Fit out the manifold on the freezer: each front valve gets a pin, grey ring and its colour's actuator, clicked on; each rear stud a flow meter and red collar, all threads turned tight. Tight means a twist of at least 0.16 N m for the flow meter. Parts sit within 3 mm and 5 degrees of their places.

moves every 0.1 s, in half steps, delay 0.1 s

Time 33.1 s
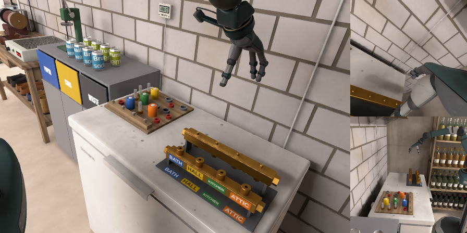C531 R547556392500600500586500552096t515488623i524605624m506606625e450487329

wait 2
Ri501500500
Ri502500500m501500500
Rm502500500
Rm502500500
hold
Ri501500500
hold
Rt500501500i500499500m500499500
R504506486500502500500t500511501i500485501m500488500
R508514464500506500500t500512501i500485501
R513524436500512500500t500515501i500487500m500488500
R518532413500516500500t500513500i500489500m500488500
R521538402500518500500t500512500i500488500m500488500
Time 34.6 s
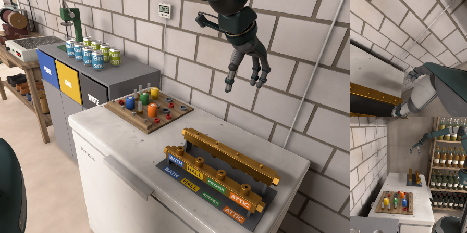C531 R549558385500600500588500548077t515500624i524590625m506594625e449486327

R523538398500520500500t500512500i500488500m500488500
R522538397500520500500t500512500i500488500m500488500
R522540397500520500500t500510500i500488500m500488500
R522540397500520500500t500509500i500495500m500488500
R523540395500520500500t500509500i500495500m500495500
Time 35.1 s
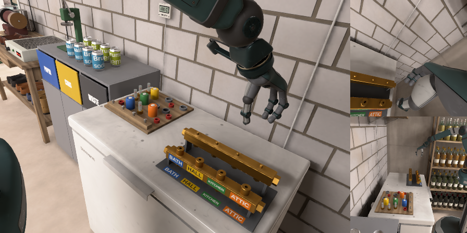C531 R554569358500600500595500531037t515520624i524570626m506574625e450485319

R523538398498520501500t500503500i500497500m500495500
R521534405498518501500t500504500m500497500
R517528422500514500500t500503499i500498499m500496499
R511520440499512498500t501512497i499494499m500493498
R507512462t500505499i500497499m500497499
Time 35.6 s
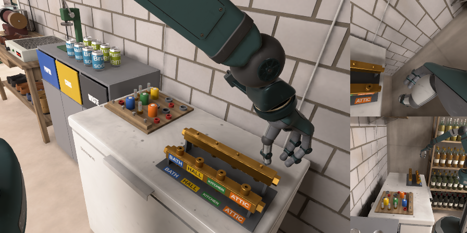C531 R559578336500600500599500516024t515527624i524566625m506566625e453486315

R503506482t501508498i500495499m500496499
Rt499494502i501503501m500503501
hold
hold
B500500502
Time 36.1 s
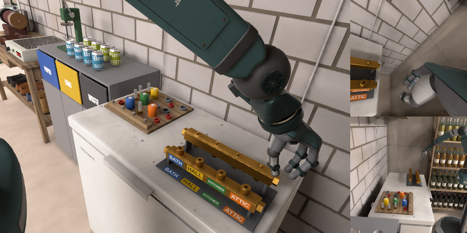C531 R560579333500600500599500514022t515529624i524565625m506565625e454486314

B500500507
B500500514
R500500500 B500500522
B500500529
R500500500 B500500537
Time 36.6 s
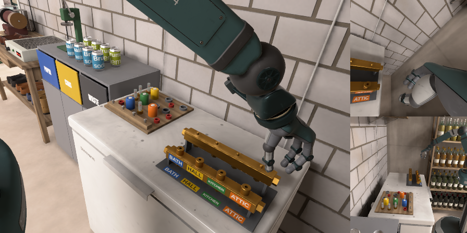C531 R558579339500600500598500518024t515527625i524566626m506566625e453486317

R498500501 B500500543
B500500550
B500500555
B500500561
R500500503 B500500566
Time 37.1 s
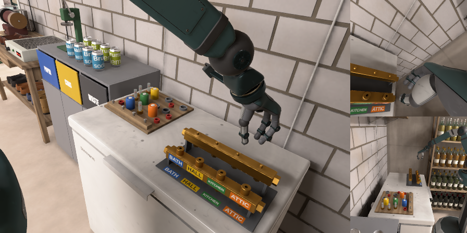C531 R549579365500600500594500535024t515527625i524566626m506566625e449486326

B500500571
R498500501500500500500 B500500576
B500500580
R500498500 B500500582
B500500585
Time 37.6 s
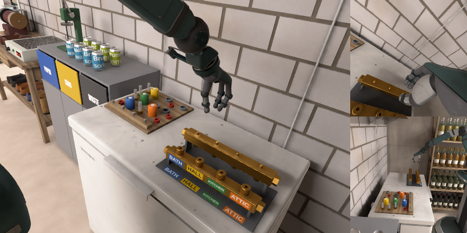C531 R527579402500600500581500558024t515527625i524566626m506566625e441486338

B500500587
B500500589
B500500591
B500500591
B500500590
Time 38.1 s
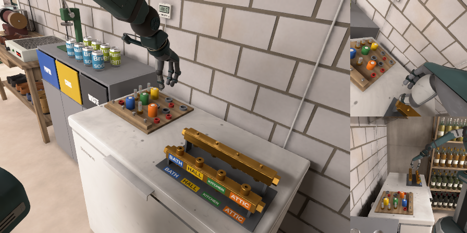C531 R490579435500600500560500580024t515527625i524566626m506566625e428486348

B500500589
B500500587
B500500585
B500500582
B500500580
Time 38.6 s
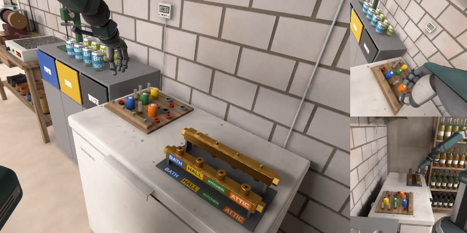C531 R445579456500600500532500595024t515527625i524566626m506566625e412486353

B500500576
B500500571
B500500566
B500500560
R500500500 B500500555
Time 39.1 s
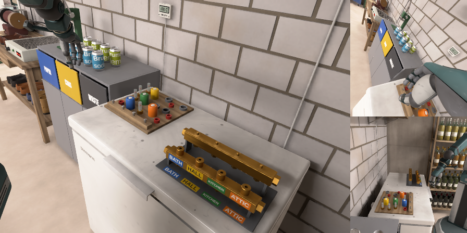C531 R404579462500600500507500600024t515527625i524566626m506566625e399486354

B500500549
B500500542
R500500500 B500500535
B500500528
R503500500 B500500522
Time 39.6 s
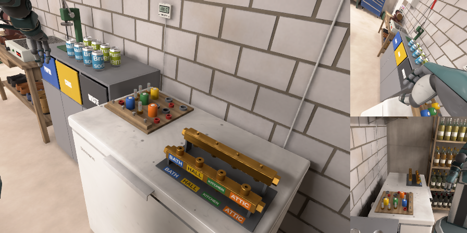C531 R379579460500600500491500600024t515527625i524566626m506566625e392486353

B500500514
B500500506
B502500497
B506500486
B512500473
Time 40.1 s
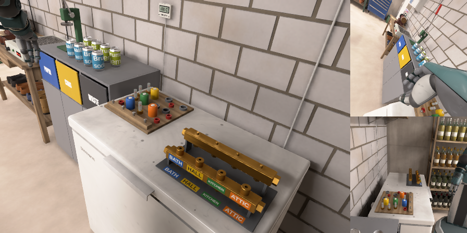C531 R375579459500600500489500599024t515527625i524566626m506566625e391486354

R501502502 B518499461
R503502503 B524499450
R503502503500502500500 B528499441
B532498433
B534498425
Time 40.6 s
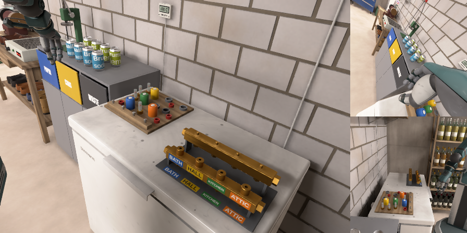C531 R396579472500600500505500600024t515527625i524566626m506566625e395486366

R503500500 B537497420
B538497418
B539497417
B539497418
B537497421
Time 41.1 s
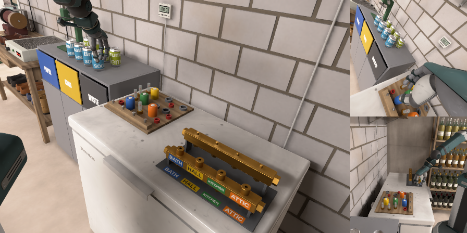C531 R438579484500600500534500594024t515527625i524566626m506566625e407486383

B535497424
B532498432
R499498498500500500500 B529498441
B524498450
B519499459
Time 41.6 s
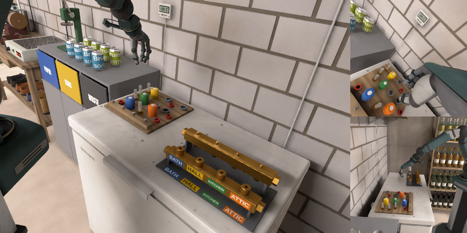C531 R476579485500600500556500583024t515527625i524566626m506566625e420486394

B514499471
R499498498 B508499483
hold
R497500500
hold
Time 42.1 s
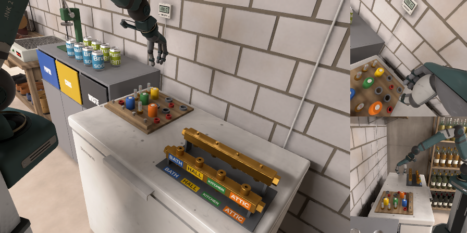C531 R487579484500600500562500579024t515527625i524566626m506566625e423486397

hold
hold
hold
B500500500
hold
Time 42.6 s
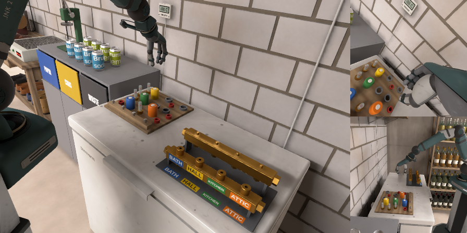C531 R486579484500600500562500579024t515527625i524566626m506566625e423486397

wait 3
R489520494
R477542486500498500500
R465564478
R457578471500496500500
R453586470500496500500
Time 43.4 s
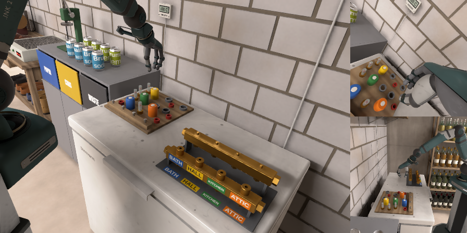C531 R481588480500600500561500579024t515527625i524566626m506566625e423486397

R453588470500496500500
R453588470500496500500
R453588470500494500500
R458582473
R465574478500496500500
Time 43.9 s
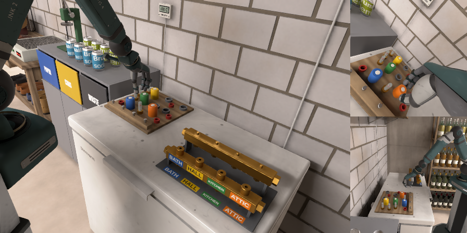C531 R469611473500600500557500582024t515527625i524566626m506566625e425489403

R477556486
R485540492
R495520497
R497506500
R500500500
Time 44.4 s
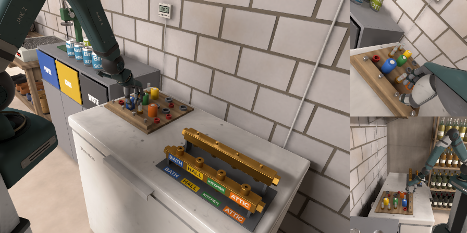C531 R465622470500600500556500583024t515527625i524566626m506566625e427493407

hold
R500502500
R500516500
R500530500
R501540502
R501542502
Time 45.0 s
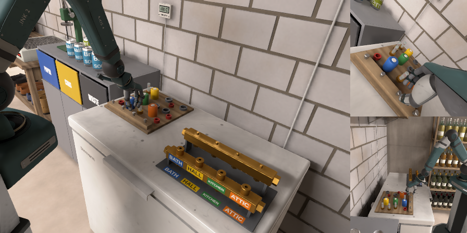C531 R465627470500600500556500583024t515527625i524566626m506566625e429496411

R500534500
R499524498
R499512498
R500504500
hold
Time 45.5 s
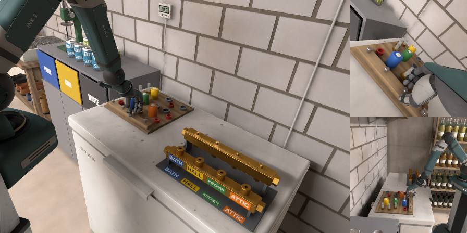C531 R465632470500600500556500583024t515527625i524566626m506566625e432499414

hold
Rt500507500i500494500m500496500
hold
Rt500507500i500494500m500495500
R500500500498500501500t500506500i500494500m500495500
Rt500506500i500494500m500495500
Rt500506499i500494499m500495500
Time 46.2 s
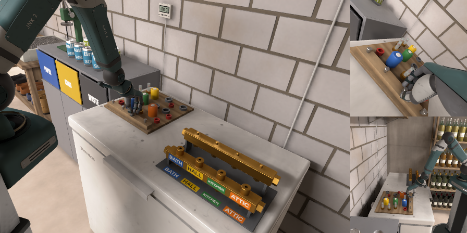C531 R465632470500600500556500583009t515535625i524558626m506560625e432499414

Rt500501499i499499499m500495500
Rm500495500
Rt501504499i499497499m500500499
Rt501509498i499495499m500500499
Rt501512497i499494499m500499499
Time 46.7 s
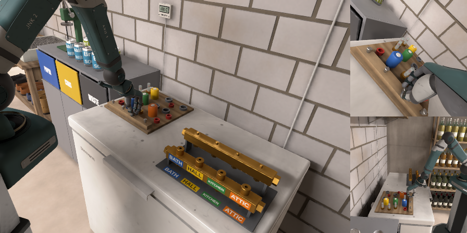C531 R465632470500600500556501583006t515535625i524557626m506555625e432499414

Rt501510497m500498499
R500486500
R501464502i499494498m500497499
R503444497
R508432491500502500500m500497498
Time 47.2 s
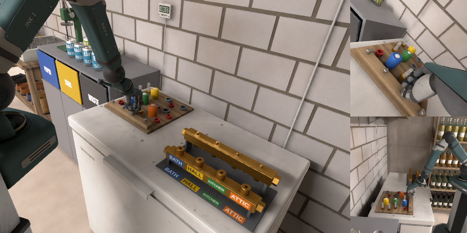C531 R465628470500600500556500583004t514537624i525557626m506556625e429495410

R523436472500508500500t502510497m500496498
R546448447500516500500
R566466424500524500500
R576478413500526500500i498493498
R579484411500528500500t502511496i498493497
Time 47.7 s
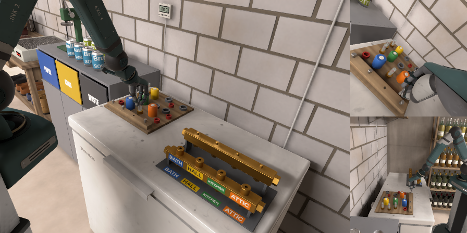C531 R475615458500600500566500575004t514537624i525556626m506556625e428488397

R579488408500528500500
R580488406499528498500
R580488406499528498500t502511497
R580488406500528500500
R582488405500528500500
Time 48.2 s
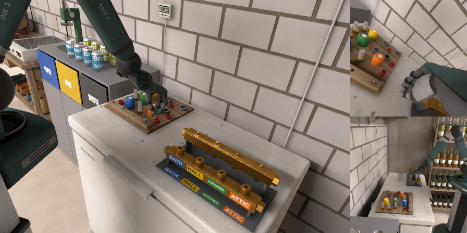C531 R494612436500600500583500556003t514538624i525556626m506556625e432486387

R583488404499528498500
R582488405499528498500
R582488405499526498500
R581488404499526498500
R581488404500526500500
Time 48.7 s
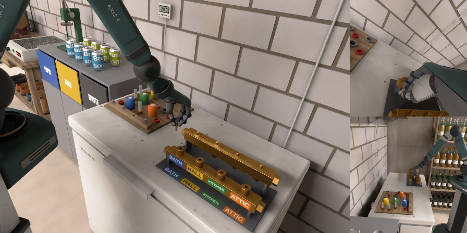C531 R514608414500600500594500535003t514538625i525556626m506556625e437487380

R579488405500524500500
R579490405499522498500
R579492405499522498500
R579494405499522498500
R578494406500520500500
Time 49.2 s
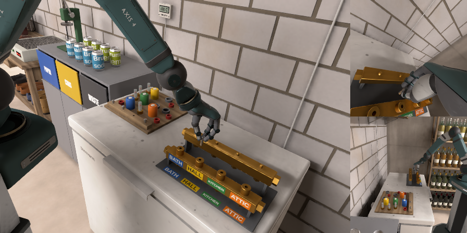C531 R531606393500600500599500517003t514538625i525556626m506556625e444490374

R578496406499520498500
R578498406499518498500
R575502409499516498500
R567510415499516498500
R551520434500512500500
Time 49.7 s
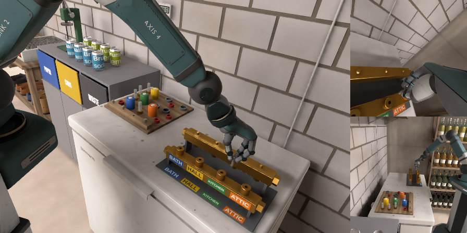C531 R553606368500600500600500499003t514538625i525556626m506556625e456499365

R533526458
R514524480499502498500
Rt502508498i498494498m500497499
hold
hold
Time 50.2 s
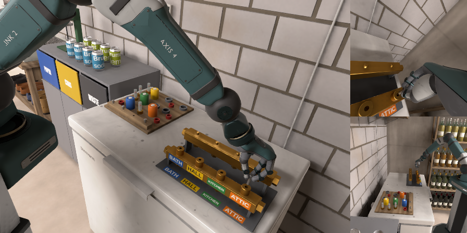C531 R559610361500600500600500494004t514537625i524556626m507556625e460503363

R500500500
hold
hold
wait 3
R497502500502502499500
R494504500505506493500
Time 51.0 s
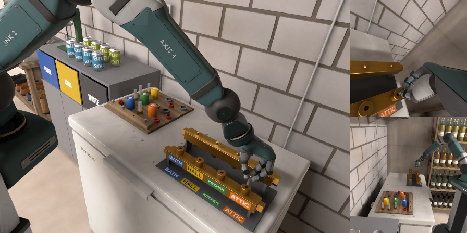C531 R559610361501600500600499494004t514537625i524557626m507556625e460503363

R493506498505508490500
R496508498
R499510498
R500510500
R500510500
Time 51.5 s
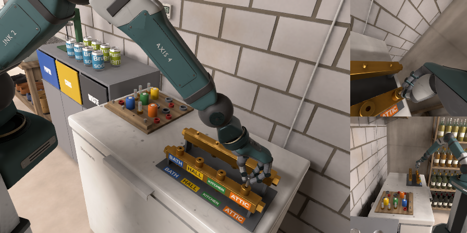C531 R558612360505600502599495490004t514537625i524557626m507556625e460503362

R500510500
R500510500
R500510500
R498510501
R500510500
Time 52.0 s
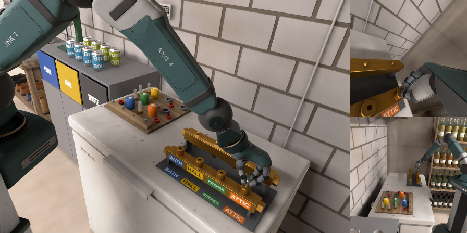C531 R558615360505600502599495491004t514537625i524557626m507556625e462504362

R500510500
R500510500
R500508500
hold
hold
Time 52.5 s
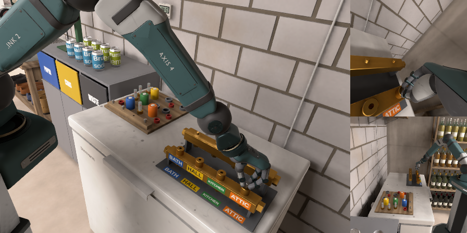C531 R558617360505600502599496491004t514537625i524557626m507556625e463505362

hold
Rt501505498i500497499m500498499
Rt500501500i500499500m500499500
Rt500498500i500502500m500502500
Rt500496500i500504500m500504500
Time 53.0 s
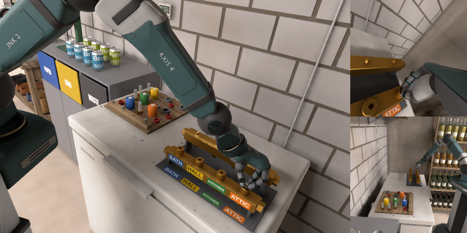C531 R558617360505600502599496491006t514536625i525557626m507556625e463505362

Rt500491500i500509500m500510500
Rt501480499i499520499m500522500
Rt501481499i499519499
hold
Ri500505500
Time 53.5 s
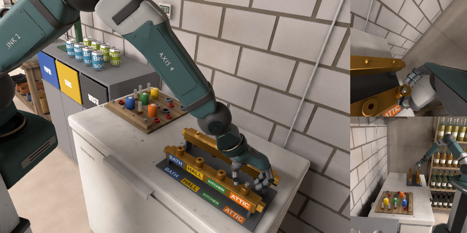C531 R558617360505600502599495491048t515516624i524578625m507578625e463505362

hold
hold
hold
R498490501t500501500
R498472501
R494456511500498500500
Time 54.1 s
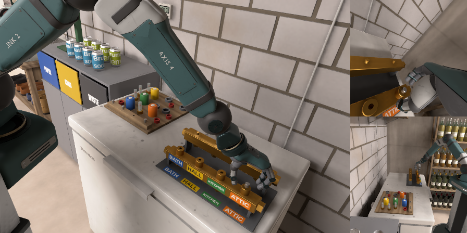C531 R558615361505600502599495491050t515514624i524580625m507579625e462504362

R483454533500494500500
R472462559498488501500
R459478584500484503500
R452490597500482503500
R449500603500480500500
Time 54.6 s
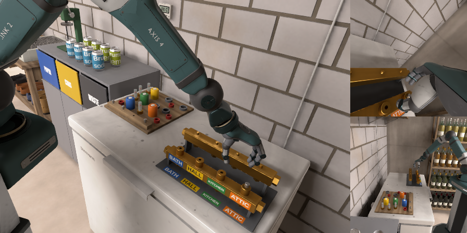C531 R550607376504600502600496501050t515515624i524580625m507579625e454497368

R450502604500480500500
R450504604500478503500
R449502606500478503500
R449504606498478501500
R449504606500478500500
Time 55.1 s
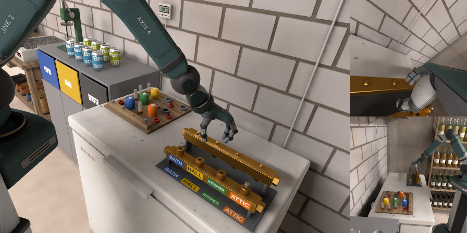C531 R537608401503600502598497520050t515515624i524580625m507579625e448493377

R447506607501476502500
R449506606501476502500
R449508606500476503500
R449508606498476501500
R447510607500476500500
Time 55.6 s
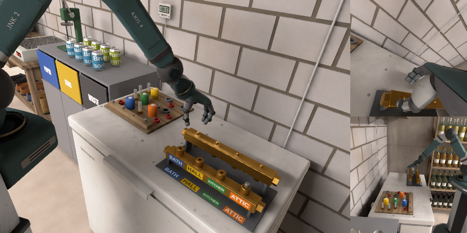C531 R524610427501600502592498540050t515515624i524580625m507579625e444493387

R447512607500476500500
R447512604501478502500
R447512604500478503500
R447512604498476501500
R447512607500476500500
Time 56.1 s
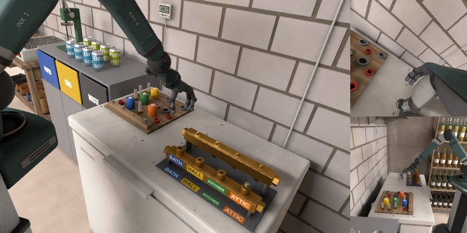C531 R512613453500600501581499558050t515515624i524580625m507579625e442495397

R446512605500478500500
R446512605500478500500
R447512604500478500500
R446514602500478500500
R446514602500480500500
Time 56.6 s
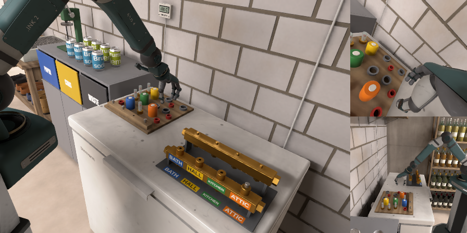C531 R499616479500600500568500573050t515515624i524580625m507579625e439501409

R448514598500482500500
R452516592500484500500
R461520574500486500500
R472524550500490500500
R484520527
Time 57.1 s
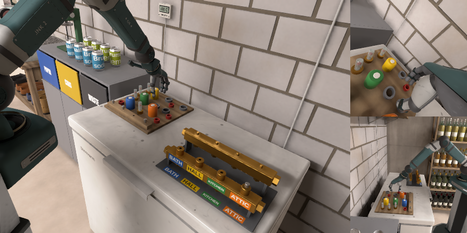C531 R488621499500600499558501582050t515515624i524580625m507579625e437508420

R494510511
hold
hold
hold
R496522498
R495546497
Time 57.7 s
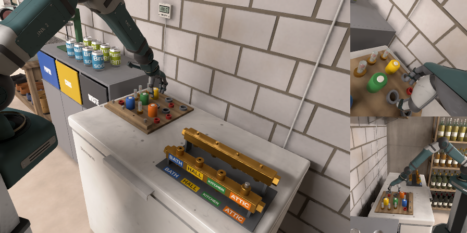C531 R488622500500600500557500582050t515515624i524580625m507579625e438510422

R495566497
R500566500
R500556500
R500538500502500499500
R500518500
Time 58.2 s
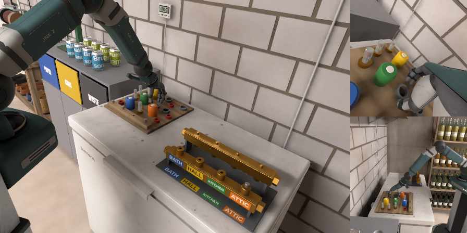C531 R487637500500600500557500582050t515515624i524580625m507579625e441518426

R499506498
hold
hold
Rt500504500i500495500m500495500
hold
Rt500505500i500495500
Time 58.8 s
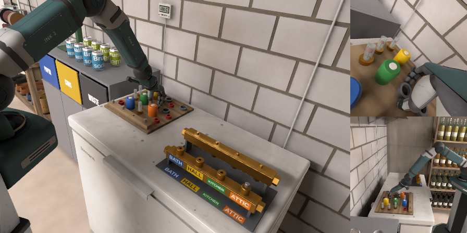C531 R487638500500600501557499582047t515516624i524578625m507577625e441519426

Ri500495500m500495500
Rt500504500i500495500
Ri500495500m500495500
Rt500504500i500495500m500495500
Ri500495500m500495500
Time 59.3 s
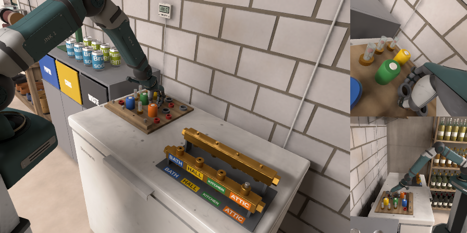C531 R487638500500600501557500582036t515520624i524571625m507570625e441518426

Rt500499500i500495500m499500500
Rt500501500i500499500m500499500
Rt500508499i499497499m500497499
Rt501515497i499495498m500494498
R500498500t501517497i499493498m500493498
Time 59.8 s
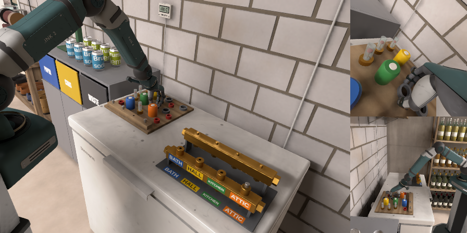C531 R487638500500600501557499582033t515520624i524568625m506568625e441518426

R501480502
R501454502t501516497i499492498m500492497
R502430499
R503420492
R515428471500504500500
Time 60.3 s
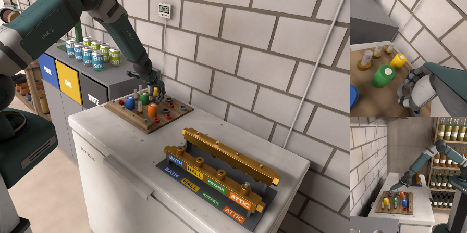C531 R487628499500600501557499582031t515521624i524568625m507568625e438511422

R528442447500510500500
R540460421498514501500
R548472406498518501500
R553480399500520500500
R554484398500520500500
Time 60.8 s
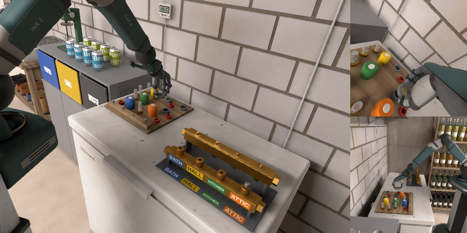C531 R495616482500600501566499575031t515521624i524568625m507568625e439500410

R556484396500520500500
R556486396498522501500
R554486395498522501500
R554484395500522500500
R554484395500522500500
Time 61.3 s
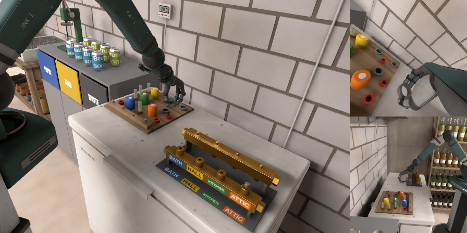C531 R508612457500600500579500561031t515521624i524568625m507568625e441495398

R556484393500524500500
R556486393500524500500
R556486393500524500500
R556488393497522500500
R556488393499522498500
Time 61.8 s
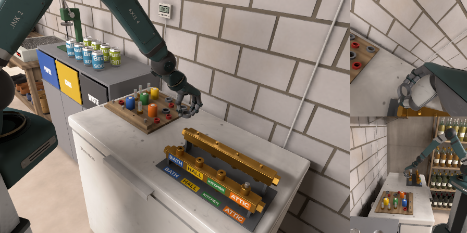C531 R522608431500600501590499543031t515521624i524568625m507568625e443492387

R556494393500524500500
R554498392500524500500
R553500393500522500500
R553500393499522498500
R553500393500522500500
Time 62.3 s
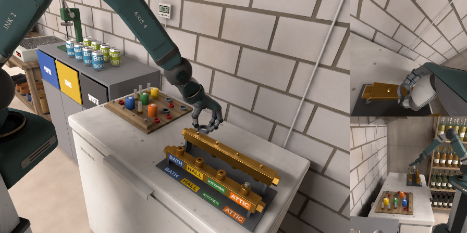C531 R535607405500600501597499524031t515521624i524568625m507568625e448493378

R554500392500522500500
R554500392499522498500
R553500393499520498500
R553502393499520498500
R551506394500520500500
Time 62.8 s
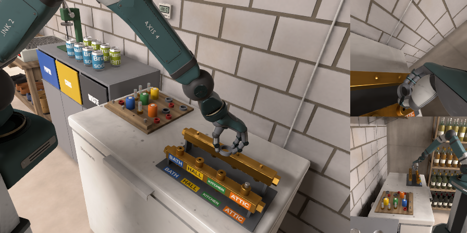C531 R549607379501600500600499505031t515521624i524568625m507568625e455497368

R545518408500516500500
R536530426499512498500
R520538456499508498500t502516497m499493498
R509536479
R500524494
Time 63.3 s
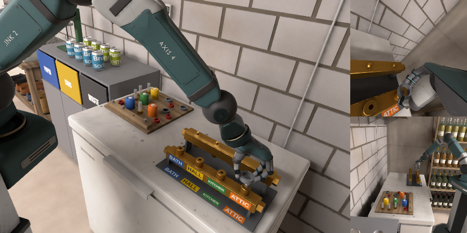C531 R558614361501600501600499494031t515522624i524568625m506568625e462505363

hold
hold
hold
R500500500
R502504499498498501500
R504508499
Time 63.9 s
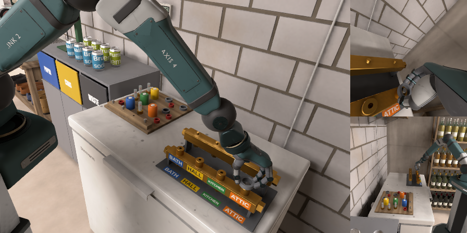C531 R558616361501600500600499494031t516522624i524568625m506568625e463505362

R503508500
R502508499
R500508500
R500510500
R500510500
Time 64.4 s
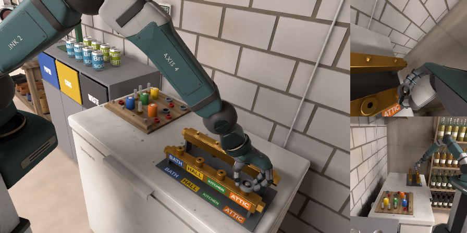C531 R559618360500600500600500495031t516522624i524568625m506568625e464507362

R500512500
R500512500
R500512500
R500512500
R500510500
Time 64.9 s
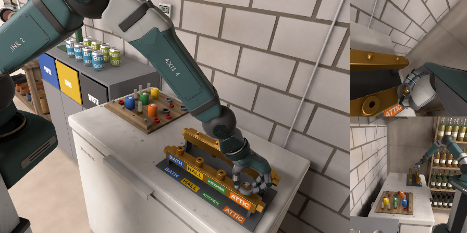C531 R559621360500600500600500495031t516522624i524568625m506568625e466509362

R500510500
R500510500t500516497
R500508500
hold
hold
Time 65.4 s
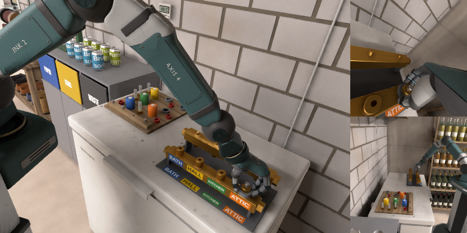C531 R559623360500600500600500495031t515522624i524568625m506568625e466510362

Rt500508498i499496499m500496499
Rt500499500i500499500m500499500
Rt500498500i500502500m500502500
Rt500496500i500504500m500504500
Rt500490500i500511500m500513500
Rt500488500i500513500m500513500
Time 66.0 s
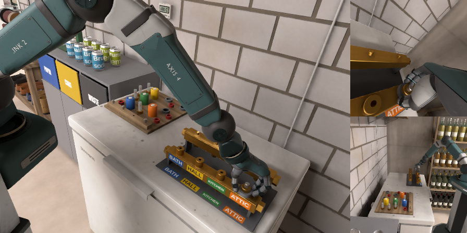C531 R559623360500600500600500495036t516520624i524571625m506570625e466510362

Rt500488500i500509500
Ri500503500m501506500
Rt500501500
Rt500504500m501503500
R500488500t500505500
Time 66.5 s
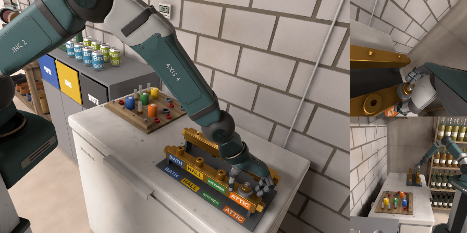C531 R559624360500600500600499495058t515509624i524582625m507583625e466510362

R500466500
R500442503m500499500
R495430507500498500500
R484436524500496500500m500498500
R466452553500490500500
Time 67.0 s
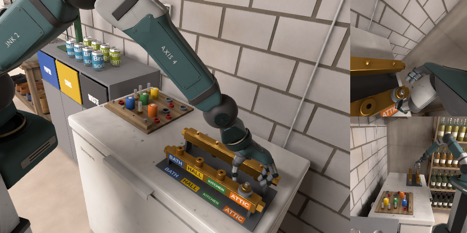C531 R557611362501600500600499496056t516512624i524582625m507583625e460502363

R452472579500486503500
R444488594500482503500
R440496599500482500500
R439500603500480500500
R437502605500480500500
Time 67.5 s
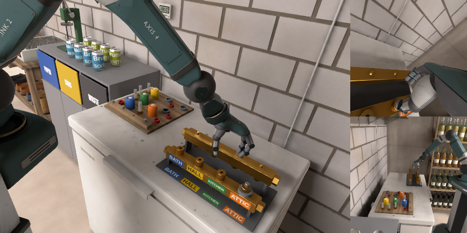C531 R544607384501600499599499511055t516512624i524582625m507582625e451494371

R437502605501478502500
R439502603501478502500
R439502603501478502500
R437502605500476500500
R437502605500476500500
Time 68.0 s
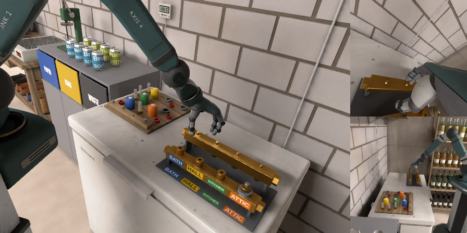C531 R528608409501600499595500530055t516512624i524582625m507582625e444491380

R437506605501476502500
R437510605501476502500
R437514605501476502500
R437516605500476500500
R436516603500474500500
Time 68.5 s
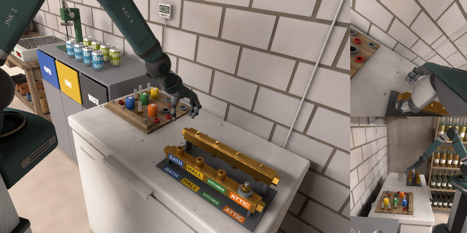C531 R513610435500600500587500550055t516512624i524582625m507582625e440491389

R436516603500476500500
R436516603501476502500
R437516605501476502500
R437516605502476499500
R436516603502476499500
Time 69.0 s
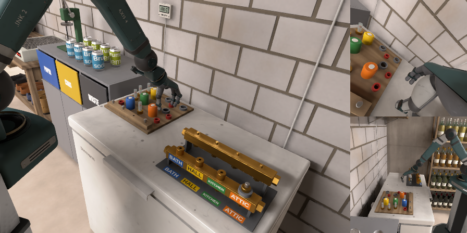C531 R497614460500600500574500568055t516512624i524582625m507582625e437494400

R438518599501478502500
R443522589501480502500
R454526572501484502500
R468530546500490500500
R483524523
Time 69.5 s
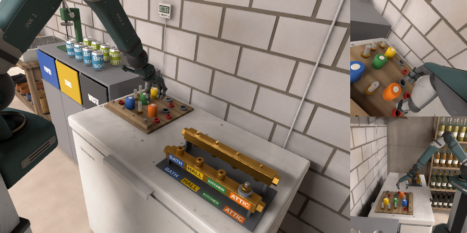C531 R485620480500600499562501578055t516512624i524582625m507582625e435499411

R492512509
R497502503502500499500
hold
hold
R500526500
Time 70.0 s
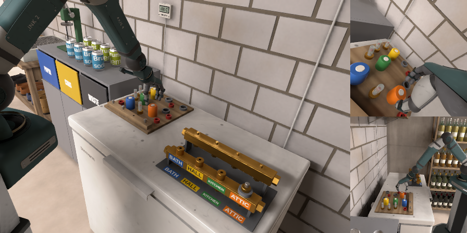C531 R484622481500600500562500579055t516512624i524582625m507582625e436500412

R500548500
R501554502
R501540502
R500522500
R500508500
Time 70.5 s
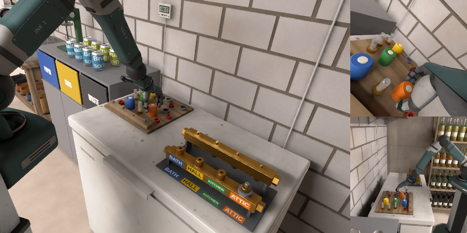C531 R484632481500600500562500579055t516512624i524582625m507582625e439506417

R500500500500500500500
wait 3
R500500500t500505500i500495500m500495500
hold
Ri500495500m500495500
Rt500504500i500495500m500495500
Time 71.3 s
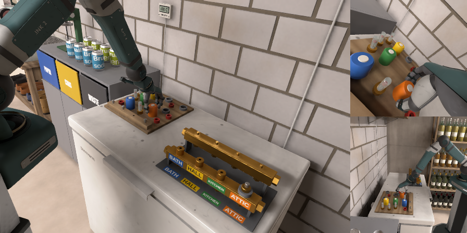C531 R484632481500600500562500579047t516515624i524577625m507578625e439506417

Rt499504500i500495500m500495500
Ri500495500m500495500
Rt500504500i500495500m500495500
Rt500499500i500495500m499500500
Rt500504499i499498499m500499499
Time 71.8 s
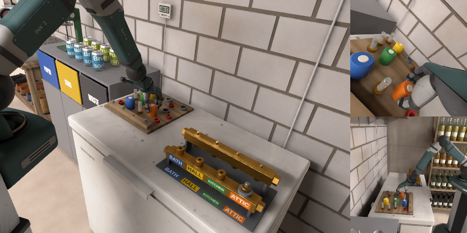C531 R484632481500600500562500579039t515518625i524572626m507572625e439506417

Rt501513498i499496499m500496499
Rt502520496i499493498m500492498
Rt501515498i499494499m500494499
R502488499t501515497i499492498m499492498
R503470495500502500500t501515497i499491498
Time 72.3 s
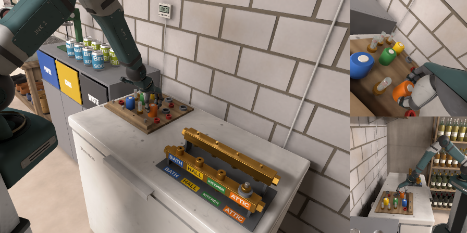C531 R485631481500600500562500579036t515521624i524571625m506572625e439506417

R513450478500506500500t501516497
R527440452500510500500
R542442429500516500500t501518496i499490498m500491497
R551450419500518500500t501521495i498489498m500490497
R556458412500520500500
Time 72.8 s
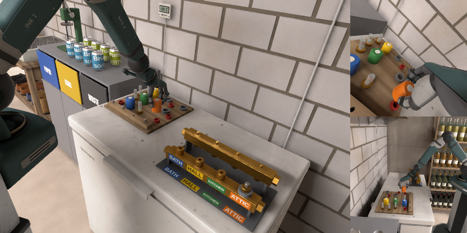C531 R492618468500600501569499572035t515521624i524570625m506571625e437496405

R558462408498522501500
R558462408498522501500t502521495
R558462408500522500500
R559462406500522500500
R559464404500522500500
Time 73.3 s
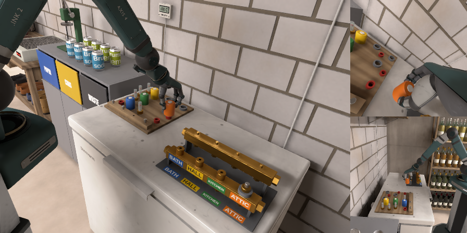C531 R506609446500600501582500557035t515521624i524570626m506571625e437490392

R559466404500524500500
R559470404500524500500
R561476402498524501500
R562484401499522498500
R563490398499522498500
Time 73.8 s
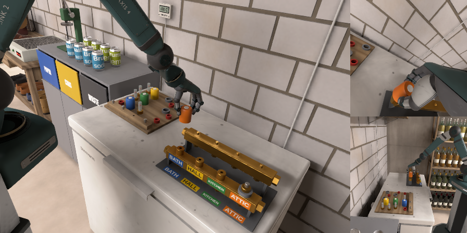C531 R521602422500600500592500539035t515521624i524570626m506571625e437488382

R561496399499524498500
R561498399500524500500
R561500399500522500500
R560500398500522500500
R560500398499522498500
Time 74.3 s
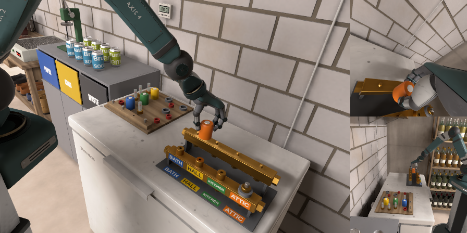C531 R536601398500600501598500519035t515521624i524570626m506571625e444490375

R558500399499520498500
R560500401499520498500
R561500399500520500500
R558502399500518500500
R553512406499516498500
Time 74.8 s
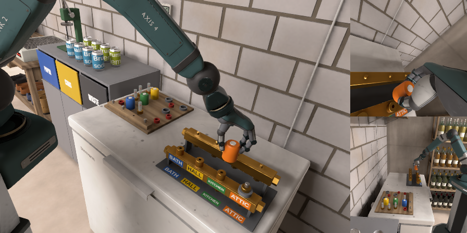C531 R551602373500600500600500501035t515521624i524570626m506571625e452495367

R547524420499514498500
R534532441500510500500
R518536469
R504528489
R499514496
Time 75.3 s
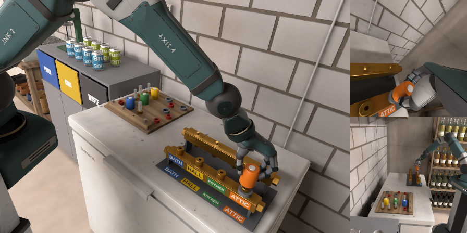C531 R558609361500600500600500494035t515521624i524570626m506571625e460502363

hold
hold
hold
R500500503t503531490i498484495m500485494
R500504503500500497500t504539485i498480493m500481492
R500510503t504540485
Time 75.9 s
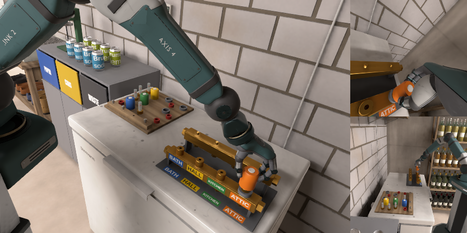C531 R558610361500600500600500494034t515521624i524570625m506571625e460502363

R500512500t504540484i497479493m499480492
R500510500i497479494
R500508500
R500508500
R500510500
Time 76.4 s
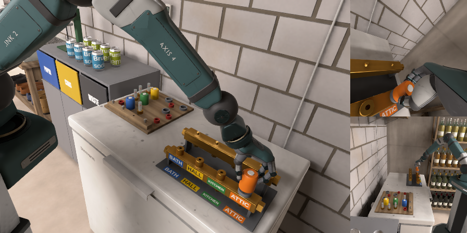C531 R558612361501600500600499494034t515522624i525570625m506571625e461504363

R500510500
R500510500
R500508500
R500508500
R500512500
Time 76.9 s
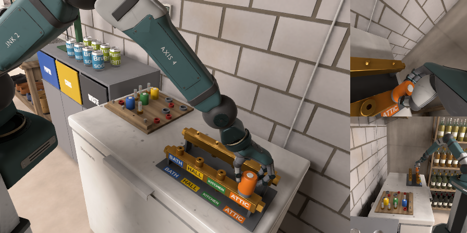C531 R558614361501600500600499494034t514522624i525570625m506571625e462505363

R500514500
R500518500
R500522500
R500526500
R500530500
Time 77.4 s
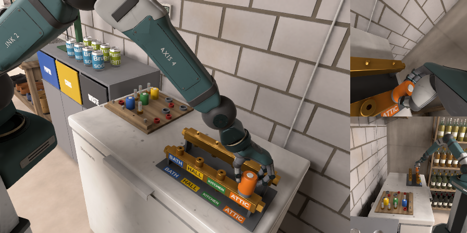C531 R558615361502600500600498494034t514521624i525570625m506571624e462505363

R499532498
hold
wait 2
R500522500
R500514500
R499508498
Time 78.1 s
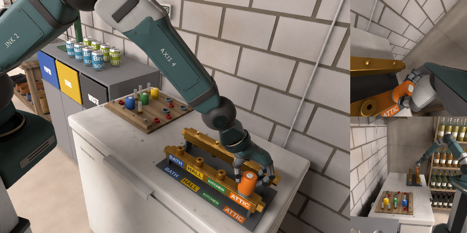C531 R558615361502600500600498494034t514521624i525569625m506570624e463505363

R499502498
R499498498
R499496498
hold
R499496498
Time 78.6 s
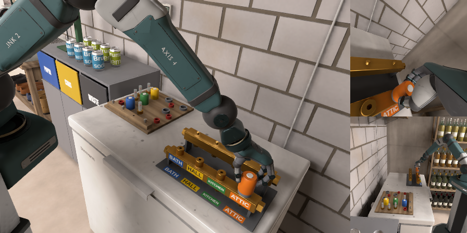C531 R558614361501600500600499494034t514521624i525570625m506571625e462505363

hold
hold
R500498500
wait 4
R500500500
hold
hold
Rt503530491i497485496m500486495
Rt501509499i499496499m500496499
Rt500499500i500501500m500501500
Rt500497500i501503500m500503500
Rt500495500i500506500m500505500
Rt501492500i500510500m500511500
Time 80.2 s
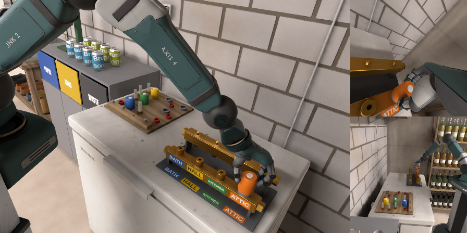C531 R558614361501600500600499494041t514517624i525573626m506574625e462505363

Rt501494500i499508500m500508500
Rt501498500i499504500m500503500
R500494500
R499472498i500499500
R497448500t500501500
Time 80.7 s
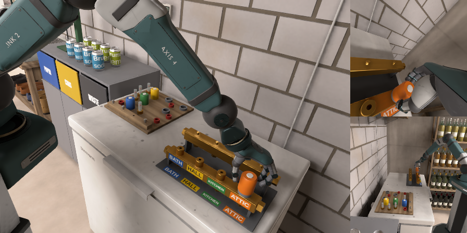C531 R558613361501600500600499494053t515513624i524580626m506580625e461504363

R492436507
R483442520501498502500
R461460544501492502500
R440480568500488500500
R426498583500484500500
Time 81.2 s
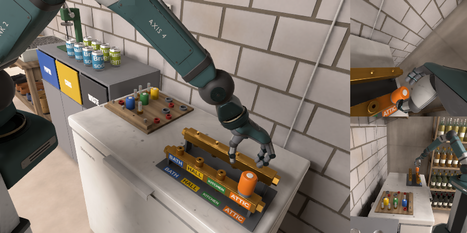C531 R551601369501600500600499499052t515513624i524580626m506580625e451495366

R422508587500482500500
R423512588500482500500
R421512589501480502500
R421512589500480503500
R421512589500478503500
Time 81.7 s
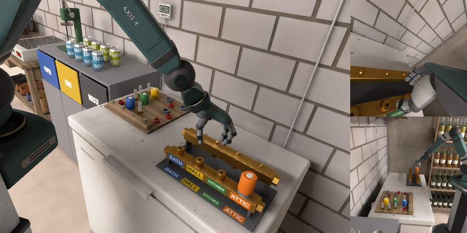C531 R531603390501600500599499515052t515513624i524580626m506580625e441488373

R423514591501478502500
R421512592501478502500
R420512594500476500500
R418512592500474500500
R418514592501474502500
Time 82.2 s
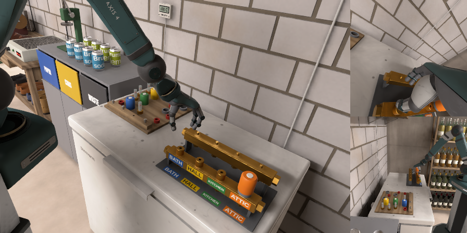C531 R511606412501600500593499536052t515513624i524580626m506580625e434485379

R421512592501474502500
R421512592501472502500
R420512594500472500500
R417514593501470502500
R418512595501470502500
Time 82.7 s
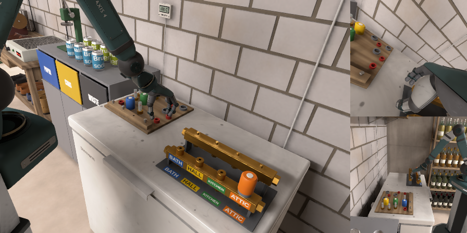C531 R491610434501600500582499557052t515513624i524580626m506580625e428484386

R418512595501470502500
R418514592501470502500
R417514593501470502500
R417512593501472502500
R417512593501472502500
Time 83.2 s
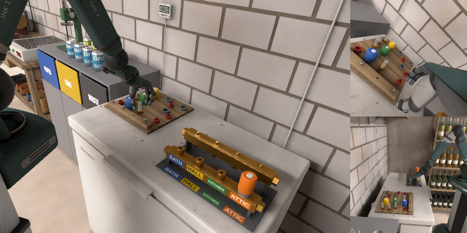C531 R471613456501600500565500576052t515513624i524580626m506580625e424486396

R418512592500472500500
R417512593500472500500
R417512593501474502500
R415514592501474502500
R419514589500476500500
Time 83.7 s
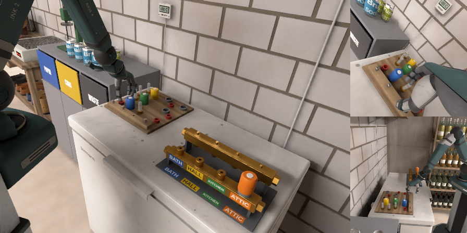C531 R452616478500600500545500590052t515513624i524580626m506580625e420490407

R422518584500478500500
R432520575501482502500
R451522553501488502500
R469522532500492500500
R485514513
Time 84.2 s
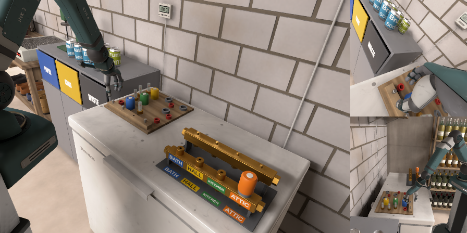C531 R438621494500600499531501595052t515513624i524580626m506580625e416496418

hold
R498500501
hold
R500504500t500507500i500493500m501493500
R500518500t500512500i500488500m501488500
R500532500t500512500i500488500m500488500
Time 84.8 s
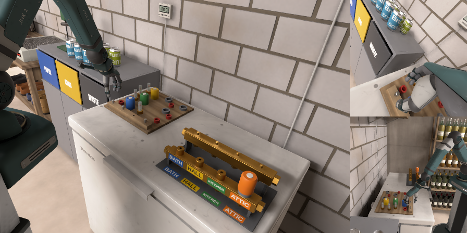C531 R437622494500600500531500595045t515516624i524576626m506577625e416497419

R498542501502500499500t500509500i500494500m500495500
R500544500t500503500i500497500m500496500
R500534500t500498500m500499500
R500522500t500505499i499495499m500496499
R500510500t500501500i500499500m500499500
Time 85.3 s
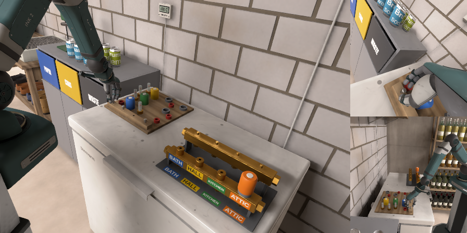C531 R437632495500600500531500595027t515525624i524567626m507567625e418503425

R500504500t501507499i499497499m500497499
Rt500499500i500502500m500501500
hold
Rt499502501i501497501m500497501
hold
Rt500504500i500495500
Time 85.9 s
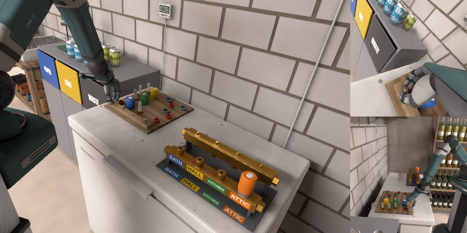C531 R437633495500600500531500595020t515529624i524564626m507564625e418503425

Rt500505500i500493499m500495500
Rt500505500i500493500m500495500
Ri500494500m500495500
Rt500505500i500494500m500495500
Rt500500499i499498500m500497500
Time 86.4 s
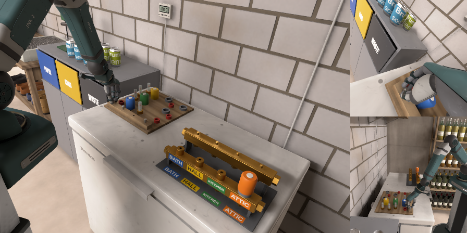C531 R437633495500600500531500595007t515535625i524555626m507558626e418503425

Rt501505499i499497499m500498499
Rt501509497i498496498m499497498
R502494499t501513496i499495497m499496497
R502474499i499495498
R502454499i499494498m500495498
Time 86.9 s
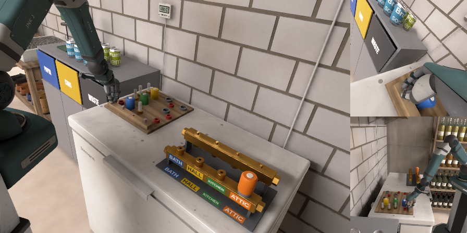C531 R437632495500600500531500595004t515537624i524554625m506557625e418502424

R506440492500502500500
R517440480500506500500
R539450456500512500500
R559462433500518500500
R571474420500522500500
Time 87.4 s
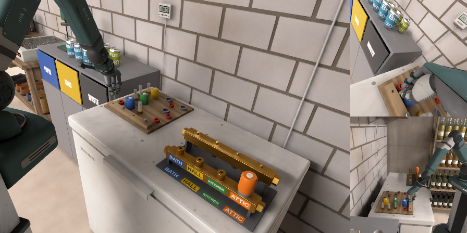C531 R442619489500600501536499593003t515537624i524554626m506557625e418493412

R575484416500524500500
R577490415497524500500
R578490413497524500500
R579488411499526498500
R577488412500528500500
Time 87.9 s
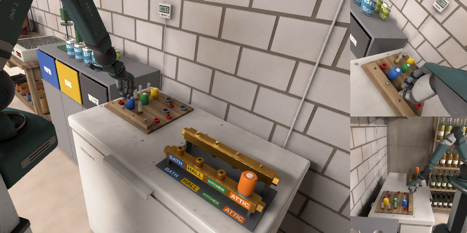C531 R460615468500600500555500584003t515537624i524554626m506557625e422487400

R580490412500528500500
R580490412499528498500
R580490412499528498500
R579488411499528498500
R580488409499528498500
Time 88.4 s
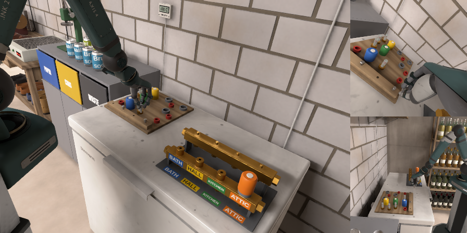C531 R479612446500600501573499568003t515537624i524554626m506557625e426485390

R580490409497528500500
R580490409498528501500
R580488409500528500500
R580488409499528498500t501510497i498494498m500494497
R580488409499528498500
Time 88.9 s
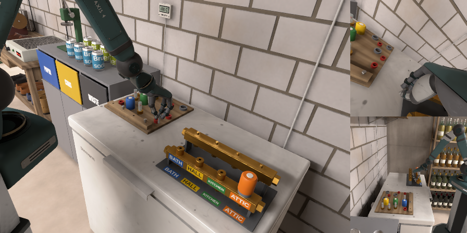C531 R498609425500600500588500548003t515537624i524554626m506557625e430484382

R580490409499526498500
R579492408499526498500
R577492409499526498500
R577494409500524500500
R577494409499524498500
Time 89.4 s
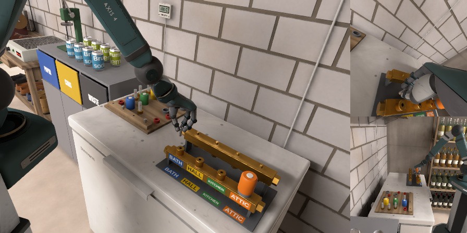C531 R517607403500600501596500526004t515536624i524554626m507557625e437486376

R577496409499522498500
R577498409499520498500
R576502410500520500500
R568510417500518500500
R558516429499514498500
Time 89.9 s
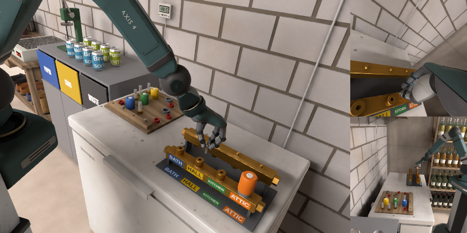C531 R536606381500600500600500508004t515536624i524554626m507557625e447491369

R539524453499508498500
R520526475499504498500
R506518489
hold
hold
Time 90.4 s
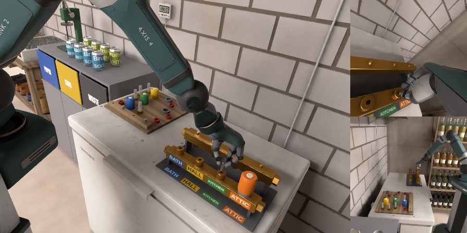C531 R543611373500600500600500502004t515536624i524554626m507557625e453496367

hold
hold
R500502503498496494500
R498504504496494493500
R498506504498496494500
R501506502
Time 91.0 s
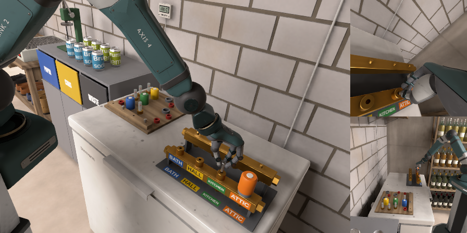C531 R543612373504600498600496505004t515536624i524554626m507557625e453496368

R500508500
R500510500
R500510500
R500510500
R500510500
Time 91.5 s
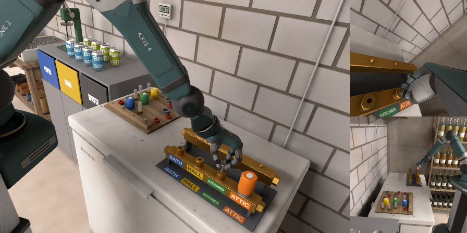C531 R543614373504600498600496505004t515536624i524554626m507557625e454497368

R500510500
R500510500
R500510500
R500510500
R500510500
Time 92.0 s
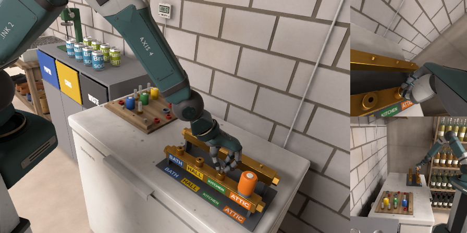C531 R543617373504600498600496505004t515536624i524554626m507557625e456498368

hold
hold
hold
Rt501507498i499496499m499496498
Rt500502500i500499500m500499500
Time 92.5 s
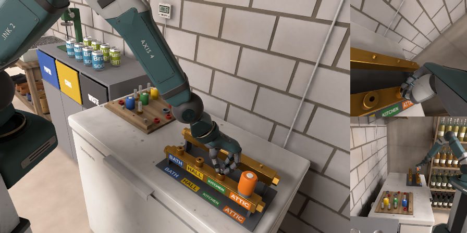C531 R543618374504600498600496505004t515536624i524554626m506557625e456498368

Rt500499500i500501500m500501500
Rt500497500i500503500m501504500
Rt500495500i500507500m500505500
Rt501482499i500521499m500519499
Rt501480500i499521499m500520500
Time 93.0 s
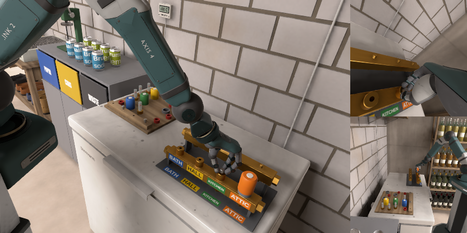C531 R543618373504600498600496505019t515529625i524562626m507564625e456498368

Rt500485500i499518499m500515500
Rt500493500i500508500
hold
hold
hold
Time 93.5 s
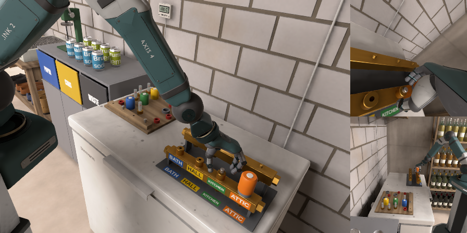C531 R543618373504600498600496505050t515514624i524580625m507579625e456498368

R500496500
R498476501
R498456507500498500500
R491450529500494500500
R483458554500488500500
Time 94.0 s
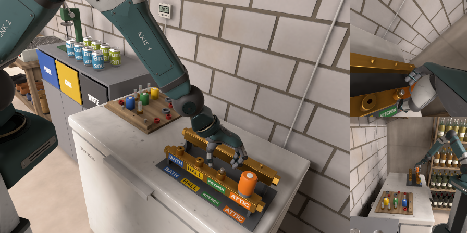C531 R542611376505600498600496507050t515514624i524580625m507579625e452495368

R477474583500484500500
R471490604501480502500
R468500613500478503500
R468504615500476503500
R468504615501476502500
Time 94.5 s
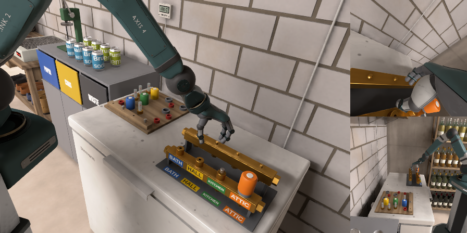C531 R535608400504600499597497524050t515514624i524580625m507579625e447492377

R467506618501476502500
R467506618501478502500
R467506618501478502500
R466508617501478502500
R465508618500478500500
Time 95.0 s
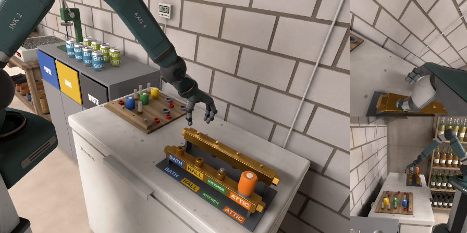C531 R528609429503600500590498543050t515514624i524580625m507579625e446494388

R465510618500478500500
R466510617500478500500
R467510618501478502500
R466510617501480502500
R465510615501480502500
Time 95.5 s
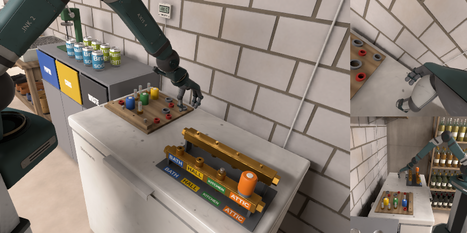C531 R520612458502600500580499560050t515514624i524580625m507579625e446499400

R465510615501480502500
R466512617501482502500
R466512617501482502500
R466512614500482500500
R466510614500484500500
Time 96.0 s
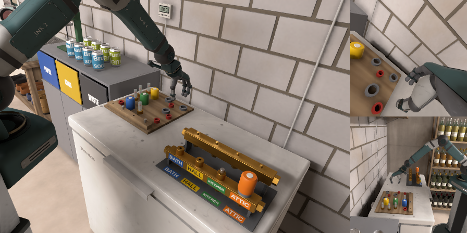C531 R511615486501600500569500572050t515514624i524580625m507579625e445508413

R466510614503484500500
R465512612503486500500
R467516605500486500500
R471518591500488500500
R481522564500492500500
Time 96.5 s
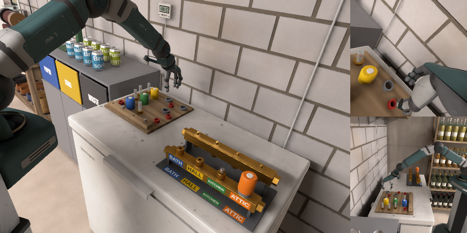C531 R504619513500600499559500581050t515514624i524580625m507579625e444522426

R489522539
R493514517
R497504505502500499500
hold
hold
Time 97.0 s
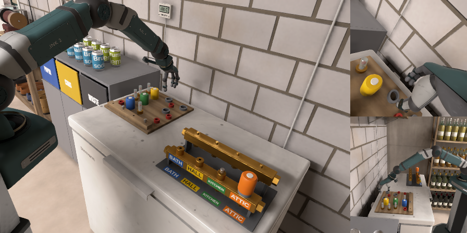C531 R502621518500600500558500582050t515514624i524580625m507579625e444526429

R502524499
R502546499
R500564500
R500566500
R500556500
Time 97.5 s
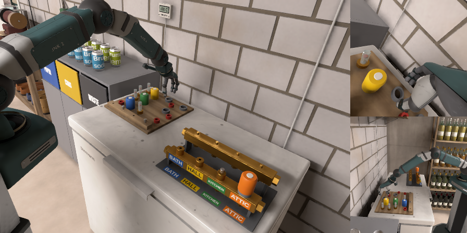C531 R502633518500600500558500582050t515514624i524580625m507579625e445533432

R500538500
R500518500
hold
hold
Rt500506500i500495500m500495500
hold
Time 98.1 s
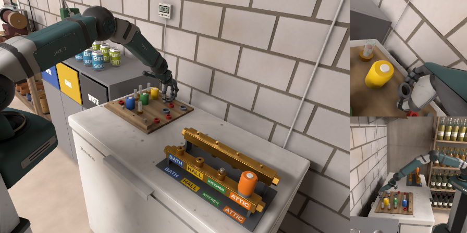C531 R502638518500600500558500582050t515514624i524579625m507579625e446536432

R498500501500500500500i500495500m500495500
Rt500504500i500495500m500495500
Rt500504500i500495500m500495500
Rt500504500i500495500m500495500
Rt500501500i500495500m500498500
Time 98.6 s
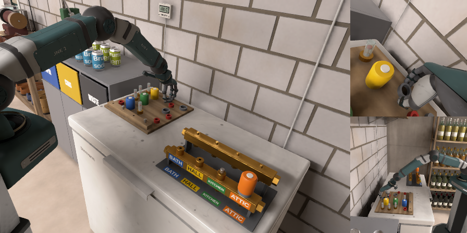C531 R502638518500600500558500582035t515521625i524571625m507571626e446536433

Rt500499500i500497500m500500499
Rt500507499i499498499m500497499
Rt501514497i499496498m500494498
R500496500t501511498i499497499m500496499
R500478497t501511498i499495499m500495499
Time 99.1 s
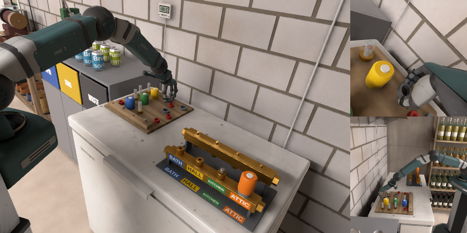C531 R502638518500600500558500582033t515522624i524569625m507570625e446536433

R502458493
R511446470500504500500m499494498
R517446443500508500500t501511498
R523454417500512500500
R527464403500514500500
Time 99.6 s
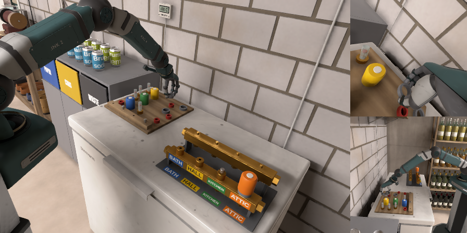C531 R504628513500600501560499580032t515523624i524569625m506570625e446527428

R532472396498514501500t501513497i500494499m500494498
R532476393498516501500t501514497i500493499m500493498
R532478393498516501500t501516497
R532478393500516500500
R533476392500516500500
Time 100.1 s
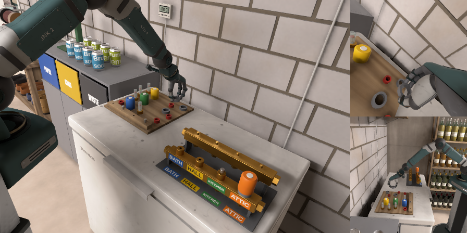C531 R512620484500600501571499570031t515523624i524569625m506570625e447509413

R532476390498518501500t500515496i498492498
R533476392498518501500
R533478392498518501500
R533478392498520501500
R532478390500520500500
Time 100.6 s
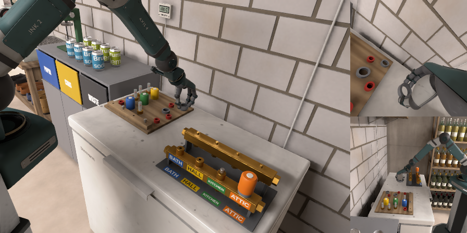C531 R519614457500600501581500558031t515523624i524569625m506570625e447499399

R533476392500520500500
R532476390500520500500
R532478390498520501500
R532480390498522501500
R533486389500522500500
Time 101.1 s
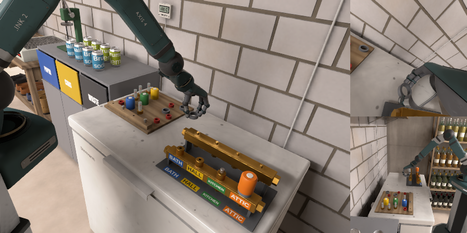C531 R527608430500600500591500542031t515523624i524569625m506570625e446493387

R533494389499522498500
R532500387500522500500
R532500387498522501500
R534500386498522501500
R534500386500522500500
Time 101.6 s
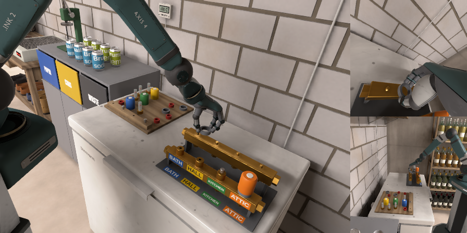C531 R535607403500600500597500523031t515523624i524569625m506570625e447492377

R532504387499522498500
R531508389499522498500
R527520403500520500500
R521530424500516500500
R510538454
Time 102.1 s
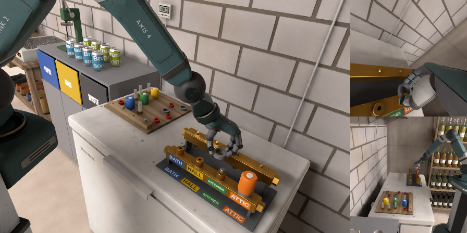C531 R542610377500600501600500504031t514523624i524569625m506570625e452495368

R504534478
R502522493
hold
R500500500500500500500
hold
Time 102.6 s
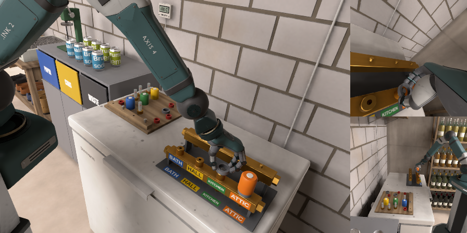C531 R543616373500600500600500502031t515523624i524569625m506570625e455498367

R498500501
R498504501500500497500
R498508501
R498510501
R500510500
R500510500
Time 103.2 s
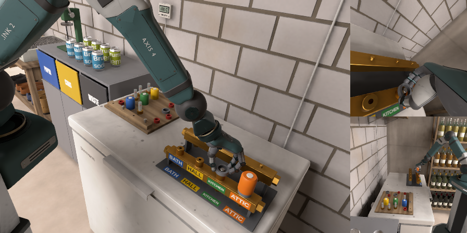C531 R543618373501600500600499502031t515523624i524569625m506570625e456499368

R500510500
R500510500
R500510500
R500512500
R500512500
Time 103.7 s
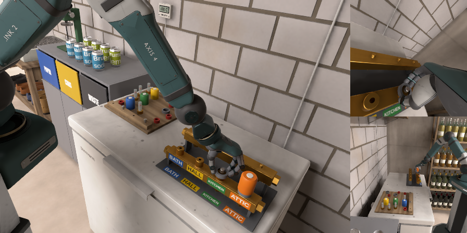C531 R543620373501600500600499502031t515523624i524569625m506570625e458500368

R500512500
R500510500
R500510500t502514497m500492497
R500510500
R500508500
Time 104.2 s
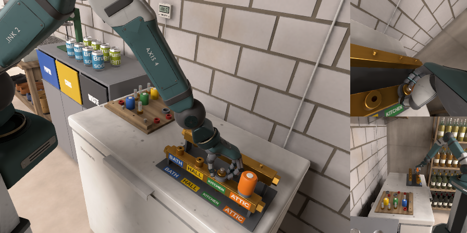C531 R543623373501600500600499502031t515523624i524569625m506569625e459502368

hold
hold
Rt500507499i500496499m500496499
Rt500499500i500499500m500499500
Rt500498500i500502500m500502500
Rt500496500i500504500m500504500
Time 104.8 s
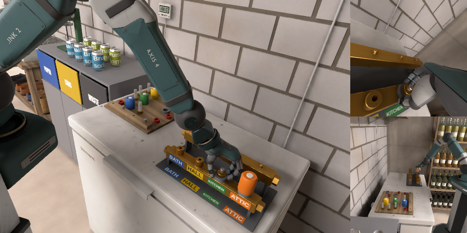C531 R543623373501600500600499502034t515521624i524570625m506570625e460502368

Rt500490500i500512500m500511500
Rt500488500i500512500m500512500
Rt500489500i500508500m500508500
Rt500496500
Rt500501500
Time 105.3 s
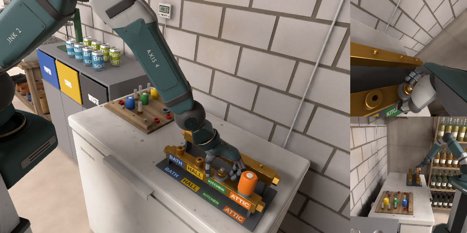C531 R543624373501600500600499502057t515510624i524582625m506582625e460502368

hold
R500488500t500502500
R500466500
R497444503
R495432507
R485438526500496500500
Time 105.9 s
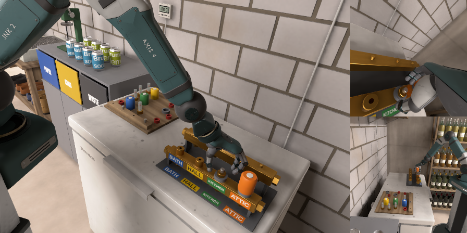C531 R543614374502600500600498502056t515511624i524582625m506582625e454497368

R471454555500490500500
R459472581500484500500
R451488596500480500500
R446498602498478501500
R446502605500476503500
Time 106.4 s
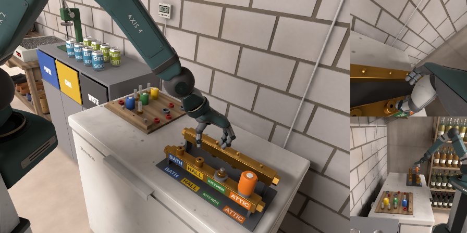C531 R533607393502600500599498517056t515511624i524582625m506582625e445491374

R444500607500476500500
R444502607500476500500
R444504607501476502500
R446506608501476502500
R444506609500474500500
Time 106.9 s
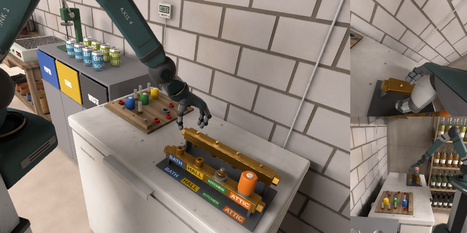C531 R519608419501600501593499537056t515511624i524582625m506582625e440489383

R443508608500474500500
R443510608500474500500
R444510607501476502500
R443510605501476502500
R441512606500476500500
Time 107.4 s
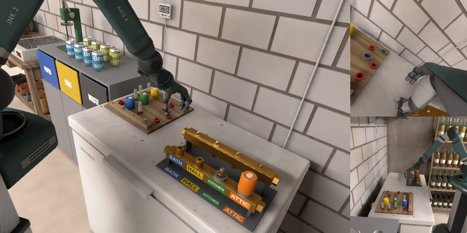C531 R505610445501600500582499557056t515511624i524582625m506582625e437490393

R441512606500474500500
R443512608500476500500
R443510605501478502500
R443510605501478502500
R443510605500478500500
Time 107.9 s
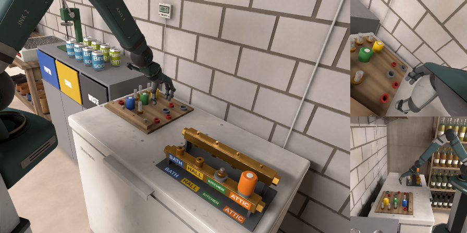C531 R492613471500600500568500573056t515511624i524582625m506582625e435495404

R440512605500478500500
R440510605500478500500
R442512604500480500500
R446514600502482499500
R450520591503484500500
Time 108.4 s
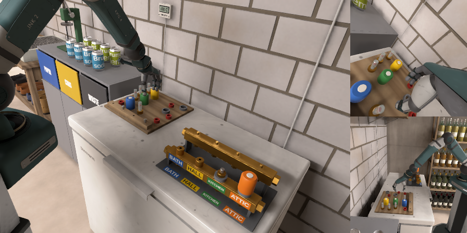C531 R478616496500600500553500585056t515512624i524582625m506582625e432502417

R459524572503488500500
R473526545500492500500
R484522522
R494510508
hold
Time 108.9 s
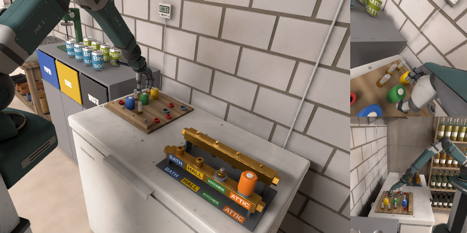C531 R472622507500600500548500588056t515512624i524582625m506582625e431508424

hold
hold
R500524500
R500548500
R500556500
R500542500
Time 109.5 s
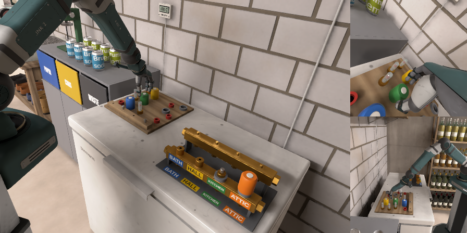C531 R472626507500600500548500588056t515512624i524582625m506582625e432511426

R500522500
hold
hold
hold
Rt500505500i500495500m501495500
hold
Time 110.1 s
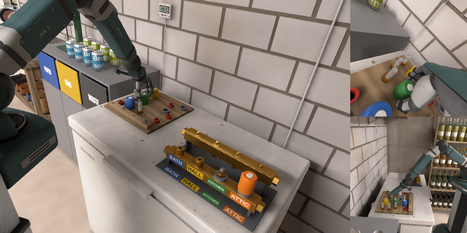C531 R472632507500600500548500588054t515512624i524581626m506581625e433514428

Rt500505500i500495500
Rt500504500i500495500m500495500
Rt500504500i500495500m500495500
Rt500504500i500495500m500495500
Rt500504500i500494500m500495500
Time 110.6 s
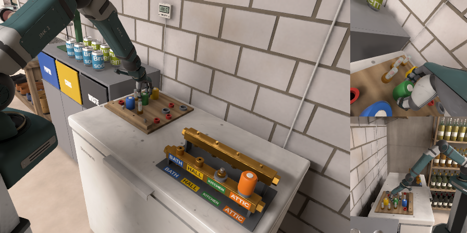C531 R472632507500600500548500588040t515519625i524573626m507574625e433514428

Rt500500499i500499500m499500500
Rt500508499i499497499m500497499
Rt501517497i499493498m500494498
Rt502522495i499490497m500491497
R500500500i499490498
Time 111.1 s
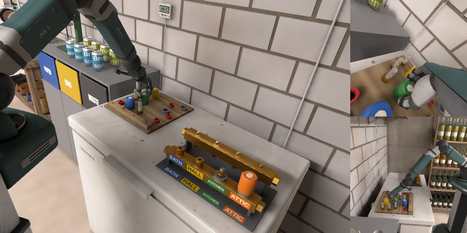C531 R472632507500600500548500588036t515521624i524572625m507572625e433514428

R500488500t501514497i499492498m499492498
R500466500
R503446492500502500500
R510436478500504500500i499492499m500493498
R524440455500508500500t501517497i499491499m500492498
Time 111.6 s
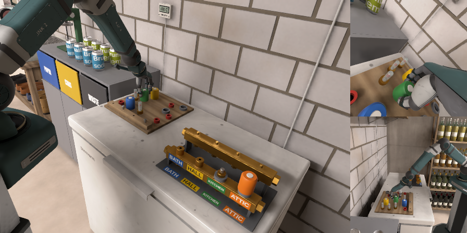C531 R473623506500600500549500587036t515520624i524571625m506572625e431508424

R539452429500512500500t501519496i499490499m500491498
R549466410500516500500t502521495i499489497m500490497
R552474402500518500500
R554478398500520500500
R556480396498520501500i498490498
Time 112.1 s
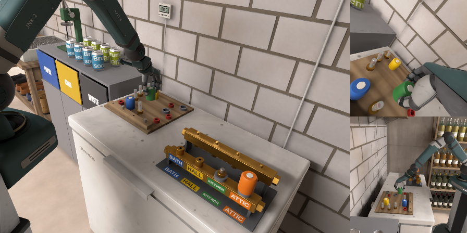C531 R484614484500600501561499579036t515521624i524571625m506572625e433497410

R557480398498522501500
R557480398498522501500
R557480398500522500500
R557480398499522498500
R557480398500524500500
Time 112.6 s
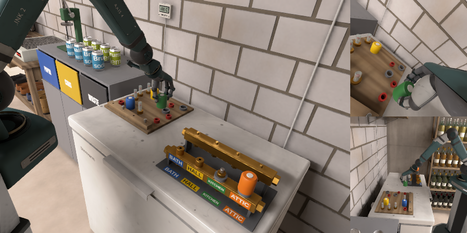C531 R497609459500600501575499566036t515521624i524571625m506572625e434491397

R556480396498524501500
R557480395498524501500
R557480395499524498500
R557482395499524498500
R557482395500524500500
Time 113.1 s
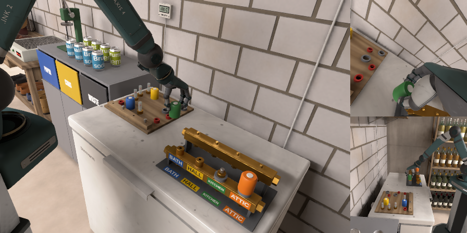C531 R511604433500600501587499548036t515521624i524571625m506572625e435487386

R557486395498526501500
R559488394500526500500
R557492395499524498500
R556494393499524498500
R556498393498524501500
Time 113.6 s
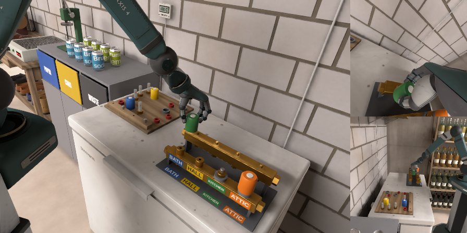C531 R525601408500600501596500528035t516521624i524570625m506572625e438487378

R556500393498524501500
R557502392499524498500
R556504393499522498500
R551512400499520498500
R545522411499518498500
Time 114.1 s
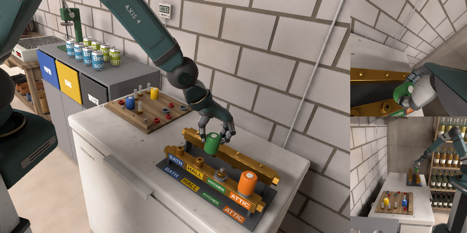C531 R538602382500600500600500508035t516521624i524570625m506572625e445490370

R533532434500512500500
R518536463500506500500t500521495
R505530485
hold
hold
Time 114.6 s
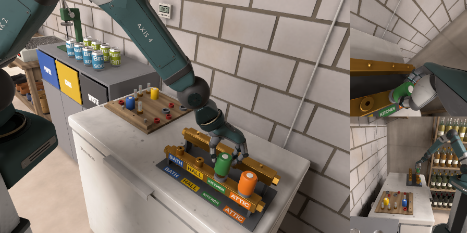C531 R543610373500600500600500502035t515521624i524570625m506572625e452495367

R500500500500500500500
R500500500
R501500502t502531490i498486496m500484494
R501502504500498497500t504539485i498482494m500480492
R502504506
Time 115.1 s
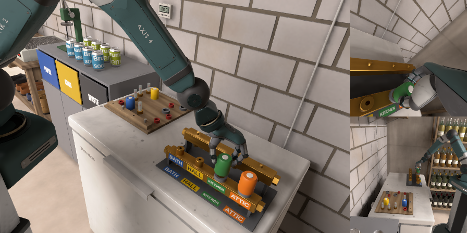C531 R543610374500600500600500503034t515522624i524569625m507572625e452495368

R502506506499498498500t504540485i498481494m499479492
R501506504t504540484
R500506503
R500508500
R500508500
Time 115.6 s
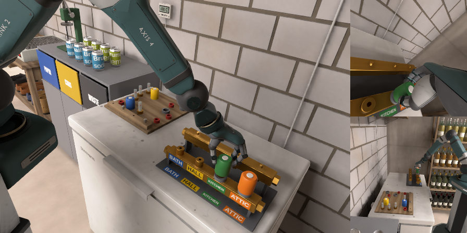C531 R543612375501600500600499504033t515522624i525569625m506572625e453496368

R500508500
R500508500
R500510500
R500510500
R500508500
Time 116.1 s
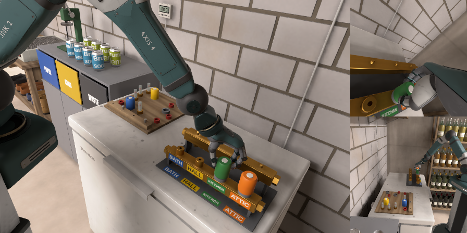C531 R543614374501600500600499504033t515522624i524569625m506572625e454497368

R500508500
R500512500
R500516500500500500500
R500520500
R500524500
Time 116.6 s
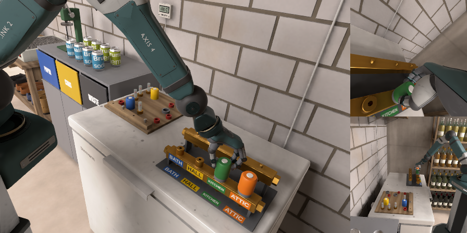C531 R543614374502600500600498504033t515522624i524569625m506572625e455497368

R500528500
R500532500
R500532500
R500532500
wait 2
R500524500
R500516500
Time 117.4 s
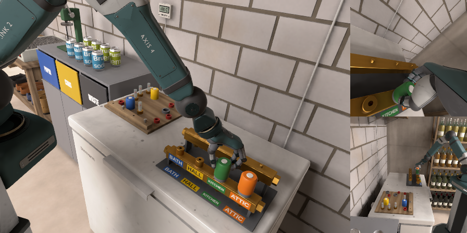C531 R544615374502600500600498504033t515522624i524568625m506571624e455498368

R500508500
R500502500
R500500500
R500496500
hold
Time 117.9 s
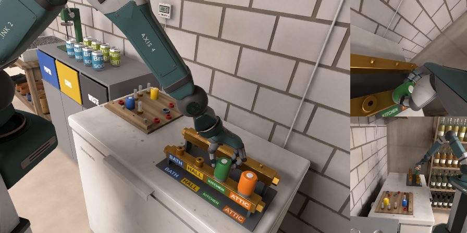C531 R543614374501600500600499504033t515522624i525568625m506572625e454497368

hold
Rt503531490i498485496m499484495
Rt501511498i499495499m500494499
Rt500499500i500501500m500501500
Rt500497500i500503500m500503500
Rt500496500i500505500m500505500
Rt500491500i499510500m500510500
Rt500493500m500506500
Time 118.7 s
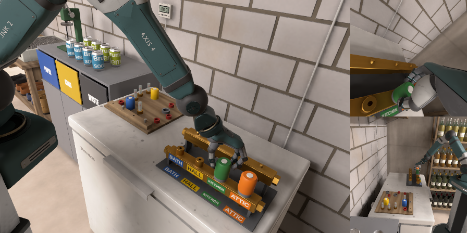C531 R544614374501600500600499504045t515516624i525575625m506578625e454497368

Rt500497500i499505500m500502500
R500498500
R500478500
R498456501t500501500
R492442507500498500500
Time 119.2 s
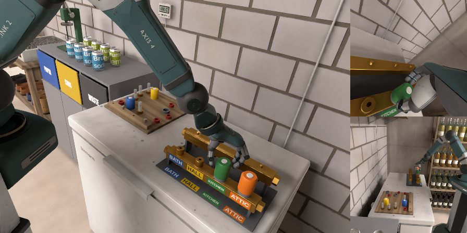C531 R544610374501600500600499504052t515513624i524580625m506580625e452495368

R486444517500496500500
R469462540500492500500
R450484564500486500500
R436502582500482500500
R430512590501480502500
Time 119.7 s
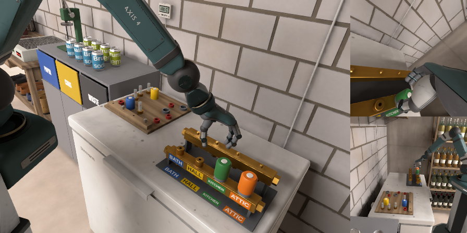C531 R534602386502600500599498513051t515513624i524580625m506580625e442489371

R430518593501478502500
R431520594501478502500
R428520594501476502500
R428520594501476502500
R428518594501476502500
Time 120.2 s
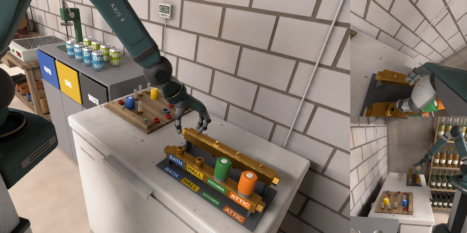C531 R516607409501600500595499532051t515513624i524580625m506580625e436486378

R429520596501474502500
R429520596501474502500
R427522595501474502500
R428522594501474502500
R428522594500472500500
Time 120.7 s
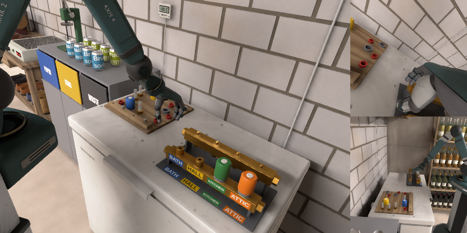C531 R499612431501600500585499552051t515513624i524580625m506580625e433487387

R427524595500472500500
R427524593501474502500
R433526587501476502500
R441528578501478502500
R456530556500484500500
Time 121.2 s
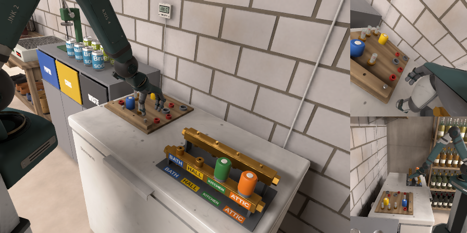C531 R482618453501600500571500570051t515513624i524580625m506580625e432490398

R472526535501490502500
R488516516
hold
hold
R498498501500500500500
R498502501t500506500i500494500m500494500
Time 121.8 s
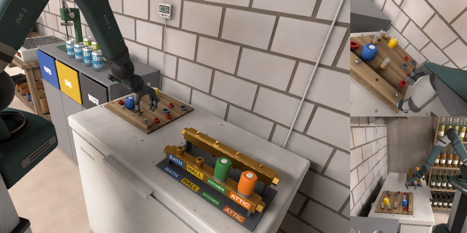C531 R479622457500600500568500573051t515513624i524580625m506580625e433492402

R500516500t500512500i500488500m500488500
R499532498t500512500i500488500m500488500
R499542498t500503500i500499500m500498500
R500542500t501515496i499493498m500493497
R500534500t500503500i500498500m500497500
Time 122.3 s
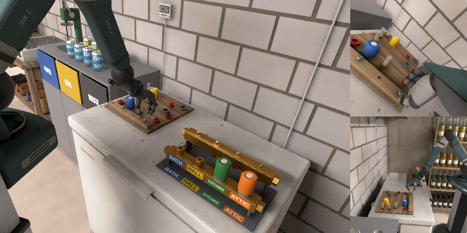C531 R478628457500600500568500573031t515524624i524570625m506570625e436497406

R500524500m500497500
R500512500t501508498i500496499m500495499
Rt500498500i500501500m500500501
Rt500498501i500501501m500501501
Rm500503501
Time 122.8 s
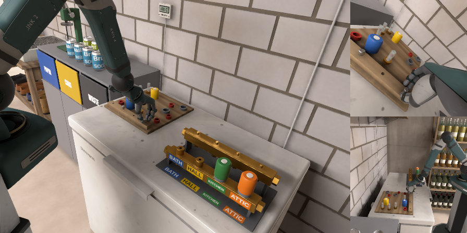C531 R478633457500600500568500573018t515532623i523565625m506564625e438499408

Rt500502501i500496500m500495500
Rt500505500i500494500
Rt500506500i500494500
Rt500505500i500495500m500495500
Rt500504500i500494500m500495500
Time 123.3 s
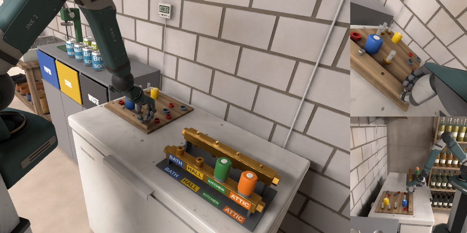C531 R478633457500600500568500573013t515533624i524561626m506560625e438499408

Rt500504500i500494500m500495500
Ri500494500m500494500
Rt500502499i500498499m500499499
Rt500506498i499497498m500498498
Rt501510496i499496498m500496497
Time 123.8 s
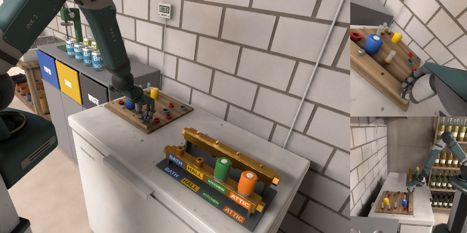C531 R478632457500600500568500573006t515535625i524556626m506556626e438499408

R500496500t501512496
R500478500m499495498
R502458499t501510497i499495498
R505440490500502500500
R511436480500506500500
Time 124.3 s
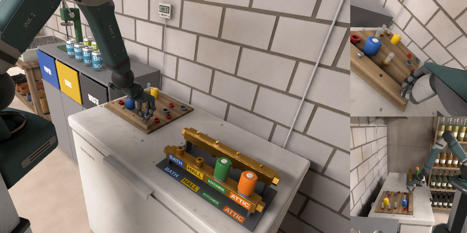C531 R479627457500600500568500573004t515537624i524556625m506556625e434494404

R527442455500512500500
R542454429500520500500
R553466412500524500500
R558474405500526500500
R561478402498528501500
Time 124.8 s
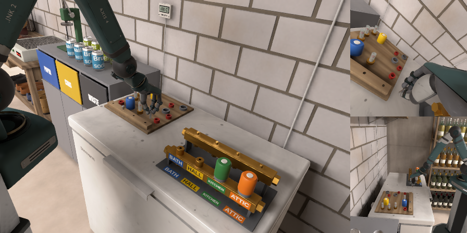C531 R487615442500600501578499562004t515537624i524556625m506556625e431487391

R561480402498528501500
R561480399499528498500
R561480399499526498500
R561480399499526498500
R560482401500528500500
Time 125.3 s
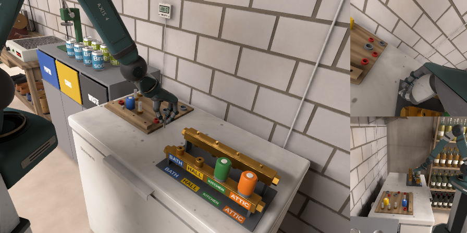C531 R500610421500600501590500544004t515537624i524556625m506556625e431485382

R556490406500526500500
R550500417498522501500
R534514441499514498500
R521522466499508498500
R507518483
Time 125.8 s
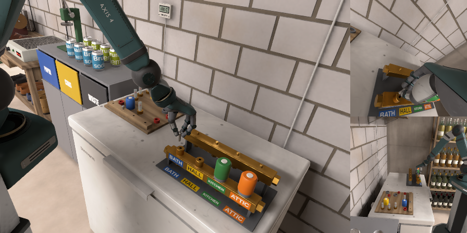C531 R513609400500600501597500525004t515537624i524556625m506556625e436486376

R502508493
R500502497
hold
hold
hold
hold
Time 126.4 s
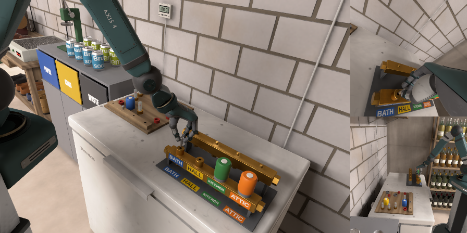C531 R514611399500600500597500524004t515537624i524556625m506556625e437486376

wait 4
R498502501500498497500
R496504501499496493500
R494506500499496493500
R497506500
R500506500
R500508500i498494498
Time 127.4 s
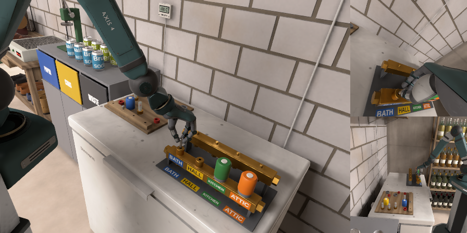C531 R513612399504600500596496526004t515537624i524556625m506556625e438487376

R500510500
R500512500
R500512500
R500510500
R500510500
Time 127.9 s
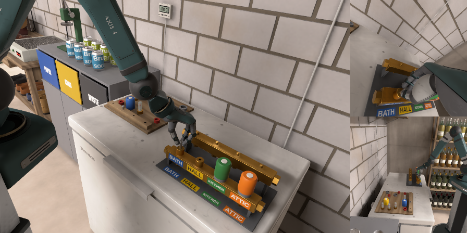C531 R513615399504600500596496526004t515537624i524556625m506556625e440488376

R500510500
R500512500
R500512500
R500508500
hold
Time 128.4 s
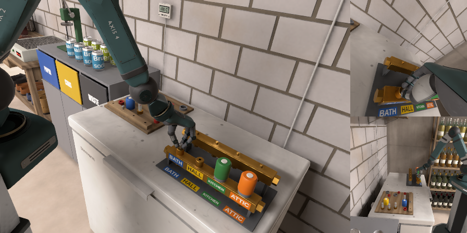C531 R513618399504600500596496526004t515537624i524556625m506556625e442489377

hold
Rt500507498i499495498m500496498
R500500500t500503499i500498499m500498499
Rt500499500i500501500m500501500
Rt500497500i500503500m500503500
Rt500496500i500505500m500505500
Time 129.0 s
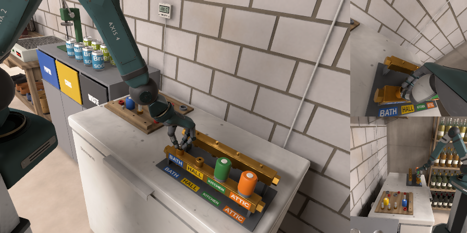C531 R513618399504600500596496526007t515535624i524557625m506557625e443489377

Rt500484500i501517500m500517500
Rt500480500i500522500m500522500
Rt500484500i500517500m500517500
hold
hold
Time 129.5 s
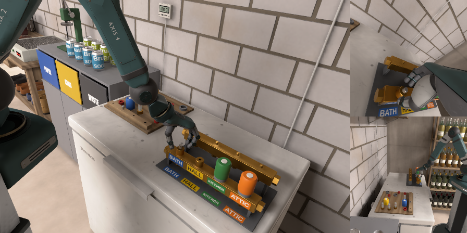C531 R513618399504600500596496526048t515516624i524579625m506579625e442489377

hold
hold
R500498500
R498480501
R500460503
R501452523500494500500
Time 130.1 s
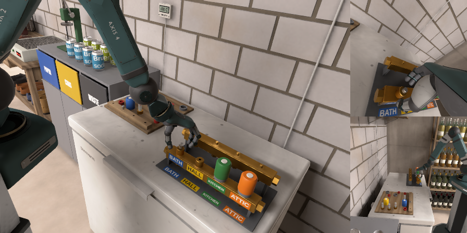C531 R513617399504600500596496526051t515514624i524580625m506580625e441489377

R502458548500490500500
R506476580500482500500
R508492604500478500500
R507504615500478503500
R507508618500478503500
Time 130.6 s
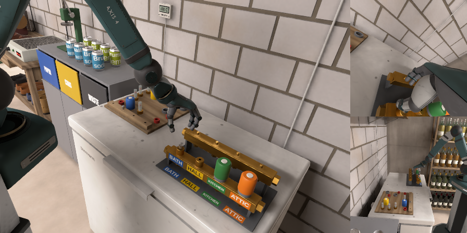C531 R515608416504600500592496539051t515514624i524580625m506580625e438488382

R506512619501478502500
R505514622501480502500
R505514622501480502500
R506514619500482500500
R506514619500482500500
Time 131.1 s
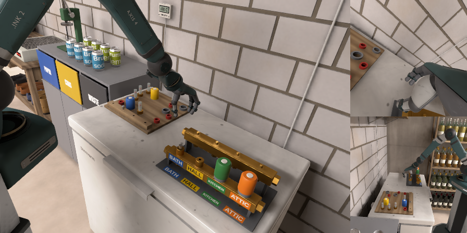C531 R517612445502600500584499555051t515514624i524580625m506580625e444495396

R506514619501484502500
R506514619501484502500
R506514617500486500500
R506516617502486499500
R506516617502488499500
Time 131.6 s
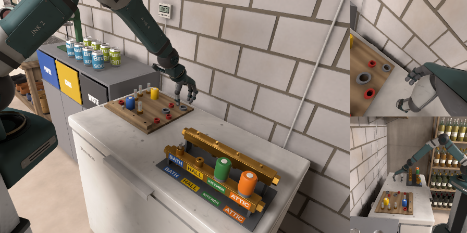C531 R519615475500600500575500566051t515514624i524580625m506580625e448508410

R505518610500488500500
R506520598500490500500
R503524571500494500500
R501524544502496499500
R500516518
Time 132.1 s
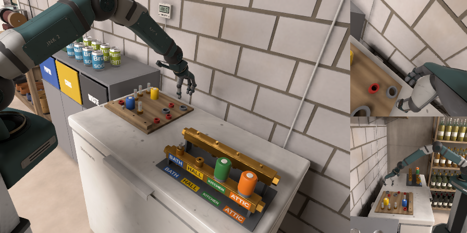C531 R520620498500600499569501572051t515514624i524580625m506580625e451522421

R498506507
hold
hold
R502522499
R502544499
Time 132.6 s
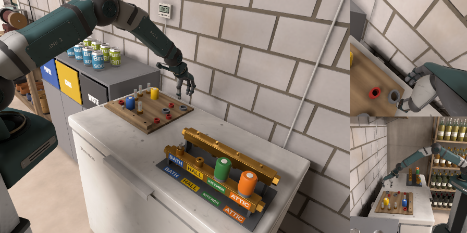C531 R520622500500600500568500573051t515514624i524580625m506580625e451524422

R502564499
R501564502
R500554500
R500538500
R500518500
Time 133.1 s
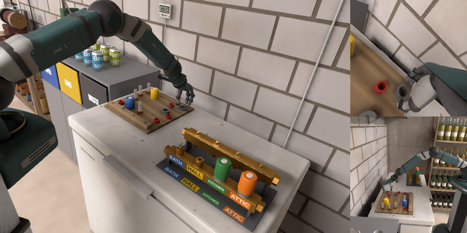C531 R520636500500600500568500573051t515514624i524580625m506580625e454532424

R500506500
hold
hold
Rt500506500i500495500m501495500
hold
Ri500495500m500495500
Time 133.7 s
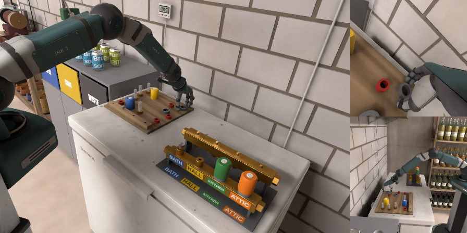C531 R520638500500600500568500573046t515517624i524577625m506577625e454533424

Rt500504500i500495500m500495500
Rt500504500i500495500m500495500
Ri500495500m500495500
Rt500504500i500495500m500495500
Rt500499500i500494500m500500499
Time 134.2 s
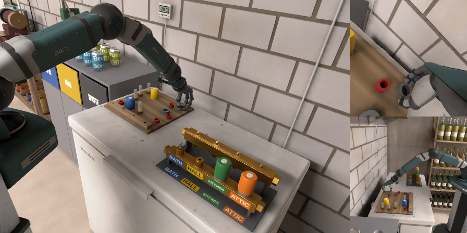C531 R520638500500600500568500573034t515521625i524570626m507570626e454533424

Rt500504499i499498499m500498499
Rt501511498i499497499m500496498
Rt502516496i499496498m500493498
Rt501512498m500495499
R499488496m500494499
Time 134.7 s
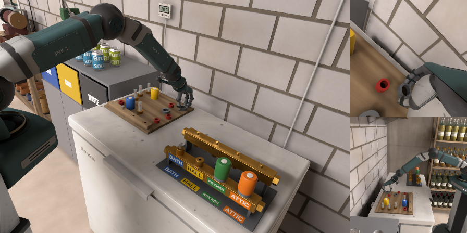C531 R520638500500600500568500573032t515523624i524569625m507570625e454533424

R499468493500502500500i499494499
R499448472500504500500t501511498
R496440440498506501500t501512498
R494442410498510501500m499493498
R493452395500512500500t501514497i499493498
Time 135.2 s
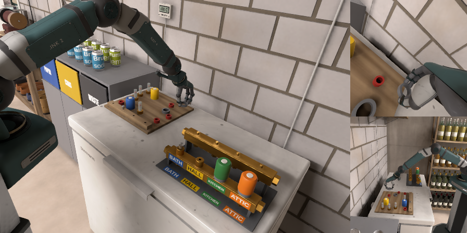C531 R519626489500600500572500570032t515523624i524569625m506570625e452519418

R494460389500514500500t501516496m500492497
R494464386498514501500m500492497
R495464385498514501500
R494464383498516501500
R494464383498516501500
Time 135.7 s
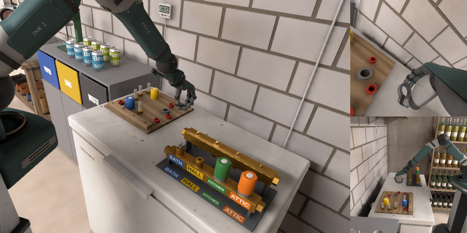C531 R517617461500600501580499560031t515523624i524569625m506569625e447502403

R494466383498518501500
R496470382498518501500
R496474382498520501500
R494480381500520500500
R495484378500522500500
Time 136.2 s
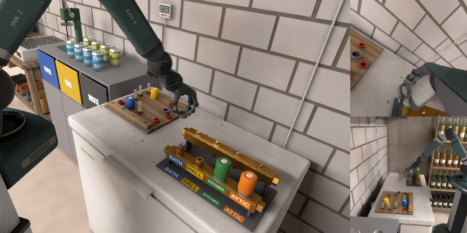C531 R515609432500600501589500546031t515523624i524569625m506569625e440490388

R496490376498522501500
R496496376498524501500
R495506385498522501500
R496520400498520501500
R499530429500514500500
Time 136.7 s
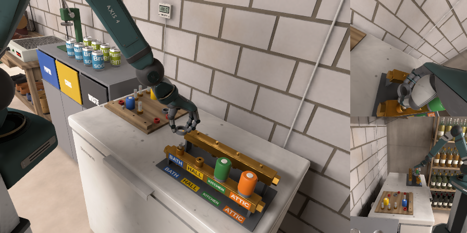C531 R513610404500600500596500528031t515523624i524569625m506569625e437486377

R500538460500508500500
R501530483
R500518494t500515497i499493499
hold
hold
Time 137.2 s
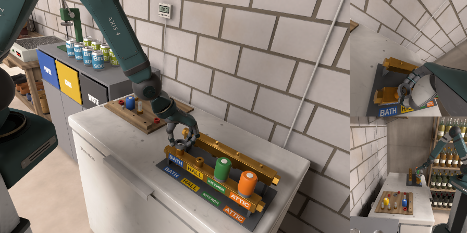C531 R513616399500600500597500524031t515523624i524569625m506569625e441488377

R502500499500500500500
hold
hold
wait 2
R500502500499498498500
R501506502499496498500
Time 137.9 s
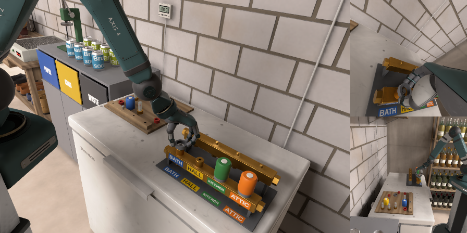C531 R514616399500600500597500525031t515523624i524568625m506569625e441488377

R501508502497496500500
R501508502
R500510500
R500510500
R500510500
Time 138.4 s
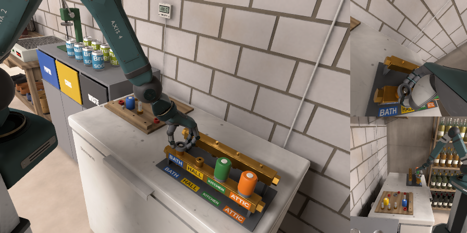C531 R514618399500600499596500526031t515523624i524568625m506569625e443490377

R500512500
R500512500
R500512500
R500510500
R500512500
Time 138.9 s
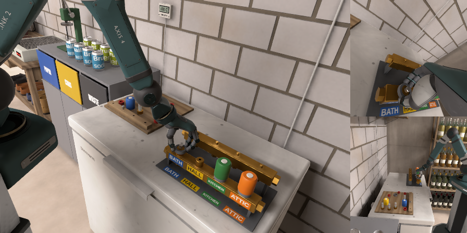C531 R514621399500600499596500526031t515523624i524569625m506569625e445491378

R500512500
R500512500
R500508500
hold
hold
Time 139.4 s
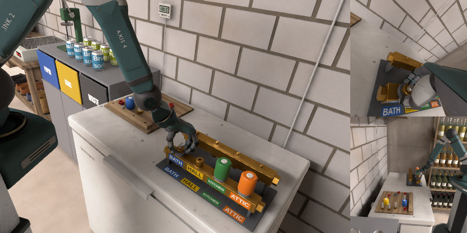C531 R514623399500600499596500526033t514522624i524569625m506570625e447493378

Rt501512498i499495499m500494498
Rt500504499i500498499m500498499
Rt500499500i500501500m500501500
Rt500497500i500503500m500503500
Rt500495500i500505500m500505500
Rt500488500i500514500m500512500
Rt501491500i500511500m500510500
Rt501495500i500507500m500506500
hold
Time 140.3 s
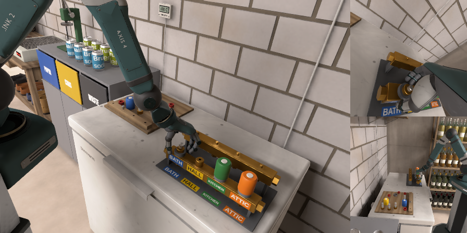C531 R514623399500600499596500526056t515511624i524582625m506582625e447493378

hold
R500496500
R500478500
R500456500
R498440504
R494436511500498500500
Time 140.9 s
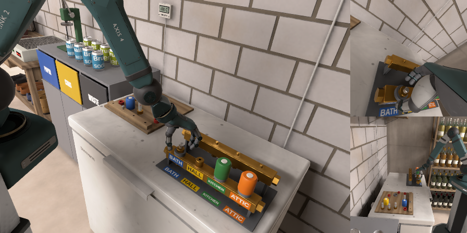C531 R514616399501600499596500526056t515511624i524582625m506582625e441489377

R479448534500490500500
R465466557500484500500
R453486580500478500500
R447500594500476500500
R443508599501474502500
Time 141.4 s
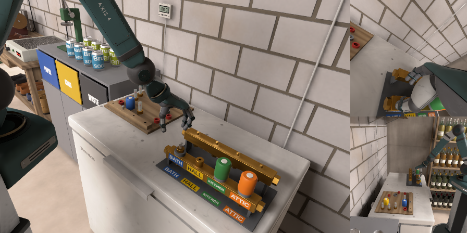C531 R505608414501600499592499540056t515511624i524582625m506582625e432484380

R440510602501472502500
R440510602501472502500
R440512602501472502500
R440512602501474502500
R439512603503474500500
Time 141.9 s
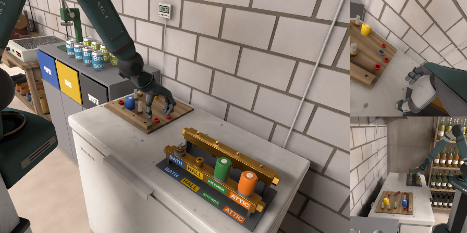C531 R491611438501600499580500561056t515511624i524582625m506582625e430486389

R439512603503474500500
R437512602501474502500
R437510602501474502500
R437510602501474502500
R439512603501476502500
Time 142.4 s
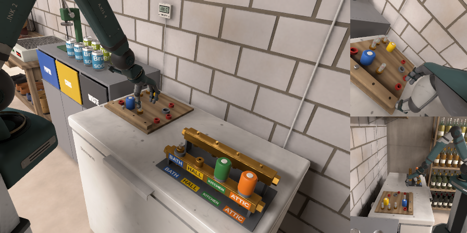C531 R476614463501600499564500577056t515511624i524582625m506582625e428489400

R440512602501478502500
R439512601501478502500
R439512598503478500500
R441518591503482500500
R450522580501484502500
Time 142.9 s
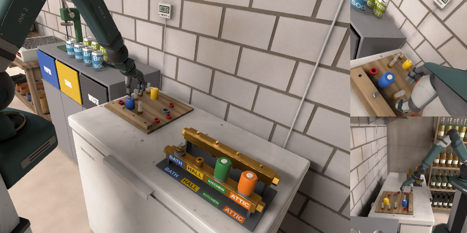C531 R462617487500600500548500588056t515511624i524582625m506582625e425495412

R466526556500490500500
R479526531500494500500
R489516512
hold
R498500501
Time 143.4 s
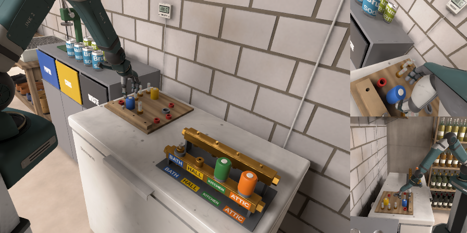C531 R457622495500600499543501590056t515511624i524582625m506582625e424500418

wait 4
R498500501
hold
hold
hold
R500524500
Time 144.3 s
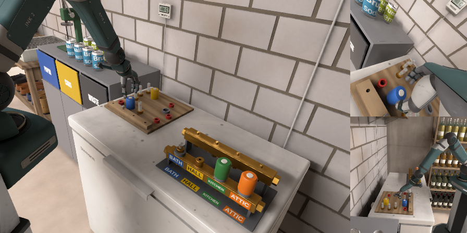C531 R457622495500600500543500590056t515511624i524582625m506582625e424500419

R502548499
R502554499
R500540500502500499500
R499522498
hold
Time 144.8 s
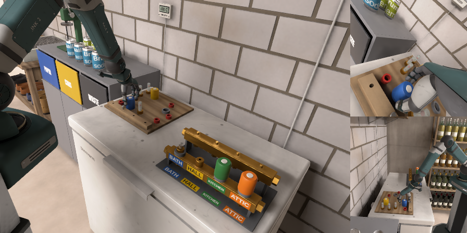C531 R457632495500600500543500590056t515511624i524582625m506582625e427505424

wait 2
Rt500507500i500495500m500495500
hold
Ri500495500m500495500
Rt500504500i500495500m500495500
Rt500504500i500495500m500495500
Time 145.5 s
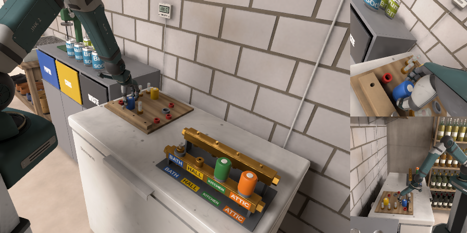C531 R457632495500600500543500590045t515517625i524577625m506577625e427506424

Rt500504500i500495500m500495500
Rt500504500i500495500m500495500
Rt500501500i500499500m500499500
Rt500509498i499496499m500497499
Rt501517496i499493498m500494497
Rt501522495i499490498m500490497
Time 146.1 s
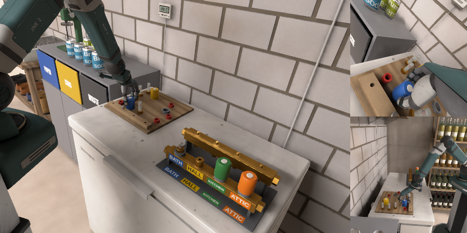C531 R457632495500600500543500590038t515519625i524572626m506573626e427506424

hold
R500486500t501521495i498489498m500489497
R500464500t502521495
R500438500
R500418500
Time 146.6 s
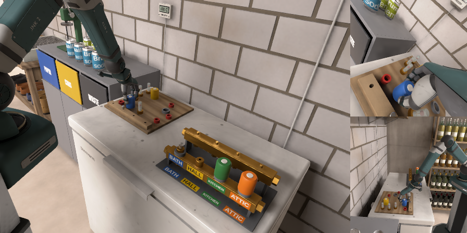C531 R457628495500600500543500590035t515521624i524572625m506572625e425502420

R508418488500504500500
R521432463500508500500
R536452437498512501500
R550468417498518501500
R558480405500522500500
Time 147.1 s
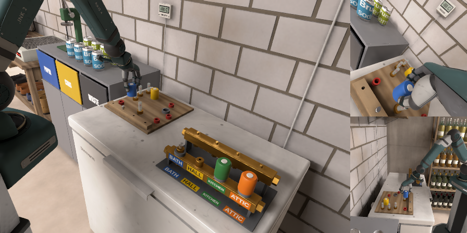C531 R462611486500600500549500587035t515521624i524571625m506572625e423491407

R563488398500522500500
R563490395499524498500
R564490394497524500500
R564490397500526500500
R566490396500528500500
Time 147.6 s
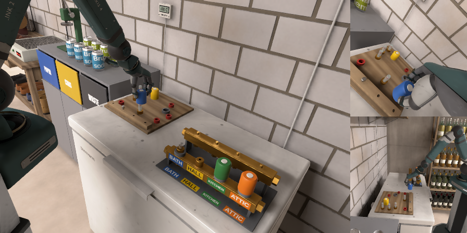C531 R476607461500600500566500575035t515521624i524571625m506572625e424486394

R566490396500528500500
R566490396497528500500
R564490394497528500500
R566490393499528498500
R566490393499530498500
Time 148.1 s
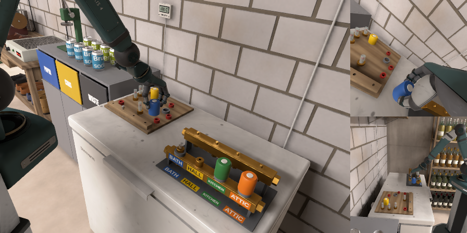C531 R490605438500600500581500559035t515521624i524571625m506572625e425483386

R566490393499530498500
R566492393497530500500
R566492393497528500500
R560502398499526498500
R553514409499524498500
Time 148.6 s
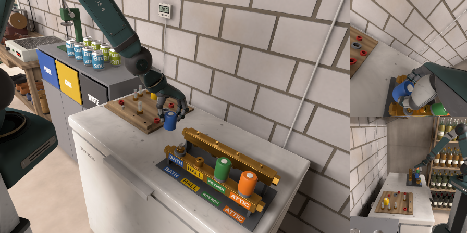C531 R507603410500600500594500534035t515521624i524571625m506572625e429483376

R539526432500518500500
R524534461
R510532484
R505516493499500498500
hold
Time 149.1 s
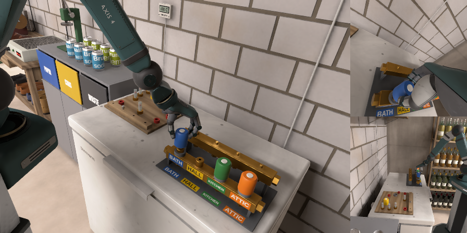C531 R514609399500600500597500525035t515521624i524571625m506572625e436486376

hold
hold
R500502500500502500500t502531490i498484496m499485495
R497506500502502499500t503539485i498480494m499481493
R497510500502504499500t504540484m500480492
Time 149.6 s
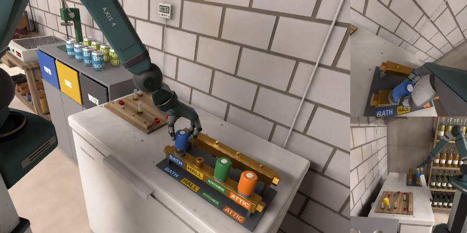C531 R514610399500600500597499524034t515522624i524571625m505571625e436486375

R497512500502502499500t504540484i498479493m500479492
R500510500
R500510500
R500508500
R500508500
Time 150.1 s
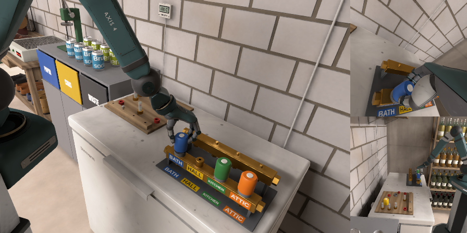C531 R513613399501600501597499523034t515522624i525570625m506571625e439487376

R500508500
R500508500
R500510500
R500510500
R500512500
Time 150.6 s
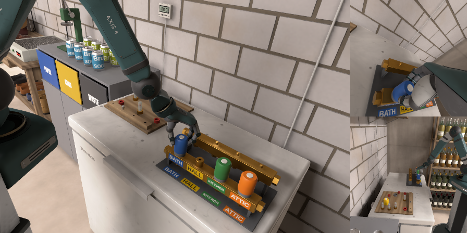C531 R514614399501600501597498523034t515522624i525570625m506571625e440488376

R500516500
R500520500
R500524500
R500528500
R498530501
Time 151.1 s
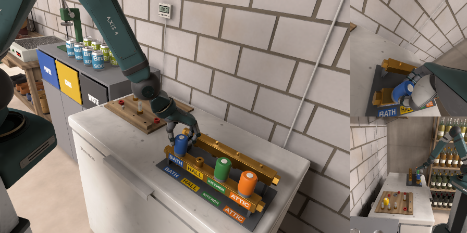C531 R514615399502600501597498523034t515522624i525570625m506570624e441488377

R498530501
hold
R497530500
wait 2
R497522500
R497516500
R497508500
R497502500
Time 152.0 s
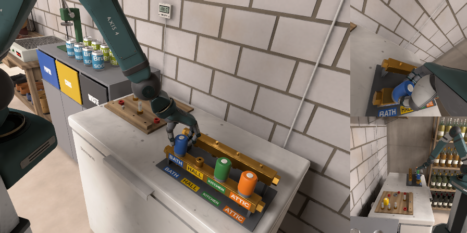C531 R514615399501600501597499523034t515522624i525570625m506571625e440488376

R498500501
R498496501
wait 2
Rt503532490i497485496m500485495
Rt501511498i499495499m500495499
Rt500499500i500501500m500501500
Rt500497500i501503500m500503500
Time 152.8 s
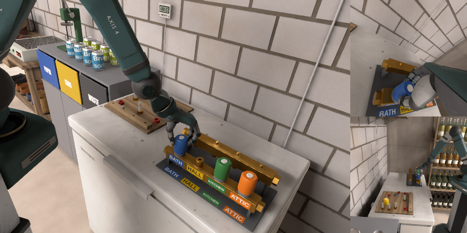C531 R514614399501600501597499523036t515520624i525571625m506572625e440488376

Rt500495500i500504500m500504500
Rt500491500i499510500m500509500
Rt500494500i499507500
Rt500497500i499504500m501503500
R500498500t501501500
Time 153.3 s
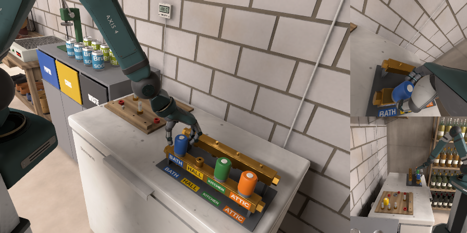C531 R514614399501600501597499523053t515513624i524580625m506581626e440488376

R499478498
R500456500
R494442505500498500500
R488444516500496500500
R469462540500488500500
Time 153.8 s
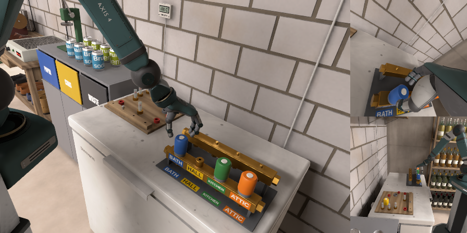C531 R512604400501600501597499524051t515514624i524580625m507580626e431483375

R453482565500482500500
R439502582498476501500
R434514592498472501500
R431520594500472500500
R429522596501472502500
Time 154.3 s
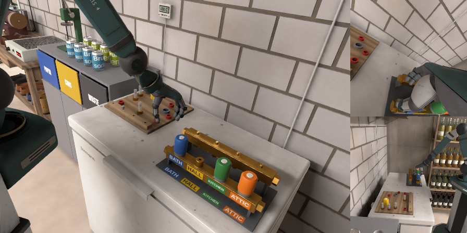C531 R498604419501600501590499544051t515514624i524580625m507580626e425482379

R428522597501470502500
R428522597500470500500
R428522597500470500500
R428522597501470502500
R428522597501470502500
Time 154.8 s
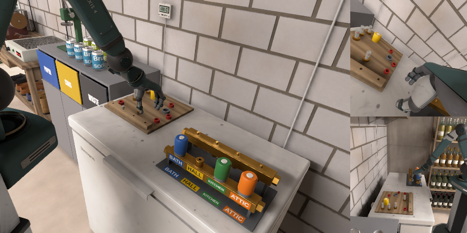C531 R481609442501600500575499566051t515514624i524580625m507580626e424483388

R428522597501470502500
R426522598501472502500
R426520598501472502500
R425522597500472500500
R427522595500474500500
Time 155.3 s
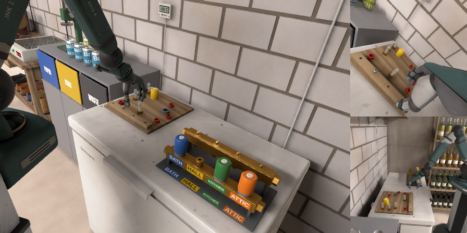C531 R464614465500600500557500582051t515514624i524580625m507580626e423488400

R431524589501476502500
R441526578501480502500
R456528556503486500500
R474526534503492500500
R486516515
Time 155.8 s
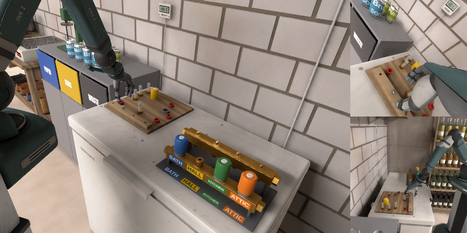C531 R451621481500600500544500590051t515514624i524580625m507580626e422494412

R494506505
R497500503500500500500
hold
hold
R500516500t500506500i500494500m500494500
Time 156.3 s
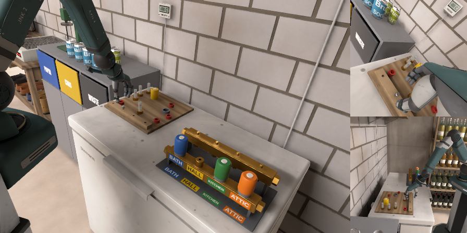C531 R451622482500600500543500590051t515514624i524580625m507580626e421494413

R500532500t500512500i500488500m500488500
R500544500t500512500i500488500m500488500
R500544500t500503500i499499500m500498499
R500536497t501515496i499493498m499492497
R500526497t500502499i500498499m500497499
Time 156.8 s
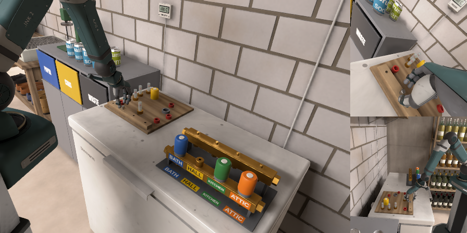C531 R451631482500600500543500590028t516526624i523570625m506569625e424500419

R500512500t501516496i499490498m499490498
Rt499496502i500500501m500501501
Rt500506499i500498500m500497499
R500500500t499492503i501503502m501504502
Rt500495501
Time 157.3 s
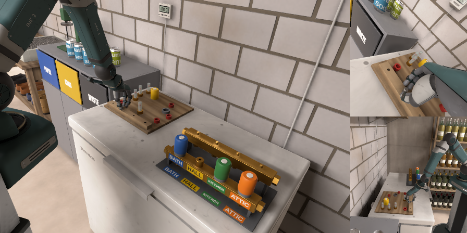C531 R451633482500600500543500590016t516533623i523565625m506563624e425501420

Ri500502501
hold
Rt500499500
hold
Rt500502500i500497500m500497500
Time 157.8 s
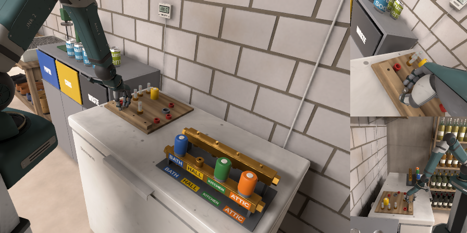C531 R451633482500600500543500590024t515528624i524566626m507566625e425501420

Rt500504500i500494500m500495500
R502500499t500504500i500494500m500494500
Rt500504501i500494500m500494500
Rt500503501i500494500m500494500
Rt500504500i500494500m500494500
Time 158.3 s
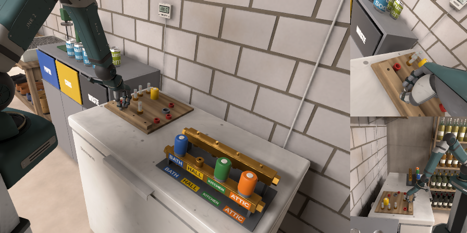C531 R451633482500600500543500590011t516532625i524558626m507558626e425501420

Rt500506500i500493500m500494500
Rt499507499i500498499m500499499
Rt500505498i499497498m499498498
Rt501509497i499496498m499496498
Rt501511496i499493498m499493497
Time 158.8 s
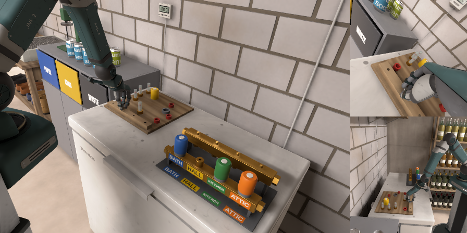C531 R451633482500600500543500590006t515535625i524556626m506556625e425501420

R500482500
R500458500
R505438493500502500500
R513432481500504500500
R533436458500510500500
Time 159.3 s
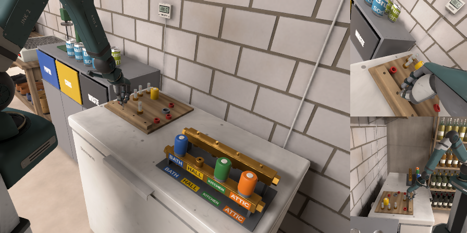C531 R452622481500600500545500589003t515536624i525555626m506554625e422494412

R554448434500518500500
R568458417498524501500t501510497i498493497
R574468412498526501500
R577472409500526500500
R578474406499528498500
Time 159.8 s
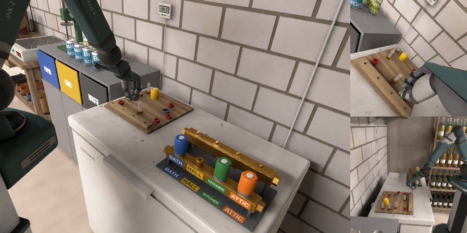C531 R467612461500600500561500579003t515536624i525554625m506554625e423486397

R579472405499528498500
R578472406500528500500
R579472405500530500500
R578474403498530501500
R581472404497530500500
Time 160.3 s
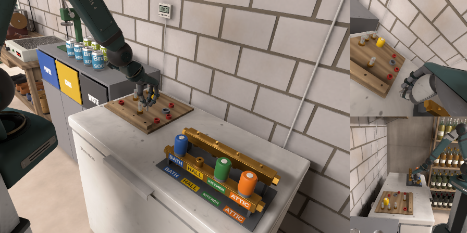C531 R486604439500600501579500561003t515536624i525554625m506554625e423482385

R579472405499530498500
R578472403499530498500
R578474403499528498500
R578474403499528498500
R579474402499528498500
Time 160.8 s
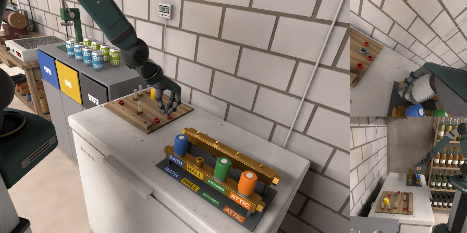C531 R504598416500600501592500539003t515536624i525554625m506554625e424481377

R579482402500528500500
R578492403500526500500
R570508413499522498500
R559526422499518498500
R550548433499516498500
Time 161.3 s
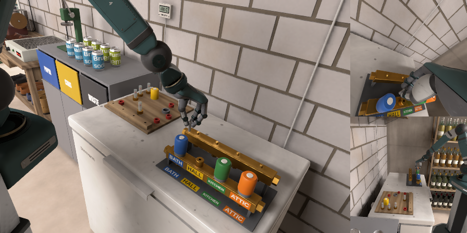C531 R522597395500600501598500519003t515536624i525554625m506554625e432483373

R545564442500514500500
R533564458
R519552476499504498500
R506530489
R499512496
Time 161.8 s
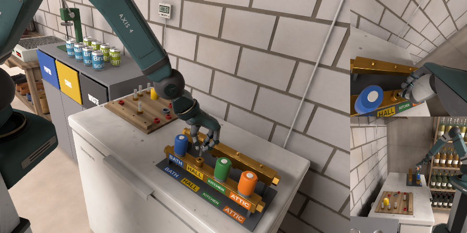C531 R529610386500600500599500512002t515536624i525554625m506553625e444490372

hold
hold
R500500500
R502502499502504499500
R502506499505506496500t502511497i497493498m500497499
R499508498505506496500
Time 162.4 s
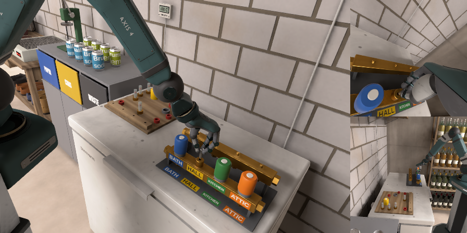C531 R529611386501600501599499511002t515536624i525554625m506553625e445490372

R500506500
R500506500
R500508500
R500510500
R500510500
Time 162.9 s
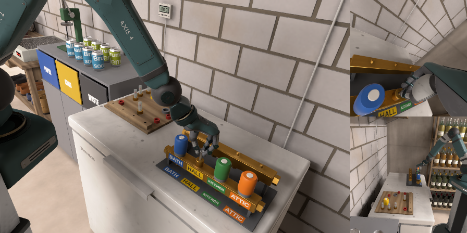C531 R529613386502600503600497509003t516537624i524555626m506554625e446491372

R500510500
R500512500
R500512500
R500510500
R500510500
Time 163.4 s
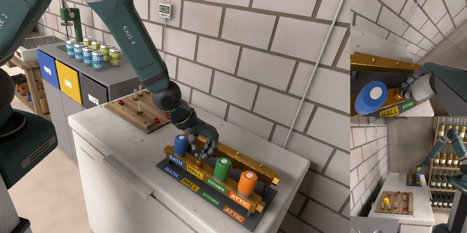C531 R529616386502600503600497509003t516537624i524555626m506554625e448492372

R500510500
R502508499t500510496i498491496
hold
Rt500509497i498492497
Rt501507498i498495498m500498499
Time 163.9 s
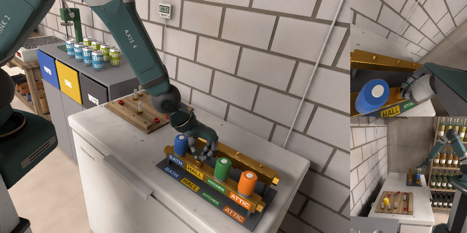C531 R529618386502600503600497509003t515536624i524554625m506553625e449493372

hold
Rt500503499i499498499m500499500
Rt499500500i501500500m500501500
Rt500498500i500502500m500503500
Rt500496500i500504500m500505500
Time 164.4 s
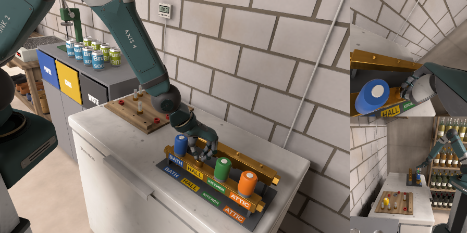C531 R529618386502600503600497509005t516535624i525555626m506554625e449493372

Rt500487499i499514499m500516500
Rt500477500i499524499m500525500
Rt500483500m500520500
Rt500491500i500511500
hold
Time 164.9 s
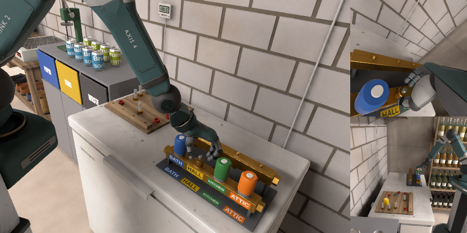C531 R529618386502600503600497509049t515515624i523579625m506578625e449493372

hold
hold
hold
R500484500
R498462501
R498438504
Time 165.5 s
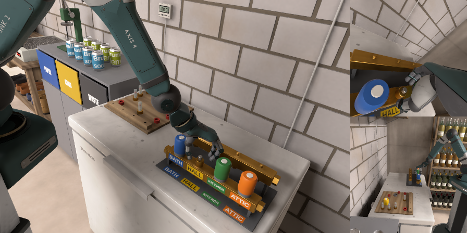C531 R529616386503600503600497509050t515514624i524579625m506580625e447492372

R498424507
R496432522500496500500
R489456542501492502500
R481480570501486502500
R475494593501480502500
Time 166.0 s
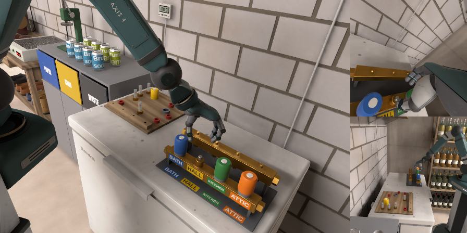C531 R527602390502600503599497512050t515514624i524579625m506580625e438486372

R470504606501478502500
R470508608501478502500
R471514610501478502500
R469520611501478502500
R468522613501478502500
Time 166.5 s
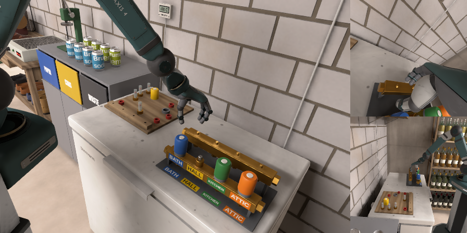C531 R520603418500600504595498532050t515514624i524579625m506580625e437487382

R469522611501478502500
R469522611503480500500
R468524610503480500500
R467524611501480502500
R468522610501480502500
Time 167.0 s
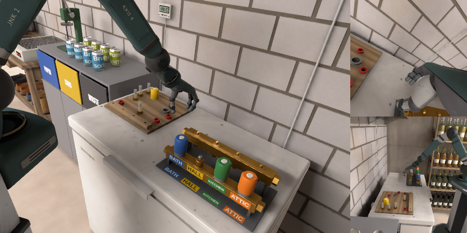C531 R513609445499600505587499549050t515514624i524579625m506580625e440492394

R468522610501482502500
R467522608501482502500
R467522608501482502500
R468524610503484500500
R470526600503486500500
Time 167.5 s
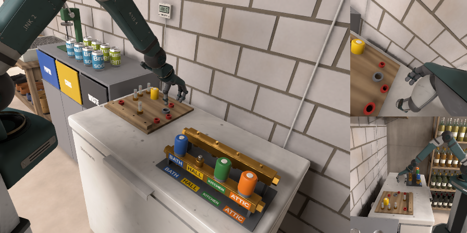C531 R506614469496600504579500561050t515514624i524579625m506580625e441499405

R472528590501486502500
R480526568501490502500
R485526544
R491520521502498499500
hold
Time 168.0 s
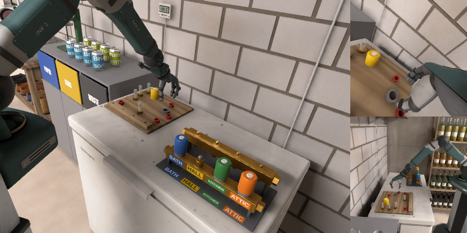C531 R500621489495600505572500569050t515514624i524579625m506580625e442508416

R498500501500500500500
hold
hold
R500522500
R500546500
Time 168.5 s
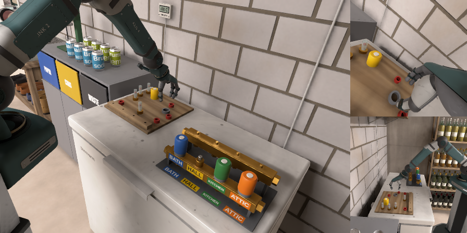C531 R500622490495600505572500569050t515514624i524579625m506580625e443509417

R500564500
R500566500
R500554500
R500538500
R499518498
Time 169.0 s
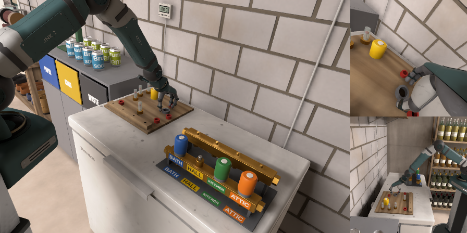C531 R500636490495600505572500569050t515514624i524579625m506580625e447518421

R502506499
Rm501500500
R500500500
Rt500506500i500495500m500496500
Rt500505500
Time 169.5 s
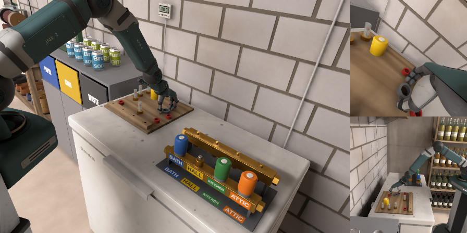C531 R500638490495600505572500569049t515515624i524578625m507579625e447518421

R500500500t500505500i500495500m500495500
Rt500504500i500495500m500496500
Rt500504500i500495500m500496500
Ri500495500m500496500
Rt500504500i500495500m500496500
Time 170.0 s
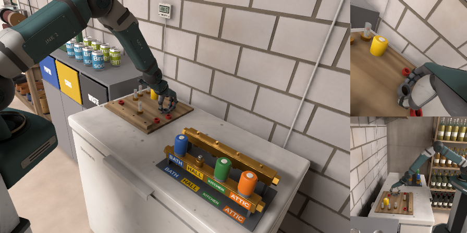C531 R500638490495600505572500569035t515521624i524571625m506572625e447518421

Rt500499500i500501500m500496500
Ri500501500m500496500
Rt500506499i499496499m500499500
Rt501513498i499493499m500497499
Rt500511498m500498499
R500496500t500511498m500497499
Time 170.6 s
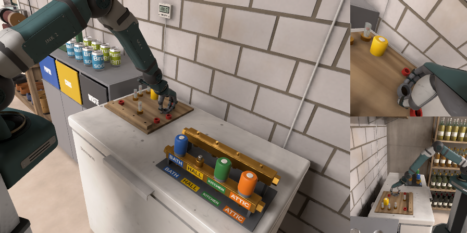C531 R500638490495600505572500569033t515522624i524570625m506570625e447518421

R500478500t500511498
R502456496t501511498m500496499
R506440473502504499500i499494499
R514436446500508500500
R521442421500512500500
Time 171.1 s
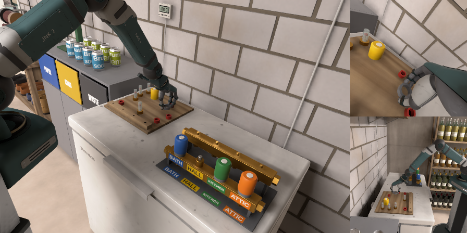C531 R500629486496600506573499568033t515522624i524570626m506570625e445510416

R528454404498516501500i500493498m500495498
R530462394500518500500t502513497i499492498
R530464392500520500500t502515497m500494498
R532464390498520501500i499492498
R532466390498520501500
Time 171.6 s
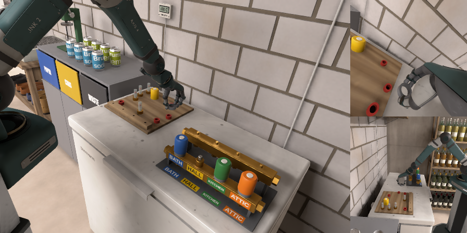C531 R507617462496600507583499556032t515522624i524569625m507569625e443498401

R533466389498522501500
R533466389500522500500
R533466389500522500500
R532466387498522501500
R532466387498524501500
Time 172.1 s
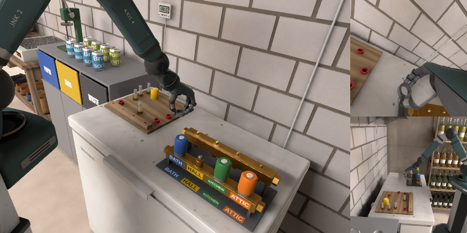C531 R515609435497600507592500539032t515522624i524569625m507569625e439490387

R534466386498524501500
R534470386499524498500
R534472386499524498500
R532484385498526501500
R534496386498526501500
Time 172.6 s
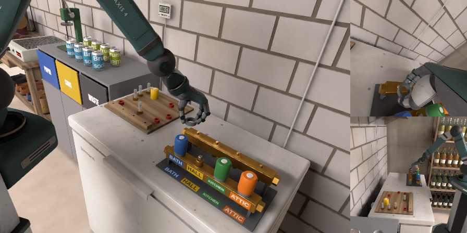C531 R523601407499600507598500518032t515522624i524569625m507569625e436486376

R530510397498522501500
R525524412499518498500
R516548442499512498500
R508566469
R504564489t502513497i499493498m499495498
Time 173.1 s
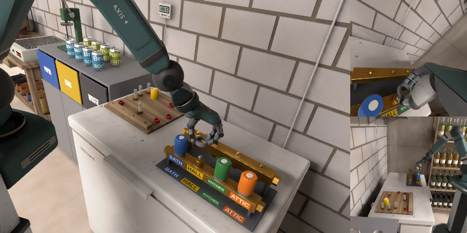C531 R528607387500600507600500503032t515522624i524569625m507569625e444490372

R502548496t502511498i499494499m499496499
R500524497
Rt501511498
R500500500
hold
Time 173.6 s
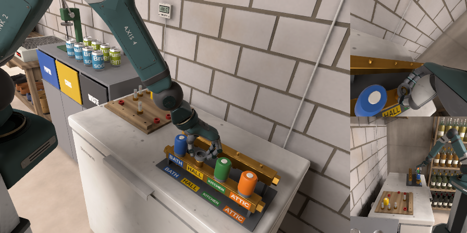C531 R529616386500600507600500503032t516522624i524570626m506570625e448492372

hold
R499504498503504500500
R499508498507508499500
R499510498
R500508500
R500510500500500500500
R500510500t500510498
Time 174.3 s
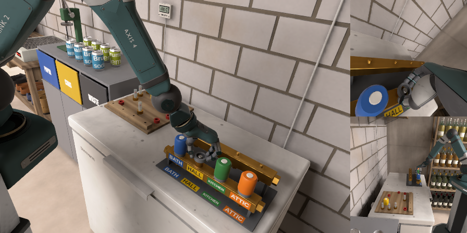C531 R529618386501600510600499499032t516522624i524570626m506570625e450494372

R500512500
R502510499
R500512500
R500512500
R500512500
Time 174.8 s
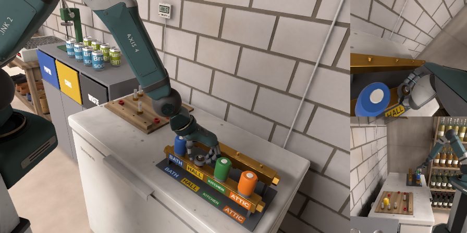C531 R529621386501600510600500499032t516522624i524570626m506570625e452495372

R500510500
R500512500
R500512500
hold
hold
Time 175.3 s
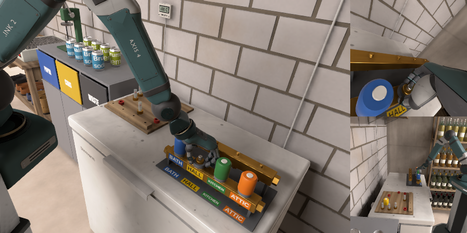C531 R529623386501600510600499499032t516522624i524569626m506569625e454497372

Rt500509498i499495499m500497499
Rt500503500i500498500m500499500
Rt500499500i500501500m500501500
Rt500497500i500503500m500503500
Rt500495500i500505500m500505500
R500502500t500489499i500512499m500513500
Rt500492500i500510500m500515501
Rt500495500m501514501
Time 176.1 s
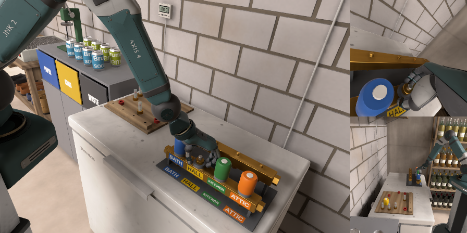C531 R529623386501600510600499499049t515514624i524578625m506577624e454497372

Rm501510500
Rm501506500
R500498500t500501500i500499500
R500478500m500501501
R501452502m500497501
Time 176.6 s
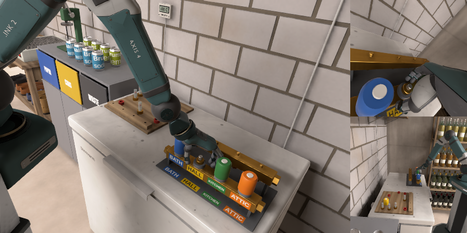C531 R529623386501600510600499499059t515511624i524582626m507588625e453496372

R498422501m500494501
R498406504
R495414515500496500500
R490436535500492500500m500498500
R481468564498484501500
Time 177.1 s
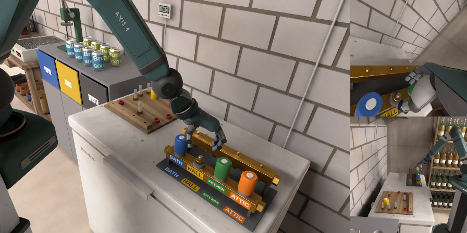C531 R528604388501600510600499500055t515512624i524582626m507583626e439487372

R473488587498478501500
R465500607497474500500
R464504614499472498500
R463510616499470498500
R463514616497470500500
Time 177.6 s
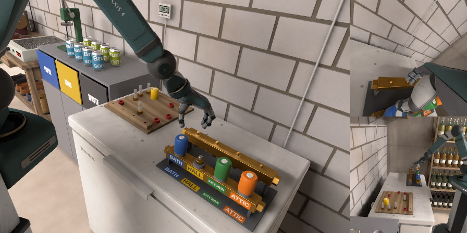C531 R521602411499600508598499521055t515512624i524582626m507582626e436486379

R463516616498472501500
R462514618500472500500
R459516618499472498500
R462514618499472498500
R461516616499474498500
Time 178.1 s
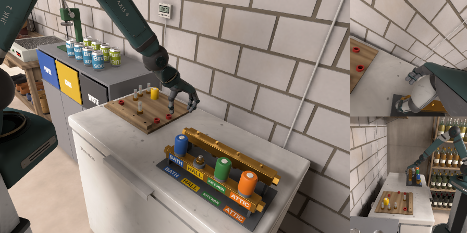C531 R512605436498600505590499543055t515512624i524582626m507582626e437489388

R461516616500474500500
R461516616499474498500
R461514616499474498500
R461514616499476498500
R459516615500478500500
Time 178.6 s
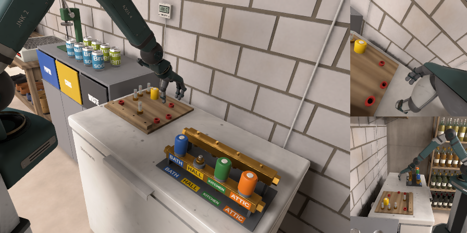C531 R502609468498600503576500565055t515512624i524582626m507582626e438496403

R461516613502478499500
R461516613500478497500
R461514613500478497500
R461514613499480498500
R461514613499480498500
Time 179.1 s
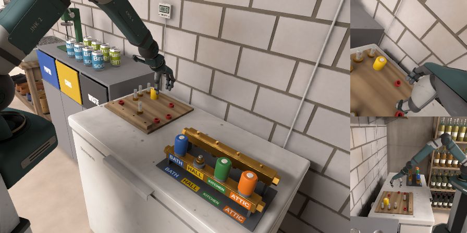C531 R493613496499600501562500578055t515512624i524582626m507582626e437506418

R464516611500482497500
R466520604502484499500
R468526591502486499500
R476528563502490499500
R486528536502494499500
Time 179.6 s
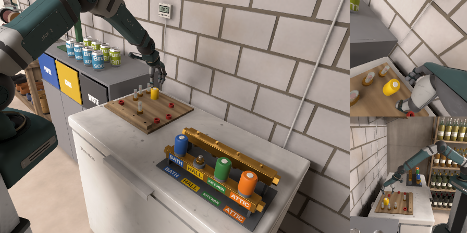C531 R485619522500600500550500586055t515512624i524582626m507582626e436520431

R495516515
hold
R498500501500500500500
hold
hold
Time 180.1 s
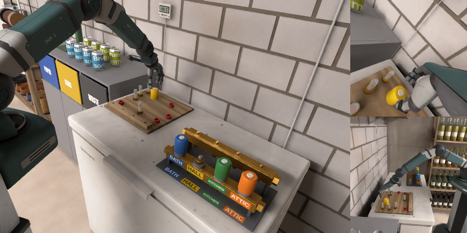C531 R483622525500600500549500587055t515512624i524582626m507582626e436522432

R500524500
R500548500
R500556500
R501542502
R500522500
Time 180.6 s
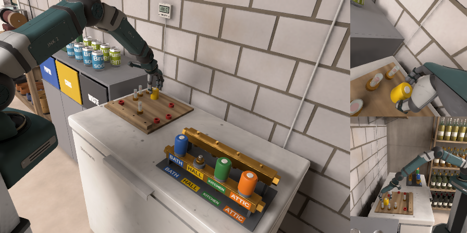C531 R484631525500600500549500587055t515512624i524582626m507582626e437528434

R499508498
hold
hold
Rt500505500i500495500m500494500
hold
Ri500495500m500494500
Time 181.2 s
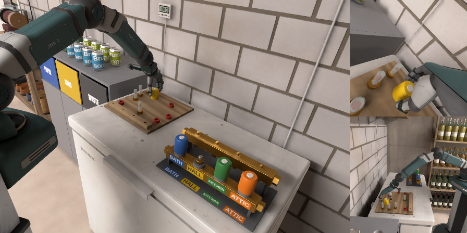C531 R483632525500600500549500587050t515514624i524579626m507579626e437528435

Rt500504500i500494500m500494500
Rt500504500i500494500m500494500
Rt500504500i500494500m500494500
Rt500499500i500494500m500499500
Ri500496500m500500499
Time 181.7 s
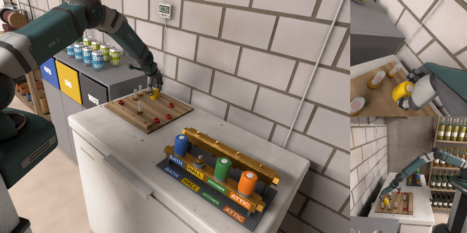C531 R483632525500600500549500587039t515518625i524571626m507572626e437528435

Rt500509499i500496499m499495498
Rt501518497i499494498m499491497
R502496499t501514498i499496499m500493499
R503478495t501515497i499494498m500493498
R505458485500502500500t501516497i499493498m500492498
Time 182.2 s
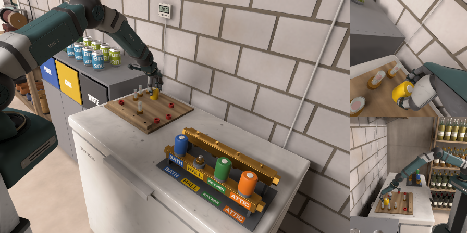C531 R484632524500600500549500587036t515519624i524570626m506570626e437527434

R513446457500506500500
R524446427500510500500
R532454403500514500500t501518496i499492498m500491497
R536464395498514501500t502520496i499491498m500490497
R538470391498516501500t502521495i499490498m500489496
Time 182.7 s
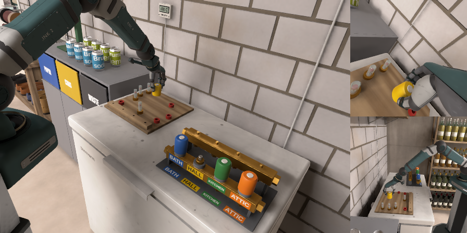C531 R488620511500600501554499584036t515519624i524570625m506570626e437514426

R538472391498516501500
R538474388500518500500
R539472387500518500500
R539472387498518501500
R541472388497518500500
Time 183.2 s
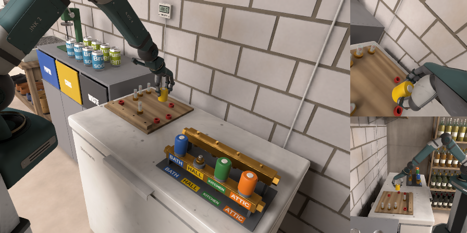C531 R497613484500600501566499575035t515519624i524569625m507570625e438500411

R539472389498520501500
R539472389498522501500
R539472387498522501500
R539474387499522498500
R541472388499522498500
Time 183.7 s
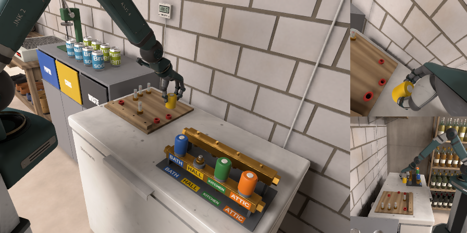C531 R507605453500600501580500560035t515519624i524569625m507570625e436490393

R541472388498524501500
R541472385498524501500
R539474387498524501500
R541472385499524498500
R538474385499526498500
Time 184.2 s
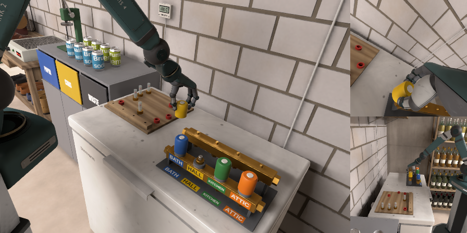C531 R515599428500600500590500544035t515519624i524569625m507570625e434486383

R538478385500526500500
R539486384498526501500
R541502385498524501500
R538522391499524498500
R531546410499520498500
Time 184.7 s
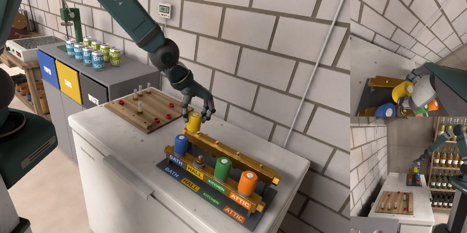C531 R525596398500600500598500521035t515520624i524569625m507570625e434485373

R523562432500514500500
R514562461498508501500
R506548482
R502526493
hold
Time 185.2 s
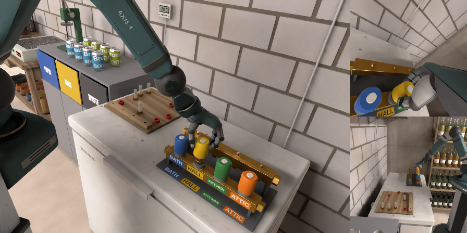C531 R529609386499600500599501512035t515520624i524569625m507570625e444490372

hold
hold
Rt503525494i498488497m499487495
R498504501497496497500t504538487i497481494m499481492
R500508500496494495500t504540485i497480493m499480491
R501510502t504541484i497478493m499478491
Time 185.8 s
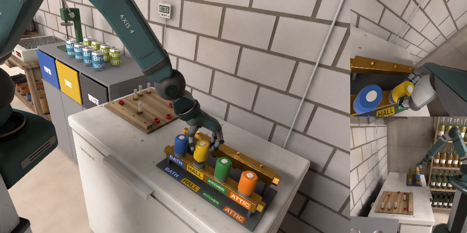C531 R529610386501600499599499514034t516520624i524569625m506570625e444490372

R500510500497498500500
R500510500
R500510500500500500500
R501508502
R500508500
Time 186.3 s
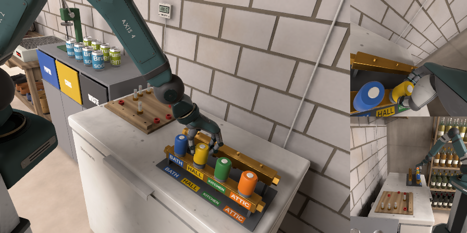C531 R529613386501600498599499516034t516520624i525569625m506570625e446491372

R500508500
R500510500
R500510500
R500510500
R500514500
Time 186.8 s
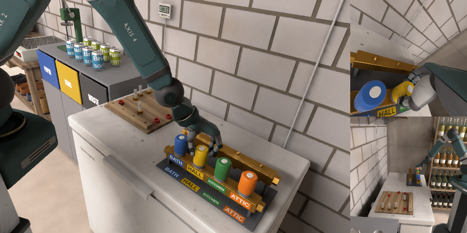C531 R529614386502600498599499516034t516520624i524569625m506569625e448492372

R500518500
R500522500
R500524500
R500528500
R499532498
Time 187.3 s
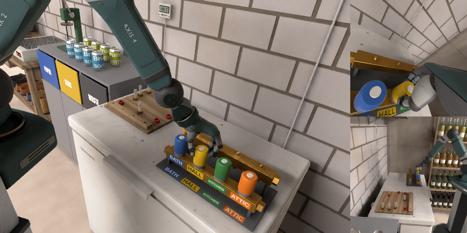C531 R529615386502600498599498515034t515519624i524568625m506569625e448492372

hold
hold
R499522498
R499514498
R499508498
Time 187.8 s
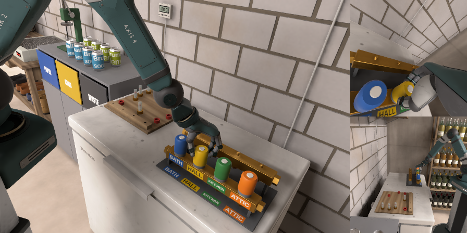C531 R529615386502600498599499515034t515519624i524568625m506568625e448492372

R499502498
R499498498
R499496498
hold
R500496500
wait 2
Rt501522495i498489497m500489496
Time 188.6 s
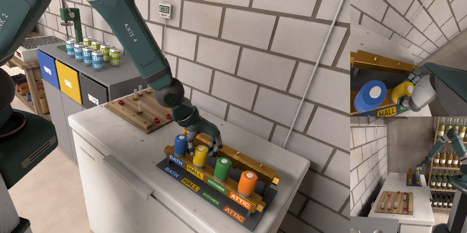C531 R529614386501600498599499515035t515519624i524568626m506569625e447492372

Rt500501500i500500501m500499500
Rt500498500i500502500m500502500
Rt500497500i500504500m500504500
Rt500492499i500511499m500510499
Rt500493500m500510500
Rt500497500i499507500m500506500
Rt500501500i499502500
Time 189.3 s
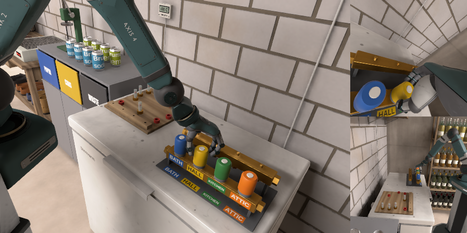C531 R529614386501600498599499516054t515511624i525579625m506580625e447492372

R499492498t500503500
R499474498
R500460500
R498454501
R498466501
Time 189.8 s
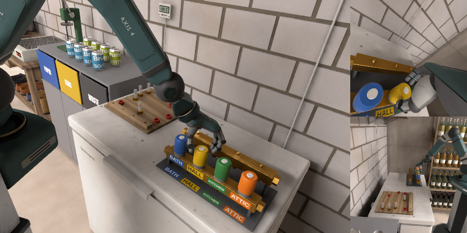C531 R529608386501600498599499515052t515513624i524580625m506580625e443489372

R500482500
hold
hold
hold
Ri500501500m500499500
Rt499494501i498507501m499490497
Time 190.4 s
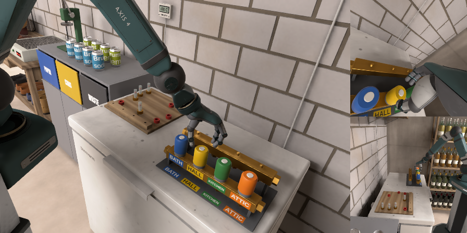C531 R529605386501600498599499516052t515513624i524580625m506580625e441488371

Rt499485501i495517501m499471479
Rt500478500i494522499m500466459
Rt501481498i494517497m501478460
Rm501491474
Rt500495499m501499488
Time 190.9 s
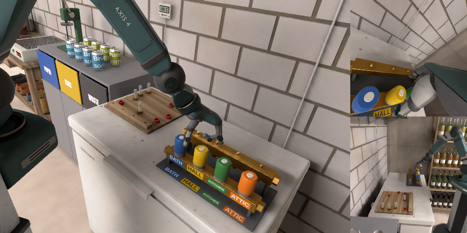C531 R529605386501600498599499516070t515490623i516605624m506545581e441488371

Rm500499493
hold
hold
R494484511500498500500t500506501i499494501
R486470523500494500500t500511501i499483501
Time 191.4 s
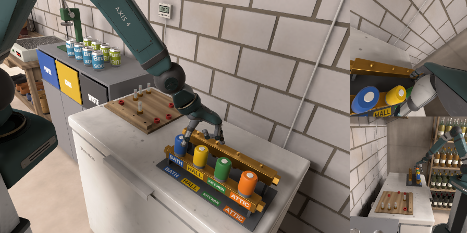C531 R529604387501600498599499516070t515489623i516604624m506544574e440487372

R469472550500488500500t500515501
R454486575500482500500t500513500i500487500
R444502591501478502500t500512500i500487500
R442508598501478502500t500513500i500486500
R442514598501476502500t500513500i500488500
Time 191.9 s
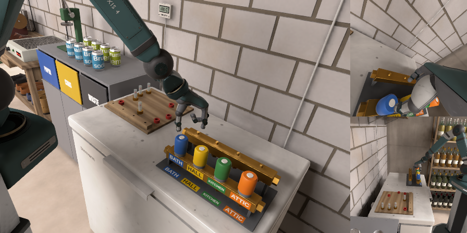C531 R518601405502600498595499531037t515510624i515579625m506544574e433484376

R440516599501476502500t500511500i500489500
R440518599501476502500t500509500i500496500
R439518601501474502500t500509500i500495500
R442518601501474502500t500502499i500495499
R440520602501474502500t501514496i502481495m500500497
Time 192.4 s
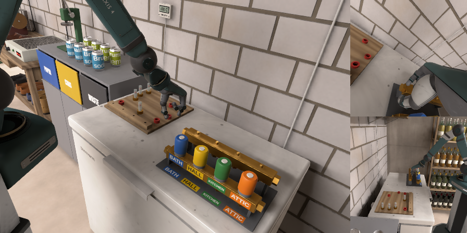C531 R503605428501600499586500551017t515524624i515569625m506544574e431485384

R439520601501474502500t500504499i500495499m500500499
R439518601501474502500t501516496i502487496m500500498
R439518601503476500500t500498501i500505502m500500502
R439520601503476500500t499494502i499509502
R438520599501476502500i498511503
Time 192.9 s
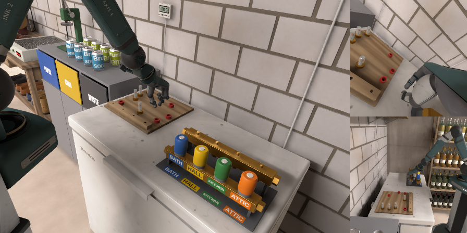C531 R489610453501600499573500568007t516531623i516562624m506543574e430488394

R438520599501476502500
R438520599501478502500
R439520598501478502500
R445526590501480502500
R452532576501484502500
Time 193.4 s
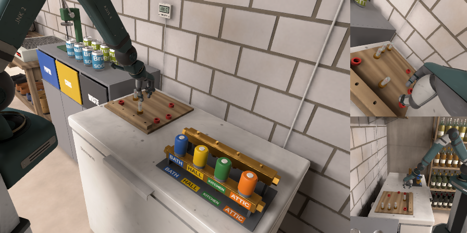C531 R474616476500600499558500581015t515525624i515567625m506544574e429493407

R465534551501490502500
R480530528502494499500
R491520511
hold
hold
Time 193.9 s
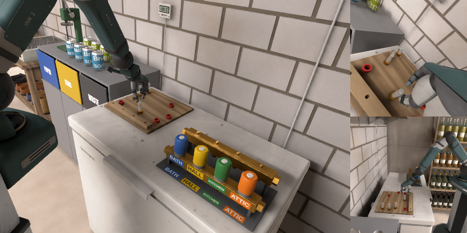C531 R470622484500600500554500584015t515525624i515567625m506544574e429498414

hold
R500518500
R500538500
R500542500
R500532500
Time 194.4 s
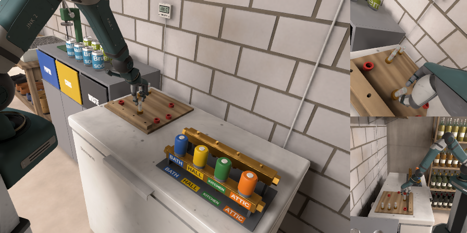C531 R470628484500600500554500584015t515525624i515567625m506544574e431501417

R500516500500500500500
hold
hold
hold
Rt500505500i500496500
hold
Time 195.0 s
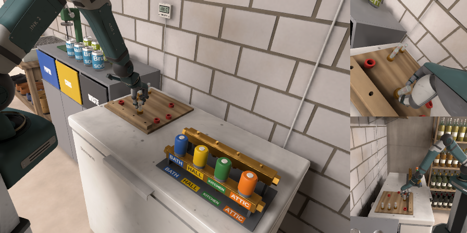C531 R470630484500600500554500584014t515526624i515567625m506544574e432503418

Rt500505500i500496500
Rt500504500i500496500
Rt500504500i500496500
Rt500504500i500495500
Rt500504500i500499500
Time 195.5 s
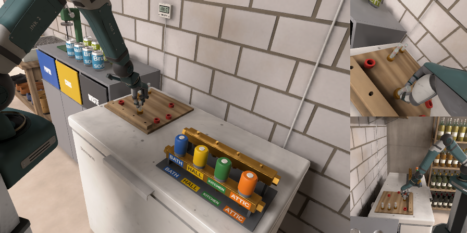C531 R470630484500600500554500584005t515533624i515561626m506544574e432503418

Rt500502499i500497499
Rt501506498i501493498m500500498
Rt501510496i502488496m500500497
R503490497500502500500t501511496m500500497
R506468495i502489496m500500497
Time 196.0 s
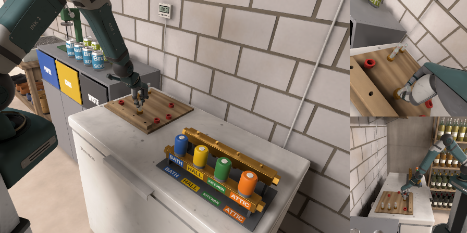C531 R470629484500600500554500584003t515534624i516559625m506544572e432502417

R518450481500506500500t501511497m500500497
R540442460500512500500m500500497
R560448438500518500500m500500497
R573456426500522500500
R578464422498522501500m500500497
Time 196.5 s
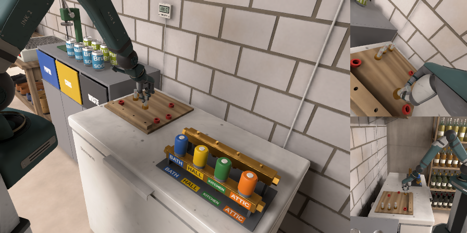C531 R481617473500600501563500577003t515534624i516559625m506544568e432494406

R579468421498522501500
R581468419500524500500m500500497
R582468418500524500500
R581468416499524498500
R582468418499524498500m500501498
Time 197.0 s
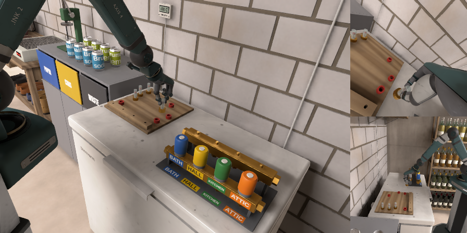C531 R500609453500600500578500563003t515534624i516559625m507544564e435490395

R582468418499524498500
R581470416500522500500
R583472415499522498500
R583474415500522500500
R583480415500522500500
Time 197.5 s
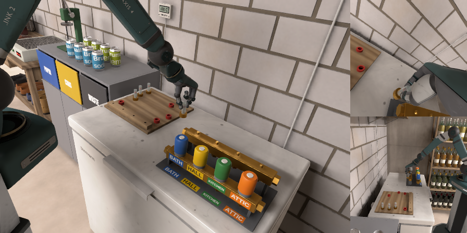C531 R520601433500600500589500546003t515534624i516559625m507545563e439489387

R583486415500522500500
R581492414499520498500
R583494412499520498500
R583496415500520500500
R581498414500520500500
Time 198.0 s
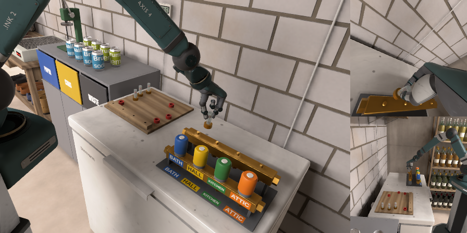C531 R541599412499600500596501528003t515534624i516559625m507545563e447493380

R581498414499518498500
R581496414499518498500
R580498415500516500500
R581500416500516500500
R578504419499516498500
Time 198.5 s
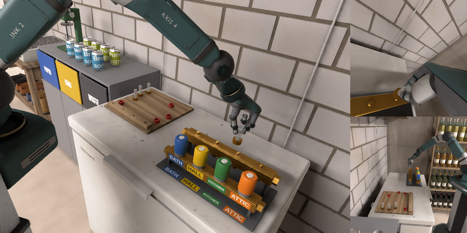C531 R559599393499600500599501514003t515534624i516559625m507545563e456499375

R572508424500514497500
R554516440499510498500
R534524463499506498500
R516524481
R505512493
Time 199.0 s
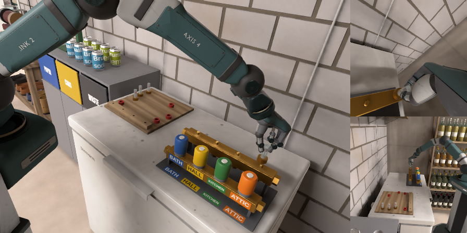C531 R574603379499600500600501505003t515534624i516559625m507545563e467510370

hold
hold
hold
R498500501
R498504501500500497500
R498504501
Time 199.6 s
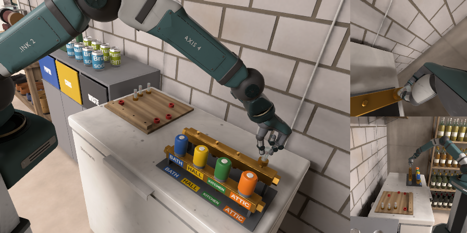C531 R574604379500600500600500505003t515534624i516559625m507545563e467510370

R498504501
R498504501
R500508500
R500508500
R500508500
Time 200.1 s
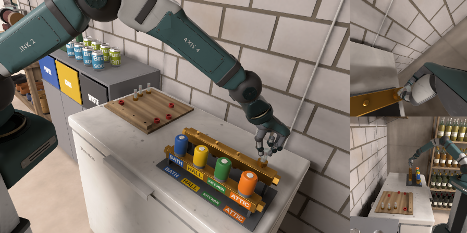C531 R574605379501600500600499505003t515534624i516559625m507545563e467511370

R500506500
hold
R500500500
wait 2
Rt501506498i501494498m500500501
Rt500496500i500504500m500500502
Rt498495500i501505500m500500503
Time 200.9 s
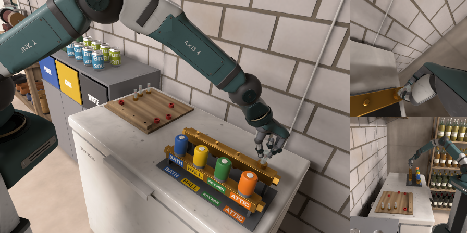C531 R574607379501600500600499505004t515534624i516560625m507545563e468511370

Rt494497500i505503500
Rt490501500i509499500m500500502
Rt489505500i511495500m500500502
Rt493507500i508493500
Rt500509500i502492499m500500502
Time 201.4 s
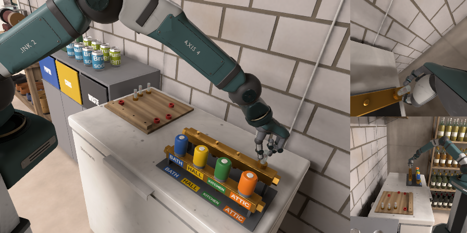C531 R574606379501600500600499505005t504533624i527561625m507545567e468511370

Rt507511499i496489497
Rt510512498i493487496
Rt511507499i495492497
hold
Rt511507498i496492497m500500501
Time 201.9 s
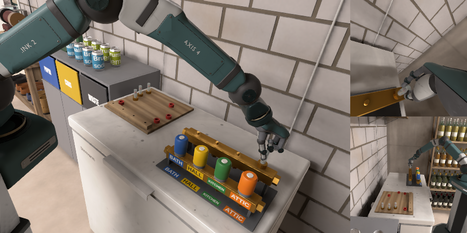C531 R574606379501600500600499505000t506539624i525555625m507545568e468511370

Rt511508497i495491496
hold
Rt511511496i496490495
Ri497489495
Rt510513495
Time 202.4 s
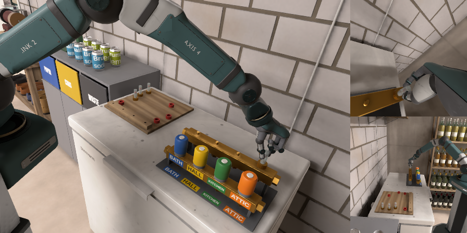C531 R574607379501600500600499505002t511535624i520558625m506545569e468511370

Ri499488496
Rt504499500i498501500
Rt502496500i498504500
Rt501495500i499505500
Rt497497500i503503500
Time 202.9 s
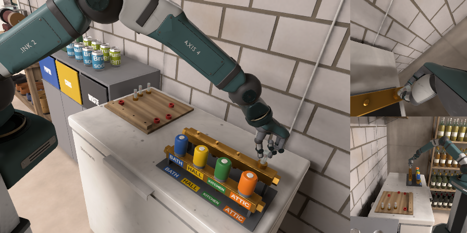C531 R574607379501600500600499505006t516532624i515562625m507545569e468511370

Rt492500500i508500500
Rt488504500i511496500
Rt489506500i510494500
Rt496508499i505493499
Rt504510499i498490498
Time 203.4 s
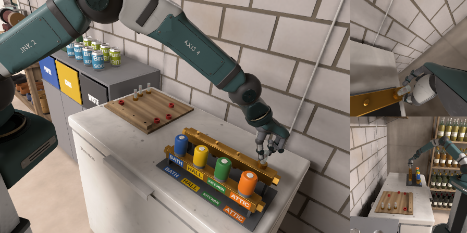C531 R574607379501600500600499505003t503534624i528560625m507545569e468511370

Rt510512498i494487496
Rt511508499i494491497
hold
Rt510507498
Rt510507498i497492497
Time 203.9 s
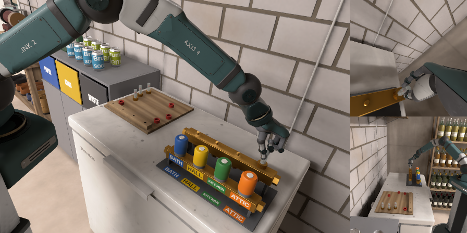C531 R574606379501600500600499505000t507539624i524556625m507545569e468511370

Rt510508497i496491496
Rt510509496
Rt510511496i496490496
hold
Rt509513496
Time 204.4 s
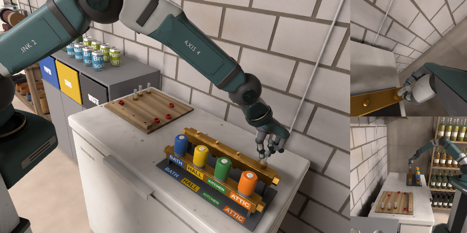C531 R574607379501600500600499505002t511535624i519559626m507545569e468511370

Rt504499500i497501500
Rt504497500i498503500
Rt503495499i498505499
Rt500496499i501503499
Rt494498500i506501500
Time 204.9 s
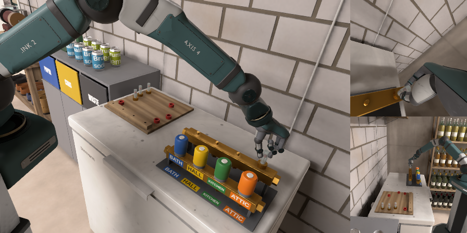C531 R574607379501600500600499505007t516532624i516562626m507545569e468511370

Rt488503500i510498500
Rt487506500i511495500
Rt493507500i507493500
Rt501509500i500491499
Rt508512499i495488497
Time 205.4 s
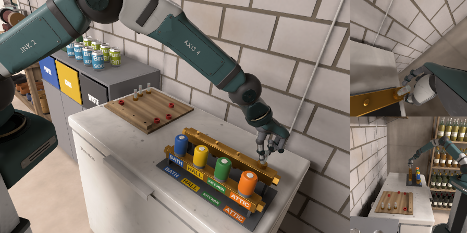C531 R574607379501600500600499505001t503535624i528558625m507545569e468511370

Rt510512498i494488496
Rt510507499i495492497
R500500500t511507498
hold
Rt511509497i496491496
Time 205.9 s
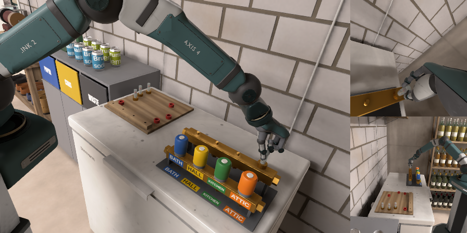C531 R574606379501600500600499505000t506538624i524556625m507545569e468511370

Rt510509496
Rt511510496i496490495
Ri496489495
Rt509512496
Ri499488496
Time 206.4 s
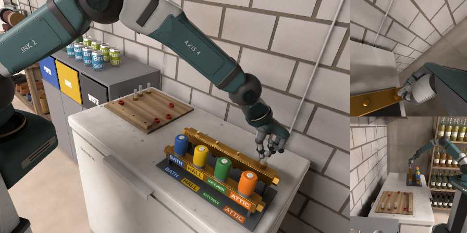C531 R574607379501600500600499505003t513535624i517559625m507545569e468511370

Rt503498500i499502500
Rt502495500i499505500
Rt501495500i500505500
Rt496497500i504502500
Rt490501500i509499500
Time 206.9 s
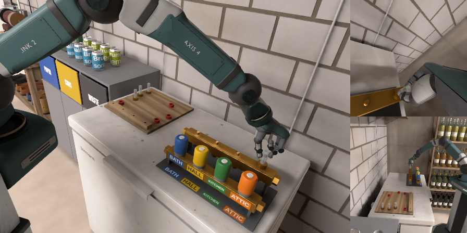C531 R574607379501600500600499505009t516530624i516564625m507545569e468511370

Rt487505500i511495500
Rt490507499i509494499
Rt498509499i503493499
Rt506511499i497490498
Rt510512498i494487497
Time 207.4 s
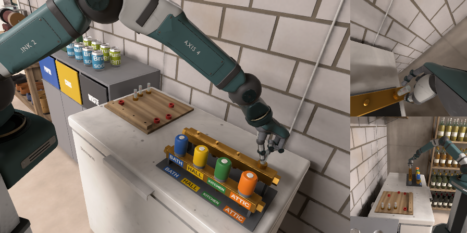C531 R574607379501600500600499505000t504537624i527557625m507545569e468511370

Rt511507499i495491497
Ri496492497
Rt510506498
Ri496492496
Rt510508497i496491496
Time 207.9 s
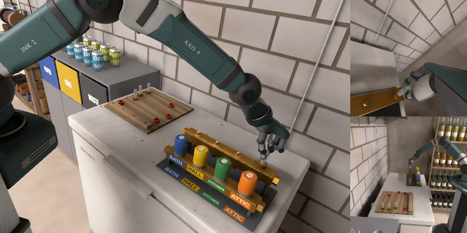C531 R574606379501600500600499505000t507539624i524556625m507545569e468511370

Rt510509496i495490495
Rt510511496
Rt510512496
Ri499488496
Rt504499500i498501500
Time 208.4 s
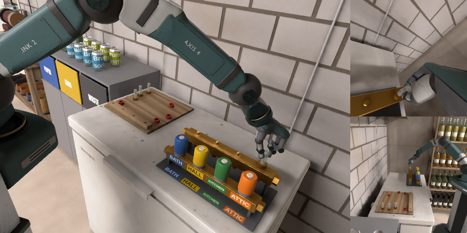C531 R574607379501600500600499505002t512535624i517559625m507545569e468511370

Rt503496500i498504500
Rt503495500i500504500
Rt499497500i502503500
Rt493499500i507501500
Rt488503500i511497500
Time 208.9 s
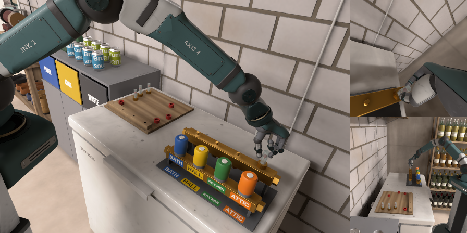C531 R574607379501600500600499505009t515530624i517564625m507545569e468511370

Rt488506500i511494500
Rt494508499i506493499
Rt503510499i499491498
Rt509512498i494488496
Rt510511498i494488496
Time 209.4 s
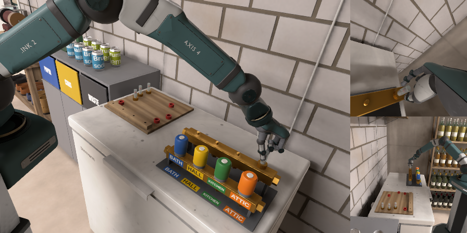C531 R574607379501600500600499505000t505539624i527555624m507545569e468511370

Rt510507499i495492498
hold
Rt510507498i496492497
Rt510508497i496491496
Rt511509496
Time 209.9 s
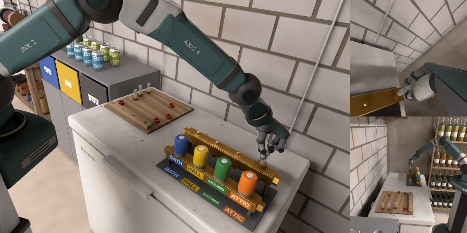C531 R574606379501600500600499505000t507537624i523556626m507545569e468511370

Rt511511496i496490495
hold
Rt510513495
Ri500488496
Rt504497500i499502500
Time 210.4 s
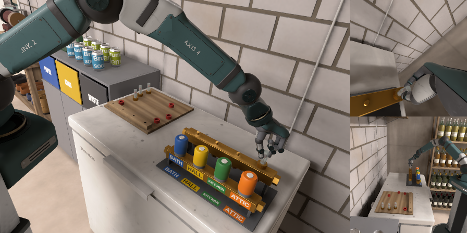C531 R574607379501600500600499505002t512535624i517559625m507545569e468511370

Rt503495500i499505500
Rt501496500
Rt495498500i505502500
Rt489502500i509498500
Rt487505500i512495500
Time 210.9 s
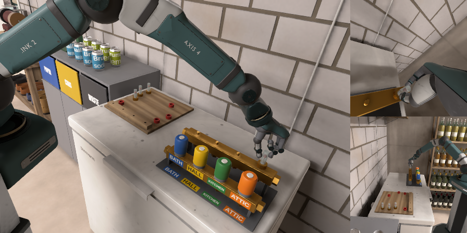C531 R574607379501600500600499505009t513530624i519564625m507545569e468511370

Rt491507500i508494500
Rt499508500i501492499
Rt507511498i496489497
Rt511512498i494487496
Rt511507499i496492497
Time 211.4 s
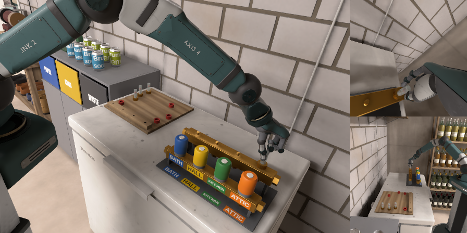C531 R574607379501600500600499505000t505539624i526555625m507545569e468511370

Ri496492497
Rt511507498i496492496
Rt511508497i496491496
Rt511509496i495491495
Rt511510496
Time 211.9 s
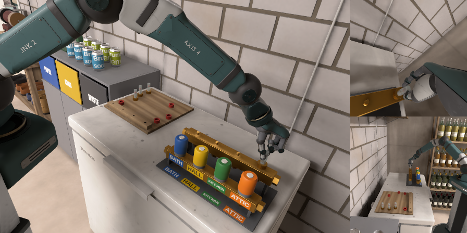C531 R574607379501600500600499505000t507537624i524556625m507545569e468511370

Rt511511496i496489496
hold
Rt509513496
Rt504499500i498501500
Rt504496500i498504500
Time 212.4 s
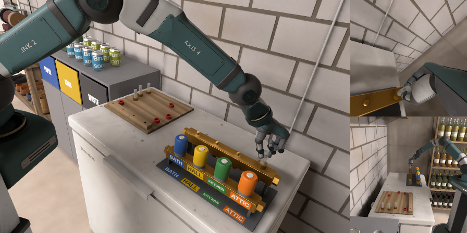C531 R574607379501600500600499505003t513534624i517559626m507545569e468511370

Rt503495499i498505499
Rt497497499i502503499
Rt491500500i508500500
Rt487504500i511496500
Rt489506500i510494500
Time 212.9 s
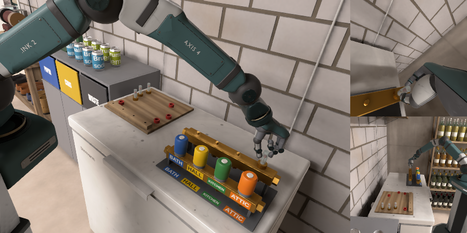C531 R574607379501600500600499505009t510530624i521563625m507545569e468511370

Rt496508500i504493499
Rt504510499i498491498
Rt510513499i495488497
Rt511508499i495491498
hold
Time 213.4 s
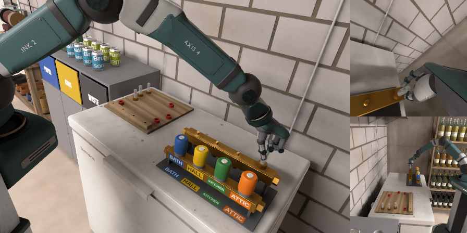C531 R574607379501600500600499505000t506540624i526555625m507545569e468511370

Rt509505499i496492497
Rt510506498i496492496
Rt510508497i496491496
Rt511509496i496491495
Ri496490496
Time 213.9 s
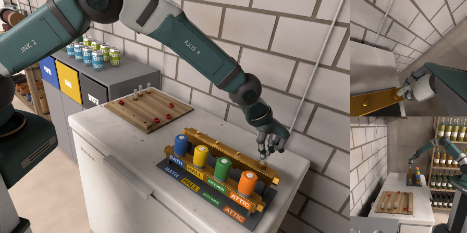C531 R574606379501600500600499505000t509537624i522557625m507545569e468511370

Rt510511496
hold
Rt504499500i498501500
Rt503497500i498503500
Rt503495500i498505500
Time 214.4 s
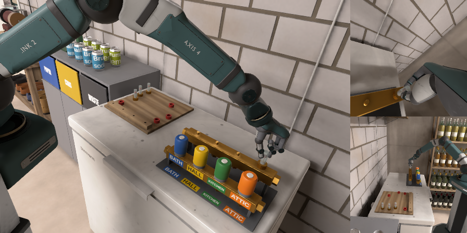C531 R574607379501600500600499505004t514534624i516561626m507545569e468511370

Rt500496499i501503499
Rt494499499i506501499
Rt489503500i511497500
Rt487506500i511495500
Rt493507500i507494500
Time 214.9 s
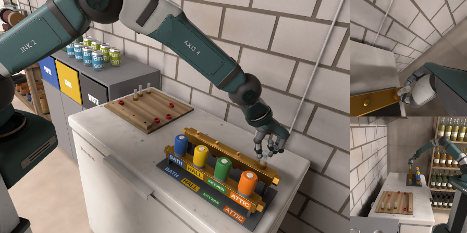C531 R574607379501600500600499505007t508531624i524562625m507545569e468511370

Rt501509499i500492498
Rt508512499i495488497
Rt510512498i494487496
Rt510507499i495492498
Rt511507498
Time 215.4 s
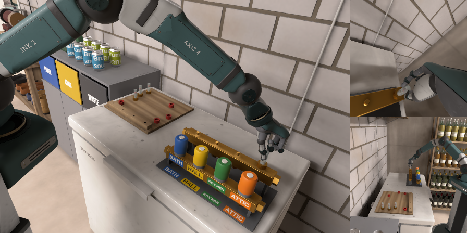C531 R574606379501600500600499505000t505539624i525555625m507545569e468511370

hold
Rt511509497i496491496
Rt510510496i496491495
Rt511511496i496490495
Ri496489496
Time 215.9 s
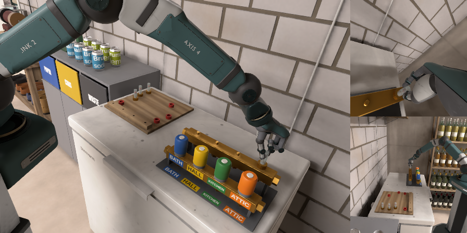C531 R574607379501600500600499505001t509536624i521558625m507545569e468511370

hold
hold
Rt503498500i499502500
Rt502495499i499505499
hold
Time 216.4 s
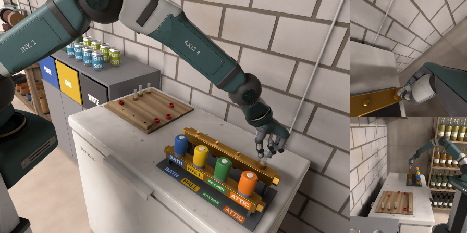C531 R574606379501600500600499505005t515533625i516561626m507545569e468511370

Rt496497500i504503500
Rt490501500i509499500
Rt487505500i512495500
Rt490507500i509493500
Rt498508499i503492499
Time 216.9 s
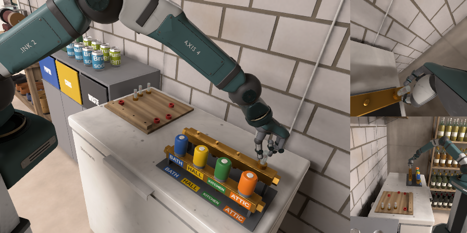C531 R574607379501600500600499505007t507532624i524562625m507545569e468511370

Rt506511499i497490498
Rt510512498i494488496
Rt511507499i495491497
hold
Ri496492497
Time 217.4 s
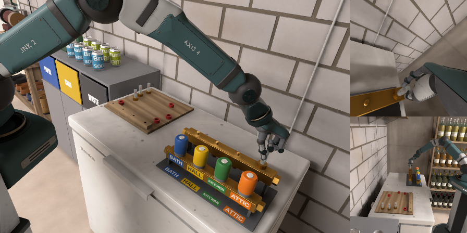C531 R574607379501600500600499505000t506539624i525555625m507545569e468511370

Rt511508497i496492496
Rt511509497i495491496
Rt511510496
Rt511511496i496489496
Ri497489496
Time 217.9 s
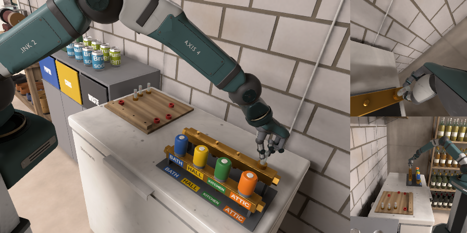C531 R574607379501600500600499505001t510536624i520558625m507545569e468511370

hold
Rt505499500i498501500
Rt503497500i498504500
Rt503496500i499505500
Rt499497499i502503499
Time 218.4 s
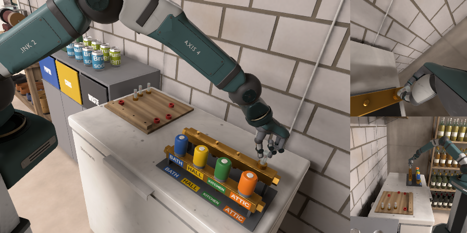C531 R574607379501600500600499505006t515532624i515562626m507545569e468511370

Rt493499500i507501500
Rt488503500i511497500
Rt488506500i511494500
Rt494507499i506493499
Rt502510499i498491498
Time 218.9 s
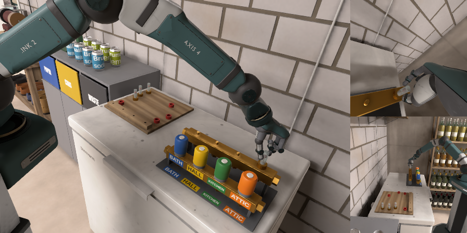C531 R574607379501600500600499505004t504534624i528560625m507545569e468511370

Rt509512499i494488497
Rt510512498i494488496
Rt511507499i496492497
hold
Rt510506498i496492497
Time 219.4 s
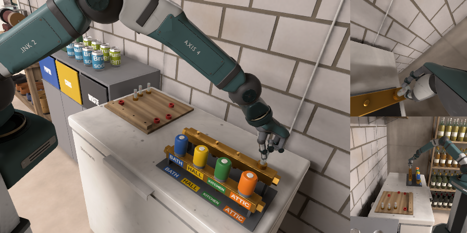C531 R574606379501600500600499505000t507540624i524555625m507545569e468511370

Rt510507497i496491496
Rt510508497i495491496
Rt511510496
Ri496489496
hold
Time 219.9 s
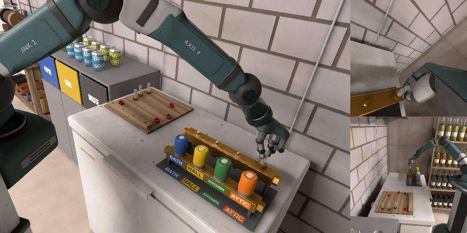C531 R574606379501600500600499505001t511536624i519559626m507545569e468511370

hold
Rt503498500i500502500
Rt502495500i499505500
Rt501495499i501504499
Rt495498499i505502499
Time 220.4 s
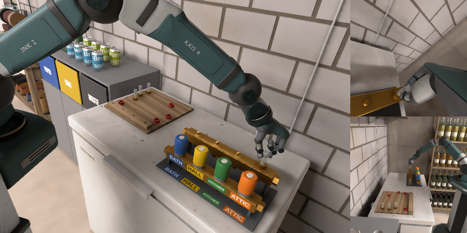C531 R574607379501600500600499505007t516532624i515562626m507545569e468511370

Rt490502500i510499500
Rt487505500i511495500
Rt491507500i508494500
Rt499509500i501492499
Rt507511499i496489498
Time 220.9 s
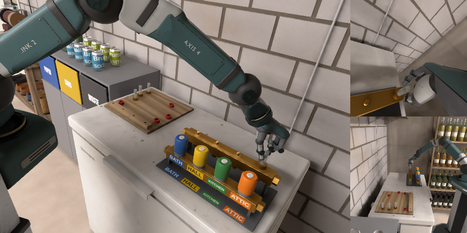C531 R574607379501600500600499505002t503535624i528559625m507545569e468511370

Rt511512498i494487496
Rt511507499i496492497
Ri496492497
Rt511507498i496492496
Rt511508497i496491496
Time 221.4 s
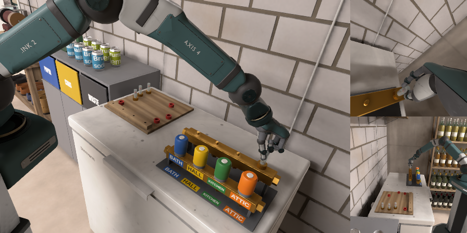C531 R574606379501600500600499505000t506538624i524556625m507545569e468511370

Rt511509496i495491495
Rt511510496
Rt511511496i496489496
hold
Rt509513496
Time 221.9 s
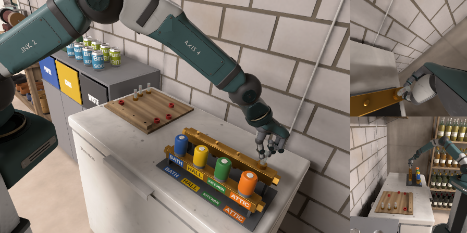C531 R574607379501600500600499505002t511535624i518559625m507545569e468511370

Rt504499500i498501500
Rt503496500i498504500
Rt503495500i499505500
Rt498497499i503503499
Rt491500500i508500500
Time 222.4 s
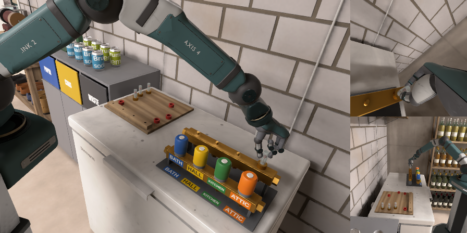C531 R574607379501600500600499505009t516531624i515563626m507545569e468511370

Rt487504500i511496500
Rt488506500i510494500
Rt496508499i504493499
Rt505511499i498490498
Rt510513498i494488496
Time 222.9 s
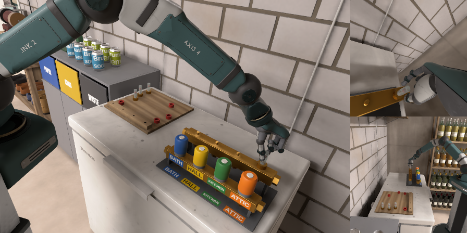C531 R574607379501600500600499505001t502535624i528558625m507545569e468511370

Rt511508499i495491497
hold
Rt511507498
Ri496491497
Rt511509497i495491496
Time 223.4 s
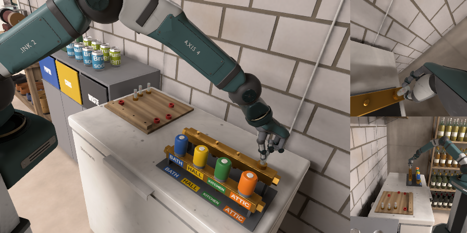C531 R574606379501600500600499505000t507538624i524556625m507545569e468511370

Rt511510496
Rt511511496i496489495
hold
Rt510513496
Rt505513496
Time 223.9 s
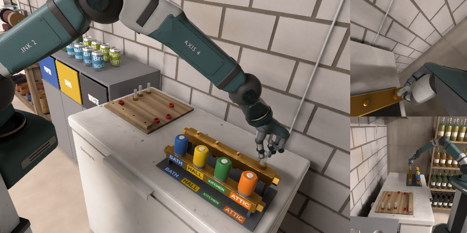C531 R574607379501600500600499505002t512535624i517559625m507545569e468511370

Rt504507497i500493497
Rt503498499i499502499
Rt504495500i499505500
Rt503496500
hold
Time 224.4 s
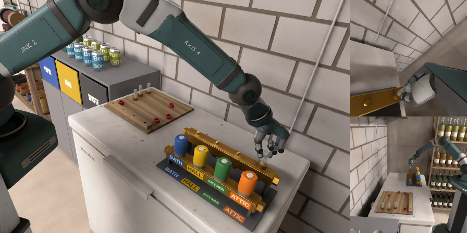C531 R574607379501600500600499505007t516531624i516563625m507545569e468511370

Rt499499500
Ri501501500
Rt500500501i499500500
Rm500499504
Rt499500500i499500500
Rt499503500i500498500m500499504
Rt500506500i501495500
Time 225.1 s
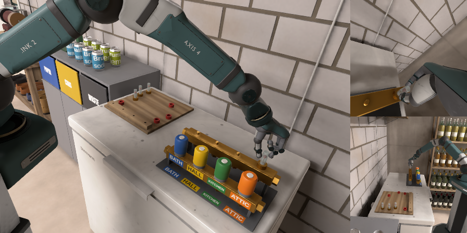C531 R574607379501600500600499505010t516530625i515564625m507544572e468511370

Rt500505500
Rt500505500i500495500
Rt500503499i500498499
Rt501507498i501493498m500500498
Rt501511496i502489496m500500497
Rt501512496
Rt501512496i502488496m500500497
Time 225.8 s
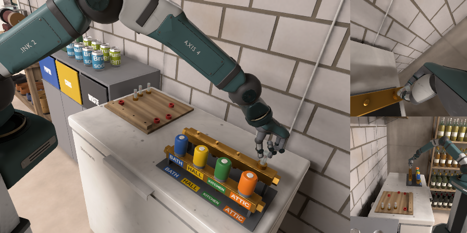C531 R574607379501600500600499505002t515535624i516560625m507544571e468511370

Rm500500497
Rm500500497
Rm500500497
hold
Rm500500497
hold
Rm500500497
hold
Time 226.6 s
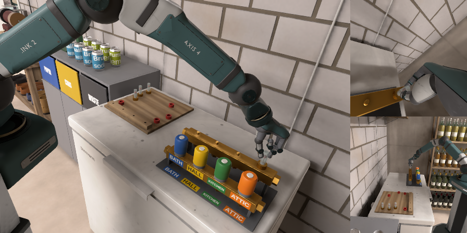C531 R574607379501600500600499505002t515535624i516560625m507544565e468511370

hold
Rm500501498
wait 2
Rt501509497i501491497m500500501
Rt500498500i500502500m500499503
Rt500495500i501505500
Rt496497500i504504500m500500503
Rt491500500i508500500m500500503
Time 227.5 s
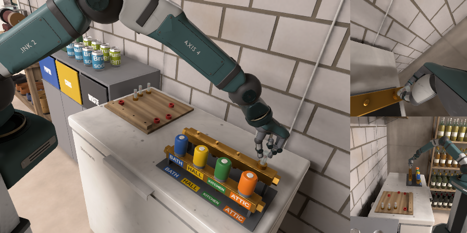C531 R574607379501600500600499505007t515532624i516563625m507544565e468511370

Rt488504500i510496500
Rt490506500i509494500m500500502
Rt497508499i503493499
Rt505511499i497490498m500500501
Rt510512498i494488496m500500501
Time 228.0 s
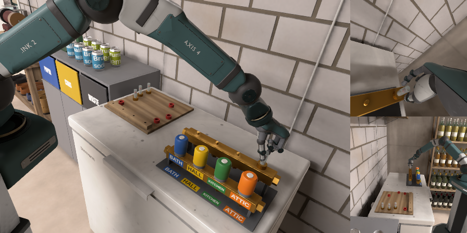C531 R574607379501600500600499505000t503538624i527557625m507544568e468511370

Rt511507499i495491497
Rt510506499i496492497
Rt511506498m500500501
Rt511508498i496492497
Rt511509497i496491496
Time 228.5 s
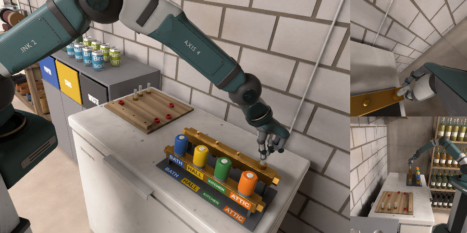C531 R574606379501600500600499505000t507538624i523557625m507544569e468511370

Rt511511497i496490496
Rt511512496i497489496
hold
Rt510513495
Rt505499500i498501500
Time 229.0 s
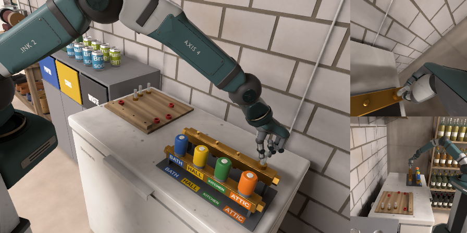C531 R574606379501600500600499505002t512535625i518559626m507544570e468511370

Rt504497500i498504500
Rt503496500i498505500
Rt499497499i501503499
Rt493499499i506501499
Rt489503500i511497500
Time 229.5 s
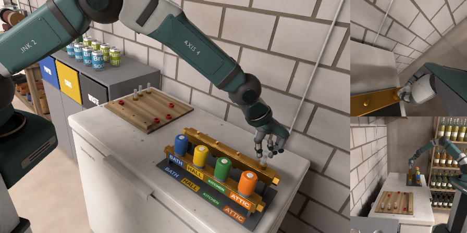C531 R574607379501600500600499505008t515531624i516564625m507544570e468511370

Rt488506500i511495500
Rt494507500i506494500
R500500500t502509499i499491498
Rt509512499i495488497
Rt510512498i494488496
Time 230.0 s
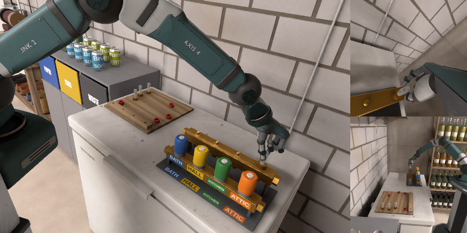C531 R574607379501600500600499505000t505538624i526556625m507544570e468511370

Rt511507499i496492498
Rt511507498i496492497
Rt511508498
Rt511509497i496491496
Ri496491496
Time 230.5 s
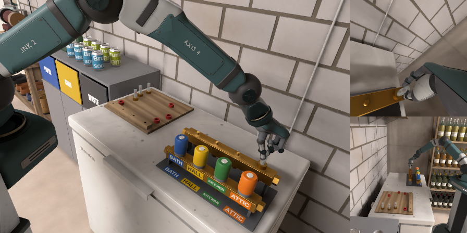C531 R574607379501600500600499505000t507537624i523557625m507544570e468511370

Rt512511496i496490495
Ri497489496
Rt510513496i498488496
hold
Rt504498500i498502500
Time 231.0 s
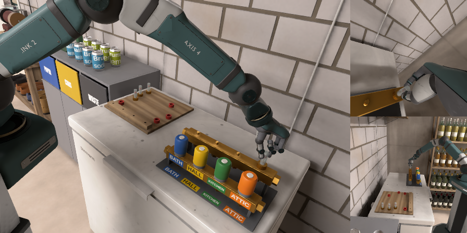C531 R574607379501600500600499505002t513535625i517560626m507544570e468511370

Rt503495500i498505500
Rt502496499i500505499
Rt496498499i504503499
Rt490501500i509499500
Rt487505500i511495500
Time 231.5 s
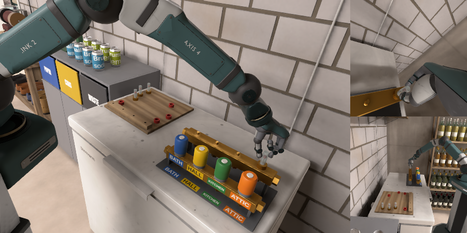C531 R574607379501600500600499505009t513531624i518564625m507544570e468511370

Rt491507500i508493500
Rt498509499i502492499
Rt507511499i497490498
Rt510512498i494488496
Rt511507499i495492497
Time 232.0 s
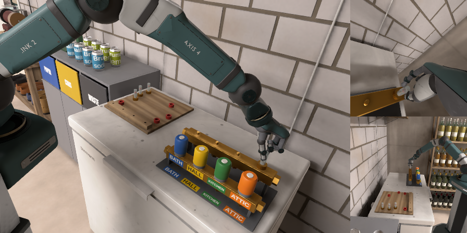C531 R574607379501600500600499505000t506541624i526555625m507544570e468511370

Rt509505499
hold
Rt511507498i497492497
Rt511508497i496491496
hold
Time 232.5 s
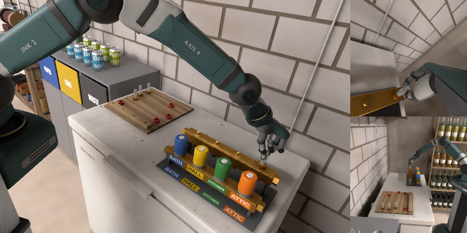C531 R574607379501600500600499505000t508538624i523557625m507544570e468511370

Rt511511496i496489496
hold
hold
Rt504499500i498501500
Rt504496500i499504500
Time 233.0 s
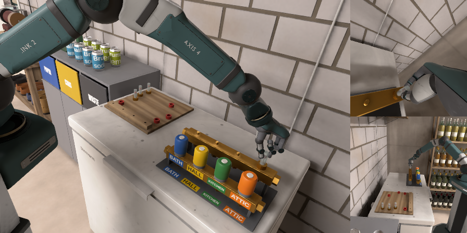C531 R574607379501600500600499505002t513535625i516560626m507544570e468511370

Rt503495499i499505499
Rt498497499i502503499
Rt492500500i507500500
Rt488504500i511497500
Rt489506500i511494500
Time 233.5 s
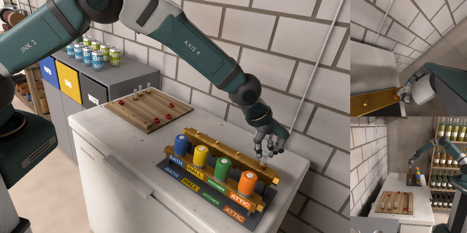C531 R574607379501600500600499505008t511531624i520564625m507544570e468511370

Rt495507500i505493500
Rt503510499i498490498
Rt509513498i494488496
Rt512508499i495491497
hold
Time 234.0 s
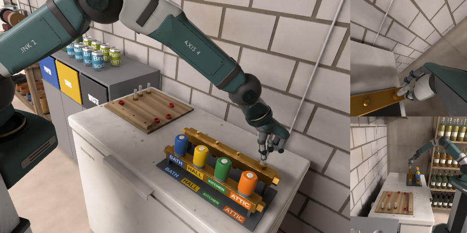C531 R574607379501600500600499505000t506541624i525555625m507544570e468511370

Rt510505499i497493497
Rt510507498i496492497
Rt510508497i495491496
Rt510509497
Rt511511496i496489496
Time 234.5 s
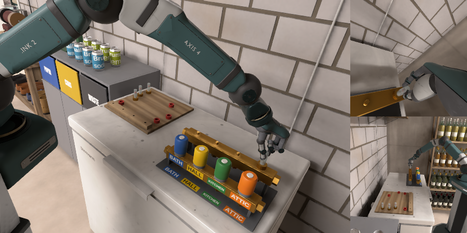C531 R574607379501600500600499505000t508537624i521558625m507544570e468511370

hold
hold
Rt505500500i498501500
Rt504497500i498503500
Rt504496499i499505499
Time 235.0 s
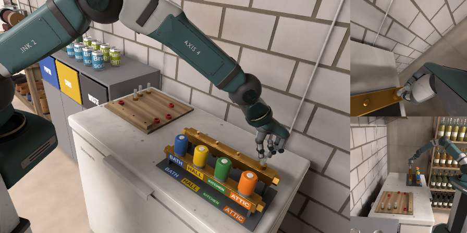C531 R574607379501600500600499505004t513534625i516561626m507544570e468511370

Rt500497499
Rt494498500i505502500
Rt489502500i510498500
Rt488505500i512495500
Rt492507500i507493500
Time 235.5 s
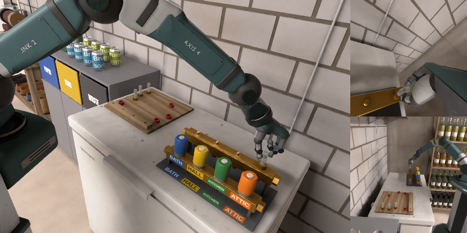C531 R574607379501600500600499505007t508531624i523563625m507544570e468511370

Rt500509500i501492499
Rt507512498i495488497
Rt511513498i494487496
Rt511507499i495492498
Rt510505499
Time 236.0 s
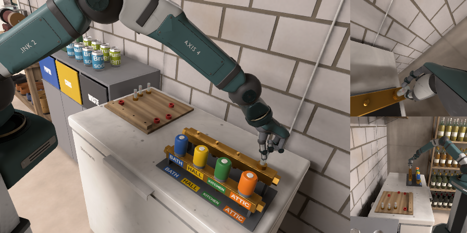C531 R574607379501600500600499505000t506541624i525555625m507544570e468511370

Ri496492496
Rt511507498
Rt511509497i497491496
Rt511510496i497490496
Ri497489496
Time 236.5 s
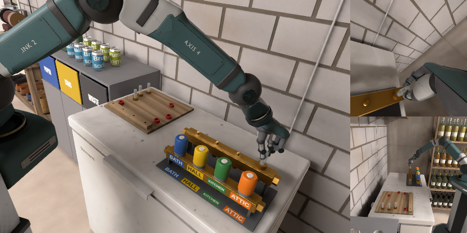C531 R574607379501600500600499505000t509537625i521558626m507544570e468511370

Rt510512495i497488495
hold
Rt504499500i498502500
Rt503496500i500505500
Rt501496500
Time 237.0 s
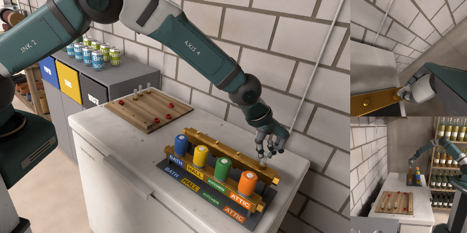C531 R574607379501600500600499505004t514534625i515561626m507544570e468511370

Rt497497500i504503500
Rt491501500i508499500
Rt488504500i511496500
Rt490506500i510494500
Rt497508499i503493499
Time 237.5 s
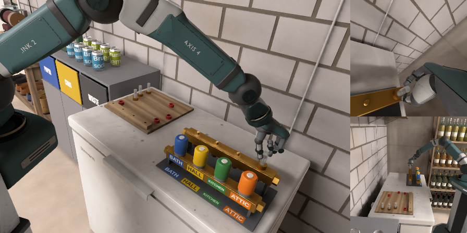C531 R574607379501600500600499505005t505533625i525562626m507544570e468511370

Rt505511499i497490498
Rt510513498i494487496
Rt511508499i495491497
hold
Rt510506499
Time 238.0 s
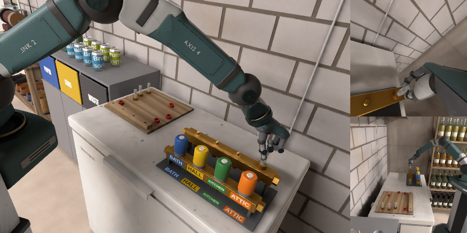C531 R574607379501600500600499505000t506540624i525555625m507544570e468511370

Ri497492497
Rt510508498i497492497
hold
hold
Rt510510497
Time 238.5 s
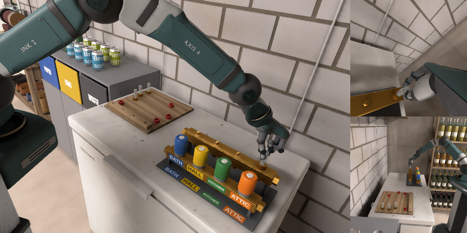C531 R574607379501600500600499505000t507537625i523557626m507544570e468511370

Ri497491496
Rt501500500i499501500
Rt498497500i501503500
Rt497496500i503504500
Rt498498500i503502500
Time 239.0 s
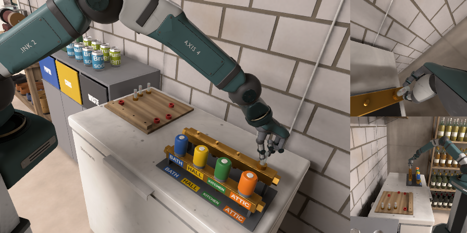C531 R574607379501600500600499505002t507535625i523560626m507544570e468511370

Rt497500500i503500500
Rt497502500i504498500
Rt497503500i504497500
Rt499504500i501496499
Rt504507499i497493498
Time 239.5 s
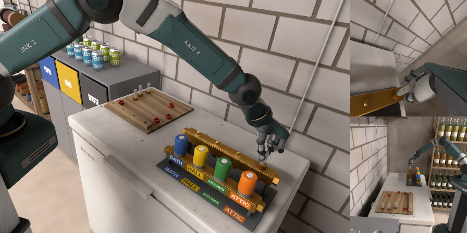C531 R574607379501600500600499505001t502535625i529559626m507544570e468511370

Rt509511498i494489496
Rt511512498i494488497
Rt510505500i496492498
Ri497493498
hold
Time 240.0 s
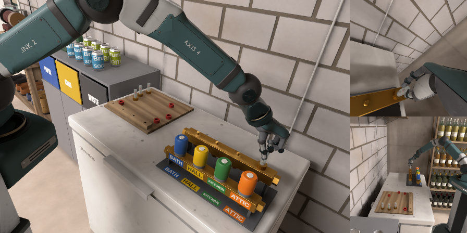C531 R574606379501600500600499505000t506541624i524555626m507544570e468511370

Rt509506499
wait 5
Rt505506499i498493497
Rt499500500i501499499
Rt496496500i504504500
Rt498495500i503505500
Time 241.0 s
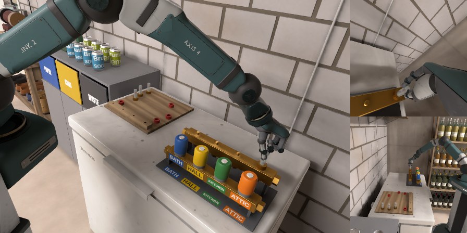C531 R574607379501600500600499505000t504540624i526556625m507544570e468511370

Rt502493500i498506500
Rt508493500i493506500
Rt510494500i490505500
Rt499501500i501500500
Rt501500500i498500500m500500502
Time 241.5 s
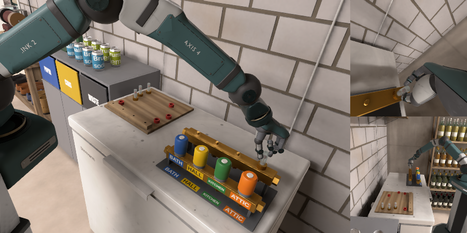C531 R574607379501600500600499505008t511531624i520564625m507544570e468511370

Rt504498500i496500500m499499505
hold
R500500500503502500500t504489500i496509500
R502502499508512501500
R500504497513520502500
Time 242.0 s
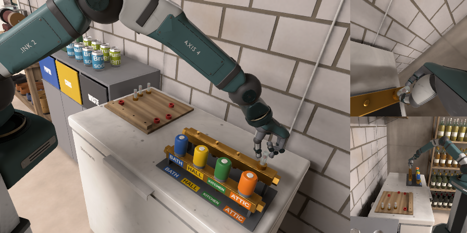C531 R574607379501600502600499502018t515524625i516570625m506543575e468511370

R500504497517522501500
R497506497516522500500
R497506497516522497500
R499508496516522497500
R499510496516520497500
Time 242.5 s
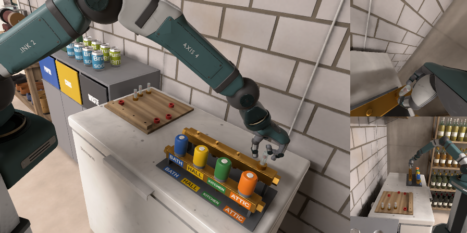C531 R574608379503599516598499483022t515521624i515573625m506543575e468511369

R499514498511516498500
R499520498507510499500
R499524498
R500526500500500500500
R500520500
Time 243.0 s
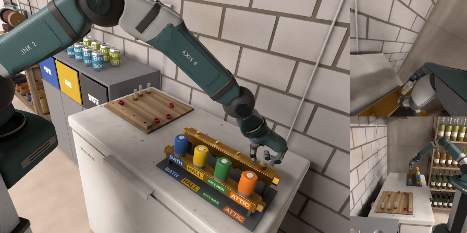C531 R574613379506597522597500475022t515521624i515573625m506543575e469513369

R500514500
R500510500
hold
hold
R500500500
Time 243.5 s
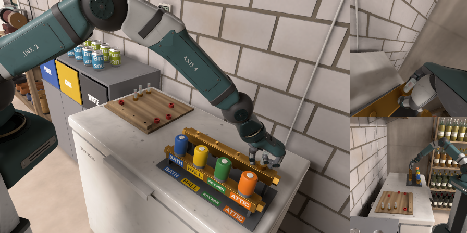C531 R574616379506598521597500475022t515521624i515573625m506543575e470514369

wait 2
Rt500506500i500495500
hold
Rt500506500i500495500
Rt500505500i500495500
Rt500499500i500495500
Rt500502499i500497499m500500499
Rt501507498i501493498m500500498
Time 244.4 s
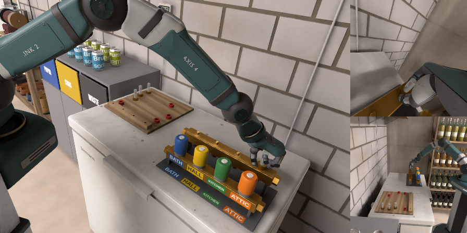C531 R574616379506598521597500475014t515526624i515567626m506543574e470514369

Rt501513497i501490497m500500497
Ri501489497m500500497
Ri501489497m500500497
Rm500500497
Rm500500497
Rm500500497
hold
Rm500500497
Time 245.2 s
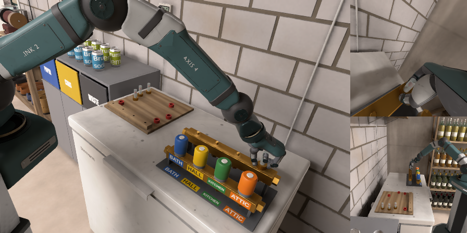C531 R574616379506598521597500475012t515528624i515566625m506543567e470514369

hold
Rt500512497m500500497
hold
hold
Ri502489497m500501499
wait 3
Rt501507498i501493498m500500501
Rt500496500i500504500m500500502
Rt498495500i501505500m500500503
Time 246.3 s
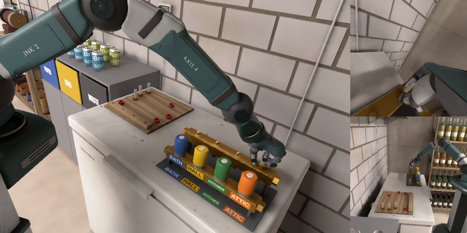C531 R574616379506598521597500475014t516527624i515567625m506544564e470514369

Rt493497500i507503500m500500503
Rt487502500i513498500
Rt484507500i515493500m500500502
Rt488509500i510492500
Rt497510500i503491499m500500502
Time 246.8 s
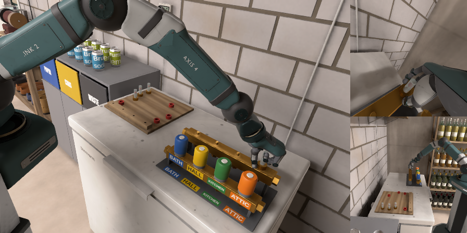C531 R574615379506598521597500475011t499529625i531565625m506544568e470514369

Rt506512499i496489498
Rt511513499i493487497
Rt512509499i494490497
Ri493491497m500500501
Rt513508499
Rt514509498i492491496
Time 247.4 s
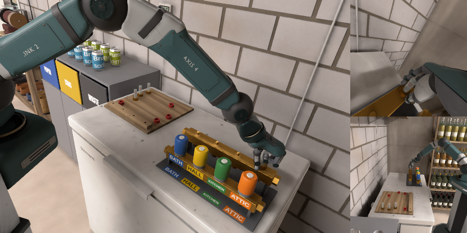C531 R574616379505598521597500475005t499533624i529561626m506544570e470514369

Rt516509498i493491496
Rt517509498i492491496
Rt518510498i493490496
Rt519510497i494490496
Rt520511498
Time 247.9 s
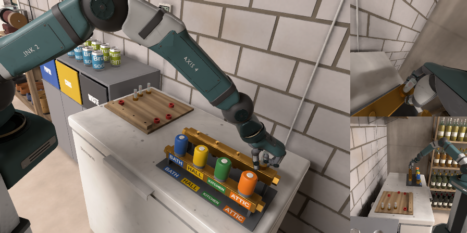C531 R574616379505598521597500476008t500531623i519564625m506544570e470515369

Rt517497502i497503500
Rt517494502i498506500
Rt516493502i498506500
Rt508497501i503504500
Rt491500500i510500500
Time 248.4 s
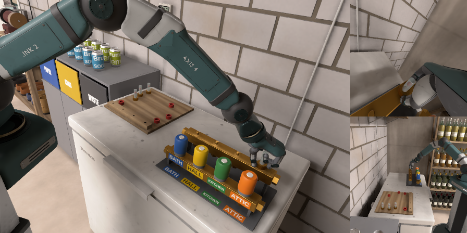C531 R574616379505598521597500476017t514525624i515569625m506544570e470514369

Rt484505500i516495500
Rt484508500i515492500
Rt492509500i507491500
Rt501512499i498489498
Rt509514499i493487497
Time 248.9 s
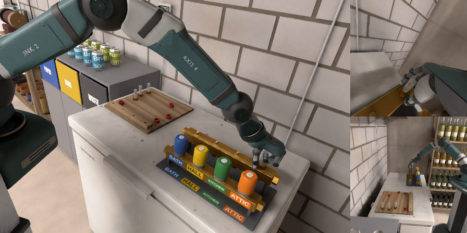C531 R574616379505598521597500475009t498530625i533564625m506544570e470514369

Rt512509499i493490497
hold
Rt513507499i494491497
Ri493491496
Rt515508498i493491496
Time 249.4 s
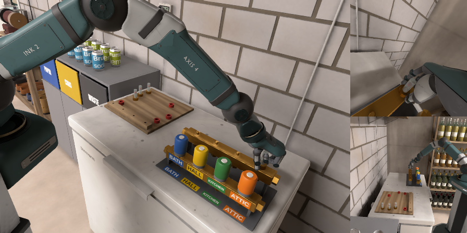C531 R574616379505598521597500475005t500533624i528561626m506544570e470514369

Rt516508498i493491496
Rt517509497i493490496
Rt517510497i493490496
Rt517510498i495489497
Rt515510498i498489497
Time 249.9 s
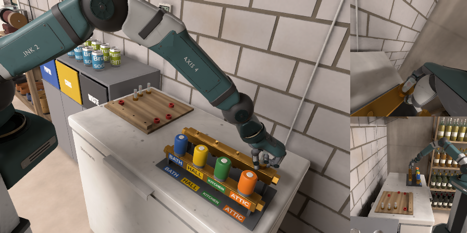C531 R574616378505598521597500476008t503531623i517564625m506544570e470514368

Rt513504500i500495499
Rt511496501i499505500
Rt512491501i499509500
Rt511492501
Rt503495500
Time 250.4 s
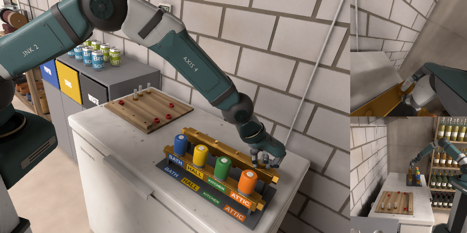C531 R574616379505598521597500476015t515526624i515568625m506544570e470514369

hold
hold
R499500498
Rm500500502
R500500500t499500501i500500501
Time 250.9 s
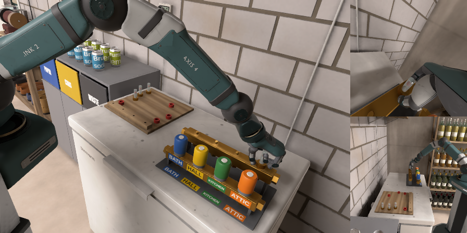C531 R574616379506598521597500475020t516523624i515571625m506544570e470514369

Rm500500502
R500500506t499500500m500500502
R498500507i500499500m500500502
R498500507
Rm500500501
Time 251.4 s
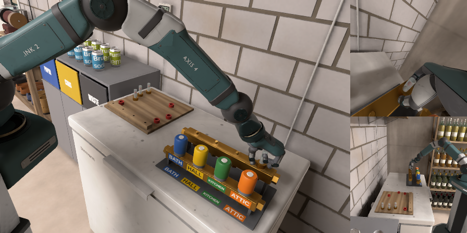C531 R573616380505597522597500475020t515523624i515571626m506544573e470514369

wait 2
Rt500504500i500493499m500500501
hold
Rt500504500i500494500
Rt500504500i500501500
Ri500501500
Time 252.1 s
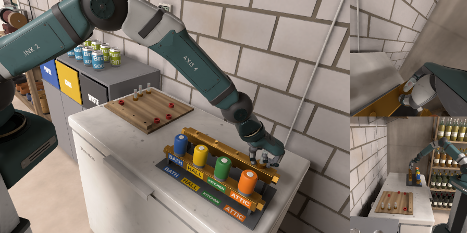C531 R573616380505597522597500475014t515527624i515568626m506544574e470514369

Rt500501500i501495499
Rt500505499i501489498m500500498
Rt501509497i502485496m500500497
Rt501510497m500500497
Rt501511497m500500497
Ri502487497m500500497
Rm500500497
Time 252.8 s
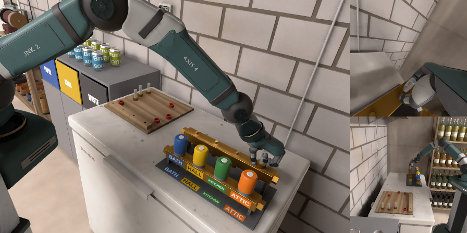C531 R574616380506597522597500475012t515528624i515566625m507544570e470514369

Rm500500497
hold
Rm500500497
hold
Rm500500497
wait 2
Rm500501498
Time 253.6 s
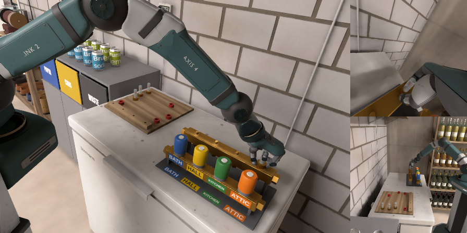C531 R574616380506597522597500475013t515528624i515566626m507545563e470514369

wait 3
Ri502490497m500500501
Rt500499500i500501500m500500502
Rt499495500i500505500m500500503
Rt495496500i504503500
Rt489499500i511500500m500500502
Rt485505500i515495500m500499502
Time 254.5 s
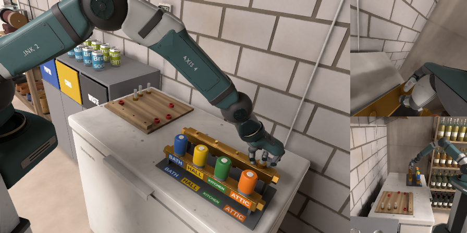C531 R573616380505597522597500475018t511524624i520570626m507545566e470514369

Rt486508500i513493500
Rt494509500i506491500m500500502
Rt502511499i498489498
Rt509513499i493487497
Rt511509500m500500501
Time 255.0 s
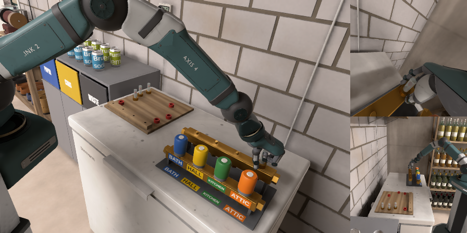C531 R573616380505597522597500476003t499534624i530560626m507545568e470514369

Ri493490497
Rt512508499
Rt514508498i493491496
Rt516508498i492491496
Rt518508498i492491496
Rt519509498i492490496
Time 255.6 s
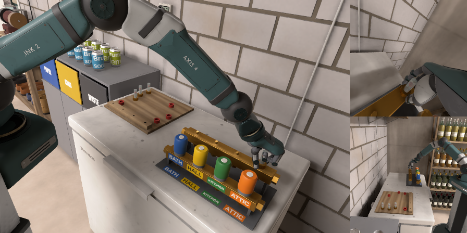C531 R574616380505598521597500476007t500532623i523564626m507545569e470514369

Rt519510497i494489496m500500501
hold
Rt516497501i496501500
Rt516495502i497504500
Rt516493502i497506500
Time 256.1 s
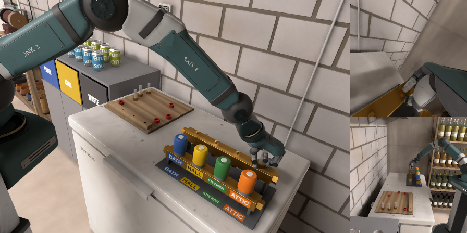C531 R573616379505598521597500476013t509528623i515567626m507545570e470514369

Rt505495501i501504500
Rt493498500i508501500
Rt484504500i514496500
Rt483508500i516493500
Rt489509499i510492499
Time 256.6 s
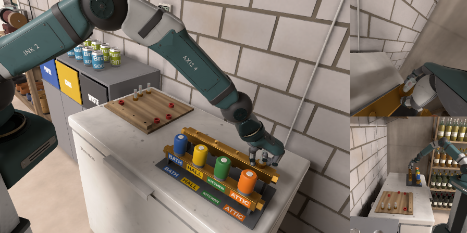C531 R573615380506597522597500476014t503527625i528567626m507545570e470514369

R500502500t498510499i501490498
Rt507513499i494487497
Rt510513499i492487497
Rt512508500i494490498
Ri494490497
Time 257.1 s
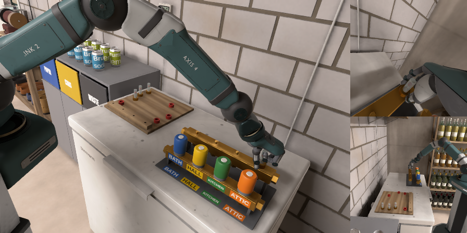C531 R574616380505597522597500476003t499534624i529561626m507545570e470514369

Rt513507499i494490496
Ri493490496
Rt514508498i493491496
Rt515508498
Ri495490496
Rt515509498
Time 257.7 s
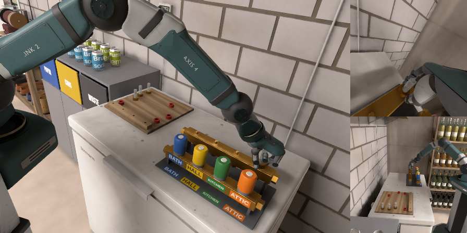C531 R574616380505598521597500476006t501533623i524563626m507545570e470514369

Rt515509498i496490496
Rt512507499i498492497
Rt509499501i499500499
Rt508492502i501506500
Ri500506500
Rt508494501i498505500
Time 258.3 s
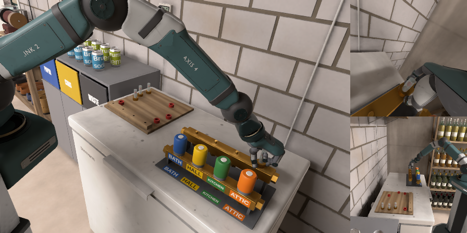C531 R573616380505598521597500476014t504527623i521567625m507545570e470514369

Rt508497500i496502500
Rt506498500i495501500
Rt499500500i501500500
Rt500500501i499500500m500499502
Rt502500500i498500500m500499505
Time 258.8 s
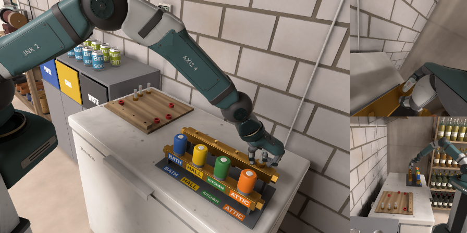C531 R573616380505597522597500476019t512523624i518571625m507545570e470514369

hold
Rt502498500i498502500
Rt501498500
R500492500i500501500
R500470500
R500446500
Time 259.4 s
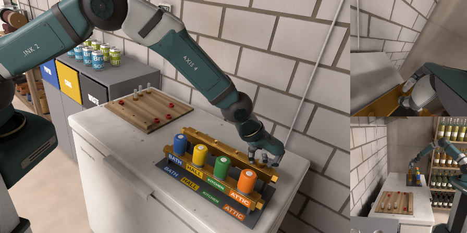C531 R573615380505597522597500475022t515521624i515572625m507544574e469513369

R500424500
R497418505500500500500
R489428518500496500500
R476452539498492501500
R461476565497486500500
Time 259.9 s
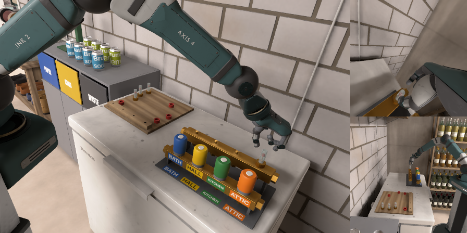C531 R572597382505597522597500477022t515521624i515572625m507544574e462504370

R448494587497480500500
R442506595496478501500
R439510598496476501500
R442512598496476501500
R440514599497476500500
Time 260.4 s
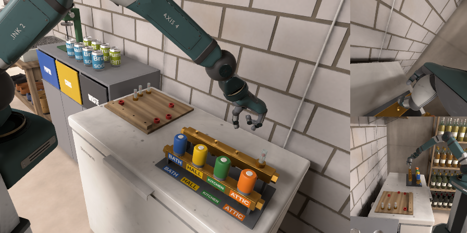C531 R559597403502598519600499495022t515521624i515572625m507544574e455499378

R439514601497476500500
R439514601497476500500
R440512599497474500500
R442514601497474500500
R439514601497474500500
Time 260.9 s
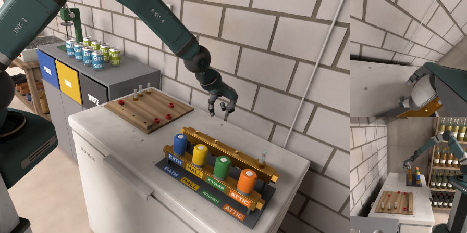C531 R545600425499599516599499514022t515521624i515572625m507544574e451497385

R439514601497474500500
R439512601497474500500
R439514601497474500500
R439514601496474498500
R439512601496474498500
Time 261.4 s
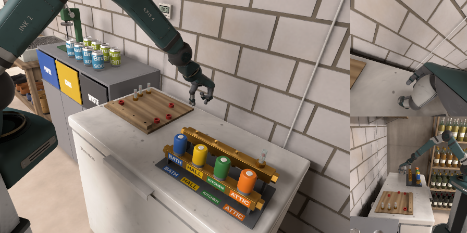C531 R529604452496599512592499538022t515521624i515572625m507544574e446498396

R436512600496474498500
R436514600499474498500
R436514600497474497500
R439514601497474497500
R438514599499476498500
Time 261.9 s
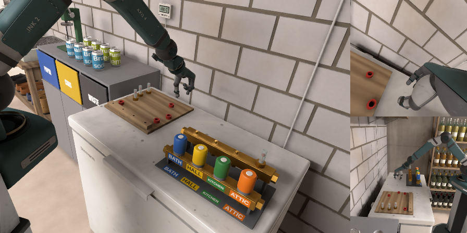C531 R513607476496600507581499559022t515521624i515572625m507544574e443501407

R438512599499476498500
R438512599497476497500
R436514598497476497500
R438514599497476497500
R436514598499478498500
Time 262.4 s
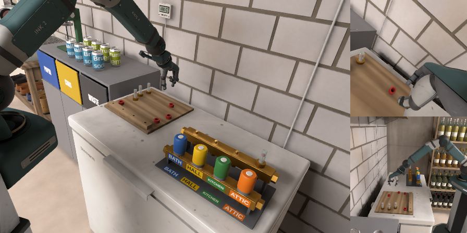C531 R498611501497600504566499575022t515521624i515572625m507544574e439509419

R438514596499478498500
R438514596497478497500
R439514598499478496500
R439518595500480497500
R444524585500482497500
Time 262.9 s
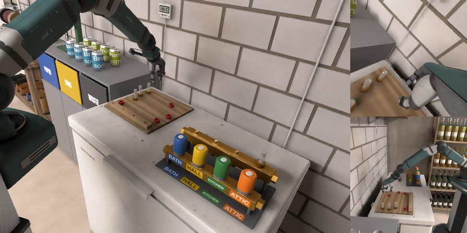C531 R483615525499600501550500587022t515521624i515572625m507544574e434521432

R455528568499486498500
R471530543
R484526522502496499500
R492516507
hold
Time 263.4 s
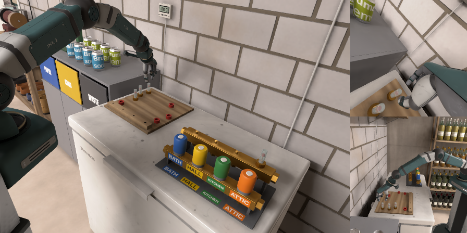C531 R475621538500600500542500591022t515521624i515572625m507544574e433530438

hold
R500520500500500500500t500503500i500497500
R498538501m500500499
R497544500t501507499i501493499m500500498
R500532500t500501500i500498500m499500500
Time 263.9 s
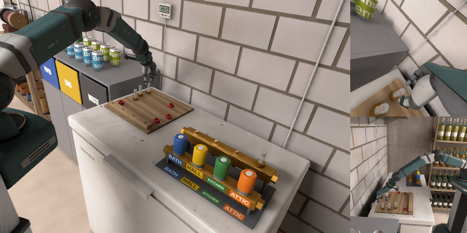C531 R475626538500600500542500591018t515524624i515570625m507544574e433534439

R500518497t500505499i500495499m500500499
Rt500499500i499500500m500500501
Rt500504499i500495499m500500499
Rt500499500i500500501m500500501
Rt500501501i500498501
Rt500501501i500498501
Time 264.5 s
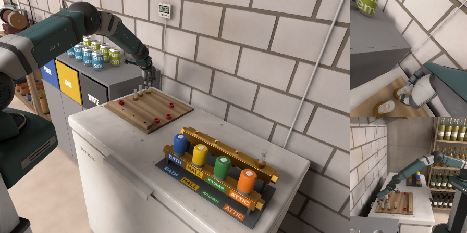C531 R475630538500600500542500591012t515527624i516565626m506543574e433535439

Rt500502501i500495500
Rt500504500i500494500
Rt499504500i500494500
Rt500505500i501494500
Rt500504500i500498499
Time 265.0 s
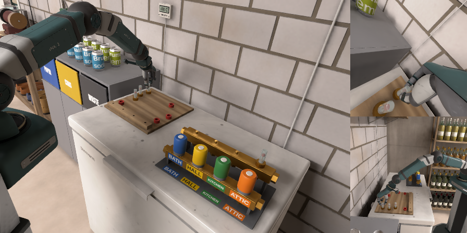C531 R475630538500600500542500591005t515531624i516559626m506543574e433535439

Rt500503499i501494498
Rt501508497i502490496m500500497
Rt501511496i502487495
R500496500i502488496m500500497
R502480499t501512497m500500497
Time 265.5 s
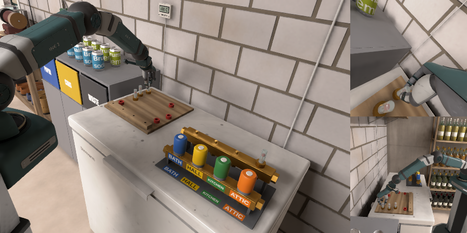C531 R475630538500600500542500591004t515532624i516557625m507544571e433535439

R506460492500502500500m500500497
R519450467500504500500m500500497
R534452441500508500500
R545462421500512500500m500500497
R553472409498514501500
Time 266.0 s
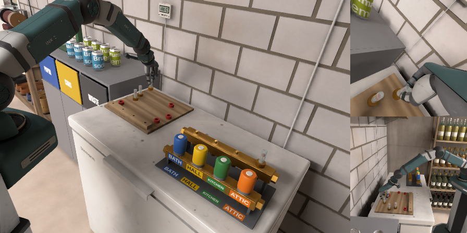C531 R481619528500600501547499588004t515532624i516557625m507544567e435522433

R555480405498516501500
R557482403500516500500m500500497
R558482402500516500500
R560482401498518501500
R558484402498518501500m500501499
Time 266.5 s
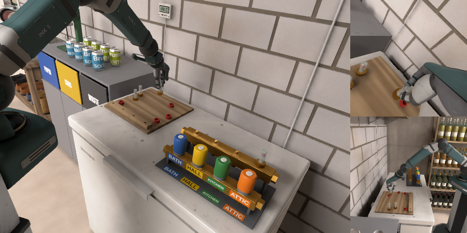C531 R494615503500600501559499580004t515532624i516558626m507544564e439509420

R558484402500518500500
R560482401499518498500
R560482401497518500500
R560484401498520501500
R558484402498520501500
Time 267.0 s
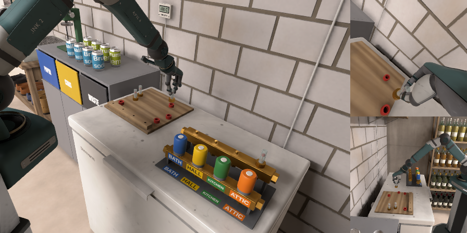C531 R509610479500600501572500570004t515532624i516558626m507545563e442502408

R558482402500520500500
R560482401499520498500
R558484399500520500500
R557482401500520500500
R557484401500520500500
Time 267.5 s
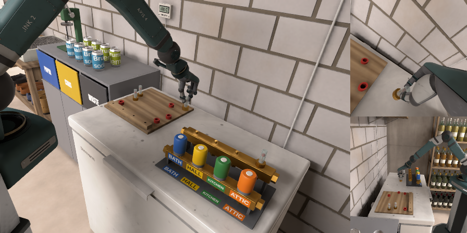C531 R523606454500600501583500555004t515532624i516558626m507545563e445497397

R560482401500520500500
R558484399498520501500
R558484399498520501500
R558482399500520500500
R558482399499522498500
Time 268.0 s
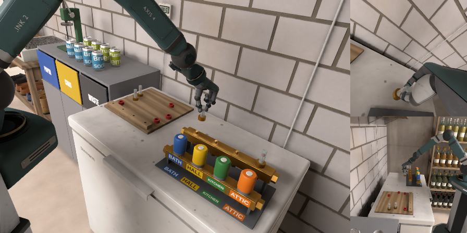C531 R537602430500600500592500539004t515532624i516558626m507545563e448495387

R558484399500520500500
R558486399500520500500
R557486401499520498500t502511496
R555490399499520498500
R552498407500518500500
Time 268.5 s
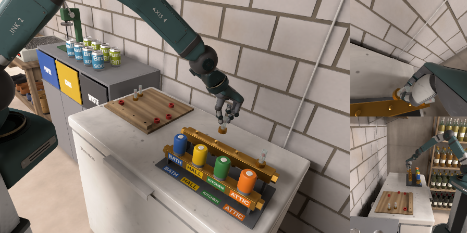C531 R550599408500600500597500524004t516532624i516558626m507545563e452496380

R544510419500516500500
R529520445
R515526471499504498500
R506518489
hold
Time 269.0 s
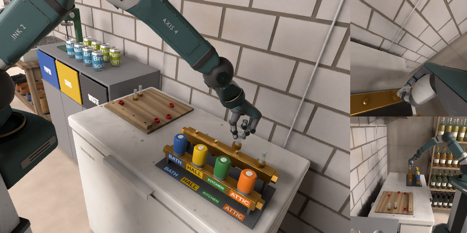C531 R558603393500600500599500515004t516532624i516558626m507545563e458501375

hold
hold
hold
R500500500500500497500
R499502498500500494500
R499504498501500492500
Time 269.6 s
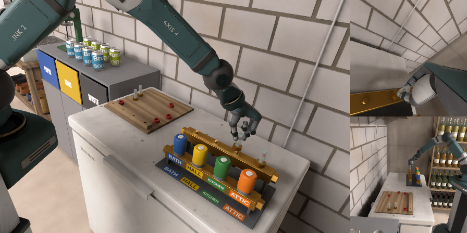C531 R558603393502600500599498515004t516532624i516558626m507545563e458501375

R500504497499500493500
R502506499
R500508500
R498510501500500500500
R500508500
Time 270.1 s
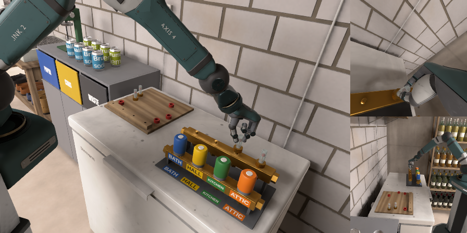C531 R559605393505600500599495515004t516532624i516558626m507545563e458501375

R500508500
R500508500
hold
R500502500
hold
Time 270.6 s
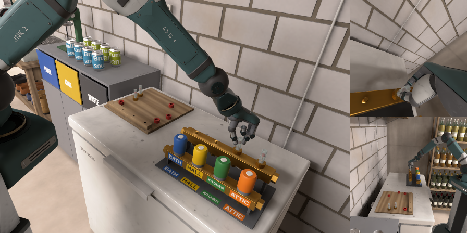C531 R559607393506600500599494515004t516533624i516558626m507545563e459502375

hold
Rt501506498i501494498m500500501
Rt500496500i500504500m500500502
Rt499495500i501505500m500500503
Rt494497500i505503500m500500503
Rt490501500i509499500
Rt489505500i511495500m500500502
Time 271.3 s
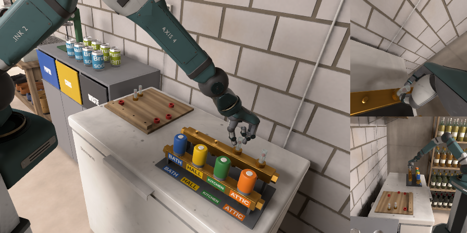C531 R559607393505600500599495515009t511529624i521562626m507545567e459502375

Rt492506500i507494500
Rt499508500i501492499m500500502
Rt506511499i495489497
Rt510512498i494487496
Rt510507499i495490497
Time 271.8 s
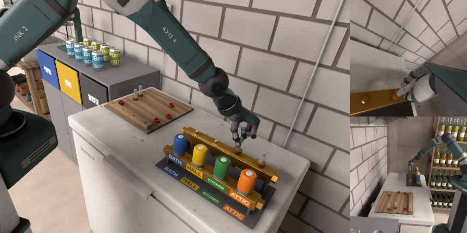C531 R559607393506600500599495515000t506538624i526555626m507545569e459502375

Rt510507498
Rt510507498i495490496
Rt510508497i495490495m500500501
Rt511509497i495489495
Rt511510496i496489495
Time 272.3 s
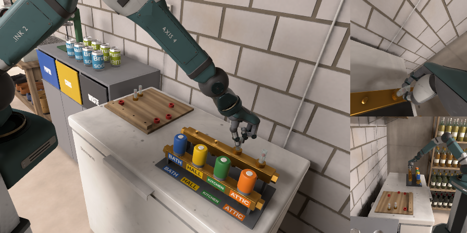C531 R559607393506600500599494515000t509535624i522557626m507545570e459502375

Rt511511496i497488495
Ri498487495
Rt509512496
Rt506498500i498501500
Rt505495500i498504500
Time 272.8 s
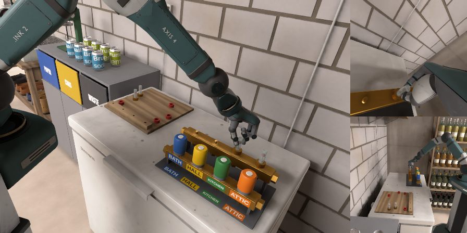C531 R559607393505600500599495515003t514533624i517558626m507545570e459502375

Rt504495500i499505500
Rt498497500i502503500
Rt491500500i508500500
Rt487504500i511496500
Rt489506500i511494500
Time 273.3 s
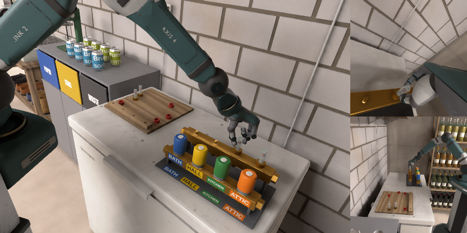C531 R559607393505600500599495515008t509530624i523561626m507545570e459502375

Rt496507500i505493499
Rt504510499i498490498
Rt509512498i493487496
Rt511508499
Rt510507498i495491496
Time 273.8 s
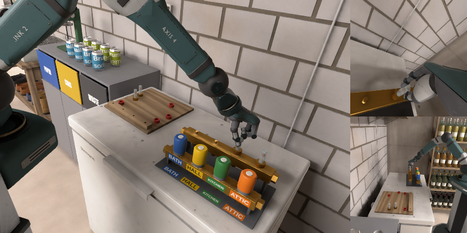C531 R559607393506600500599495515000t507537624i525554626m507545570e459502375

hold
Rt510508497i496490495
Rt510509497i495490496
Rt511510496i495489495
hold
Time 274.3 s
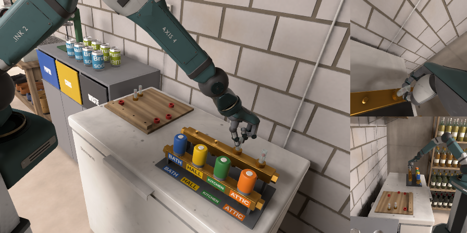C531 R559607393506600500599495515001t510535624i521557626m507545570e459502375

Rt510512496i497487495
hold
Rt505499500i498500500
Rt504497500i500503500
Rt503495500i500504500
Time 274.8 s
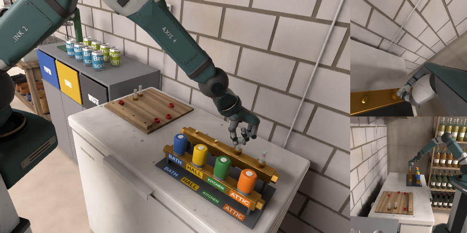C531 R559607393505600500599495515006t516531624i516559626m507545570e459502375

Rt500496499i501503499
Rt494498500i506501500
Rt488502500i510498500
Rt487505500i511495500
Rt492507500i507494500
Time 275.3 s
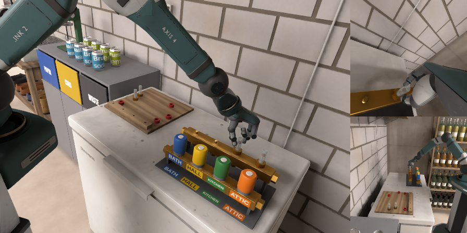C531 R559607393505600500599495515007t507530624i525560626m507545570e459502375

Rt501509499i500492498
Rt508512498i495488497
Rt510512498i494487496
Rt510507499i495490497
hold
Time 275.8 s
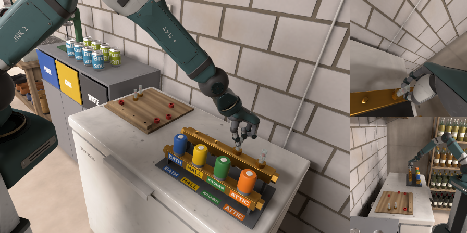C531 R559607393506600500599494515000t507537624i526554626m507545570e459502375

Rt510507498i495490496
Rt510508497i495490495
Rt511509496
Rt511510496i496489495
Rt511511496i497488495
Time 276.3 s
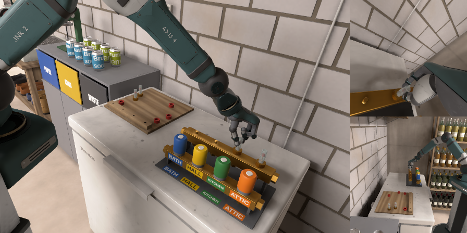C531 R559607393505600500599495515002t510534623i521557626m507545570e459502375

Rt510512496i497487495
hold
Rt504498500i498502500
Rt503495500i499505500
Rt502495500i500504500
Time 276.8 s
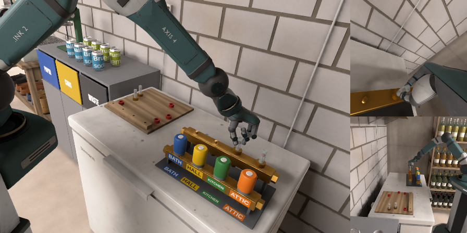C531 R559607393505600500599495515006t516531624i515560626m507545570e459502375

Rt497497500i504503500
Rt490501500i509499500
Rt487504500i512496500
Rt490506500i509494500
Rt498508500i503493499
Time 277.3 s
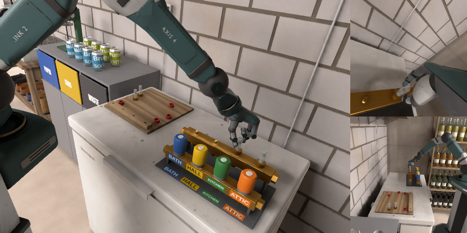C531 R559607393505600500599495515005t505532624i527559626m507545570e459502375

Rt505511498i496489497
Rt509513498i493487496
Rt510507499i495490497
Rt510507499
Rt510507498i496490496
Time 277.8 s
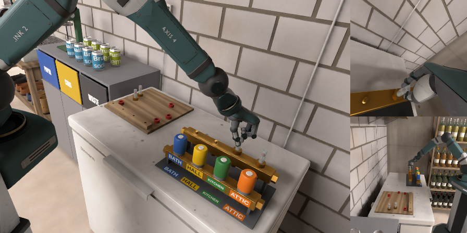C531 R559607393506600500599494515000t507537624i525555626m507545570e459502375

Rt510508497
Rt511509496i495490495
Ri495489495
Rt511511496
Rt510512496i497487495
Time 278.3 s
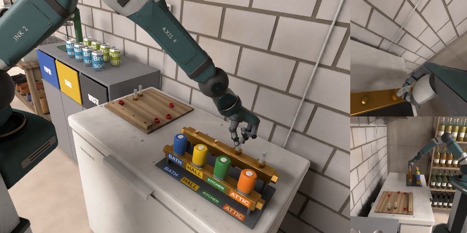C531 R559607393506600500599495515002t511534624i520557626m507545570e459502375

hold
Rt504499500i498501500
Rt503496500i499504500
Rt503495500i500505500
Rt499496500i502503500
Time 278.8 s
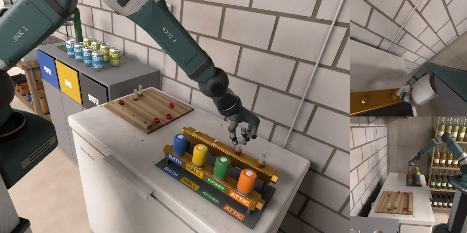C531 R559607393505600500599495515008t517530624i515561626m507545570e459502375

Rt493499500i507501500
Rt488503500i511497500
Rt488506500i511495500
Rt494507499i506493499
Rt502510499i499490498
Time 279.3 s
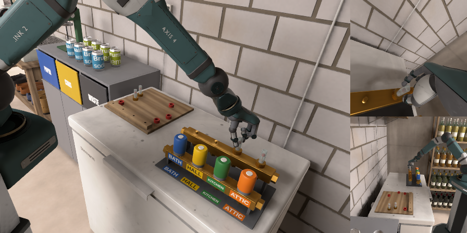C531 R559607393505600500599495515003t504533624i528558626m507545570e459502375

Rt509512498i494487496
Rt510512498i494487496
Rt510507499i495491497
Rt510507498i495491496
hold
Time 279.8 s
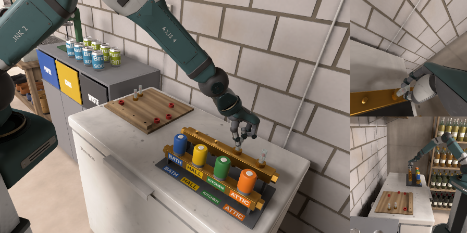C531 R559607393506600500599494515000t508537624i525555626m507545570e459502375

Rt511508497i495490495
Rt511509496i495489495
Rt511510496
Ri497488495
Rt509512496
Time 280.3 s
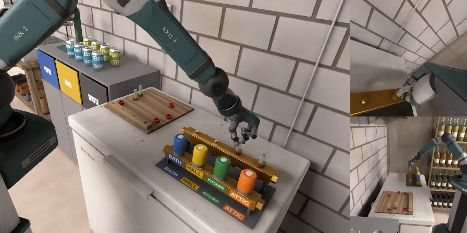C531 R559607393505600500599495515003t512534623i519557626m507545570e459502375

Rt508513496
Rt504497500i498502500
Rt504495500i498505500
Rt502495500i499504500
Rt496497500i505502500
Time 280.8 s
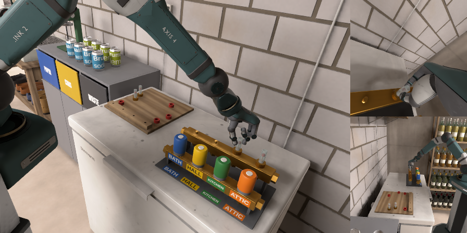C531 R559607393505600500599495515008t517530624i516561626m507545570e459502375

Rt490501500i510499500
Rt487505500i511495500
Rt491507500i508494500
Rt499508500i502492499
Rt507511499i496489497
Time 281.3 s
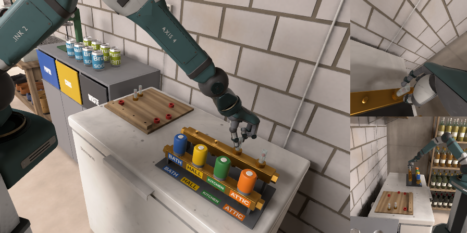C531 R559607393505600500599495515001t504535624i528556626m507545570e459502375

Rt510512498i494487496
Rt510507499i495490497
Rt510507498i495491496
hold
Rt510508497i495490495
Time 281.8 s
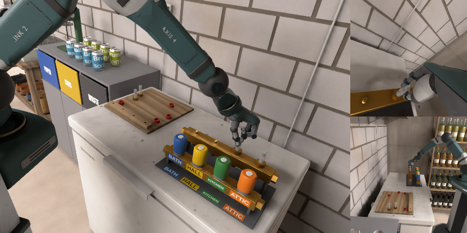C531 R559607393506600500599495515000t508536624i525555626m507545570e459502375

Rt510509496i495489495
Rt511510496i495489495
Ri496488495
Rt510512496i497487495
hold
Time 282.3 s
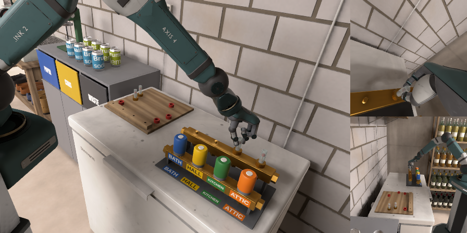C531 R559607393505600500599495515003t512533624i519557626m507545570e459502375

Rt504499500i498501500
Rt503496500i499504500
Rt502495500i500504500
Rt498497500i503503500
Rt491500500i508500500
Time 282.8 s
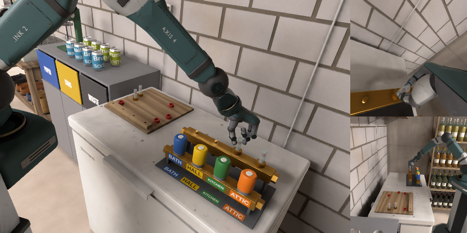C531 R559607393505600500599495515010t517529624i516562626m507545570e459502375

Rt487504500i511497500
Rt488506500i510495500
Rt496507499i504493499
Rt504510499i498490498
Rt510512498i494487496
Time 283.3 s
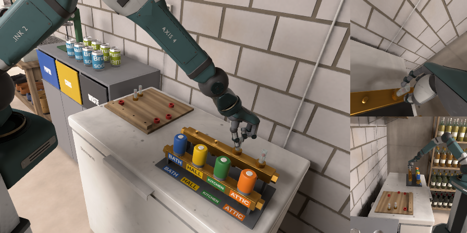C531 R559607393505600500599495515001t504535624i528556626m507545570e459502375

Rt511508499
hold
Rt510507498i496490496
Ri495490495
Rt510508497i494490495
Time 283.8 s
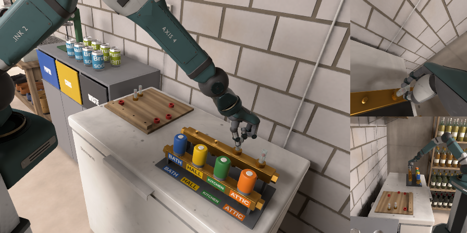C531 R559607393506600500599495515000t508537624i525555626m507545570e459502375

Rt511509496
Rt511510496i496488495
Rt511512496
hold
Rt505499500i498500500
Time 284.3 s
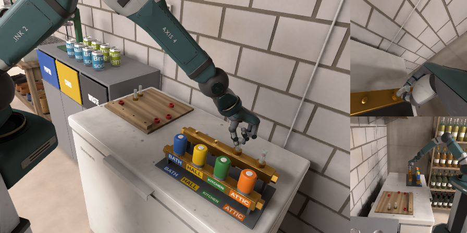C531 R559607393505600500599495515003t513534624i518558626m507545570e459502375

Rt504496500i498503500
Rt504495500i498504500
Rt500496500i500503500
Rt494499500i506501500
Rt489502500i511498500
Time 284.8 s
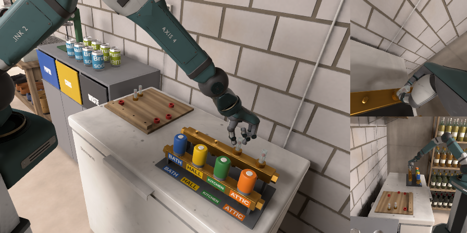C531 R559607393505600500599495515010t515528624i517562626m507545570e459502375

Rt488505500i512495500
Rt493507499i507494499
Rt500509499i499491498
Rt507512498i494488496
Rt509512498i493487496
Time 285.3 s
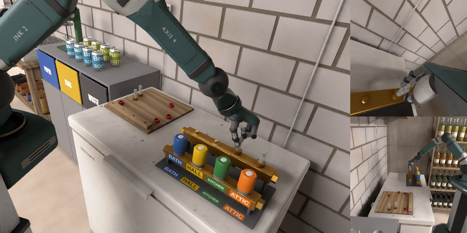C531 R559607393506600500599495515000t506537623i526554625m507545570e459502375

Rt510507499i495491497
hold
Rt510507498i496490496
Rt511508497
Rt511509496i496489495
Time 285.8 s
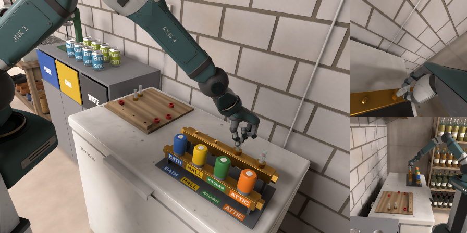C531 R559607393506600500599494515000t509535624i523556626m507545570e459502375

Rt511510496i496489495
Rt510512496i496488495
hold
Rt508513496
Rt504498500i499501500
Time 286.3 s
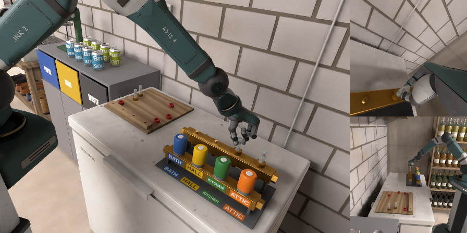C531 R559607393505600500599495515003t515533624i516558626m507545570e459502375

Rt503495500i499504500
Rt502495500i500504500
Rt497497500i504503500
Rt490501500i509500500
Rt487504500i512496500
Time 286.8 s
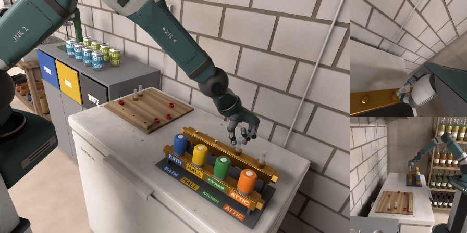C531 R559607393505600500599495515010t513528624i520562626m507545570e459502375

Rt490506500i509494500
Rt497508499i503492499
Rt505511498i496489497
Rt509513498i493487496
Rt510507499i494490497
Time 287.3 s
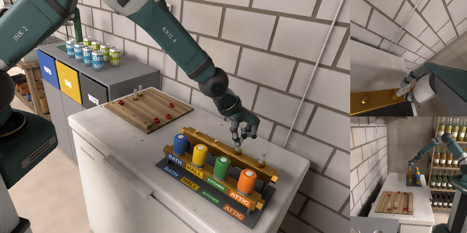C531 R559607393505600500599495515000t507538623i526554626m507545570e459502375

hold
Rt510507498i496490496
Rt510508497i496490495
Rt511509497
Rt511510496i496489495
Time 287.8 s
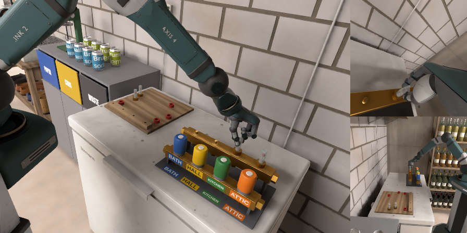C531 R559607393505600500599495515000t509535623i522556626m507545570e459502375

Rt511511496
Ri497487495
hold
Rt504499500i497500500
Rt504496500i499503500
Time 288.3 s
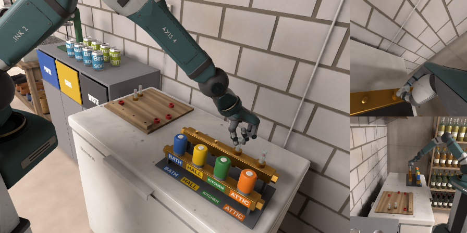C531 R559607393505600500599495515004t515533624i516558626m507545570e459502375

Rt503495500i499504500
Rt499496500i502503500
Rt493499500i507501500
Rt488503500i511498500
Rt488506500i511495500
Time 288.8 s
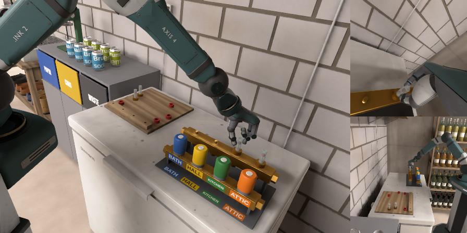C531 R559607393505600500599495515009t511529624i522561626m507545570e459502375

Rt494507500i506494499
Rt502510499i499490498
Rt508512498i494487496
Rt510512498i494487496
Rt510507499i495491497
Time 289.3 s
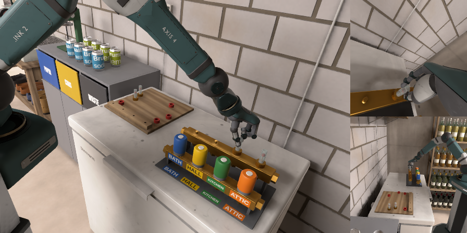C531 R559607393506600500599495515000t507538624i526554626m507545570e459502375

Rt510507498i495491496
Rt510507497
Rt510508497i495490495
Rt511509496
Rt511510496i496489495
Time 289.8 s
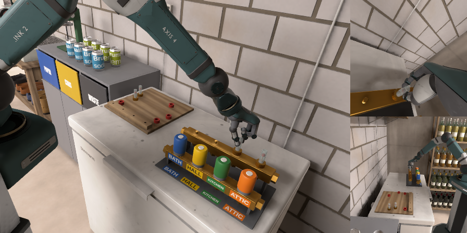C531 R559607393505600500599495515001t509535624i522557626m507545570e459502375

Rt511511496i497488495
Rt510512496
hold
Rt504497500i498502500
Rt504495500i498505500
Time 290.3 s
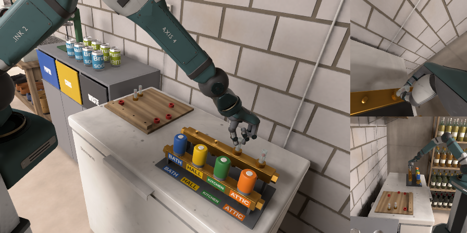C531 R559607393505600500599495515004t515533624i517558626m507545570e459502375

Rt501495500i499504500
Rt495498500i504502500
Rt489501500i509499500
Rt488505500i512496500
Rt491506500i508494500
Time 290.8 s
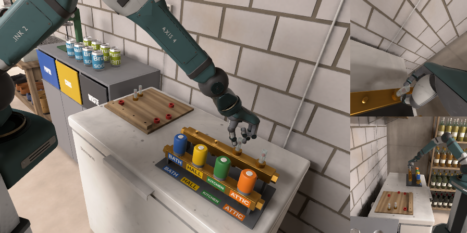C531 R559607393505600500599495515009t510529624i522561626m507545570e459502375

Rt499508500i502492499
Rt506511499i495488497
Rt510513498i494487496
Rt510507499i495490497
Rt510507498
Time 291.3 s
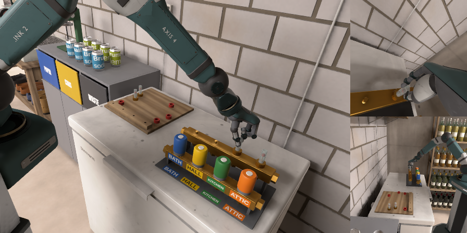C531 R559607393506600500599495515000t507537624i526554626m507545570e459502375

Ri495490496
Rt510508497i495490495
Rt511509497i495489495
Rt511510496i496489495
R499500498i496488495
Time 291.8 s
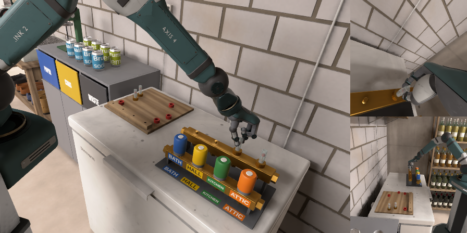C531 R559607393506600500599495515002t510534624i521557626m507545570e459502375

Rt510512495
hold
Rt504499500i499501500
Rt502496500i499504500
Rt502495500i500504500
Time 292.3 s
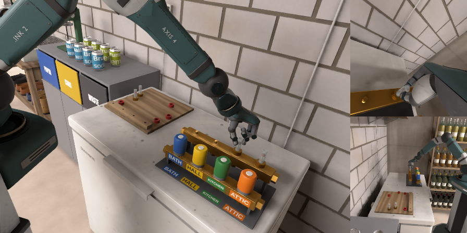C531 R559607393506600500599495515005t516532624i516559626m507545570e459502375

Rt498496500i503503500
Rt492500500i508500500
Rt487504500i511497500
Rt488506500i510495500
Rt495507500i504493499
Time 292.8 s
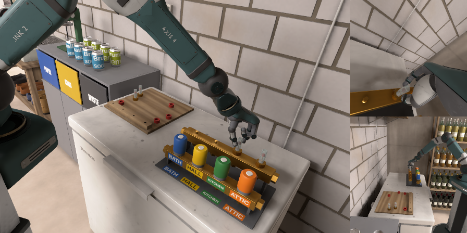C531 R559607393505600500599495515006t505531624i527559626m507545570e459502375

Rt504510499i498490498
Rt510513498i494487496
Rt511508499
hold
Rt510507498i495490496
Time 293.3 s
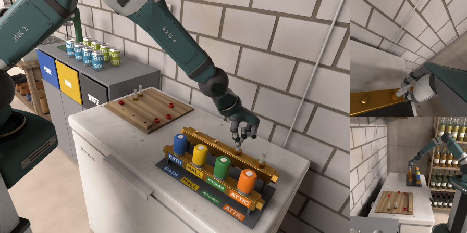C531 R559607393506600500599494515000t507537624i526555626m507545570e459502375

hold
Rt511508497i495489495
Rt511509496i495489495
Rt511510496
Rt511512496i497487495
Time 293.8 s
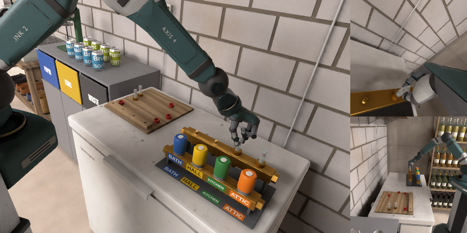C531 R559607393505600500599495515002t511534624i519558626m507545570e459502375

Ri499487495
Rt504512496
Rt503506497i500493497
Rt503498499i500501499
Rt503495500i499505500
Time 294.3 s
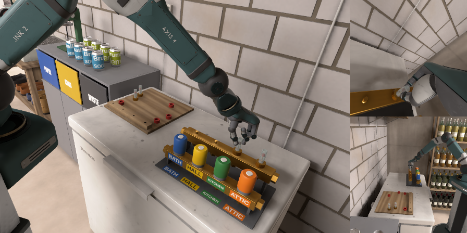C531 R559607393505600500599495515004t515532623i516559626m507545570e459502375

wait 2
Rt500498500i501501500
hold
Rt500501500i500501500
Rt498501501m500500502
hold
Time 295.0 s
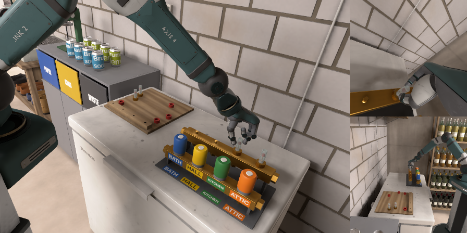C531 R559607393505600500599495515010t517529624i516563626m507545570e459502375

Rt498499501i499503500m499500502
R498500501500500503500m499500502
R500500503501500510500
R500500503501502510500t500499500m500499501
R501500502500500506500m500499501
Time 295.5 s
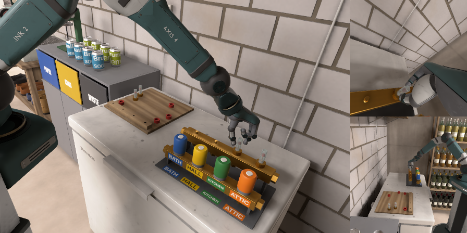C531 R558607393501600500599499515012t515528625i515566626m506545573e459502375

R500498500
hold
Rt500503500i500496500
Rt500506500i501493500
hold
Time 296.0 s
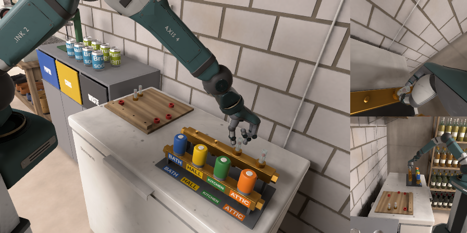C531 R558607393500600500599500515009t515530625i515563626m506544574e459502375

Rt500505500i501493500
Rt500505500i500498500
Rt500504499i500494498
Rt501508497i502490496m500500498
Rt501512496i502485495m500500497
Ri502486495
Rm500500497
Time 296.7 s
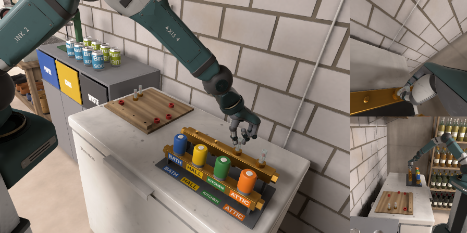C531 R559607393500600500599500515003t515533624i516559626m506544571e460502375

Rm500500497
Rm500500497
Rt501511497i502488496m500500497
Rm500500497
Rt501511496m500500497
Rm500500497
Rm500500497
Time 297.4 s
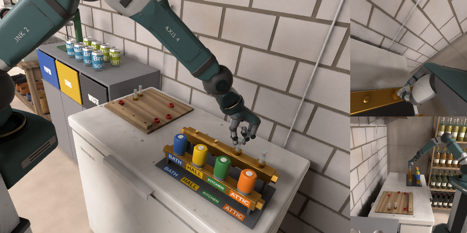C531 R559607393500600500599500515003t515533624i516559626m506545565e460502375

Rt501510497m500500497
Rt501511497i502487496
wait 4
Rt501509497i502491497m500500501
Rt500498500i500502500m500500502
Rt499495500i500505500m500500503
Rt496496500i504503500
Rt491500500i508500500m500500502
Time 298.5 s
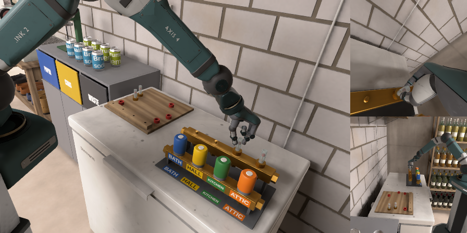C531 R558607393500600500599500515008t514530624i516562626m506545565e459502375

Rt489504500i511496500m500500502
Rt490506500i509495500
Rt497508500i503493499m500500502
Rt505510499i497490498
Rt510513498i494487496
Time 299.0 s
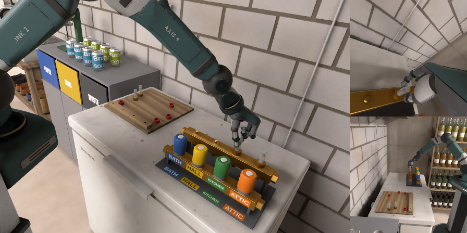C531 R558607393500600500599500515000t503536624i527557626m506545568e459502375

Rt511507499i495491497
hold
Rt510507499i496491497m500500501
Rt511508498
Rt511508497i495490496
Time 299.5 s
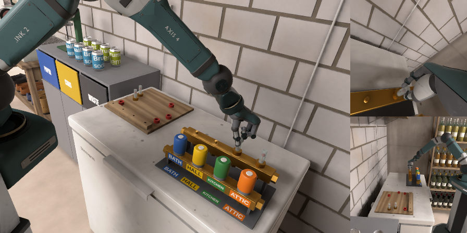C531 R558607393500600500599500515000t506538624i524556626m506545569e459502375

Rt511509496
Rt512510496i496489495
Rt511512496
hold
Rt505499500i498501500
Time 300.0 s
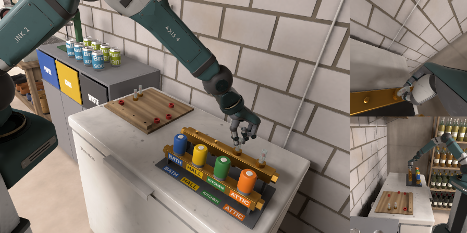C531 R559607393500600500599500515003t512534624i517559626m506545569e460502375

Rt503496500i498503500
Rt503495500i499504500
Rt499496500i501503500
Rt493499500i506501500
Rt488503500i510497500
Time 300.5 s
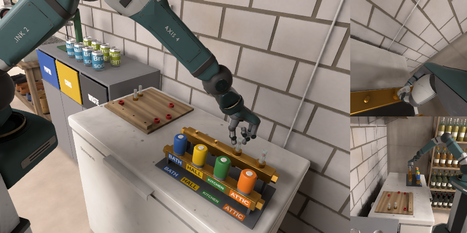C531 R558607393500600500599500515010t515529624i516563626m506545569e459502375

Rt488506500i511494500
Rt493507499i506493499
Rt502510499i500491498
Rt509512499i495488497
Rt510512498i494488496
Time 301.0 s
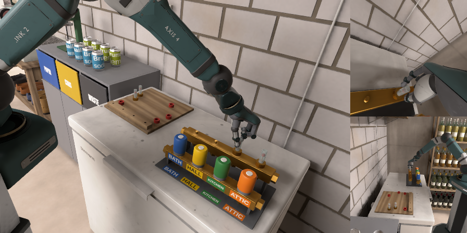C531 R558607393500600500599500515000t504538624i527555626m506545569e459502375

Rt510507499i495491497
hold
Rt511507498i496491496
Ri496491496
Rt512509497i496490496
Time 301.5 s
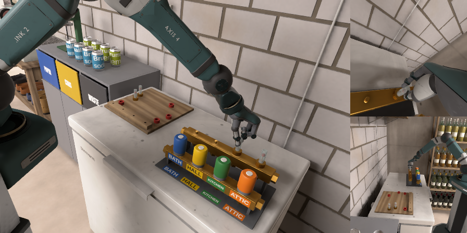C531 R558607393500600500599500515000t506537624i523556626m506545569e459502375

Rt512510496i496489495
R499500498
Rt511512496i498488496
hold
Rt504498500i498502500
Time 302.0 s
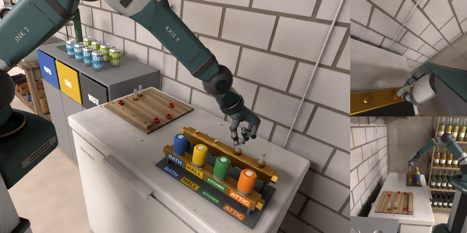C531 R558607393500600500599500515003t513534624i517559626m506545569e459502375

Rt503495500i498504500
Rt501495500
Rt496497500i504502500
Rt490501500i509499500
Rt487505500i512496500
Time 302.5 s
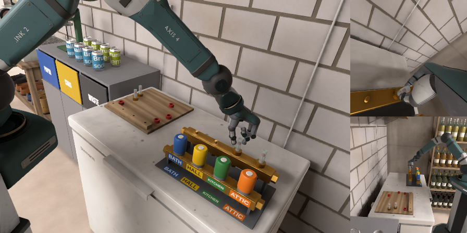C531 R558607393500600500599500515009t513529624i518563627m506545569e459502375

Rt491507499i509494499
Rt498508499i502492498
Rt506511499i496489497
Rt510512498i494487496
Rt510507500i495491498
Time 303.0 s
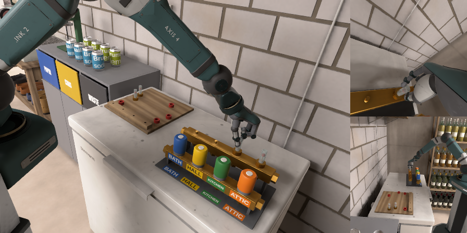C531 R558607393500600500599500515000t505538624i526555625m506545569e459502375

Rt510507499
Rt510507498i496491496
Rt511508498i496491496
Rt511509497i495490496
Rt512510497i496490496
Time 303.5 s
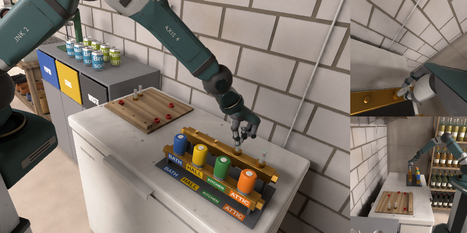C531 R558607393500600500599500515000t507537624i522556626m506545569e459502375

Rt512511496i497489495
Ri498488495
hold
Rt504498500i498501500
Rt503495500i499504500
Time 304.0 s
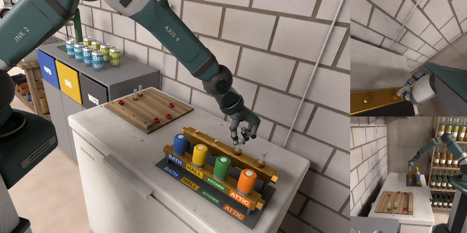C531 R558607393500600500599500515003t514534625i516559626m506545569e459502375

Rt502495500i499504500
Rt498497500i502503500
Rt491500500i507500500
Rt487504500i511496500
Rt488506500i510494500
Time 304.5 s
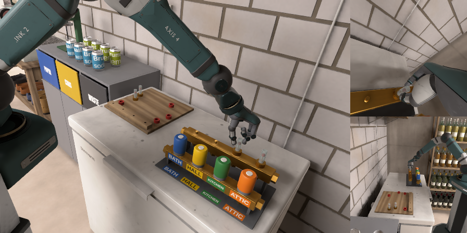C531 R558607393500600500599500515009t511530625i520563626m506545569e459502375

Rt495507499i505493499
Rt504510499i499490498
Rt510512498i495488496
Rt511508499i494490497
Rt510507499
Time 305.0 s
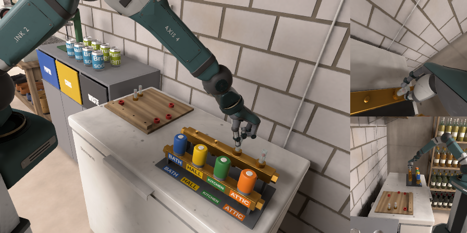C531 R558607393500600500599500515000t505538624i527554626m506545569e459502375

hold
Rt510508498i496491496
Rt511509497i496490496
Rt511510496i495490495
Rt511511496
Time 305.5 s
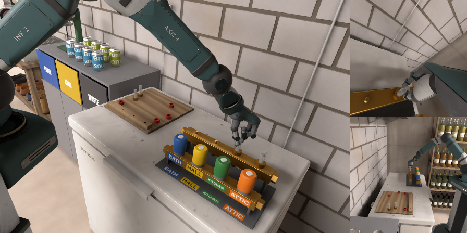C531 R558607393500600500599500515000t508536625i521557626m506545569e459502375

hold
Rt508513496i499487496
Rt504499500i498500500
Rt503497500i499502500
Rt502495500i499504500
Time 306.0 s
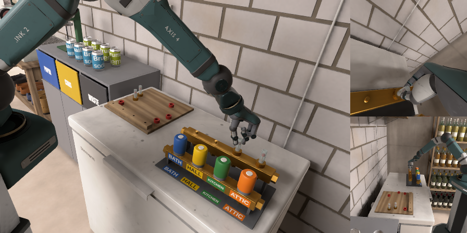C531 R558607393500600500599500515004t514533625i515560626m506545569e459502375

Rt500496499i501503499
Rt494498500i505501500
Rt489502500i510498500
Rt487506500i511495500
Rt492507500i508494500
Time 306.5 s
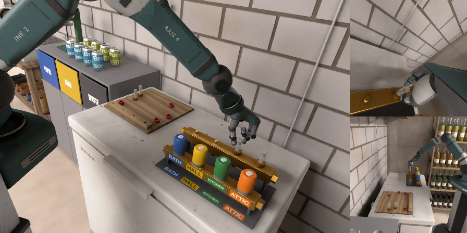C531 R558607393500600500599500515008t508530625i523562626m506545569e459502375

Rt500509499i501492499
Rt507511498i495488497
Rt510512498i493487496
Rt510507499i495491497
Rt510505499
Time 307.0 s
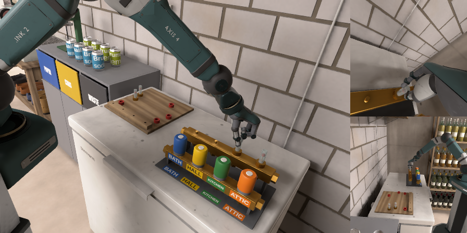C531 R558607393500600500599500515000t506540624i524555626m506545569e459502375

Rt510506498i497492496
Rt510507498i496491496
Rt510508497
Rt510509497i496489496
Rt510511496
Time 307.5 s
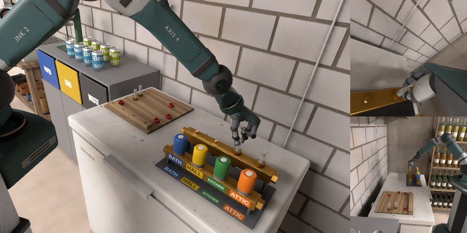C531 R558607393500600500599500515000t510536624i520558626m506545569e459502375

hold
hold
Rt503498500i498501500
Rt503495500i498504500
Rt502495499i499504499
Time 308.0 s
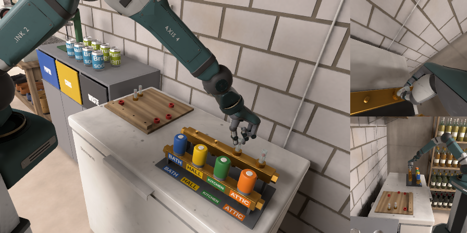C531 R558607393500600500599500515004t514533625i516560627m506545569e459502375

Rt497497499i503503499
Rt490500500i508500500
Rt487504500i511496500
Rt489506500i510494500
Rt497508500i504492499
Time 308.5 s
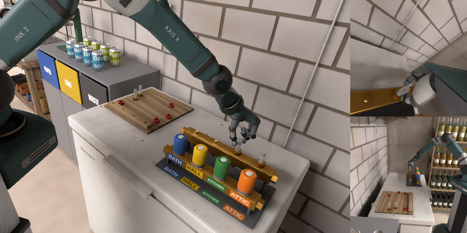C531 R558607393500600500599500515008t507530624i523562626m506545569e459502375

Rt505511499i497490498
Rt510513498i494487496
Rt511507499i495491497
hold
Rt510506499i496492497
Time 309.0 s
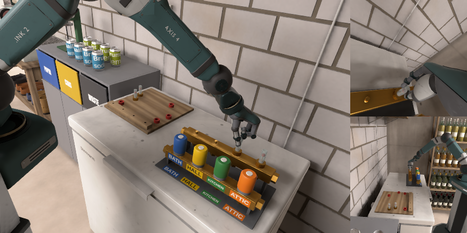C531 R558607393500600500599500515000t506539624i525555626m506545569e459502375

hold
Rt510508498i496491497
Ri496491496
Rt510509497i496490496
hold
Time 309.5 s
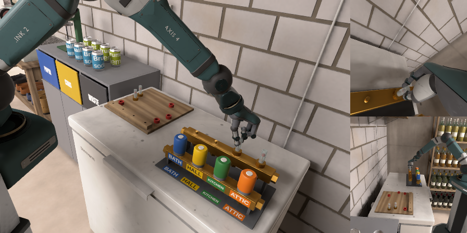C531 R558607393500600500599500515000t509536625i522557626m506545569e459502375

Ri498489496
Rt501499500i499501500
Rt500496500i501503500
Rt500495500i502504500
Rt499497500i503502500
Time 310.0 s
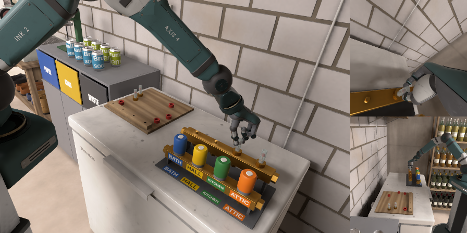C531 R558607393500600500599500515005t509533624i520560627m506545569e459502375

Rt496500500i505500500
Rt494503500i506497500
Rt493505500i506496500
Rt497506500i502495499
Rt503508499i498492498
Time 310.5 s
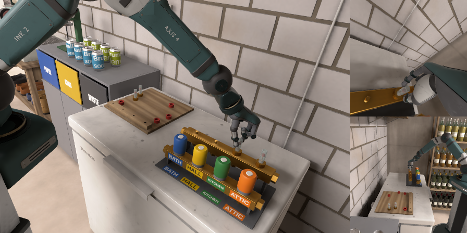C531 R558607393500600500599500515003t502534625i528559627m506545569e459502375

Rt509511498i494488496
Rt510511498i494488496
Rt510506499i495491497
Ri496492497
Ri497492497
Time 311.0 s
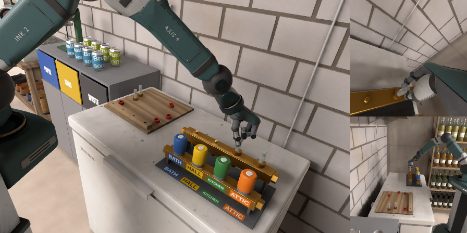C531 R558607394500600500599500515000t506540624i524555626m506545569e459502375

hold
hold
Rt509506499
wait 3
Rt505507499i499492497
Rt500501500i502499499
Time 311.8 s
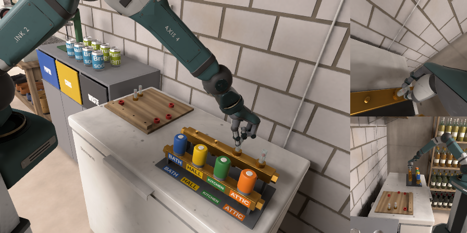C531 R558607393500600500599500515000t506538624i524555626m506545569e459502375

Rt496496500i504503500
Rt497495500i502504500
Rt501493500i498506500
Rt507493500i493506500
Rt510495500i490505500
Rt499501500i501500500
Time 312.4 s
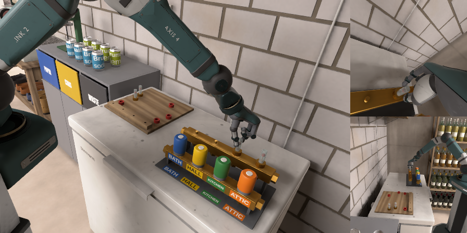C531 R558607393500600500599500515007t508531624i522562626m506545569e459502375

Rt501500500i498501500m500499502
Rt504499500i496501499m500499505
hold
R500500500503504500500t504490500i496509500
R499502498510514502500t502491500
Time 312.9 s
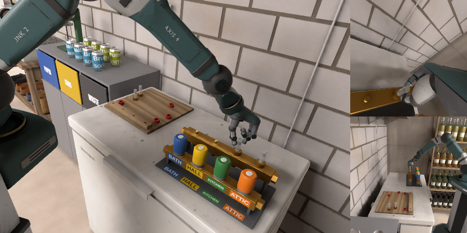C531 R558607393500600500599500515010t514529624i516564625m506544574e459502375

R500504497514520501500
R500504497517522501500i500503500
R500506497516522500500
R499506496516522500500
R497508497516522500500
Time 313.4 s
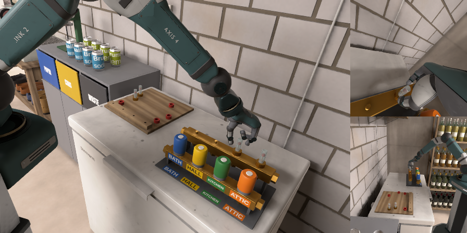C531 R558608393501599512600500497022t515521624i515573626m506544574e460502374

R497510497517522498500
R499514498514518498500
R499522498
R502524499
R502524499
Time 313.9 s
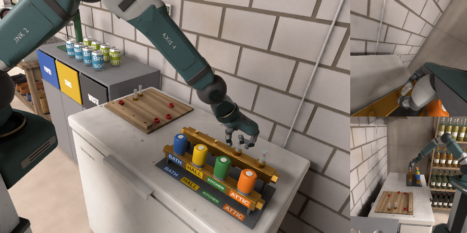C531 R558611393504597523599500483022t515521624i515573626m506544574e461504374

R500520500
R497516500
R500510500
R500506500
hold
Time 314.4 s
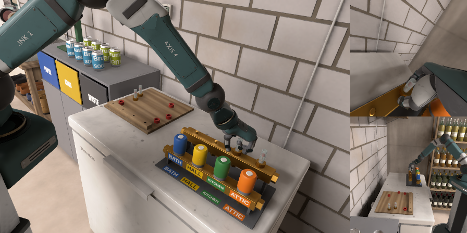C531 R558616393504597522599500483022t515521624i515573626m506544574e463506374

hold
R500500500
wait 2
Rt500505500i500494500
hold
Rt500505500i500494500
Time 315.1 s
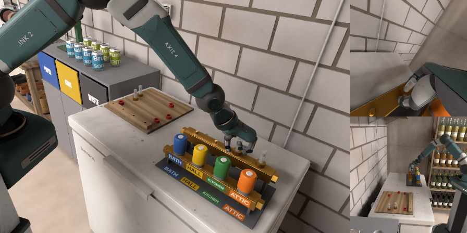C531 R558616393504597522599500483017t515524624i515569626m506544574e463506374

Rt500504500
Rt500504500i500499499
Rt500501500i500496499
Rt500504499i501492498m500500499
Rt500508497i501487497m500500497
Rt501511497i502486497
Rm500500497
Rm500500497
Rm500500497
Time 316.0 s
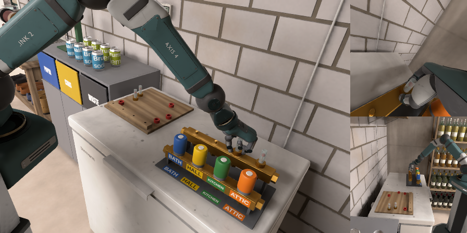C531 R558616393504597522599500483013t516527624i516566626m506544570e463506374

Rm500500497
hold
Rm500500497
hold
Rm500500497
hold
Rm500501498
hold
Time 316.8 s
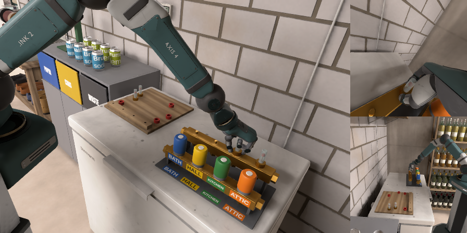C531 R558616393504597522599500483013t516527624i516566626m506545564e463506374

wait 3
Rt501507498i501493498m500500501
Rt500496500i500504500m500500502
Rt498495500i501505500m500500503
Rt493497500i507503500m500500503
Rt487502500i513498500
Rt484507500i515493500m500500502
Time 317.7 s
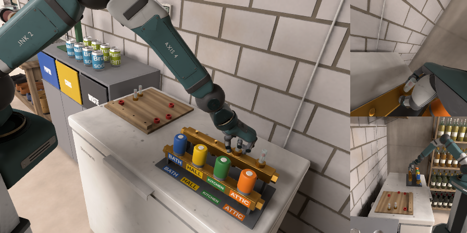C531 R558616393504597522599500483019t509524624i523570626m506545567e463506374

Rt488508500i511492500
Rt496509500i503491499m500500502
Rt505512499i496488498
Rt510513499i492487497
Rt511509499i493491497
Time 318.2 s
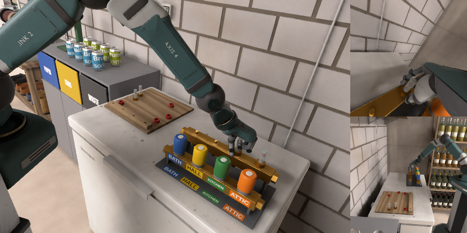C531 R558616393504597522599500483004t500533624i531559626m506545569e463506374

Rt512508499m500500501
Rt513508499i494492497
Rt514508498i493492496
Rt516508498i492492496
Rt518508498i492491496
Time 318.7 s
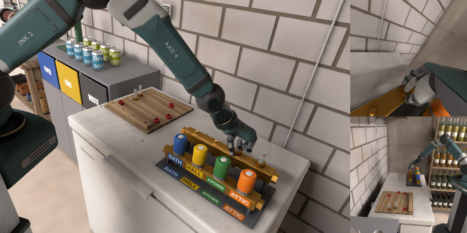C531 R558616393504597522599500484006t499532623i526562625m506545570e463506374

Rt519509498i492490496
Rt519510498i494489497
Rt519511498
Rt516497501i496502500
Rt516494502i497505500
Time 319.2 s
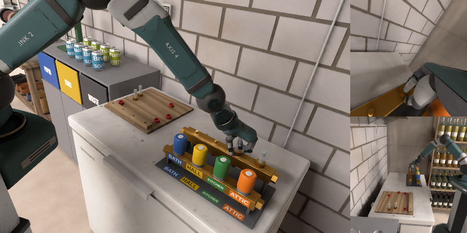C531 R558616393504597522599500484011t502529622i516565626m506545570e463506374

Rt516493502i498506500
Rt503496501i503503500
Rt490500500i511500500
Rt483505500i516495500
Rt484508500i515492500
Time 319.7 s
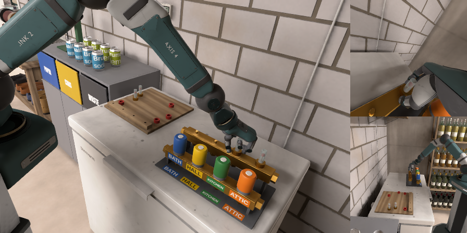C531 R558616393504597522599500484018t507524625i525569626m506545570e463506374

Rt491509499i507491499
Rt501512499i499489498
Rt509513499i493487497
Rt512509499i493490497
hold
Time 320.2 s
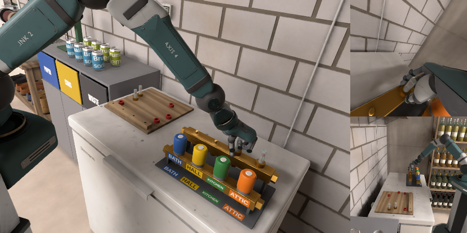C531 R558616393504597522599500483003t500534624i530559626m506545570e463506374

Rt512507499i494492497
Rt513508499i493492497
Rt515508498i492492496
Rt517508498i492492496
Rt519509498i492491496
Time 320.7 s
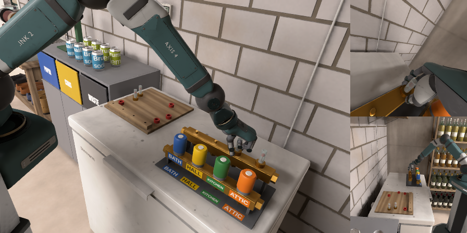C531 R558616394504597522599500484006t498532622i525561626m506545570e463506374

Rt520510498i493491496
Rt521511498
Rt516510498i498489497
Rt515506499i499494498
Rt516497501i498502500
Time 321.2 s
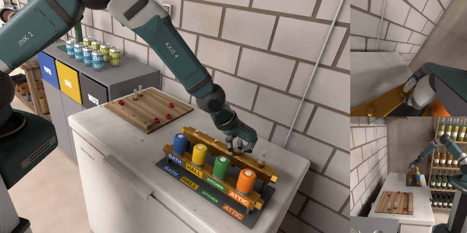C531 R558616393503598522599500484010t502529622i517565625m506545570e463506374

Rt516493502i498506500
hold
Rt503496500
hold
Ri501501500
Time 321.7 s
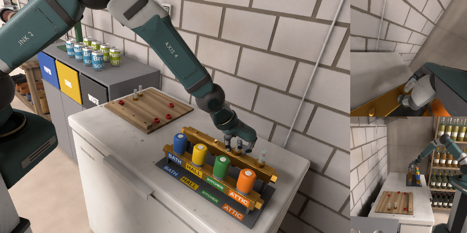C531 R558616393504597522599500484020t517523624i515570625m506545570e463506374

Ri501500500
Rt499500501i500501500m500499503
Rm500499504
Rt499500501i499499500
Rt499505500i500495500
hold
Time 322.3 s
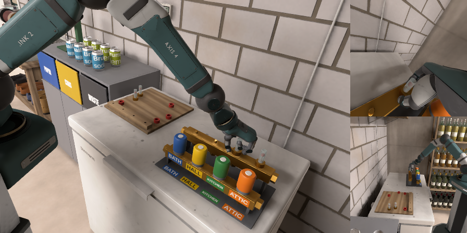C531 R558616393504597522599500483020t516522625i515571625m507544574e463506374

Rt500505500i500494500
Rt500504500i500495500
Rt500501500i500498500
Rt501505498i501494498m500500499
Rt501510497i502490497m500500497
Rt501512497i502488496
Rm500500497
Ri501489497m500500497
Rm500500497
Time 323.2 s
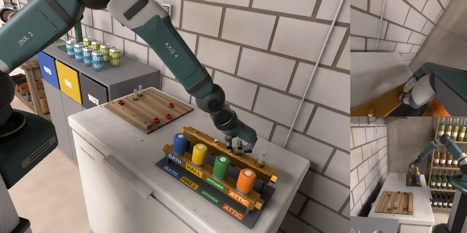C531 R558616393504597522599500483012t515528624i516565625m507544571e463506374

Rm500500497
hold
Rm500500497
hold
Rm500500497
hold
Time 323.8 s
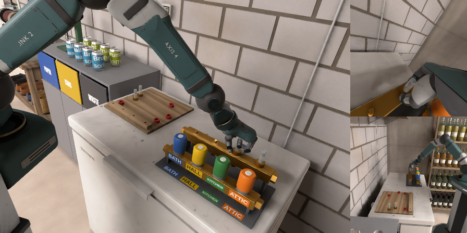C531 R558616393504597522599500483012t515528624i515565625m507544565e463506374

hold
Rm500501498
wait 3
Ri501490497m500500501
Rt500499500i500501500m500500502
Rt500495500i501505500m500500503
Rt495496500i505504500
Rt489500500i511500500m500500502
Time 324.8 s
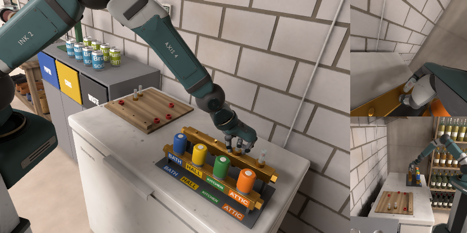C531 R558616393504597522599500483018t514524624i517569625m507545565e463506374

Rt484505500i514495500m500499502
Rt486508500i512492500
Rt493509500i505491500m500500502
Rt504511499i498489498
Rt510513499i493487497
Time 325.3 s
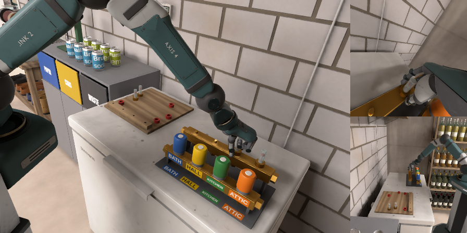C531 R558616393504597522599500483004t498533624i531560625m507544568e463506374

Rt513509500m500500501
Rt512507500i494491497
Rt513507499i494491496
Ri493491496
Rt515508498i492491496
Rt517508498i492491496
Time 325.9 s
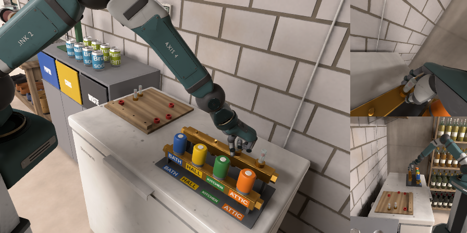C531 R558616393504597522599500484004t499534623i527560625m507544569e463506374

Rt518508498i492491496m500500501
Rt520510498i493490496
Rt520511498
Rt515497501i496502500
Rt515495501i498504500
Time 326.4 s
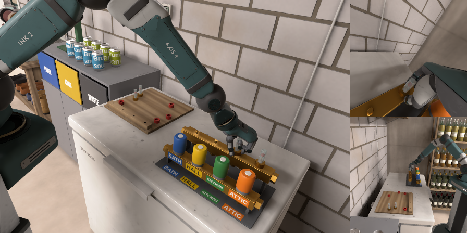C531 R558616393503597522599500484009t502530623i517564625m507544569e463506374

Rt514493501i498506500
Rt508497501i501503500
Rt494499500i508501500
Rt486504500i514496500
Rt484508500i516493500
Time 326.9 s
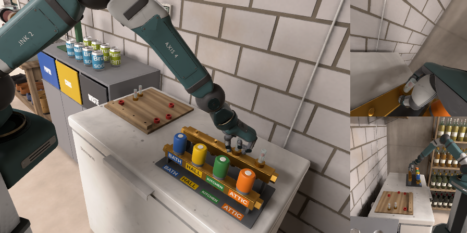C531 R558616393504597522599500484018t511524624i520569626m507544569e463506374

Rt489509500i509492499
Rt498511500i501490499
Rt507513499i494488497
Rt511513498i493487496
Rt511508499i494490497
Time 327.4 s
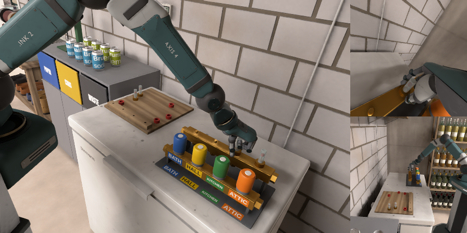C531 R558616393504597522599500483003t500534624i530559625m507544569e463506374

Rt512507499i494491497
hold
Rt513508499i494491496
Rt514508499i494491496
Ri493491496
Rt516508498
Ri494491496
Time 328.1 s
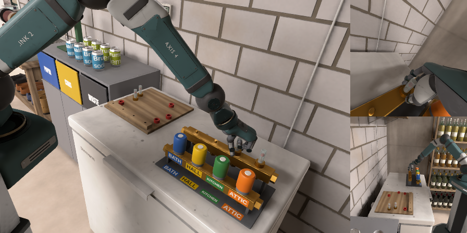C531 R558616394504597522599500484005t498533623i525562625m507544569e463506374

hold
Rt514507500i497492497
Rt509500501i500499499
Rt506493501i501505500
Ri500505500
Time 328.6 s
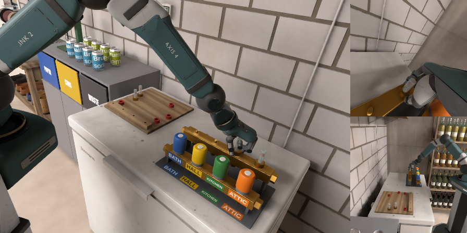C531 R558616393503597522599500484009t502531623i522564625m507544569e463506374

Rt507494501i498504500
Rt508498501i496503500
Rt509499500i495502500
Rt500501500i501500500
Rt503501500i499500500m500500502
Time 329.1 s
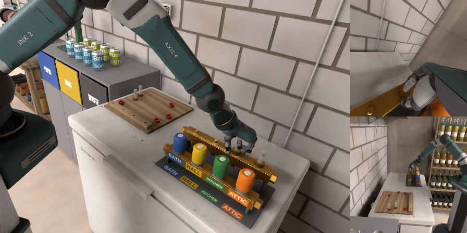C531 R558616393504597522599500484020t511523624i518570625m507544569e463506374

Rt504500500i497500500m499499505
Ri497501500
Rt505498500i498502500
Rm500500501
R500492500
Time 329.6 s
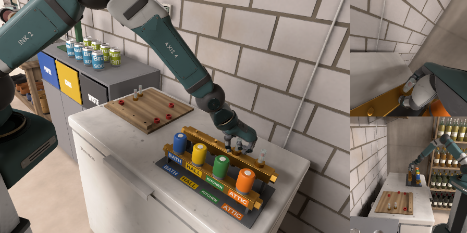C531 R558616393504597522599500483019t515523624i516571625m506543574e463506374

R500470500
R500446500
R500422500
R495418504500498500500
R488430516500496500500
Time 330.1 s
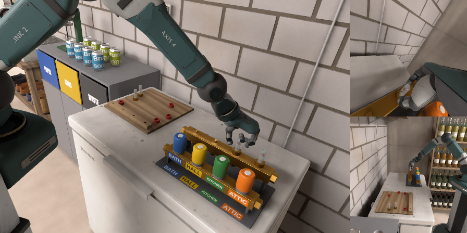C531 R558604393504597522599500483022t516521624i516572625m506543574e456499374

R475454538498490501500
R458476565497484500500
R443496584496478501500
R435508593494474500500
R437514595494474500500
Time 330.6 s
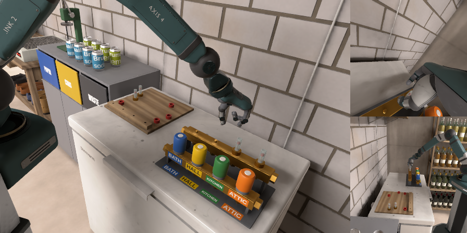C531 R548596407501598520600500496022t516521624i516572625m506543574e448493378

R438516596497474500500
R435516599497474500500
R433516600494472500500
R435514599494472500500
R435516599497472500500
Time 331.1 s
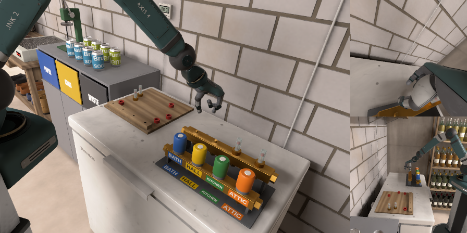C531 R532600430498599516598499520022t516521624i516572625m506543574e444492386

R434516597497472500500
R434516597496472498500
R434514597496472498500
R434516597496472498500
R432516599496472498500
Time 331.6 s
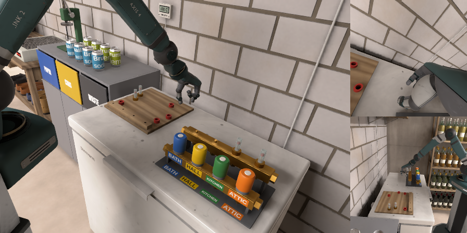C531 R516604454496599511590499544022t516521624i516572625m506543574e440493396

R432516599497472497500
R432516599497472497500
R434516597497474497500
R432516596497474500500
R431516597496474498500
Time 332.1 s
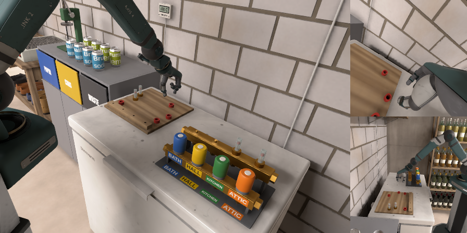C531 R500608478496600507576499564022t516521624i516572625m506543574e437497407

R431514597497474497500
R432516596497474497500
R432516596497474497500
R432516596499474496500
R431516594499476496500
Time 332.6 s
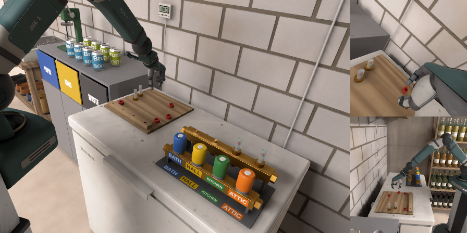C531 R483612502497600502559500580022t516521624i516572625m506543574e433504419

R431516594497476497500
R434520592497478497500
R440526584500480497500
R451530566500484497500
R469530543
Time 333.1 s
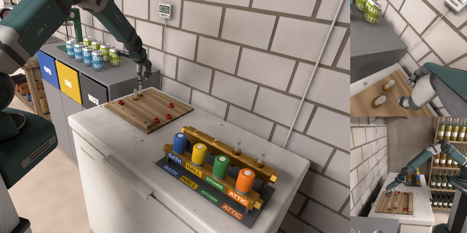C531 R469617522499600500544500590022t516521624i516572625m506543574e429513429

R483528520500496500500
R492516507
hold
R500500500
hold
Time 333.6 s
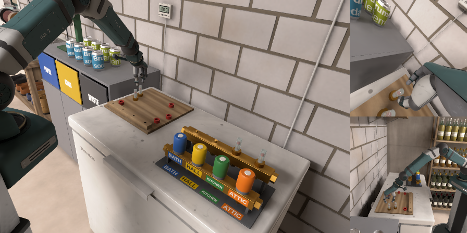C531 R465622528500600500540500592022t516521624i516572625m506543574e428519434

R500508500t500504500i500496500
R500524500
R500538500t500501500i499500500
R500538500502500499500t500504499i500496499m500500499
R500528500t499500500i500499500m500500499
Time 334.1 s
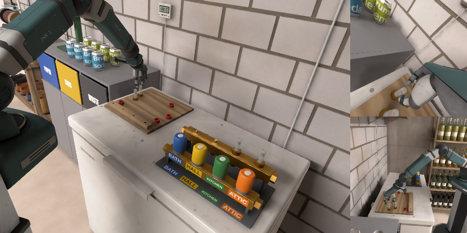C531 R465627528500600500540500592018t516524624i515570625m506543574e429522435

R500512500t500504499i501495499
R500504500t500507499i501492499m500500497
Rt501510498i501490497m500500497
Rt500498501i499503501m500500501
Rt500497501i499502501
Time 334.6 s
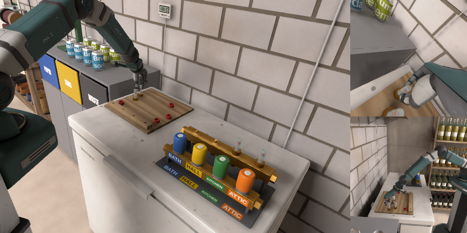C531 R465630528500600500540500592005t516532622i517560623m506543571e429523436

Rt500501500i500498500m500500501
Rt500509498i501490497m500500497
Rt499500501i499501501m500500501
Rt499496501i499505501
Rt500500501i500501500m500500502
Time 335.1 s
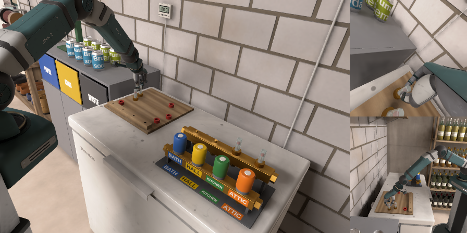C531 R465630528500600500540500592006t515531624i516562625m506543572e429523436

Rt501508498i501493498m500500498
Rt500502501i500500501m500500501
Rt500500501i500500502
Rt500501500i500501500m500500501
Rt501509498i501492498m500500498
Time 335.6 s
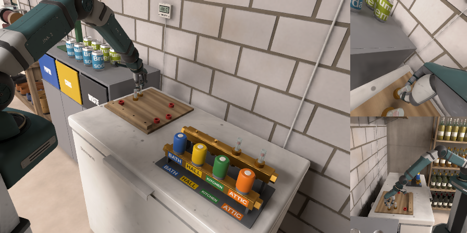C531 R465630528500600500540500592006t515532625i516562626m506543574e429523436

Rt501514496i501488496m500500497
R500490500m500500497
R500470500m500500497
R503448495m500500497
R510436484500502500500m500500497
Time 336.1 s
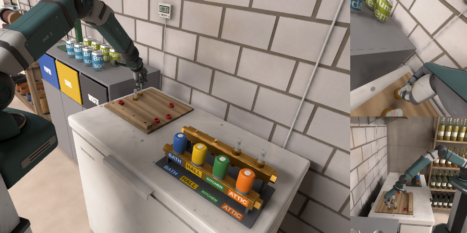C531 R465627528500600500540500592002t515535624i516560625m506543570e428520434

R524438463500506500500m500500497
R540452436498510501500
R554464416500514500500m500500497
R562476407500516500500
R566480403500518500500m500500497
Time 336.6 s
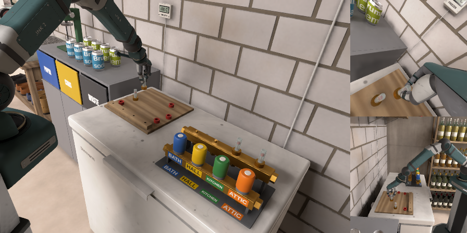C531 R473614514500600501547499588002t515535624i516560625m507543566e430507423

R565484401498520501500
R567484400498520501500
R567484400498520501500m500501499
R567484400499520498500
R565484401499520498500
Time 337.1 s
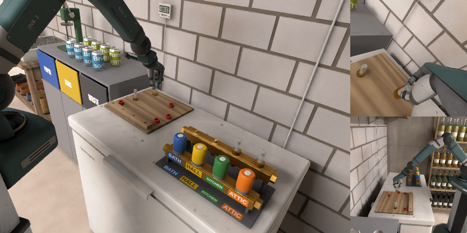C531 R489610489500600501562500579002t515535624i516560625m507544563e435498410

R565482401500520500500
R566482403500522500500
R567484400498522501500
R568484399498522501500
R567484400500522500500
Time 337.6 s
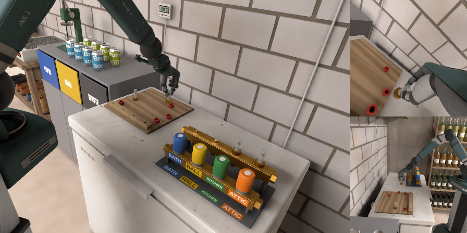C531 R505606465500600500575500566003t515535624i516560625m507544563e438493399

R567482400499522498500
R565482398499524498500
R565482398500524500500
R565486398500524500500
R565486398499522498500
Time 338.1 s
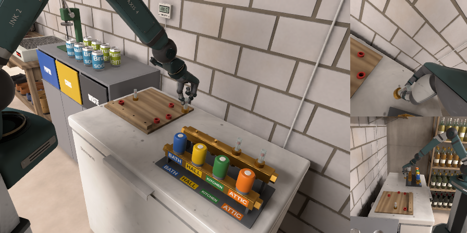C531 R521601440500600501587499549002t515535624i516560625m507544563e441491389

R567486397499522498500
R567486397500522500500
R564492400500522500500
R559502406500520500500
R548512424500516500500
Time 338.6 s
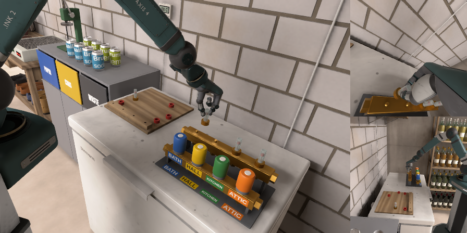C531 R538599416500600501595499531002t515535624i516560625m507544563e446492381

R531524450500510500500t500511497
R516526473
R505516488
R502504496499500498500
hold
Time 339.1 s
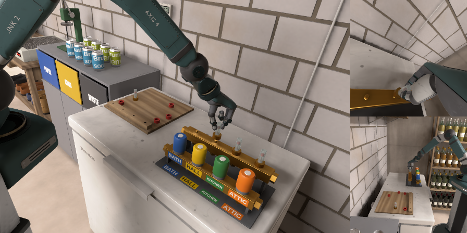C531 R543603407500600500597500525002t515535624i516561625m507544563e450495379

hold
R500502500500502500500
R497504500503506500500
R496506498506506500500
R497506500503504500500
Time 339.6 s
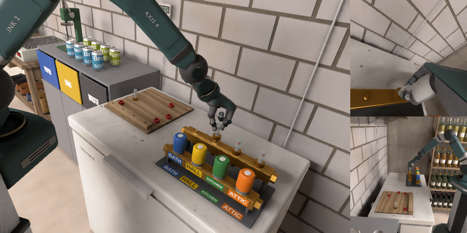C531 R543604406501600502598499522002t515535624i516561625m507544563e450495379

R500506500
R500508500
R500508500
R498508501
R500506500
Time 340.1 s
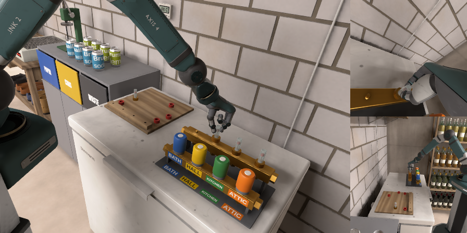C531 R543606406500600502598499522002t515535624i516561625m507544563e451496379

R500504500
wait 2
Rt501513496i502488496
Rt501502499i501498499m500500502
Rt500495500i500505500
Rt497496500i502504500m500500503
Rt493498500i506502500m500500503
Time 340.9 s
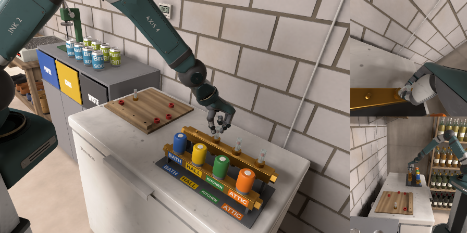C531 R543607406500600502598499522006t515533624i516563625m507544565e451496379

Rt489503500i510497500
Rt489506500i510495500m500500502
Rt495507500i506494500
Rt502509500i499491499m500500501
Rt509512498i495488497m500500501
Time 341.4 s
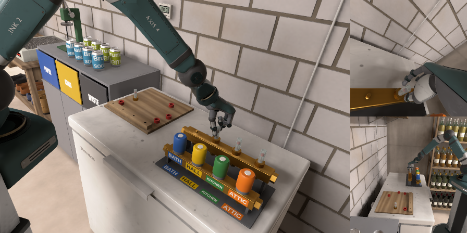C531 R543607406500600502598499522000t502537624i528559625m507544568e451496379

Rt510512498i494488496
Rt510506499i496493497m500500501
Rt510506499
Rt511507498i497493497
Rt511508497i497492496
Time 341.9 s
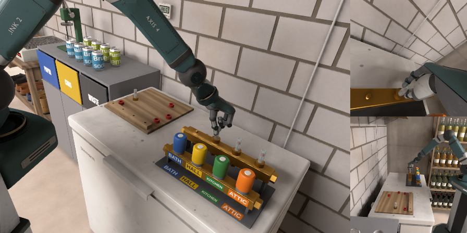C531 R543607407500600502598499522000t506540625i523557625m507544569e451496379

Ri496491496
Rt511510496i496490496m500500501
hold
Rt510513495i498489496
hold
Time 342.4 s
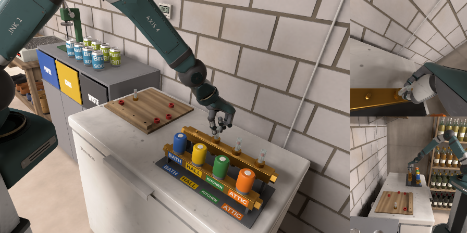C531 R543607406500600502598499522001t511536625i518559625m507544570e451496379

Rt504498500i498503500
Rt503496500i499505500
Rt501496500i500505500
Rt495498500i504503500
Rt490501500i509499500
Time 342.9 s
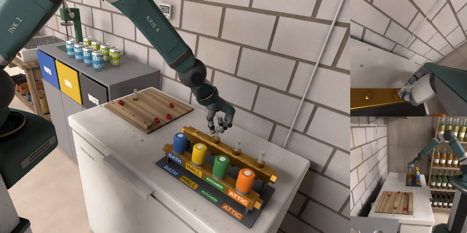C531 R543607406500600502598499522008t515531624i515564625m507544570e451496379

Rt488505500i512495500
Rt491507500i508493500
Rt498509499i502492499
Rt506511498i496489497
Rt511512498i495488496
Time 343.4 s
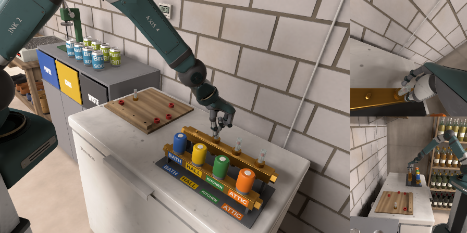C531 R543607406500600502598499522000t503539624i527557625m507544570e451496379

Rt512507499i496492497
hold
Rt511507498i496493497
Rt511508498i496492497
Rt511509497i495491496
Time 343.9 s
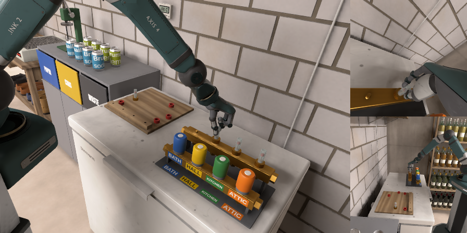C531 R543607406500600502598499522000t506538624i523557625m507544570e451496379

Rt511510496
Rt511512496i496490496
hold
Rt509514495
Rt505499500i499502500
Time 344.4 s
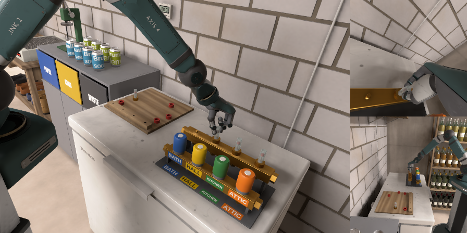C531 R543607407500600502598499522002t511535625i516560625m507544570e451496379

Rt504496500i499504500
Rt503496500i499505500
Rt498497500i502503500
Rt492500500i507500500
Rt488504500i511496500
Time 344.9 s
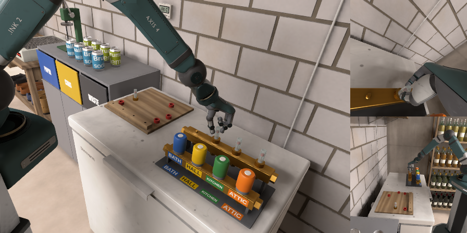C531 R543607406500600502598499522008t515531625i516564625m507544570e451496379

Rt489506500i511494500
Rt495508499i505493499
Rt503510499i498491498
Rt509512498i494488497
Rt512508499i495491498
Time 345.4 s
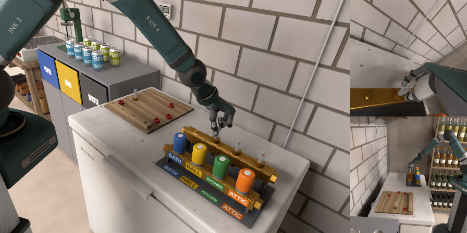C531 R543607406500600502598499522000t504540624i526556624m507544570e451496379

Ri496493498
Ri497493497
Rt510507497i497492496
Rt510509497i496492496
Rt511510496i496491496
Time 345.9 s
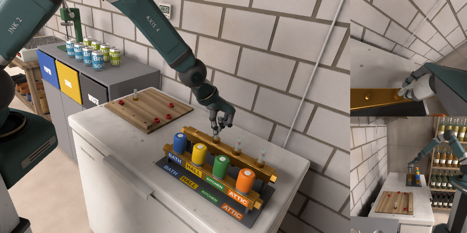C531 R543607406500600502598499522000t507538624i522557625m507544570e451496379

Ri496490496
Rt510512496
Rt509513495
Rt505500500i499501500
Rt504498500i499503500
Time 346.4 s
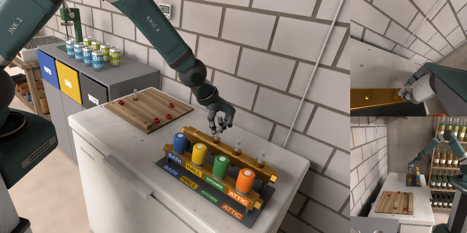C531 R543607406500600502598499522002t513535625i516560625m507544570e451496379

Rt503496500i499505500
Rt500497499i500504499
Rt494498500i505502500
Rt489502500i510498500
Rt487506500i511494500
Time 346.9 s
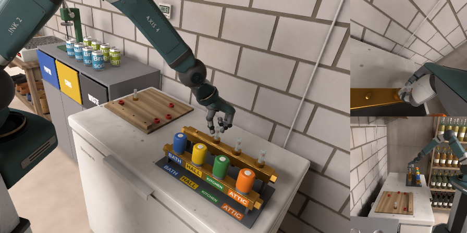C531 R543607406500600502598499522009t512531624i518565625m507544570e451496379

Rt492507500i507493500
Rt500509499i501492499
Rt508512498i496489497
Rt510512498i494488496
Rt510506499i495492497
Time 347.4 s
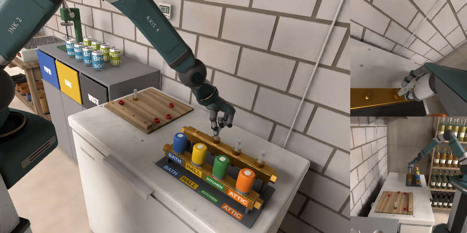C531 R543607406500600502598499522000t506542624i525555624m507544570e451496379

Rt510505499
Ri497493497
Rt511508498i497492497
Rt511509497i497491496
Rt511510496i496490496
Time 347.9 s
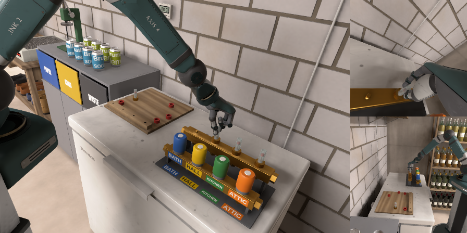C531 R543607406500600502598499522000t507538625i522558625m507544570e451496379

hold
Rt511512496
hold
Rt505499500i498502500
Rt504496500i498505500
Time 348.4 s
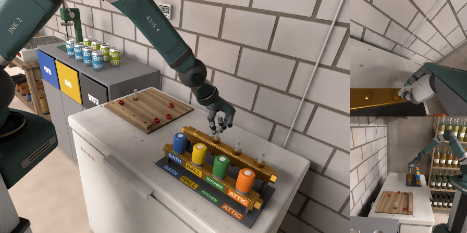C531 R543607406500600502598499522002t512535625i517560625m507544570e451496379

Rt502496499
Rt497497499i503503499
Rt491500500i508500500
Rt487504500i511496500
Rt489506500i510494500
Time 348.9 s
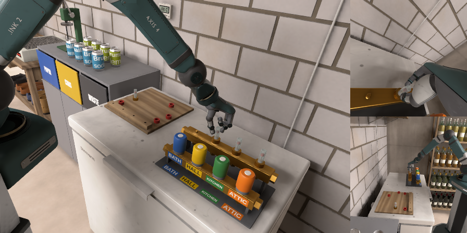C531 R543607406500600502598499522008t509531624i521564625m507544570e451496379

Rt497508499i504493499
Rt505511499i497490498
Rt510513498i494488496
Rt511508500i495492498
Rt511507499
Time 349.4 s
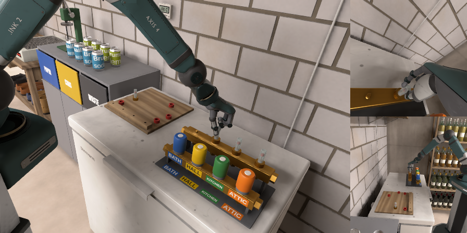C531 R543607406500600502598499522000t504540624i525556625m507544570e451496379

hold
Rt511509497i496492496
Rt511509497i496491496
Rt510510496i496491496
Rt510511496i497490496
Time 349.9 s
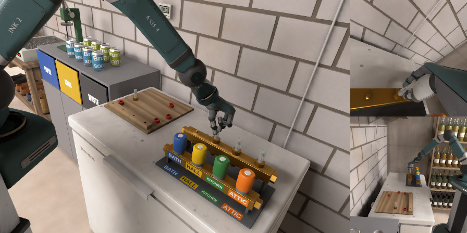C531 R543607407500600502598499522000t509537625i521558625m507544570e451496379

hold
Rt509513495i499488496
Rt504500500i498501500
Rt503497500i498504500
Rt502496500i498505500
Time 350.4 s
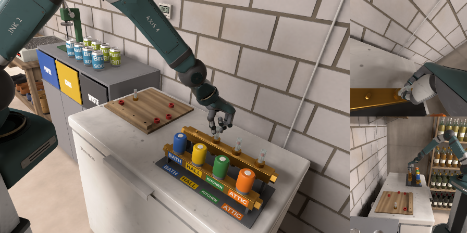C531 R543607406500600502598499522004t514534625i516561625m507544570e451496379

Rt499497499i501504499
Rt493499500i506501500
Rt489503500i511497500
Rt488506500i511494500
Rt494507499i506493499
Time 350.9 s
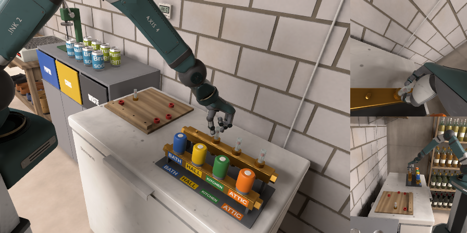C531 R543607406500600502598499522006t507532625i524563625m507544570e451496379

Rt502509499i500491498
Rt509512498i495489497
Rt510512498i494488497
Rt511507499i496493498
hold
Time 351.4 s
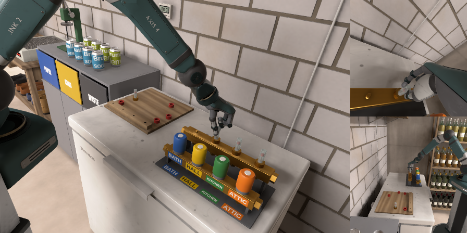C531 R543607407500600502598499522000t505539624i524556625m507544570e451496379

Rt511508498i496493497
Rt511509497i496492496
Rt511510497i495491496
Rt511511496
Rt511512496i497489496
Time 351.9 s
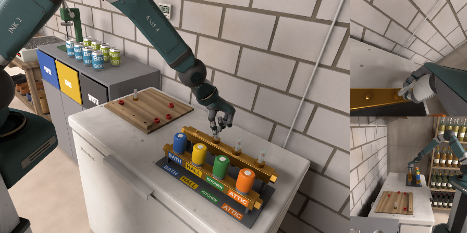C531 R543607407501600502598499522000t509536625i520559625m507544570e451496379

Ri499489496
hold
Rt504499500i499503500
Rt503496500i499505500
Rt501496500i499505500
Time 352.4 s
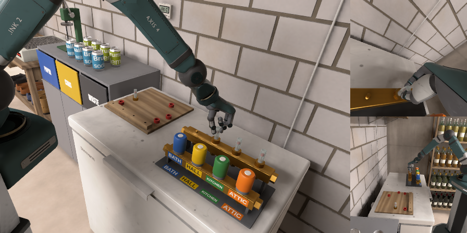C531 R543607406500600502598499522004t514534625i516561625m507544570e451496379

Rt496498500i504503500
Rt490501500i509499500
Rt487505500i511495500
Rt490507499i508493499
Rt498509499i502492499
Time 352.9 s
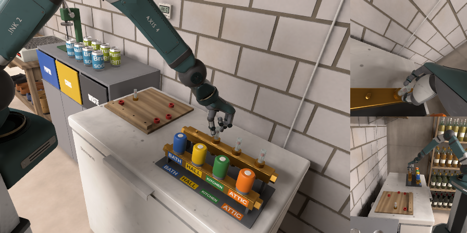C531 R543607406500600502598499522005t504534625i526562625m507544570e451496379

Rt507511498i497490497
Rt511512498i495488497
Rt511506499i496492498
Rt509505499i496493498
Rt510505499i496493497
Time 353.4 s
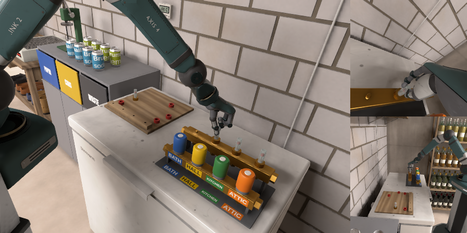C531 R543607406500600502598499522000t506541624i525555625m507544570e451496379

Rt510507498i496492496
Rt511509497i496492496
Ri496491496
Rt511511496i496490496
Rt511512496
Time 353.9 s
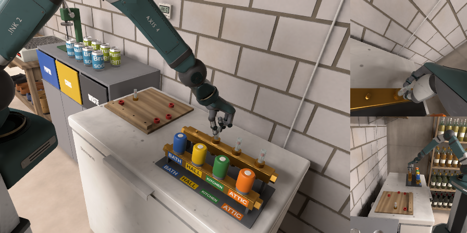C531 R543607406500600502598499522000t508537624i519559625m507544570e451496379

hold
Rt505499500i498501500
Rt504496500i499504500
Rt503496500i499505500
Rt498497499i502503499
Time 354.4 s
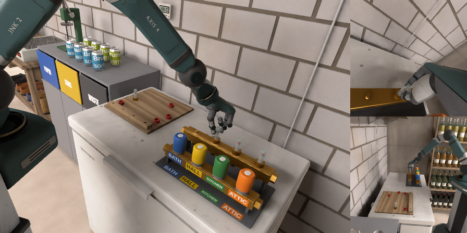C531 R543607406500600502598499522006t514533625i515563625m507544570e451496379

Rt492500500i507501500
Rt488504500i511497500
Rt489506500i511494500
Rt495508499i505493499
Rt504510499i499490498
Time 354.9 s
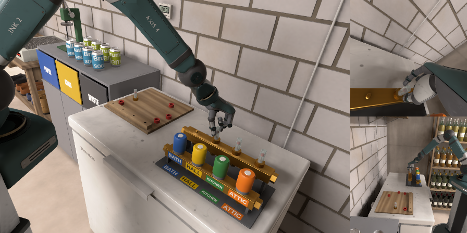C531 R543607406500600502598499522002t502535625i527560625m507544570e451496379

Rt509512498i494488497
Rt512508499i495491498
Ri496493498
Ri497493497
Rt510507498i496493497
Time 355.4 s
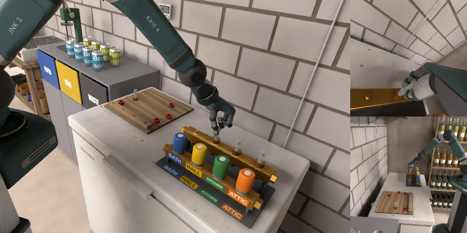C531 R543607406501600502598499522000t507540624i524556625m507544570e451496379

Rt510508497i496492496
Rt511509496i496491496
Rt511511496i497490496
Ri497490496
Rt509513495
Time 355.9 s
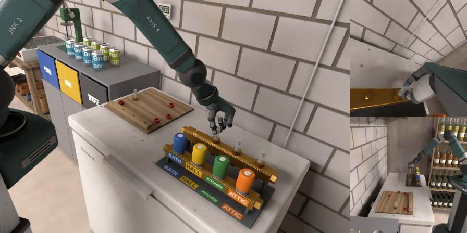C531 R543607407501600502598499522001t511536625i518559625m507544570e451496379

Rt504500500i498501500
Rt503498499i499503500
Rt502496500i499505500
Rt500497500i500504500
Rt494498500i505502500
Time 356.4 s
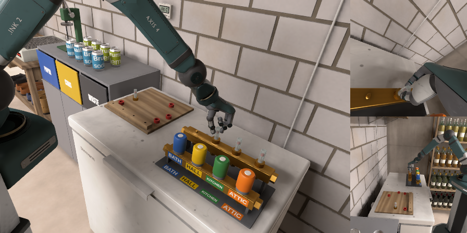C531 R543607406500600502598499522007t515532624i515564625m507544570e451496379

Rt489502500i510498500
Rt488506500i512494500
Rt492507500i507493500
Rt501509499i501492498
Rt508512498i496489497
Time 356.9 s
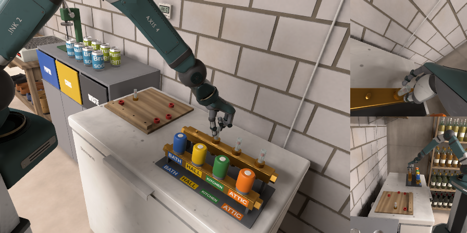C531 R543607406500600502598499522000t502536625i527559625m507544570e451496379

Rt510512498i494488496
Rt511507499i496492498
Ri496493498
Rt511506498i497493497
Ri496492496
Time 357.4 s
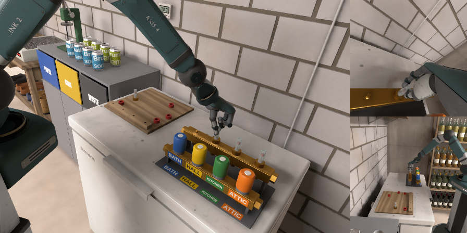C531 R543607406501600502598499522000t506539625i524557625m507544570e451496379

Rt511509497i496491496
Rt511511496i496490496
Rt511512496
Ri498489496
hold
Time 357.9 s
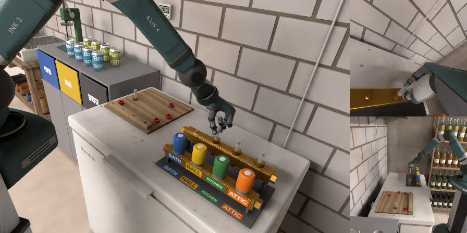C531 R543607406501600502598499522001t510536625i518559625m507544570e451496379

Rt505499500i498502500
Rt504496500i499505500
Rt503496499
Rt497497499i503503499
Rt491500500i508500500
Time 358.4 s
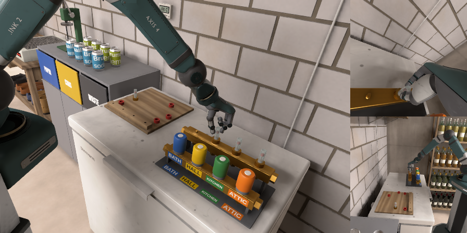C531 R543607406500600502598499522007t515532624i515564625m507544570e451496379

Rt487504500i511496500
Rt489506500i510494500
Rt497508499i504493499
Rt505511499i497490498
Rt510513498i494488496
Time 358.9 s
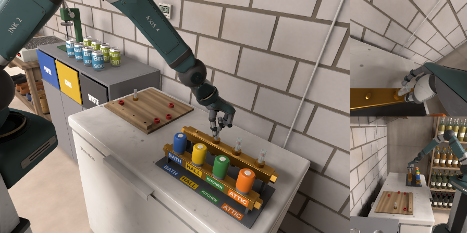C531 R543607406500600502598499522000t503538624i527558625m507544570e451496379

Rt511508500i495492498
Rt509505499
Rt510506499
Rt511507497i497492496
Rt511508497i496491496
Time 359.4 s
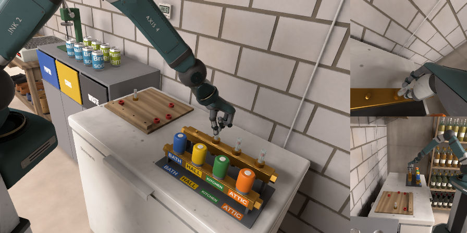C531 R543607406501600502598499522000t507539624i523557625m507544570e451496379

Rt511510496
Rt511511496i496490496
Ri497489496
Rt510513496
Rt505499500i498501500
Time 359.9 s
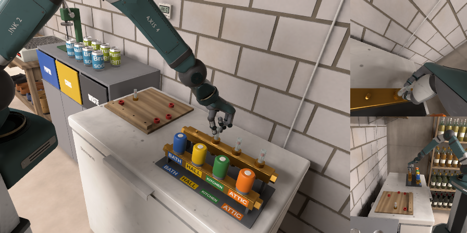C531 R543607406501600502598499522002t511535624i517560625m507544570e451496379

Rt505497500i499504500
Rt504496500i499505500
Rt499497500i501504500
Rt493499500i506501500
Rt488503500i510497500
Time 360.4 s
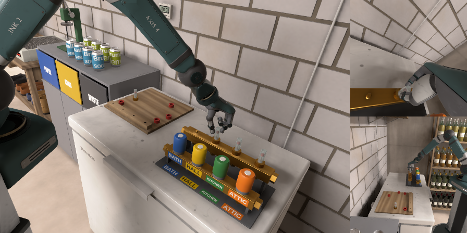C531 R543607406500600502598499522008t515531625i516565625m507544570e451496379

Rt488506500i511494500
Rt493507499i506493499
Rt502510499i500491498
Rt509512498i495488497
Rt510512498i494488497
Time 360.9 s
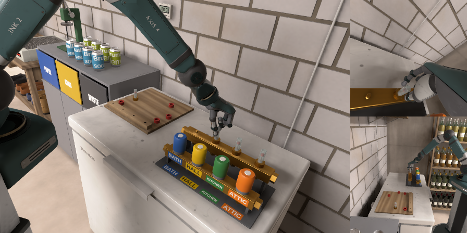C531 R543607406500600502598499522000t504539624i526556624m507544570e451496379

Rt510506499i496493498
Rt510506499
Rt511507498i497493496
Rt511508497i496492496
Ri496492496
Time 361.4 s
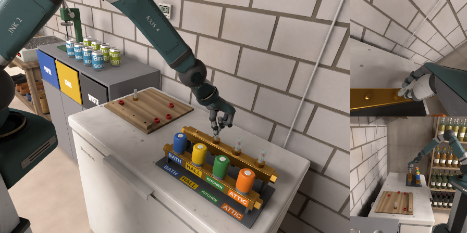C531 R543607407500600502598499522000t507539624i523557625m507544570e451496379

Rt511510496i496491496
Ri497490496
Ri498489496
Rt508513495
Rt504498500i499503500
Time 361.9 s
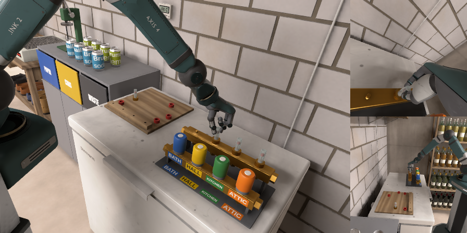C531 R543607406500600502598499522002t513535625i516560625m507544570e451496379

Rt503496500i499505500
Rt501496500
Rt496498500i504503500
Rt490501500i509499500
Rt487505500i511495500
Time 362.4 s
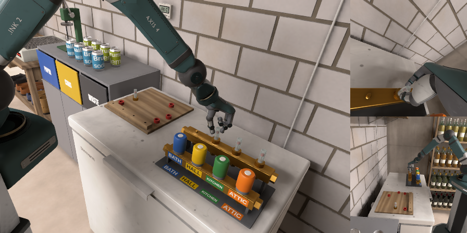C531 R543607406500600502598499522008t513531625i518565625m507544570e451496379

Rt491507500i509493500
Rt498509499i502492499
Rt507511498i497490497
Rt510512498i494488496
Rt511507499i495492498
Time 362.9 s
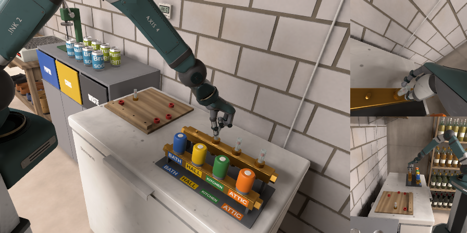C531 R543607406500600502598499522000t504540624i526556624m507544570e451496379

hold
Rt511506498i497493497
Ri497492496
Rt511509497i496491496
Rt511511496
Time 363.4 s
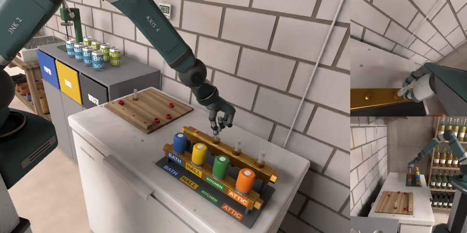C531 R543607406500600502598499522000t507538624i522558625m507544570e451496379

Ri497490496
Rt510513496i498489496
hold
Rt506512496i500489496
Rt505504498i500496498
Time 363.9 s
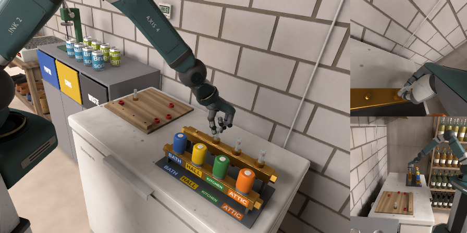C531 R543607406501600502598499522002t512535625i517560625m507544570e451496379

Rt504497499i498504499
Rt504495500i498505500
hold
Rt500498500
Ri500501500
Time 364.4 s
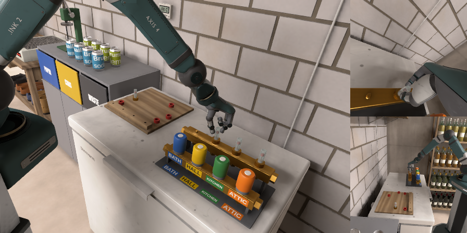C531 R543607406500600502598499522009t515531624i515565625m507544570e451496379

Ri501501500
Ri500499500m500500501
Rt500499500i500499500m500499504
Rt500498500
Rt500504500i500496500
Rt500504500
Ri500496500
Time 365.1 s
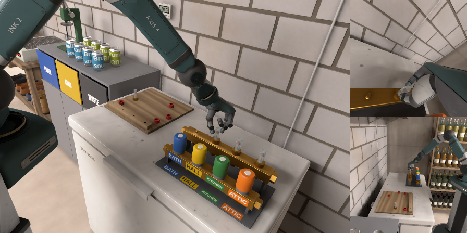C531 R543607406500600502598499522005t515533624i515562625m507543574e451496379

Rt500503500i500501500
Rt500501499i500497499
Rt501505498i501493498m500500498
Rt501509497i502488496m500500497
Rt501510497m500500497
Rm500500497
Rm500500497
Rm500500497
Rm500500497
hold
Rm500500497
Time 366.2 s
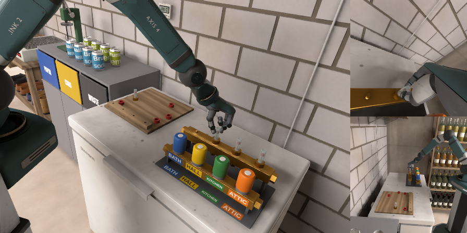C531 R543607406500600502598499522003t515534623i516560625m507544567e451496379

hold
Rm500500497
hold
hold
Rm500501498
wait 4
Rt501506498i501494498m500500501
Rt500496500i500504500m500500502
Rt498495500i501505500m500500503
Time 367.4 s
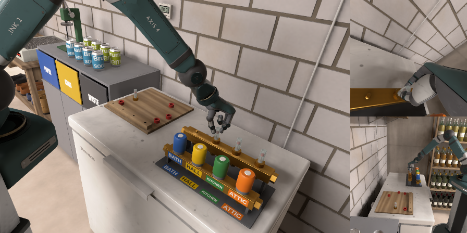C531 R543607406500600502598499522004t515534623i516561625m507545563e451496379

Rt494497500i505503500m500500503
Rt490501500i509499500
Rt489505500i511495500m500500502
Rt493507500i508493500
Rt500508500i502492499m500499502
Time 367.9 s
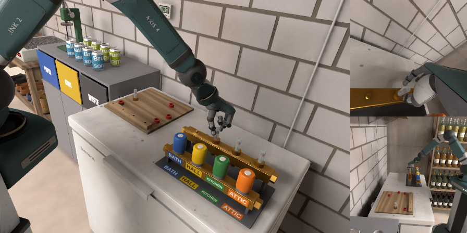C531 R543607406500600502598499522003t503534624i528560625m507545567e451496379

Rt507511499i496489498
Rt510512498i494488496m500500501
Rt510507499i495492497
Rt510507498
Ri496493497m500500501
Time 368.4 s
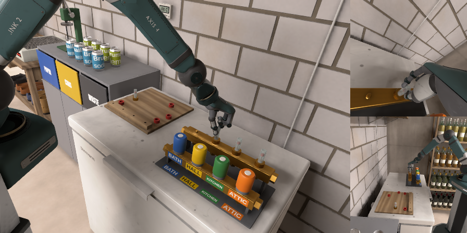C531 R543607407500600502598499522000t506538624i524555625m507544568e451496379

Rt511508497i496492496
Rt511509497i496492496
Rt511511496i496491496
Ri496490496
Rt510512495
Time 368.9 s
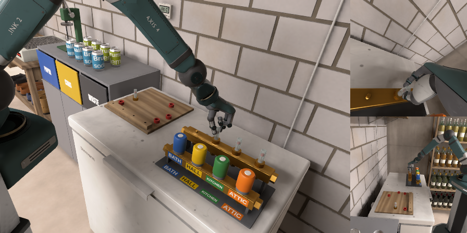C531 R543607407500600502598499522001t511535624i519559625m507544569e451496379

hold
R499500498t504499500i499501500
Rt502496500i499505500
Rt501495500i499505500
Rt497497500i503503500
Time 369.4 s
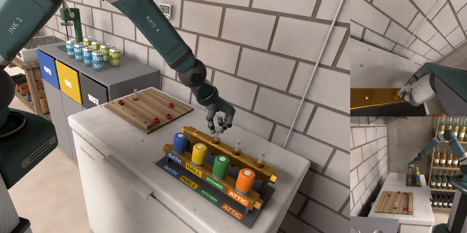C531 R543607406500600502598499522007t516532624i515563625m507544569e451496379

Rt492500500i508500500
Rt487504500i511496500
Rt489506500i510494500
Rt495508499i504493499
Rt504510499i498490498
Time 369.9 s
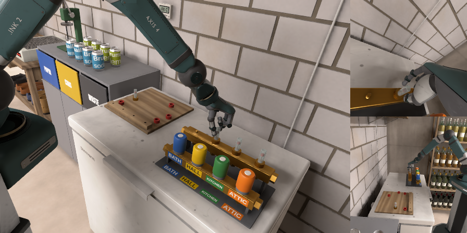C531 R543607406500600502598499522001t502535624i528559625m507544569e451496379

Rt509512498i494487496
Rt511508499i495491497
Rt510507499
Rt510507498i496493497
Rt511508497
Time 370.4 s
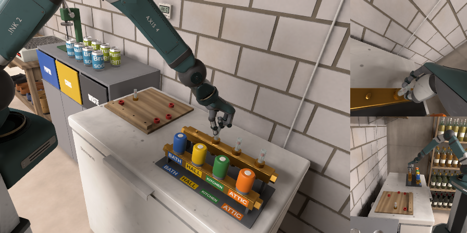C531 R543607406500600502598499522000t506538624i524556625m507544569e451496379

Rt511509497i496491496
Rt511510496i496491496
Rt511511496i496490496
hold
hold
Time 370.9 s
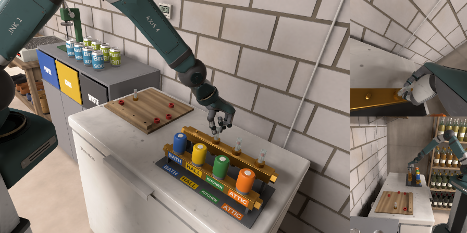C531 R543607407501600502598499522001t511535624i518559625m507544569e451496379

Rt505499500i498501500
Rt504497500i498503500
Rt503495500i498505500
Rt500496499i501503499
Rt494498499i506501499
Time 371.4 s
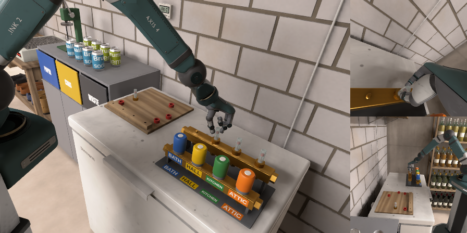C531 R543607406500600502598499522008t516531624i515564625m507544569e451496379

Rt488503500i510497500
Rt487506500i511495500
Rt493507500i507494500
Rt501509499i500492498
Rt508512498i495488497
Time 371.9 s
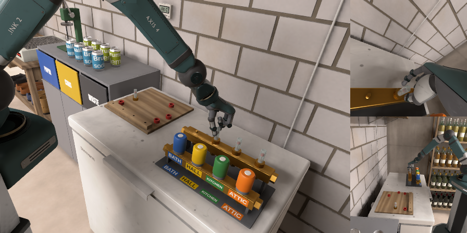C531 R543607406500600502598499522001t503536624i528559625m507544569e451496379

Rt510512498i494488497
Rt510507499i496492498
hold
Rt511508498i497492496
Rt511508497i496492496
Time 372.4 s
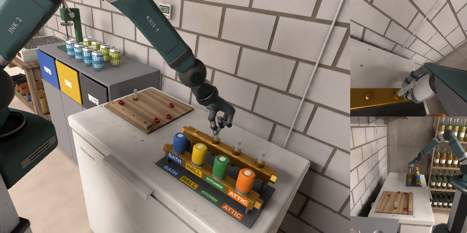C531 R543607406501600502598499522000t506538624i524556625m507544569e451496379

Rt511509497i495491496
Rt511510496
Rt511511496i496489496
Rt510513495
hold
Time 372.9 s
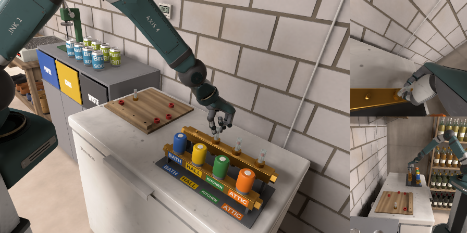C531 R543607407501600502598499522002t513535624i516559625m507544569e451496379

Rt503498500i499502500
Rt502495500i499505500
hold
Rt496497499i504502499
Rt490501500i509499500
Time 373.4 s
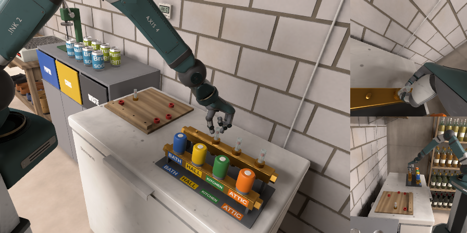C531 R543607406500600502598499522008t516531624i515564625m507544569e451496379

Rt487505500i512496500
Rt490507500i509494500
Rt498508500i503492499
Rt506511499i497490498
Rt510512498i494488496
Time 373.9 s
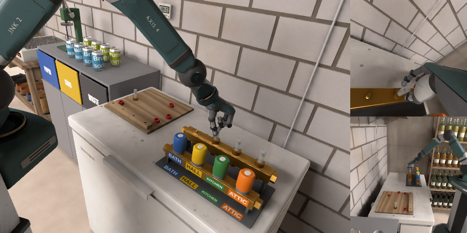C531 R543607406500600502598499522000t504539624i527556625m507544569e451496379

Rt510507498i495492497
Rt510507498
hold
Rt511508497i497492496
Rt511509497i496492496
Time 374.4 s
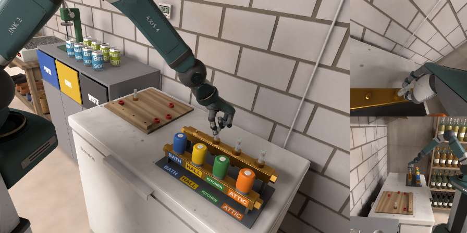C531 R543607406500600502598499522000t507538624i524556625m507544569e451496379

Rt511510496i495491496
Rt511511496
Ri497489496
Rt509513496
Rt505499500i498501500
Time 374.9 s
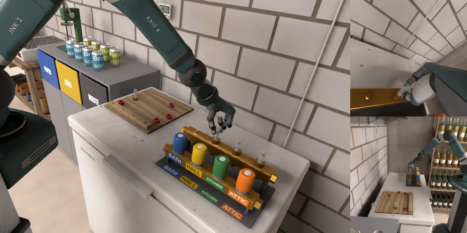C531 R543607407501600502598499522002t513535624i516560625m507544569e451496379

Rt504496500i499504500
Rt502495500i499505500
Rt498497499i502503499
Rt492499500i507500500
Rt488503500i511497500
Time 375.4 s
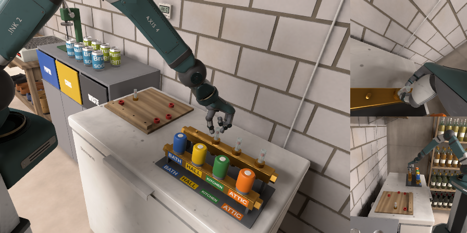C531 R543607406500600502598499522009t513530624i518564625m507544569e451496379

Rt488506500i511494500
Rt494508499i505493499
Rt503510499i499491498
Rt509512498i495488497
Rt510511498i495488497
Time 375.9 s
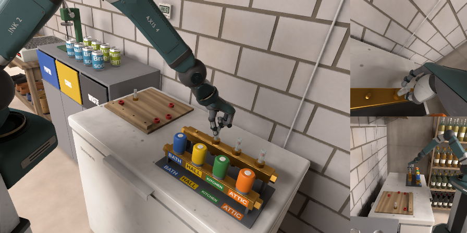C531 R543607406500600502598499522000t505539623i527556624m507544569e451496379

Rt510507499i495492498
Ri495493497
Rt510508498
Rt511509497i496492496
Rt511510496i496491496
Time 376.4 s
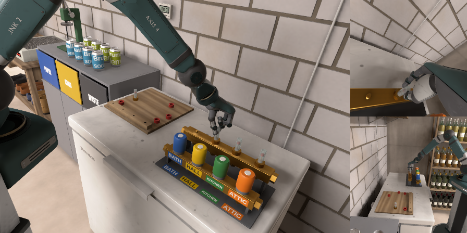C531 R543607407501600502598499522000t507538624i523557625m507544569e451496379

Rt511510496
Rt511511495i497489495
Rt510512495
Ri499488496
Rt504498500i499503500
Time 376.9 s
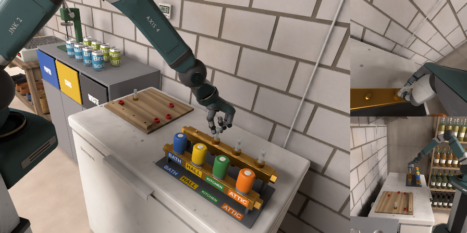C531 R543607406501600502598499522002t514535623i516560625m507544569e451496379

Rt503495500i499505500
Rt500495500i500504500
Rt494497500i504502500
Rt489502500i510498500
Rt488505500i512495500
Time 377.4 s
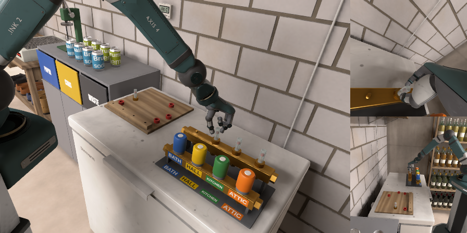C531 R543607406500600502598499522009t511530624i520564625m507544569e451496379

Rt491507500i508494500
Rt499509500i501492499
Rt507511499i496489497
Rt510512498i494487496
Rt511507499i496492498
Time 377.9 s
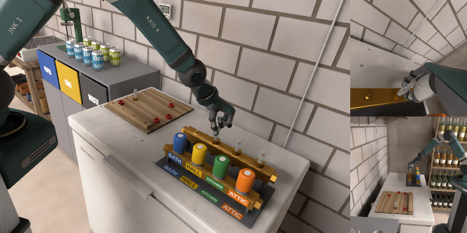C531 R543607406500600502598499522000t505539624i525555625m507544569e451496379

Ri496493497
Rt510507498
hold
Rt510508497i497492496
hold
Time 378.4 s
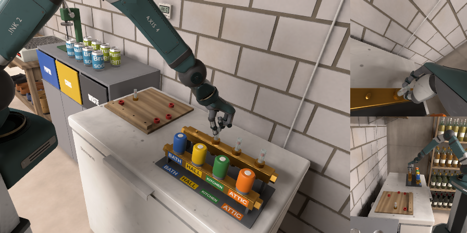C531 R543607406500600502598499522000t507538624i523557625m507544569e451496379

Rt510509497i497491496
hold
hold
Rt501499500i500501500
Rt499496500i501504500
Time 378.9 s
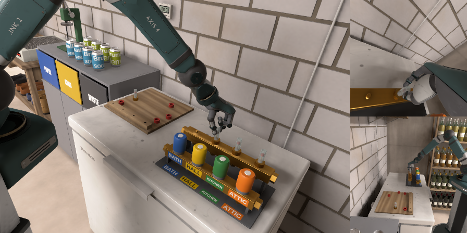C531 R543607406500600502598499522000t509536624i521559625m507544569e451496379

Rt499495500i502505500
Rt497498500i503502500
Rt496501500i505499500
Rt494503500i505497500
Rt495504500i504496500
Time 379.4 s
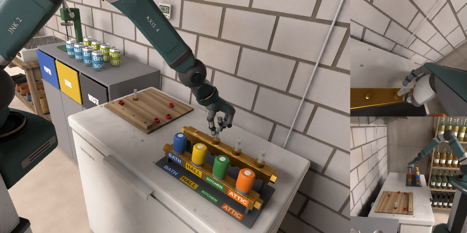C531 R543607406500600502598499522004t504534624i527561625m507544569e451496379

Rt500506499i501495499
Rt506509499i496491498
Rt510512498i494488497
Rt511507499i495491497
Ri496493497
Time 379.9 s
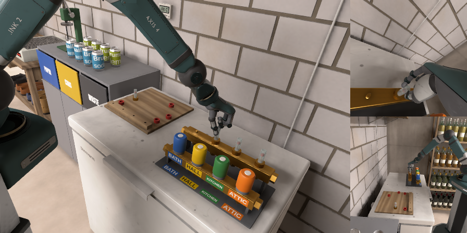C531 R543607406500600502598499522000t505540623i525555625m507544569e451496379

Ri497493497
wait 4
Rt510507499
hold
Rt508510497i497490496
Rt504506499i499495498
Rt499499500i502501500
Rt498496500i504504500
Rt500495500i501505500
Rt504494500i496507500
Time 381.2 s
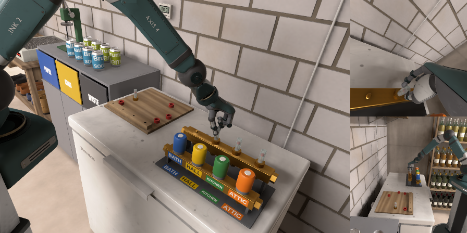C531 R543607406500600502598499522000t504537623i527558625m507544569e451496379

Rt509494500i492506500
Rt510495500i490504500
Rt499501500i501499500
Rt502499501i497500501m499499504
Rt503499501i497500501m499499505
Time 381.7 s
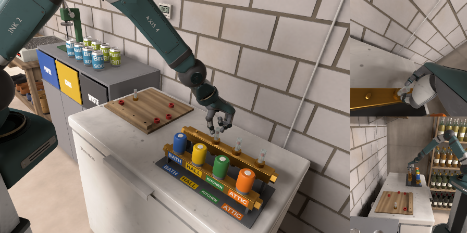C531 R543607406500600502598499522008t510531623i520564625m507544569e451496379

Rt505494501i495504501
R500502500504504502500t503490500i498508500
R502502499505510503500
R503504497511516504500
R500506497514520504500
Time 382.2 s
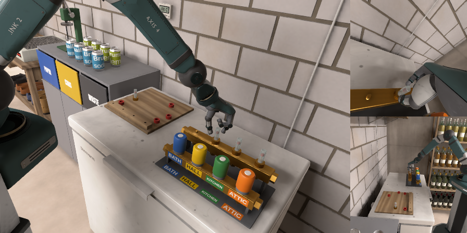C531 R543607406499600505598500517020t515522624i516571626m506543574e452496379

R499506496515522503500
R499506496517522501500
R500508497516522500500
R500512497516520500500
R500516497510514499500
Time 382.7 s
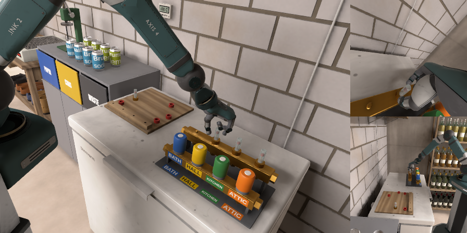C531 R543609406500598519600500498022t515521624i516572626m506543574e453497379

R499520498
R499522498502502499500
R500524500
R500520500
R500514500
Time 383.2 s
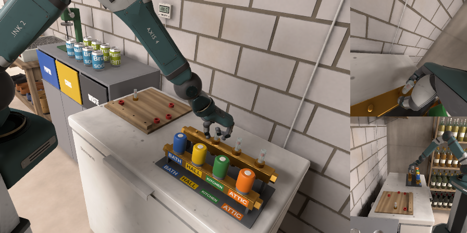C531 R543614406502597523600500493022t515521624i516572626m506543574e455499379

R500506500
R500504500
hold
hold
hold
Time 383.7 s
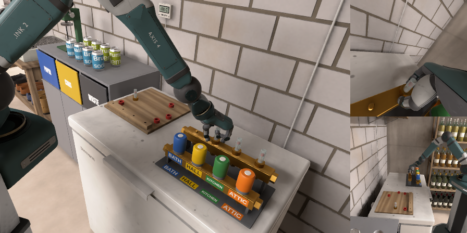C531 R543616406502597523600500493022t515521624i516572626m506543574e456500379

Rt500505500i500495500
hold
Ri500494500
Rt500504500i500494499
Ri500499499
Rt500499500i500498499
Rt500503499i500494499m500500499
Rt501507498i501489498m500500497
Rt501511498i502486497
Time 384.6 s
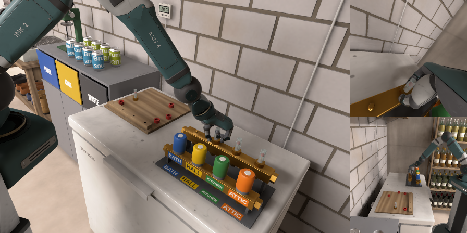C531 R543616406502597523600500493013t515527624i515567625m506543573e456500379

Rm500500497
Ri501488497m500500497
Rm500500497
Rm500500497
Rm500500497
hold
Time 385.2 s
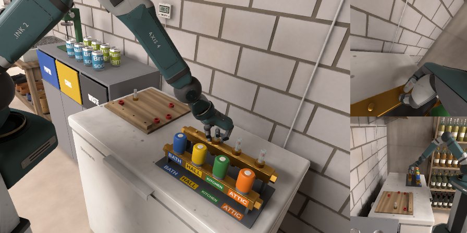C531 R543616406502597523600500493013t516527624i515566626m506543568e456500379

Rm500500497
hold
hold
Rm500501498
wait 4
Ri501491498m500500501
Rt500498500i500502500m500500502
Rt499495500i500505500m500500503
Rt494496500i505503500
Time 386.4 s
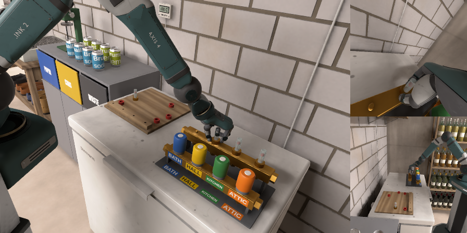C531 R543616406502597523600500493015t515526624i515568626m506544564e456500379

Rt488500500i512499500m500500502
Rt484505500i515494500m500500502
Rt487508500i513493500
Rt494509500i505492499m500500502
Rt504512499i497489498
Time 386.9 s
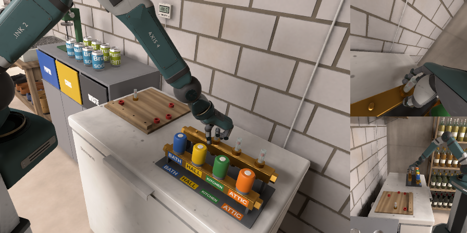C531 R543616406502597523600500493012t500527624i531565626m506544567e456500379

Rt510514499i493486497
Rt512509499i494490497m500500501
Ri494491497
Rt512507499i493492497
Rt513507498i493492496
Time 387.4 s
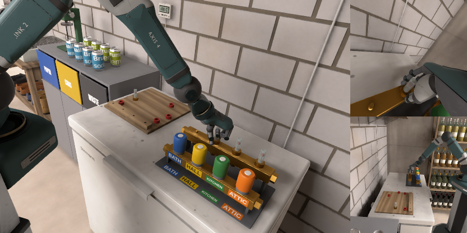C531 R543616406502597523600500494003t500534624i529560626m506544569e456500379

Rt515508498i493492496
Rt516509498i492491496
Rt517509498i492490497m500500501
Rt518510498i494489497
hold
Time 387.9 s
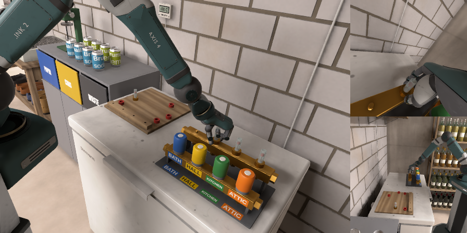C531 R543616406502597522600500494009t502531623i519564626m506544570e456500379

Rt515497501i496502500
Rt515494501i497505500
Rt515493501i498506500
Rt501495500i501504499
Rt491499500i509500499
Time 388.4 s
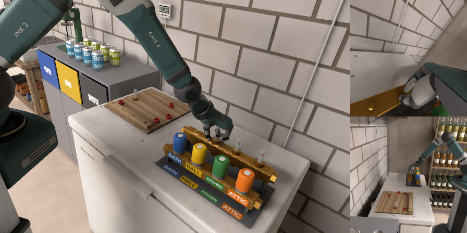C531 R543616406502597523600500494018t517524624i515570626m506544570e456500379

Rt484504500i515496500
Rt483508500i515492500
Rt490509500i509492500
Rt500511500i500490499
Rt508513499i494488497
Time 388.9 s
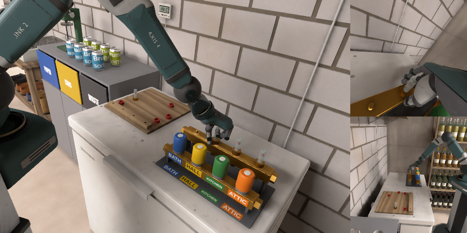C531 R543616406502597523600500493008t498530624i532563626m506544570e456500379

Rt511513498i493487496
Rt511507499i494491497
hold
Rt512507499i493492497
Rt514507498i493492496
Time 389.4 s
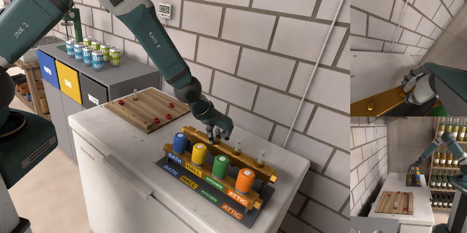C531 R543616406502597523600500494004t500534624i528560625m506544570e456500379

Rt516508498i492492496
Rt517508498i492491496
Rt519509498i493490497
Ri494489497
Rt514512497
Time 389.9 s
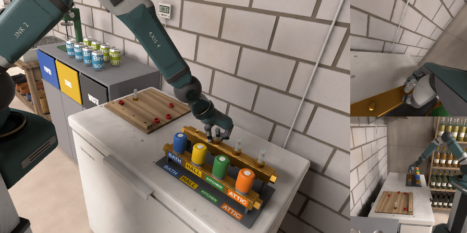C531 R543616406502597523600500494010t510530624i517565626m506544570e456500379

Rt507508498i499491498
Rt506499499i499500499
Rt506493501i498505500
hold
hold
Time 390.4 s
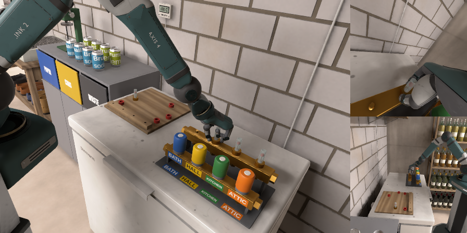C531 R543616406502597523600500494017t517524624i514569626m506544570e456500379

Rt499498500i500502500
Ri501501500
Rt500501500i500499500
Rt499500500i500500499m500500502
hold
Rm500500502
Rt499506500i500496500m500499503
Ri500496501
hold
Rt500505500i500495500
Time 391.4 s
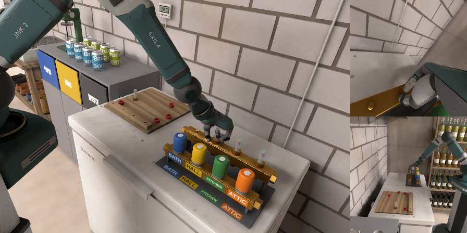C531 R543616406502597523600500493013t515527625i515568626m506543574e456500379

Rt501503499i501496499
Rt501507498i501492498m500500498
Rt501511497i502488497m500500497
Rt501512497i502488497m500500497
Rt501512497i502487497m500500497
Rm500500497
Rm500500497
Rm500500497
hold
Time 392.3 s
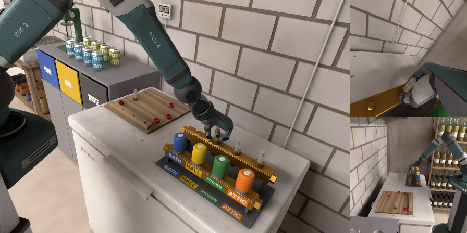C531 R543616406502597523600500493011t515529624i516566626m507543568e456500379

Rm500500497
hold
Rt502512497m500500497
hold
hold
Rm500501499
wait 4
Rt501507498i501493498m500500501
Rt500496500i500504500m500500502
Rt498495500i501505500m500500503
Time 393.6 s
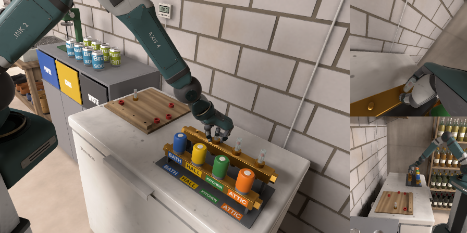C531 R543616406502597523600500493013t515528624i516567626m507544564e456500379

Rt493497500i506503500m500500503
Rt487502500i512498500
Rt485507500i515493500m500500502
Rt489509500i511492500
Rt497510500i503491499m500500502
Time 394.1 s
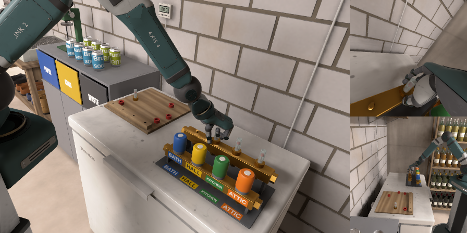C531 R543616406502597523600500493009t499530625i531564626m507544568e456500379

Rt506512499i495489498
Rt511514499i493487497
Rt512508499i494491497
Ri494491497m500500501
Rt512507499i493491497
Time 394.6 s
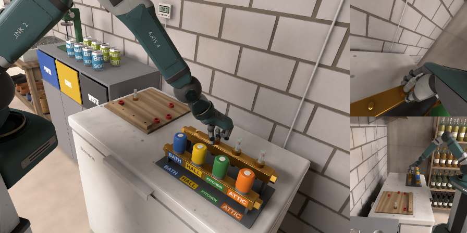C531 R543616406502597523600500494002t500535624i529560626m507544569e456500379

Rt514508498i493492496
Rt516508498i493492496
Rt517509498i493491496
Rt519509498i493491497
Ri493490497
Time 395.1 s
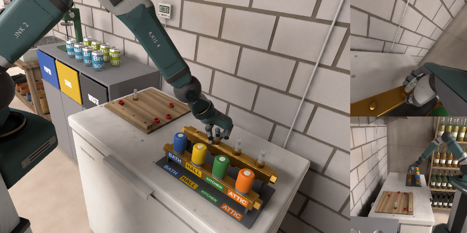C531 R543616407502597522600500494007t499532623i522563626m507544570e456500380

Rt520511498
Rt509497500i495502500
Rt505494500i496505500
R502502487497500503500t503494500i496505499
Rt497496500i503502499
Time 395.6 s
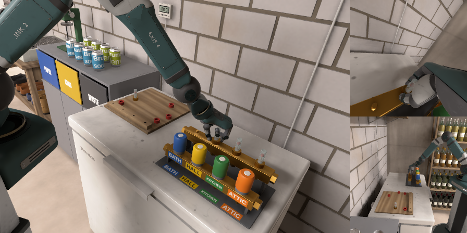C531 R543616407502597524600500493016t516526624i515570626m506544569e456500380

R502500490t489500500i510499499
R502500493t484505500i515495500
Rt485508500i514492500
Rt492509500i507491500
Rt501511500i498489499
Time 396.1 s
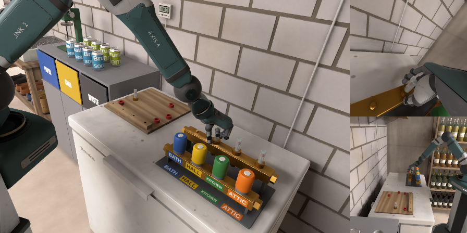C531 R543616407501597523600500494008t499531625i532563626m507544570e456500379

Rt509513499i493487497
Rt512510499
hold
Rt512508499i495491497
Ri494491497
Rt512508498i493491496
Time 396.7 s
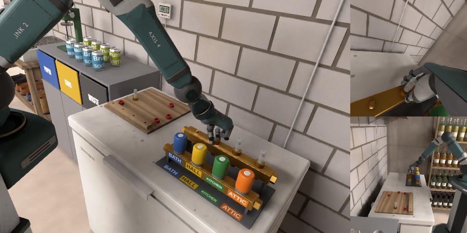C531 R543616406501597522600500494003t501534624i529560626m507544570e456500379

Rt513508498i493491496
R500500497t515509498i494491496
Ri494491496
Rt516510498
Rt513511498
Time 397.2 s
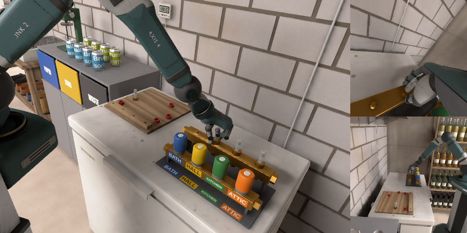C531 R543616407501597522600500494006t500532623i523563626m507544570e456500380

Rt512506500i498494498
Rt507496501i499502500
Rt506492501i500506500
Rt506493501i499506500
Rt504495501i497504500
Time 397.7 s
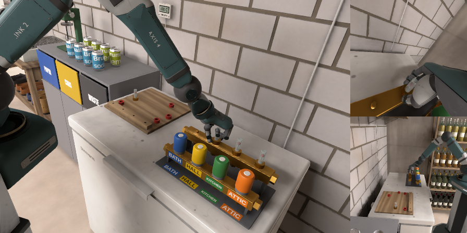C531 R543616407501597523600500494015t508527624i522568626m506544570e456500379

Rt505497500i495502500
Rt505499500i494501500
Rt499500500i501500500
Rt501500500i498500500m500499503
Rt502499500m500499504
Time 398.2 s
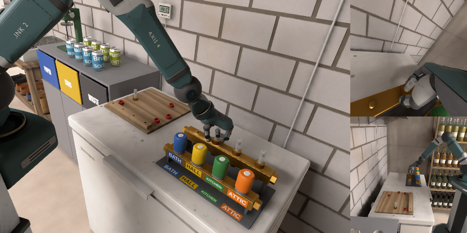C531 R543616406501597523600500493018t512524624i518570626m507544570e456500379

hold
Rt502497500i498502500
hold
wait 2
R500486500
R500466500
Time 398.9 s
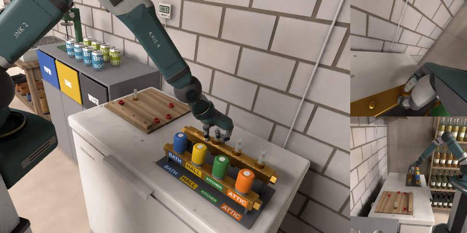C531 R543615406501597523600500493022t515521624i515572626m507543574e455499379

R500440500
R500420500
R494420508500498500500
R484436519500494500500
R470462542497488500500
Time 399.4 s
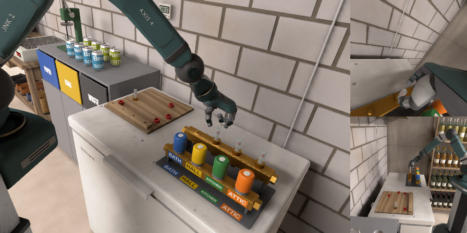C531 R542598408501597523600500495022t515521624i515572626m507543574e446492378

R453484565496480501500
R440502584494474500500
R434512592494472500500
R432516593496472498500
R432518593496472498500
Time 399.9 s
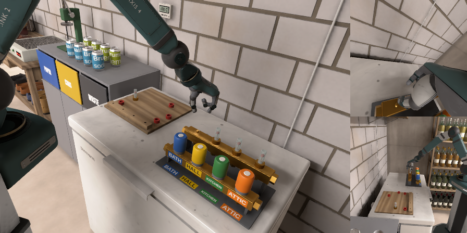C531 R527598427498598518599499516022t515521624i515572626m507543574e440489383

R431518594496470498500
R429520596494470500500
R431518594496470498500
R431518594496470498500
R431518594496470498500
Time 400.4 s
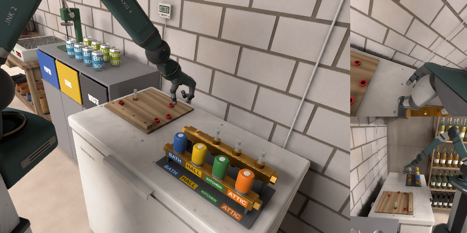C531 R510603449495599513591499542022t515521624i515572626m507543574e436490392

R431518594496470498500
R431518594496470498500
R430518593497470497500
R430518593497470497500
R430518593497472497500
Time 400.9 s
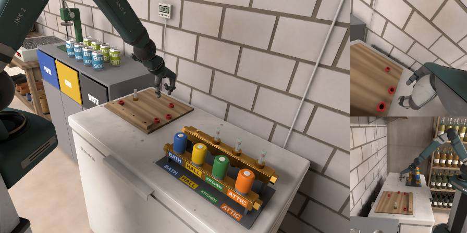C531 R493607472495600507577499564022t515521624i515572626m507543574e433493402

R430518593497472497500
R430520593497472497500
R428520591497472497500
R428518591497472497500
R430518590497472497500
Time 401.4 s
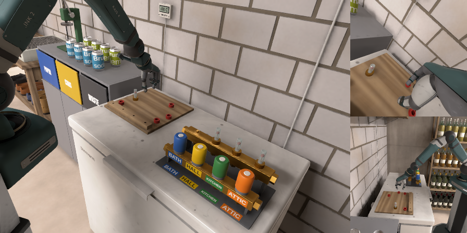C531 R476612495497600503559500581022t515521624i515572626m507543574e430499414

R430520590497474497500
R433524585497476497500
R439528576499478496500
R456532556500484497500
R474532534
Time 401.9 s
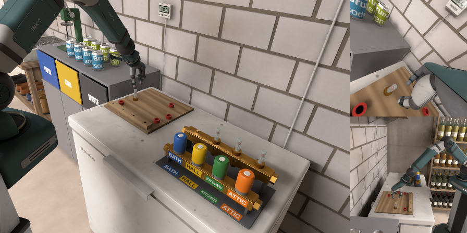C531 R462619514500600500541500591022t515521624i515572626m507543574e426508426

R486524515500496500500
hold
R497504500
hold
Rt500502500i500497500
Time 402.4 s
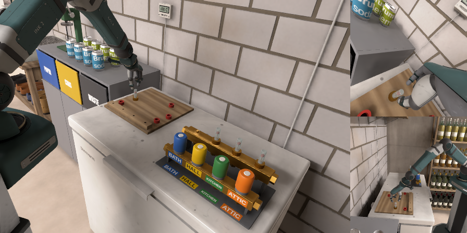C531 R460622516500600500539500592022t515521624i515572626m507543574e426510428

R500512500t500503500i500495499
R500530500t501507499i501491498m500500499
R500540500t500503499i500496499m500500501
R500536500t500506499i501494499m500500499
R500522500t500501500i500501500m500500501
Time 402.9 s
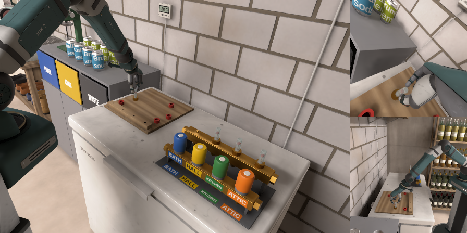C531 R460628516500600499540500592013t516526624i515565625m507543574e427513430

Rt500505499i500496499m500500498
Rt499498501i499504501m500500501
Rt500497501
Rt500498501i500503501
Rt500504500i500496500
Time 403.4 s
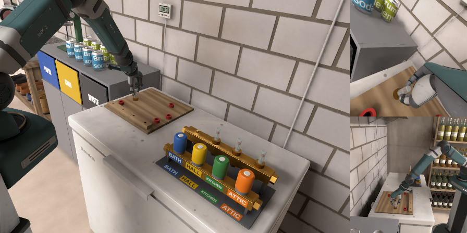C531 R460630516500600500540500592014t515526624i515567625m507543574e427515431

R502500499t500505500
Rt500505500
Rt500504500i500496500
Rt500504500i501496500
Rt500504500
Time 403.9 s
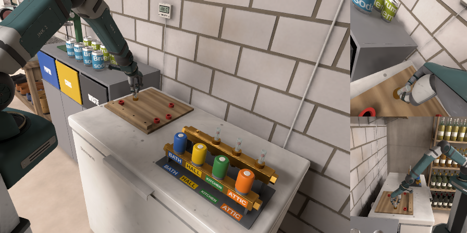C531 R460630516500600500540500592005t515532624i515561625m507543574e427515431

Rt500501500i500499500
Rt500505498i500495498m500500499
Rt501509497i501491497m500500497
Rt501511496i502489496
R500488497501502502500m500500497
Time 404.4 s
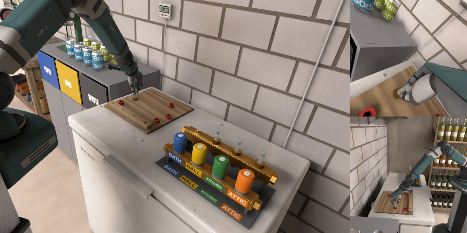C531 R460630516500600500540500592003t515534624i516560625m507543572e427515431

R503468495m500500497
R514454477502504499500m500500497
R533448453500508500500m500500497
R549454431500514500500
R558464418500516500500m500500497
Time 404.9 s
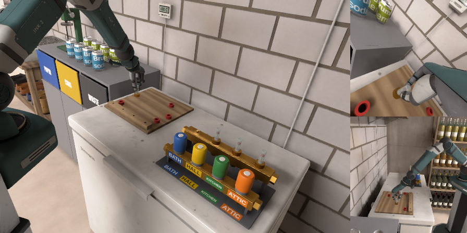C531 R466620508500600501545499589002t515534624i516560625m507543568e428506423

R562474412500518500500
R565476410498518501500m500500497
R567476410498520501500
R567478410500520500500
R565478410500520500500m500501498
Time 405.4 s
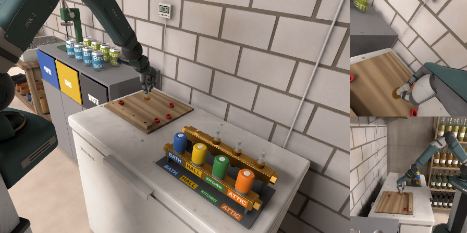C531 R481614485500600501560499580001t515535623i516559624m507544564e432497411

R565478410497520500500
R566478408497520500500
R566478408500522500500
R566478408500522500500
R566478408498522501500
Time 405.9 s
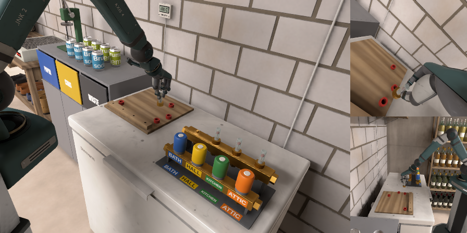C531 R497608463500600501574499568002t515535623i516559624m507545563e434492399

R566478408497522500500
R566478408500522500500
R565478407500522500500
R566478405500522500500
R568478407499522498500
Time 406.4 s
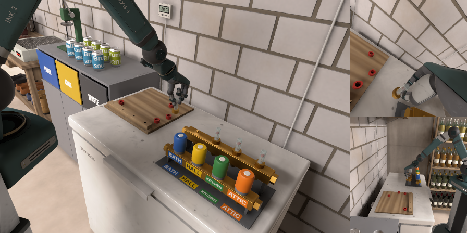C531 R513603440500600500586500552002t515535623i516559624m507545563e436489389

R566482405500522500500
R560490411500522500500
R555498420500518500500t502510497
R541510441500514500500
R524522463
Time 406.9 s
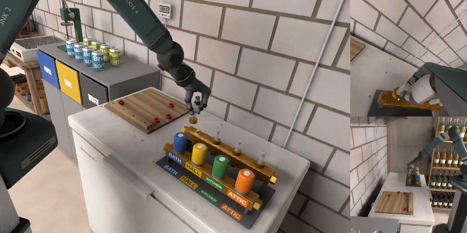C531 R526601422500600500593500537002t515535623i516559624m507545563e440489383

R511520482
R505510493499500498500
hold
hold
hold
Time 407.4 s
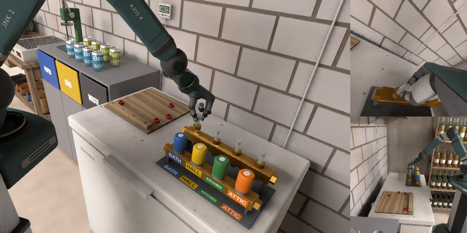C531 R529604419500600500594500535002t516535623i516559624m507545563e443491383

R502500499503504500500
R502502496506508500500
R502504493507510499500
R503506492507512499500
R502506493506508500500
R500506497503504500500
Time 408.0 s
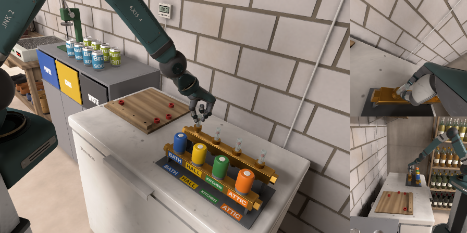C531 R529604418501600504596498529002t516535623i516559624m507545563e443491382

R500506500
R500506500
R500508500
R500508500
R500506500
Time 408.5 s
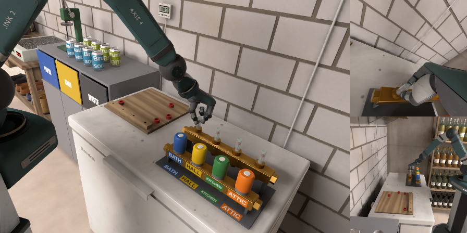C531 R529607417501600506596498527002t516535623i516559624m507545563e444492382

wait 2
R500502500t501506498i501494498
Rt500502500i500498500
Rt500499500i500501500
Rt500496500i500503500
Ri500504500
Ri500503500
Rt500497500m500499503
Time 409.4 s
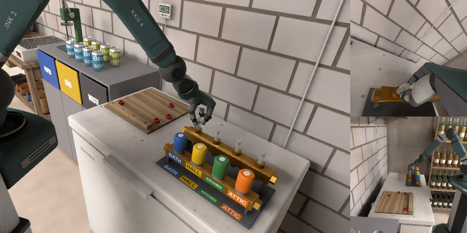C531 R529607417501600506596498527006t516532623i516562625m507545563e445492382

Rt499497500i499502500m500499506
Rt499497501i499502501
Ri499502501m499500507
Rt500498501
Rt500499500m499500505
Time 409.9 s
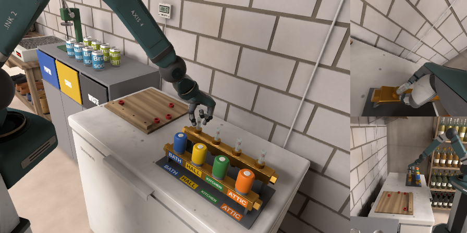C531 R529607417501600506596498527011t516528624i515566626m506543570e445492382

Rm500500502
R498500501498498501500m500500502
R497498508493490501500
R496498514490484501500
R498498510492488499500
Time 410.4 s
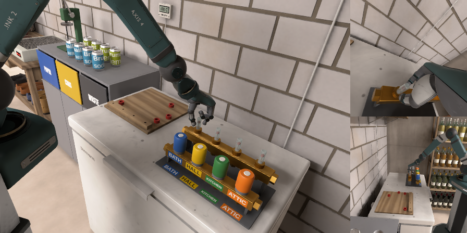C531 R529607418500600503595499531012t515527624i515566626m506543574e445492383

hold
hold
R500500500500500500500t500505500i501494500
hold
Ri501493500
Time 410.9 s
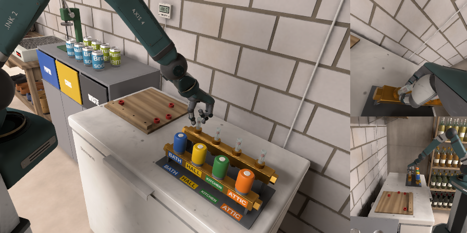C531 R529607419500600500594500535007t516531624i516562626m506543574e445492383

Rt500504500i500498499
Rt500504500
R498500501
Rt500502499i501494499
Rt500505498i501489498m500500497
Rt501510497i502485496
Rt501510497m500500497
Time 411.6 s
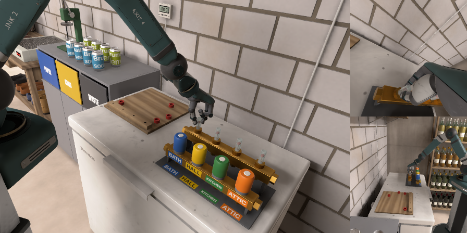C531 R529607419500600500594500535003t515534624i516560626m506543573e445492383

Rt501511497m500500497
Rm500500497
Rm500500497
Rm500500497
hold
Rt502511497m500500497
hold
Rm500500497
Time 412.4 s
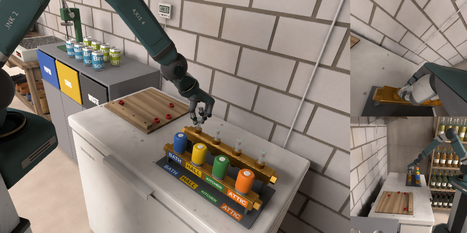C531 R529607419500600500594500535003t515534624i516560626m506544565e445492383

hold
hold
Rm500501498
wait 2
Rt501510497i502490497m500500501
Rt500499499i500501499m500499502
Rt499495500i500505500m500499503
Rt496496500i503503500m500500503
Rt492499500i508500500m500500503
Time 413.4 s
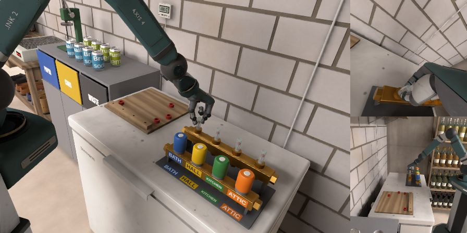C531 R529607419500600500594500535007t514532624i516563626m506544565e445492383

Rt489504500i511496500
Rt490506500i510495500m500500502
Rt497507500i504493499
Rt504510499i497490498
Rt510512499i494487497m500500501
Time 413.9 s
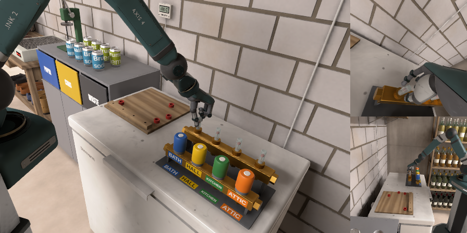C531 R529607419500600500594500535001t502536624i528559626m506544568e445492383

Rt511508500i495491498
Rt510507499i496492497m500500501
Rt510507498i496492496
Rt511508497i496491496m500500501
Ri495491496
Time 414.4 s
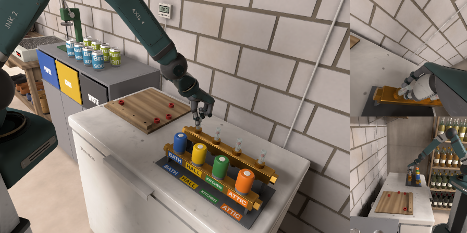C531 R529607419500600500594500535000t506538624i524556626m506544569e445492383

Rt511510497
Rt511511496i496489496
Rt511512496
hold
Rt504499500i498500500
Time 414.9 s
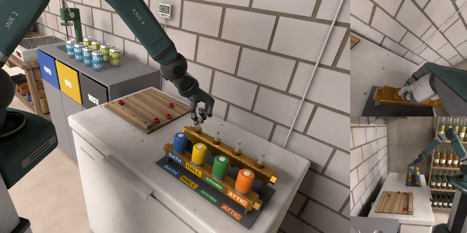C531 R529607419500600500594500535002t512535625i517560626m506544570e445492383

Rt503497500i498503500
Rt503495500i499505500
Rt500496499i501503499
Rt494499499i506501499
Rt488503500i510498500
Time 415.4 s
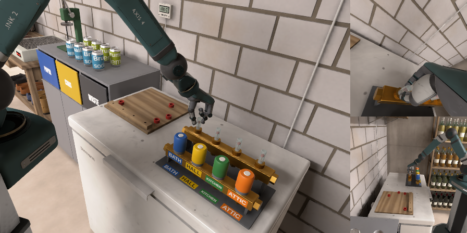C531 R529607419500600500594500535009t515530624i516564626m506544570e445492383

Rt487506500i511495500
Rt493507500i507494500
Rt501509500i500491499
Rt508512499i495488497
Rt510512498i494487496
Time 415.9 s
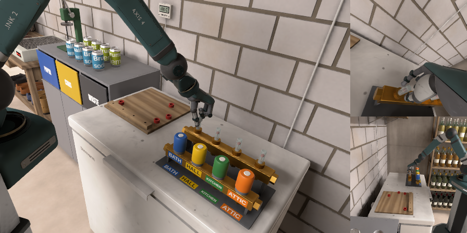C531 R529607419500600500594500535000t504538624i527556626m506544570e445492383

Rt511507499i496491497
Rt510507498i496492497
Rt511507498
Rt511508497i495491496
Rt511509497
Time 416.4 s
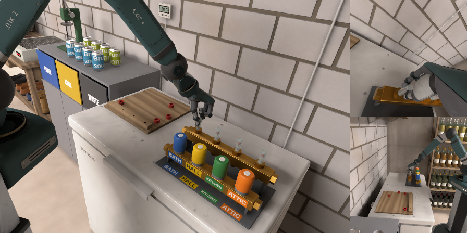C531 R529607419500600500594500535000t506538624i523557626m506544570e445492383

Rt512510496i496489495
Ri497488496
Rt510513496
hold
Rt503498500i498502500
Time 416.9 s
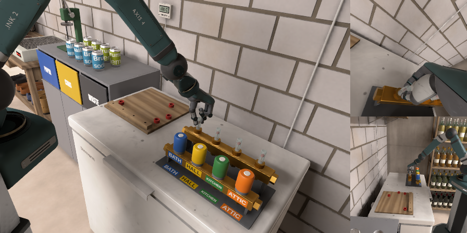C531 R529607419500600500594500535002t513535625i517560626m506544570e445492383

Rt503495500i499505500
Rt502495499
Rt496497499i503502499
Rt490501500i508499500
Rt487505500i511496499
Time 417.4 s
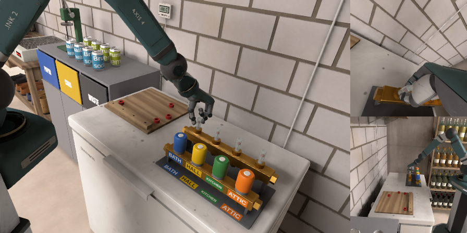C531 R529607419500600500594500535009t513530624i517564626m506544570e445492383

Rt490507500i509494500
Rt497508500i503492499
Rt506511499i497489498
Rt510512498i494487496
Rt511507499i495491497
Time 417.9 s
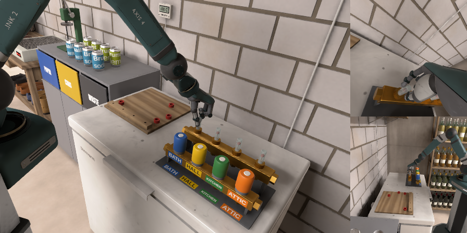C531 R529607419500600500594500535000t505539624i526555626m506544570e445492383

hold
Rt511507499
Rt511508497i496491496
Rt512509497
Rt512510496i496490495
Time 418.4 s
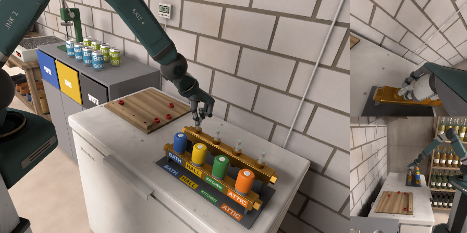C531 R529607419500600500594500535000t507537624i522557626m506544570e445492383

Ri496489496
Rt510512496
hold
Rt504499500i499500500
Rt502496500i499503500
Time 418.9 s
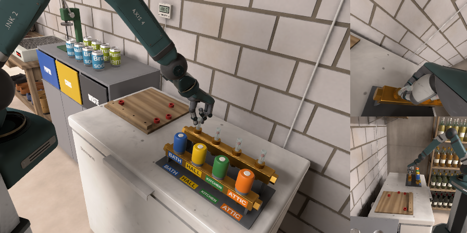C531 R529607419500600500594500535002t514535625i516560626m506544570e445492383

Rt502495500i499504500
Rt498496499i501503499
Rt493499500i507501500
Rt488503500i511497500
Rt488506500i511495500
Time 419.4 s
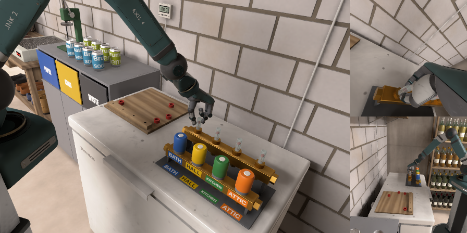C531 R529607419500600500594500535009t511530624i519564626m506544570e445492383

Rt494508499i506493499
Rt503510499i499491498
Rt509512499i495488497
Rt510512498i494488496
Rt509506499i496492497
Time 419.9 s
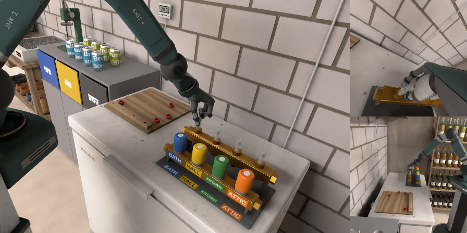C531 R529607419500600500594500535000t507541624i525555625m506544570e445492383

Rt509505499i496493497
Rt510505498i496492497
Rt510507497
Rt510508497i496490496
Rt510510497i496489496
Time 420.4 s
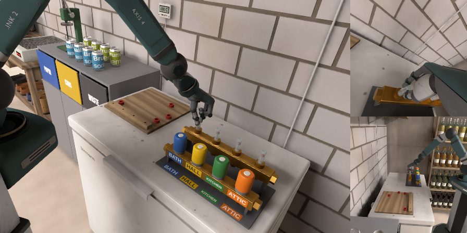C531 R529607419500600500594500535000t508538624i522557626m506544570e445492383

Rt510511496
hold
hold
Rt504497500i499502500
Rt503495500i498505500
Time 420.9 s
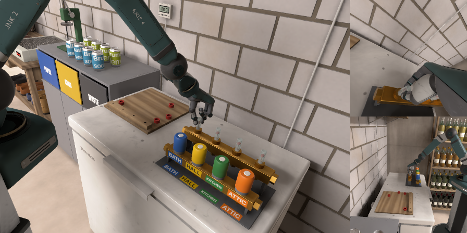C531 R529607419500600500594500535002t513535624i517559626m506544570e445492383

Rt501495500i499505500
Rt495498500i504502500
Rt490502500i510498500
Rt488505500i512495500
Rt492507500i508494499
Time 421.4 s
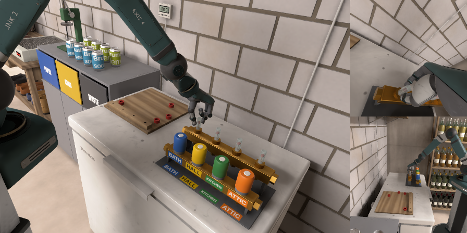C531 R529607419500600500594500535007t508531625i522563627m506544570e445492383

Rt499508499i501492498
Rt507511498i496489497
Rt510512498i494487497
Rt510507499i495491497
Rt510507499i496492497
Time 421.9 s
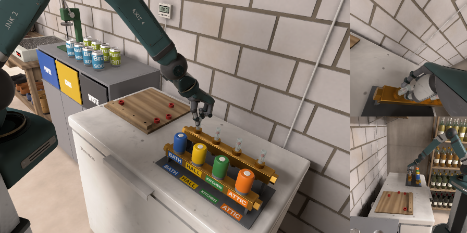C531 R529607419500600500594500535000t505539624i525555626m506544570e445492383

Ri496492496
Rt511509497i496491496
Ri496490496
Rt510510496i496489496
Rt510511496
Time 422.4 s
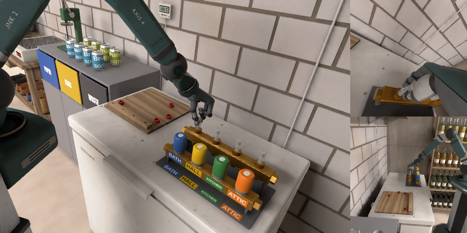C531 R529607419500600500594500535000t509536624i520558626m506544570e445492383

Rt509513496
hold
Rt503499500i498501500
Rt503496500i498504500
Rt502495499i498505499
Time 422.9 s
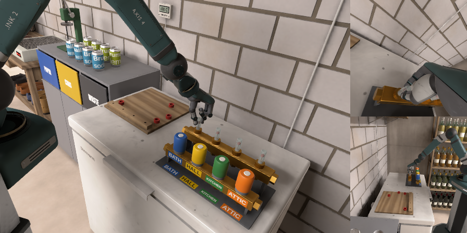C531 R529607419500600500594500535004t514534625i516561627m506544570e445492383

Rt498497499i503503499
Rt492500500i508500500
Rt488504500i511496500
Rt489506500i510494500
Rt495508500i504493500
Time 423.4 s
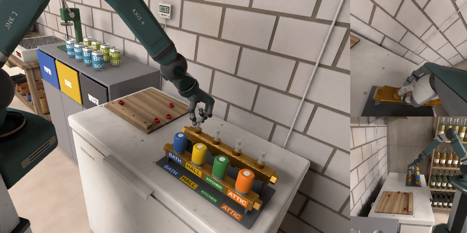C531 R529607419500600500594500535006t506532624i525562626m506544570e445492383

Rt504510499i498490498
Rt510512498i494487496
Rt512508499i495491497
hold
Ri496492497
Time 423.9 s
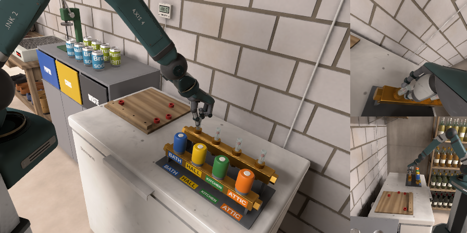C531 R529607419500600500594500535000t506539624i525556626m506544570e445492383

Rt511508497i496491496
Rt511509497i496490496
Rt511510496i495490495
Rt511511496
Ri497488496
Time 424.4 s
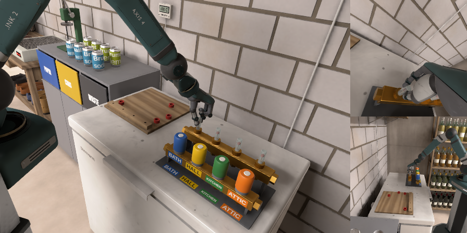C531 R529607419500600500594500535001t510536624i519559626m506544570e445492383

hold
Rt504499500i499500500
Rt503497500i499503500
Rt503495500i499505500
Rt499496500i500503500
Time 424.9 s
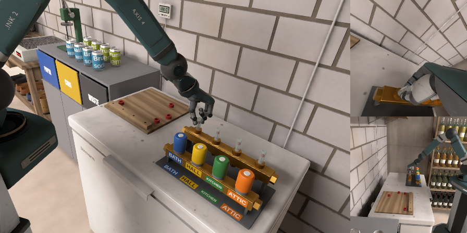C531 R529607419500600500594500535005t515533625i516562626m506544570e445492383

Rt493498500i505501500
Rt488503500i510497500
Rt488506500i512495500
Rt493507499i507493499
Rt501509499i500491498
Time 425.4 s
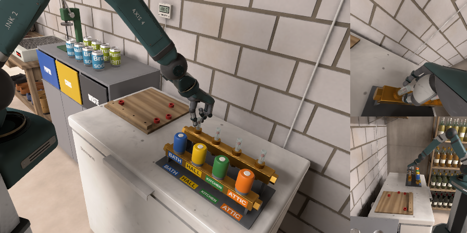C531 R529607419500600500594500535004t504533625i527561626m506544570e445492383

Rt508512498i495488497
Rt510512498i494488496
Rt510507499i495492497
Rt510507499
Rt511508498
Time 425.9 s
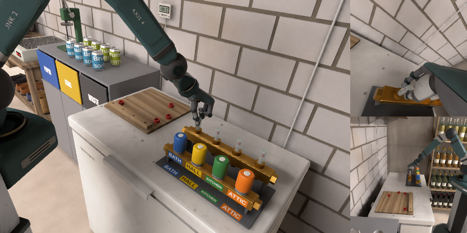C531 R529607419500600500594500535000t506538624i524556626m506544570e445492383

Rt511509497i496491496
Rt511510497i496490496
Rt511511496i496489496
Ri497488496
Rt509513495
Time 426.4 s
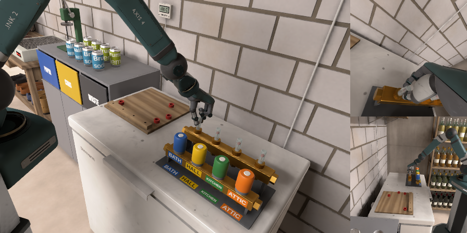C531 R529607419500600500594500535001t511535625i519559626m506544570e445492383

Rt508513495
Rt503498500i498502500
Rt503495500i499505500
Rt501495500
Rt496497500i504502500
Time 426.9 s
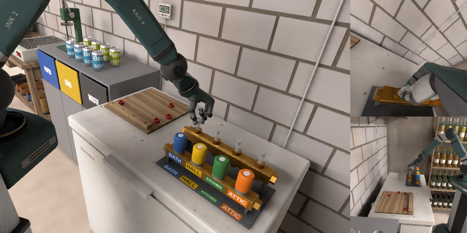C531 R529607419500600500594500535006t516532624i515563626m506544570e445492383

Rt490501500i508499500
Rt487505500i511495500
Rt491507499i509494499
Rt498508500i503493499
Rt506511499i497490497
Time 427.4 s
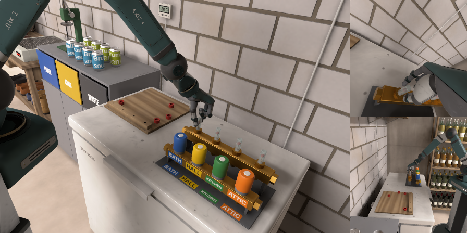C531 R529607419500600500594500535001t503535624i527559626m506544570e445492383

Rt509512498i494487496
Rt510507499i495491497
Rt510506499
hold
Rt510507498i496491497
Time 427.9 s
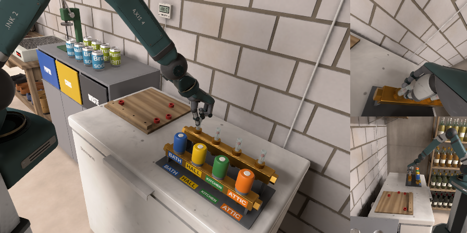C531 R529607419500600500594500535000t507539625i523556626m506544570e445492383

Rt510509497i496491496
Rt511510496i496490496
Ri497489495
Rt510512495
Ri499487496
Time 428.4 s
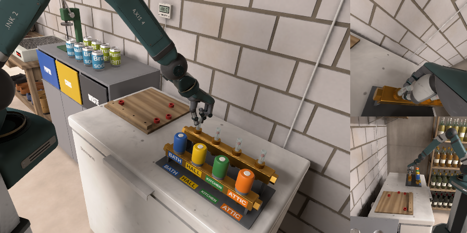C531 R529607419500600500594500535001t511535625i518559626m506544570e445492383

Rt504499500i498501500
Rt503496500i498504500
Rt502495500i499505500
Rt499496500i502503500
Rt493499500i507500500
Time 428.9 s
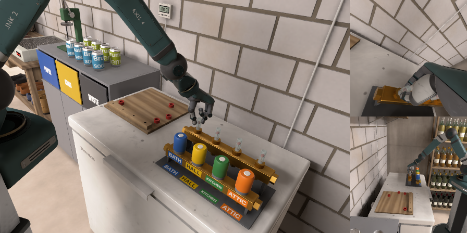C531 R529607419500600500594500535007t515532624i515563626m506544570e445492383

Rt488504500i511497500
Rt488506500i511494500
Rt494508499i505493499
Rt503510499i499490498
Rt509512498i495488496
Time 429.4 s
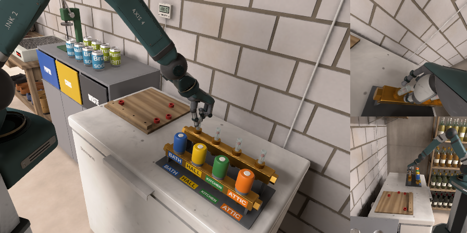C531 R529607419500600500594500535000t503536624i527558626m506544570e445492383

Rt510511498i495488496
Rt509505499i495492497
Rt509505499
Rt510506499
Rt510507497i496491496
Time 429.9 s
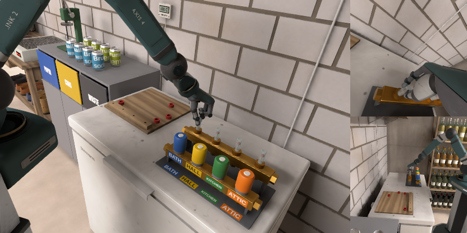C531 R529607419500600500594500535000t507539624i524556626m506544570e445492383

Rt511509497
Rt511510496i496489496
Ri497488496
Rt510512496
hold
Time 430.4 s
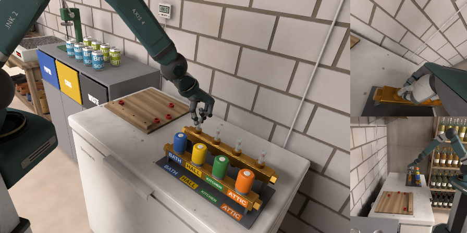C531 R529607419500600500594500535001t511535624i518559626m506544570e445492383

Rt504497500i499502500
Rt503495500i499505500
Rt501495500
Rt495498500i504502500
Rt489502500i509498500
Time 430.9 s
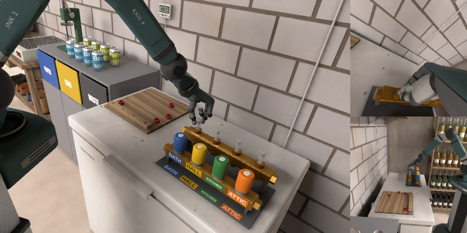C531 R529607419500600500594500535009t516530625i516564626m506544570e445492383

Rt487505500i511495500
Rt491507499i508494499
Rt499508499i502492498
Rt507511498i496489497
Rt510512498i494487496
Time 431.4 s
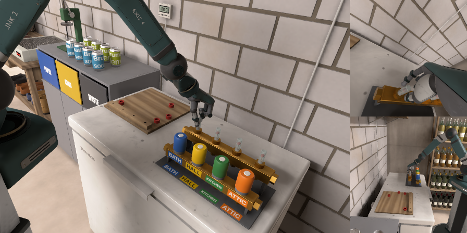C531 R529607419500600500594500535000t503538624i527556625m506544570e445492383

Rt511507500i496491498
Rt510507499i496492497
Rt509505499
Rt510507497i496492496
Ri496491496
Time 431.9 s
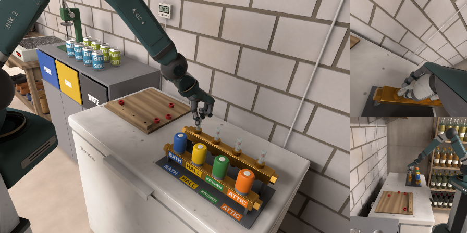C531 R529607419500600500594500535000t508539624i523556626m506544570e445492383

Rt510509497i496490496
Rt510510496i496489496
hold
hold
Rt503498500i499501500
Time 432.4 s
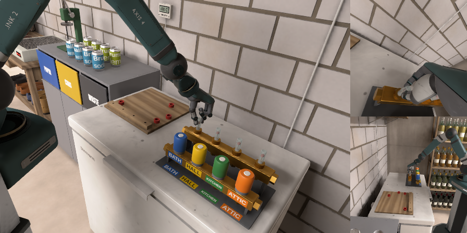C531 R529607419500600500594500535002t513535624i516559626m506544570e445492383

Rt502495500i499504500
Ri499505500
Rt497497500i502503500
Rt492500500i508500500
Rt488504500i512496500
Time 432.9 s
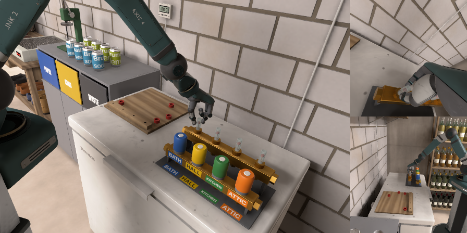C531 R529607419500600500594500535009t514530624i516564626m506544570e445492383

Rt489506500i511494500
Rt495508500i504493499
Rt504510499i497490498
Rt510513498i494487496
Rt512508499i495491497
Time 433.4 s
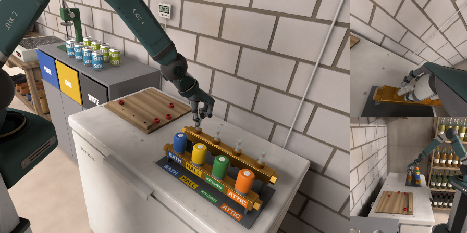C531 R529607419500600500594500535000t505539624i526556626m506544570e445492383

hold
Rt509506498i496492497
Rt509507497
Rt510508497i496491496
Rt510509497i496490496
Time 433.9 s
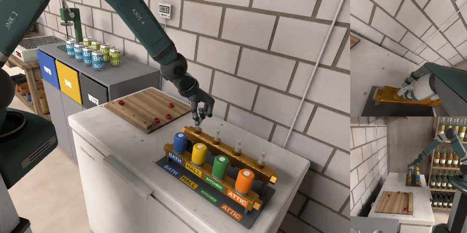C531 R529607419500600500594500535000t508538624i523557626m506544570e445492383

Rt510510496i496489495
hold
Rt509513496i499487496
Rt504499500i498501500
Rt503497500i498503500
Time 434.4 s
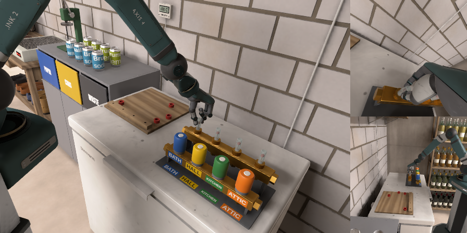C531 R529607419500600500594500535002t513535624i517560626m506544570e445492383

Rt502495500i498505500
Rt500496500i501503500
Rt494498500i506501500
Rt489503500i510497500
Rt488506500i511495500
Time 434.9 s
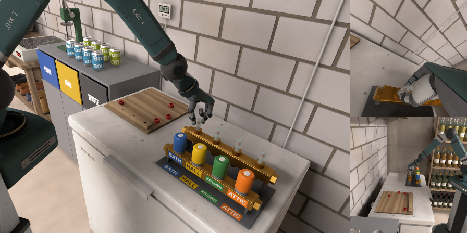C531 R529607419500600500594500535009t512530625i519564626m506544570e445492383

Rt493507499i507494499
Rt501509499i500491498
Rt508512499i495488497
Rt510512498i494487496
Rt510507499i495492497
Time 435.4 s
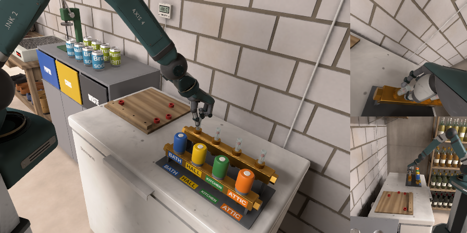C531 R529607419500600500594500535000t505539624i526555625m506544570e445492383

Rt510507498
Rt511508498
Rt511509497i497491496
Ri496490496
Rt511511496i496489496
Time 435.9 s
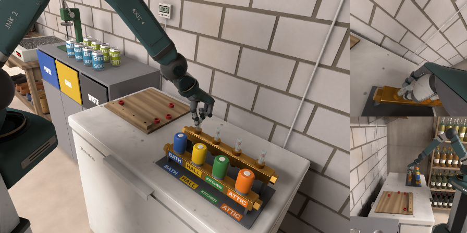C531 R529607419500600500594500535000t508537624i522558626m506544570e445492383

Ri496488496
hold
Rt508513495
Rt503510496i501490496
Rt502502499i500498499
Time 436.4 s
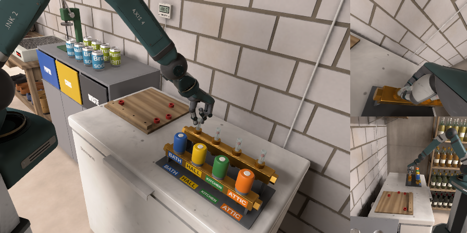C531 R529607419500600500594500535002t514535624i515560626m506544570e445492383

Rt502495500i500504500
Ri499505500
Rt501496500
Ri500502500
Rt499499500
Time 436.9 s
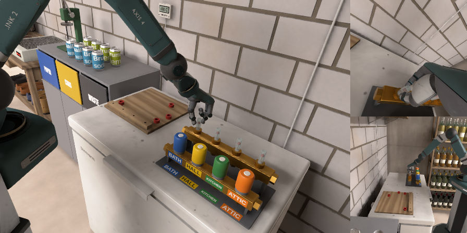C531 R529607419500600500594500535010t516530624i515564626m506544570e445492383

Rt500501500
Rt499500500m500500502
Ri500500499
Rm500500502
Rt500505500i500494500m500500503
Ri500496500
Ri500495500
Rt500504500i500499500
Rt500503499i501494499
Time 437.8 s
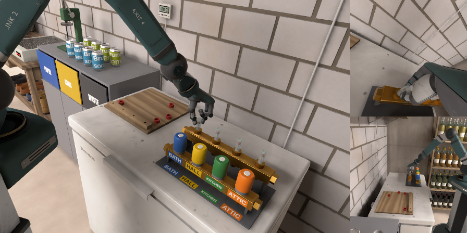C531 R529607419500600500594500535003t515534624i516561626m507544574e445492383

Rt501507498i502490497m500500497
Rt501511496i502486495
Rm500500497
Rt501512496i502487496m500500497
Rm500500497
Rm500500497
hold
Rm500500497
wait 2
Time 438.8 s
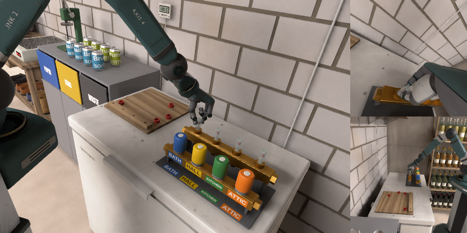C531 R529607419500600500594500535003t515535624i516560626m507544567e445492383

Rm500500497
hold
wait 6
Rt501508497i501492497m500500501
Rt500497500i500503500m500500502
Rt499495500i501505500m500500503
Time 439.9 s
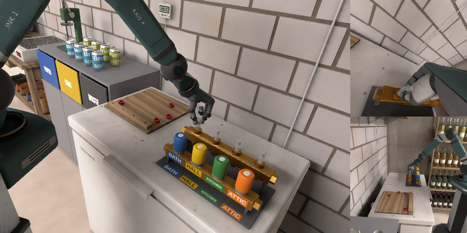C531 R529607419500600500594500535003t515534624i516560626m507544564e445492383

Rt495497500i504503500m500500503
Rt491500500i509500500
Rt489504500i511496500m500500502
Rt491506500i508494500
Rt498508500i502492499m500500502
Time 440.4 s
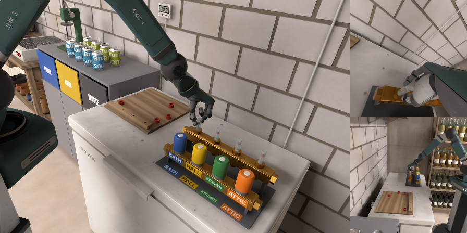C531 R529607419500600500594500535005t505533624i526562626m507544568e445492383

Rt506511499i497489498
Rt510513498i494487496
Rt511508499i495491498
Ri496492497m500500501
Rt510506498i496492497
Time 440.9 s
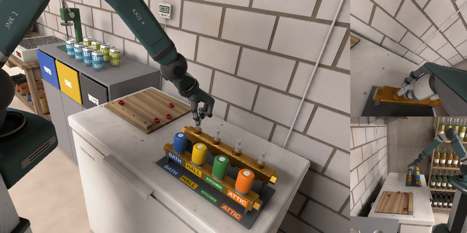C531 R529607419500600500594500535000t507540624i524555626m507544569e445492383

Rt510507497
Rt510509497i496491496
Rt510510496i496490495
Rt510511496
Ri497488495
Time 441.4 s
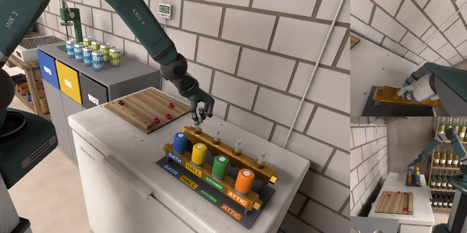C531 R529607419500600500594500535001t511536624i519559626m507544570e445492383

Rt508513495i499487496
Rt504499500i498501500
Rt503497500i499503500
Rt502495500i499504500
Rt498497500i502503500
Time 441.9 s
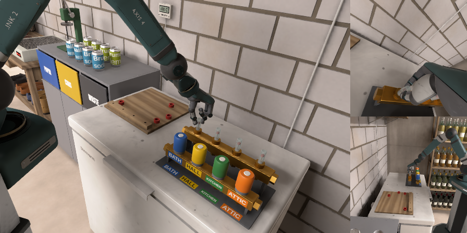C531 R529607419500600500594500535006t516533624i515562626m507544570e445492383

Rt492499500i507501500
Rt488503500i511497500
Rt489506500i511495500
Rt495507499i506493499
Rt503510499i499491498
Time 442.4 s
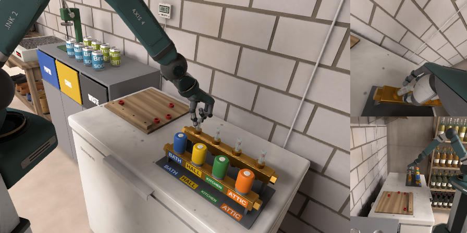C531 R529607419500600500594500535004t504534625i527560626m507544570e445492383

Rt508512498i494488497
Rt509512498i494488497
Rt510507499i496492498
Rt510506499i497492497
Rt510507498i496492496
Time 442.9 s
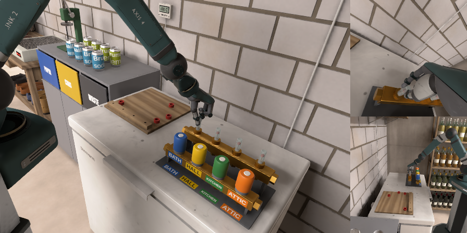C531 R529607419500600500594500535000t507540624i524555626m507544570e445492383

Rt510508497
Ri496490495
Rt510510496i496489496
Rt510511496
Rt509513495
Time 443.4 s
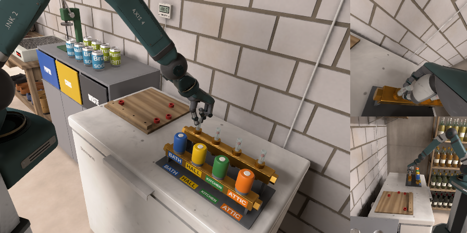C531 R529607419500600500594500535000t510536624i519559626m507544570e445492383

hold
Rt503498500i499502500
Rt503495500i499505500
Rt501495500
Rt495498500i504502500
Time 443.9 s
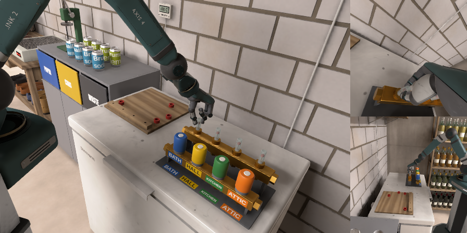C531 R529607419500600500594500535007t516532624i516563626m507544570e445492383

Rt489502500i509498500
Rt488505500i512495500
Rt491507499i508494499
Rt499508499i502492498
Rt507511499i496489497
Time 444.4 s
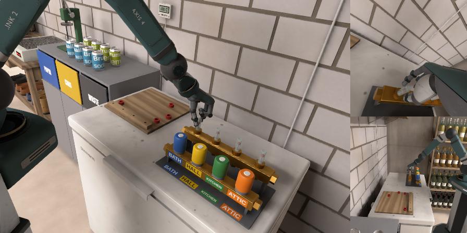C531 R529607419500600500594500535001t503536624i528559626m507544570e445492383

Rt510512498i494487496
Rt511507499i495491498
hold
Rt510506498i497492497
Ri496491496
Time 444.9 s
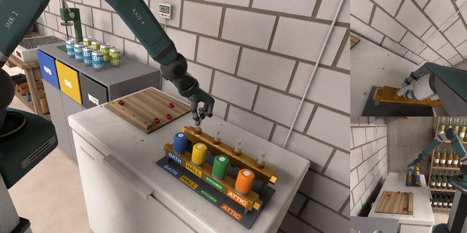C531 R529607419500600500594500535000t508539624i524556626m507544570e445492383

Rt510509497
Rt511510496i496490495
Ri497489496
hold
Rt509513496i499487496
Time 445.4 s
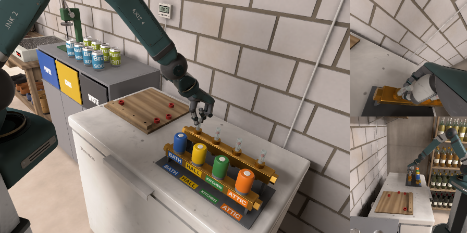C531 R529607419500600500594500535001t512535624i518559626m507544570e445492383

Rt504499500i498501500
Rt504496500i498504500
Rt503495499i499504499
Rt498497499i503503499
Rt491500500i508500500
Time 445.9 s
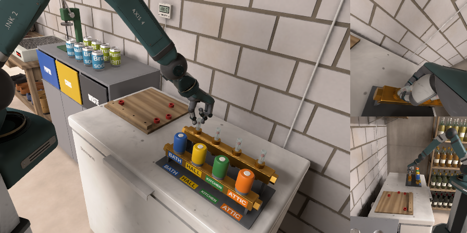C531 R529607419500600500594500535008t517531624i515563626m507544570e445492383

Rt487504500i511497500
Rt489506500i510494500
Rt496508500i504493499
Rt504510499i498490498
Rt509512498i494487496
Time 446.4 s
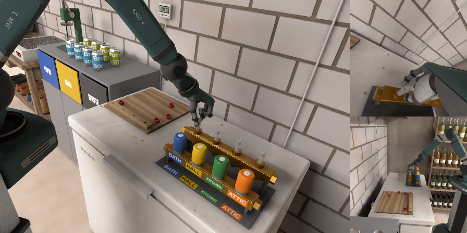C531 R529607419500600500594500535000t504537624i528558625m507544570e445492383

Rt511508499i495491498
hold
Rt510507499i496492497
Rt510507498
Rt510508497i496491496
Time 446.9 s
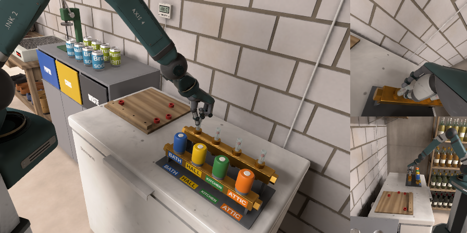C531 R529607419500600500594500535000t508539624i523556626m507544570e445492383

Rt511509496i496490495
Ri496489496
Rt510512496
hold
Rt504499500i498500500
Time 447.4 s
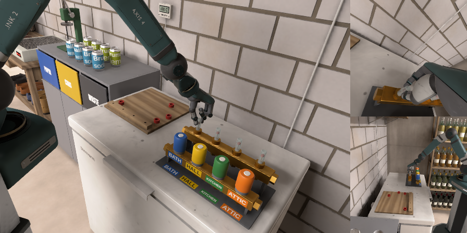C531 R529607419500600500594500535002t513535624i517560626m507544570e445492383

Rt503497499i498503499
Rt503495499i498504499
Rt500497499i501503499
Rt494498500i506501500
Rt489502500i510498500
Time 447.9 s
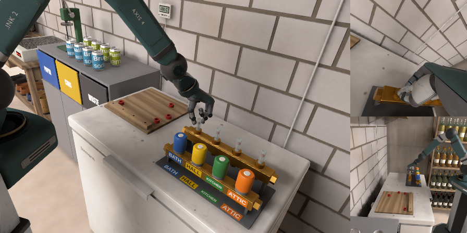C531 R529607419500600500594500535008t516531624i516564625m507544570e445492383

Rt488506500i511495500
Rt492507500i506494500
Rt500509500i500491499
Rt507512499i495488497
Rt510512498i494487496
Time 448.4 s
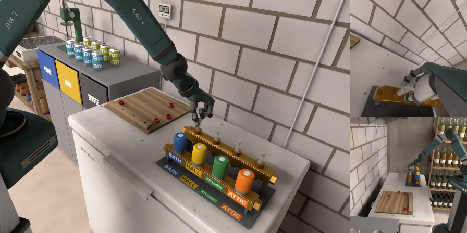C531 R529607419500600500594500535000t504538624i527556626m507544570e445492383

Rt511507499i496492497
hold
Rt511508498i497492497
Ri496491496
Rt511509497
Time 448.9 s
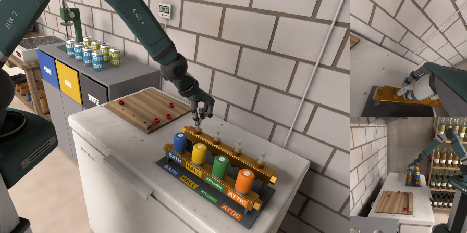C531 R529607419500600500594500535000t507538624i524557626m507544570e445492383

Ri496490496
Rt510510496
Ri497489496
hold
Rt501498500i499502500
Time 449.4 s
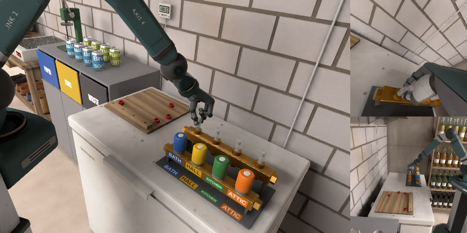C531 R529607419500600500594500535002t512535624i518559626m507544570e445492383

Rt500496500i501505500
Rt499496500i502504500
Rt496498500i504502500
Rt493501500i507498500
Rt491504500i508496500
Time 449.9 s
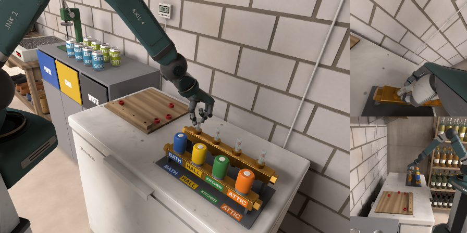C531 R529607419500600500594500535008t510531624i521563626m507544570e445492383

Rt494506500i506494500
Rt499508499i501493499
Rt506511498i496490497
Rt510512498i494488496
Rt511507499i495491497
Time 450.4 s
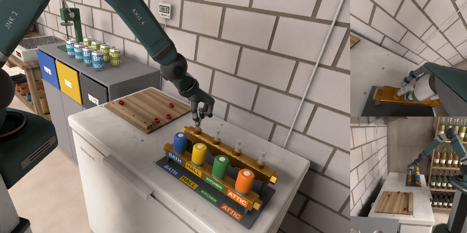C531 R529607419500600500594500535000t505540624i526556625m507544570e445492383

hold
Ri497492497
hold
hold
Rt510508498
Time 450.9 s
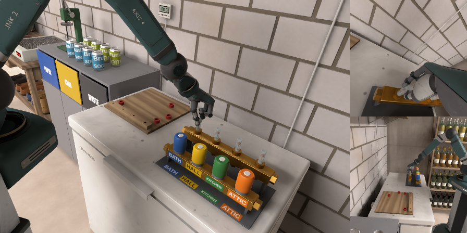C531 R529607419500600500594500535000t506538624i524556626m507544570e445492383

hold
Ri497491497
hold
Rt507510498i497490496
Rt503505499i500495498
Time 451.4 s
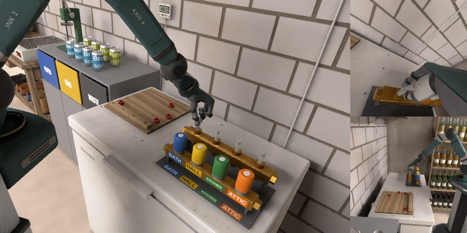C531 R529607419500600500594500535000t507538624i523557626m507544570e445492383

Rt498498500i503501499
Rt498496500i504503500
Rt500495500i500505500
Rt505495500i496505500
Rt509495500i492505500
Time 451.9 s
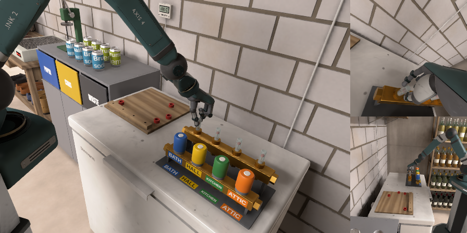C531 R529607419500600500594500535004t505534624i525561626m507544570e445492383

Rt509497500i492503500
Rt499500500i500499500m500500501
Rt502499500i497500499m499499503
Rt502499500m499499504
Rt504495500i497504500
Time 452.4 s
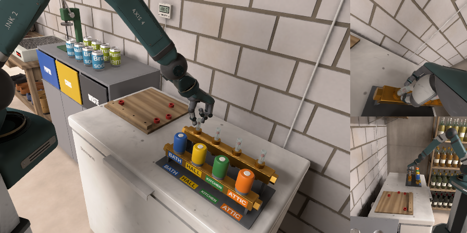C531 R529607419500600500594500535008t512530624i518564625m506544572e445492383

R502502499504508502500t502491500i498509500
R502502499511516504500
R500504497514522504500
R500504497514522504500
R500506497515522503500t500499500
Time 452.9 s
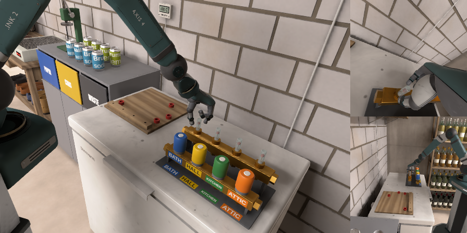C531 R529607419498600508597500524021t515522624i515573625m506543574e445492383

R500508497515522503500
R499510496515522503500
R500510497515520503500
R500516497511514501500
R499522498
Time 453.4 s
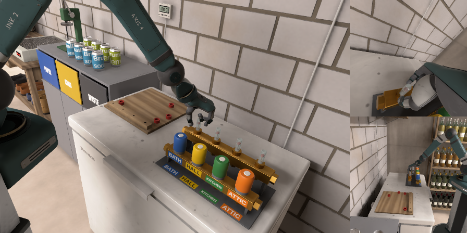C531 R529610419499598521600500506022t515521624i515573625m506543574e446493383

R499526498
R500522500
R500518500
R500512500
R500508500
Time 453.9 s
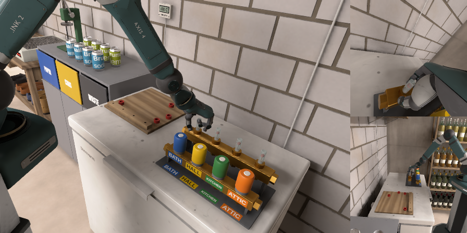C531 R529615419499597523600500505022t515521624i515573625m506543574e449495384

hold
hold
R500500500
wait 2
Rt500505500i500496500
hold
Ri500496500
Rt500504500i500496500
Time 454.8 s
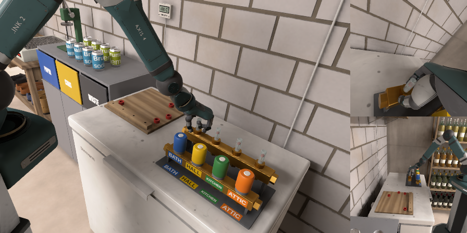C531 R529616419499597522600500505017t515524624i515570625m506543574e450496384

Rt500503500i500496500
Rt500503500i500496500
Rt500499500i500495500
Rt500503499i500497499
Rt501507498i501493498m500500497
Rt501512497i502490497
Rm500500497
Ri501490497m500500497
Ri501489497m500500497
Rm500500497
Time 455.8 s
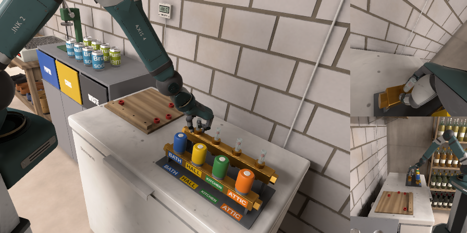C531 R529616419499597522600500505011t516529624i516566625m506543570e450496384

Rm500500497
hold
Rm500500497
hold
Rm500500497
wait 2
Rm500501499
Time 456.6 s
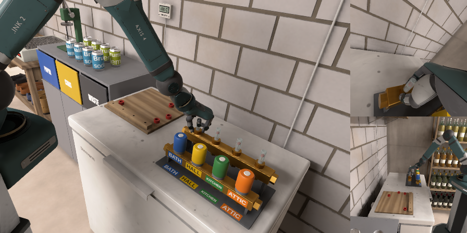C531 R529616419499597522600500505011t516529624i516565625m506544563e450496384

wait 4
Rt501507498i501493498m500500501
Rt500496500i500504500m500500502
Rt498495500i501505500m500500503
Rt493497500i506503500m500500503
Rt487502500i512498500
Rt485506500i515494500m500500502
Rt489508500i511492500
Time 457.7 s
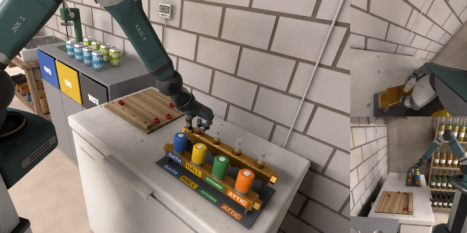C531 R529616419499597522600500505015t506526624i525568625m506544566e450496384

Rt498509500i503491499m500500502
Rt506512499i496489498
Rt510513498i492487496
Rt511508499i494491497
Ri494491497
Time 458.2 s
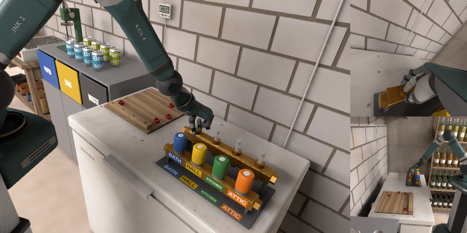C531 R529616419499597522600500505002t501535624i529559625m506544569e450496384

Rt512508499i494491497m500500501
Rt513508498i493491496
R500500500500500500500t514509497i493491496
Rt515510497i493491496
Rt516511497i493490496
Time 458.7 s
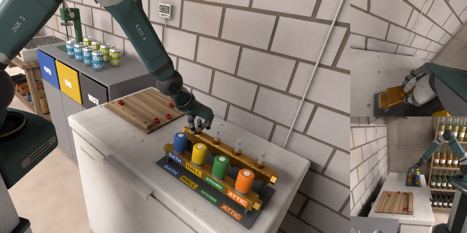C531 R529616419499597522600500505007t503531624i524562625m506544569e450496384

Rt514512496i494489496
hold
Rt508499500i497502500
Rt507496500i498505500
Rt505496500i498505500
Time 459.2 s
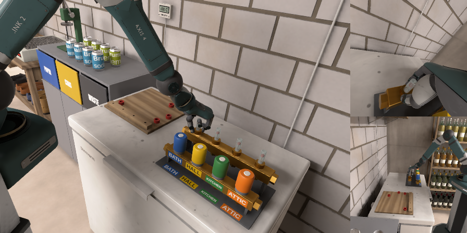C531 R529616419499597522600500505013t514528624i516566625m506544569e450496384

Rt498497500i503503500
Rt489500500i510500500
Rt483505500i515495500
Rt484508500i514492500
R500500500t493509500i507491500
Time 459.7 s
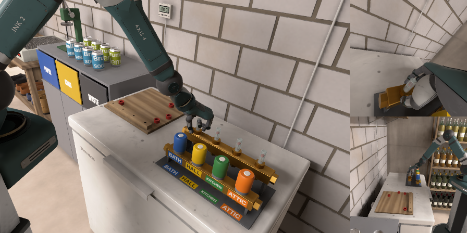C531 R529616419499597522600500505014t504527624i527567625m506544569e450496384

Rt503511499i499490498
Rt509513499i493487497
Rt512509499
Ri494491497
Rt512507499
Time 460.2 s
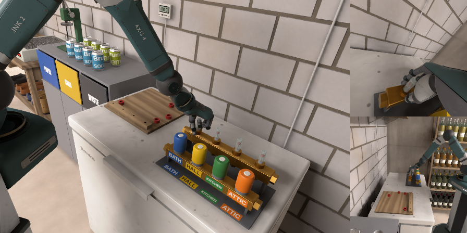C531 R529616419499597522600500505002t501535624i529559625m506544569e450496384

Rt512508498i493491496
Rt514508498i493492496
Rt515508498i492492496
Rt517509497i493491496
Rt518510497i493490496
Rt518511497
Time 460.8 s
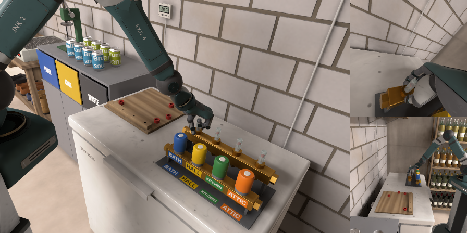C531 R529616420499598522600500506007t502532623i522563625m506544570e450496384

Rt513511498i497489497
Rt513506499i498493498
Rt512498501i497501500
Rt513493501i497505500
hold
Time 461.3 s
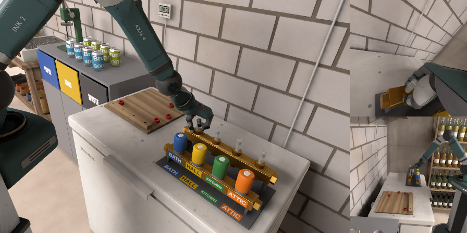C531 R529616420499597523600499506012t513528624i516567626m506544569e450496384

Rt502496500
Rt499499500
Ri501500500
Rt500500501i501500500
Rt499500500i500501500m500499503
Ri499500500m500499504
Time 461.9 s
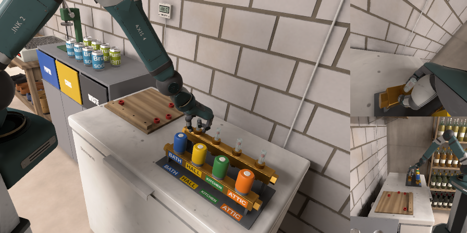C531 R529616419499597522600500505018t516524624i516570625m506544570e450496384

Rt499501500m500499504
Rt499504500i500495500
hold
Rt499504500i500494500
Rt500504500i500499500
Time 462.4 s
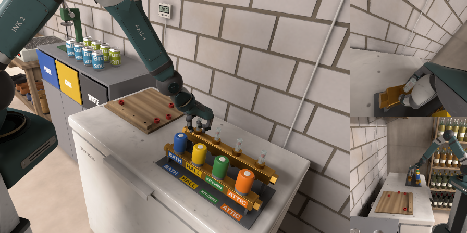C531 R529616419499597522600500505013t515527624i515567626m506543574e450496384

Rt500501500i500496499
Rt501506499i501492498m500501498
Rt501510497i502487496m500500497
Rm500500497
Rt501511497i502487497m500500497
Rm500500497
Rm500500497
Rm500500497
hold
Rm500500497
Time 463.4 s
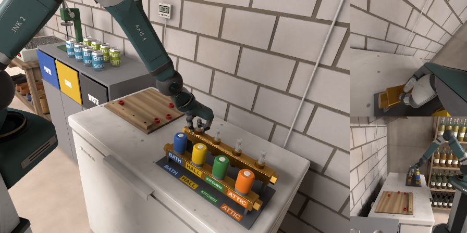C531 R529616419499597522600500505011t516528624i516566626m506544566e450496384

hold
Rm500500497
hold
hold
Rt500511497m500501499
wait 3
Rt501510497i501490497m500500501
Rt500499500i500501500m500500502
Rt500495500i501505500m500500503
Rt495496500i505504500
Rt489500500i511500500m500500502
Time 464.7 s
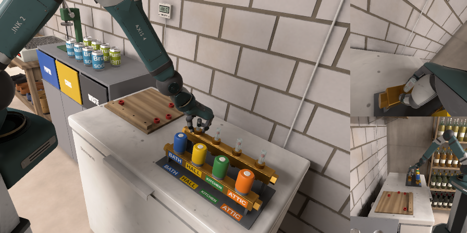C531 R529616419499597522600500505016t515526624i516569626m506544565e450496384

Rt484505500i514495500m500499502
Rt486507500i512493500
Rt494509500i505492500m500500502
Rt504511499i498489498
Rt510514499i493486497
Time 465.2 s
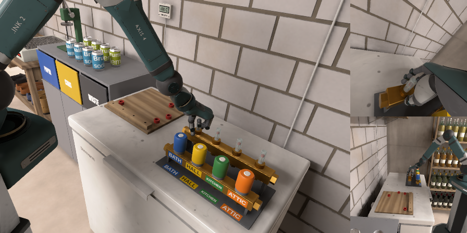C531 R529616419499597522600500505006t498532624i531562626m506544568e450496384

Rt512509499i493490497m500500501
hold
Rt512508499
Rt513508498i494491496
Rt514508498i493491496
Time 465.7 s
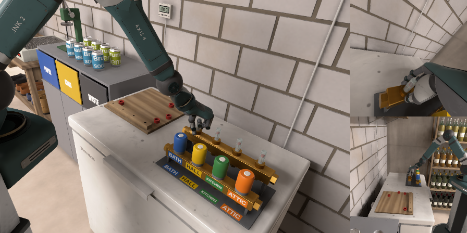C531 R529616419499597522600500505004t501534624i527561626m506544569e450496384

Rt515509497i492491496
Rt517510497i493490496m500500501
Ri494489496
Rt517512497
Rt513497501i495502500
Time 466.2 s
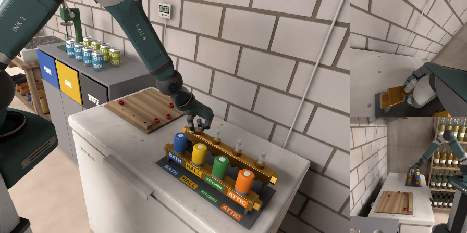C531 R529616420499597522600500506008t504531623i519564626m506544569e450496384

Rt513495501i496504500
Rt512494501i496506500
Rt501496500i500503499
Rt492498500i508500500
Rt485503500i514496500
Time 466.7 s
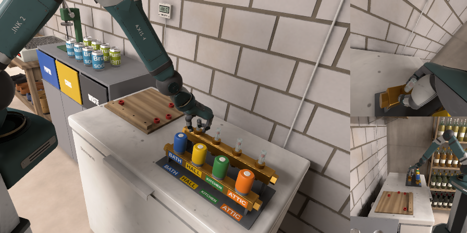C531 R529616419499597522600500505018t514524624i517570626m506544570e450496384

Rt484507500i516493500
Rt490509500i510492500
Rt499511500i501490499
Rt507513499i494487497
Rt510513498i492487496
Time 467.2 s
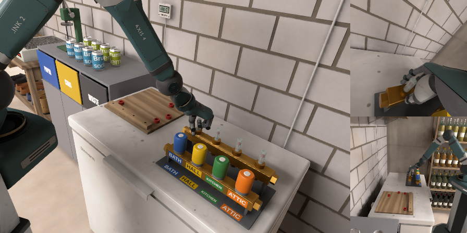C531 R529616419499597522600500505002t500535624i531560626m506544570e450496384

Rt511508499i494490497
hold
Rt511507499i494491497
Rt512508498
Rt513508498i493491496
Ri494491496
Rt514509498i494491496
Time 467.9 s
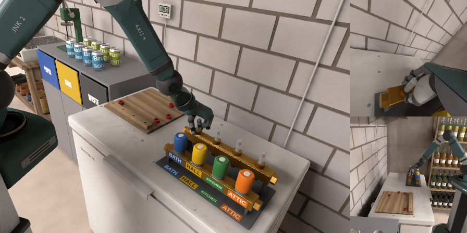C531 R529616419499598522600500506005t502533623i525562626m506544570e450496384

Ri495490496
Rt515510498
Rt511508498i498492497
Rt508500500i499500499
Rt504493501i500505500
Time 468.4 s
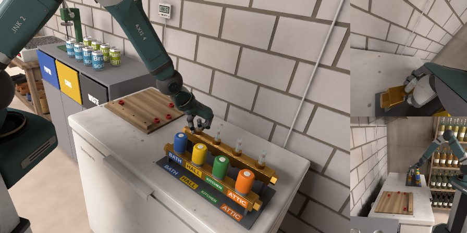C531 R529616419499598522600500506007t504532623i522564625m506544570e450496384

Ri500506500
Rt505495501i498504500
Rt506497500i496502500
Rt507498500i494501500
Rt499500500i501500500
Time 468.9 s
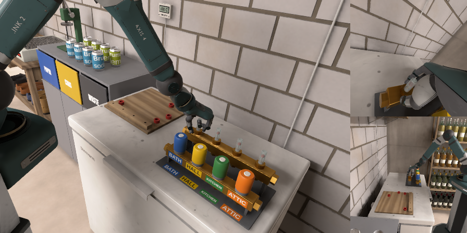C531 R529616419499597522600500505018t513524624i518570626m506544570e450496384

Rt500500501i499500500m500500502
Rt501499501i497500500m500500504
Rt503499500i496500500
Rt502497500i497502500
Ri499502500m500500501
hold
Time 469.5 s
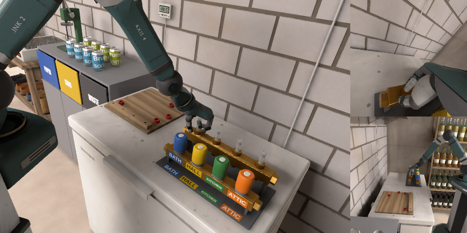C531 R529616419499597522600500505021t515522625i515572626m506544574e450496384

hold
R500496500
R500486500
R500476500
R500470500
R500476500
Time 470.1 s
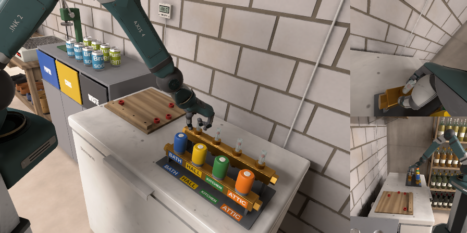C531 R529612419499597522600500505022t515521625i515572626m506544574e447494383

R500486500
hold
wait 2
Rt501498500i500504500m500500502
Rt500489502i502514502m499502518
Rt500477501i505524501m498522541
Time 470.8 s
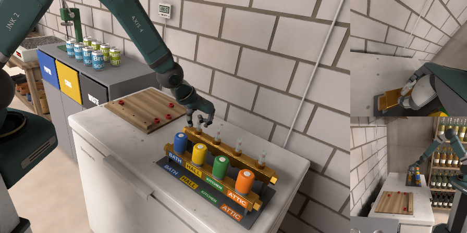C531 R529610419499597522600500505027t515518625i515577626m506543579e446493383

Rt500471498i505524499m497550546
Rt501477497i506520497m501554533
Ri505511497m502541511
Rm502521501
hold
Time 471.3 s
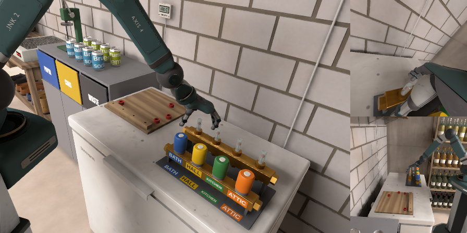C531 R529610419499597522600500505096t516488623i523605624m506602626e446493383

hold
hold
R500496500t500502501i500499501m500499500
R500474500t500517501i500483501m500488499
R500450500i500484501
R498434504500498500500t500512500i500488500m500489499
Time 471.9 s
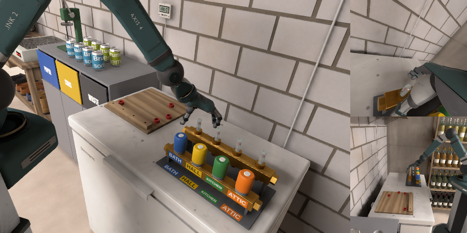C531 R529605419499597522600500505081t515498624i524592626m506597625e443491382

R496438514498496501500t500505500i500489500m500488500
R489460542497486500500t500507499i500487500m500488500
R481484570494478500500t500501498i500488500m501488500
R475506593493472498500t500507499i500495500m501488500
R474520604493470498500t500509499i500495500m500494500
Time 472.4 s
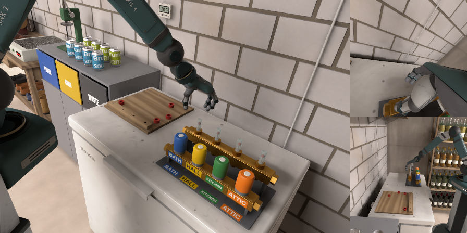C531 R525597431497598518598500519055t515508625i524577625m507580625e439489384

R471530610493468498500t500510500m500495500
R469532611493468495500t500501500i500498500m500499500
R468530613493468495500t500503500i500496500m500495500
R467530611495470497500t500504500i500499500m500498500
R468530610495470497500
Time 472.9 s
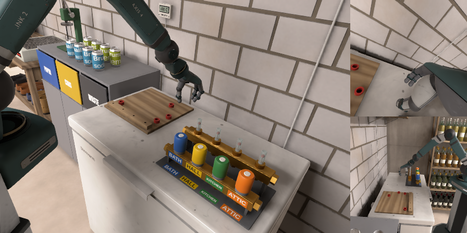C531 R518605458495599511589499545041t515517624i524572625m507573625e442495397

R468532610493470495500t500502500i500499500m500499500
R468532610493470495500t500506499i500497499m500497499
R467532611495472497500t500501500i500501500m500501500
R467530611496472495500i500502500m500501500
R468530607495474494500m500502501
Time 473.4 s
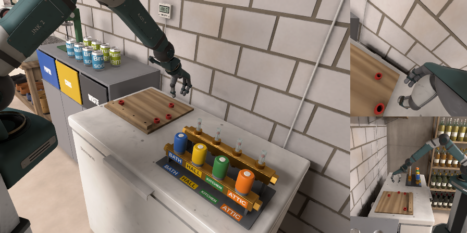C531 R511613485497600503575500567037t515521624i524573625m507573625e444506412

R472532599496476495500
R474534589496478495500
R480534562497486497500
R488528535500492497500
R493516514
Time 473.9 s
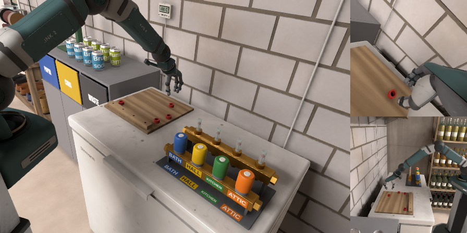C531 R506620503499600500563501577038t515520624i524573625m507574626e445516422

hold
hold
R500500500500500500500
R500504500
R501522502
R501544502
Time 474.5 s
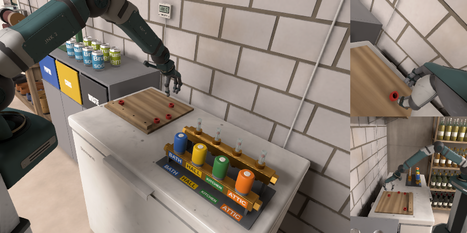C531 R505622504500600500563500578038t515520624i524573625m507574626e445519424

R501562502
R500564500
R500552500
R500536500
R500518500
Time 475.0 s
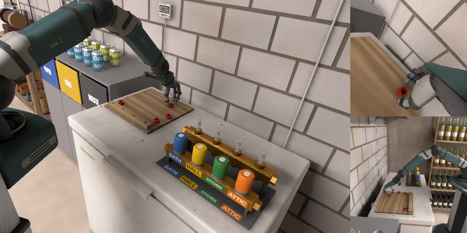C531 R505636504500600500563500578038t515520624i524573625m507574626e448527427

hold
hold
Rt500505500i500495500m500495500
R502500499
Rt500505500i500495500m500494500
Rt500504500i500495500m500494500
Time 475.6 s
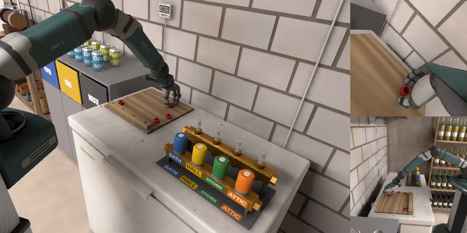C531 R506638504500600500563500578030t515524624i524569625m507569626e448528427

Rt500504500i500495500m500494500
Rt500504500i500495500m500494500
Rt500504500i500495500m500494500
Rt499499500i500495500m500500499
Ri500495500
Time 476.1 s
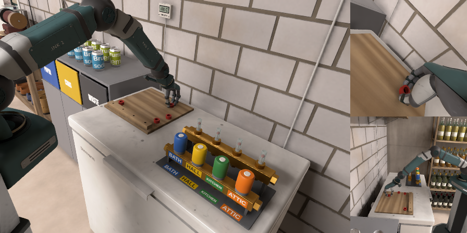C531 R506637504500600500563500578021t516527625i524563626m507563626e448528427

Rt500506498i500499499m500496498
Rt501514497i499498499m500493498
Rt501513498
R502498499t501512497i499496499m499493498
R502480496t501512497
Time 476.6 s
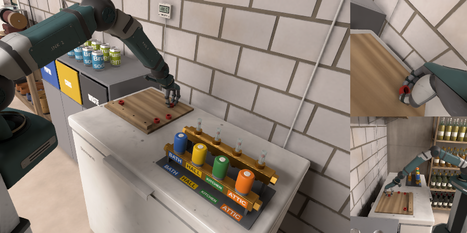C531 R506637504500600500563500578019t515528625i524562626m507563625e448528427

R506460489500502500500i499494498m499492497
R518446466500506500500t501512497
R531446438498510501500m500492497
R543452421500514500500t500513496
R549460410500516500500t500514496m500491497
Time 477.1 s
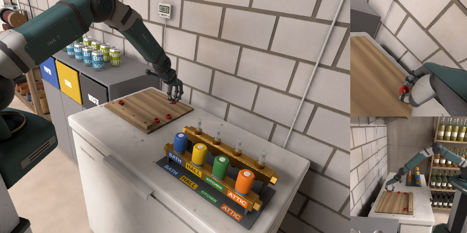C531 R510627496500600500567500575018t516529625i524561625m506562626e448517420

R552466404500518500500
R554468403498518501500
R554470403498518501500t500515496i499494498
R554470403498518501500m499491496
R554470403500518500500
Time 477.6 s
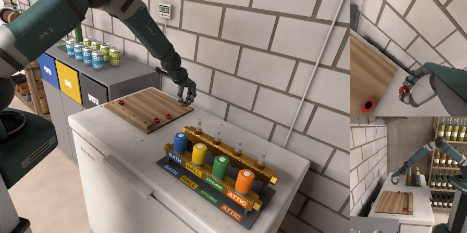C531 R523618472500600500577500563018t516529624i524561625m507562626e451508407

R554468403500520500500
R554468403500520500500t500516495i499494498m500490496
R555468402500520500500
R555470402500518500500
R554470403498518501500
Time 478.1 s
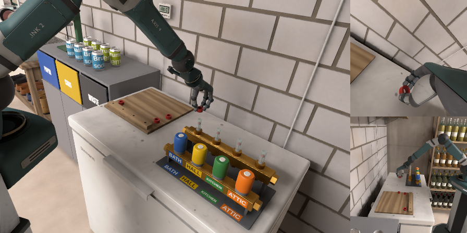C531 R536610448500600500587500549018t516529624i524561625m507562626e453503395

R554468403498518501500
R552468402500518500500
R552470402500520500500
R552470402500518500500
R554468400499518498500
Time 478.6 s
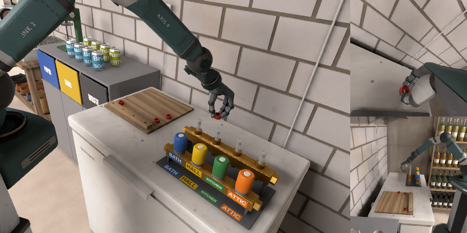C531 R549603424499600500594501533018t516529624i524561625m507562626e455500385

R554468400499518498500
R552472402500518500500
R552476402500518500500
R554482400500518500500
R554488400500518500500
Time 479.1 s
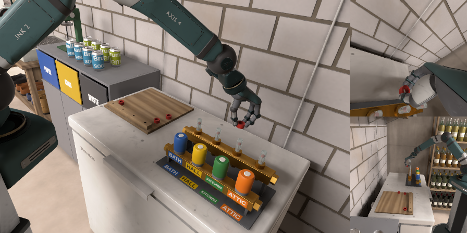C531 R563595400500600500598500518018t516529624i524561625m507562626e459502376

R549500407500516500500
R541510419499514498500
R527522445499508498500
R515526471499504498500
R504518489
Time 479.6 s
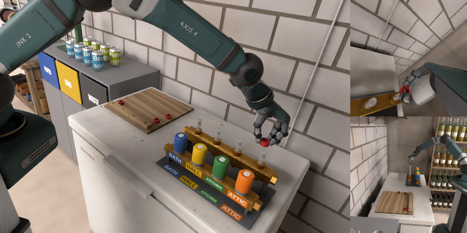C531 R573597381500600500600500507018t516529624i524561625m507562626e465508370

R500508497
hold
R500500500
Rt499516496i499495499m499489495
hold
hold
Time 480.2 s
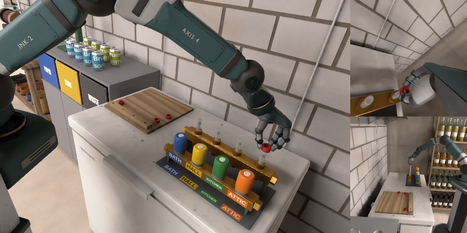C531 R573599380500600500600500506017t515529624i524560625m506562626e465508370

hold
hold
hold
R498504501499498496500
R497506503498496491500
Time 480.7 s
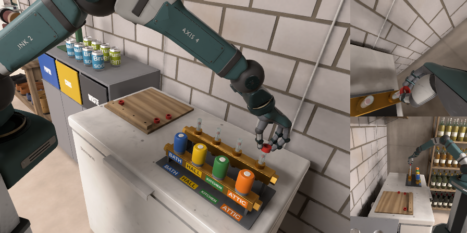C531 R573599380501600499600499507017t515529625i523560625m506562626e465508370

R497506503498496491500
R498506501
R500508500
R500510500
R500510500
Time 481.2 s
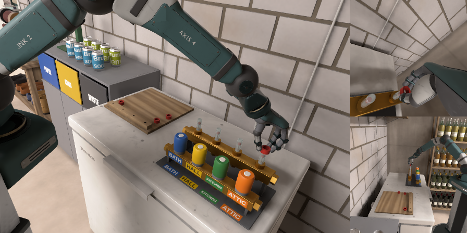C531 R573601380505600499600495509017t515529625i523560625m506562626e465508370

R500512500
R500512500
R500510500
R500510500
R500512500
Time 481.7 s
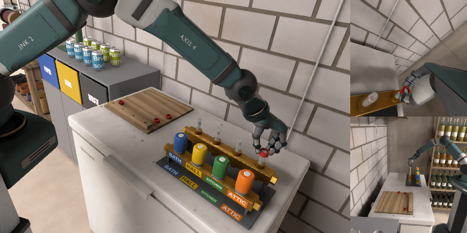C531 R573604381505600499600495509017t515529625i523559625m506562626e466509370

R500512500
R500512500
R500512500t501516495i500497499m500488494
R500512500
R500510500
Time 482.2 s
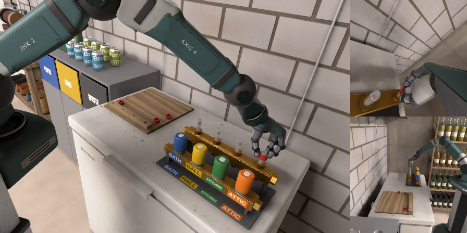C531 R573607381505600499600495509017t516529625i524559625m507562625e467510370

R500510500
R500510500
R500510500
R500510500
R500512500
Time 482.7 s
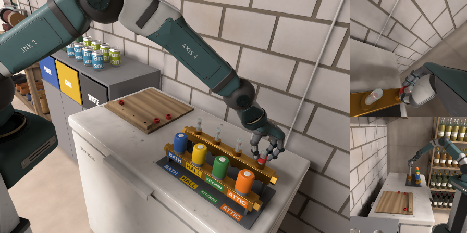C531 R573610381505600499600495509017t516528625i524559625m507562625e468511370

R500512500
R500512500
hold
hold
hold
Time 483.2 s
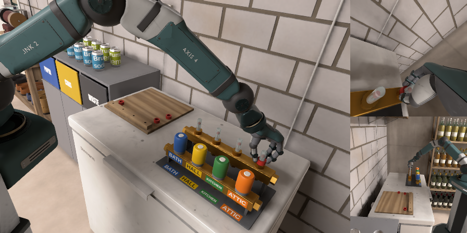C531 R573612381505600499600495509017t516529624i524560625m507562625e468512370

Rt500513497i499498499m499491496
Rt500505499i500499500m500496499
Rt500499500i500501500m500501500
Rt500497500i500503500m500503500
Rt500495500i500505500m500504500
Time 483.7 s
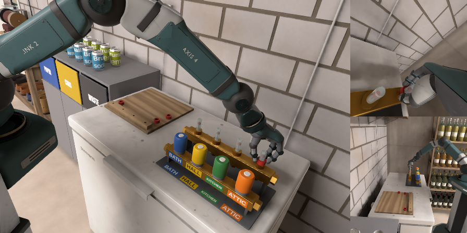C531 R573612381505600499600495509020t516527625i524561625m507563626e468512370

Rt500490500i500513500m500511500
Rt500494500i500511500m500509500
Ri500507500
Rt499500500m499501500
hold
R500498500
R500480500t500501500
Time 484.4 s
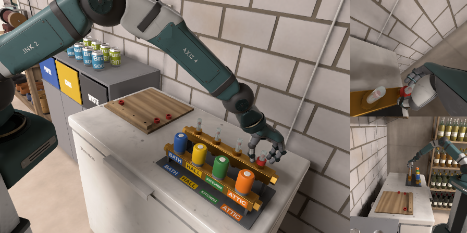C531 R573612381505600499600495509039t515520625i524573625m506573625e468513370

R500456500
R498434501
R495426504
R479436521500496500500
R459452541502494499500
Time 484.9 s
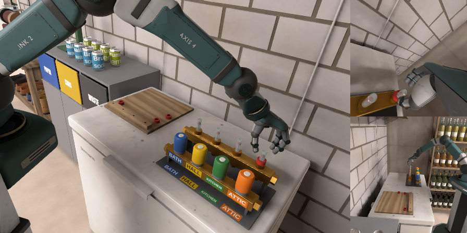C531 R573599381505600499599495509038t515520625i524573625m506573625e463505371

R439472561500490497500
R427488574500486497500
R419498581500484497500
R419502584502484499500
R419502584502484499500
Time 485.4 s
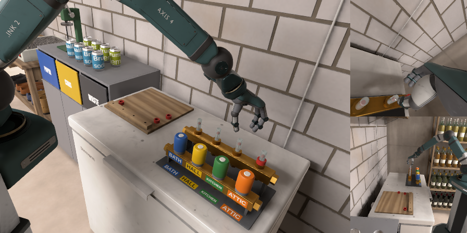C531 R556594398508600500598492520038t515520625i524573625m506573625e450494376

R419502584503482497500
R419502584502482496500
R419504584503482497500
R420508585502480499500
R420510585502480499500
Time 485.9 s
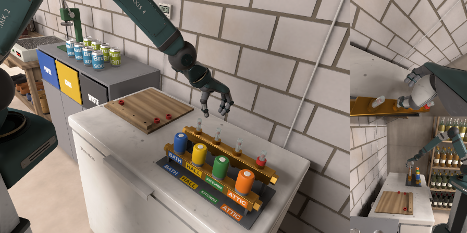C531 R535595418511599503593489534038t515520625i524573625m506573625e440489381

R417514585502478499500
R419516584503478497500
R419520584503478497500
R419522584503478497500
R419522584504478499500
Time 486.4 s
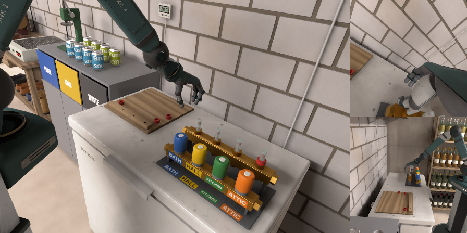C531 R515599439513599506585486551038t515520625i524573625m506573625e433487387

R420522582504478499500
R419522584502478499500
R419522584502476499500
R419522584503476497500
R418522582504476499500
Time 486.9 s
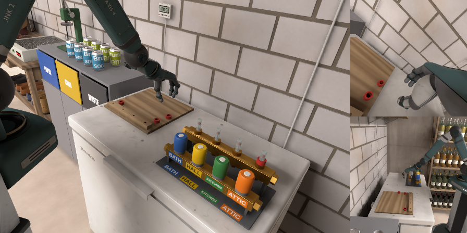C531 R496604459513599511572483567038t515520625i524573625m506573625e430488396

R418522582504478499500
R418522582504478499500
R418522582504476499500
R418522582504476499500
R418520582504478499500
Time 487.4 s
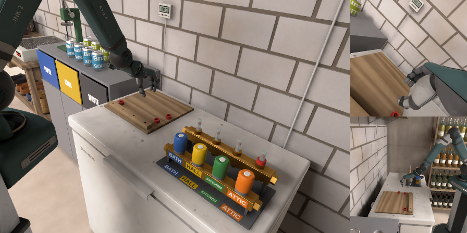C531 R476610479512598516557480580038t515520625i524573625m506573625e427492406

R418522582504478499500
R418522582504478499500
R419522581504480499500
R424524574503482500500
R432528565503484500500
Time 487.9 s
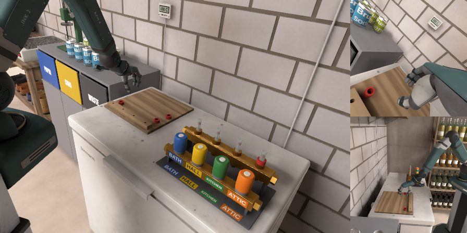C531 R456616499509597521541477588038t515520625i524573625m506573625e422498418

R450528546503488500500
R470526529
R485516513503496500500
hold
R497500500500500500500
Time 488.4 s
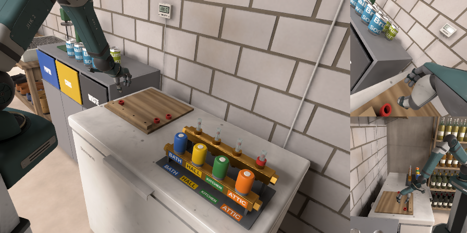C531 R447621508508597523534476591038t515520625i524573625m506573625e420503424

hold
hold
R501520502
R500540500
R500556500
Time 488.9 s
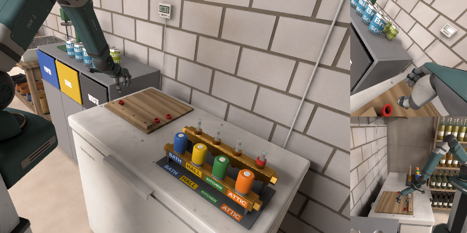C531 R447623508508597523534476591038t515520625i524573625m506573625e420504425

R500556500
R500546500
R501532502
R510516502
R518506506500502500500
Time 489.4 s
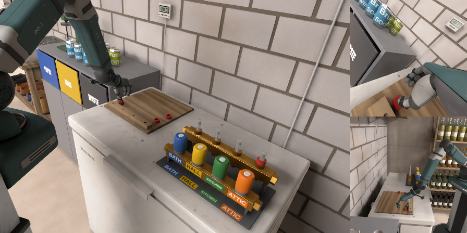C531 R447635509508597523534476591038t515521625i524573625m506573625e423513432

R522500507500504500500
R521496506
R514476504t500499500
R506450500
R498434491490500504500
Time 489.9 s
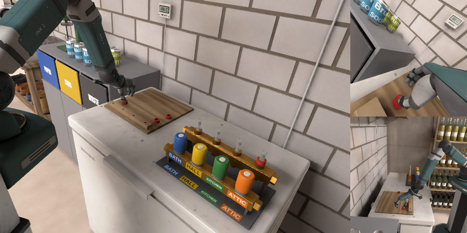C531 R451632510508597523536476590038t515520625i524573625m506573625e424510429

R493436482478500508500
R489458478469498511500
R488480476468498512500
R490494485478498508500
R496498495490500504500
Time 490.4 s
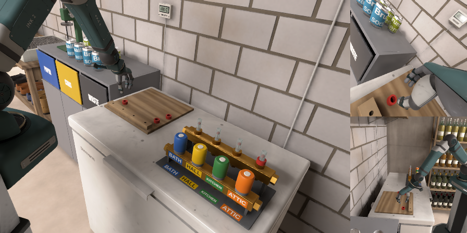C531 R449622504501600503536497593038t515520625i524573625m506573625e421502422

R500500500
hold
R500504500
R500522500
R502544499
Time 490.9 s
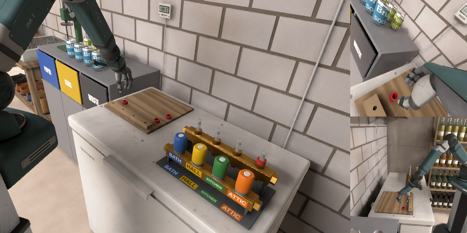C531 R448622504500600500536500593038t515520625i524573625m506573625e421503423

R502562499
R500566500
R499554498
R499536498
R500518500
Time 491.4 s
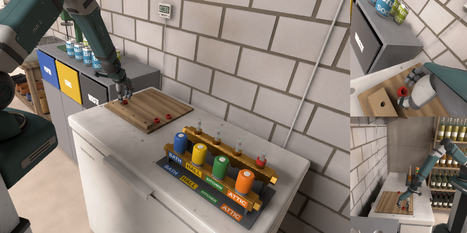C531 R448636504500600500536500593038t515520625i524573625m506573625e424511430

hold
hold
hold
Rt500506500i500496500m500495500
R502500499
Rt500506500i500496500m500495500
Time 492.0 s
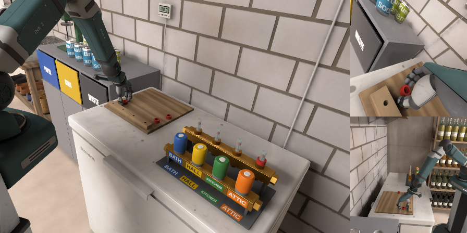C531 R448638504500600500536500593031t515524625i524570625m506570625e424512430

Rt500505500i500496500m500495500
Rt500505500i500496500m500495500
Rt500505500i500496500m500495500
Rt500502500i500496500m500497500
Rt500500499i500495500m500500499
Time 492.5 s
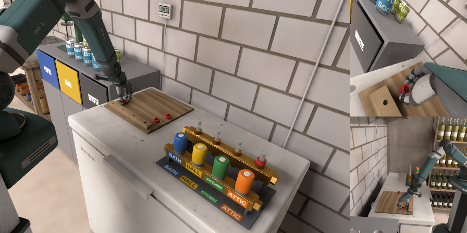C531 R449638504500600500536500593021t515529625i524565625m506565626e424512430

Rt500503499i499500500m500498499
Rt500510497i499499499m500496498
Rt501516496i499497498m500493498
Rt501513497i500495499
R500488500
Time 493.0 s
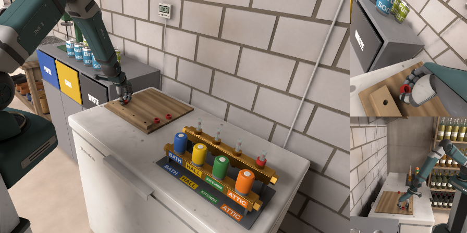C531 R449638504500600500536500593019t515531624i524565625m506565626e424512430

R500466500
R509446492500502500500i499495498
R524436476500506500500
R543438455500510500500
R563448438498516501500
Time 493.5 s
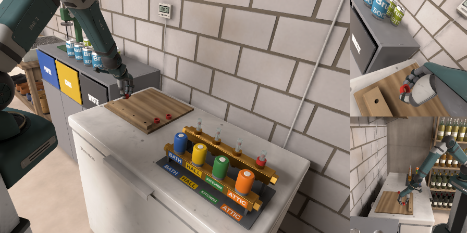C531 R453625499500600501540499592019t515530624i524564625m506564626e424503422

R573458426498520501500
R579466421500522500500t501513496i499495499m500492497
R581468419500522500500t501514496i499494499
R582468418499522498500t501516495i499493498m500491496
R584468417497524500500
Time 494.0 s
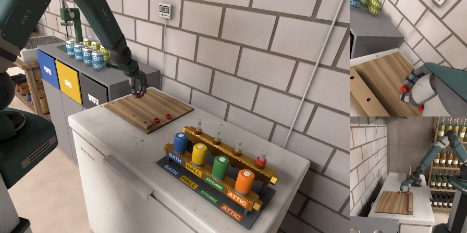C531 R472616480500600501556500583019t515530624i524564625m507564626e428494409

R584468417500524500500
R582468418500524500500m499491497
R584468417499524498500
R584470417497524500500
R584470417500524500500
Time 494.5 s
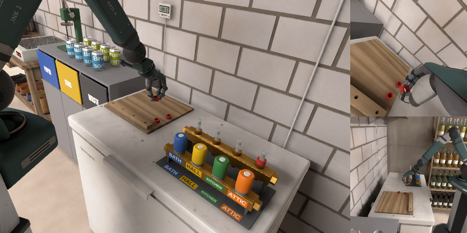C531 R490608462500600500571500570018t515531624i524563625m506564626e431490399

R584468417500524500500
R584468417500524500500
R584468417500524500500
R584468417499524498500
R583470415499522498500
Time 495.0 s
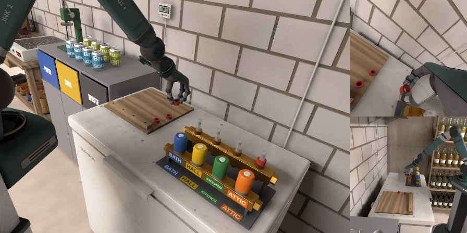C531 R513600440500600500586500551018t515531624i524563625m506564626e434487388

R583472415499522498500
R583478412500522500500
R583484412500522500500
R584488414500522500500
R584492414500520500500
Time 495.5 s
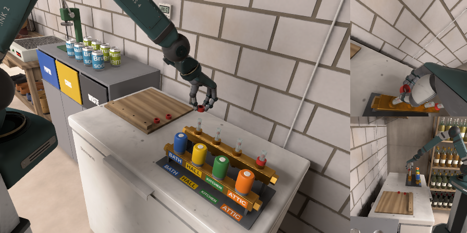C531 R533594419500600500594500534018t515531624i524563625m506564626e441489381

R583496412499520498500
R584498411499520498500
R580502415499518498500
R574510423499516498500
R557520440499512498500
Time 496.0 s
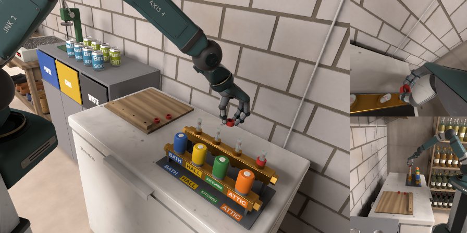C531 R554595399500600500598500518018t515531624i524563625m506564626e452496376

R535526461499508498500
R516522481
R503512492t501511497i499496499m500493497
hold
hold
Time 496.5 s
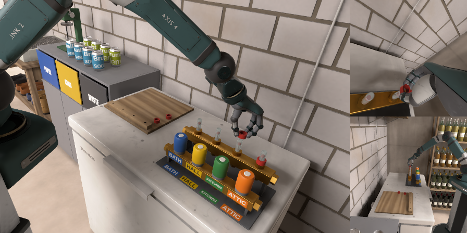C531 R558599393500600500599500515019t516530624i524564625m506564625e456499374

R500500500
R498502501499500498500
R496506501497496497500
R496508501497494497500
R498506501
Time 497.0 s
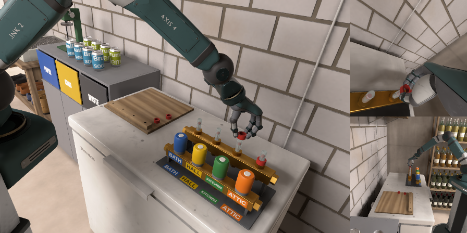C531 R558600393501600499599499516019t516530624i524564625m506564625e456499375

R498508501
R500510500500500500500
R500512500
R500512500
R500512500
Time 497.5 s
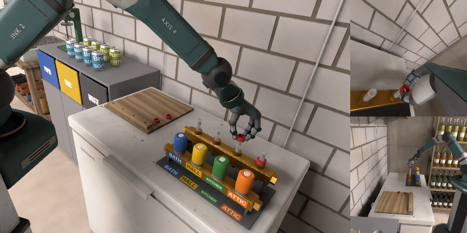C531 R558602393502600498598498517019t516530624i524564625m506564625e457500375

R500510500
R500510500
R500510500
R500512500
R500512500
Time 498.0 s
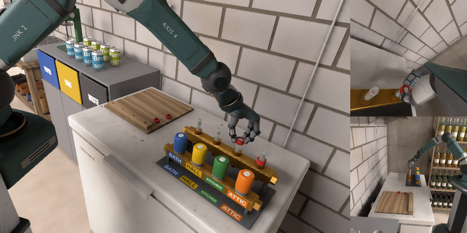C531 R558605393502600498598498517019t516530624i524564625m506564625e458501375

R500512500
R500512500
R498510501
R498510501
R500510500
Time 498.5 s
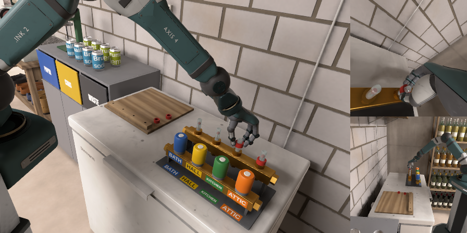C531 R558608393502600498598498517019t516530624i524564625m506564625e459502375

R500512500
R500512500
R500512500
R500512500
R500510500
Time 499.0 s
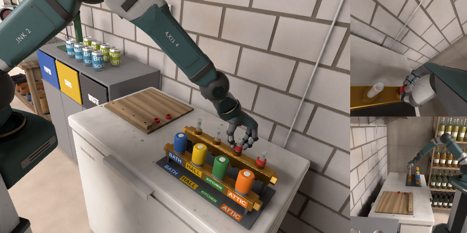C531 R558611393502600498598498517019t516530624i524564625m506564625e461504375

R500508500
hold
hold
Rt500511497m500493498
hold
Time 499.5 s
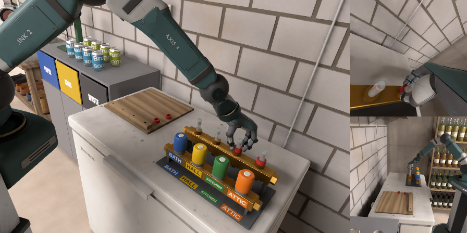C531 R558612393502600498598498517019t516530624i524564625m506564625e461504375

Rt500505499i500498500m500497499
Rt501500500i500499500m500500499
Rt500498500i500502500m500502500
Rt500496500i500504500m500504500
Rt500491500i500510500m500509500
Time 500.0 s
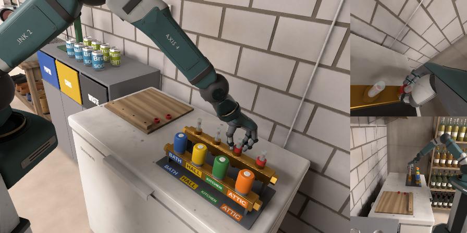C531 R558612393502600498598498517024t516528625i524566625m506567626e461504375

Ri500508500
Rt500495500i500505500m500504500
hold
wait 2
R498488501
R498466501
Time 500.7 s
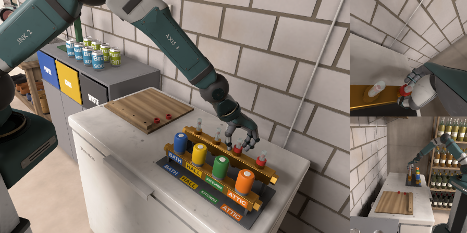C531 R558611393502600498598498517038t516520625i524573625m506573626e461504375

R498442501
R498426501
R488430516500496500500
R473446542500492500500
R455470568500488500500
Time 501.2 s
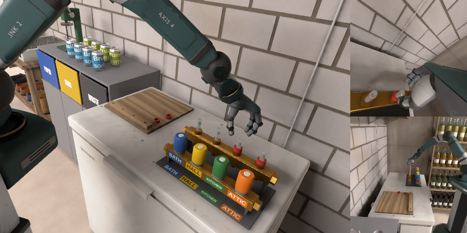C531 R555596397502600498598498520038t516520625i524573625m506573626e453497376

R446486587501484502500
R438500596501482502500
R436506600500480503500
R436512600501480502500
R436518600501480502500
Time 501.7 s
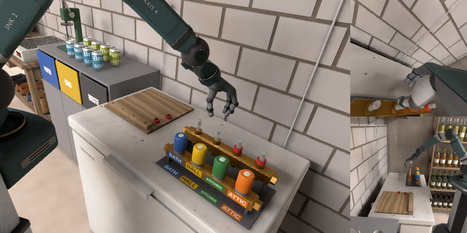C531 R540596420502600499594499535038t516520625i524573625m506573626e446492383

R438524599501480502500
R438530599500478500500
R436534598500478500500
R438540596501480502500
R438542596501480502500
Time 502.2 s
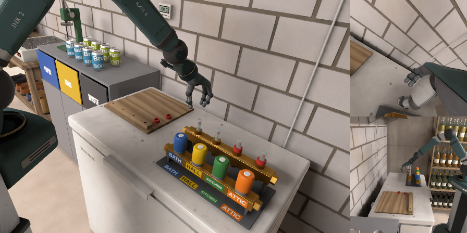C531 R526602441502600499586499550038t516520625i524573625m506573626e443493390

R439542595501480502500
R438542596501480502500
R438540596501480502500
R441542591501482502500
R446542581501484502500
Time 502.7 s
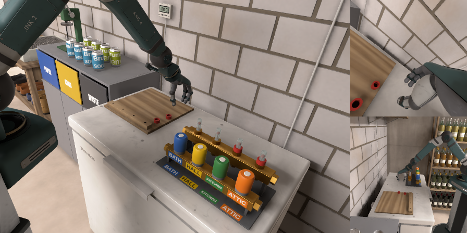C531 R510614467500600500575500566038t516520625i524573625m506573626e443500404

R457540566500486500500
R471536543500490500500
R483526523
R492512509
hold
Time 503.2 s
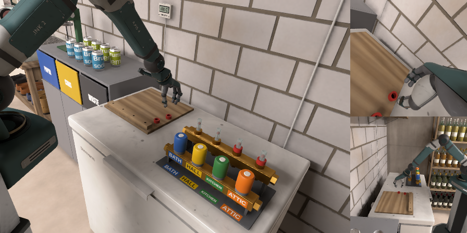C531 R503622477500600500570500571038t516520625i524573625m506573626e444505411

hold
R500522500
R498544501
R498564501
R500564500
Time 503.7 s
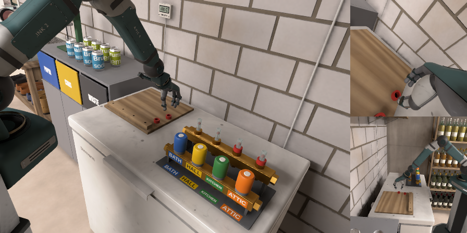C531 R503629477500600500570500571038t516520625i524573625m506573626e446509414

R500554497
R499536498
R500518500
hold
hold
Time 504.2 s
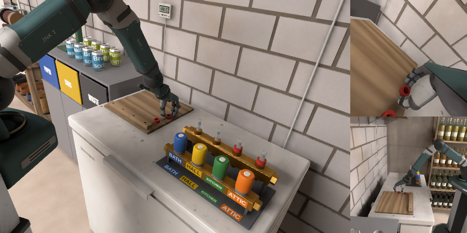C531 R503638477500600500570500571038t516520625i524573625m506573626e449514416

hold
Rt500507500i500495500m500494500
hold
Ri500495500m500494500
Rt500505500i500495500m500494500
Rt499505500i500495500m500494500
Ri500495500m500494500
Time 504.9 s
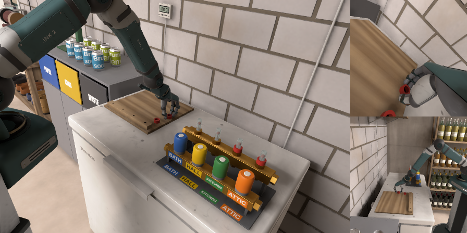C531 R503638477500600500570500571023t516528625i524567625m506565626e449514416

Rt499500499i500495500m500499499
Ri500495500m500500499
Rt500507498i499499499m500496498
Rt501514497i499498499m500493498
Rt502516497i499497499m499492498
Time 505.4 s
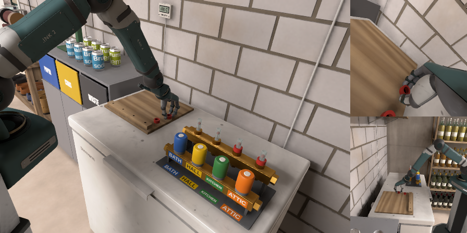C531 R503638477500600500570500571020t515528624i524563625m507564625e449514416

Rt502514497
R500488497t501512497i499495498
R503468495m500491497
R511446480500504500500
R524430458500510500500
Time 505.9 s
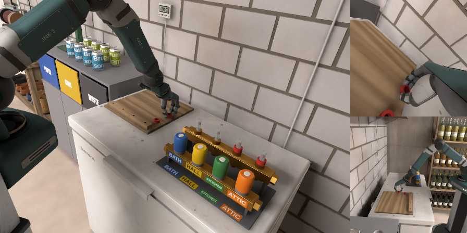C531 R504633476500600500571500571019t515530625i524563625m506564626e447510414

R536428435500514500500
R545432421500516500500
R547438417500518500500t501513497
R549440416498518501500t501515496i499494499m500491496
R550442414498518501500t501516495m499490496
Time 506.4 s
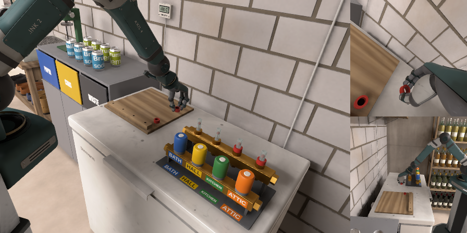C531 R513616459500600501579499561019t515529625i524563625m506563626e445498400

R552442413500520500500t501517495i499493498
R550442411500520500500
R552442410500520500500m500490496
R552446407498520501500t500515495i499494498m500491496
R553452406498520501500t500514496i499495498
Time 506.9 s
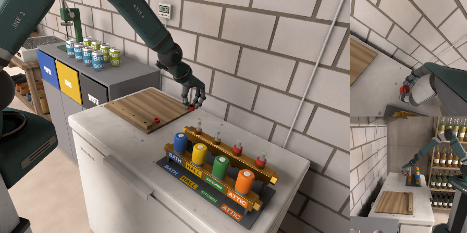C531 R526602437500600501589500546018t515530625i524562625m506563626e442492388

R555462405500520500500t500513497i499496499m500492497
R557472401499520498500t501512497
R555488405499520498500
R552502410500518500500t501514496i499495499
R539518429500514500500t501516495i499494498m500491496
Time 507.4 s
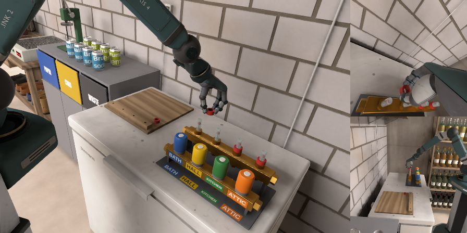C531 R539594414500600500596500529019t515529625i523563625m506563626e445491380

R524526455500508500500t500514496i500495499m500492497
R510524478500504500500
R503514492t500512497i499496499
hold
Rt501512497
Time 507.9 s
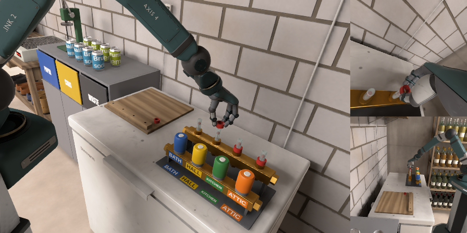C531 R544599406500600500597500524019t515529625i524563625m507564626e448493378

hold
hold
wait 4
R500502500499498498500
R498504501497496497500
R498506501499496496500
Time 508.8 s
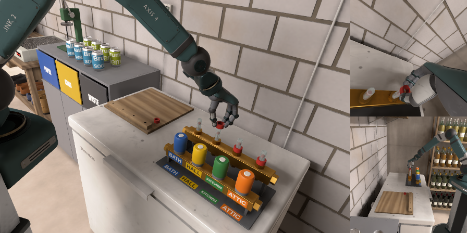C531 R544600406501600499597499525019t515529625i523563625m507564626e448493378

R498506501
R500508500
R500510500
R500510500
R500510500
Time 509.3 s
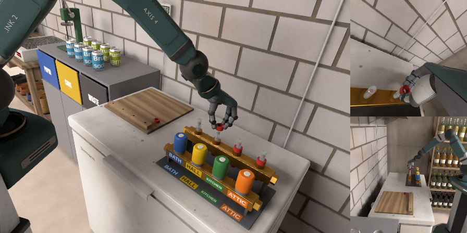C531 R544602406502600499597498526019t515529625i523563625m507564626e449494379

R500512500
R500512500
R500512500
R499510498
R499510498
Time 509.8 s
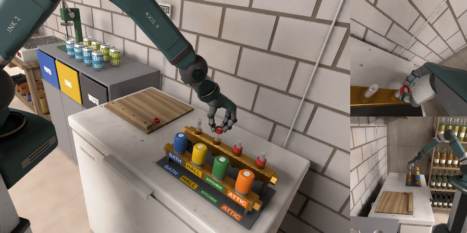C531 R544605406502600499597498526019t515529625i523563625m507564626e451495379

R500510500
R500512500
R500512500
R500512500
R500510500
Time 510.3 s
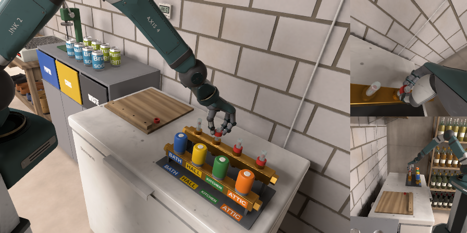C531 R544607406502600499597498526019t515529625i523563625m507564626e452496379

R500510500
R500512500
R500512500
R500510500
R499510498
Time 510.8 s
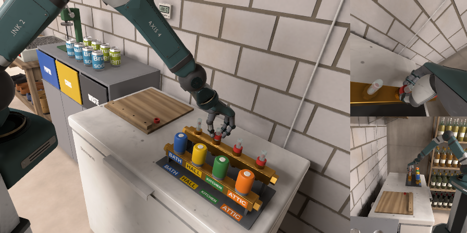C531 R544610406502600499597498526019t515529625i523563625m507564626e453498380

R499512498
R500510500
hold
hold
hold
Rt501507498i500498499m499495498
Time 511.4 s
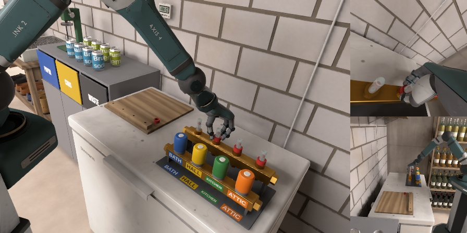C531 R544612406502600499597498526019t515529625i523563625m507564626e454498380

Rt500501500i500499500m500499500
Rt500498500i500502500m500502500
Rt500496500i500504500m500504500
Rt500492500i500510500m500510500
Rt500491499i500509500m500510499
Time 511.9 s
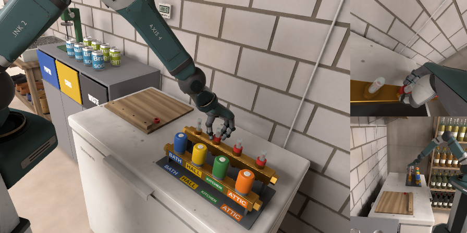C531 R544612406502600499597498526028t515525625i524567625m507568626e454498380

Rt500495500m500506499
Ri500502500m500501499
hold
Rt500501500
R500490500
R500470500
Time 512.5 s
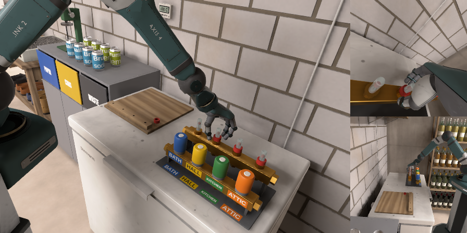C531 R544612406502600499597498526039t515520625i524573625m507574625e454498380

R498446501
R498428501
R491428511500498500500
R475444527500494500500
R457466548498488501500
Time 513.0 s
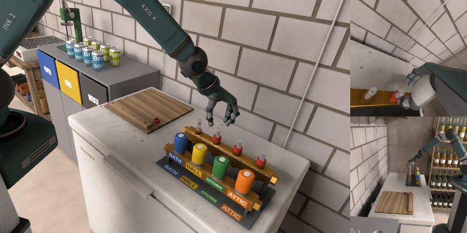C531 R541596408502600500596498528038t515520625i524573625m507574625e445491379

R441488567500484503500
R432504580501482502500
R427518584501480502500
R427524584501480502500
R429532583501480502500
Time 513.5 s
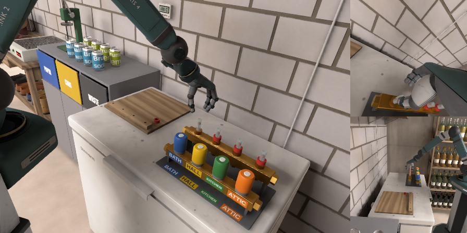C531 R525598427501600500591499542038t515520625i524573625m507574625e438488384

R429536583501480502500
R430540582501478502500
R430542582500478500500
R430544582501478502500
R430542582501480502500
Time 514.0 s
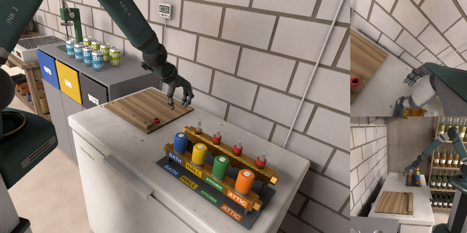C531 R508608447501600500581499558038t515520625i524573625m507574625e437490393

R432544580500480503500
R434544576501480502500
R438544569500482500500
R449540555500486500500
R468534536500490500500
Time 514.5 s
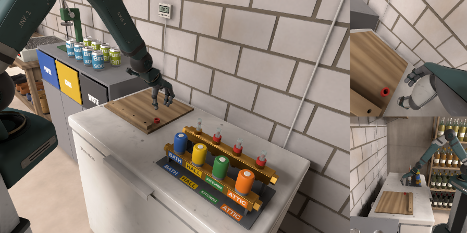C531 R493619464500600500571500571038t515520625i524573625m507574625e437496404

R483524520
R492514509
hold
hold
R498498501500500500500
R500508500
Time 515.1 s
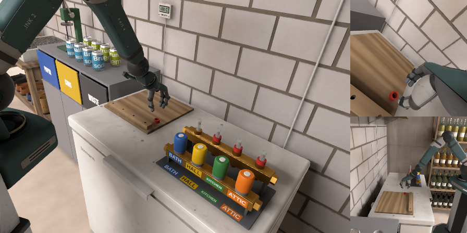C531 R490622467500600500569500572038t515520625i524573625m507574625e438497406

R500530500
R501552502
R500564503
R500560500
R499546498
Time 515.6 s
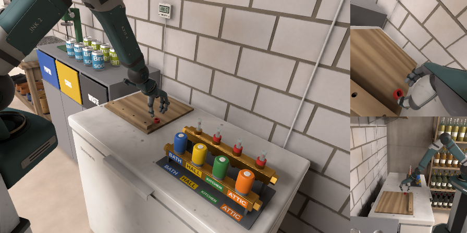C531 R490633467500600500569500572038t515520625i524573625m507574625e443505412

R500528500
R500514500
hold
hold
hold
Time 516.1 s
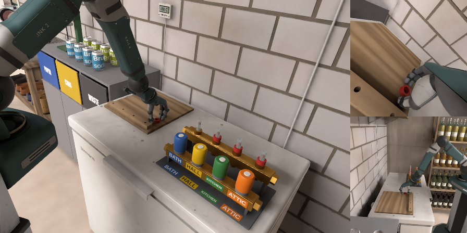C531 R490638467500600500569500572038t515520625i524573625m507574625e444507413

Rt500506500i500495500m500495500
hold
Rt500506500i500495500m500495500
Rt500505500i500495500m500495500
Rt500505500i500495500m500495500
Rt500505500i500495500m500495500
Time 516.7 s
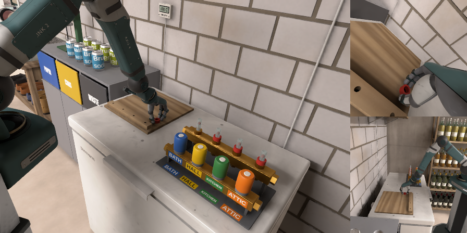C531 R490638467500600500569500572024t515528625i524567626m507567625e444507413

Rt500500499i500494500m500495500
Rt500504498i500498499m500499499
Rt501511497i499497498m500497498
Rt502518495i499495498m499495497
R500490500t501512497i499496499m499496498
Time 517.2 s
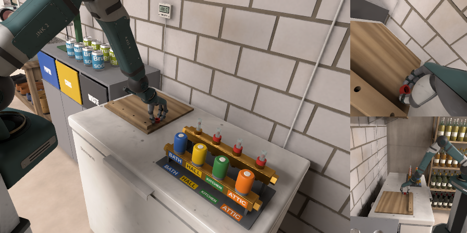C531 R490638467500600500569500572020t515529624i524564625m507565625e444507413

R500470500i499495499
R505450493500502500500t501509498
R516434481500506500500m500495499
R530430464500510500500
R544432446500514500500
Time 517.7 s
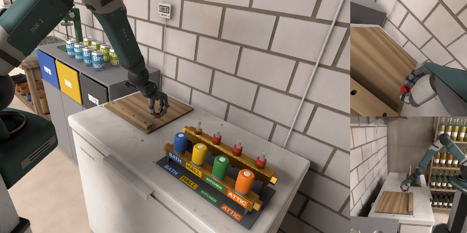C531 R492627464500600500571500571019t515530624i524564625m506565625e440499406

R554440434500518500500
R559446428500520500500
R561450424498520501500m500495498
R562450422498520501500
R564450421500520500500t501512497m500494498
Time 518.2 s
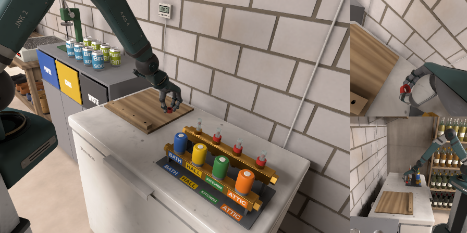C531 R506612448500600500581500558019t515530624i524564625m506565625e439492394

R564450421500520500500t501511497m500495498
R564452421500520500500
R564452421500520500500
R559458425499518498500t500510497
R553470433499516498500
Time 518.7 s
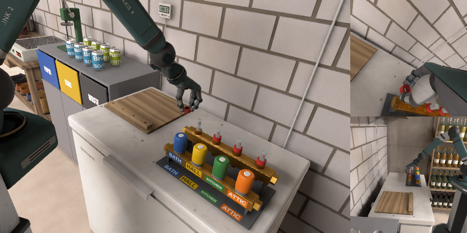C531 R521600429500600500590500543019t515530624i524564625m506565625e438488384

R544486446500512500500
R528506465500508500500
R514516480
hold
R502502496500500500500t501510498
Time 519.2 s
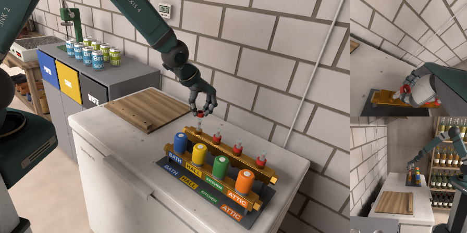C531 R529599419500600500594500535019t515530624i524564625m506565625e441489382

hold
hold
R500502500
R497506500500498497500
R494508500500498494500
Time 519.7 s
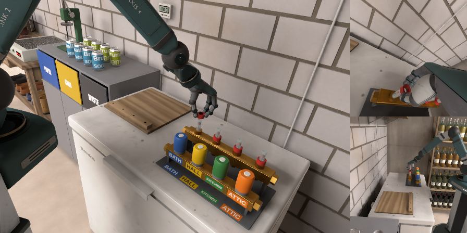C531 R529599419500600500594500535019t515530624i524564625m506565625e441489382

R497508500
R500506500
R500510500
R500510500
R500512500
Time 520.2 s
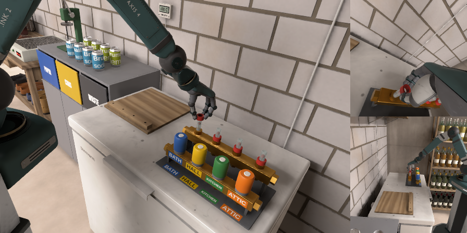C531 R529602419502600500593498536019t515530624i524564625m506565625e441490382

R500512500
R500514500
R499512498
R499510498t502510497
R500510500
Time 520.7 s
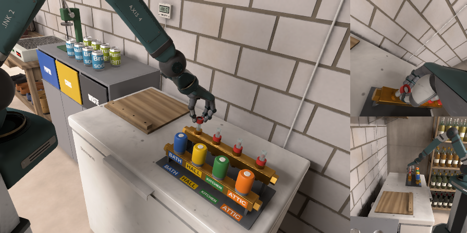C531 R529604419502600500593498536019t515530624i524564625m506565625e443491383

R500512500t501511497i499494498m500494498
R500512500t501510497m500495498
R500512500i499495498
R499512498
R499510498
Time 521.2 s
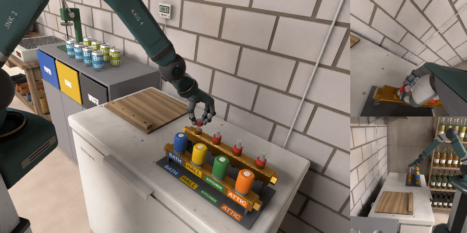C531 R529608419502600500593498536019t515530624i523564625m507565625e445492383

R500510500
R500510500
R500512500
R500512500
R500512500
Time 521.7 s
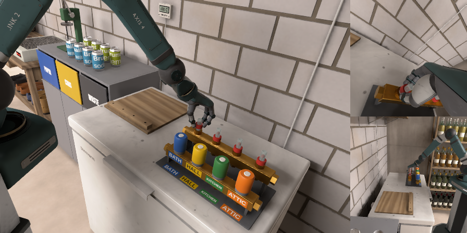C531 R529610419502600500593498536019t515530624i523564625m507565625e446493384

R500510500
R499508498
hold
R500502500t500509498
Rt500511498i499493499m500493498
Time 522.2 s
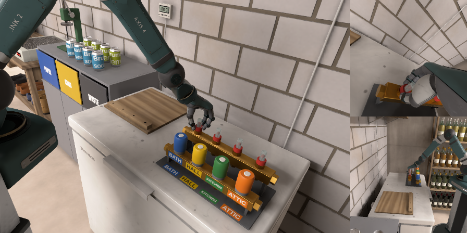C531 R529612419502600500593498536019t515530624i523564625m507565625e447494384

Rt500509498i500494499m500494498
Rt500505499i500497500m500497499
Rt500501500i500500499m499500500
Rt500498500i499503500m500502500
Rt500496500i499504500m500504500
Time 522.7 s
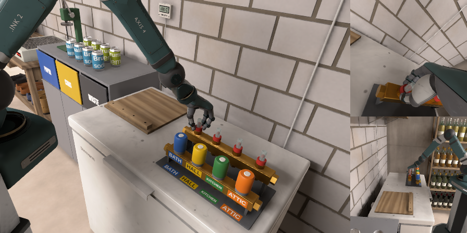C531 R529612419502600500593498536022t515529625i524565625m506566625e447494384

Rt500490500i500510500m500509500
Rt500478500i500521500m500521500
Rt500479500i500520500m500520500
hold
Ri500505500
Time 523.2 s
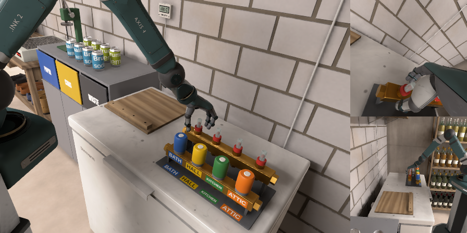C531 R529612419502600500593498536066t515507625i523588625m507588625e447494384

hold
hold
hold
R500490500
R500470500
R499448498
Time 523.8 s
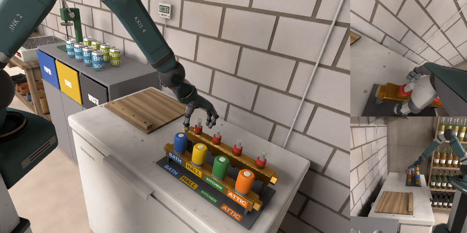C531 R529610419502600500593498536070t515504625i523589626m507589625e446493384

R497430500
R488424495
R465430488
R439442476
R419454467500502503500
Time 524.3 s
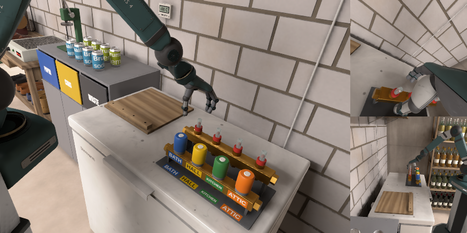C531 R522593416503600500593497536070t515504625i523589626m507589625e432484378

R409466462
R405472461
R408474461500502503500
R415478466
R430482471
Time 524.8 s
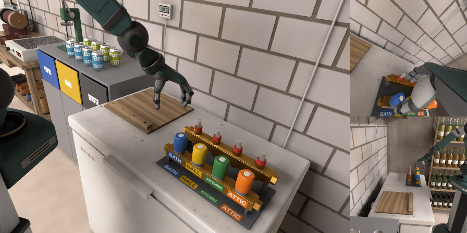C531 R499585407502600501594498534070t515504625i523589626m507589625e409477370

R449488478
R468492488500500503500
hold
R497498500
R502500499
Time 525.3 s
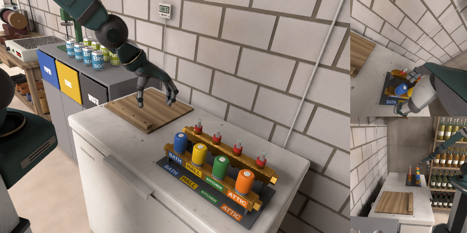C531 R491583404501600500594499534070t515504625i523589626m507589625e400477366

hold
hold
hold
hold
hold
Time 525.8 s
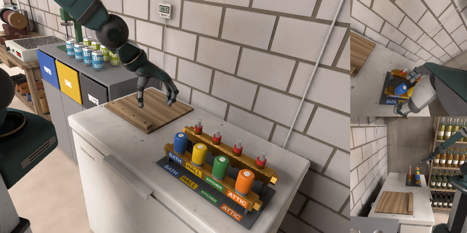C531 R492583404500600500594500534070t515504625i523589626m507589625e400477366

hold
hold
hold
hold
hold
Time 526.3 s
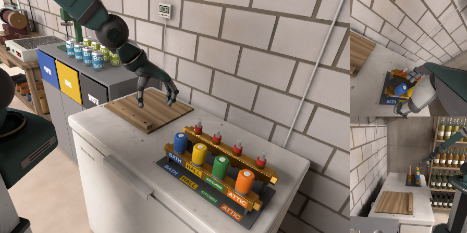C531 R492583404500600500594500534070t515504625i523589626m507589625e400477366

done
